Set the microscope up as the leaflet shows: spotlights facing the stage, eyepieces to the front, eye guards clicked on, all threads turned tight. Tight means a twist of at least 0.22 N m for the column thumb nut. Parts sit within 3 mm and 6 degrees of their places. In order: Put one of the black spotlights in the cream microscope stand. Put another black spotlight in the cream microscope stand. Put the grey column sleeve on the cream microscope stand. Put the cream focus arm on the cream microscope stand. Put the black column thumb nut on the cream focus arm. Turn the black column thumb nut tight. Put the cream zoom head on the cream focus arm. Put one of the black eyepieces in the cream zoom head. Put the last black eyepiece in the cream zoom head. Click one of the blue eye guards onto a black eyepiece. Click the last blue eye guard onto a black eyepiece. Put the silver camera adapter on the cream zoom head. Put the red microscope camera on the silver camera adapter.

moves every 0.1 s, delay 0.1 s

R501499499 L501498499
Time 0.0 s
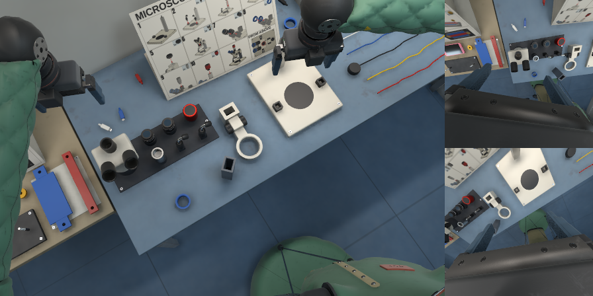C575 R542688348500600500599500515110e668652346 L420675320500600500599500516110e415645196

B495497500
B484491500
B471484500
B463480500
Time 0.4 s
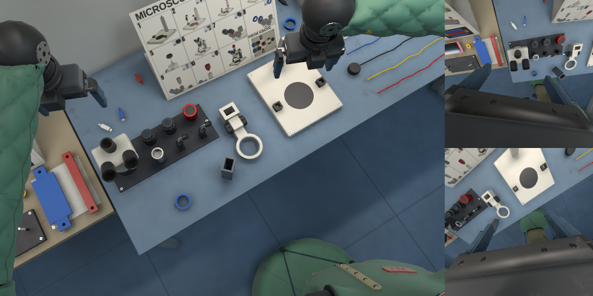C575 R544689346501600499599500515110e670652343 L422677317501600499599500516110e418645193

L507493493 B464481499
R502498499 B472485499
B487492500
hold
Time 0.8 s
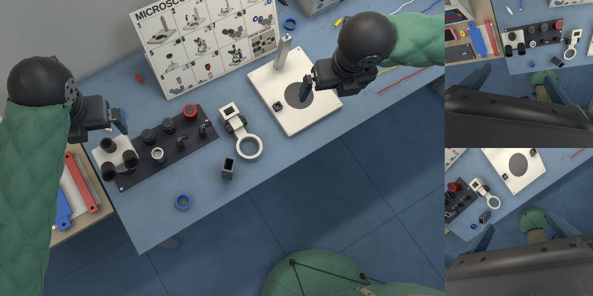C575 R557687330499600501599501515110e680652331 L434673302499600501599501515110e427645180

hold
hold
hold
hold
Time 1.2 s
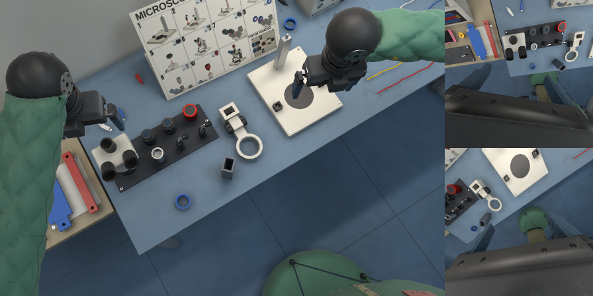C575 R554689334501600499599500515110e680653330 L431677306501600499599500516110e428646180

hold
hold
hold
hold
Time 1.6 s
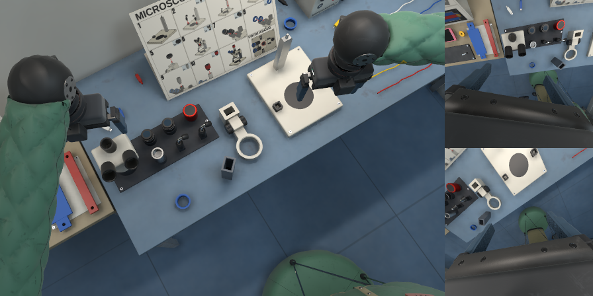C575 R555688333500600500599500515110e680652330 L433675304500600500599500515110e428645180

hold
R503497497 L503497497
L502498497
L500499498
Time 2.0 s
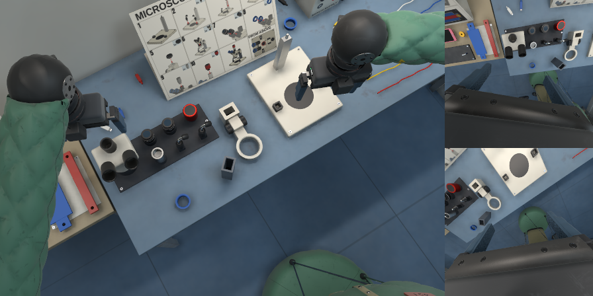C575 R555688332500600500599500515110e680652330 L433675304500600500599500516110e428645180

L499500497
L499501496
L499501494500500499500
L499500493e500500501
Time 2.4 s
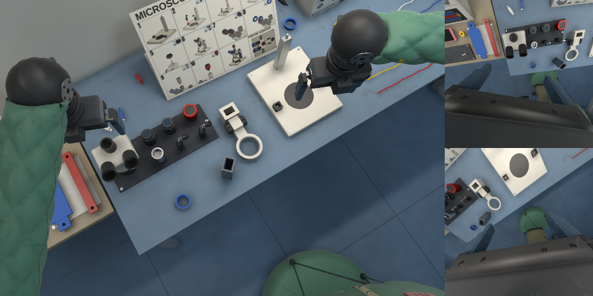C575 R555688333500600500599500515110e680652330 L432676303500600500599500516110e427647179

L498501493e500500499
L498501492501500500500e499502499
L497503491501500499500e497506498
L496503490e497506498
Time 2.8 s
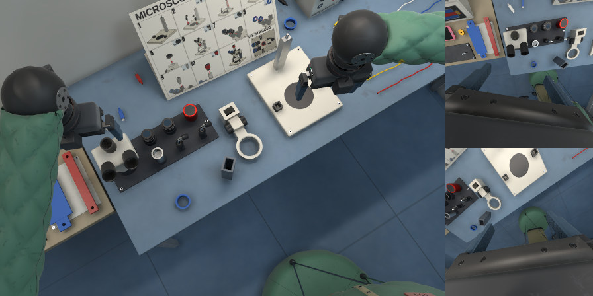C575 R555688333500600500599500515110e680652330 L430678300501600501599499516110e427648176

L496504490500500499500e497506498
L496505489500501498500e497507497
L497505489e497508496
L497506488501500499500e497509496
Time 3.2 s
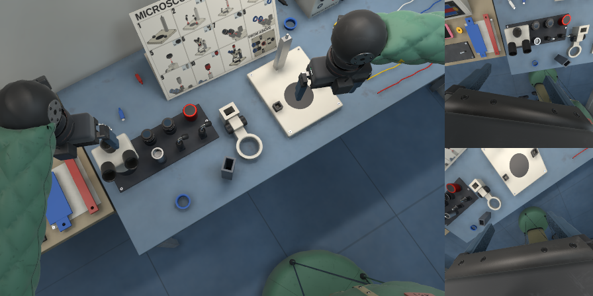C575 R555688333500600500599500515110e680652330 L428680297504600501599496515110e425652172

L497507488501501498500e496510495
L497508488e495512496
L497509489500501498500e495512497
L498510489500501498500e496512495
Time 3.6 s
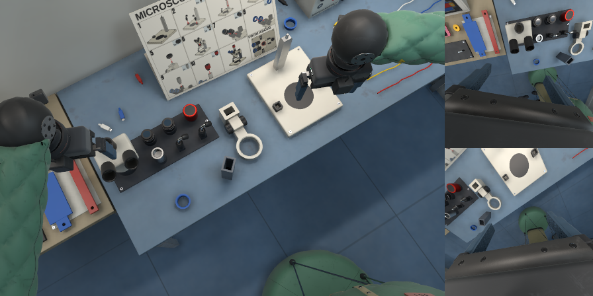C575 R555688333500600500599500515110e680652330 L426684292506600502599494514110e424657168

L499510489501502498500e495514496
L500511489501502498500e495516496
L501512490501502497500e495516496
L502513491500502497500e494518499
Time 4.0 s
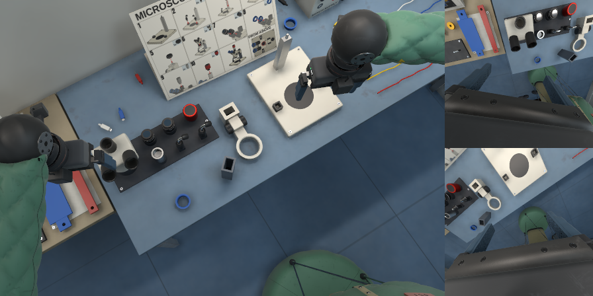C575 R555688333500600500599500515110e680652330 L425690288510599503599490511110e422664164

L502513492500503497500e494518499
L504514493501503497500e494520500
L505514493501504497500e493523501
L506514494501504498500e493523503
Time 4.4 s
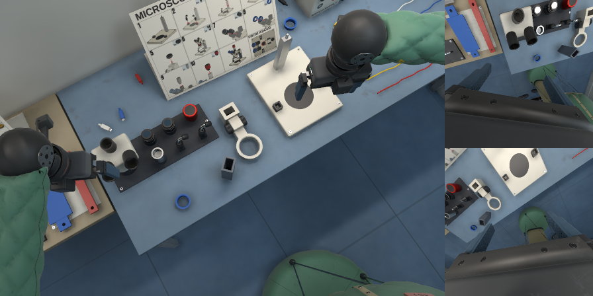C575 R555688333500600500599500515110e680653330 L426696285515599504599485507110e420672161

L508514496501504498500e493523504
L510514497501505497500e493524505
L511514499501505497500e492527508
L512514500501505497500e492528510
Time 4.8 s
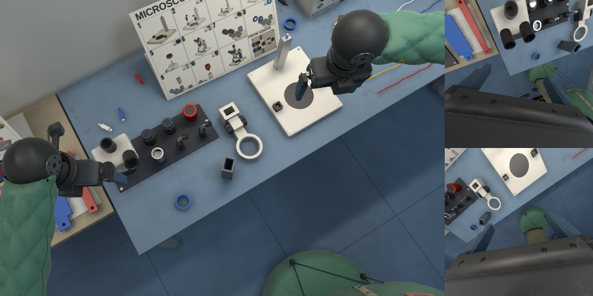C575 R555688333500600500599500515110e680652330 L429703284519598504598481500110e418680159

L514513501501506498500e492529513
L515513502501507498500e492530514
L517512503501507498500e493527514
L518511504501507498500e493527516
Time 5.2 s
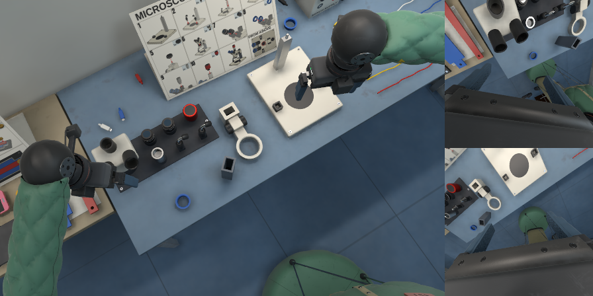C575 R555688333500600500599500515110e680652330 L434709285523597504597478491110e416689161

L519510505502507498500e494526518
L520509506502507498500e495522518
L522509507501508498500e494524520
L522506508502508499500e494522522
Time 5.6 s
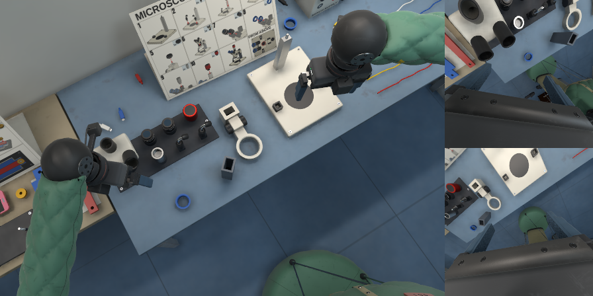C575 R555688333500600500599500515110e680653330 L442714288526597503595475480110e414697165

L524506508502508499500e495519522
L524505507501508500500
L524504508501509500500
L525502508502509500500
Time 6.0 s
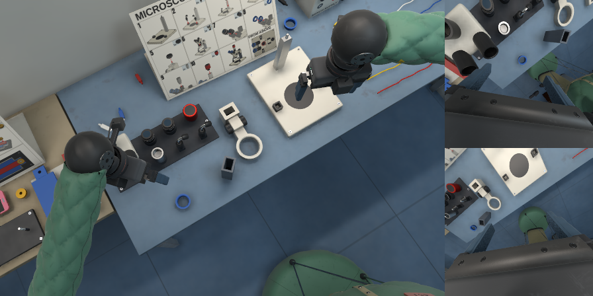C575 R555688333500600500599500515110e680653330 L452717292527596502591475468110e412704173

L525501507502509500500
Re495503502 L525500507502509501500e498509524
L526500507501509501500e499507525
L528498508502509501500e499504527
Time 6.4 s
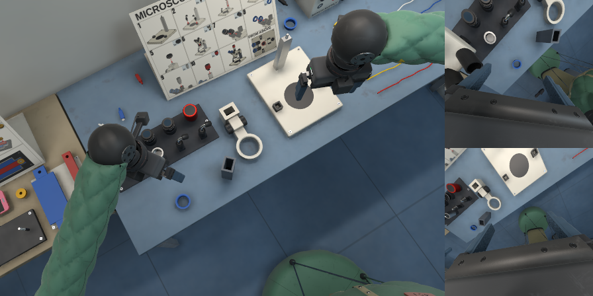C575 R555688333500600500599500515110e680652330 L461719295527596501587476456110e411708181

Re495501502 L527498508502509502500e500503526
Re495502501 L525498506502509502500e500501524
Re494504501 L524496504501508502500e500500523
L524496504501508502500e502500524
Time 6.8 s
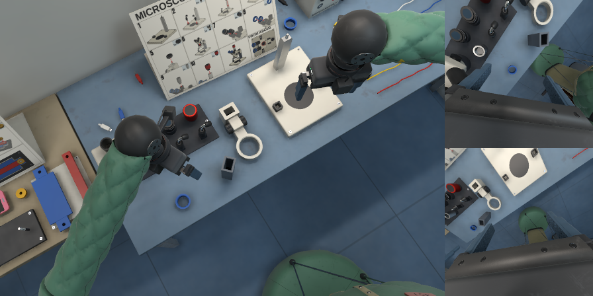C575 R555689333500600500599500515110e680652330 L472719299524597500580480444110e411709190

L523496504501508502500e502498522
L523495504502508503500e502496521
L522495503502508503500e502495520
L521495502501508503500e502495520
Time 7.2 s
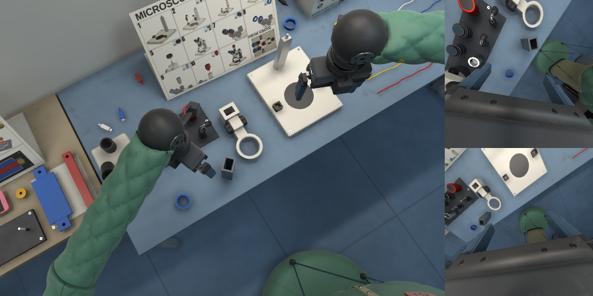C575 R555688333500600500599500515110e680652330 L482717301520598499574484435110e411707199

L519494501501507503500e502494518
L519494501501506503500e503492519
L518495500501506504500e503492518
L517495500501506504500e503491517
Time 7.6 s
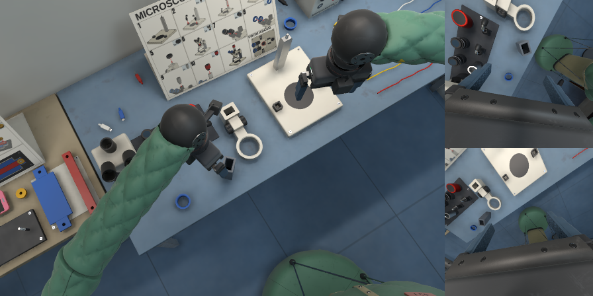C575 R555688333500600500599500515110e680652330 L489716302516599498568488427110e412704206

L516495500501506503500e503491515
L515494500501506503500e503490514
L514495499501505503500e503492513
L513495499501504503500e503494513
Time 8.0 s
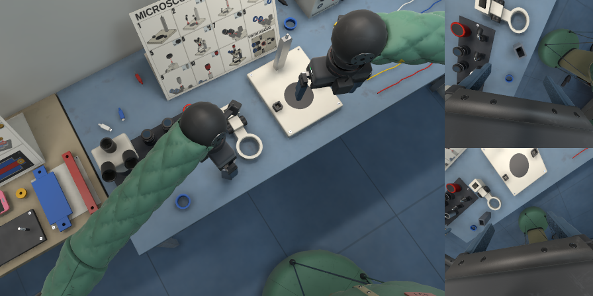C575 R555688333500600500599500515110e680652330 L496714302510599499561493421110e413700212

L512495498501504503500e503492511
L511495498501505503500e504490511
L510496498500504503500e503492510
L509496499500503503500e502493509
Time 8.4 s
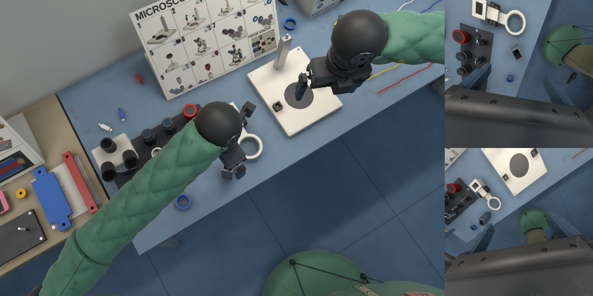C575 R555688333500600500599500515110e680652330 L500713302506600499556496417110e414696215

L508496499501503502500
L507496498501503502500
L506496498500502502500
L506497499500502502500e502494506
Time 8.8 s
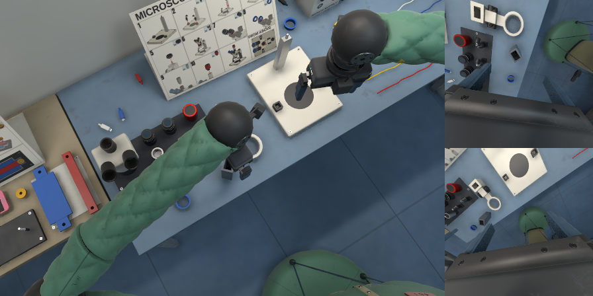C575 R555688333500600500599500515110e680652330 L503712302502600500553499415110e415693218

L505497499
L504497498501501501500
hold
L502498499
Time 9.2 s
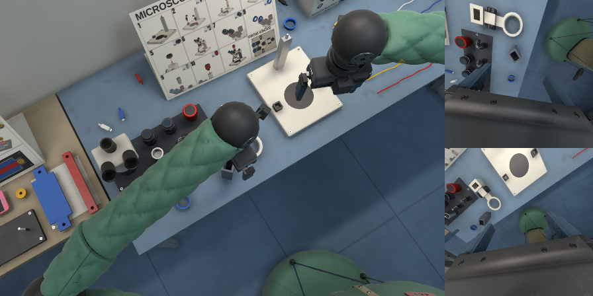C575 R555688333500600500599500515110e680652330 L504712302500600500551500414110e416691219

L502498499
hold
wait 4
L502497498
L503497498
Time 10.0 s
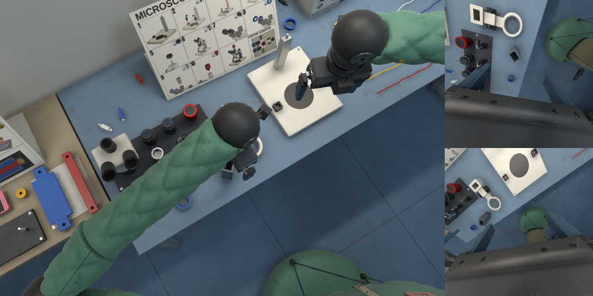C575 R555688333500600500599500515110e680652330 L504711302500600500551500414110e416691219

hold
hold
hold
R507501505500500500460 L497501505500501501460
R514503512500500500460 L493504511500501501460
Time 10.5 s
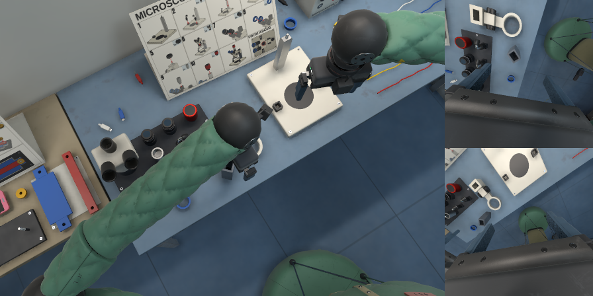C575 R555688333500600500599500515110e680652330 L505711301500600500551500414110e416691220

R523507521500502500460 L488509519500500500460
R531509528500503500472 L483513526500500500460e500505504
R538512535500505500500 L478519533500500500460
R544515541500507500500 L474525537500500500477
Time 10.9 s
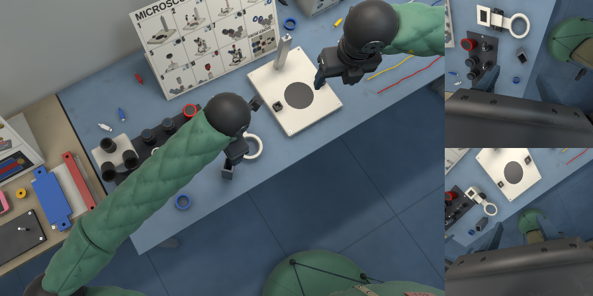C575 R563692341500600500599500513070e688656331 L499715309500600500551500414069e416692221

R547518545500509500500e534520500 L473530538
R548519545501509500500e532518498 L474532537
R548518544501509500500e529518498 L478532530501500501500
R547519543500510500500e525520499 L484530522
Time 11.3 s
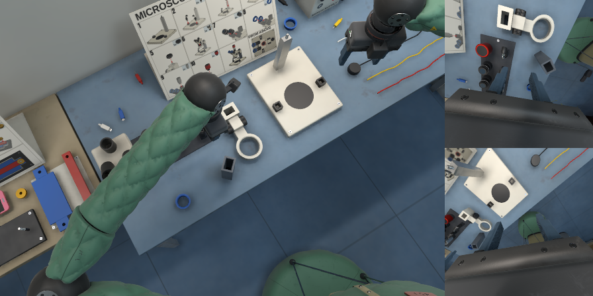C575 R582699361500600500600500501069e704663330 L488728326501600499551499414046e416696224

R548521545500510500500e525520498 L489527515
R547523545501509500500 L494523509
R544523542501509500500 L498516503
R543525540501509500500 L500510500
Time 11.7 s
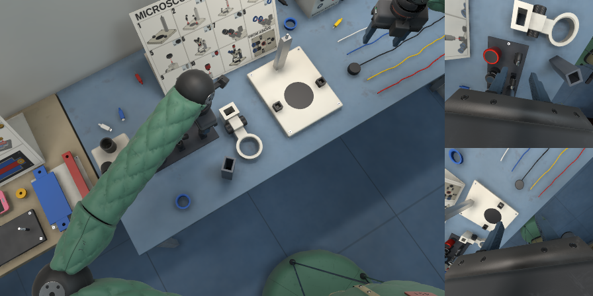C575 R602709380500600499599500487065e716670328 L482740333500600500551500414046e417700226

R539526536501507500500
R533526531501505500500e506516502
R524524522500503500500
R516520514
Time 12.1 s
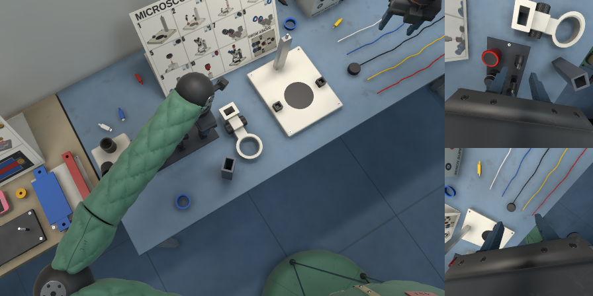C575 R618720396500600500597500477065e724678327 L482743333500600500551500414046e416701226

R509516507
R505511503
R502505500
R502501499
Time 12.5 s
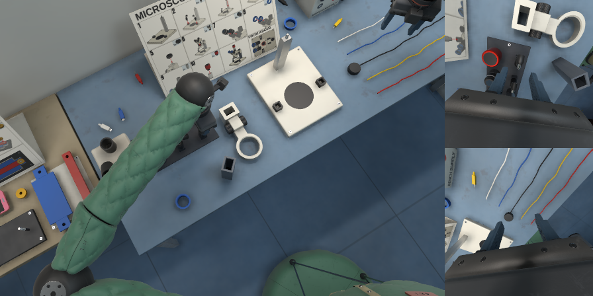C575 R622728400500600500597500476065e726682327 L482743333500600500551500414046e416701226

hold
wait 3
R501498499
R502497498
hold
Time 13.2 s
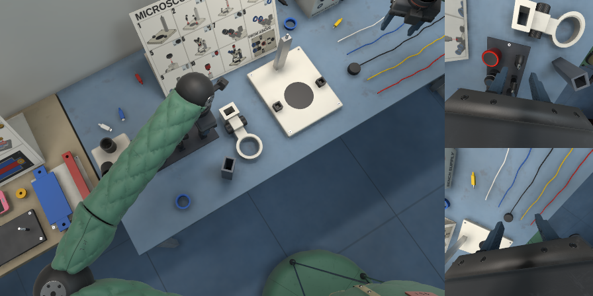C575 R622728400500600500597500476065e726682327 L482743333500600500551500414046e416701226

hold
hold
L501507500
L500516500500499500500
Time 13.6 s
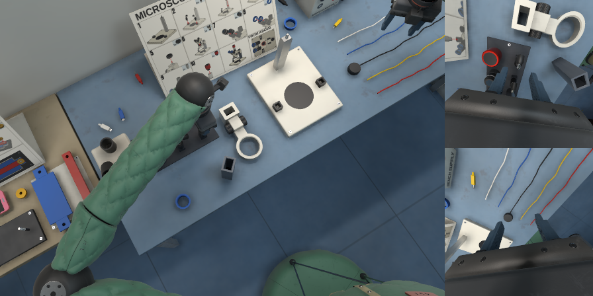C575 R622728400500600500597500476065e726682327 L482743333500600500551500414046e416701226

L500525500
R501499499 L501529499
L501530499e501508505
L501526499e501506505
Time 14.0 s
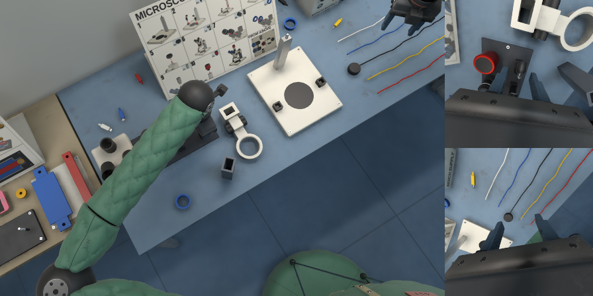C575 R622728400500600500597500476065e726682327 L482755333500600500551500414046e416704225

L501519499e501505505
L501511499
L501504499
hold
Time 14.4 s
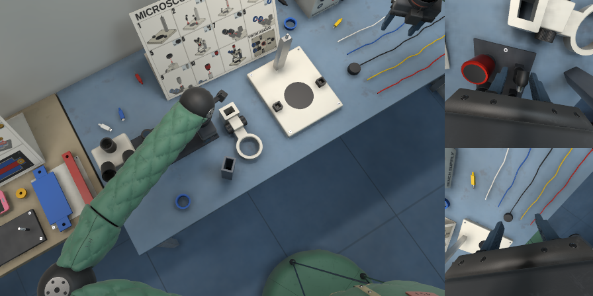C575 R622728400500600500597500476065e726681327 L482763333500600500551500414046e416706225

hold
L501498499500500500460
L501498499500500500460
L501498499500500500460
hold
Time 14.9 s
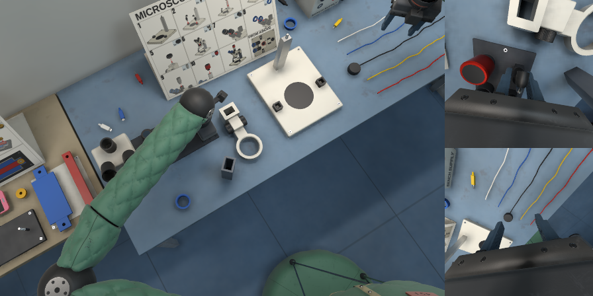C575 R622728400500600500597500476065e726681327 L482763333500600500551500414022e416706225

hold
hold
L501491500
L501482500
L504473500
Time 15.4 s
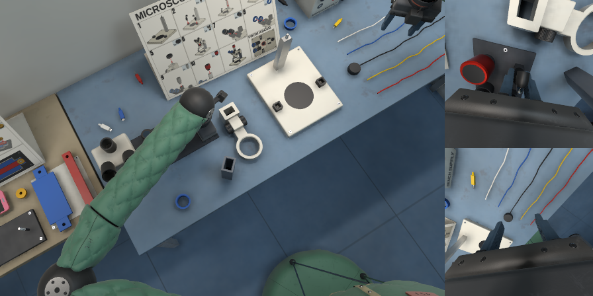C575 R622728400500600500597500476065e726681327 L482762333500600500551500414021e416706225

L508467501
L521466506e509488525
L534469512e513487536
L548473517e518488547
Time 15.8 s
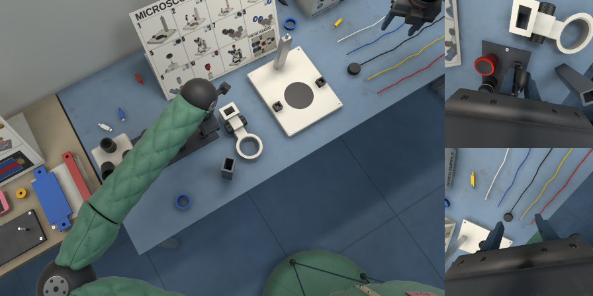C575 R622728400500600500597500476065e726682327 L486750335500600500552500414021e417702228

L555479520e522488552
L561486521e527489557
L561492520
L560498520
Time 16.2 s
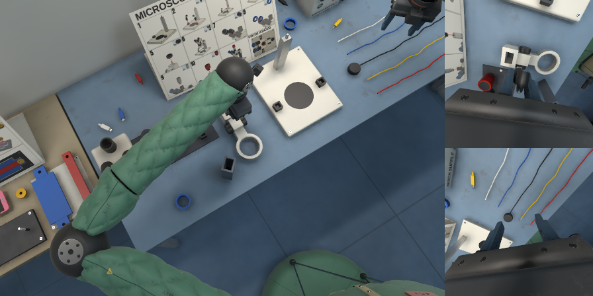C575 R623728400500600500597500476065e726682327 L504742342500600500551500414021e425696248

L557503519e532499551
L551508517e532499546
L542512514501501500500
L530516510
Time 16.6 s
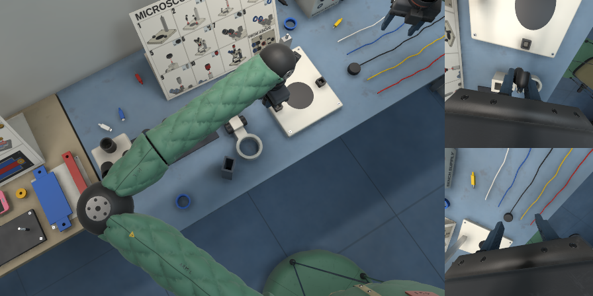C575 R622728400500600500597500476065e726682327 L531743352500600499551500414021e437694268

L519518506
L510515502
L503509500
L501504499
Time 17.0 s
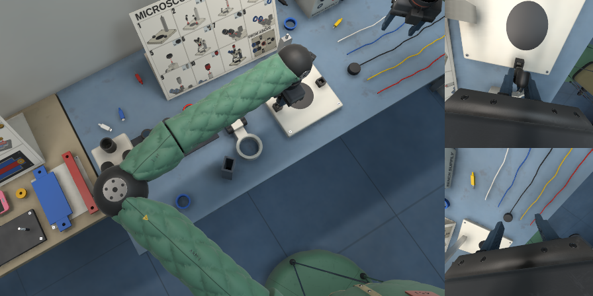C575 R623728400500600500597500476065e726682327 L540751355500600500551500414021e443697275

hold
hold
hold
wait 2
L499498499
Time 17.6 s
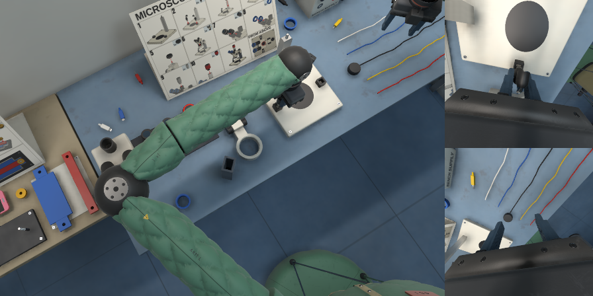C575 R623728400500600500597500476065e726682327 L541752356500600500551500414021e443698276

hold
hold
hold
L500504499
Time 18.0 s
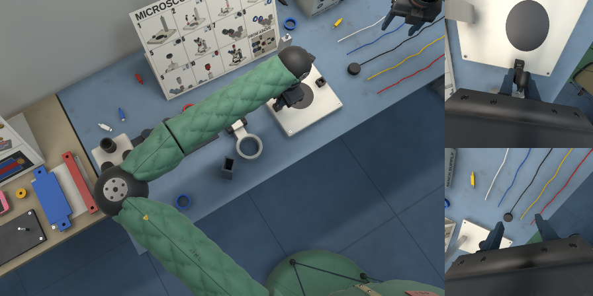C575 R623728400500600500597500476065e726682327 L540752356500600500551500414021e442698275

L501508498500499500500
L501509498
L500508499500500500500
L500508499
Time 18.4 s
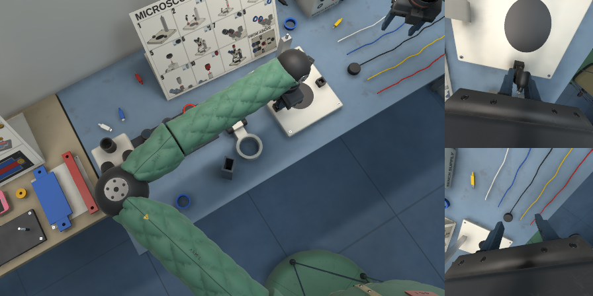C575 R623728400500600500597500476065e726682327 L540756355500600500551500414021e442700275

L500508499
L500508499
L500506499
hold
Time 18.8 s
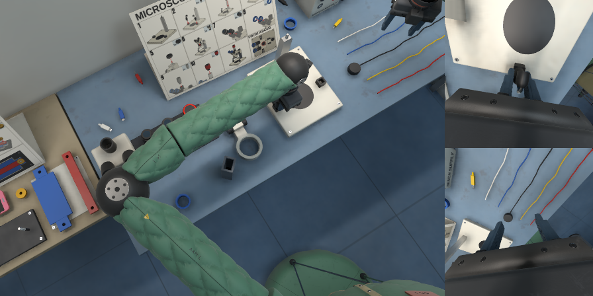C575 R623728400500600500597500476065e726682327 L540760355500600500551500414021e442702275

hold
hold
L500501499500500500525
hold
hold
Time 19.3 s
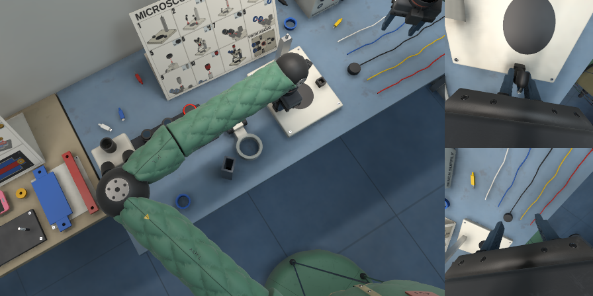C575 R623728400500600500597500476065e726682327 L540760355500600500551500414026e442702275

hold
hold
hold
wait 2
L501491499e505495505
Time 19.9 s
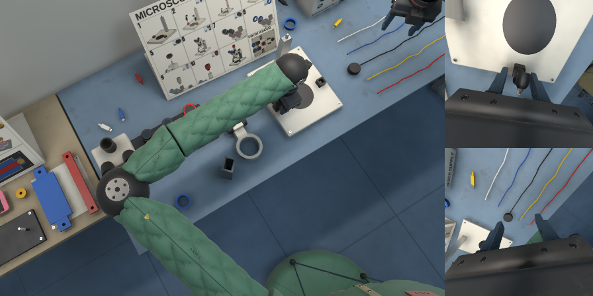C575 R623728400500600500597500476065e726682327 L540760355500600500551500414046e442702275

L501482499
L501469499
L500460498500499500500
L498449498500496500500
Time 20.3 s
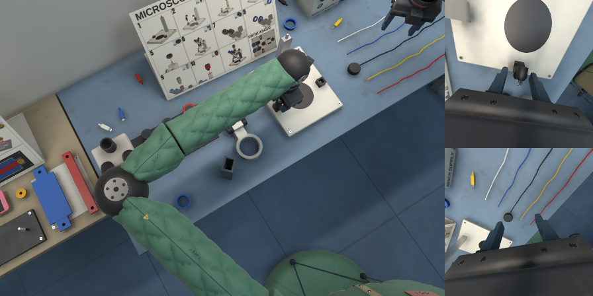C575 R623728400500600500597500476065e726682327 L540754355500600500551500414046e442698275

L494444496499491501500e503478500
L488445494500481500500e500476495
L483453492500473500500e495479489
L478463490500468500500
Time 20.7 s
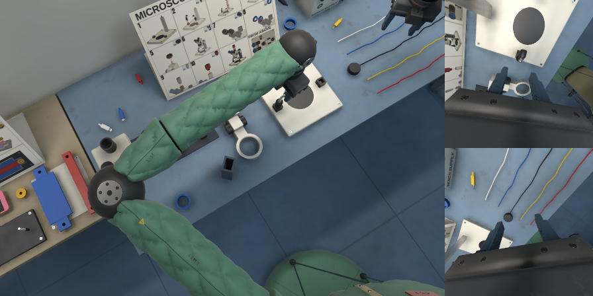C575 R623728400500600500597500476065e726682327 L538732354500600500563500423046e442689273

L476469489500465500500
L474474488500463500500
L472478488500464500500e490492482
L470480487500463501500e489492480
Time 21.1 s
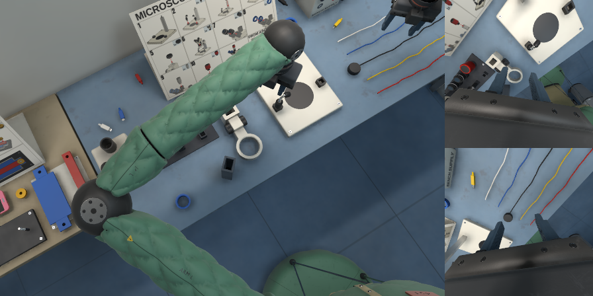C575 R623728400500600500597500476065e726682327 L529720350500600500590500456046e437683264

L470484486500464501500e488497480
L469487485500465500500e488499479
L467489485500464500500e487500477
L467492485500463500500e488502478
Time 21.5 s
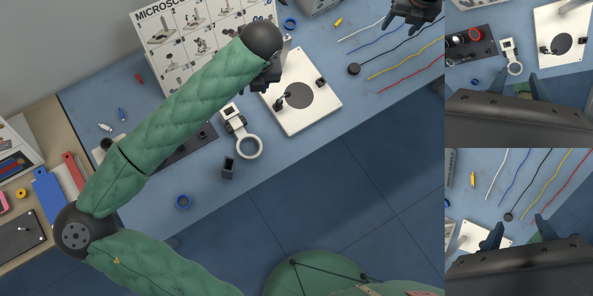C575 R623728400500600500597500476065e726682327 L516713345500600500600500509046e431680253

L468495485500464500500e488503477
L467498484500464500500
L467500485500464500500
L468503485500464500500
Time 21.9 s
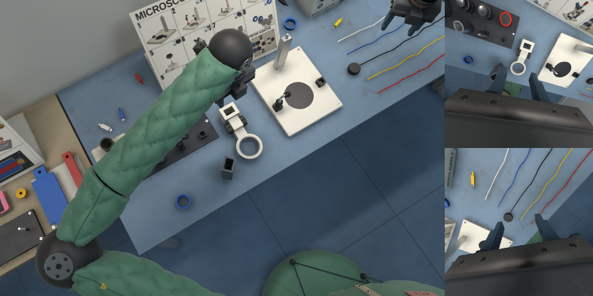C575 R622728400500600500597500476065e726682327 L500710338500600500577500564046e424681240

L467506485500464501500
L468509485500464501500e491508478
L470511486500464500500e492507479
L472514487500464500500
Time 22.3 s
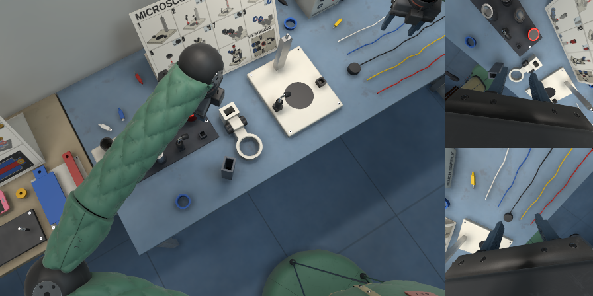C575 R622728400500600500597500476065e726682327 L485714332500600500533500594046e419685228

L472518487500464500500
L474523488500465501500
L476528489500467501500
L481533490500472500500
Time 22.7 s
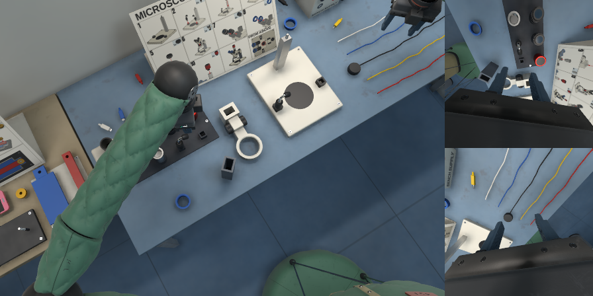C575 R622728400500600500597500476065e726682327 L473722327500600500481500598046e415691217

L485535492500479500500e496511487
L490532495500487500500
L495526497500493500500
L499518498
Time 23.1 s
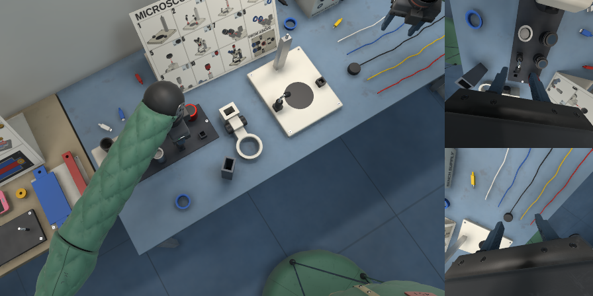C575 R622728400500600500597500476065e726682327 L466737324500600500450500587046e413696210

L501510498
L501504499
L501500499
hold
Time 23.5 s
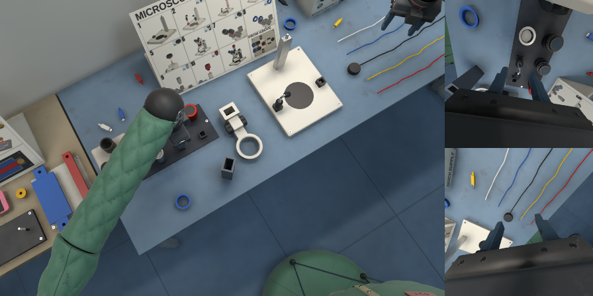C575 R622728400500600500597500476065e726682327 L465743323500600499448500586046e413698209

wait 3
L502498499
hold
L502498500
hold
hold
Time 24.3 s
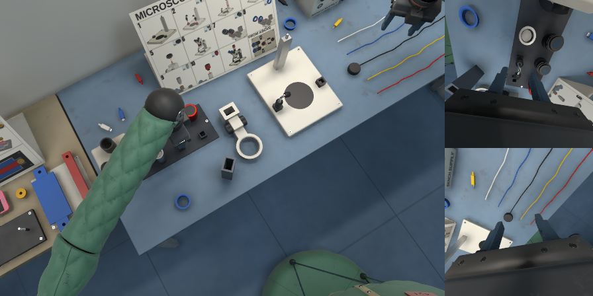C575 R622728400500600500597500476065e726682327 L466743323500600499449500586046e413698209

hold
L500506499501500501500
L500515499
L500525499
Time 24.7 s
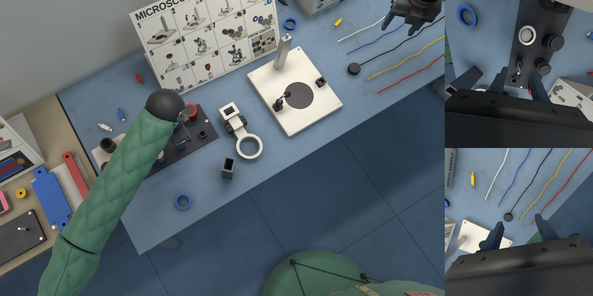C575 R622728400500600500597500476065e726682327 L466745323499600500449500586046e413698209

L501530499
L501531499
L501527499e501504507
L501520499e501502507
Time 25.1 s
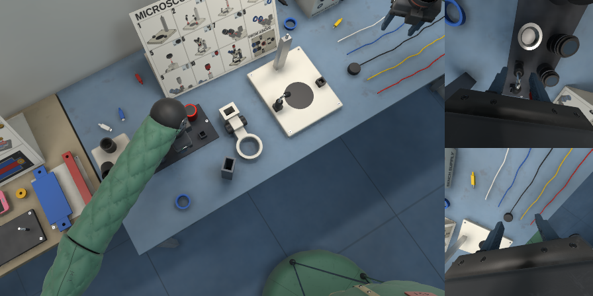C575 R622728400500600500597500476065e726682327 L465758324499600500449500586046e413701208

L501511499e501501507
L501505499e501499506
Le501499506
hold
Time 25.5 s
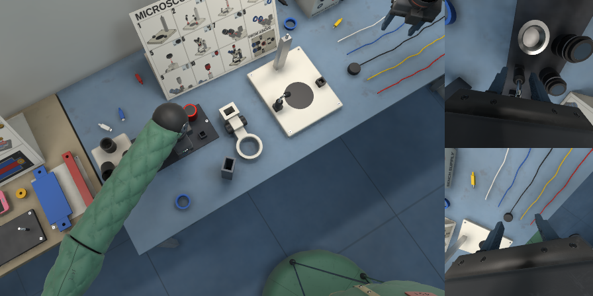C575 R622728400500600500597500476065e726682327 L465763323499600500449499586046e413702208

L501497499500500500460
L501498499500500500460
L501498499500500500460
hold
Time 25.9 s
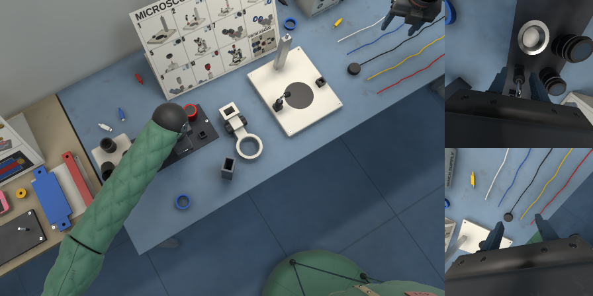C575 R622728400500600500597500476065e726682327 L465763323499600500449500586036e413702208

L501498499500500500475
hold
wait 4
L501490499
L501481499
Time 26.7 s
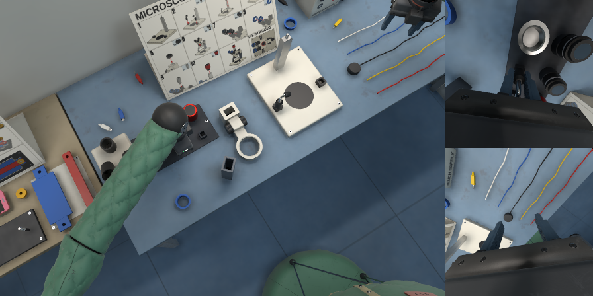C575 R622728400500600500597500476065e726682327 L465763323500600500449500586021e413702208

L504470500500501500500
L508463502500503500500
L520459508500509500500
L532457514500516500500
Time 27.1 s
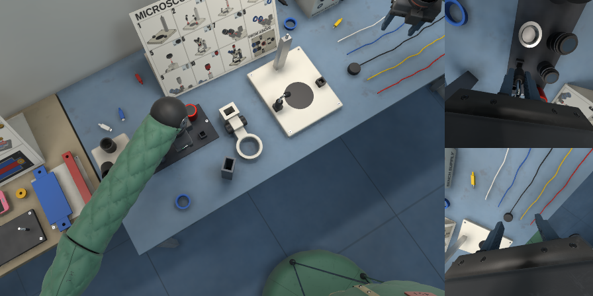C575 R622728400500600500597500476065e726682327 L467752324500600500450500587021e413700209

L540463518500525501500e511479542
L542470519500531500500e513479543
L542476518500535500500
L541480517500536500500
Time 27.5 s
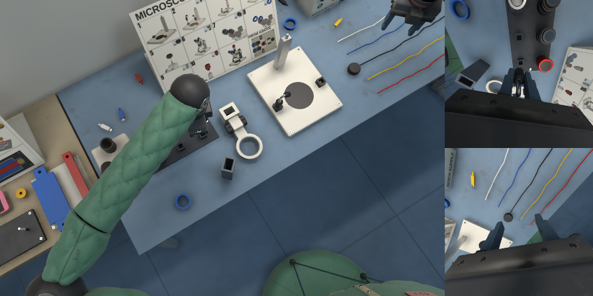C575 R623728400500600500597500476065e726682327 L479739330499600500476499597021e417692223

L539483517500535500500
L540485518500536500500e518488542
L541487518500536500500e520490543
L542488518500536500500e521491542
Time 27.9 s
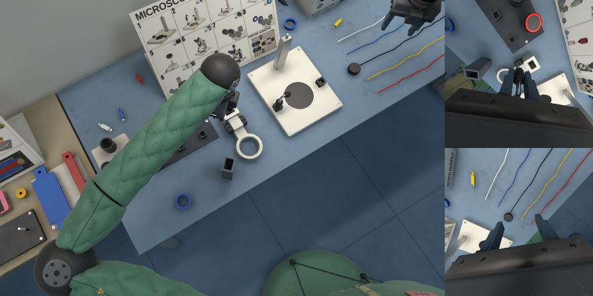C575 R622728400500600500597500476065e726682327 L498731339499600500535500594021e422687238

L542490518500535500500e523494543
L542491518500535500500e524494542
L541493518500535500500e525495541
L542494518500537500500e527496541
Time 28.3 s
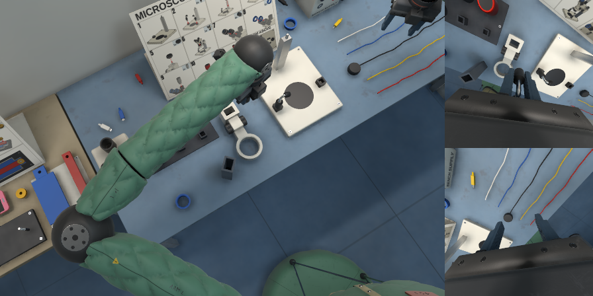C575 R623728400500600500597500476065e726682327 L515727348499600500577500564021e431683254

L543496518500536500500
L542497519500535500500
L542499519501536500500
L542501518501537500500e531504538
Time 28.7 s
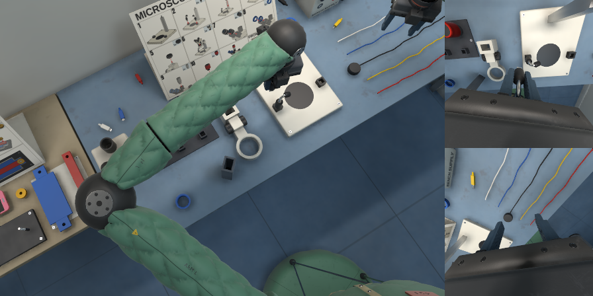C575 R623728400500600500597500476065e726682327 L533725356499600500599501516021e441681270

L542503518500536500500e533503537
L541504518500535500500e534505536
L542509518500536500500e534510535
L541512518501536500500e534513534
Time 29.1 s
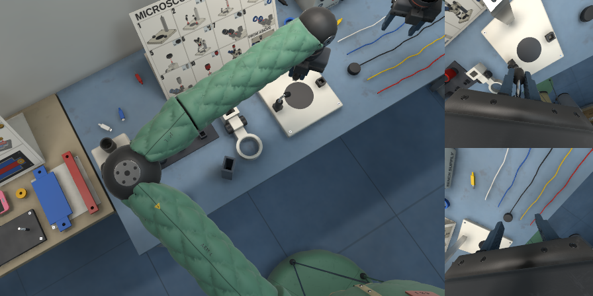C575 R623728400500600500597500476065e726682327 L551727364499600500593501464021e454682284

L539519518501533500500e534516532
L539525517500531500500e535518531
L533531515500523500500e530521526
L526532511501516500500e523522520
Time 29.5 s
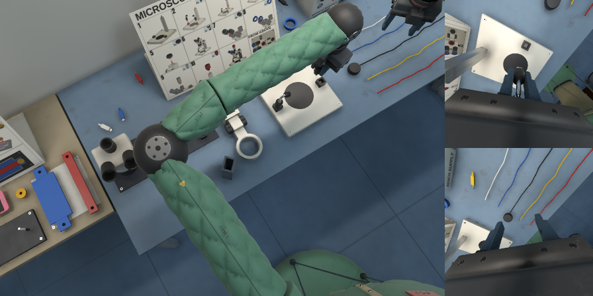C575 R623728400500600500597500476065e726682327 L568736373499600500565500424021e467686297

L515530506501509499500e514521513
L507525503
L501518500500501500500
L500511499
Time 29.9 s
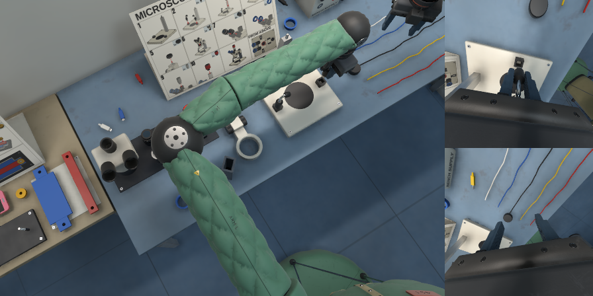C575 R623728400499600500597500476065e726682327 L576749377500600500552500414021e473693302

L500504499
hold
hold
hold
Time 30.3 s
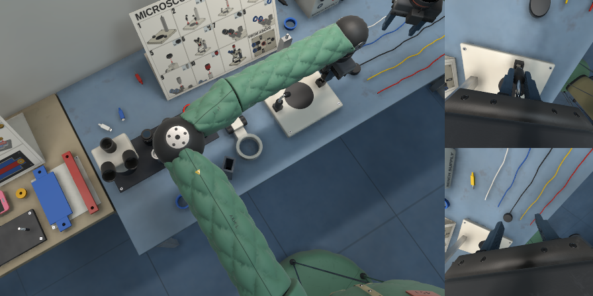C575 R623728400499600500597500476065e726682327 L576752377499600500551501414021e473695302

hold
hold
L497499499
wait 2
L499498498
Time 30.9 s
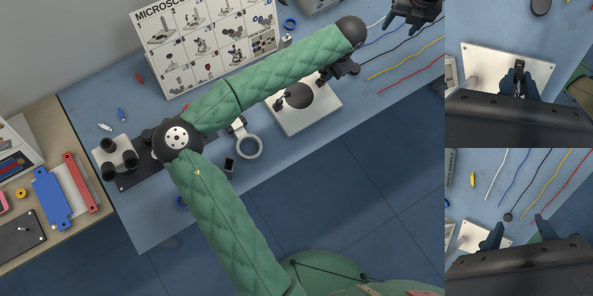C575 R623728400499600500597500476065e726682327 L575752377499600500551501414021e473695302

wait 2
L500502499500500499500
L500506499
L500509499500500499500
L500508499
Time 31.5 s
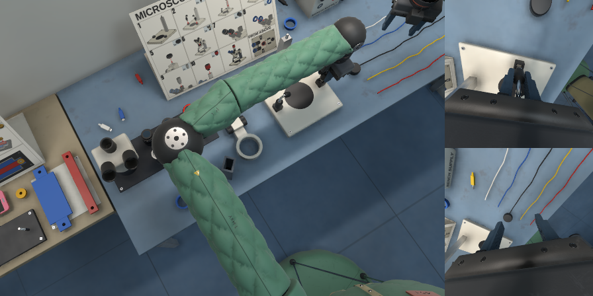C575 R623728400499600500597500476065e726682327 L575754377500600500551500414021e473696302

L500508499
L499508499
L499508498
L499506498
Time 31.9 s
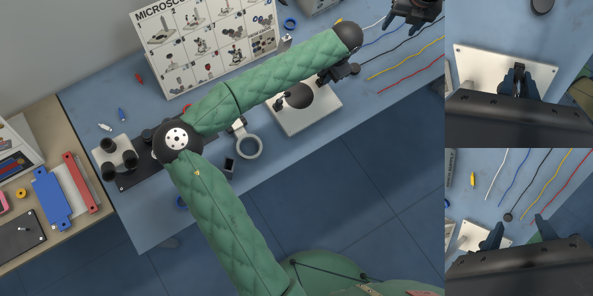C575 R623728400499600500597500476065e726682327 L576758377501600500551500414021e472698302

L500503498
hold
hold
L499500499499500500525
hold
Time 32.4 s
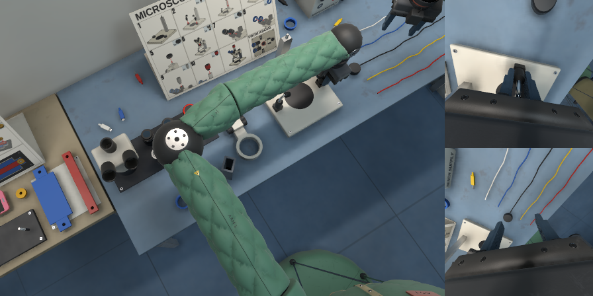C575 R623728400499600500597500476065e726682327 L576760377500600501551500414021e472699302

hold
hold
hold
L500498498
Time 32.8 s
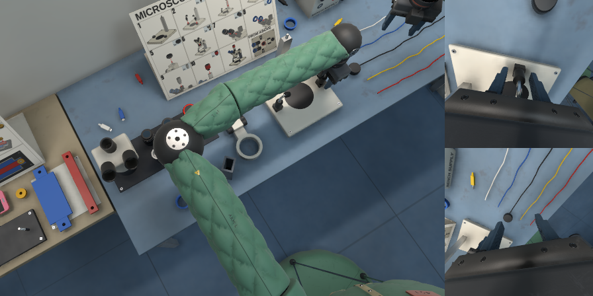C575 R623728400499600500597500476065e726682327 L575760377500600500551500414046e473700303

Le503502502
hold
hold
L499491499
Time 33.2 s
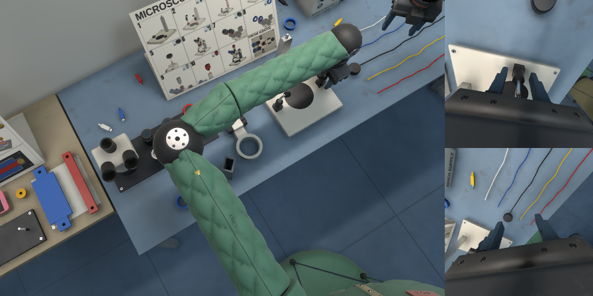C575 R623728400499600500597500476065e726682327 L576760376500600500551500414046e473699302

L499482499
L499471499
L499463498501500500512e504487501
L497456496e501481498
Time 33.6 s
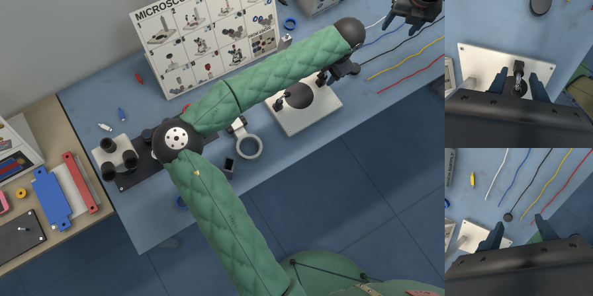C575 R623728400499600500597500476065e726682327 L575752376500600500551500414046e473696302

L493456493500499500500e500482497
L483459484500496500500e488486489
L473464474500493500500e477487481
L463469465500489499500
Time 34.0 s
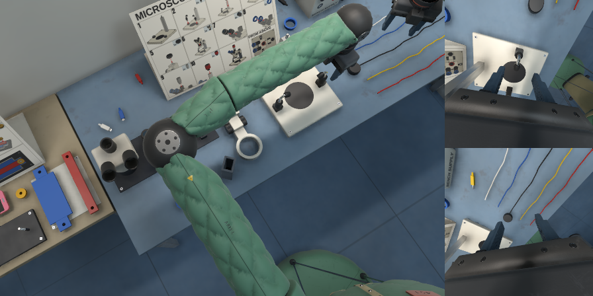C575 R623728400499600500597501476065e726682327 L571734372500600501555501416058e470687298

L458476459499486500500
L455484456499485500500
L454488455499484500500e459501460
L453492454499484500500e460502457
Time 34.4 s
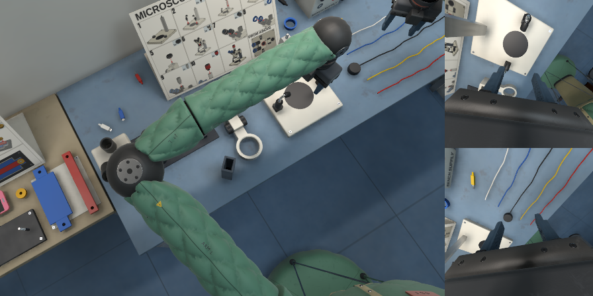C575 R623728400499600500597500476065e726682327 L553726355501600501570500429058e453683284

L454495454499485500500e462504455
L453499454499484500500e462509452
L454501455500484500500e466509451
L455505455499484500500
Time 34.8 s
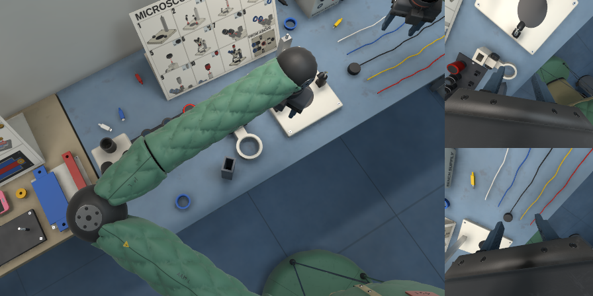C575 R623728400500600500597500476065e726682327 L534724336501600501585500447058e435684262

L455507455499484500500
L456510456499485501500
L460512459499487501500
L465515464499491500500e482515453
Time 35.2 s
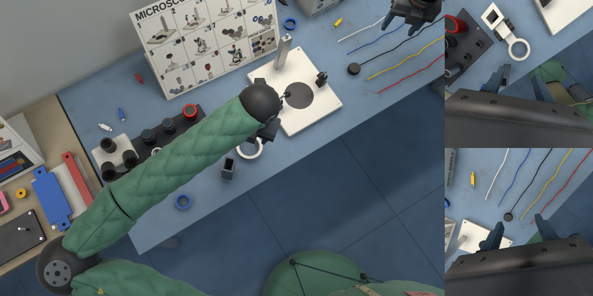C575 R622728400500600500597500476065e726682327 L514728317500600501595500467058e422690237

L472516471500494500500
L479517478
L485517485499498501500
L492513492
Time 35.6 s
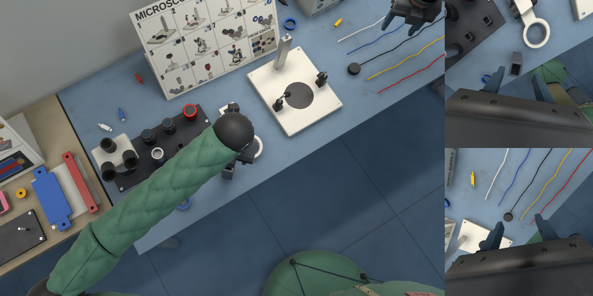C575 R623728400500600500597500476065e726682327 L503736306501600501597500475058e415696218

L497509496500500500500
hold
hold
L502498499
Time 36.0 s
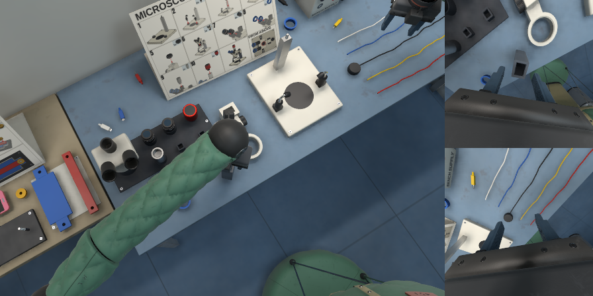C575 R622728400500600500597500476065e726682327 L501739304500600500597500475058e414698214

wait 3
L502499499
L503499500
L503498500
hold
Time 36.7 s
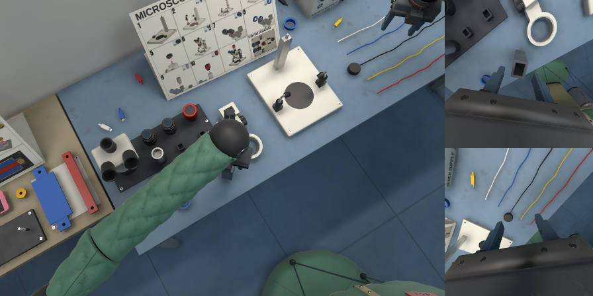C575 R622728400500600500597500476065e726682327 L502739304500600500597500475058e414698214

hold
L501503499500499500500
L501508499
L501512499500499501500
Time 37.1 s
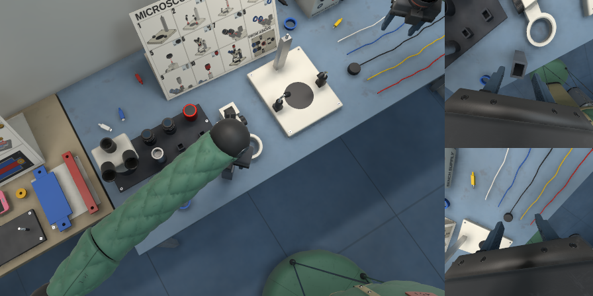C575 R622728400500600500597500476065e726682327 L502740304500600500597500476058e414698215

L501512499500499501500
L501509499
L501505499
L501501499
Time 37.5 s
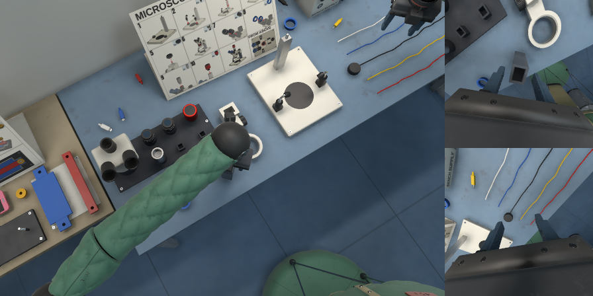C575 R622728400500600500597500476065e726682327 L502745304500600500597500477058e414700215

hold
L501499499500500500460
L501499499500500500460
L501498499500500500460
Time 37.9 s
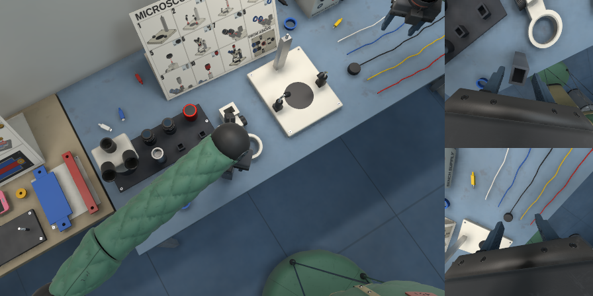C575 R622728400500600500597500476065e726682327 L502746304500600500597500477058e414700215

L501498499500500500460
L501498500500500500468
hold
hold
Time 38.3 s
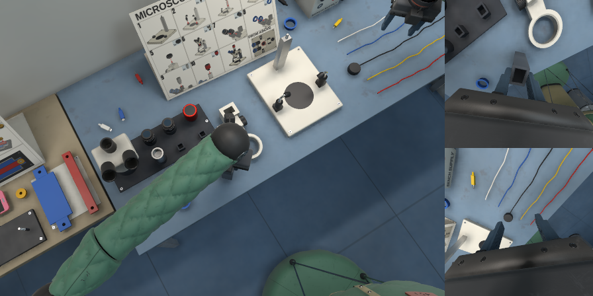C575 R622728400500600500597500476065e726682327 L502746304500600500597500477032e414700214

hold
L502490500
L503481502
L507471510500502500500e505488519
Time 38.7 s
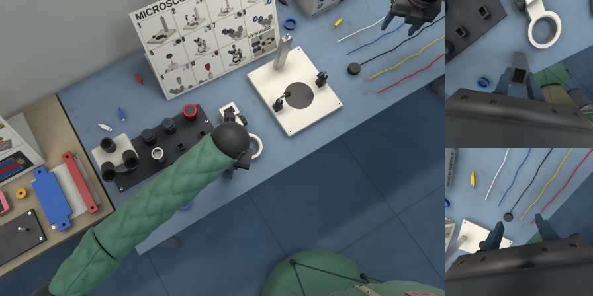C575 R622728400500600500597500476065e726682327 L502744305500600500597500477032e414700215

L511465519500504500500e509483530
L517458532500507500500e514480544
L521456541500511500500e520478554
L524457547500514500500e523478557
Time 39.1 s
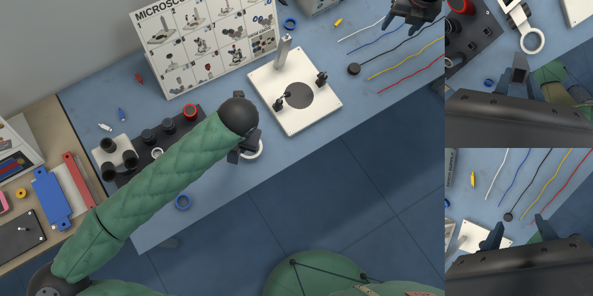C575 R623728400500600500597500476065e726682327 L507729315500600499595499469032e417694225

L524459548501516501500e525480555
L525461550501517501500e529480556
L526463550501517500500e532481554
L527464551501517500500e535482553
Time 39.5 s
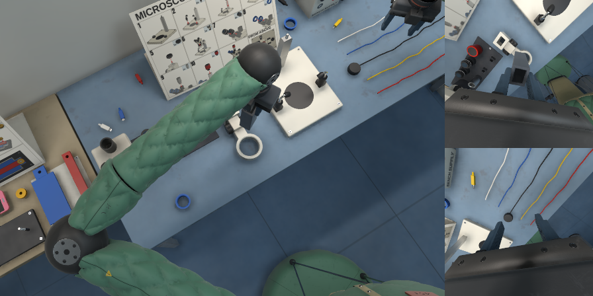C575 R622728400500600500597500476065e726682327 L517713337500600499585500448032e427684248

L526466552501517500500e538485553
L527467554500517500500e541485552
L527470554501516500500e544485550
L528471555501516501500e547487549
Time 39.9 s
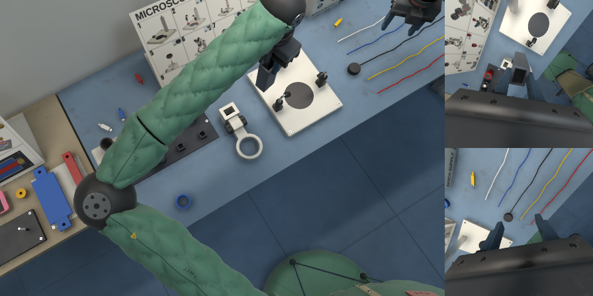C575 R623728400500600500597500476065e726682327 L528699359500600499570499428032e441676268

L527475553501515501500e548487545
L524481548501512500500e546480536
L521487543501508500500e543482530
L516494534501504500500e535493525
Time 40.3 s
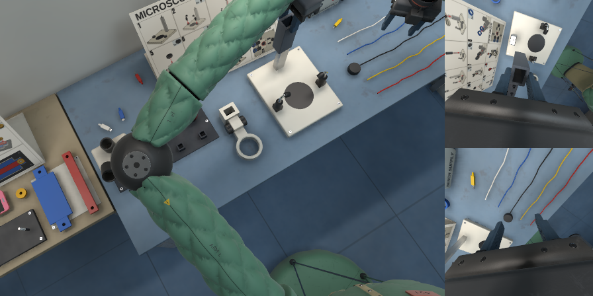C575 R623728400500600500597500476065e726682327 L538690382500600499554499416032e460668285

L511503525501502500500
L505507515
L501508506
L499504500
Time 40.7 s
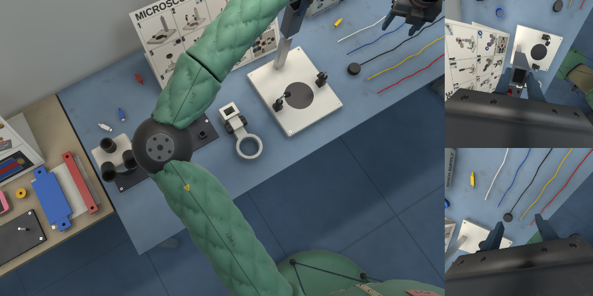C575 R623728400499600500597500476065e726682327 L543692392500600499552500414032e470665292

L499500499
hold
hold
hold
hold
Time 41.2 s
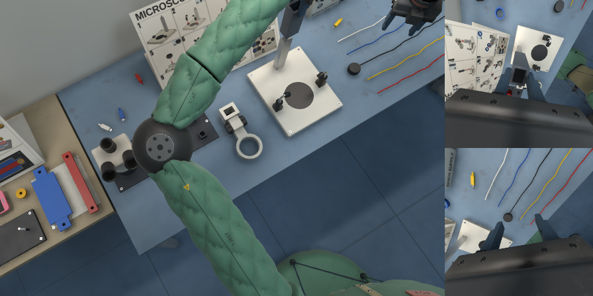C575 R623728400499600500597500476065e726682326 L543693392500600500552500414032e470666292

L498498498
hold
L498498498
hold
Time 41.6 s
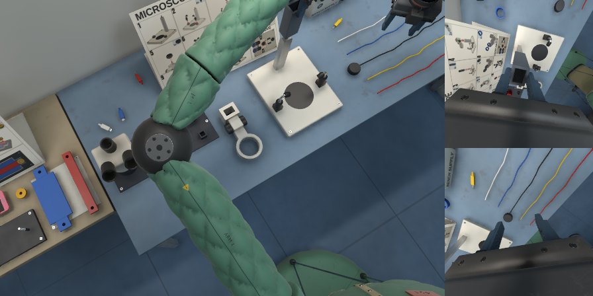C575 R623728400500600500597500476065e726682327 L542693392500600500552500414032e469666292

L500498498
hold
L500500498
L500505498
L500511498
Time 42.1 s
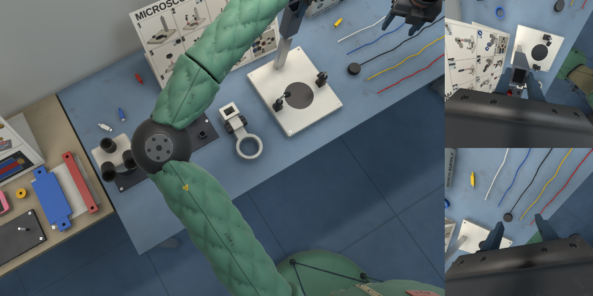C575 R623728400500600500597500476065e726682327 L542693392500600500552500414032e469666292

L500513499
L499512499
L499510499e503507505
L500507498
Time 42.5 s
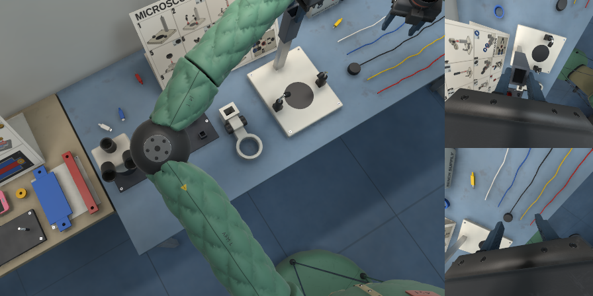C575 R623728400500600500597500476065e726682327 L542699392500600500552500414032e468669292

L500504498
L500503498
hold
L500499499
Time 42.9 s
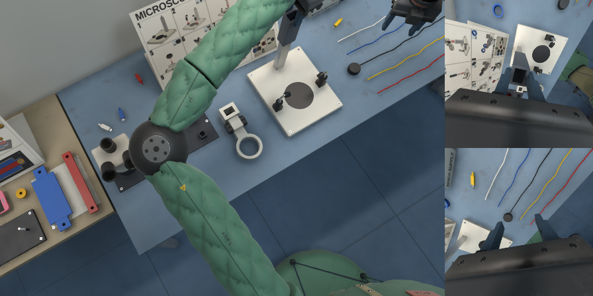C575 R623728400500600500597500476065e726682327 L543702392500600500552500414032e467670292

hold
hold
L500505498
L499514498
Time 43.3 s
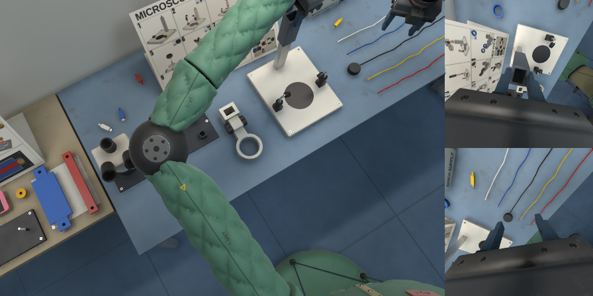C575 R623728400500600500597500476065e726682327 L543703392500600500552500414032e467670292

L499524499
L499531499e501518507
L500534499e500520506
L500533499e501520507
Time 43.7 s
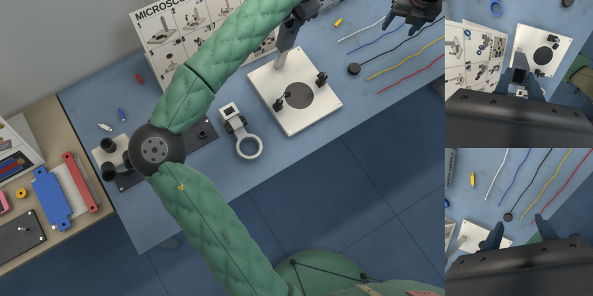C575 R623728400500600500597500476065e726682327 L542713392500600500552500414032e465675292

L500534499e501521507
L500533498e501519506
L500533498e501520506
L500531499e502519506
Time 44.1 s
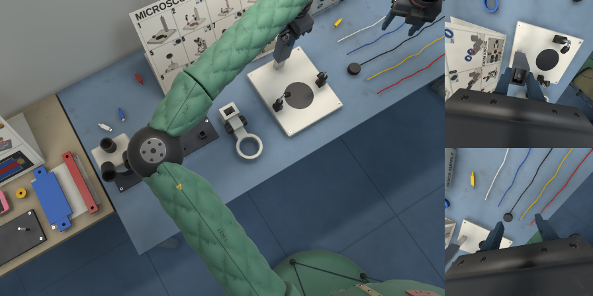C575 R623728400500600500597500476065e726682327 L542728392500600500552500414032e463682293

L500524499
L500517499
L500511498
L500507498
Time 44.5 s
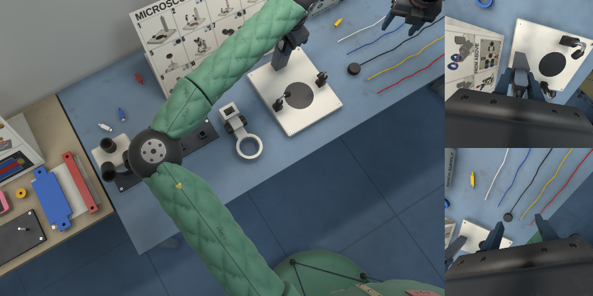C575 R623728400500600500597500476065e726682327 L542740392500600500552500414032e462687293

hold
hold
hold
L500501499500500500526
hold
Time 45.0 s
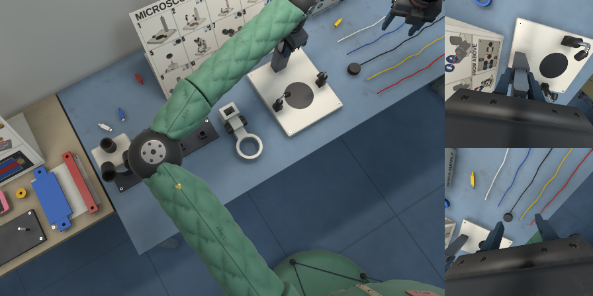C575 R623728400500600500597500476065e726682327 L542741392500600500552500414032e462688293

hold
hold
hold
hold
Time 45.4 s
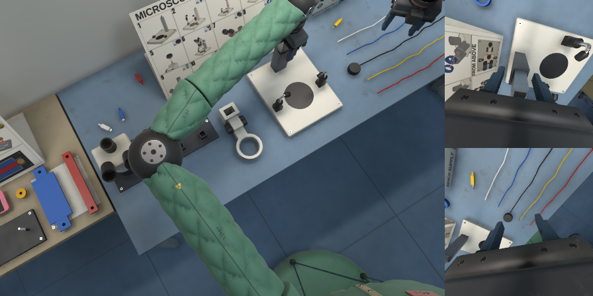C575 R623728400500600500597500476065e726682327 L542742392500600500552500414058e462688293

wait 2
L500491499
L500481499
L500468499e508489504
L500458498e509483503
L500446497e511481504
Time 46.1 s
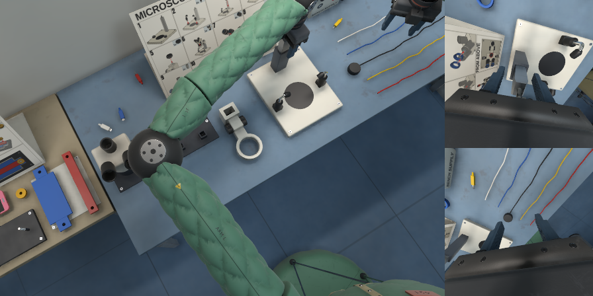C575 R623728400500600500597500476065e726682327 L542735392500600500552500414058e463685293

L498443496500498500518e510480502
L491444490500492500500e503480496
L482450480500486500500e493482488
L471462470500478500500e482488480
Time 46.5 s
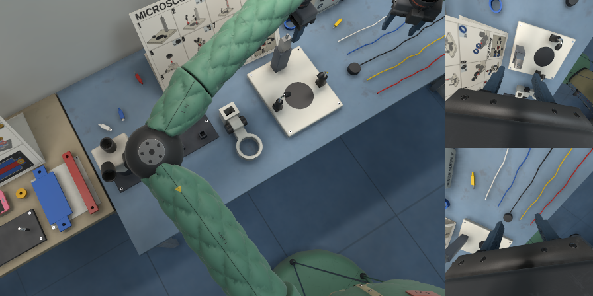C575 R623728400499600500597500476065e726682327 L541712390500600500556500417059e463675290

L463471462500470500500e472492471
L457487455500465500500e465498464
L456503453500464500500e463504461
L457519456499464500500
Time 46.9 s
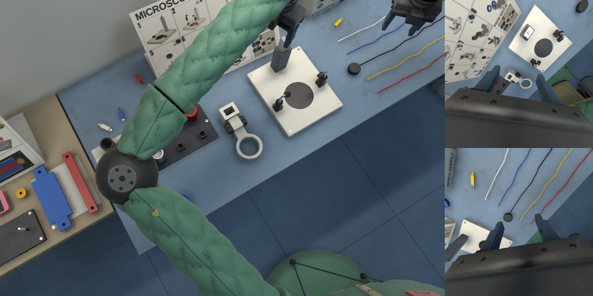C575 R623728400499600500597500476065e726682327 L527701375500600501584501446076e450669276

L461531459499464499500
L467544465499463499500
L473551471499463500500e476523473
L480555478500465500500e483522481
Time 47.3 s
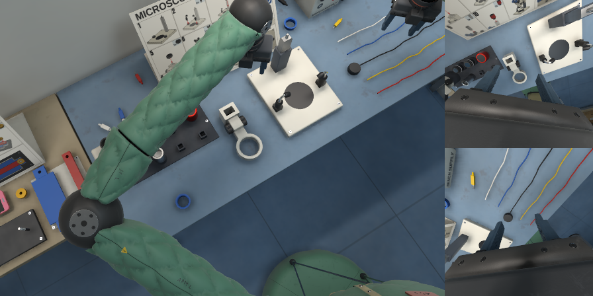C575 R623728400500600500597500476065e726682327 L510713358500600500600500497076e434676257

L486556482500468500500e487521486
L491553488499475500500
L495545493500483500500
L498539495500489500500
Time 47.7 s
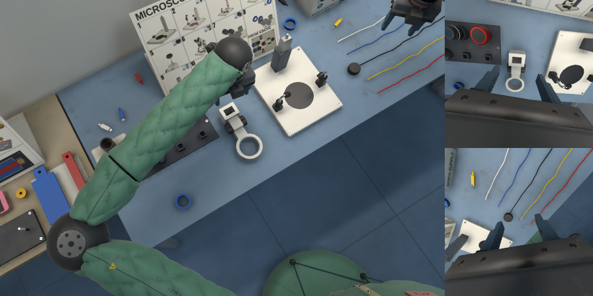C575 R622728400500600500597500476065e726682327 L503737350500600500591500542076e427685249

L499529497500495500500
L501519498
L501512499e503504507
L501504499
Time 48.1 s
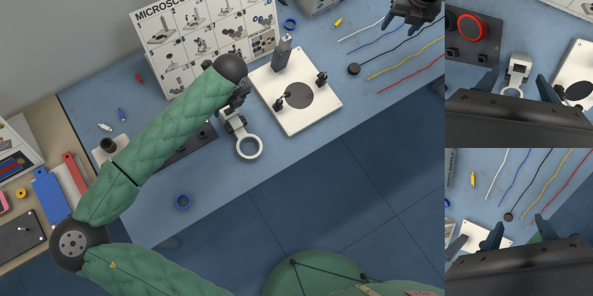C575 R622728400500600500597500476065e726682327 L502751349500600500586500551076e426691248

hold
hold
hold
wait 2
L503498500
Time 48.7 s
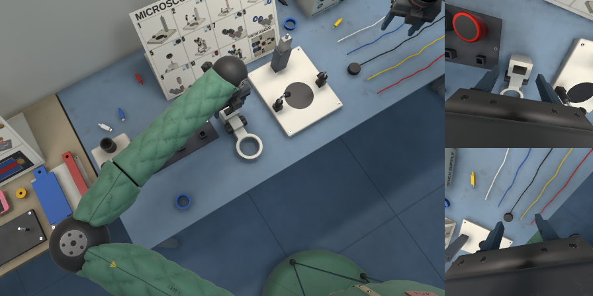C575 R622728400500600500597500476065e726682327 L502753349500600500586500551076e426690248

hold
hold
hold
L501506499500499500500
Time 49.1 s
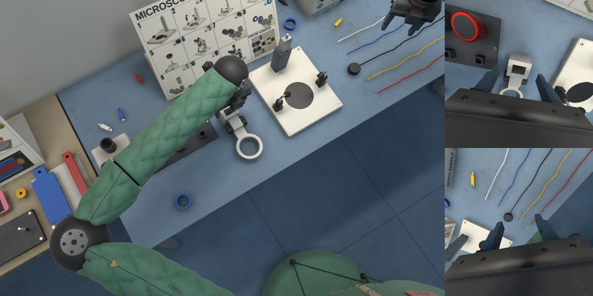C575 R622728400500600500597500476065e726682327 L502753349500600500586500551076e426690248

L501515499
L501523499
L501525499
L501520499501500501500
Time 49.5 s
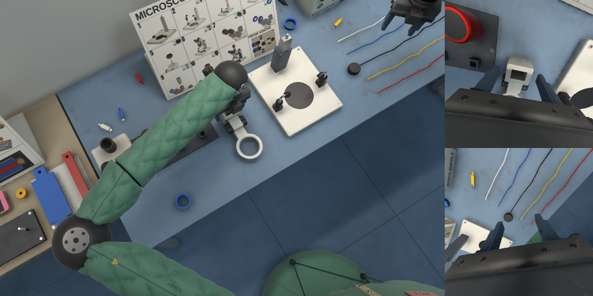C575 R622728400500600500597500476065e726682327 L503759349500600500586500552076e426693249

L501512499e503503507
L501505499
hold
hold
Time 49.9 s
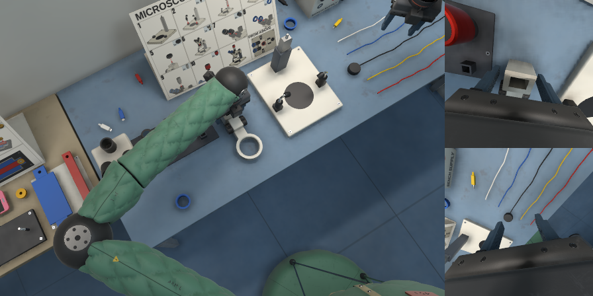C575 R622728400500600500597500476065e726682327 L503766349500600500586500552076e426695249

L501498499500500500460
L501498499500500500460
L501498499500500500460
L501498499500500500460
L501498499500500500460
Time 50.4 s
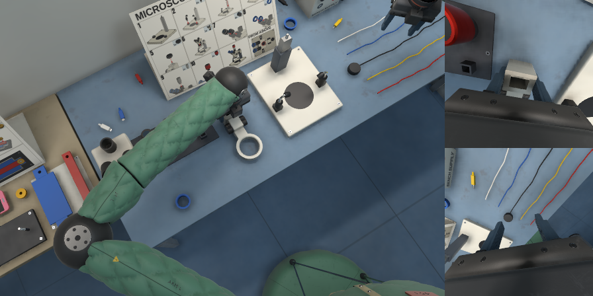C575 R622728400500600500597500476065e726682327 L503766349500600500586500552051e426695249

L501498499500500500490
L501498499500500500490
L501498499500500500490
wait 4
L501490500
L502480501
L507467505
L513456510
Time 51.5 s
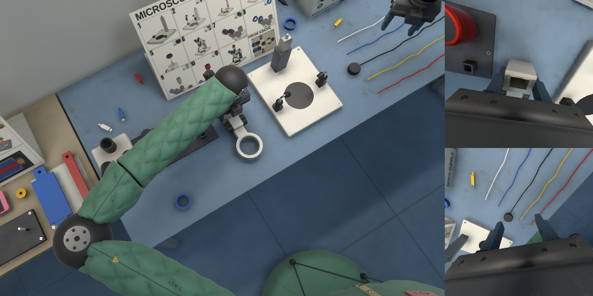C575 R622728400500600500597500476065e726682327 L503763350500600501586500552051e426694249

L521448518e519479528
L526445525e525476535
L531445530e530476540
L533448532e533478541
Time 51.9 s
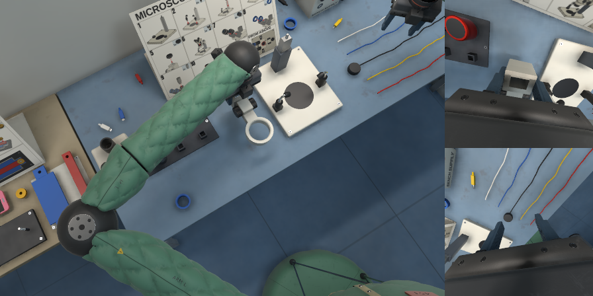C575 R623728400500600500597500476065e726682327 L510743357500600501586500551051e432685257

L534450534e537478542
L535452535e540479542
L536454536e543481542
L536459535e544484540
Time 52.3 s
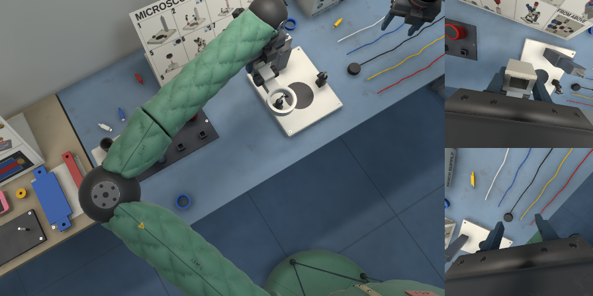C575 R622728400500600500597500476065e726682327 L524723372500600500586500552051e445675272

L532468531e541489536
L530476528e539492533
L523489522e532498527
L517498517
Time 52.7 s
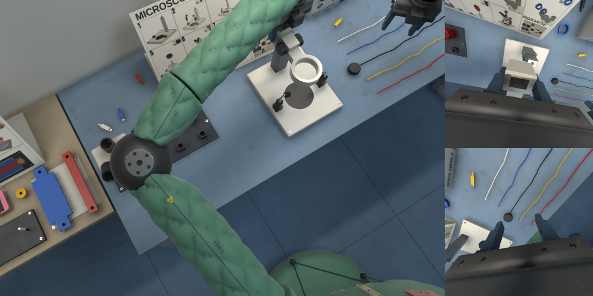C575 R623728400500600500597500476065e726682327 L538710387500600500586500552051e461668286

L509505509
L503506503
L500503499
hold
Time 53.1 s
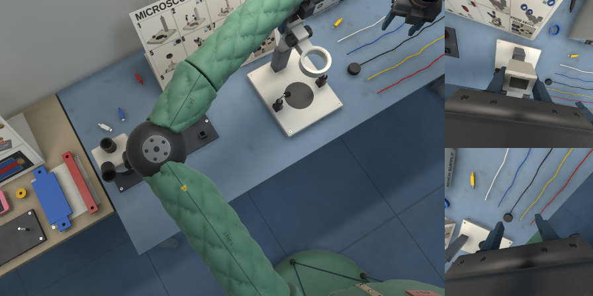C575 R623728400500600500597500476065e726682327 L543712392499600501586500552051e466668290

hold
hold
hold
hold
L498497498
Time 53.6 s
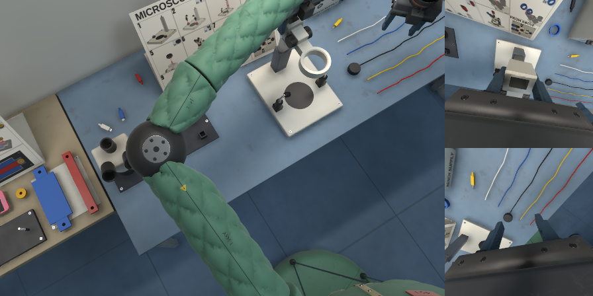C575 R623728400500600500597500476065e726682326 L543712392499600501586500552051e466668291

hold
hold
L500497498
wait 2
L500503498499500499500
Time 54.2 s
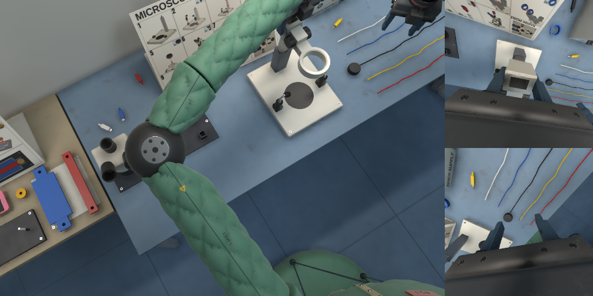C575 R623728400500600500597500476065e726682327 L542712392499600501586500552051e466669290

L501509498498500499500
L500513498
L500513498
L500511498e504509506
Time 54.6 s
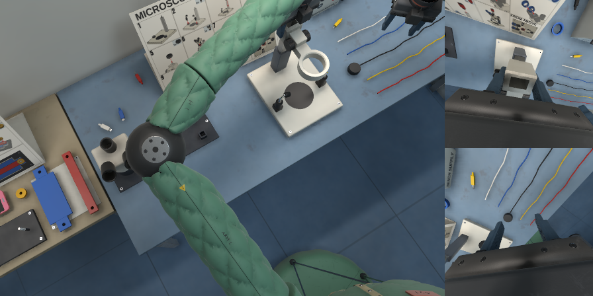C575 R623728400500600500597500476065e726682327 L543717392500600500586500552051e466671291

L500508498e505507506
L500509498e504509506
L500513498e504512507
L500517498e504512507
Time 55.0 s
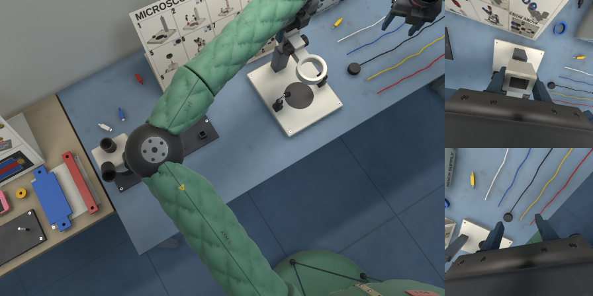C575 R623728400500600500597500476065e726682326 L543722392500600500586500552051e465673291

L500517498
L500514498
L500512498
L500508498
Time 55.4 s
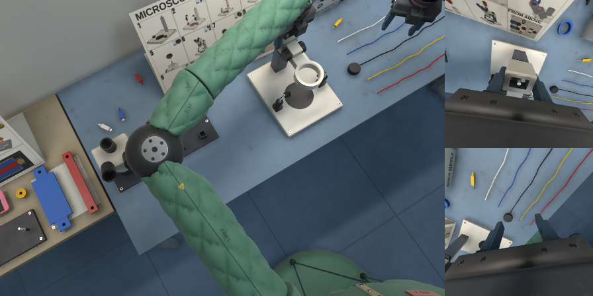C575 R623728400500600500597500476065e726682327 L543730392500600500586500552051e464676291

L500504498
L500501498
hold
hold
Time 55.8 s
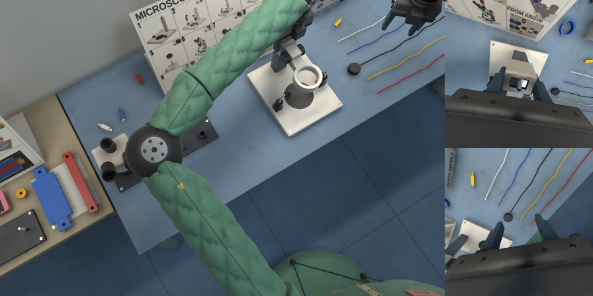C575 R623728400500600500597500476065e726682326 L543733392500600500586500552051e464678292

L500501498500500500526
hold
hold
L499500499
hold
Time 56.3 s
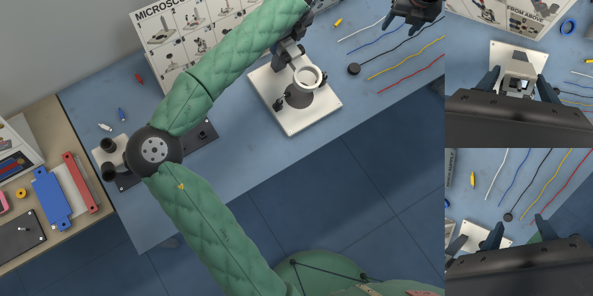C575 R623728400500600500597500476065e726682327 L543734391500600500586500552077e464678292

hold
hold
R495503496 L500490499
R489508493 L500481499
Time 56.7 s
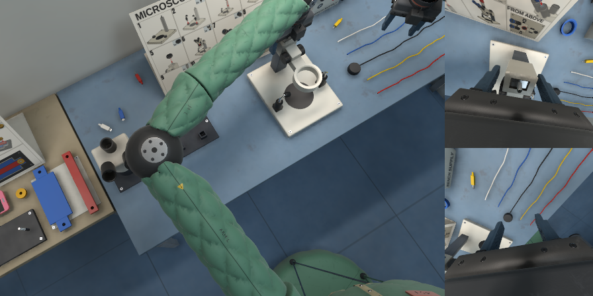C575 R623728400499600500597500476065e726682327 L542734391500600500586500552077e463678292

R483516490 L500469499
R478524487 L499462498500500500477e509488503
R474533485 L494459495e506484499
R473538485 L486461490500502500500
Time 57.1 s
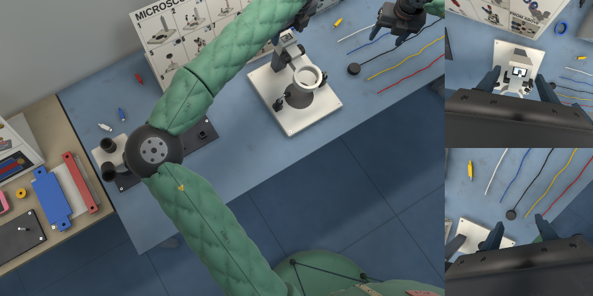C575 R615737396500600500597500476065e724684329 L542720391500600500586500551062e464673291

R477539487501500500500e482517511 L472466481500506500500
R483536490 L459471473500510500500
R488530492 L449476467500516500500e467503470
R494524495 L445483464500521500500e465506467
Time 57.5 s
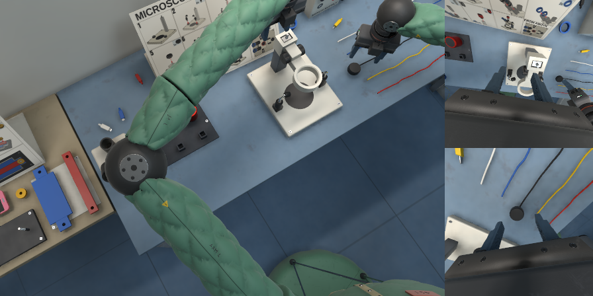C575 R606754391500600500597500476065e719690332 L529707383500600500591500542054e457669282

R498517498 L443488463500524500500e464510464
R500511499 L443491463500525500500e466514464
R501505500 L444495464499525500500e469515464
L443497463499525501500e470517462
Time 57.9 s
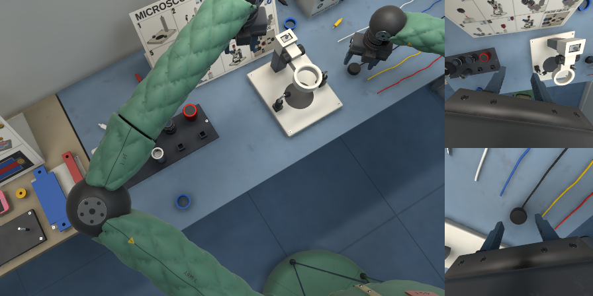C575 R605761391500600500597500476065e718694333 L505703367501600501600499508054e440671264

R501498499 L445499464500524501500e473518463
L445500463500525500500e475518462
L445502463499525500500e477518461
L445503464499525501500e480518462
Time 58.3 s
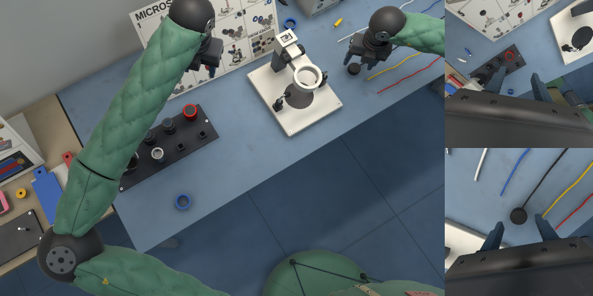C575 R605761391500600501597500476065e718694333 L481703352501600501596500471054e427678244

L445504464500525501500e481519460
L445506464500525500500e483520460
L444508463500525500500e485520459
L446510464500525501500e488520462
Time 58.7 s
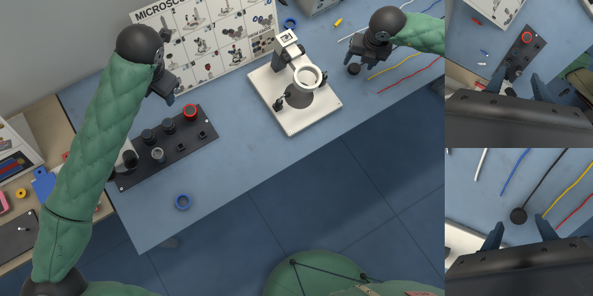C575 R605761391500600501597500476065e718694333 L457706336501600500579500439054e418686224

L447511465500522501500e490519463
L448513466499519501500e492517464
L455514470500513501500
L462516474500509500500
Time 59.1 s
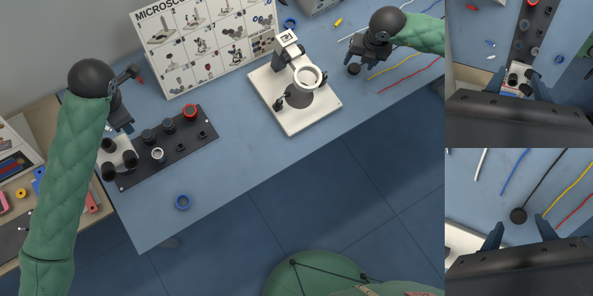C575 R605761391500600501597500476065e718694333 L434712322500600500557500418054e413695205

L471516480500505500500
L479516485
L489512491
L496509496500500501500
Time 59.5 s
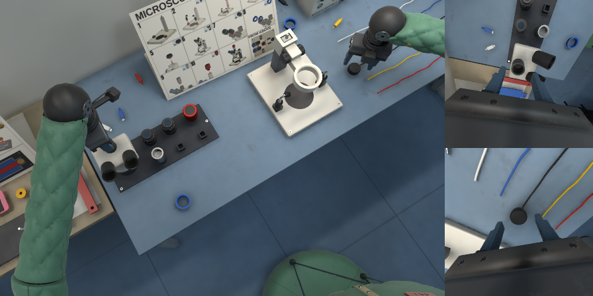C575 R605761391500600500597500476065e718694333 L422720314501600500552500414054e412700194

L500504499
L501500499
hold
hold
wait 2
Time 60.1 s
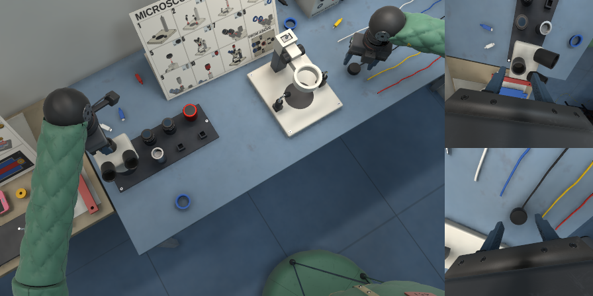C575 R605761391500600500597500476065e718694333 L421722314500600500551500414054e411701192

L503497500
hold
hold
hold
R501504499
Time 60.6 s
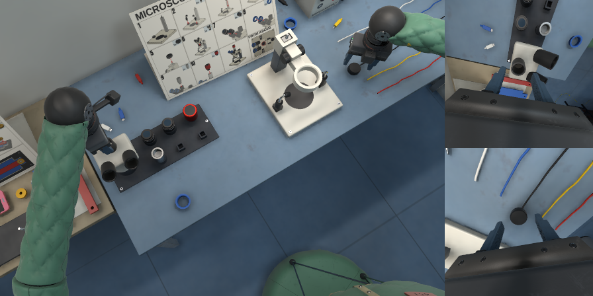C575 R605761391500600500597500476065e718694333 L422722314500600500551500414054e411701192

R501510499500501499500
R501515499
R500516500
R501513499
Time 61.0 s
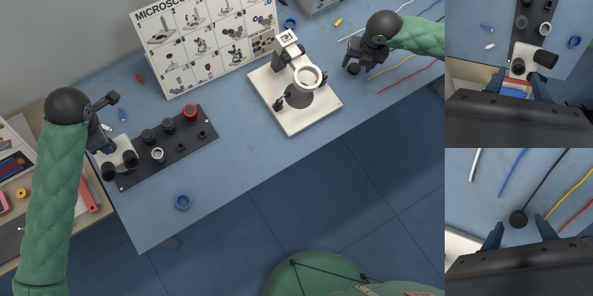C575 R605766391501600500597499475065e717696333 L422722314500600500551500414054e411701192

R501507499
hold
hold
R501498499500500500460
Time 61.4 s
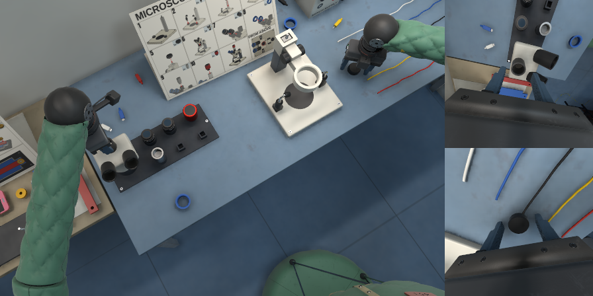C575 R605769391501600500597499475065e717698333 L422721314500600500551500414054e411701192

R501499499500500500460
R501499499500500501460
R501499499500500501461
hold
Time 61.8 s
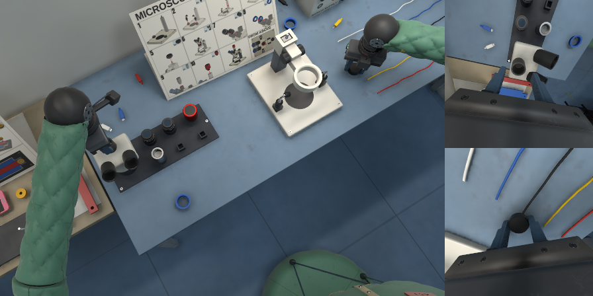C575 R605769391500600500597500475039e717698333 L422722314500600500551500414054e411701192

hold
R500492499
R498484499500499500500
R492475500500498500500
R484470500500495500500
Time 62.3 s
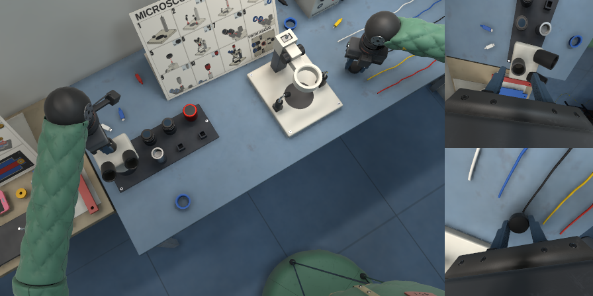C575 R604765391500600500597500476038e717697333 L422722314500600500551500414054e411701192

R474463500500490500500
R466457500500484500500e462482511
R460454500500479500500
R457454500500476500500
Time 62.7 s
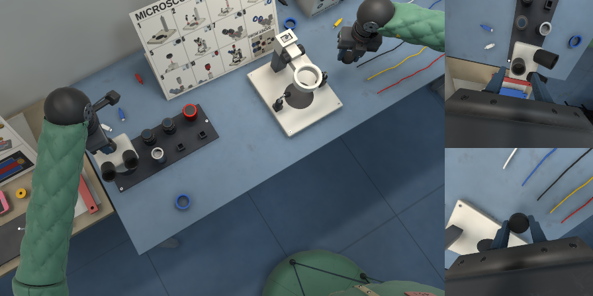C575 R592749391500600500600500493038e708691336 L422722314500600500552500414054e411701192

R458456501500476500500
R456456501500475500500
R456457500500476500500
R454458500500476500500
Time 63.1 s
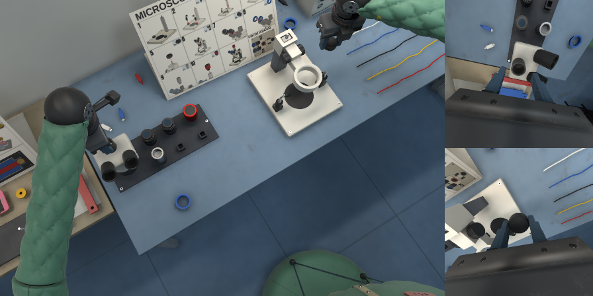C575 R573731392501600500596500530038e691683339 L422722314500600500551500414054e411701192

R456463500501478500500e447487502
R459468500501481501500e448488501
R462473500500485501500
R468482500500491500500
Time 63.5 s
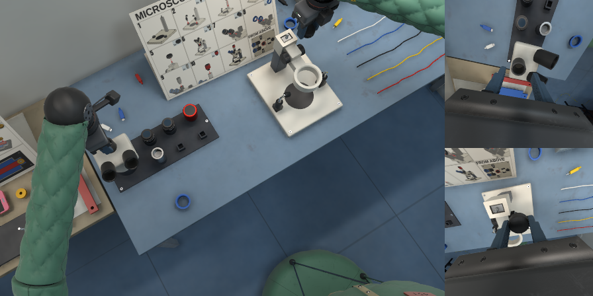C575 R553716392500600500582500557038e671676339 L422722314500600500551500414054e411701192

R475492501501495500500
R482500500
R490505499
R497506499
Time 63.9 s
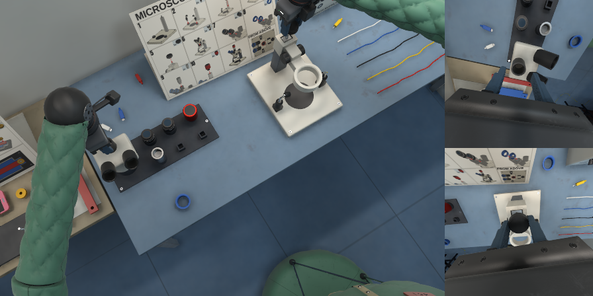C575 R543714392501600500578499563038e658675339 L422722314500600500551500414054e411701192

hold
R501500499500499500500
hold
hold
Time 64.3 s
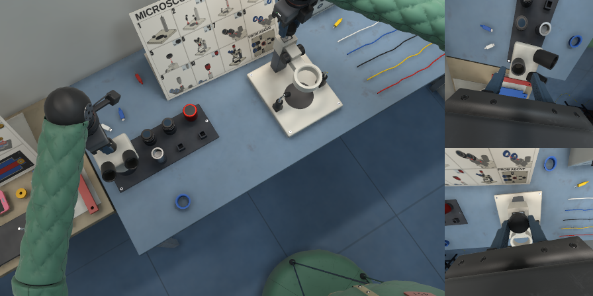C575 R542716392501600500578499563038e658676339 L422721314500600500551501414054e411701192

R502504498500500501500
R502508497
R502510498
R501508499
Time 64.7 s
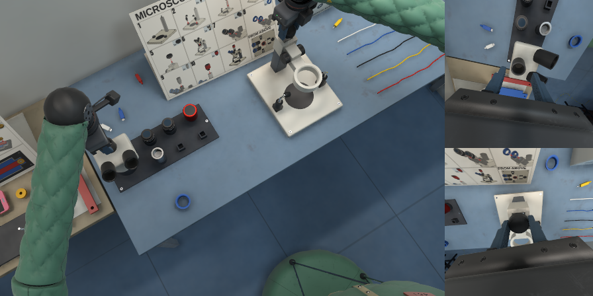C575 R542719392500600500578500563038e658677340 L422722314500600500552500414054e411701192

R501507499
R501505498
hold
hold
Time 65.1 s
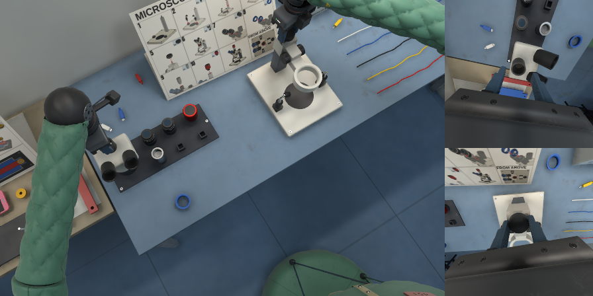C575 R543722392500600501578500563038e659679340 L422722314500600500551500414054e411701192

R501500498500513501500
R501500498500528501500
R501500499499541501500
R501500498499549501500e490497499
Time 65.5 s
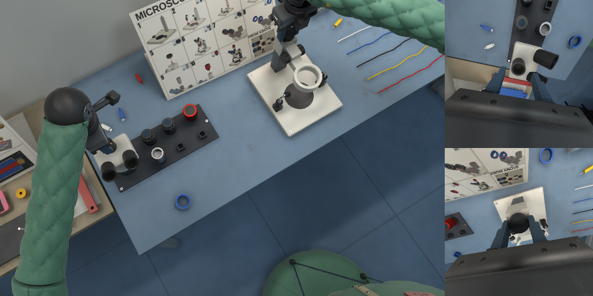C575 R543722392500600501591500540038e659678340 L422722314500600500551500414054e411701192

R501500499499553501500
R501500499499553501500
R502500499500555501500
R502500499500554501500
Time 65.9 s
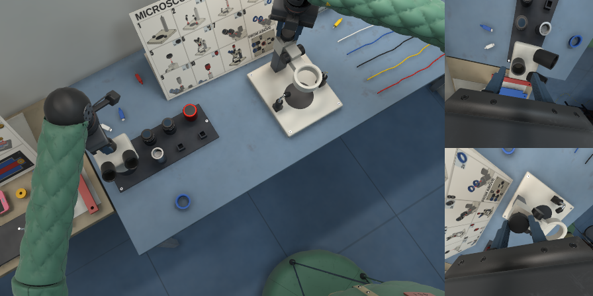C575 R542722392500600500597500475038e659675339 L422722314500600500552500414054e411701192

R502500498500555501500e491496499
R502500498500554500500
R502500498500553500500e490493497
R502500498500553500500
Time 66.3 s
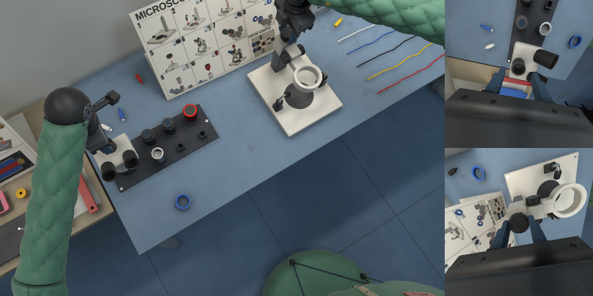C575 R542722392500600500541500409038e659671338 L422722314500600500552500414054e411701192

R502500498500553500500
R502500498500554500500
R502500498500555500500
R502500498500554500500e490493496
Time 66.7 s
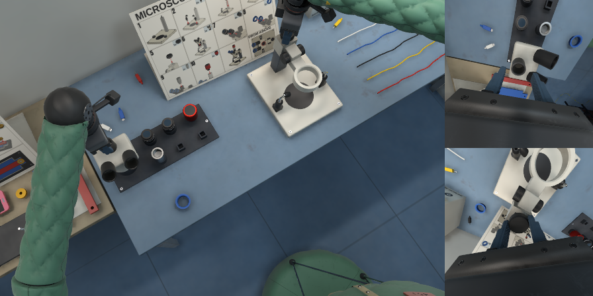C575 R542722392500600500465500406038e658667336 L422722314500600500551500414054e411701192

R502501498500554500500
R502501498499553500500
R502501498499554500500
R502501498499554500500e487493496
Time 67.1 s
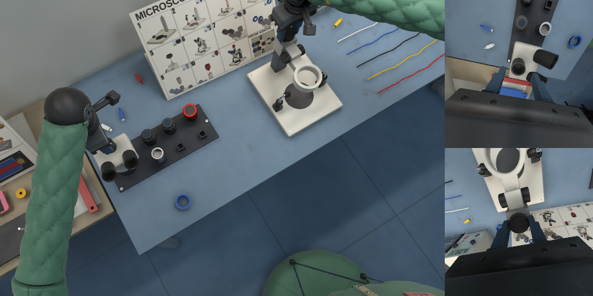C575 R542722392499600500409500458038e657662335 L422722314500600500551501414054e411701192

R502501498499555500500
R502501498500554500500
R502501498500553500500
R502501498499555500500
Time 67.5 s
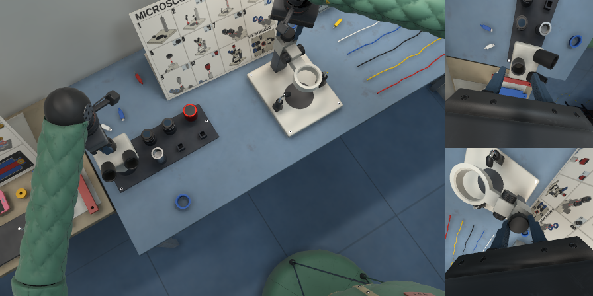C575 R542722392499600501406499535038e656656332 L422722314500600500551500414054e411701192

R501501498499555500500e484492494
R501501498500553500500
R501501498500554500500
R501501498500553500500
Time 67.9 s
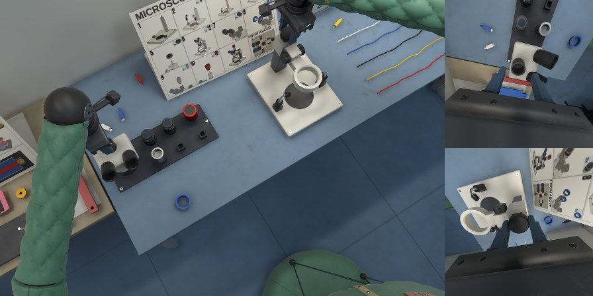C575 R543722392499600500458499591038e653649329 L422721314500600500551501414054e411701193

R502501498500544500500
R501501498499532500500
R501500498499517500500
hold
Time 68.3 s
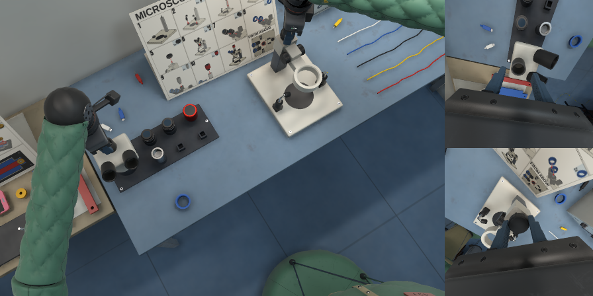C575 R543722392500600500514500599038e651644326 L422722314500600500551500414054e411701193

hold
R501500498500500500514
hold
hold
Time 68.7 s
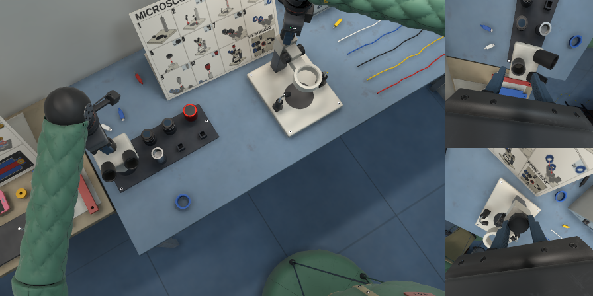C575 R542722392500600501516499599044e650644325 L422722314500600500551500414054e411701193

R502499499
R502498499500498500500
R502498499500487500500
R501498499500473500500
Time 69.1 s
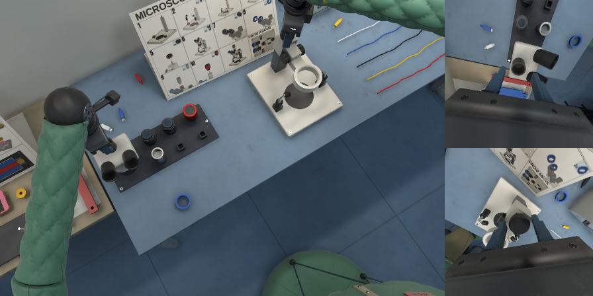C575 R542722392500600500513500599052e650644325 L422721314500600500551500414054e411701192

R502499500500459500500e497519510
R501499499500449500500
R501498499500445500500
R501499498500445500500
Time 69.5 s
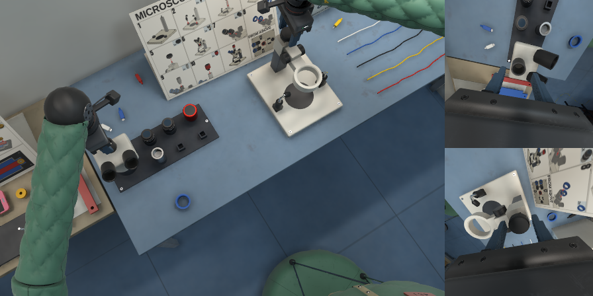C575 R542722392500600500452500587052e653648328 L422721314500600500551500414054e411701192

R502498499500446501500
R502499499500446500500
R501498499501446500500e494519507
R500499499501446500500
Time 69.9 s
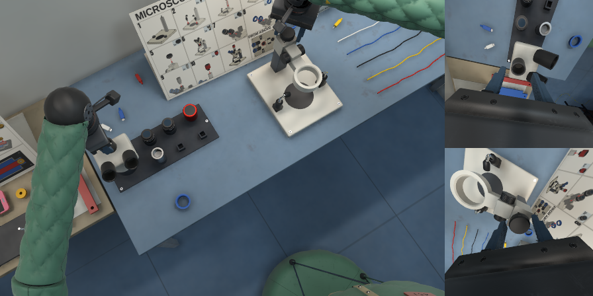C575 R543722392500600500406500535052e656656332 L422722314500600500551500414054e411701192

R501498499500444500500
R502499499500445500500
R502499499500446500500
R501498499500445500500e492518506
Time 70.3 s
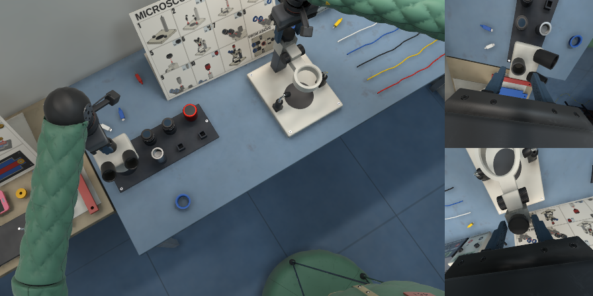C575 R543722392500600500415500448052e657662335 L422722314500600500551500414054e411701192

R501498499500445500500
R501498499500444501500
R501499498500445500500
R501499499501446500500e491514504
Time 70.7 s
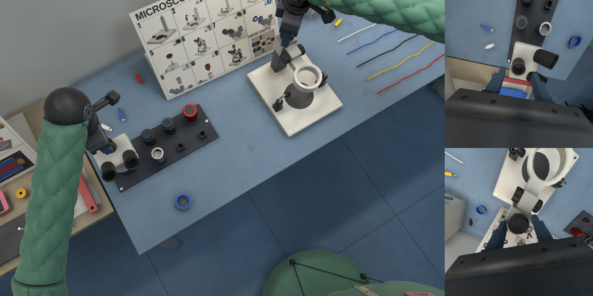C575 R543722392499600500479500402052e658667337 L422722314500600500551500414054e411701192

R501498499501445500500
R502498499500446500500
R501499499500445500500
R501499499500445500500
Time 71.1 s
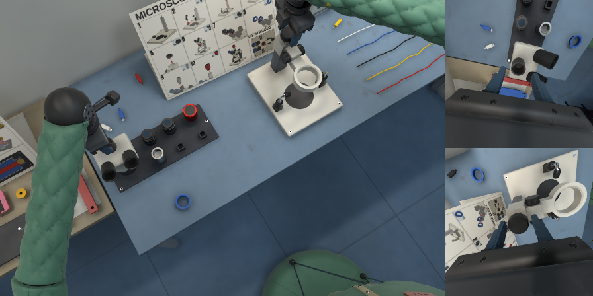C575 R543722392500600500557501417052e659671338 L422722314500600500551500414054e411701192

R501499499500445500500e490512503
R502498499500445500500
R501497499500445500500
R501498499500445500500
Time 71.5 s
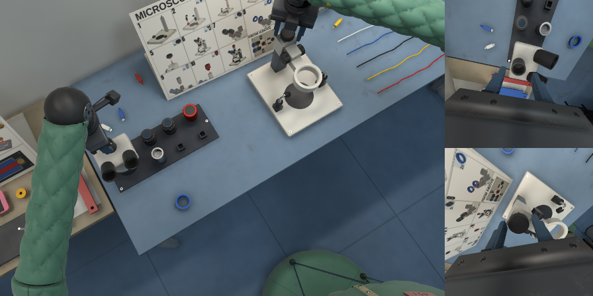C575 R543722392499600500597501474052e659675339 L422722314500600500551500414054e411701192

R501499499501445500500
R502499499501448500500
R502498499500457500500
R501498499500468500460
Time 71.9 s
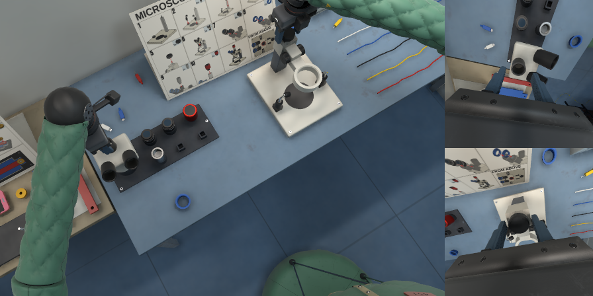C575 R543722392499600500581500558052e659679340 L422722314500600500551500414054e411701192

R501499499500483500460
R501498499500494500460
R501498499500499500460
R501498498500501500490
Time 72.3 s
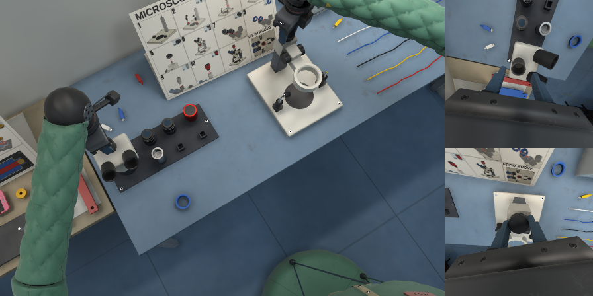C575 R543722392499600500566501575038e659681340 L422722314500600500551500414054e411701192

R501498498500501500490e490499499
R501498498500500500490e490499499
Re490504500
hold
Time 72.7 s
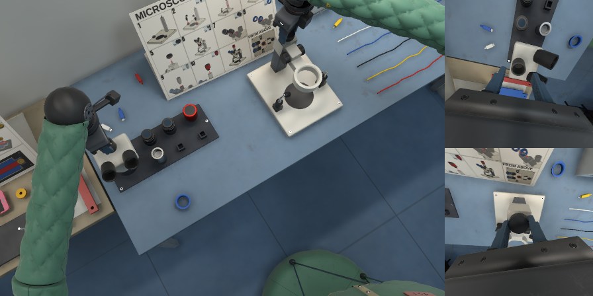C575 R543722392499600500567500574038e659679340 L422722314500600500551500414054e411701192

hold
hold
R501498499500514500500
R501498499500529500500
R501498499500542500500
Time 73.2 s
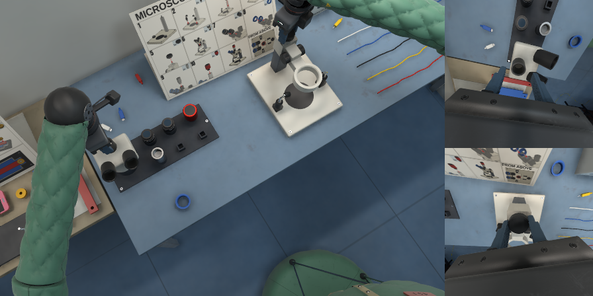C575 R543722392499600500572500569038e659679340 L422722314500600500551500414054e411701192

R501498499500550500500
R501498499500554500500
R501498499500555500500e490495498
R501498499500554500500
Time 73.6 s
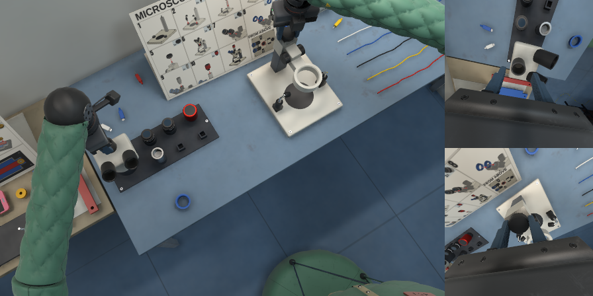C575 R542722392500600500600500507038e659677340 L422722314500600500551500414054e411701192

R502498499500554500500
R502498498500555501500e491496499
R502498498500556501500
R502498498500555501500
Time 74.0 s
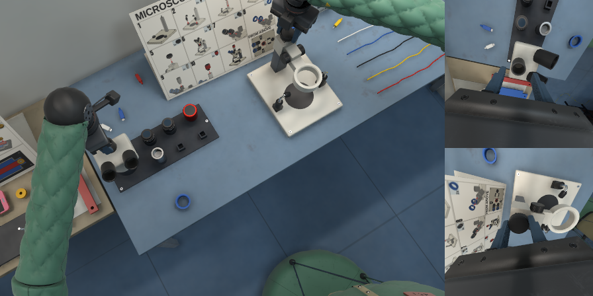C575 R542722392500600500574500433038e659673339 L422722314500600500552500414054e411701192

R502498498500555501500e489494498
R502498498500554501500
R502498498500555500500
R502498498500554500500
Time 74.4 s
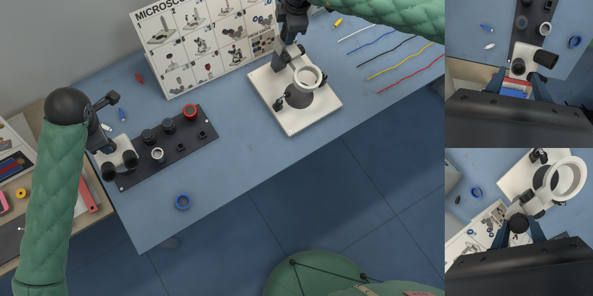C575 R542722392499600500502500400038e659669337 L422722314500600500551500414054e411701192

R502498498500555500500e488493497
R502498498499554500500
R502498498499555500500
R502498498500555500500
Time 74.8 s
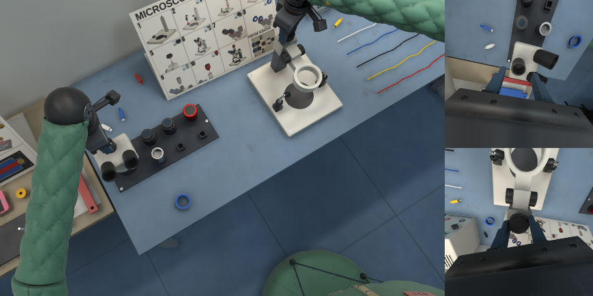C575 R542722392499600500437500422038e658664335 L422721314500600500551500414054e411701192

R502498498500554500500e487492496
R502499498499555501500
R502499498499555501500
R502499498500555501500e486492495
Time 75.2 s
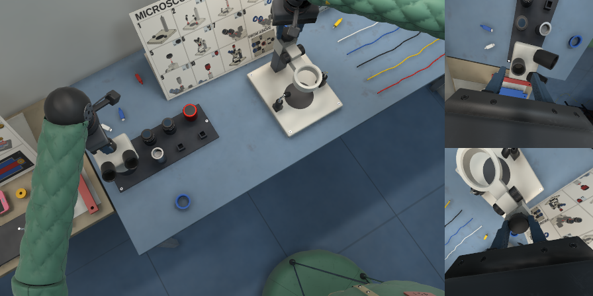C575 R542722392500600500400500502038e656658333 L422722314500600500551500414054e411701192

R501499497500555500500
R501499497500555500500
R501499498500555501500
R501499498500555501500
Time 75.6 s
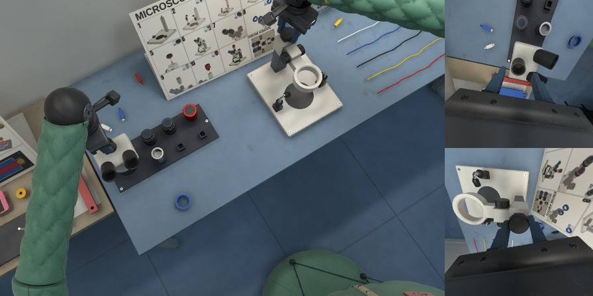C575 R543722392500600500426500567038e654652330 L422722314500600500552500414054e411701192

R502499498500554500500e483490493
R501499498500544500500
R501499498500532500500
R501499498500517500500
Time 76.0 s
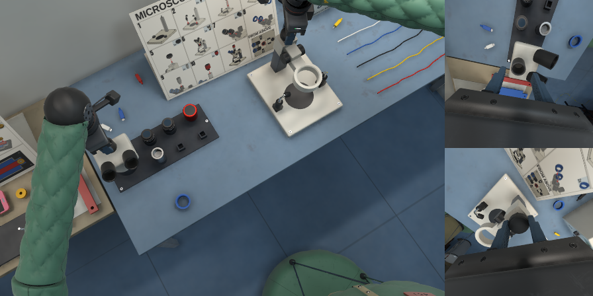C575 R543722392500600500501500600038e651645326 L422721314500600500551500414054e411701192

R501498498500506500500
hold
hold
R501498498500499500514
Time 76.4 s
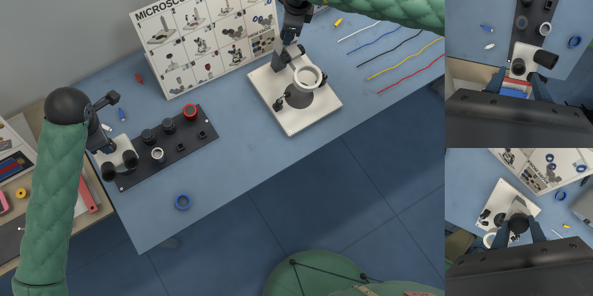C575 R543722392500600500517500599038e650644325 L422722314500600500551500414054e411701192

hold
hold
hold
R502499499500497500500
R502499500500486501500
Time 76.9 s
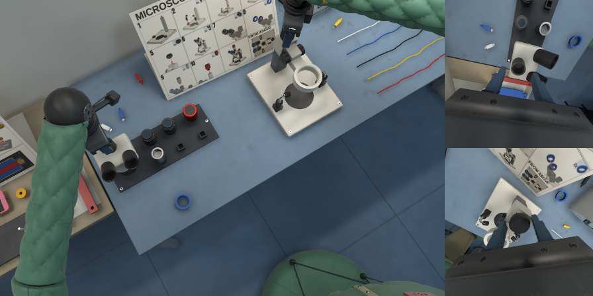C575 R542722391500600500516500599052e650644325 L422721314500600501552501414054e411701192

R502499500500473501500
R502499499500459500500
R501499498500450500500
R501498499500446500500
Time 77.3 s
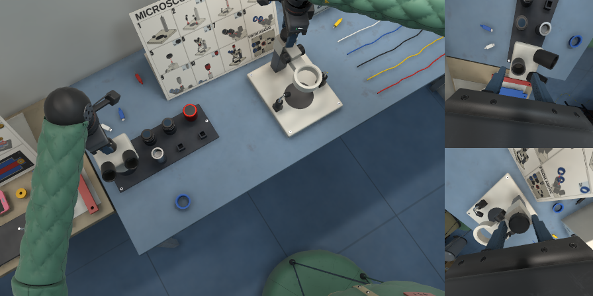C575 R543722392499600500479500598052e653648328 L422722314500600500552500414054e411701193

R501498499501445500500
R501498499501446500500e495520509
R501499499500445500500
R501499499500445500500
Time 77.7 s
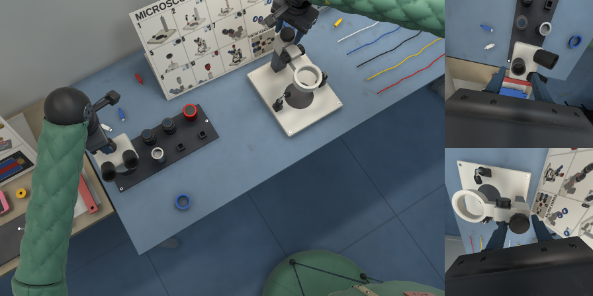C575 R543722392499600500415499553052e655654331 L422722314500600500551500414054e411701192

R501499499500445500500
R501498499501446500500
R502499499501445500500e494518506
R502498499500444500500
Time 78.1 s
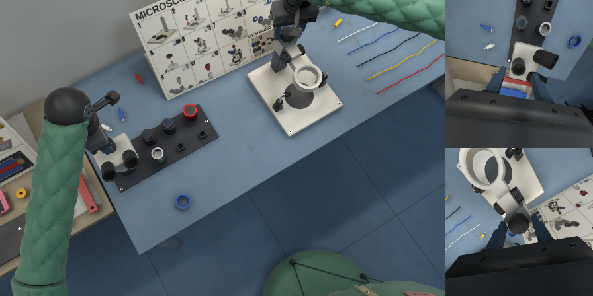C575 R542722392500600500403500476052e657661334 L422722314500600500551500414054e411701192

R501498499500444500500
R501499499500444500500
R501499499500445500500e493517505
R501499499500446500500
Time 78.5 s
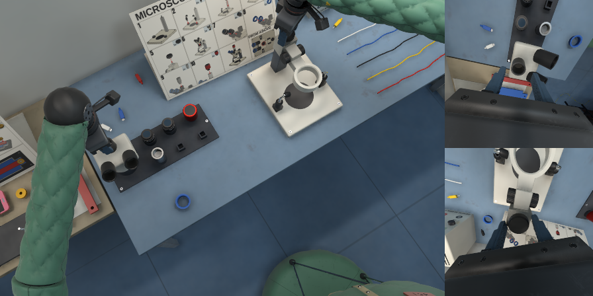C575 R542722392500600500452500412052e658666336 L422722314500600500551500414054e411701192

R501498498500445500500
R502499498500444500500
R501499499500445500500e492514503
R501498500500445500500
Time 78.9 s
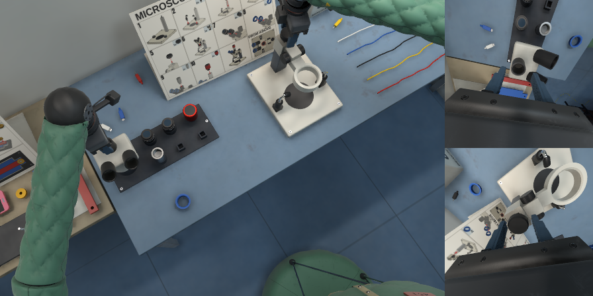C575 R543722391500600500530500405052e659671338 L422722314500600500551500414054e411701192

R501498499500445500500
R501499498500445500500
R501499499500444500500
R501498499500446500500e490511502
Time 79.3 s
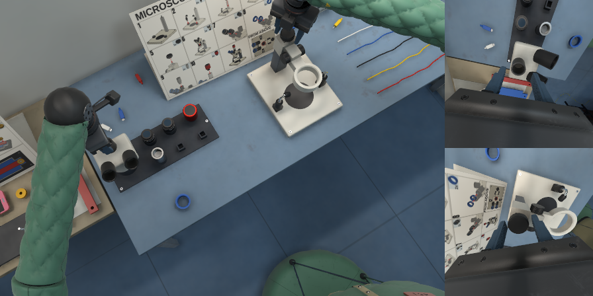C575 R542723392500600500590500456052e659675339 L422722314500600500551500414054e411701192

R502498499500446500500
R502498499501444500500
R501499499500446500500
R501498499500456500500
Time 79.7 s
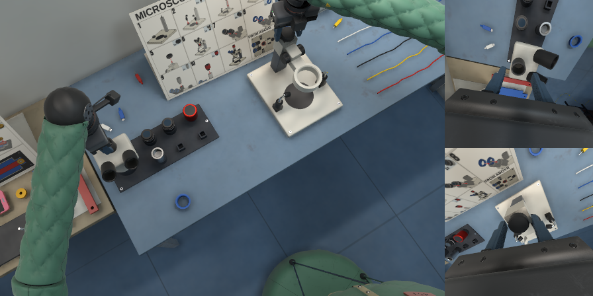C575 R543722392500600500594500535052e659678340 L422722314500600500551500414054e411701192

R501498499500469500500
R502499499500483500500
hold
hold
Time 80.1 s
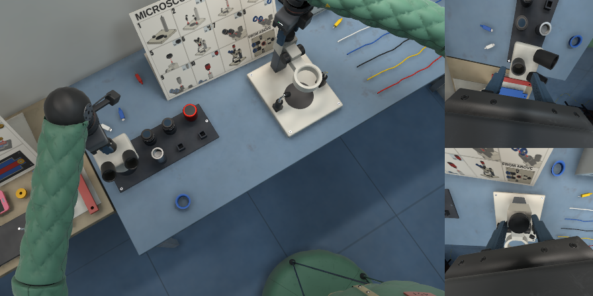C575 R543722392500600500566500575052e659681340 L422722314500600500551500414054e411701192

R501498499500500500460
R501498499500500500460
R501498499500500500460
hold
hold
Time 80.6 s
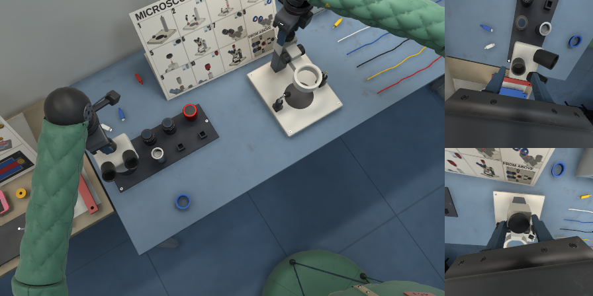C575 R543722392500600500566500575052e659681340 L422722314500600500551500414054e411701192

R501499498500500501460
R501499499500500501490
R501499499500500500490
R501499499500500500490
hold
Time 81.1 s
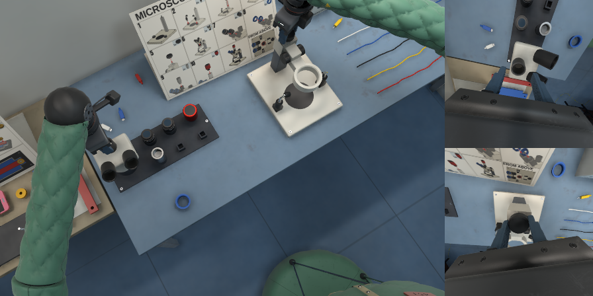C575 R543722392500600500566500575038e659681340 L422721314500600500551500414054e411701192

hold
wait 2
R501499499500514500500
R501499499500529500500e493498498
R501499499500542500500
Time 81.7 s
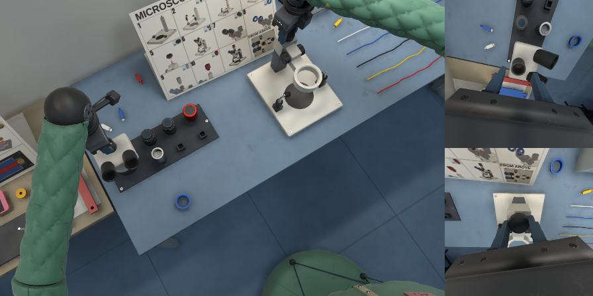C575 R543722392500600500575500566038e659681340 L422722314500600500551500414054e411701192

R501499499500550500500
R501499499500554501500
R501499499500555500500
R502499499500555500500e491495498
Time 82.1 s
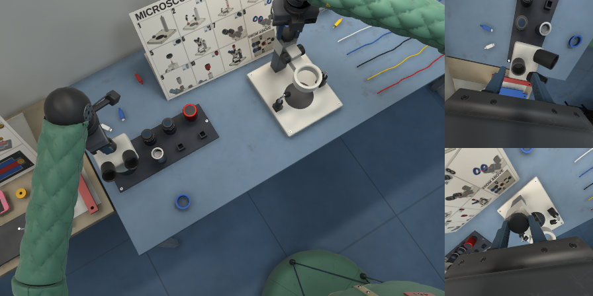C575 R542722392500600500600500498038e659678340 L422722314500600500551500414054e411701192

R501499499500555501500
R502499499500555500500
R502499499500554500500
R502499498500556500500e490494498
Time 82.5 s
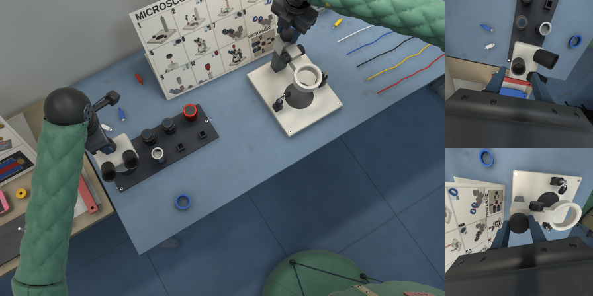C575 R542722392500600500568500427038e659674339 L422722314500600500552500414054e411701192

R502499498500556500500
R502499498500555500500
R502499498500554500500
R502499498500556500500e489493497
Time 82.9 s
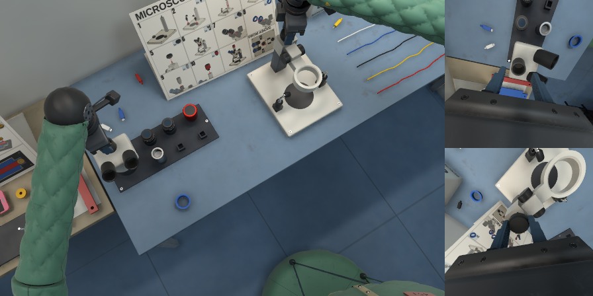C575 R542722392500600500494500400038e658670338 L422722314500600500551500414054e411701192

R502499498500556500500
R502499498500555500500
R502499498500556500500
R502499498500556500500e489492495
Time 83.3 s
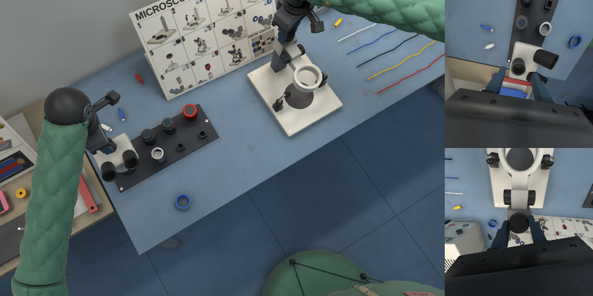C575 R542722392500600500423500436038e658665336 L422722314500600500551500414054e411701192

R502499498500555501500
R502499498500555501500
R502499497499555501500
R502499497499554501500
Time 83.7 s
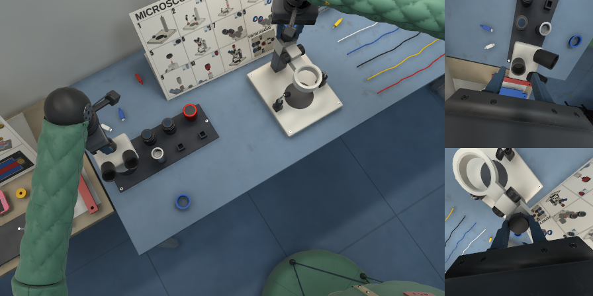C575 R542723392500600501401500513038e657659333 L422722314500600500551500414054e411701192

R501499497500555501500e485491495
R501499497500554500500
R501499498500556500500
R501499498500556500500
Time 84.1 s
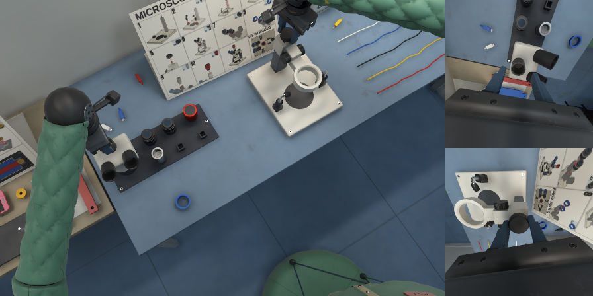C575 R543723392500600500440500580038e654653330 L422721314500600500551500414054e411701192

R501499498500554500500e482490493
R501499498500544500500
R501499498500532500500
R501499498500518500500
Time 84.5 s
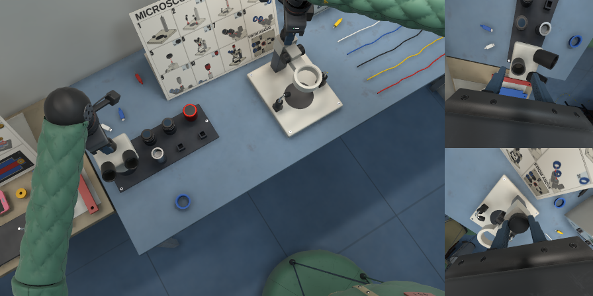C575 R543723392500600500507500600038e651646327 L422722314500600500551500414054e411701192

hold
hold
hold
R501499498500499500514
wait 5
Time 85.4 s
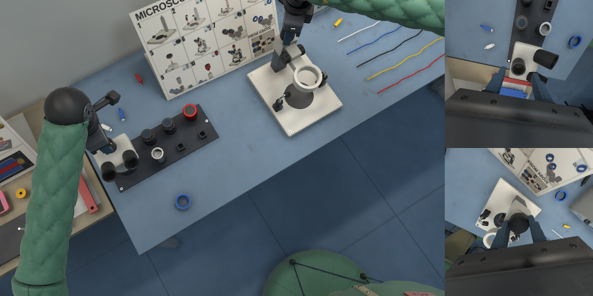C575 R543723392500600500517500599038e651645326 L422722314500600500551500414054e411701192

hold
hold
R502498500500493500500
R502498500500480500500
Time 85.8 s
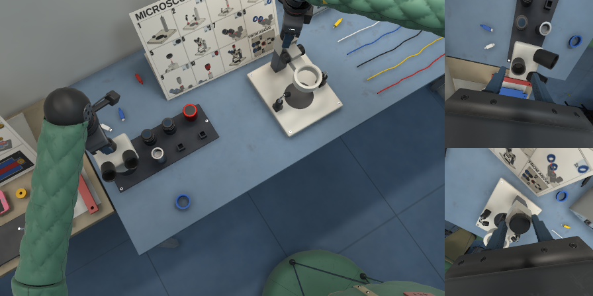C575 R542723392500600500515500599052e651645326 L422722314500600500552500414054e411701192

R502499499500465501500
R501499499500453501500
R501498499500447500500
R501499499501446500500
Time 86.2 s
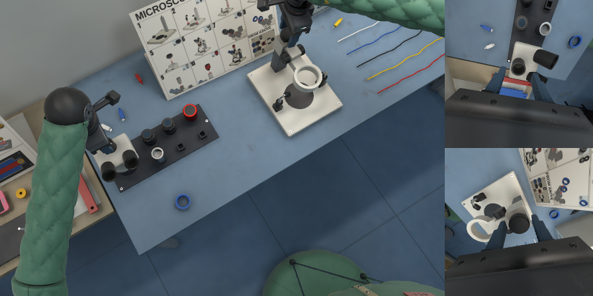C575 R542723392499600500460500592052e653649329 L422721314500600500551500414054e411701193

R501498499501446500500
R502499499500445500500e495520508
R501498499500445500500
R501499498500445500500
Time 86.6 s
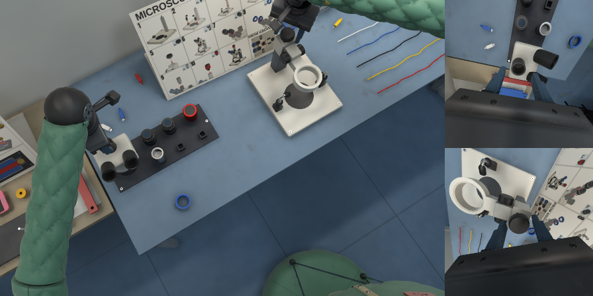C575 R543723392499600500406500535052e656656332 L422722314500600500551500414054e411701192

R501499499501445500500
R502499499501444500500
R502498499500445500500
R501498499500445500500
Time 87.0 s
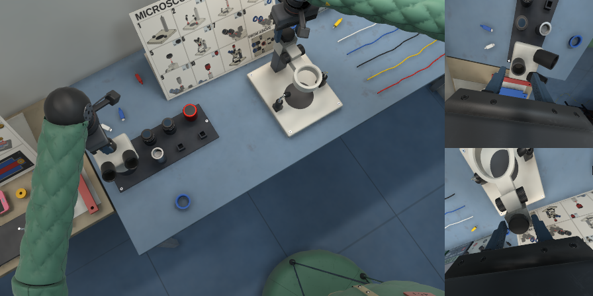C575 R543723392500600500410500456052e657662335 L422722314500600500551500414054e411701192

R501499499500445500500e492517505
R501499499500445500500
R501498499500444500500
R501499499500445500500
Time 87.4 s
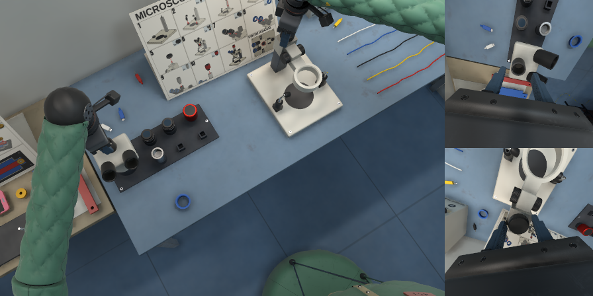C575 R543723392500600500470500405052e658667337 L422722314500600500551500414054e411701192

R501498499500445500500
R501499498500444500500e491515504
R501498499500445501500
R501498499500445501500
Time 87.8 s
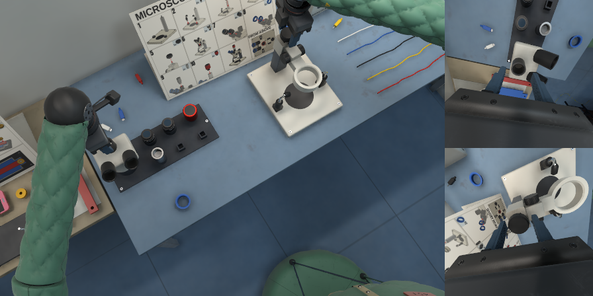C575 R542723392500600500549500413052e659672338 L422722314500600500551500414054e411701192

R502499499501445500500e491512503
R502499499501445500500
R501498499500445500500
R501499499500444500500
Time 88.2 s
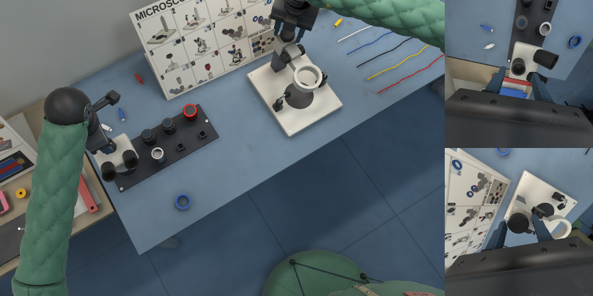C575 R543723392499600500597501475052e659676339 L422722314500600500551500414054e411701192

R501499499500444500500
R502499499501445500500
R501498499501452500500e490507501
R501498499500461500500
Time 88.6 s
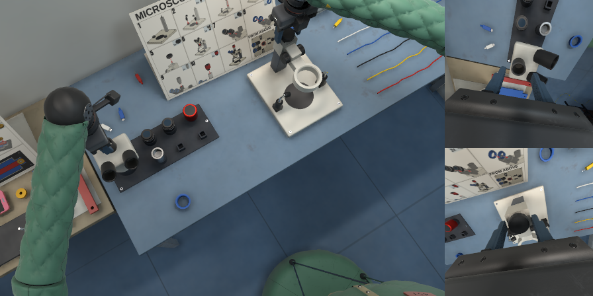C575 R543723392499600500585501553052e659680340 L422722314500600500551500414054e411701192

R501498499500476500500
R502499499500489500500
hold
hold
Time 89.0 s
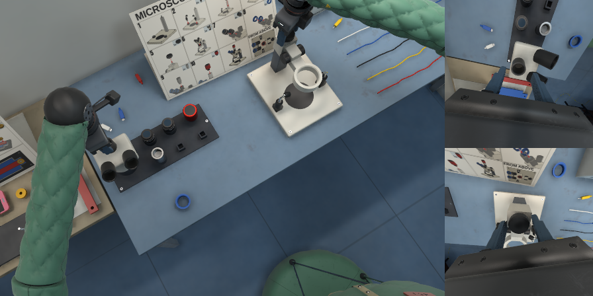C575 R543723392499600500565501576052e659681340 L422722314500600500551500414054e411701192

R501498499500501500460
R501498499500501500460
R501498499500500500460
R501498499500500500460
R501498498501500500490
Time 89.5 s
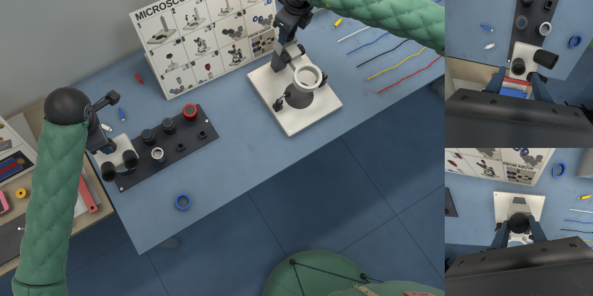C575 R543723392499600500566501576038e659681340 L422722314500600500551500414054e411701192

R501498498500500500490
R501498498500500500490
hold
hold
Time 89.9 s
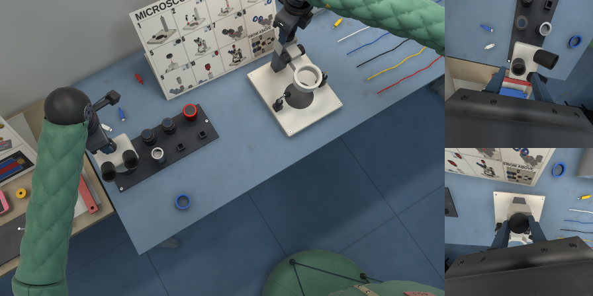C575 R543723392499600500566500575038e659681340 L422722314500600500551500414054e411701192

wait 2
R501498499500513500500
R501498498500528500500
R501499499500542500500
R501499499500551500500
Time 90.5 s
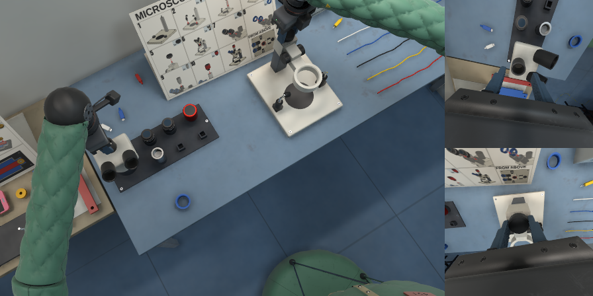C575 R543723392499600500584500555038e659680340 L422722314500600500551500414054e411701192

R501499499500554500500e489497499
R501499499500554500500
R501499499500556500500
R502499499500555500500e491495498
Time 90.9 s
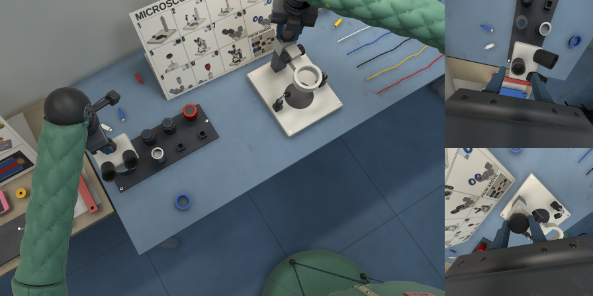C575 R542723392500600500598500479038e659677340 L422722314500600500551500414054e411701192

R502499498500555501500
R502499498500555501500
R502499498499555501500
R502499498500554501500e490495498
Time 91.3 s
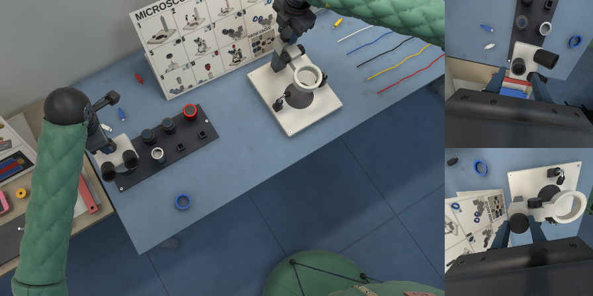C575 R542723392500600500552500415038e659673339 L422722314500600500552500414054e411701192

R502499498500555501500
R502499498500555500500
R502499498500555500500
R502499498500556500500e488493497
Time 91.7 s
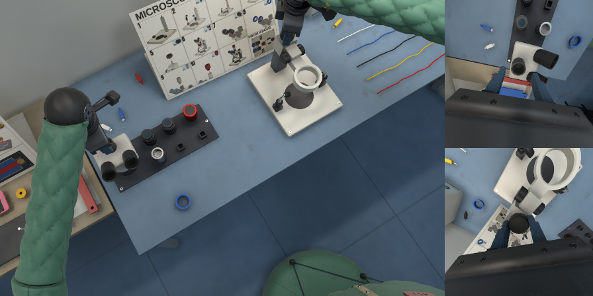C575 R542723392500600500474500403038e659669337 L422722314500600500552500414054e411701192

R502499498499555500500
R502499498499554500500
R502499498500556501500
R502499498500555501500e489491496
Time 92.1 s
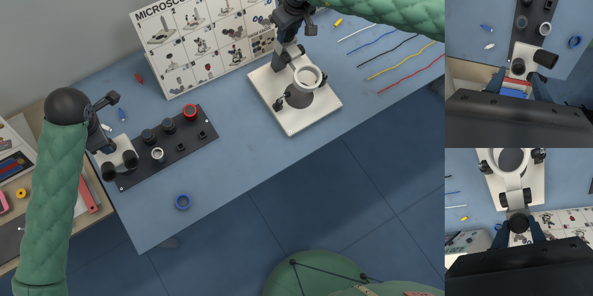C575 R542723392500600501412500453038e658664335 L422722314500600500551500414054e411701192

R502499498499555501500
R502499497499556501500
R502499497499555501500
R501499497499555501500
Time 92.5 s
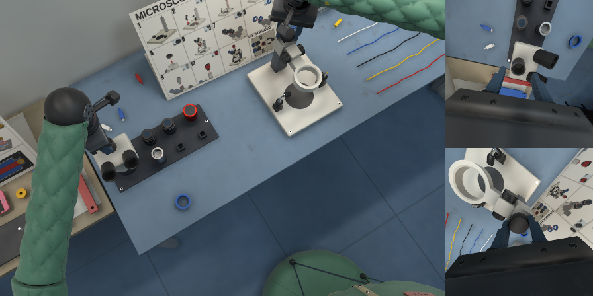C575 R542723392500600500405500531038e656658333 L422722314500600500551500414054e411701192

R501499498500556501500
R501499498500555501500e484490494
R501499498500555500500
R501499498500553500500
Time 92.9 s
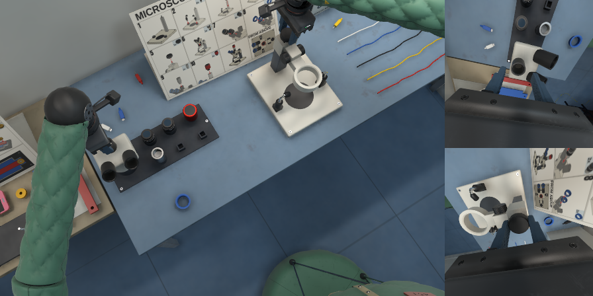C575 R543723392500600500458500591038e654652330 L422721314500600500551501414054e411701192

R501499498500543500500
R501499498500532500500
R501499498500517500500
R501499498500506500500
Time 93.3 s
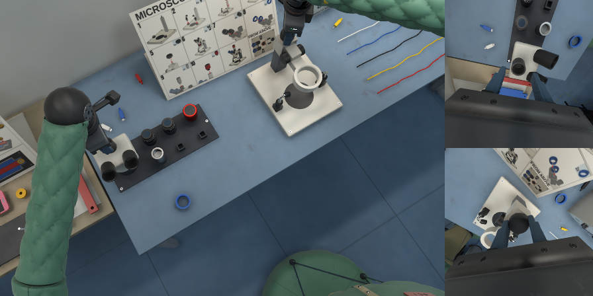C575 R543723392500600500514500599038e652646327 L422722314500600500551500414054e411701193

hold
hold
R501499498500499500514
hold
hold
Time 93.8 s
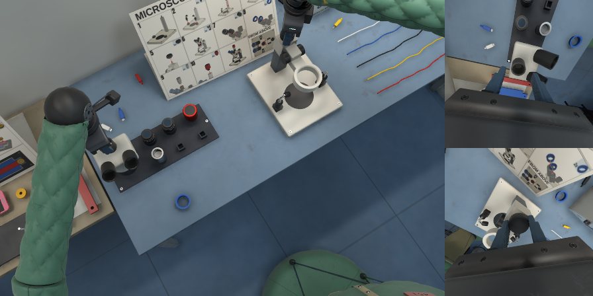C575 R543723392500600500516500599038e651646327 L422722314500600500551500414054e411701192

hold
R502498499500493500500
R502498499500480500500
R502498500500465500500
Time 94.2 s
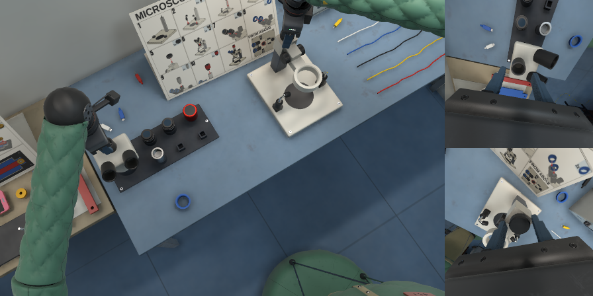C575 R542723391500600500512500599052e651646327 L422722314500600500552500414054e411701192

R501498500500453501500
R501499499500448500500
R501499499501445500500
R501499498501444500500e496520509
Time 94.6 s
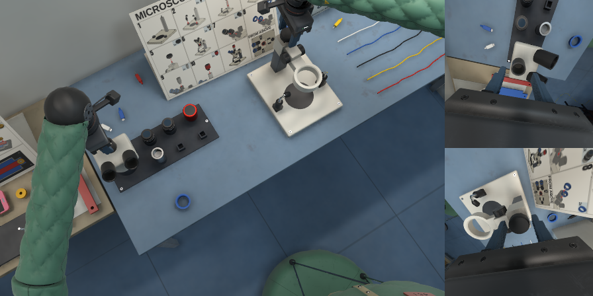C575 R542723392500600500452500588052e654652330 L422722314500600500551500414054e411701193

R502498499500445500500
R501498499500446500500
R501499499500444500500
R501499499500445500500
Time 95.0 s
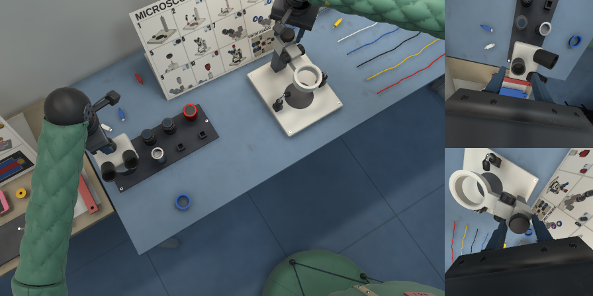C575 R543723392500600500403500525052e656658333 L422721314500600501551501414054e411701192

R502499499500444500500
R502498499500445501500e494518506
R501498499500446500500
R501498499501445500500
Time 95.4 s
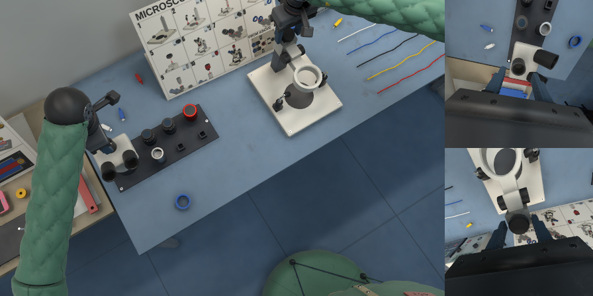C575 R543723392500600500415499447052e658664336 L422722314500600500551500414054e411701192

R501499498501445500500
R502499499500445500500
R501498499500444500500e491515504
R501499499500445500500
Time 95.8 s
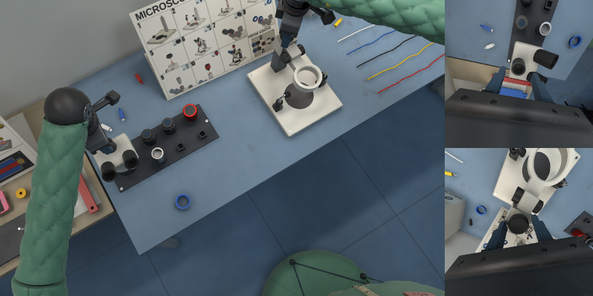C575 R543723392500600500480500402052e659670337 L422722314500600500551500414054e411701192

R501498499500445500500
R501499499500444500500
R501499499500444500500
R502499499500445500500e491510502
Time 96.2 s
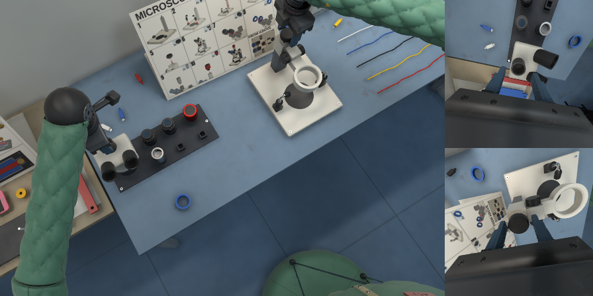C575 R542723392500600500558500419052e659674339 L422722314500600500551500414054e411701192

R501498499500446500500
R501498499500446500500
R501499499500444500500
R502499499500445500500
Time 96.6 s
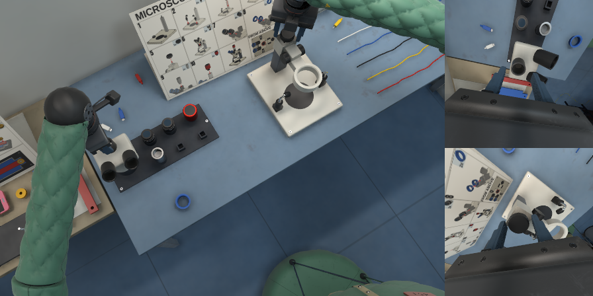C575 R542723392500600500599500486052e659677340 L422722314500600500551500414054e411701192

R501498499501445500500
R501498499501452500500
R501498498500462500500
R502499499500476500500
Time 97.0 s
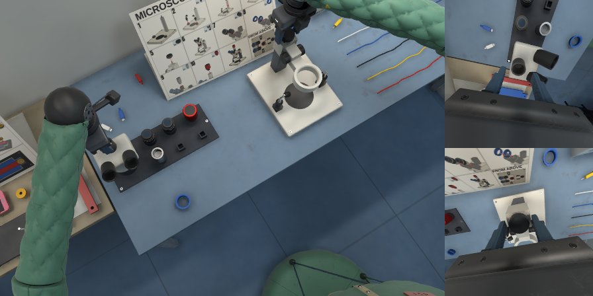C575 R542723392499600501580500560052e659681340 L422722314500600500551500414054e411701192

R501498499500489500500
R501498499
hold
R502498499500500500460
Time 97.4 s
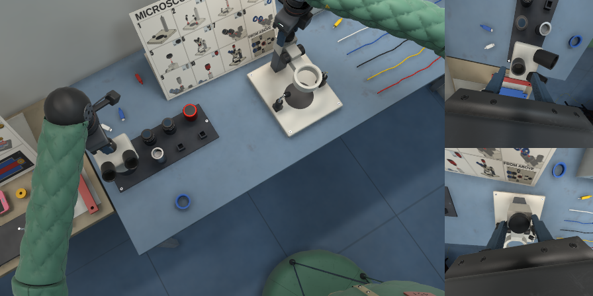C575 R542723392500600500565500576052e659682341 L422722314500600500551500414054e411701192

R502498499500500500460
R501499499500500500460
R501499499500500501461
hold
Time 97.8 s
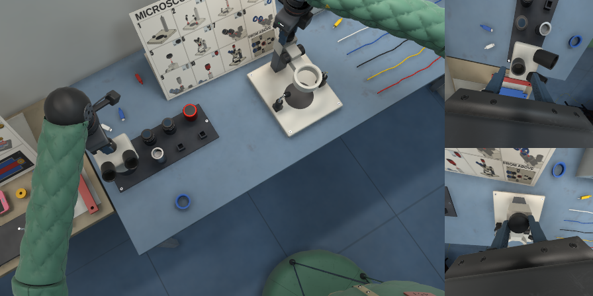C575 R543723392500600500565500576038e659682341 L422721314500600500551500414054e411701192

hold
R501499499500500500500
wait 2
R501499499500514500500
R501499499500529500500e490498499
R501499499500541500500
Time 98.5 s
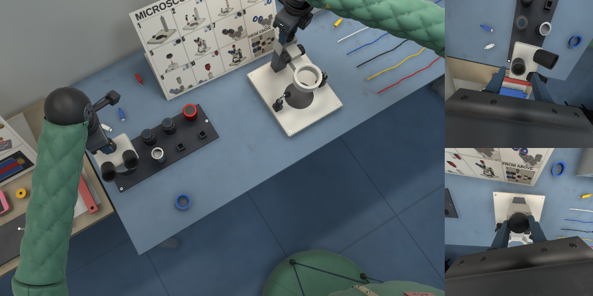C575 R543723392499600500571500571038e659681341 L422722314500600500551500414054e411701192

R501499499500550500500
R501499499500554500500
R501499499500556500500
R501499499500554501500e492494498
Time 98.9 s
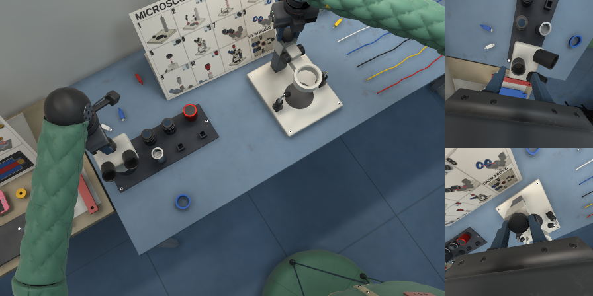C575 R542723392500600500600500509038e659678340 L422722314500600500551500414054e411701192

R502499499500555501500
R502499499500555500500
R502499499500556501500
R502499499500556501500
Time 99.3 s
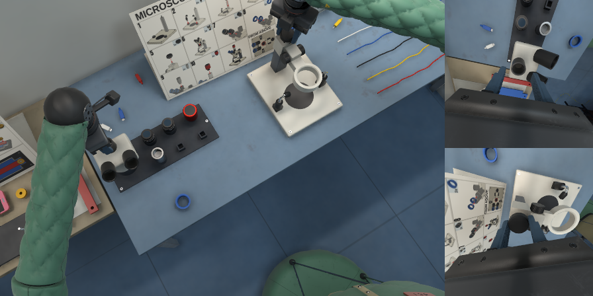C575 R542723392500600500576500435038e659674339 L422722314500600500552500414054e411701192

R502499499500555500500
R502499499500555500500e489493497
R502499498500555500500
R503499498499556500500
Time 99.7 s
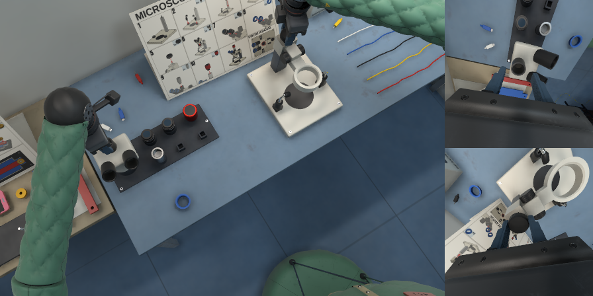C575 R542723392499600500505500400038e659671338 L422722314500600500551500414054e411701192

R503499498499555500500
R503499498499555500500
R502499497499555500500e488493497
R502499497499555500500
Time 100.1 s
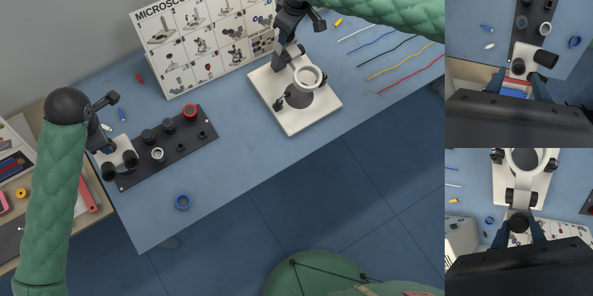C575 R542723392499600501430500428038e658666336 L422722314500600500552500414054e411701192

R502499497499556500500
R502499497499556500500
R502499497499555501500
R502499497500556501500e486490495
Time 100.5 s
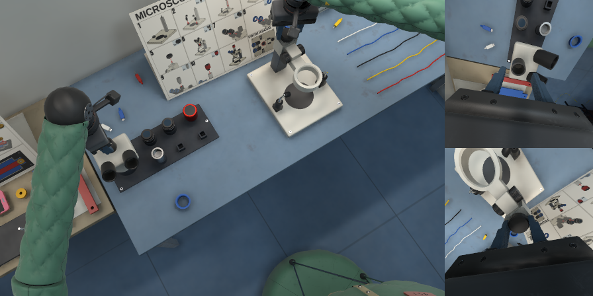C575 R542723392500600500400500501038e657661334 L422722314500600500551500414054e411701192

R502499497500557500500
R501499498499556500500
R502499499499557500500
R503498499500556500500
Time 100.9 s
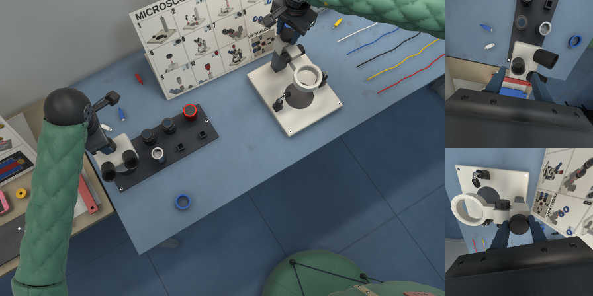C575 R542723392500600500432500573039e655654331 L422722314500600501552500414054e411701192

R503498499500554500500
R502498498500546500500
R502498498500534500500
R502498498500519500500
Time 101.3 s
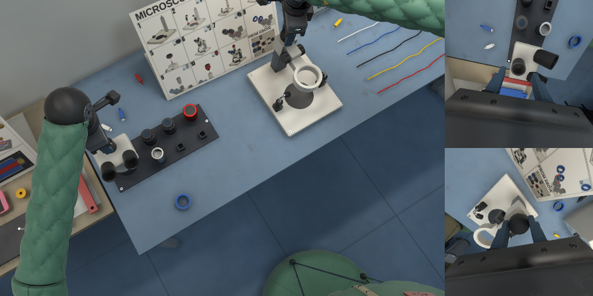C575 R542724392499600500499500600039e653649328 L422722314500600500551500414054e411701192

R501498498500508500500
R501498498
hold
R501498498500501500527
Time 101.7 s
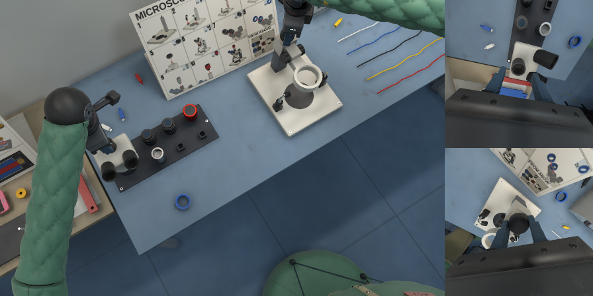C575 R543724392500600500515500599039e652647328 L422721314500600500551500414054e411701192

hold
hold
R501498499
hold
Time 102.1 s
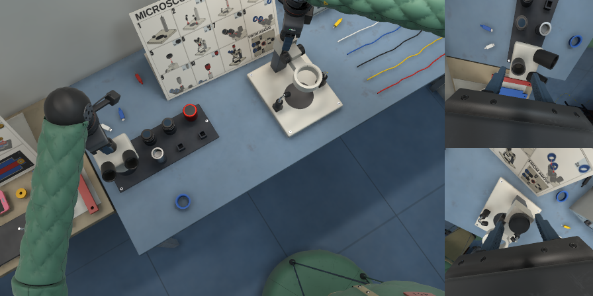C575 R543723392500600500516500599066e652647327 L422721314500600500551500414054e411701192

hold
R501491499 L501506500
R501481499500499501500 L501515500499501500500
R502469500500495501503 L500523499
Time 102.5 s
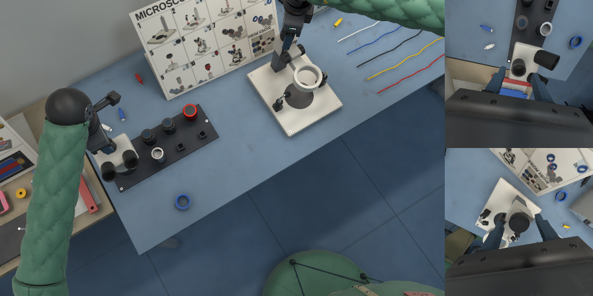C575 R542721392500600500516500599066e652647327 L422724314500600500551500414054e411701192

R503463501500490500500 L500525498500500500500
R503462504500482500500e487500498 L501520498
R504466507500474500500 L501512499500500500460
R505474511500468500500 L501504500500500500460
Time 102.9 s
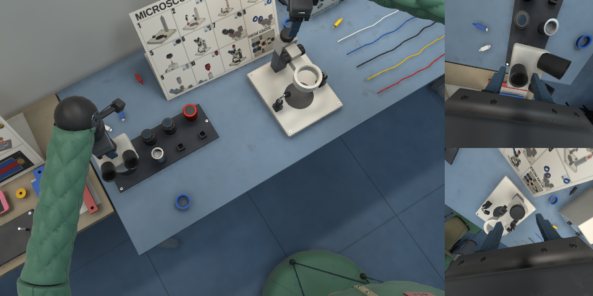C575 R543707393499600500496500600069e652643325 L422734314500600500551500414054e411704191

R507480515500465500500 L502500500500500500460
R508487518501463500500 L502498499500500500465
R508494520501463500500 L501498499500500500500
R507501520501463500500
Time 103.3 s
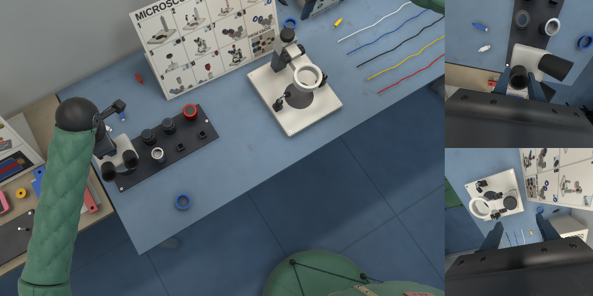C575 R545700400499600500447500585069e651646327 L421735314500600500551500414035e411704190

R507506519500463500500
R507509517500463500500
R507512517501463500500
R507513515501464500500
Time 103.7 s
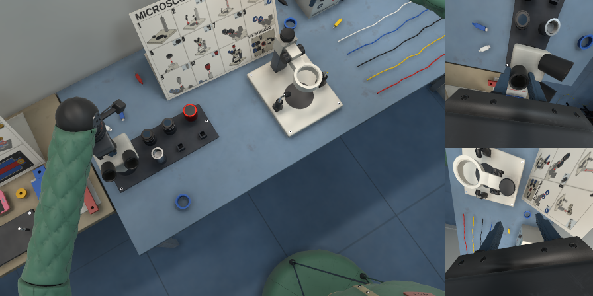C575 R548703409499600499410500544069e650654331 L421735314500600500551500414035e411704190

R506514514501464500500
R506515514501463500500
R505516513500463500500e483522506
R505516512500463500500
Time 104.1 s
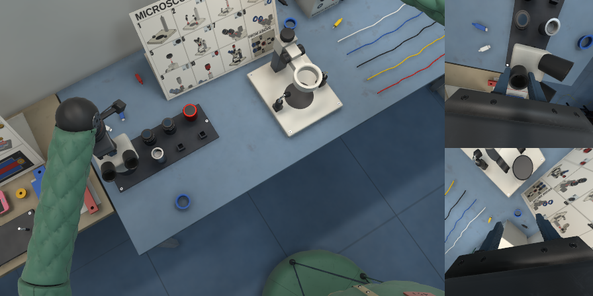C575 R550710415500600500400500491069e649662334 L421735314500600500551500414035e411704190

R505516511501464500500
R506517511501464500500
R505518511500464500500
R504518510500464500500
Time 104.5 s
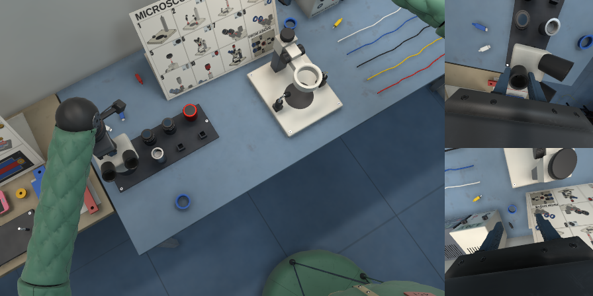C575 R551718421500600500419500441069e648668336 L421735314500600500551500414035e411704190

R504519509500463500500
R505518508500464500500
R504519508500464501500
R504519508501464501500
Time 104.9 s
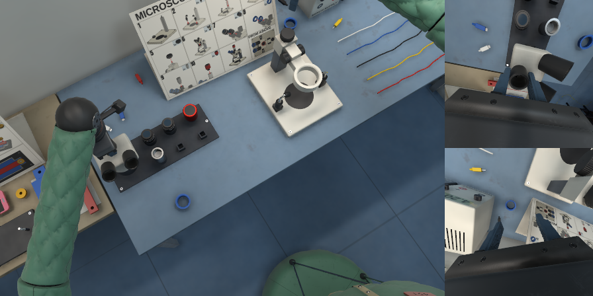C575 R552726425500600499461499408069e646676338 L421735314500600500551500414035e411704190

R504520507501463500500
R504519506500463500500
R503519506500463500500
R503521506500463500500
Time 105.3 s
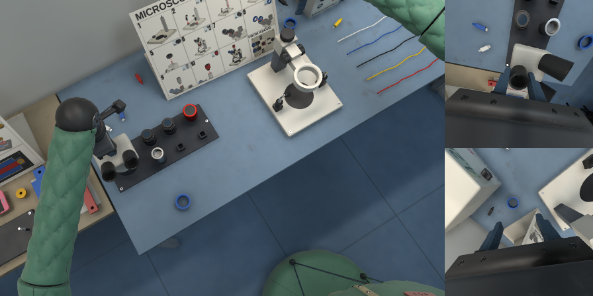C575 R553735429500600500515500401069e645682339 L421735314500600500551500414035e411704190

R503520505501464500500
R503523504500463500500
R503523504500466500500
R503526503500469500500
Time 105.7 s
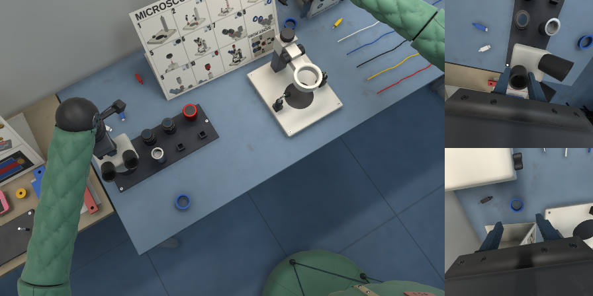C575 R554745432500600500564500423069e644689340 L421735314500600500551500414035e411704190

R503527503500474501500
R503528502500480501500
R502527501501488500500
R502519500501495500500
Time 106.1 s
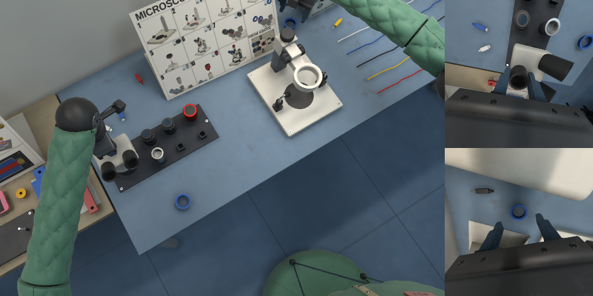C575 R555758433499600499586500449069e644696341 L421735314500600500551500414035e411704190

R501512499
R501505499500500500500
hold
hold
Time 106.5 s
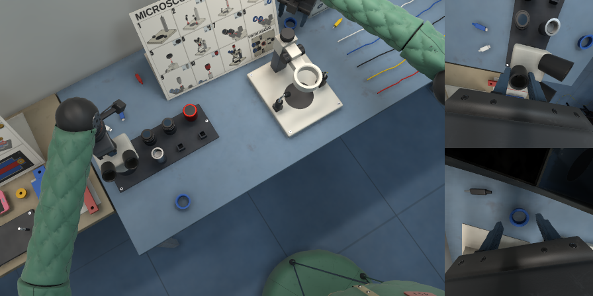C575 R554763434500600500587500451069e644700342 L421735314500600500551500414035e411704190

hold
hold
R502498498
hold
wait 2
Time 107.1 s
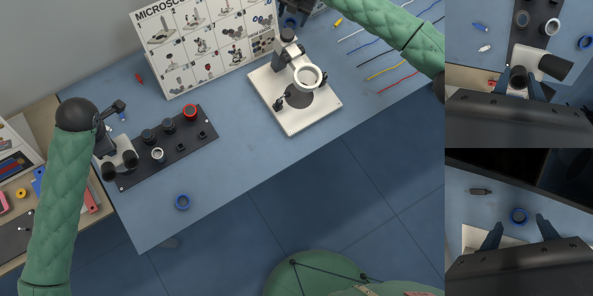C575 R555763434500600500587500451069e644700342 L421735314500600500551500414035e411704190

L502490499
R502498499 L502480499
L502465499
L503450500
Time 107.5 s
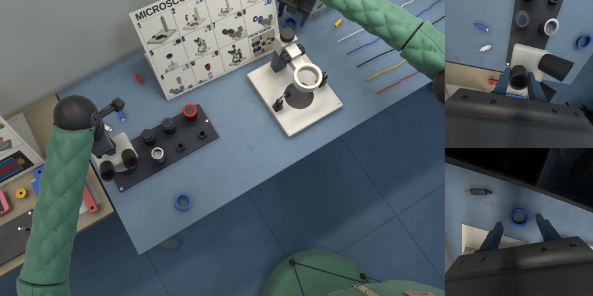C575 R555763434500600500587500451069e644700342 L421731314500600500551500414035e411704190

L508448502e502485520
Re480504497 L516450505
L531454511
L544459517
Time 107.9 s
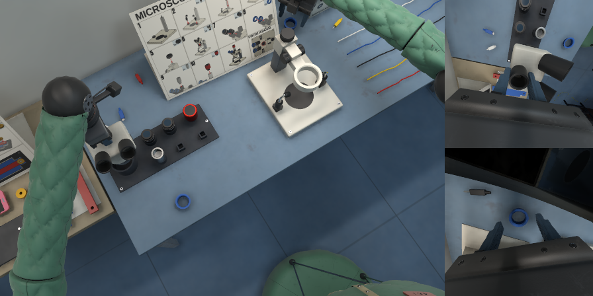C575 R555762434500600500587500451069e644699342 L426712316500600500551500414035e412698196

L556463522
L560468523e509479543
R501498498 L561473522e511478543
L563475523e513478545
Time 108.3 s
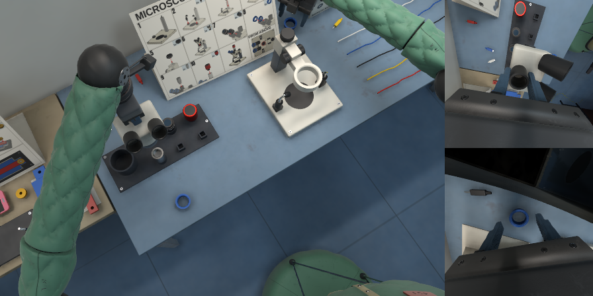C575 R555763434500600500587500451069e644698341 L448699325500600500551500414035e414690210

L563478523e516478548
L564480524e518480549
L564483524e520481548
L564485524e523481549
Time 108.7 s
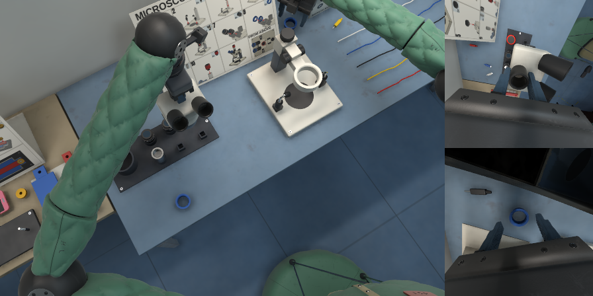C575 R555762434500600500587500451069e644698341 L474692336500600500551500414035e420681228

L564486524e525482549
L564487523e528484550
L564489524e531485550
L563491524e533486549
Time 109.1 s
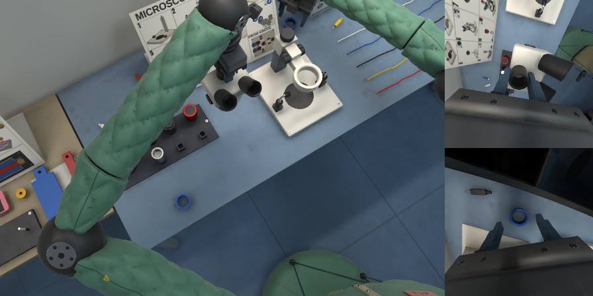C575 R555762434500600500587500451069e644698341 L501688347500600500551500414035e430672247

L566492524500501500500e537486550
L566494524e539488549
L565496524e541491548
L561498523e541493544
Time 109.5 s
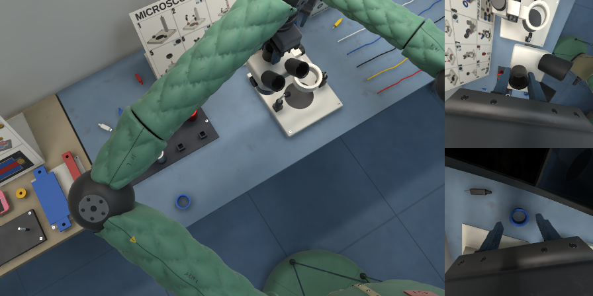C575 R555762434500600500587500451069e644698341 L528687358499600500550500414035e444665266

R501498498 L555502521e539497540
L547505517500500500500e534501534
L536507513e528504528
L526508509e521506522
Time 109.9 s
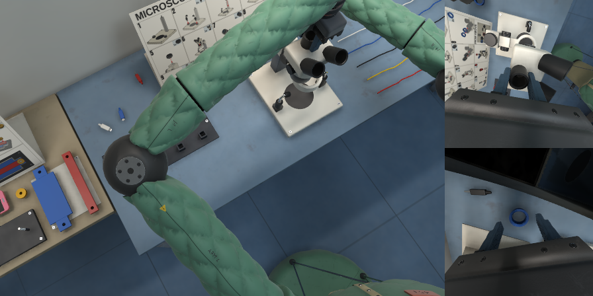C575 R555762434500600500587500451069e644698341 L550690367499600501550501414035e459662281

L515507505e513508515
L509505502e508508511
L503501500e504508507
Le504506506
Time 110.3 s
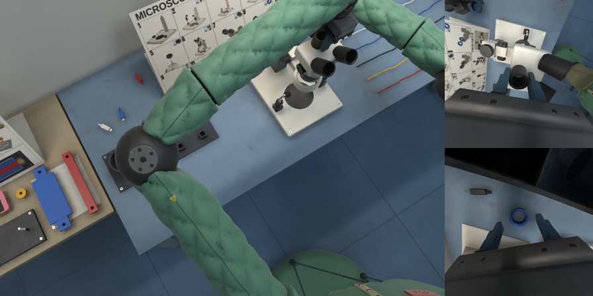C575 R555762434500600500587500451069e644698341 L556695369499600501550501414035e464663286

hold
hold
L501500499499500499500
L500505499
L500506499
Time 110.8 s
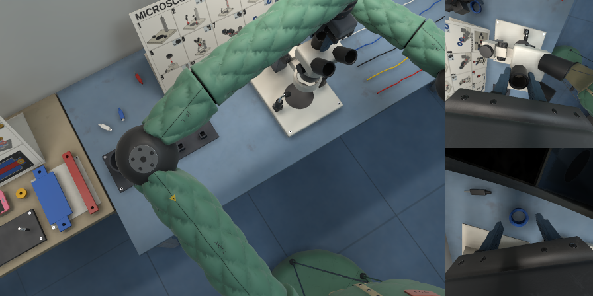C575 R555762434500600500587500451069e644698341 L556696369500600500550500414035e464663286

L501504499
L502506498e502507505
L502510498e502509506
L502513498499500500500e501512506
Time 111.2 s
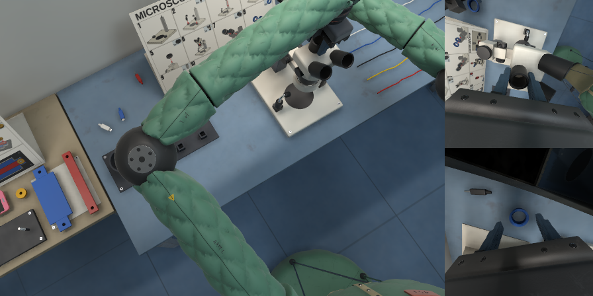C575 R555762434500600500587500451069e644698341 L556701370500600500550500414035e463666286

L501514499e502513507
L501512499e502512507
L501508498e502511506
L502505498e502508505
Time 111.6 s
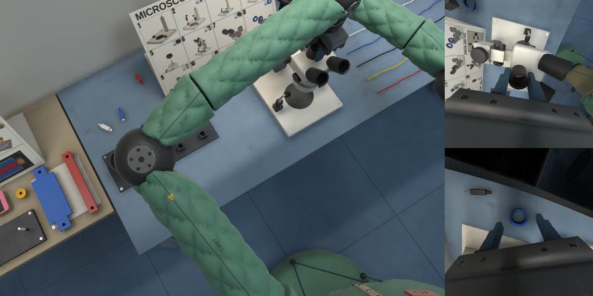C575 R555763434500600500587500451069e644698341 L556708370500600500550500414035e462669287

L502502498
L502498498
hold
hold
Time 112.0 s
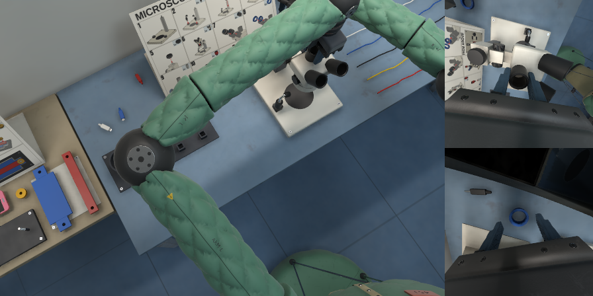C575 R555762434500600500587500451069e644698341 L556710370500600500550500414035e461670287

hold
L502502498500500500518
hold
hold
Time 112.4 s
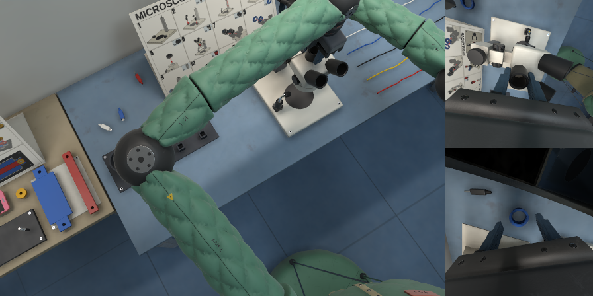C575 R555762434500600500587500451069e644698341 L556711369500600500550500414043e461670287

hold
hold
hold
L501498499
hold
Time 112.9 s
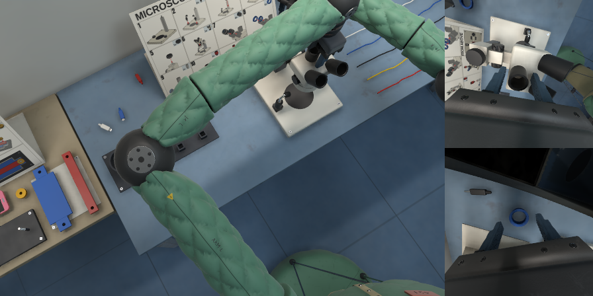C575 R555762434500600500587500451069e644698341 L556711369500600500550500414053e461670287

hold
L501490499
L501481499
L501473499
L499471498500500500505
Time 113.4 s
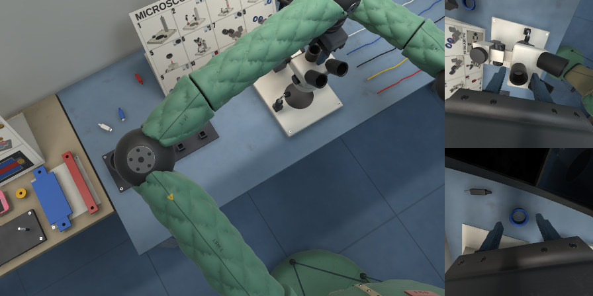C575 R555762434500600500587500451069e644698341 L556707369500600500550500414053e462669287

L490474495e500493497
L478481492
L463491488
L451499484e470512476
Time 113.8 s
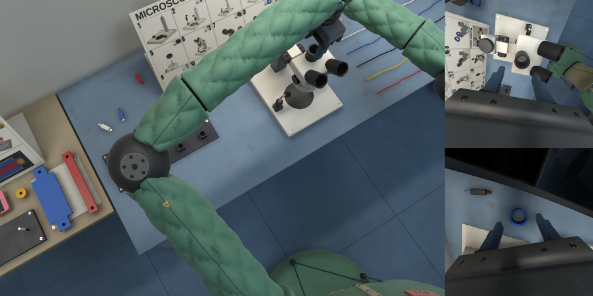C575 R555762434500600500587500451069e643698341 L549698367500600500550500414058e460665283

L443506482e466515471
L439511480e465518468
L440516480e466522467
L441519481e468523466
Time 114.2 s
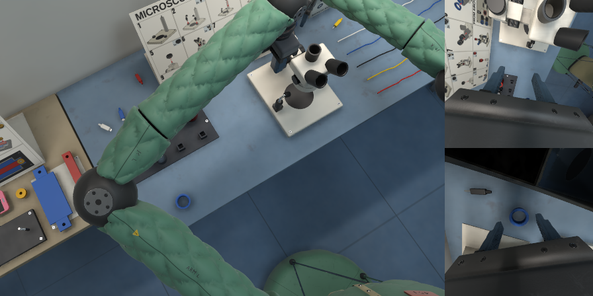C575 R555762434500600500587500451069e644698341 L524702360501600500550500414058e444670268

L441521482500499501500e470524466
L443522482e473524466
L443525481e475525466
L443528482e478526467
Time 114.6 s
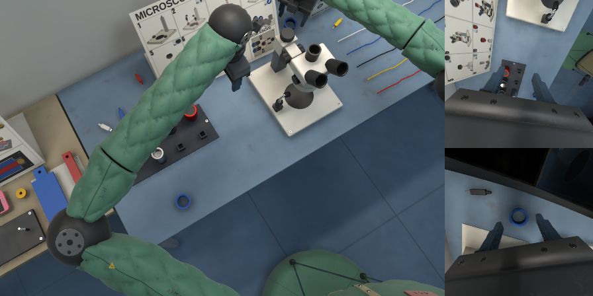C575 R555762434500600500587500451069e644698341 L499712352500600501551500414058e430679251

L444530482e480524466
L446533482e483523468
L450534484e486521471
L454537485e488521473
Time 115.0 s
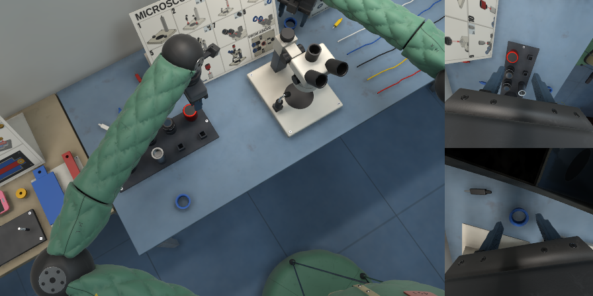C575 R555762434500600500587500451069e644698341 L475726344500600500551500414058e420689234

L460539486e491520478
L469537489e494517485
L480531493e497513493
L489526496e499509499
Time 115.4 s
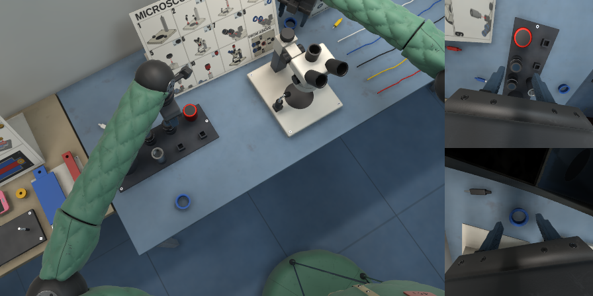C575 R555762434500600500587500451069e644698341 L459742339500600500551500414058e416697221

L495519497
L499510498500499500500
L500504499
hold
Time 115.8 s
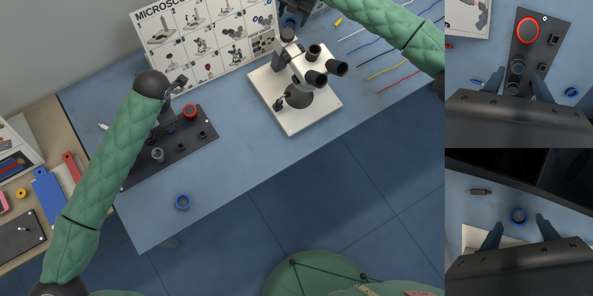C575 R555762434500600500587500451069e644698341 L456750338500600500552500414058e415699219

hold
hold
L502505500
L502513500500501500500
L502520500
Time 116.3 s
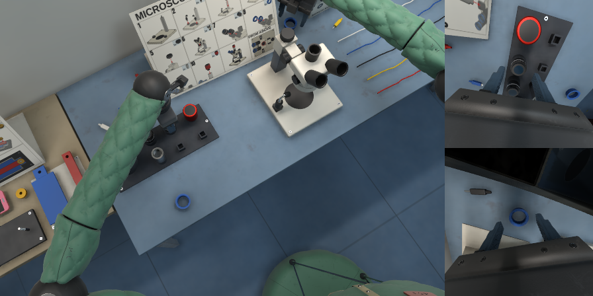C575 R555762434500600500587500451069e644698341 L456752339500600500552500414058e415700219

L501521500
L501517499
L501510499
L501503499
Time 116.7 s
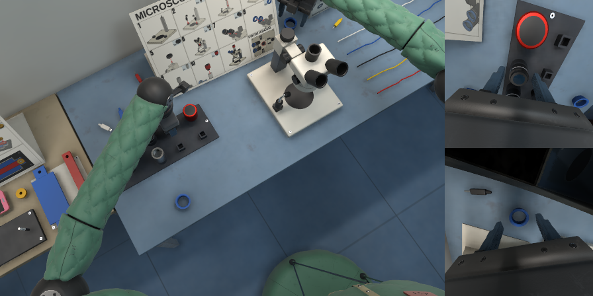C575 R555762434500600500587500451069e644698341 L456761339500600500551500414058e415702219

hold
hold
L501498499500500501460
L501498499500500501460
L502498499500500500460
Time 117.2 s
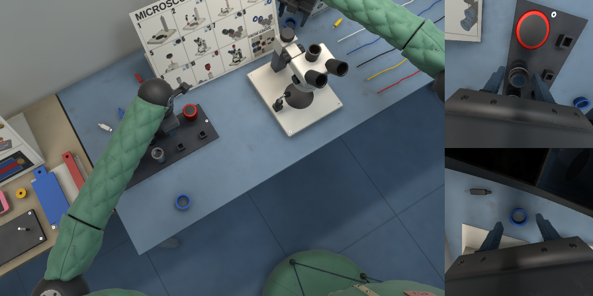C575 R555762434500600500587500451069e644698341 L456762339499600500551500414055e415703219

L502498499500500500460
L501498499500500500490
L501498499500500500490
L501498499500500500490
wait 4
L501490499
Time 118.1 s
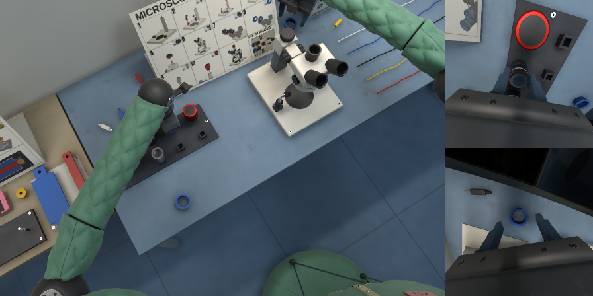C575 R555762434500600500587500451069e644698341 L456762339500600500551500414037e415703219

L502480499
L503466499501500500500e502492506
L507456499e503489509
L517447499502500501500e504484511
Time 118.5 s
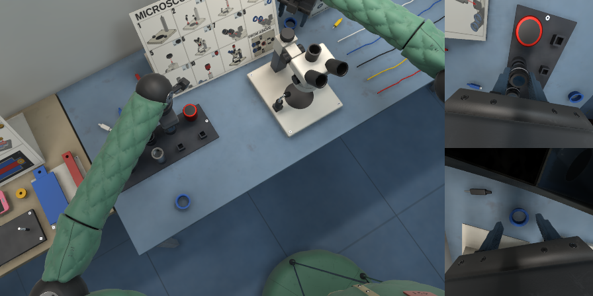C575 R555762434500600500587500451069e644698341 L457752339500600500551501414037e415701219

L529444498504500503500
L539445498507500504500
L545451498508500505500
L551456498510500506500
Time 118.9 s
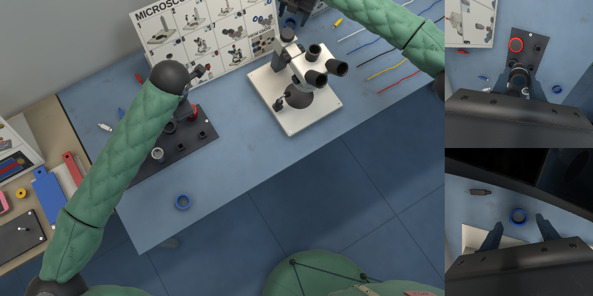C575 R555762434500600500587500451069e644698341 L470730339495600508551509414037e416694222

L555459498510500506500e510480524
L559462498511500506500e513479529
L559465498511500506500e515478531
L561469498511500506500e518478535
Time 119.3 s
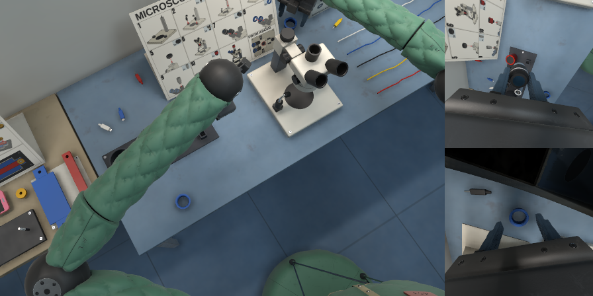C575 R555762434500600500587500451069e644698341 L493714338486596523549527417037e420686230

L561471498511500506500e521476537
L563473499511501506500e525475541
L564474500511501506500e530473544
L565477500511500507500e534473546
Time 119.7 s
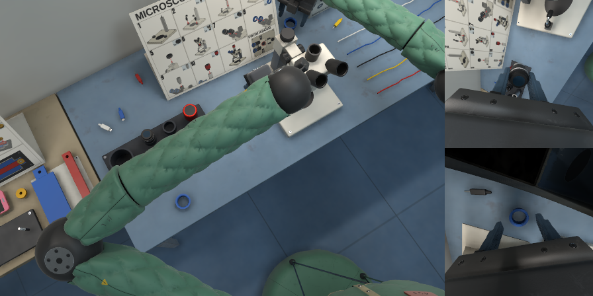C575 R555762434500600500587500451069e643698341 L519702338477589538545545423037e428674245

L565479500511500507500e539472546
L567481502511500506500e545472548
L566483503510500506500e548473546
L564488504509500505500e551477545
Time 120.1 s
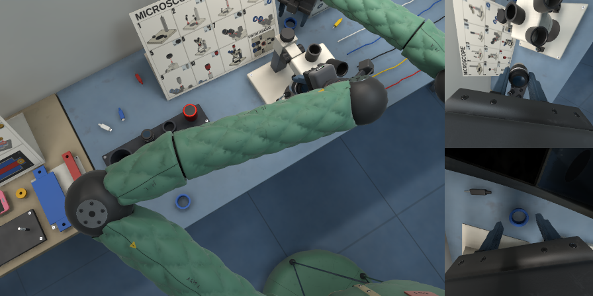C575 R555762434500600500587500451069e643698341 L546694340468580552541561432037e445660264

L563491506508501505500e554477541
L556497509506501503500e552470529
L547503511504500502500e545477523
L531508514503500501500e531494521
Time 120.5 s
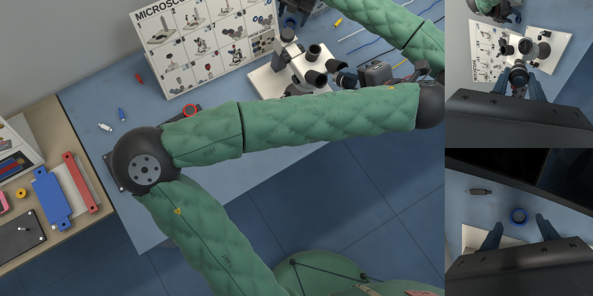C575 R555763434500600500587500451069e643698341 L571692343464572559536570438037e467647279

L517514515e516509519
L505513513e506512513
L500508508
L500502502
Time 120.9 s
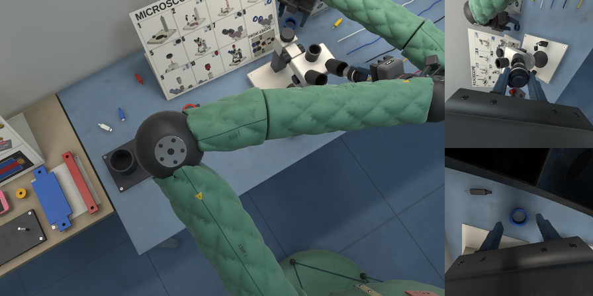C575 R555763434500600500587500451069e643698341 L577698350463571560536571439037e477645286

L501499499
hold
hold
hold
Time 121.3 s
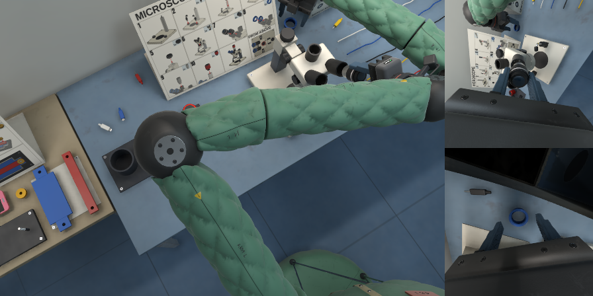C575 R555762434500600500587500451069e643698341 L577698350464571561536571439037e476646286

L501499499
hold
L501500498
hold
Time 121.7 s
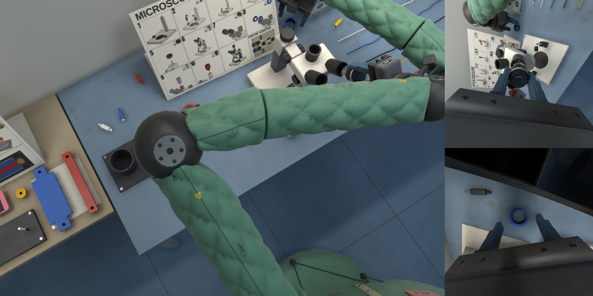C575 R555762434500600500587500451069e643698341 L577698350463571561536571439037e476646286

hold
hold
L499501503
L496504507501500500500
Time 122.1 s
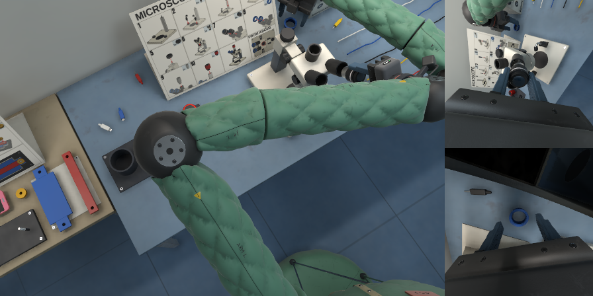C575 R555762434500600500587500451069e643698341 L577699350463571561536571439037e476646286

L496505508
L497505507
L498506506
L497507506
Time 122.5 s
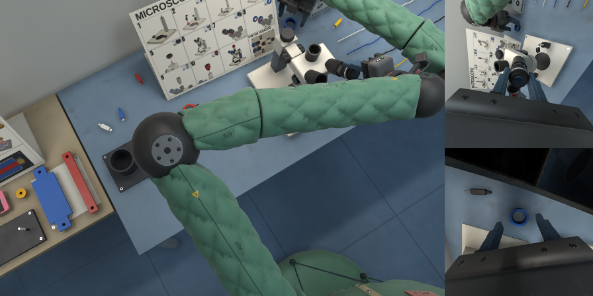C575 R555762434500600500587500451069e643698341 L575701353464570561536571440037e475648287

L497506506
L498504504
L500502502
L501500500
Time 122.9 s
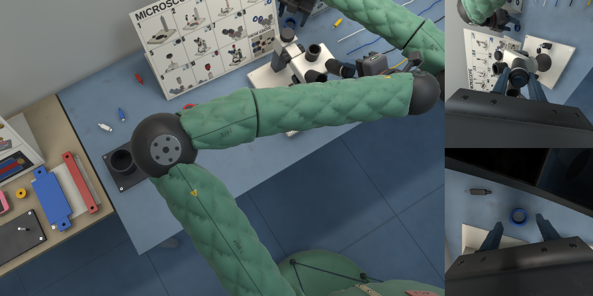C575 R555762434500600500587500451069e643698341 L573704356464570561536571439037e474651287

hold
hold
L501500500500500500521
hold
hold
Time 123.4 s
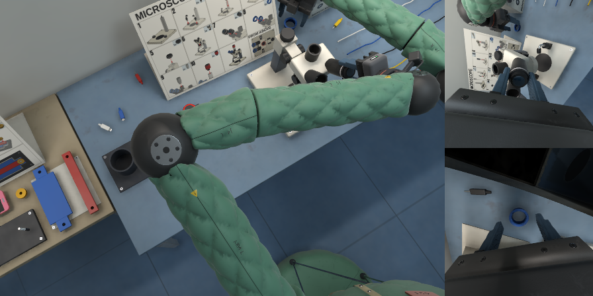C575 R555762434500600500587500451069e643698341 L573704356464570561536571439038e474651287

hold
hold
hold
hold
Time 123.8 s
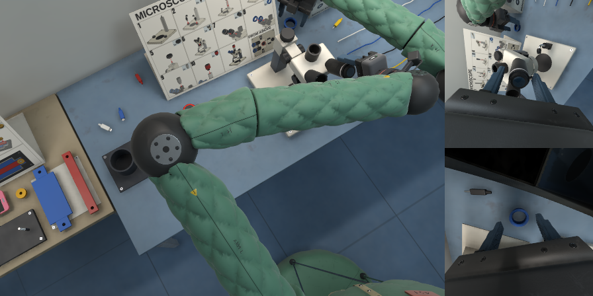C575 R555762434500600500587500451069e643698341 L573705356464570561536571440058e474651287

hold
L501499499
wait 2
L504493494
L507487489
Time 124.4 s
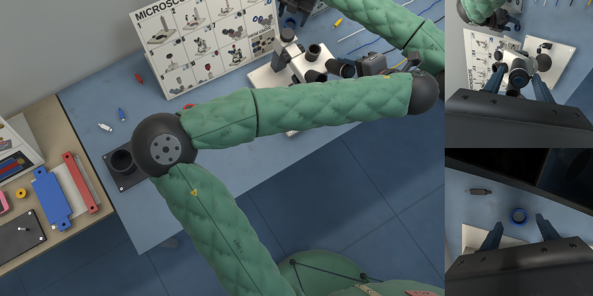C575 R555762434500600500587500451069e643698341 L573705356464570561536571440058e474651287

L508483485e504493498
L506482483
L493485483
L478491485499500499500
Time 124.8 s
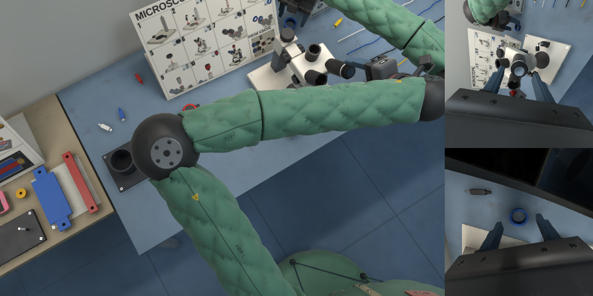C575 R555762434500600500587500451069e643698341 L575698350464570561536571440058e475647285

L460497486497500498500
L449502487495500497500e453520470
L442507487493499496500e448525464
L439509488492499495500e447530460
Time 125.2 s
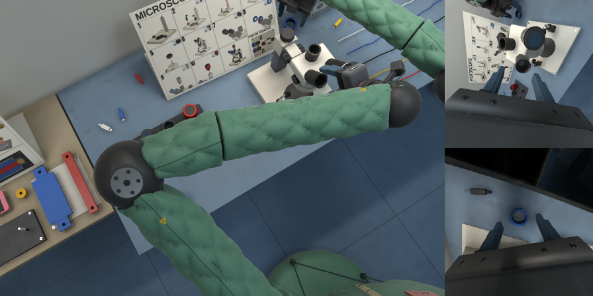C575 R555762434500600500587500451069e643698341 L556698344466575557538567436058e459651274

L438512488490500495500e450534458
L438514490489500494500e454536457
L438516491489500494500e458536456
L437516491489500494500e463536456
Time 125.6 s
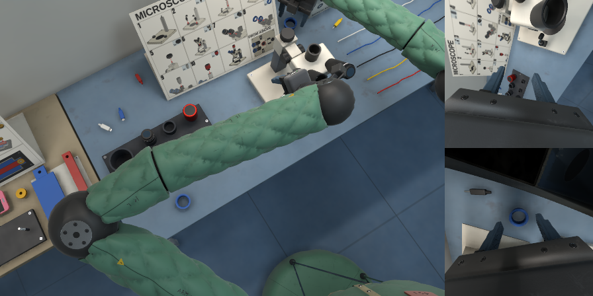C575 R555762434500600500587500451069e643698341 L529704340473585546544553427058e438663255

L438517491489500494500e469533458
L438518491489500494500
L439518492489500494500
L440520492489499494500
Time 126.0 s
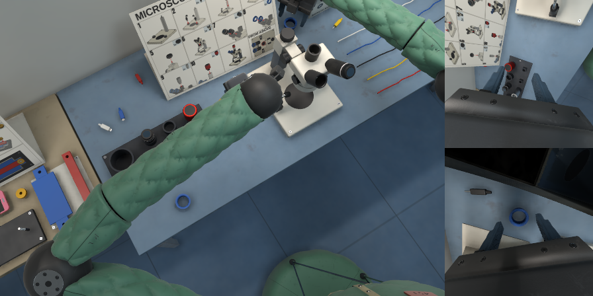C575 R555762434500600500587500451069e644698341 L502713336482593531547536420058e423677234

L439522493489499494500e485524468
L440523493490500494500e489520472
L441523493490500494500e491520477
L442526492489500495500e493519482
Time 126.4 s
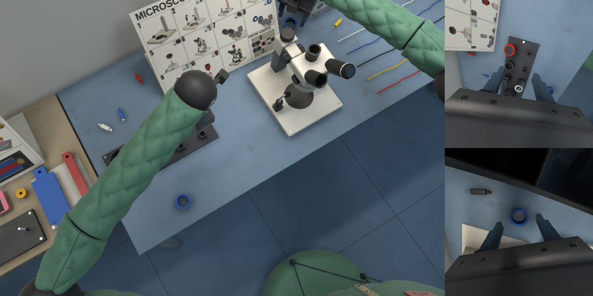C575 R555762434500600500587500451069e644698341 L479722333490598518550520416058e416687219

L445529493490500495500e495516486
L447532494492500496500
L455531496495500498500
L463531496496499499500
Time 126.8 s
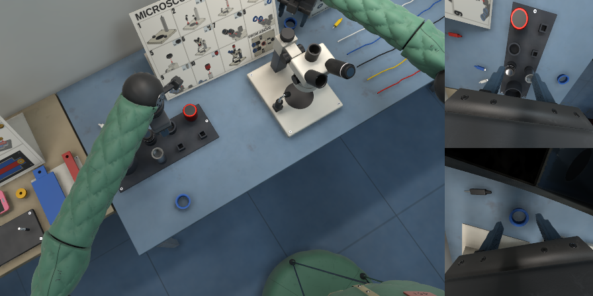C575 R555762434500600500587500451069e644698341 L452736330499600503551503414058e414695210

L475528498
L485524498499500500500
L493517499
L498511499
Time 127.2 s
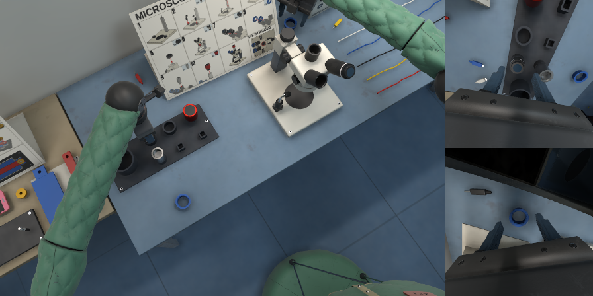C575 R555762434500600500587500451069e644698341 L442749330500600499551499414058e413699207

L501504499
L501500499
hold
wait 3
L502496499
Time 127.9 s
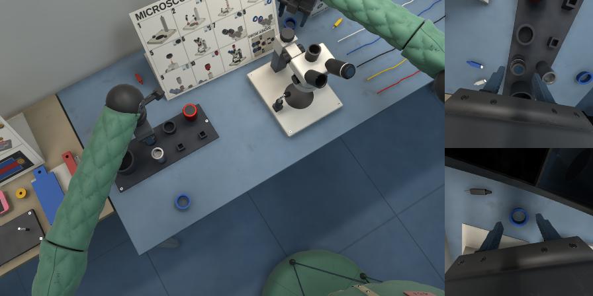C575 R555762434500600500587500451069e644698341 L441751330500600499551499414058e413700206

hold
hold
hold
L501506500501500500500
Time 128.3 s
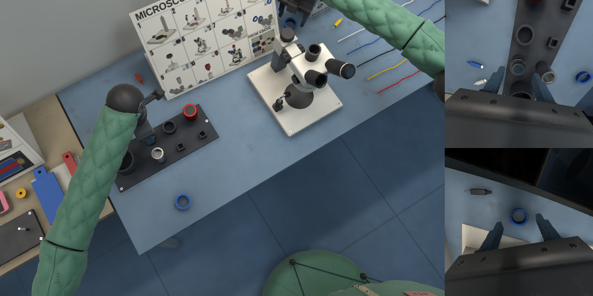C575 R555762434500600500587500451069e644698341 L441751330500600500551500414058e413700206

L501513501e501500507
L500519500e501500507
L501520500
L501518499
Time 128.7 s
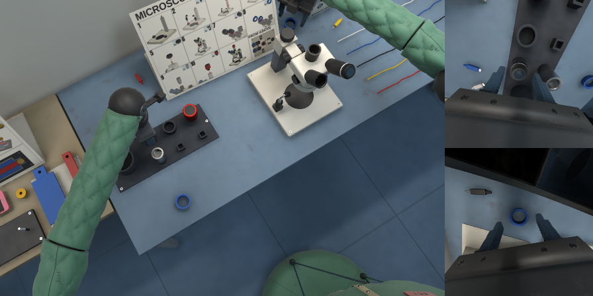C575 R555762434500600500587500451069e644698341 L441757330500600500551500414058e413700206

L501510499
L501504499
hold
hold
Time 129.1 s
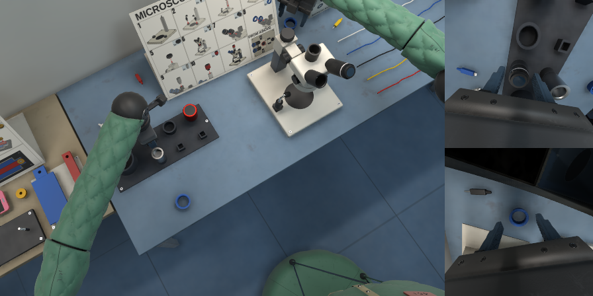C575 R555762434500600500587500451069e644698341 L441762330500600500551500414058e412702206

L501498499500500500460
L501498499500500500460
L501498499500500500460
L501498499500500500463
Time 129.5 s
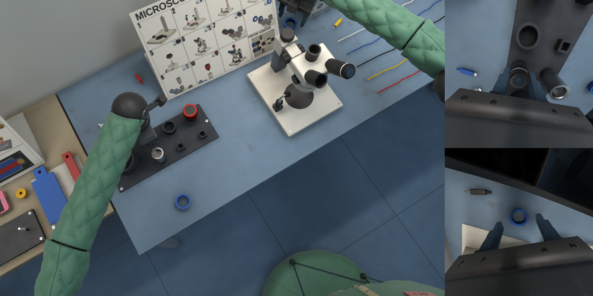C575 R555762434500600500587500451069e644698341 L441762330500600500551500414037e412702206

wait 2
L501490500
L502481500
L504470499
L508461499501500501500
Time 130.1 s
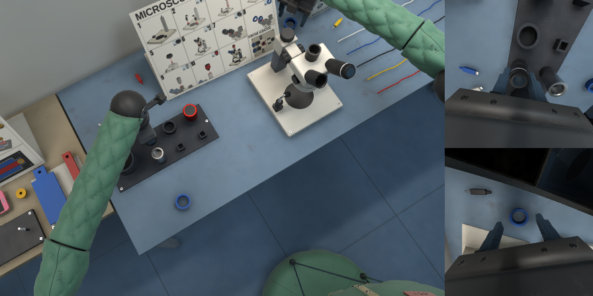C575 R555762434500600500587500451069e644698341 L441759330500600500551500414037e412701206

L519455499502500501500
L532454499504500502500e503486512
L544455500506500504500
L550458500508500505500
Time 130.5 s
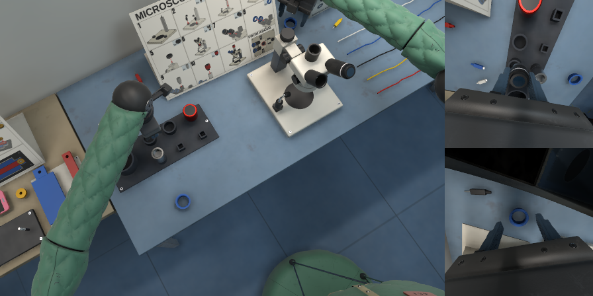C575 R555762434500600500587500451069e644698341 L449742330499600504551504414037e413698207

L553463501510500505500
L556465501511500506500e506485522
L557468501511500506500e507482524
L559469501511500506500e509480528
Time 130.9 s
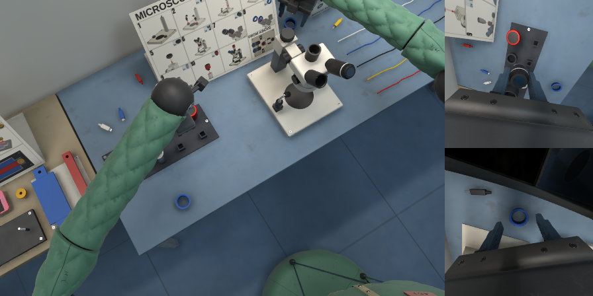C575 R555762434500600500587500451069e644698341 L470726331490598517551520416037e414692213

L559471502511500506500e511480532
L560472502511500506500e514477536
L561474502511501506500e517476539
L561475502511501506500e520475542
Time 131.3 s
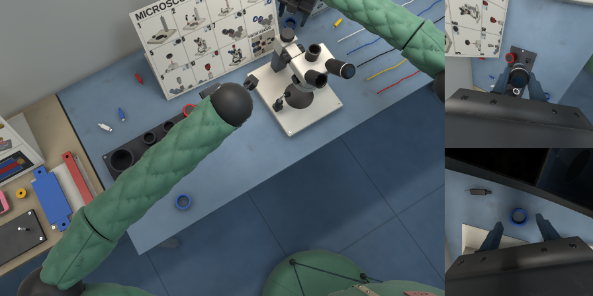C575 R555762434500600500587500451069e643698341 L495714332481593533548538421037e419682225

L561476502511500506500e524474545
L562476503512500507500e528471547
L561478503511500507500e534470548
L561479504511500506500e538470548
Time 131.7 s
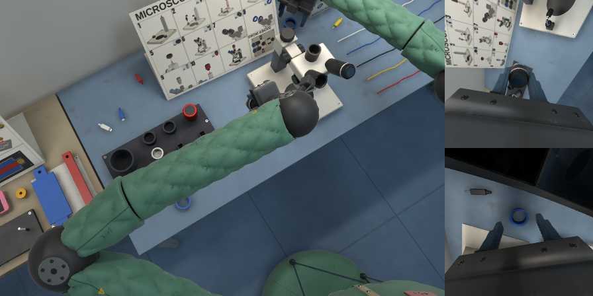C575 R555762434500600500587500451069e643698341 L521705334472583548543555429037e429669243

L561482504510500505500e541472548
L558484505508500504500e543475546
L552488506506500503500e541481541
L547492507504501502500e539486536
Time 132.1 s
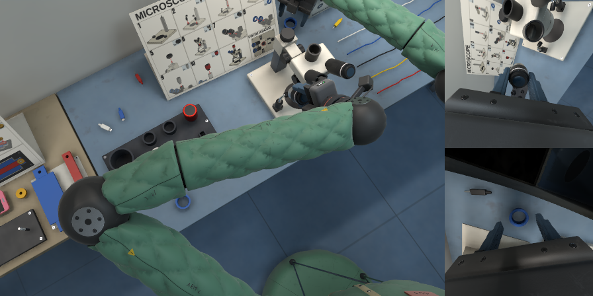C575 R555762434500600500587500451069e643698341 L546698336466574558538568437037e447655262

L537497508
L526501508501500501500
L514504508
L505505506
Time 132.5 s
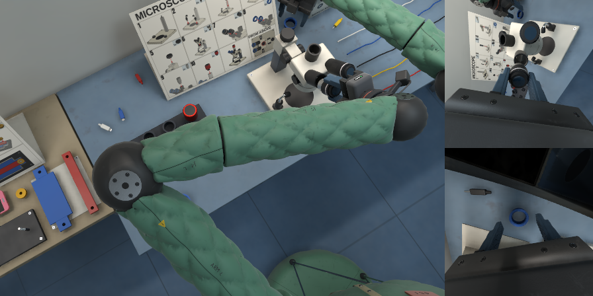C575 R555762434500600500587500451069e643698341 L561696340464571561537571440037e460649275

L501502503
hold
hold
L500502502
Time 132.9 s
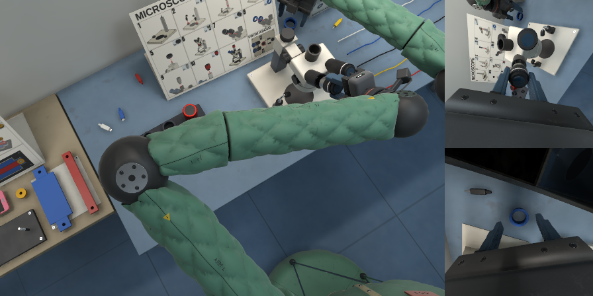C575 R555762434500600500587500451069e643698341 L562698342464570561536571440037e462650276

L498506505
L497508506
L497507506
L497506506
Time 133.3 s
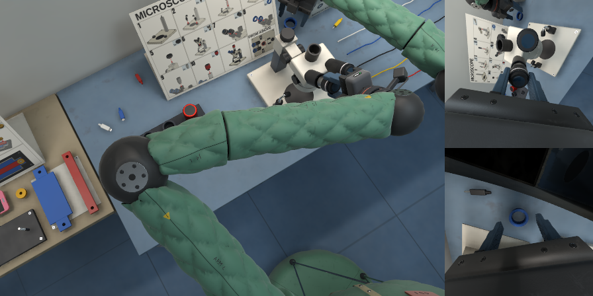C575 R555762434500600500587500451069e643698341 L561701344464570561536571440037e461652277

L497507506
L498506505
L499504504
L500502502
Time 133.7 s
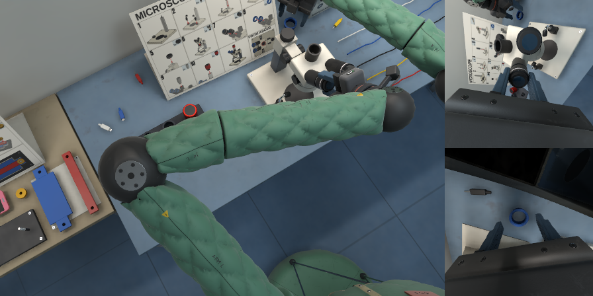C575 R555762434500600500587500451069e643698341 L560704347464570562536571440037e460654278

hold
hold
hold
L501500500500500500521
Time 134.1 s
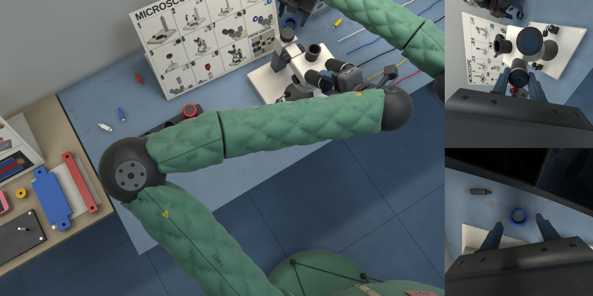C575 R555762434500600500587500451069e643698341 L559705348464570561536571440037e460655278

hold
hold
hold
hold
hold
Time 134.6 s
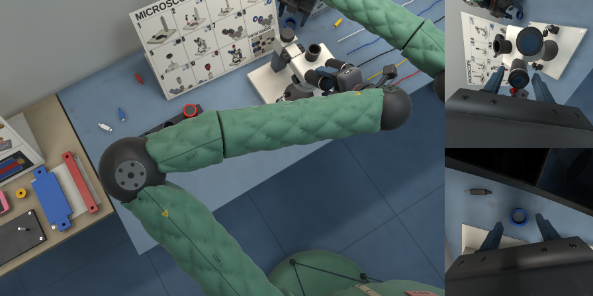C575 R555763434500600500587500451069e643698341 L559705348464570561537571440058e460655278

hold
L502498498
hold
hold
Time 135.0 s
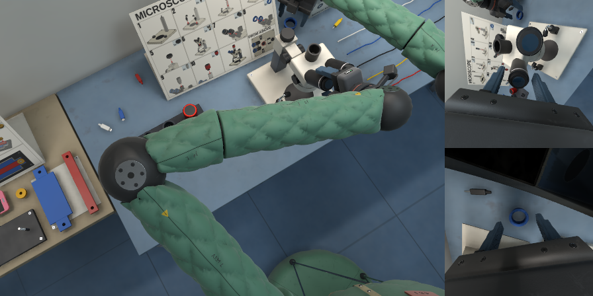C575 R555762434500600500587500451069e643698341 L559705348464570561537571440058e460655278

hold
R501503498 L504493494e501498500
R501509498 L507487489
R502513498 L508482485
R502514499 L506482482499500500510
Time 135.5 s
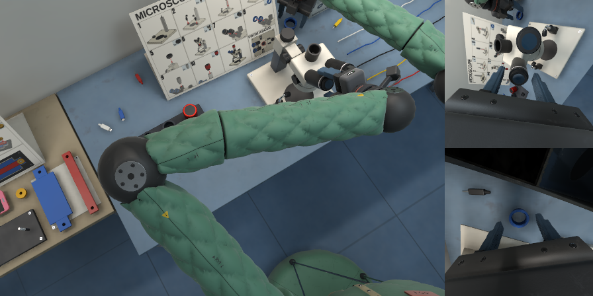C575 R555765433500600500587500451069e643699341 L560703346464570562536571440058e460653277

R501511499 L496487478499500499500
R501506498500499500460 L484494474499500499500
R501501498500500500460 L470502469497500498500e468514474
R501499498500500500460 L460509466494500497500e458520464
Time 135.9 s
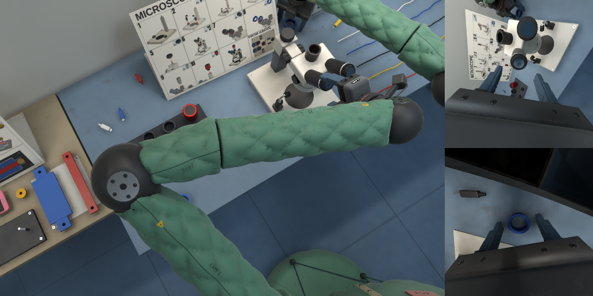C575 R555770434500600500587500451069e643702342 L560698339465571561537570439067e457651272

R501498499500500500460 L453515465491500495500e452529457
R502499499500500500490 L450519465489500494500e451536452
R502499499500500500490 L450522466488500494500e452540448
R502499499500500500490 L450524467488500494500e457543446
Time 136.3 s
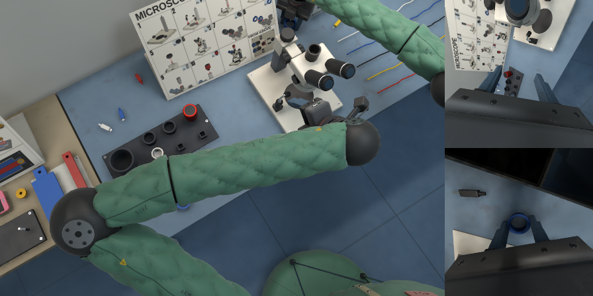C575 R555770433500600500587500451043e643702342 L539704323471580552541560431068e437661253

L450526468487500493500e460544442
L450526469487499493500e466543441
L451527469487499494500e471542441
L452528471488500494500e477541441
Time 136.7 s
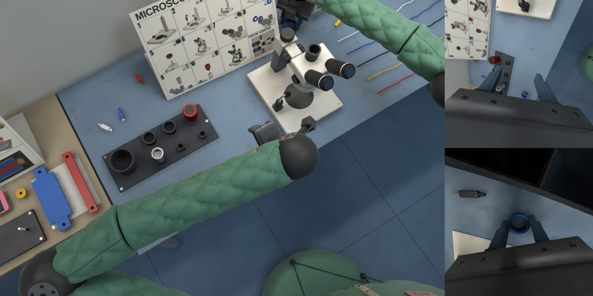C575 R555770434500600500587500451043e643702342 L520714311478590539546545423068e420678227

L452530471488500493500
L451532471488500493500
L453532473488500494500
L455534474488500494500
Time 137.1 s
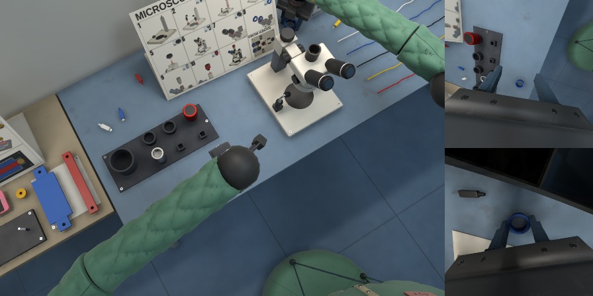C575 R555770433500600500587500451043e643703342 L496729297489597520550523416068e412695200

L457536476489500495500
L461537478490500496500
L468537482493500497500
L475535485495500498500
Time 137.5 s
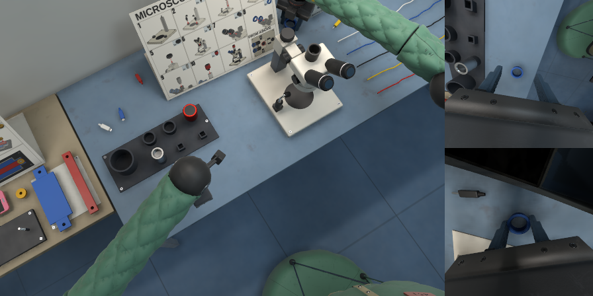C575 R555770433500600500587500451043e643703342 L477745287498600504551505414068e412708179

L483530490
L491524494
L496517497500499500500
L499510498
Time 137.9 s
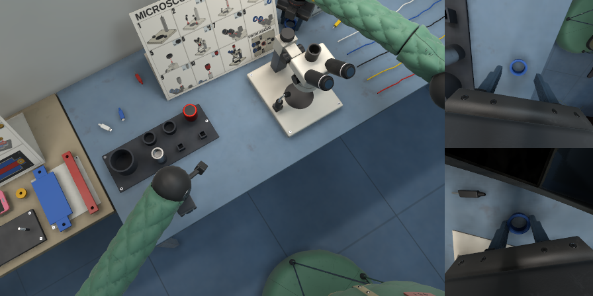C575 R555770434500600500587500451043e643703342 L469759282500600500551500414068e413712170

L501504500500500500500
hold
L501498499
hold
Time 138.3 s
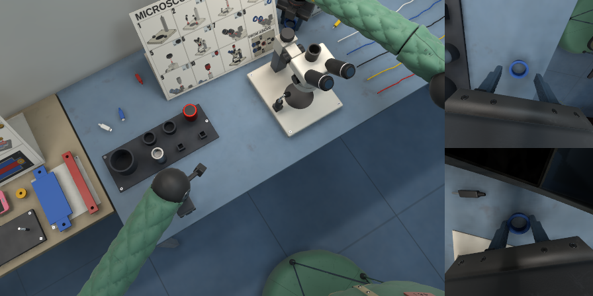C575 R555770434500600500587500452043e643703342 L468762282500600499551499414068e413712169

hold
hold
R502490498
R502480496
R504468491501501501500
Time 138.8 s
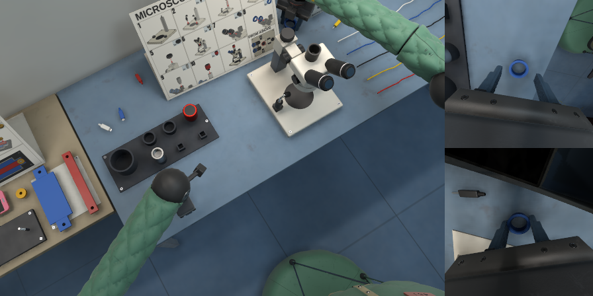C575 R555769433500600500587500452043e643702342 L468762282500600499551499414068e413712169

R505459484503502501500
R508449477505503503500
R510443471506505505500
R512440467508507507500
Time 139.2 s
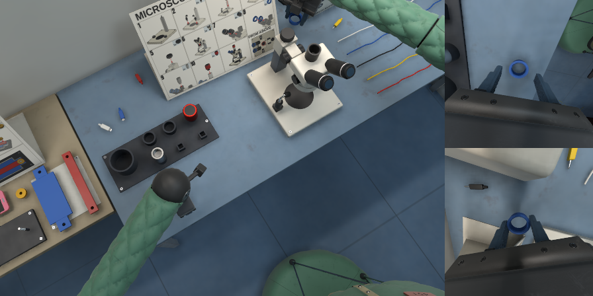C575 R557753428498600504586504449043e654692342 L468762282500600499551499414068e413712169

R511441466510508508500
R511441464510509508500
R511443463510509509500e539467488
R511445461510509509500
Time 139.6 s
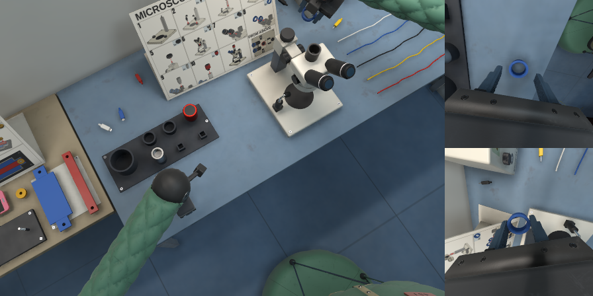C575 R561729414489598519579520441043e677676339 L468762282500600499551499414068e413712169

R513446459510508510500
R514449457509508510500
R515450454509508511500
R515453450509508511500e534477480
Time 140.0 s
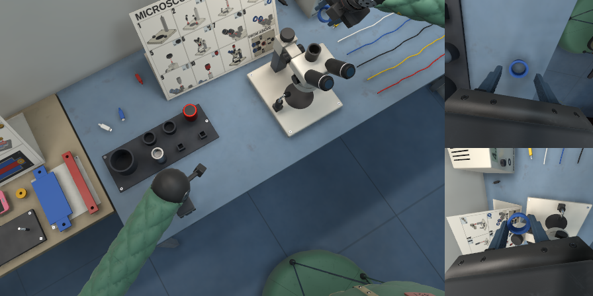C575 R566707397479591535567540437043e696662332 L468762282500600499551499414068e413712169

R515459448509508511500e532479480
R516465445509508511500e532483480
R517472442509507511500e532487480
R517483442507506510500e528492483
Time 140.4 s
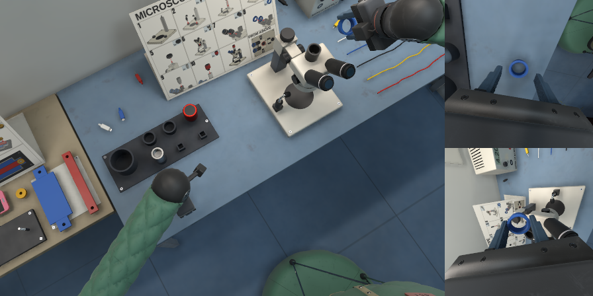C575 R572691378471582549553556436043e713652322 L468762282500600499551499414068e413712169

R515494444505505509500e523497487
R512507452503503506500e515501492
R507516465502502503500e506504499
R501522480501501502500e499507505
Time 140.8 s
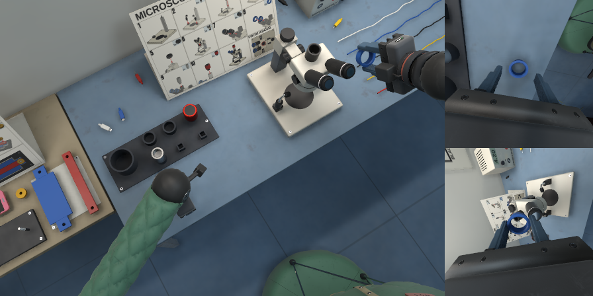C575 R579686352464572560538570439043e725649315 L468762282500600499551499414068e413712169

R497523494
R496518502
R498510504
R500504502
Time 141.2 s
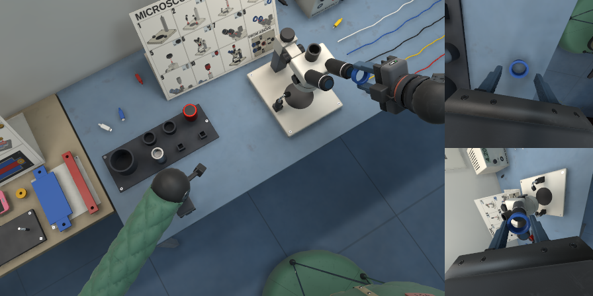C575 R578696348463571561536571439043e724652317 L468762282500600499551499414068e413712169

R501500500
hold
hold
hold
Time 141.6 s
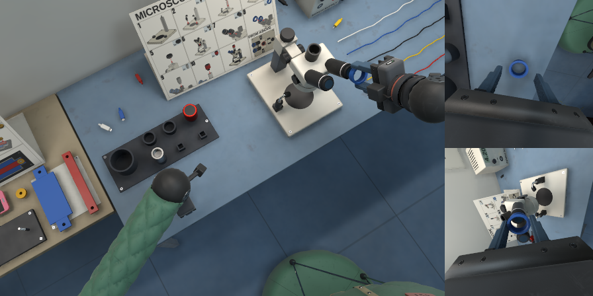C575 R577697349463571561536571440043e724653317 L468762282500600499551499414068e413712169

hold
R501499499
R501499499
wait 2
R499502503
R497505506
R496507506
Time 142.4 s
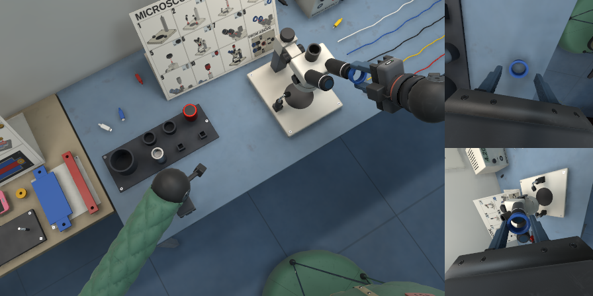C575 R577697349463571561536571439043e723653318 L468762282500600499551499414068e413712169

R497505505
R498505504
R498505503
R498504503
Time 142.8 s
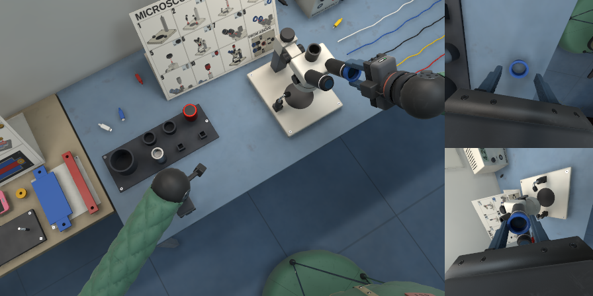C575 R575700352463571561536571439043e722655319 L468762282500600499551499414068e413712169

R498506505
R498506505500500500500
hold
hold
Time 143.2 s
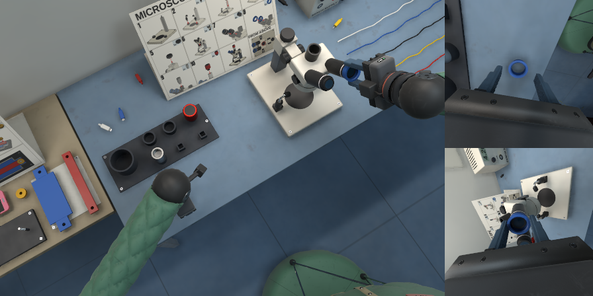C575 R575701353463570561536571440043e721656320 L469762282500600499551499414068e413712169

hold
R500502501
R502499499
R503497497e499497499
R503495495
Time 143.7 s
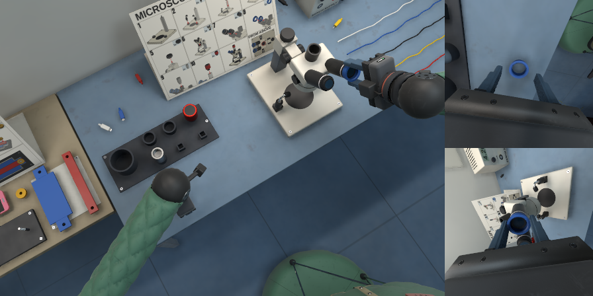C575 R575701353463570561536571440043e721656320 L468763282500600499551499414068e413712169

R503495495
hold
hold
hold
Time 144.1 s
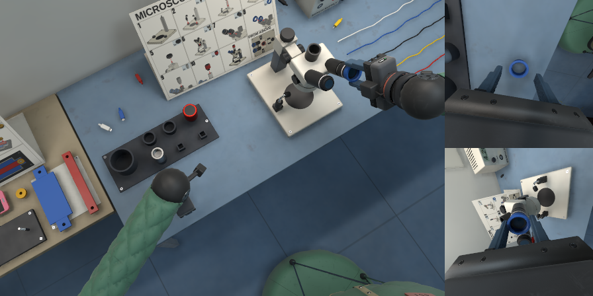C575 R575700352463570561536571440043e722654319 L468762282500600499551499414068e413712169

R501502501
R500504504
R500503503
hold
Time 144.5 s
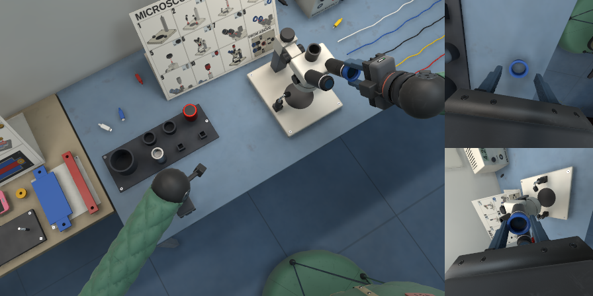C575 R575701353463570561536571440043e721655319 L468762282500600499551499414068e413712169

hold
R501500500500501500525
hold
hold
hold
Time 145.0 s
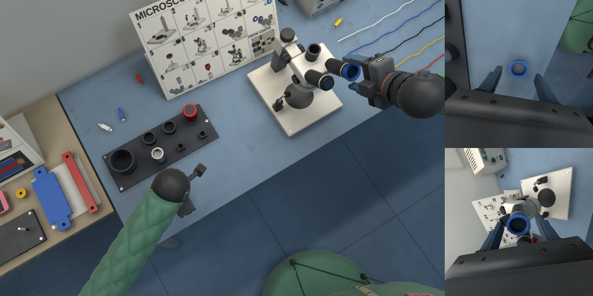C575 R575701353464570561536571440068e721655320 L468762282500600499551499414068e413712169

hold
hold
R502499499
hold
hold
R502499499
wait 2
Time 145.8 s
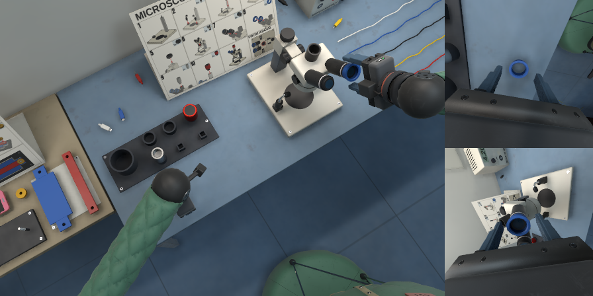C575 R575701353464570561536571440068e721655320 L468762282500600499551499414068e413712169

hold
R503494494 L501504500
R507487489 L501509500
R512479484499500499500 L501513499501500500500
R517473480497500498500 L501513499
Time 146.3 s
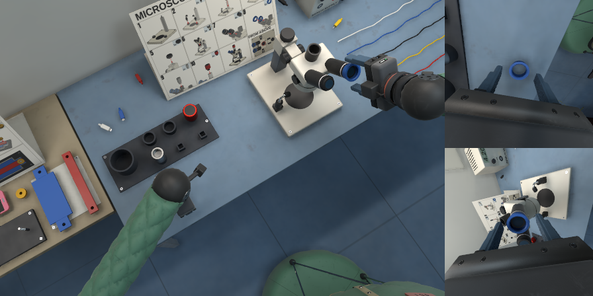C575 R576699351464570561536571440068e722654318 L468765282500600499551499414068e413712169

R524468481493500495500e513486485 L501510499
R531468487487500493500e515487483 L501506499500500501460
R539468496482500490500 L501502499500500501460
R546470506479500488500 L501500500500500500460
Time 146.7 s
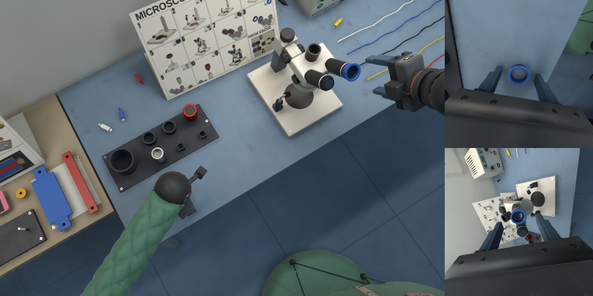C575 R585687344469578554540562433068e729648312 L468770282500600500551500414067e413712169

R549479516479500488500 L501498500500500500460
R549488524479500488500e505505500 L501498500500500500490
R545501527479500488500 L501498499500500500490
R538512525481500488500 L500499499500500500490
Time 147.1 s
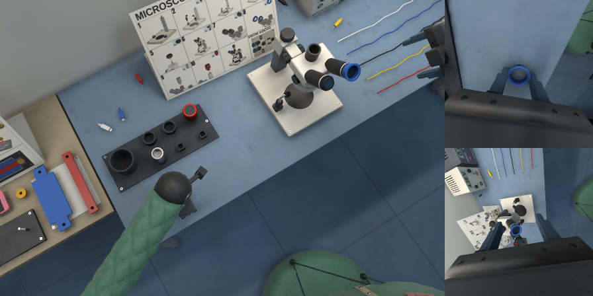C575 R605678350484595527549532419068e735649308 L468770282500600500551500414044e413712169

R530523520485500490500
R522529515488500492500 L501498499
R514529508492501495500e495512510
R508525504496501497500e496509507
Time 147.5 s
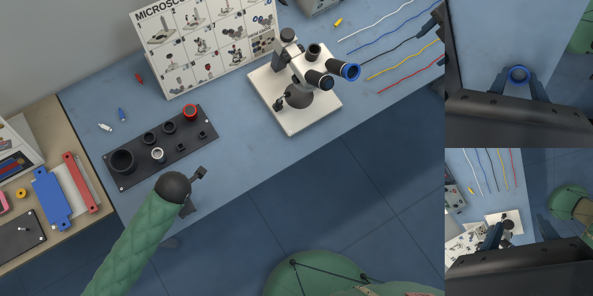C575 R618687359497600504552505415068e735654311 L468770282500600500551500414044e413712169

R504517500e497508506
R502510499e497506505
R501505500500500500500
hold
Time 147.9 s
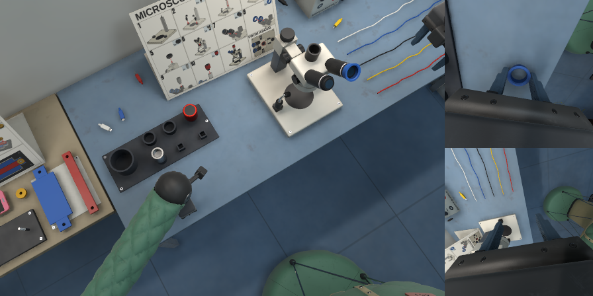C575 R619695360500600500551500414068e735657312 L468770282500600500551500414044e413712169

hold
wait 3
R501498498
hold
hold
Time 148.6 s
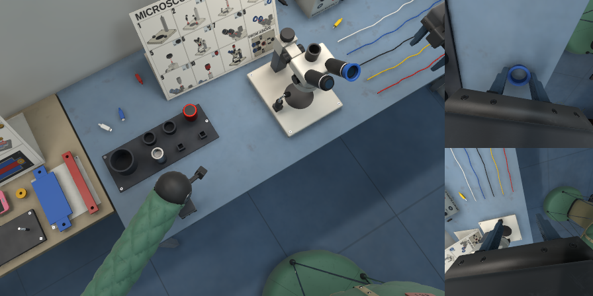C575 R619696361500600500551500414068e735657313 L468770282500600500551500414044e413712169

hold
L502491500
L504482501
L511473504501500501500
L519468507502500501500
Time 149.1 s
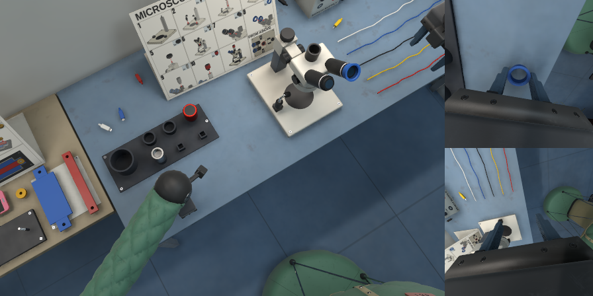C575 R619696361500600500551500414068e735657312 L469767282500600500551500414044e413712169

L530462513504500502500
L538459518506500504500
Re496501503 L544457521509500505500e498477550
L547458522511500506500
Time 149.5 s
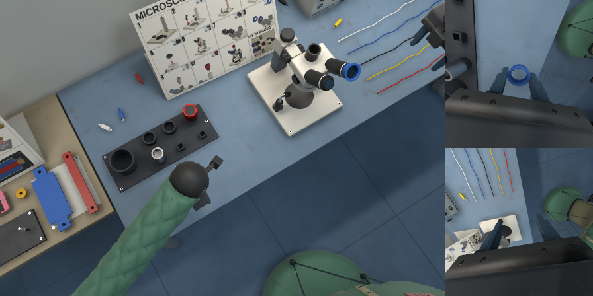C575 R619696361500600500551500414068e735657312 L480752288496600506551507414044e411708181

L551456524513500507500
R502498499 L551459524512500507500
L549462524512500506500e513464563
L549462525512500506500e517461564
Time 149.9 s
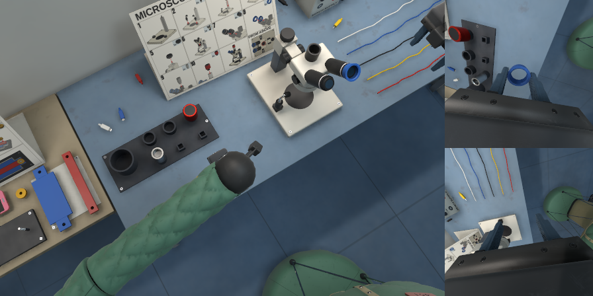C575 R619696361500600500551500414068e735657312 L500735298487597522549525417044e413695204

L549464525512500507500e522460565
L549465525512500507500e528461565
L549465526512500507500e533461563
L550465527512500506500e538461561
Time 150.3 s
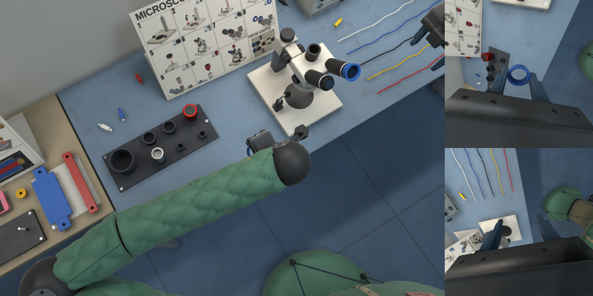C575 R619696361500600500551500414068e735657312 L520720309477590538546544423044e422678231

L551465528512500507500e542461560
L550467527512501507500e545464555
L550468529511501506500e548466551
L548471529510500505500e548471546
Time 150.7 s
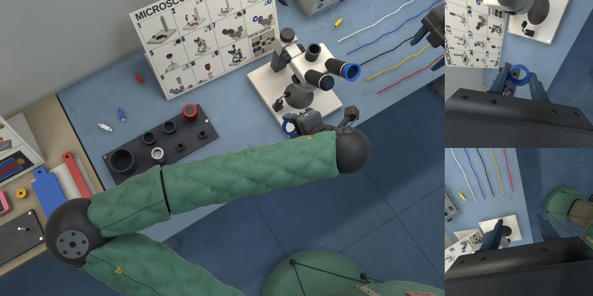C575 R619696361500600500551500414068e735657312 L541706321468579552541561432044e439660255

L541477527507500504500e542480538
L535482525504500502500e537486532
L526489523503500501500e528493525
L518495520e520499520
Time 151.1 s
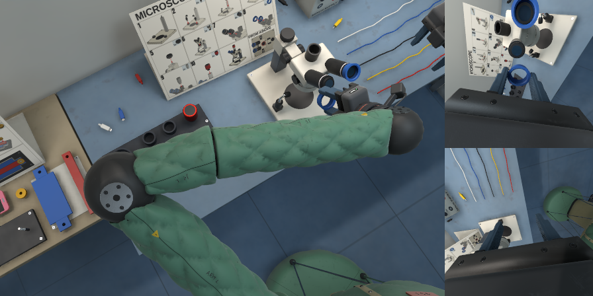C575 R620696361500600500551500414068e735657312 L559696334464572560537570438044e457649271

L508501514
L501503508
L498502503
hold
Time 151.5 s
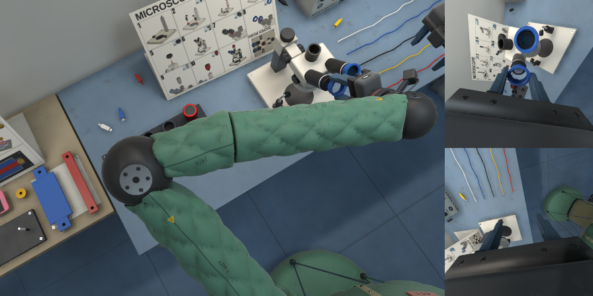C575 R620696361500600500551500414068e735657312 L564696340463571561536571440044e463648276

hold
hold
hold
hold
L498499498
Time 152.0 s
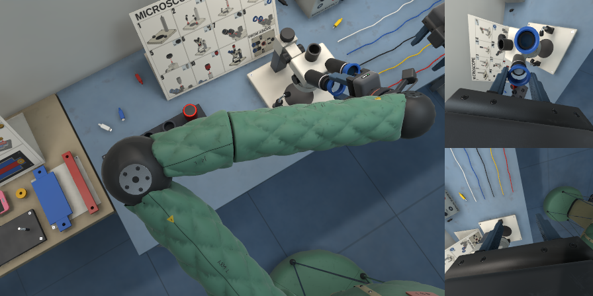C575 R620696361500600500551500414068e735657312 L564697341464570561536571440044e463649276

hold
hold
L499499499
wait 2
L498501501
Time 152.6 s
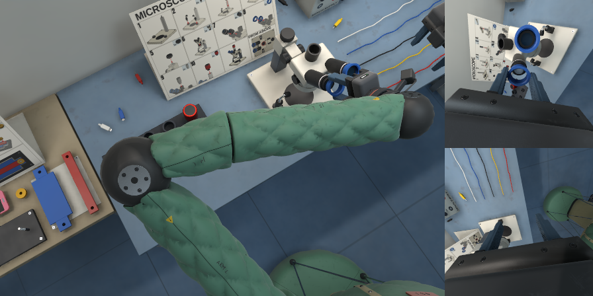C575 R620696361500600500551500414068e735657312 L563697341464571561536571440044e462649276

L496505504
L495507506
L496506505
L496505504
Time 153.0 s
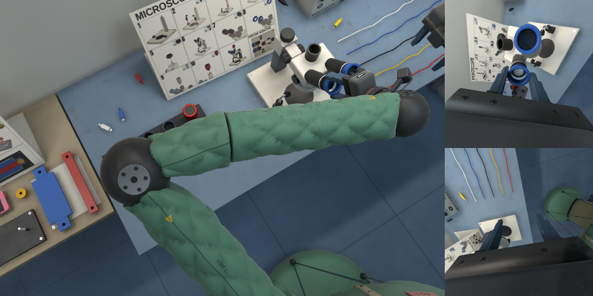C575 R620696361500600500551500414068e735657312 L562699343464571561536571440044e461651276

L496505504
L497504503
L496506505
hold
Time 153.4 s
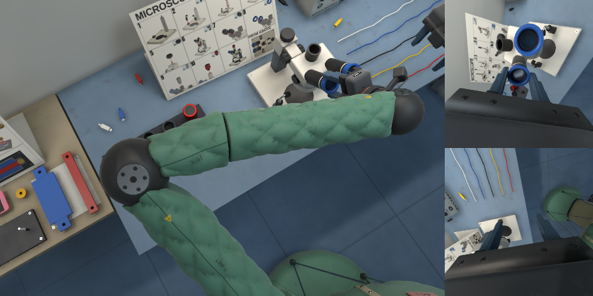C575 R620695360500600500551500414068e735657312 L562700344464570561536571440044e461652277

L496506505
hold
hold
L498502501
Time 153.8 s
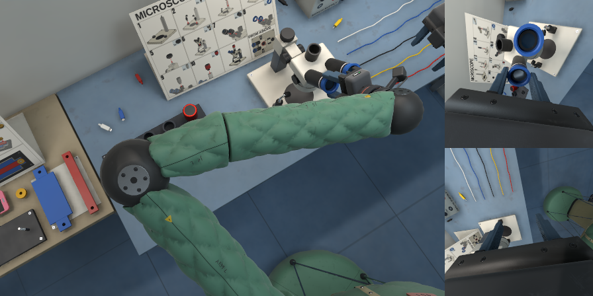C575 R620696361500600500551500414068e735657313 L561701345464570561536571440044e461652277

L499499498
L500496496
L501495495
L501495495500500501500
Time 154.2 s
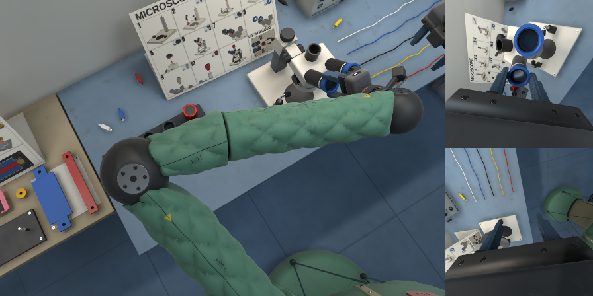C575 R620696361500600500551500414068e735657312 L561701345464571561536571440044e461652277

L501496496
hold
hold
hold
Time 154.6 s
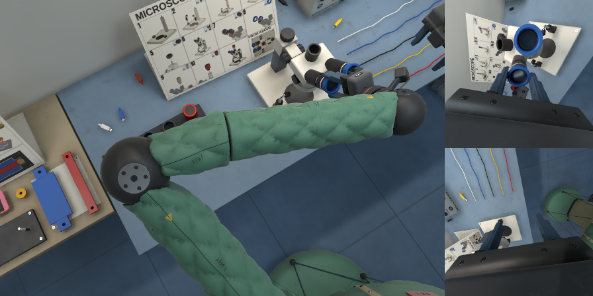C575 R620696361500600500551500414068e735657312 L562700344463570561536571439044e461651277

L498501501
L498503503
L498503502
Le501502502
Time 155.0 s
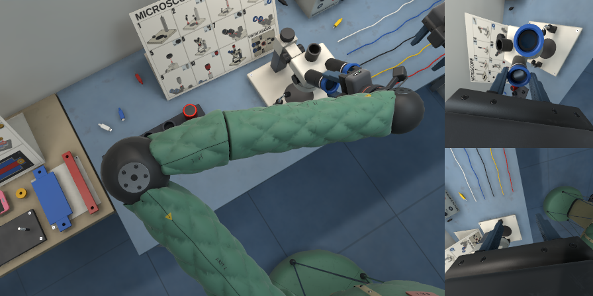C575 R620696361500600500551500414068e735657312 L561701345463570561536571439044e461652277

hold
hold
L499500500500500500524
hold
hold
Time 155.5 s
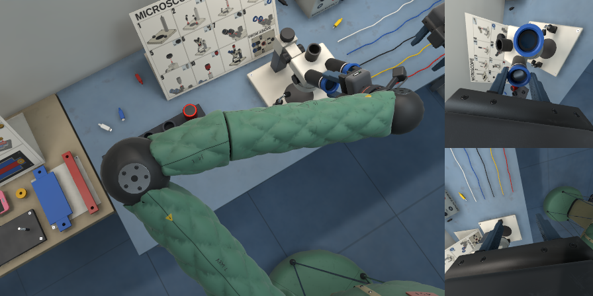C575 R620696361500600500551500414068e735657312 L561701345463570561536571440044e461651277

hold
L500498498
hold
hold
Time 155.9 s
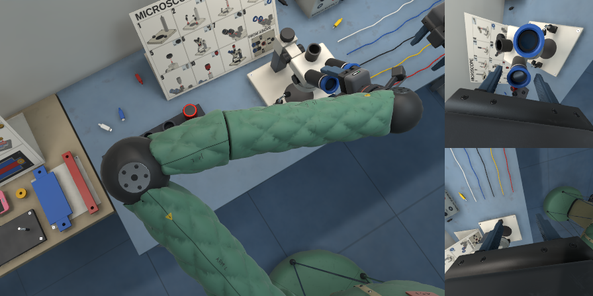C575 R620696361500600500551500414068e735657312 L561701345463570561536571439068e461652277

hold
hold
L502494495
L504489490500500500489
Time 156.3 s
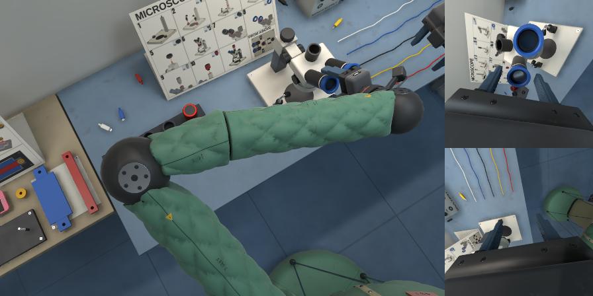C575 R620696361500600500551500414068e735657312 L561701345463570561536571439068e461651277

L503487488
L499489488
L487495488499500499500
L475501488
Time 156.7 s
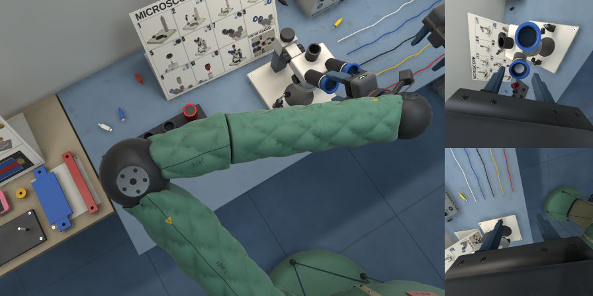C575 R620696361500600500551500414068e735657312 L562697340463570561536571439057e461649275

L462507488497500498500e467517476
L452511487495500497500e459523467
L445515485492500495500e454530460
L443518485490500494500e454536457
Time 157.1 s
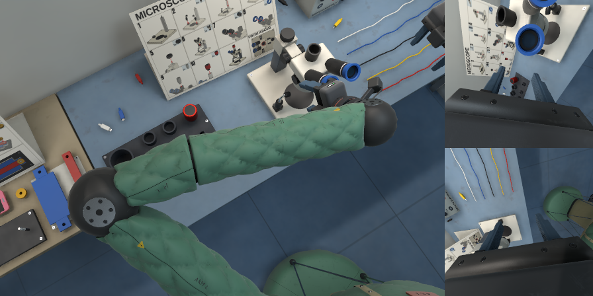C575 R620696361500600500551500414068e735657312 L545701335466575557538566435057e448655264

L442519485488499493500e456538455
L443520486488499493500e462537455
L442521486488500493500e466537453
L443521486488500493500e471535454
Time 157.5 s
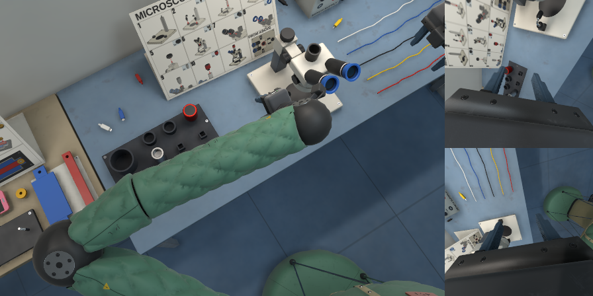C575 R619696361500600500551500414068e735657312 L523708330473585545544552427057e429670243

L443521486488500493500e476532455
L444522487488500493500e481530459
L444523487488500493500e484529461
L444523487488499493500e488527466
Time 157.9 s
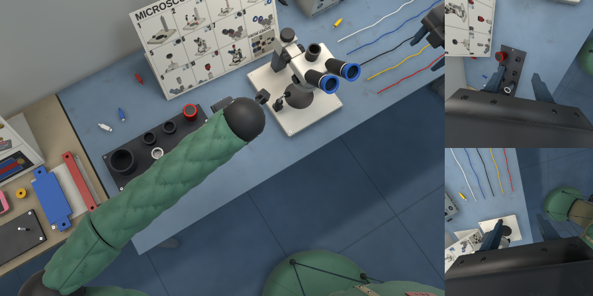C575 R619696361500600500551500414068e735657312 L495720323485595527549531418057e418684222

L445524488488499493500e491523470
L446525488488500493500e493520473
L449525488489500494500e495517478
L451526489490500495500e496514481
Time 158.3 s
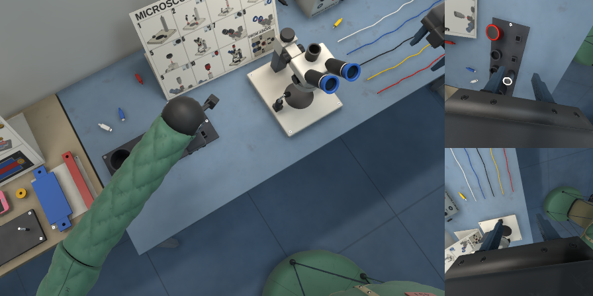C575 R619696361500600500551500414068e735657312 L472731318495599509551511415057e413694206

L458525491493500497500
L465524493496500498500
L474522495
L483518496499500500500
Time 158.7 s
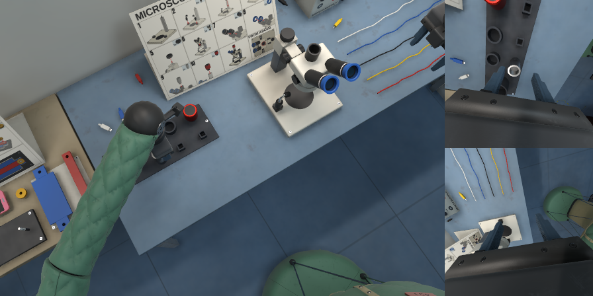C575 R619696361500600500551500414068e735657312 L454742315501600500551500414057e412700197

L491513497
L497508499
L500503499
L501500499
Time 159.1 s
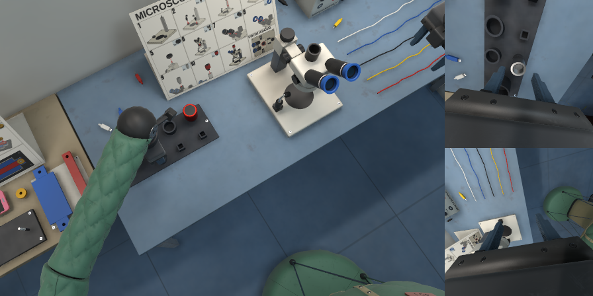C575 R619696361500600500551500414068e735657312 L450748314501600499551499414057e411703194

hold
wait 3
L503498500
hold
hold
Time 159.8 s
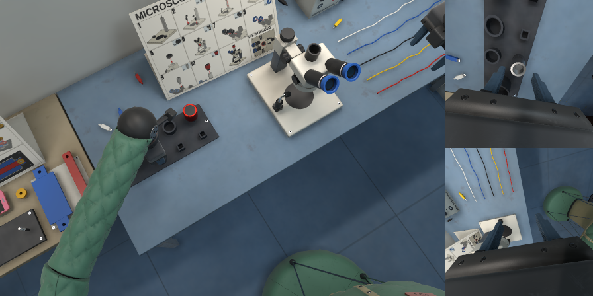C575 R619696361500600500551500414068e735657312 L450748314501600499551499414057e411703194

hold
L500505499501500501500
L500514500
L500521500
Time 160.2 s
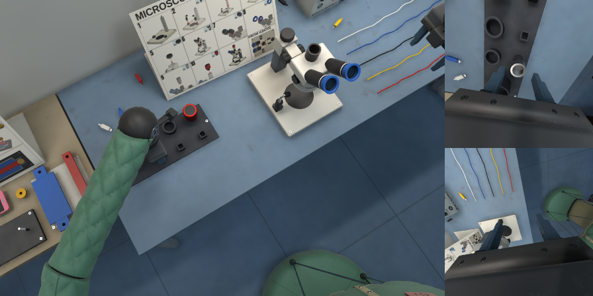C575 R619696361500600500551500414068e735657312 L451748314501600500551499414057e411703194

L500523500
L501519499
L501511499
hold
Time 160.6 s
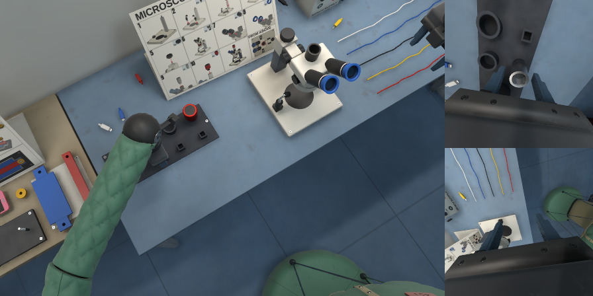C575 R619696361500600500551500414068e735657312 L450759315500600500551500414057e411705194

L501500499
L501498499500500500460
L501498499500500500460
L501498499500500500460
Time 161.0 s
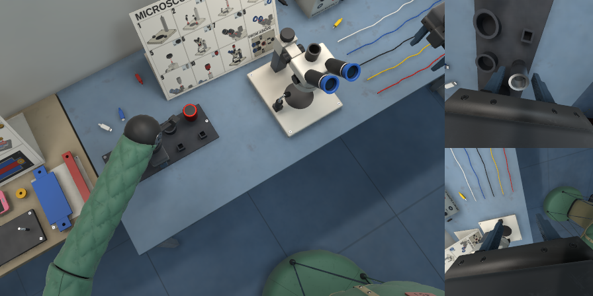C575 R619696361500600500551500414068e735657312 L450760314500600500551500414049e411705194

L501498499500500500490
L501498499500500500490
L501498500500500500490
hold
hold
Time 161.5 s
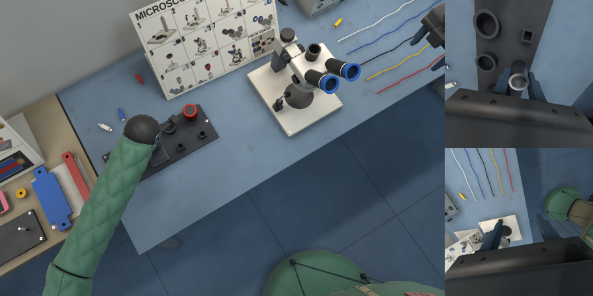C575 R619696361500600500551500414068e735657312 L450760315500600500551500414035e411705194

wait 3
L501491499
L501482499
L503470500
L506461502e501490511
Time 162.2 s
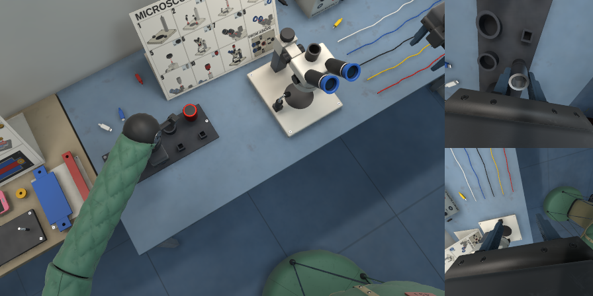C575 R619696361500600500551500414068e735657312 L450757315500600500551500414035e411705194

L516454507e502484520
L527451512e504480531
L537451517
L542454520
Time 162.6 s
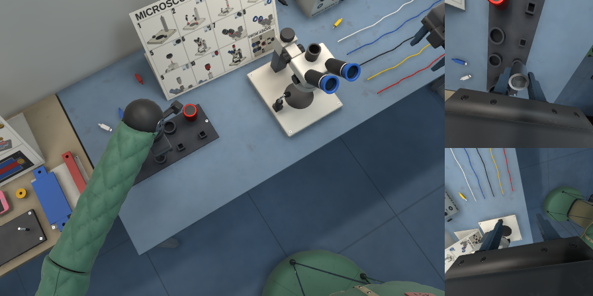C575 R619696361500600500551500414068e736657312 L456740318500600500551500414035e412699200

L545458522
L547461522e514473549
L549463523e516471548
L550465524
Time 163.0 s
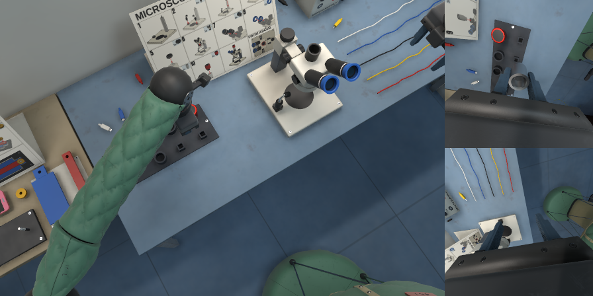C575 R619696361500600500551500414068e735657312 L472724326500600500551500414035e416689218

L550467524
L551468524e524474549
L552470525501500500500e527474549
L553470526e531474550
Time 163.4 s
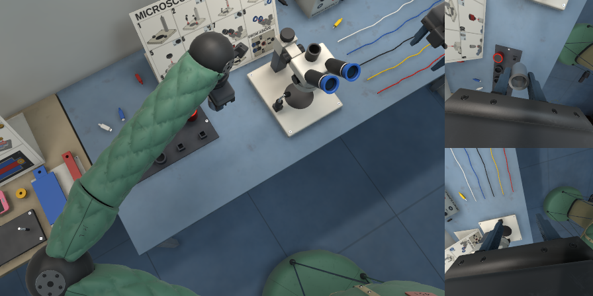C575 R619696361500600500551500414068e735657312 L495708338500600500551500414035e424677237

L554472526e533476549
L554473526e536477549
L554476526e538480548
L555477526e541481547
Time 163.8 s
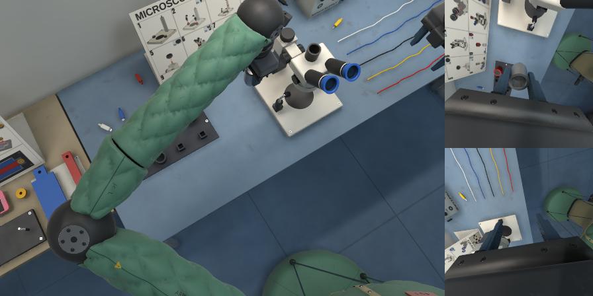C575 R619696361500600500551500414068e735657312 L517697350500600500551500414035e437666255

L555480526e543483545
L553483525e544485542
L547488522e540490537
L539493518e535495532
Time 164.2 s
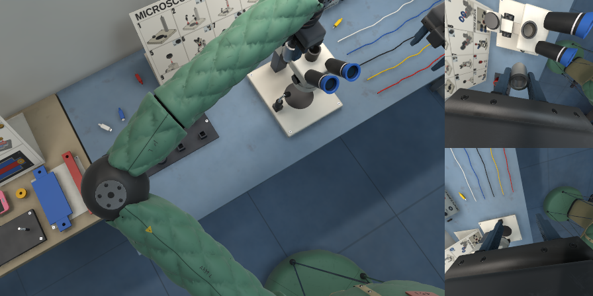C575 R619696361500600500551500414068e735657312 L540689362500600500551500414035e453657273

L532499515e529499527
L523505511e522502521
L512507506
L505506501
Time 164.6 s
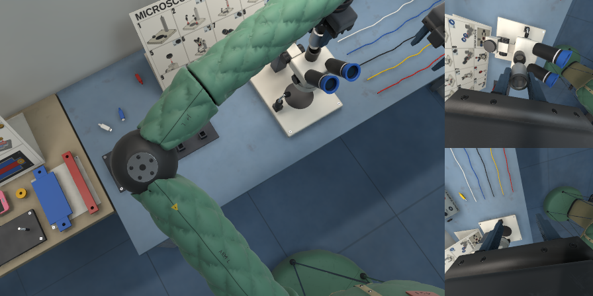C575 R620696361500600500551500414068e735657312 L555689369499600500551500414035e465655282

L501503499
hold
hold
hold
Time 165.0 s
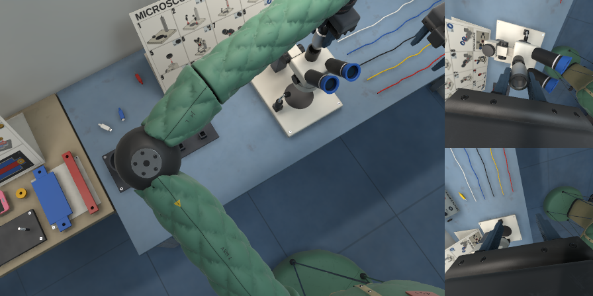C575 R620696361500600500551500414068e735657312 L556691370500600501551501414035e465656283

hold
L498499498
L497499498
hold
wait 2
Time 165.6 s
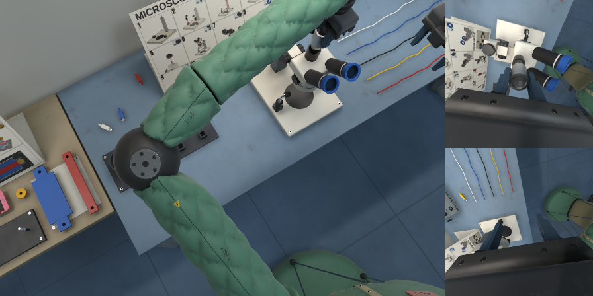C575 R620696361500600500551500414068e735657312 L555691370500600501551501414035e465656283

L500504499
L500509499
L499511499
L499509499
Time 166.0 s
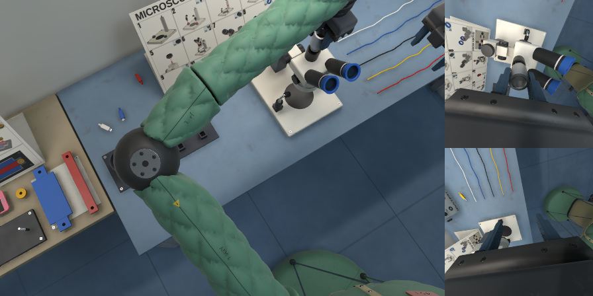C575 R620696361500600500551500414068e735657312 L555694370500600501551501414035e464657283

L500509498
L500509498
L500508499
L499506499
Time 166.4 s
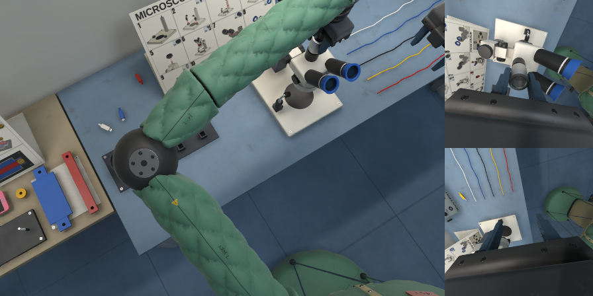C575 R620696361500600500551500414068e735657312 L555699370500600501551501414035e463659284

hold
hold
L500501499500500500521
hold
hold
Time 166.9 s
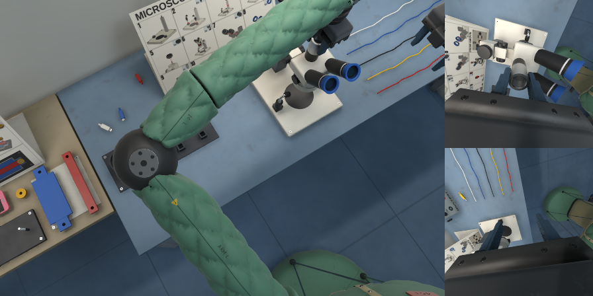C575 R620696361500600500551500414068e735657312 L555700370500600501551500414035e463660284

hold
hold
hold
hold
L499491498e506497504
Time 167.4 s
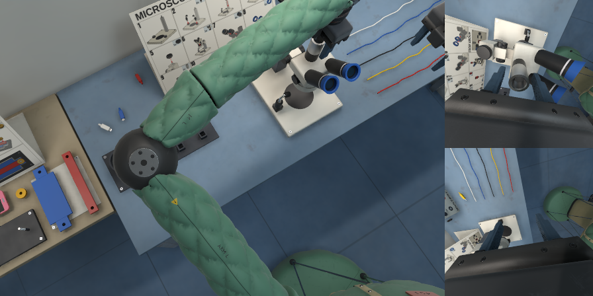C575 R620696361500600500551500414068e735657312 L555700370500600500551500414056e463661284

L499483499
L500475499500500500500
L498473498500500500510
L491476496
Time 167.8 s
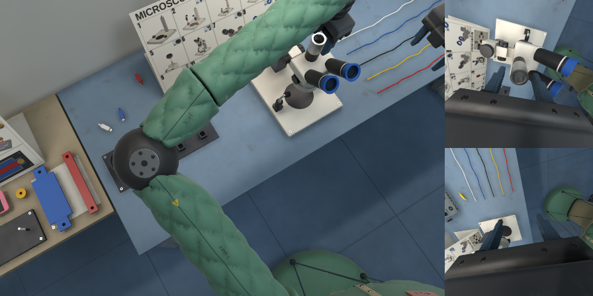C575 R620696361500600500551500414068e735657312 L555695370500600500551500414056e464658283

L481484494e494499494
L468495491e484505488
L458504488e476511484
L449513487e470518480
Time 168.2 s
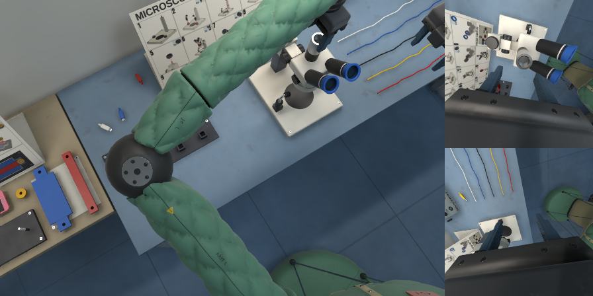C575 R620696361500600500551500414068e735657312 L548688368500600500551501414066e460656279

L445520486e467522477
L443525485e467525475
L445527485e470524475
L447530486e472525475
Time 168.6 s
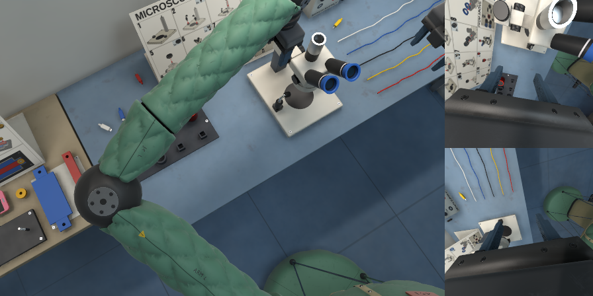C575 R619696361500600500551500414068e735657312 L525696362500600501551500414066e445664266

L448531486499500501500e474525475
L451532487e477525477
L452535487e479525477
L452539487e479527475
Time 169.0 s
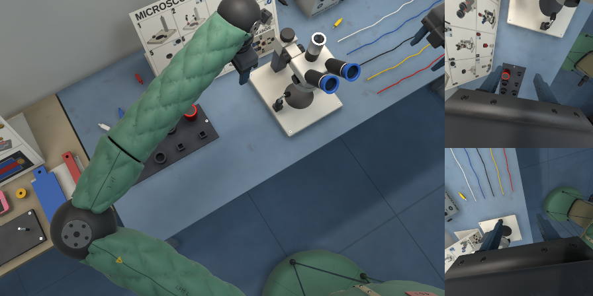C575 R619696361500600500551500414068e735657312 L503710357500600500551500414066e433674253

L456539488e483525478
L460540489e486523481
L463542490e487523481
L472539492e491519487
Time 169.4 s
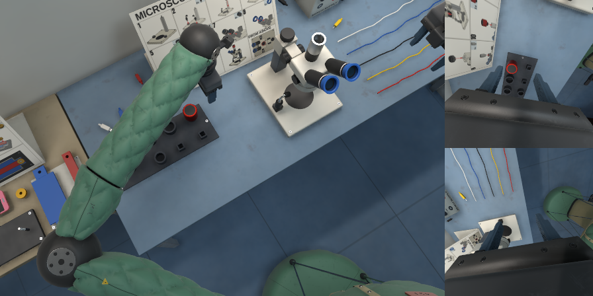C575 R619696361500600500551500414068e735657312 L483728351500600500551500414066e424684240

L479536493e494517492
L487531496e497513498
L493524497
L497516498
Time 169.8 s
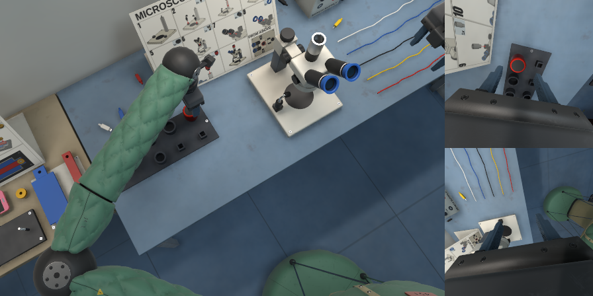C575 R619696361500600500551500414068e735657312 L474743349500600499551500414066e420691234

L499510499
L501503499
hold
L501498499
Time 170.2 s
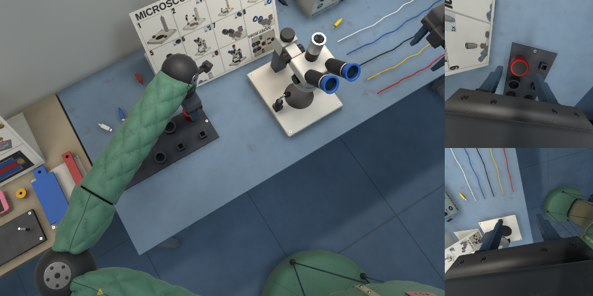C575 R619696361500600500551500414068e735657312 L472750349499600500551500414066e420693233

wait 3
L502498500
L503498500
hold
hold
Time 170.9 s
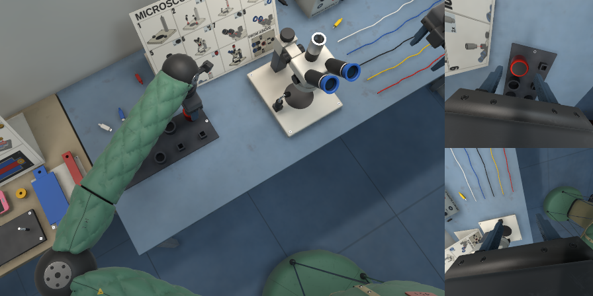C575 R619696361500600500551500414068e735657312 L472750349499600500551500414066e420693234

hold
L501506499
L502514499501500499500
L502521499
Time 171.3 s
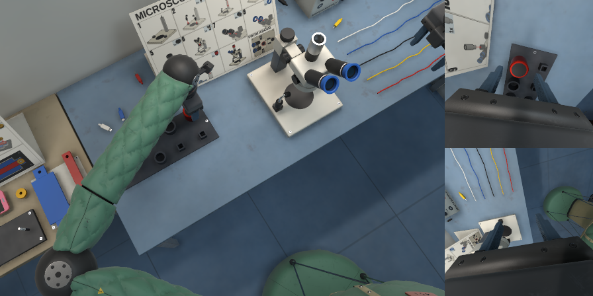C575 R619696361500600500551500414068e735657312 L473752349499600500551500414066e420693234

L501523499e502506507
L501519499
L501511499
L501504499
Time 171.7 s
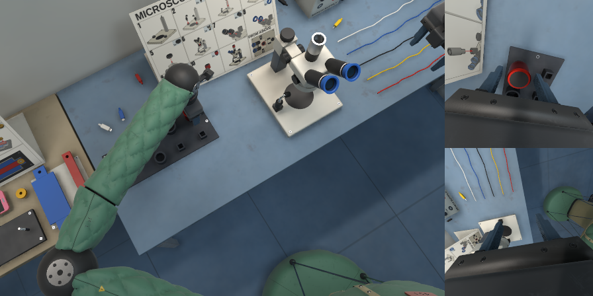C575 R619696361500600500551500414068e735657312 L473761349500600500551500414066e419696234

L501500499
hold
L501498499500500500460
L501498499500500500460
L501498499500500500460
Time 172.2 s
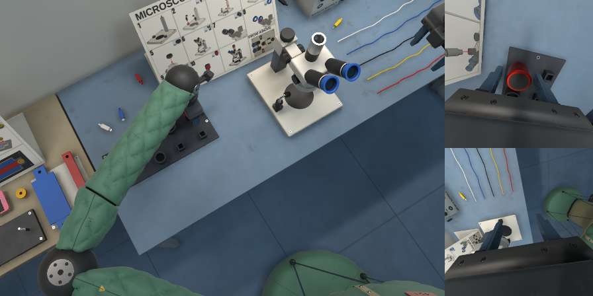C575 R619696361500600500551500414068e735657312 L473762349500600500551500414066e419697234

L501498499500500500460
L501498499500500500490
L501498500500500500490
L501498500500500500490
hold
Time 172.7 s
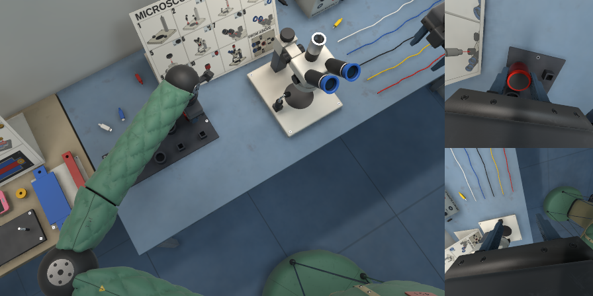C575 R619696361500600500551500414068e735657312 L473762349501600500551500414043e419697234

hold
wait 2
L501490499
L501481499
L503468499
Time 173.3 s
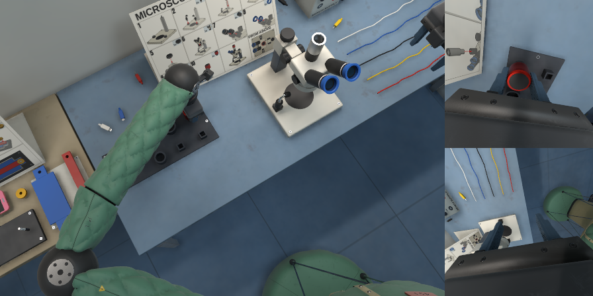C575 R619696361500600500551500414068e735657312 L473761349501600500551500414043e419696234

L507458500e505487509
L516449503e508481515
L526443506e512479523
L533444507e515477527
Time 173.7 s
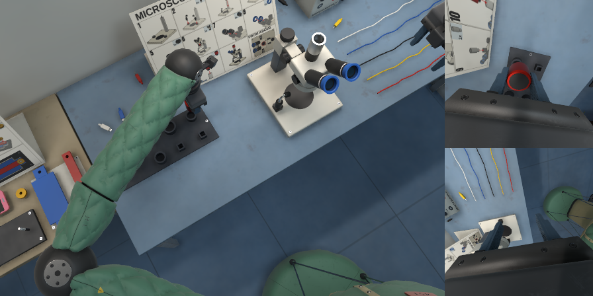C575 R619695361500600500551500414068e736657312 L477742350501600500551500414043e420691235

L538446508
L542447509
L544450509
L547452510e525474535
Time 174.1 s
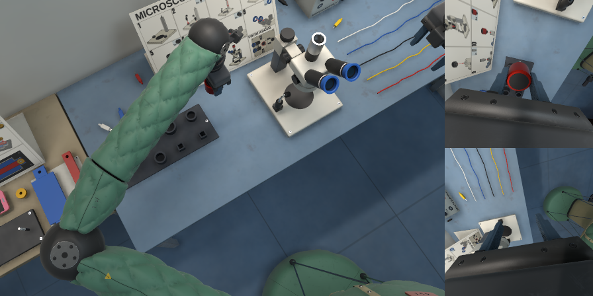C575 R619696361500600500551500414068e735657312 L491722353500600500551500414043e426681245

L549453510e528472535
L550455511e531473536
L550458511e532477536
L553457512e536476537
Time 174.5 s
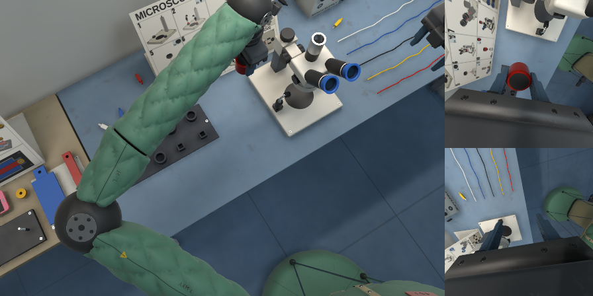C575 R619696361500600500551500414068e735657312 L513701359500600500551500414043e437669257

L555459511e539476537
L553464511e539478534
L552467511e540480533
L548474510e538484530
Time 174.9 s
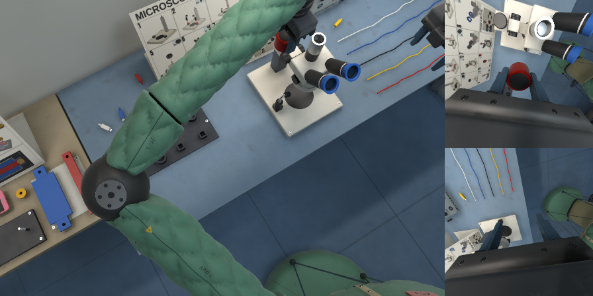C575 R619696361500600500551500414068e735657312 L533687364500600500551500414043e451658271

L542481509e535488526
L534489507
L526498505
L515504502
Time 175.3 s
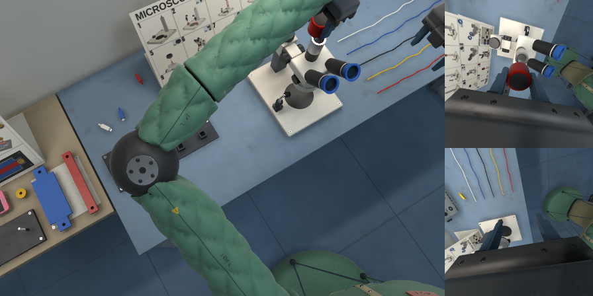C575 R620696361500600500551500414068e735657312 L553679369500600500551500414043e465651280

L506506500
L500504499
hold
hold
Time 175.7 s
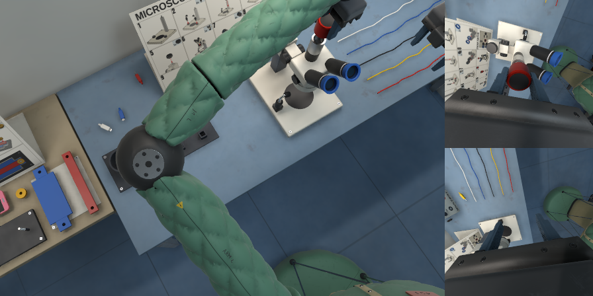C575 R620696361500600500551500414068e735657312 L556681370501600500551500414043e467652283

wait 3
L499499498
L498499498
hold
hold
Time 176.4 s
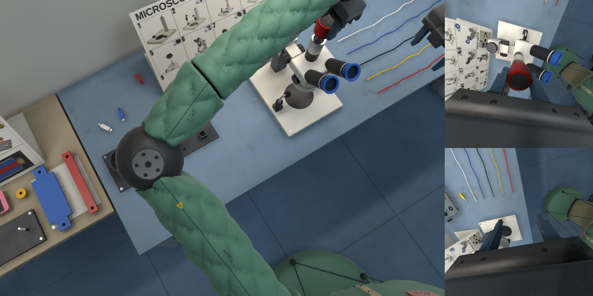C575 R620696361500600500551500414068e735657312 L555681370500600500551500414043e467652282

hold
L500504499
L501510500
L500511500500500501500
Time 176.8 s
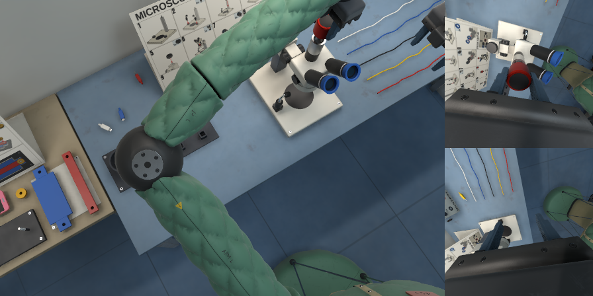C575 R620696361500600500551500414068e735657312 L555682370501600500551500414043e466653282

L500509499
L500508498e502505505
L499509498e501506504
L499508498e501507505
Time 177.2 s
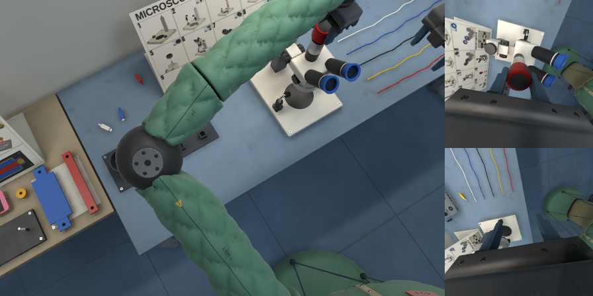C575 R620696361500600500551500414068e735657312 L556687370499600500551500414043e466654283

L500506499e502507506
L500502499
hold
hold
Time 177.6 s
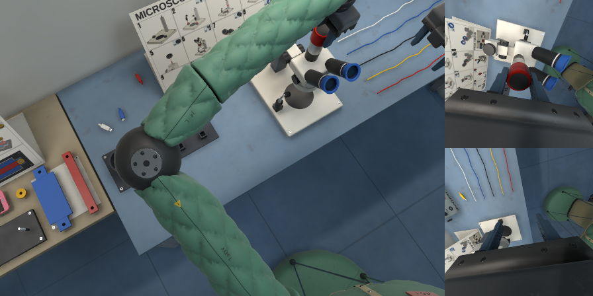C575 R620696361500600500551500414068e735657312 L556690370500600500551500414043e465655283

L499502499500500500523
hold
hold
L500500499
hold
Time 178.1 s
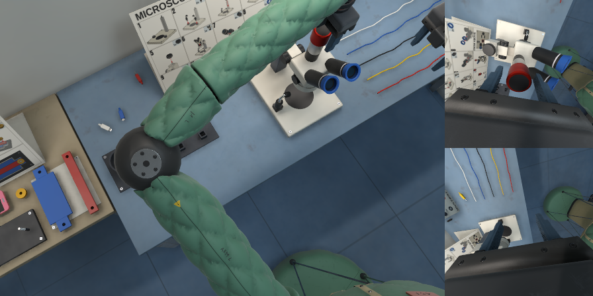C575 R620696361500600500551500414068e735657312 L556691370500600500551500414066e465656283

hold
hold
hold
hold
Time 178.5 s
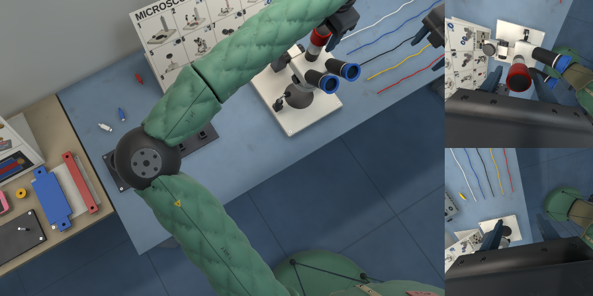C575 R620696361500600500551500414068e735657312 L556690370500600500551500414066e465655283

L499491499
L499482499
L500470498
L499463496e510488501
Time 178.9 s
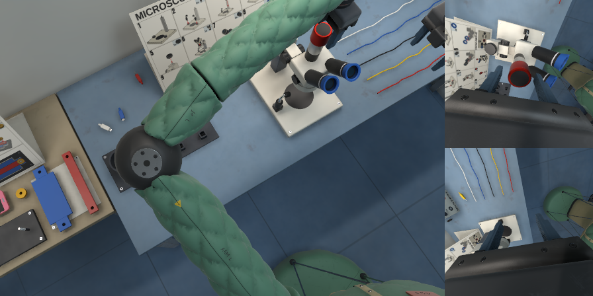C575 R620696361500600500551500414068e735657312 L555686370500600500551500414066e466654283

L494463491e506487496
L488468484e498491492
L478476474e485498485
L470484465e475503479
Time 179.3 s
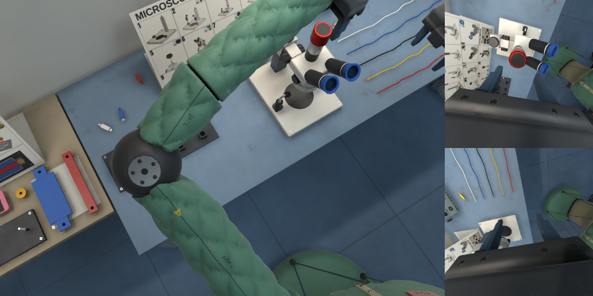C575 R620696361500600500551500414068e735657312 L552672365500600500551500414066e466648279

L464490458e467507472
L463492455e466508469
L466493458e470509471
L471493463e475510475
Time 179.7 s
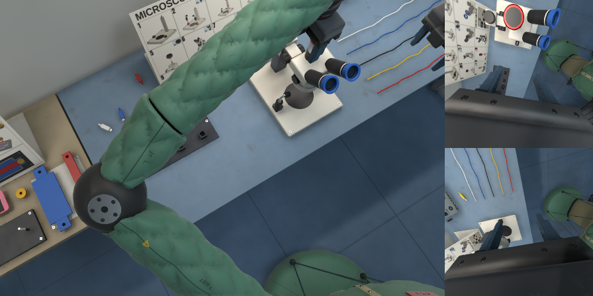C575 R619696361500600500551500414068e735657312 L538668348500600501551501414066e452649266

L477495470499500500500e481509480
L482496477e487506485
L488497484e493502490
L493497490e497498493
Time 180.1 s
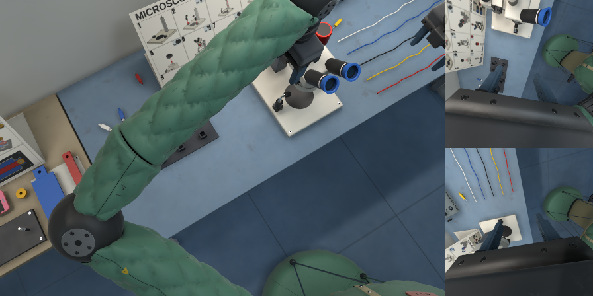C575 R619696361500600500551500414068e735657312 L528666337500600500551500414066e443652254

L498498494e500498498
L500498497
hold
hold
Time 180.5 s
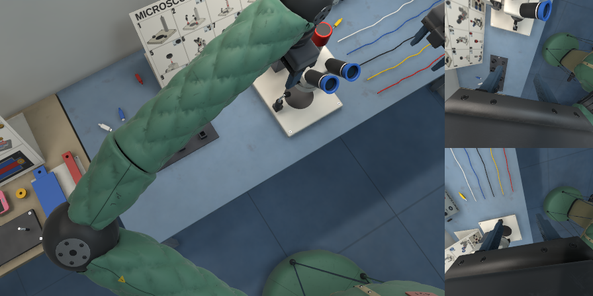C575 R619696361500600500551500414068e735657312 L527666335500600500551500414066e441651251

hold
hold
L502498499
hold
L502498499
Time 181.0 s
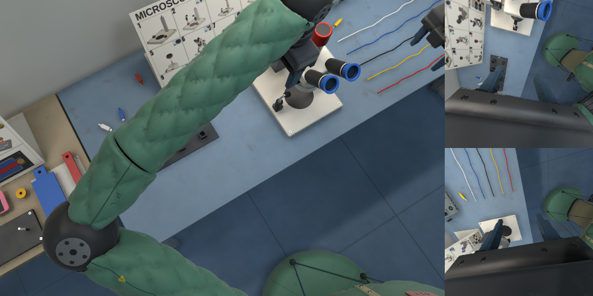C575 R619696361500600500551500414068e735657312 L527666335500600500551500414066e441651251

hold
hold
hold
hold
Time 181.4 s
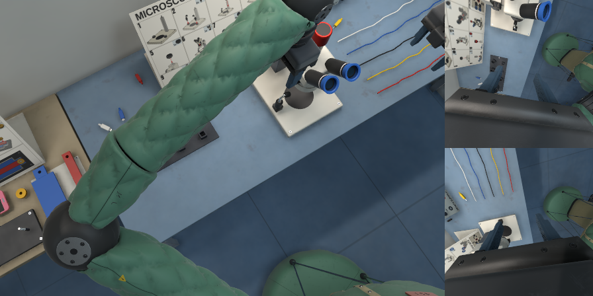C575 R619696361500600500551500414068e735657312 L527666335500600500551500414066e442651251

hold
hold
hold
hold
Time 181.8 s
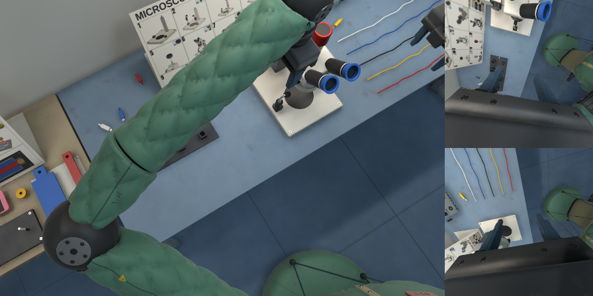C575 R619696361500600500551500414068e735657312 L527666335500600500551500414066e442651251

done
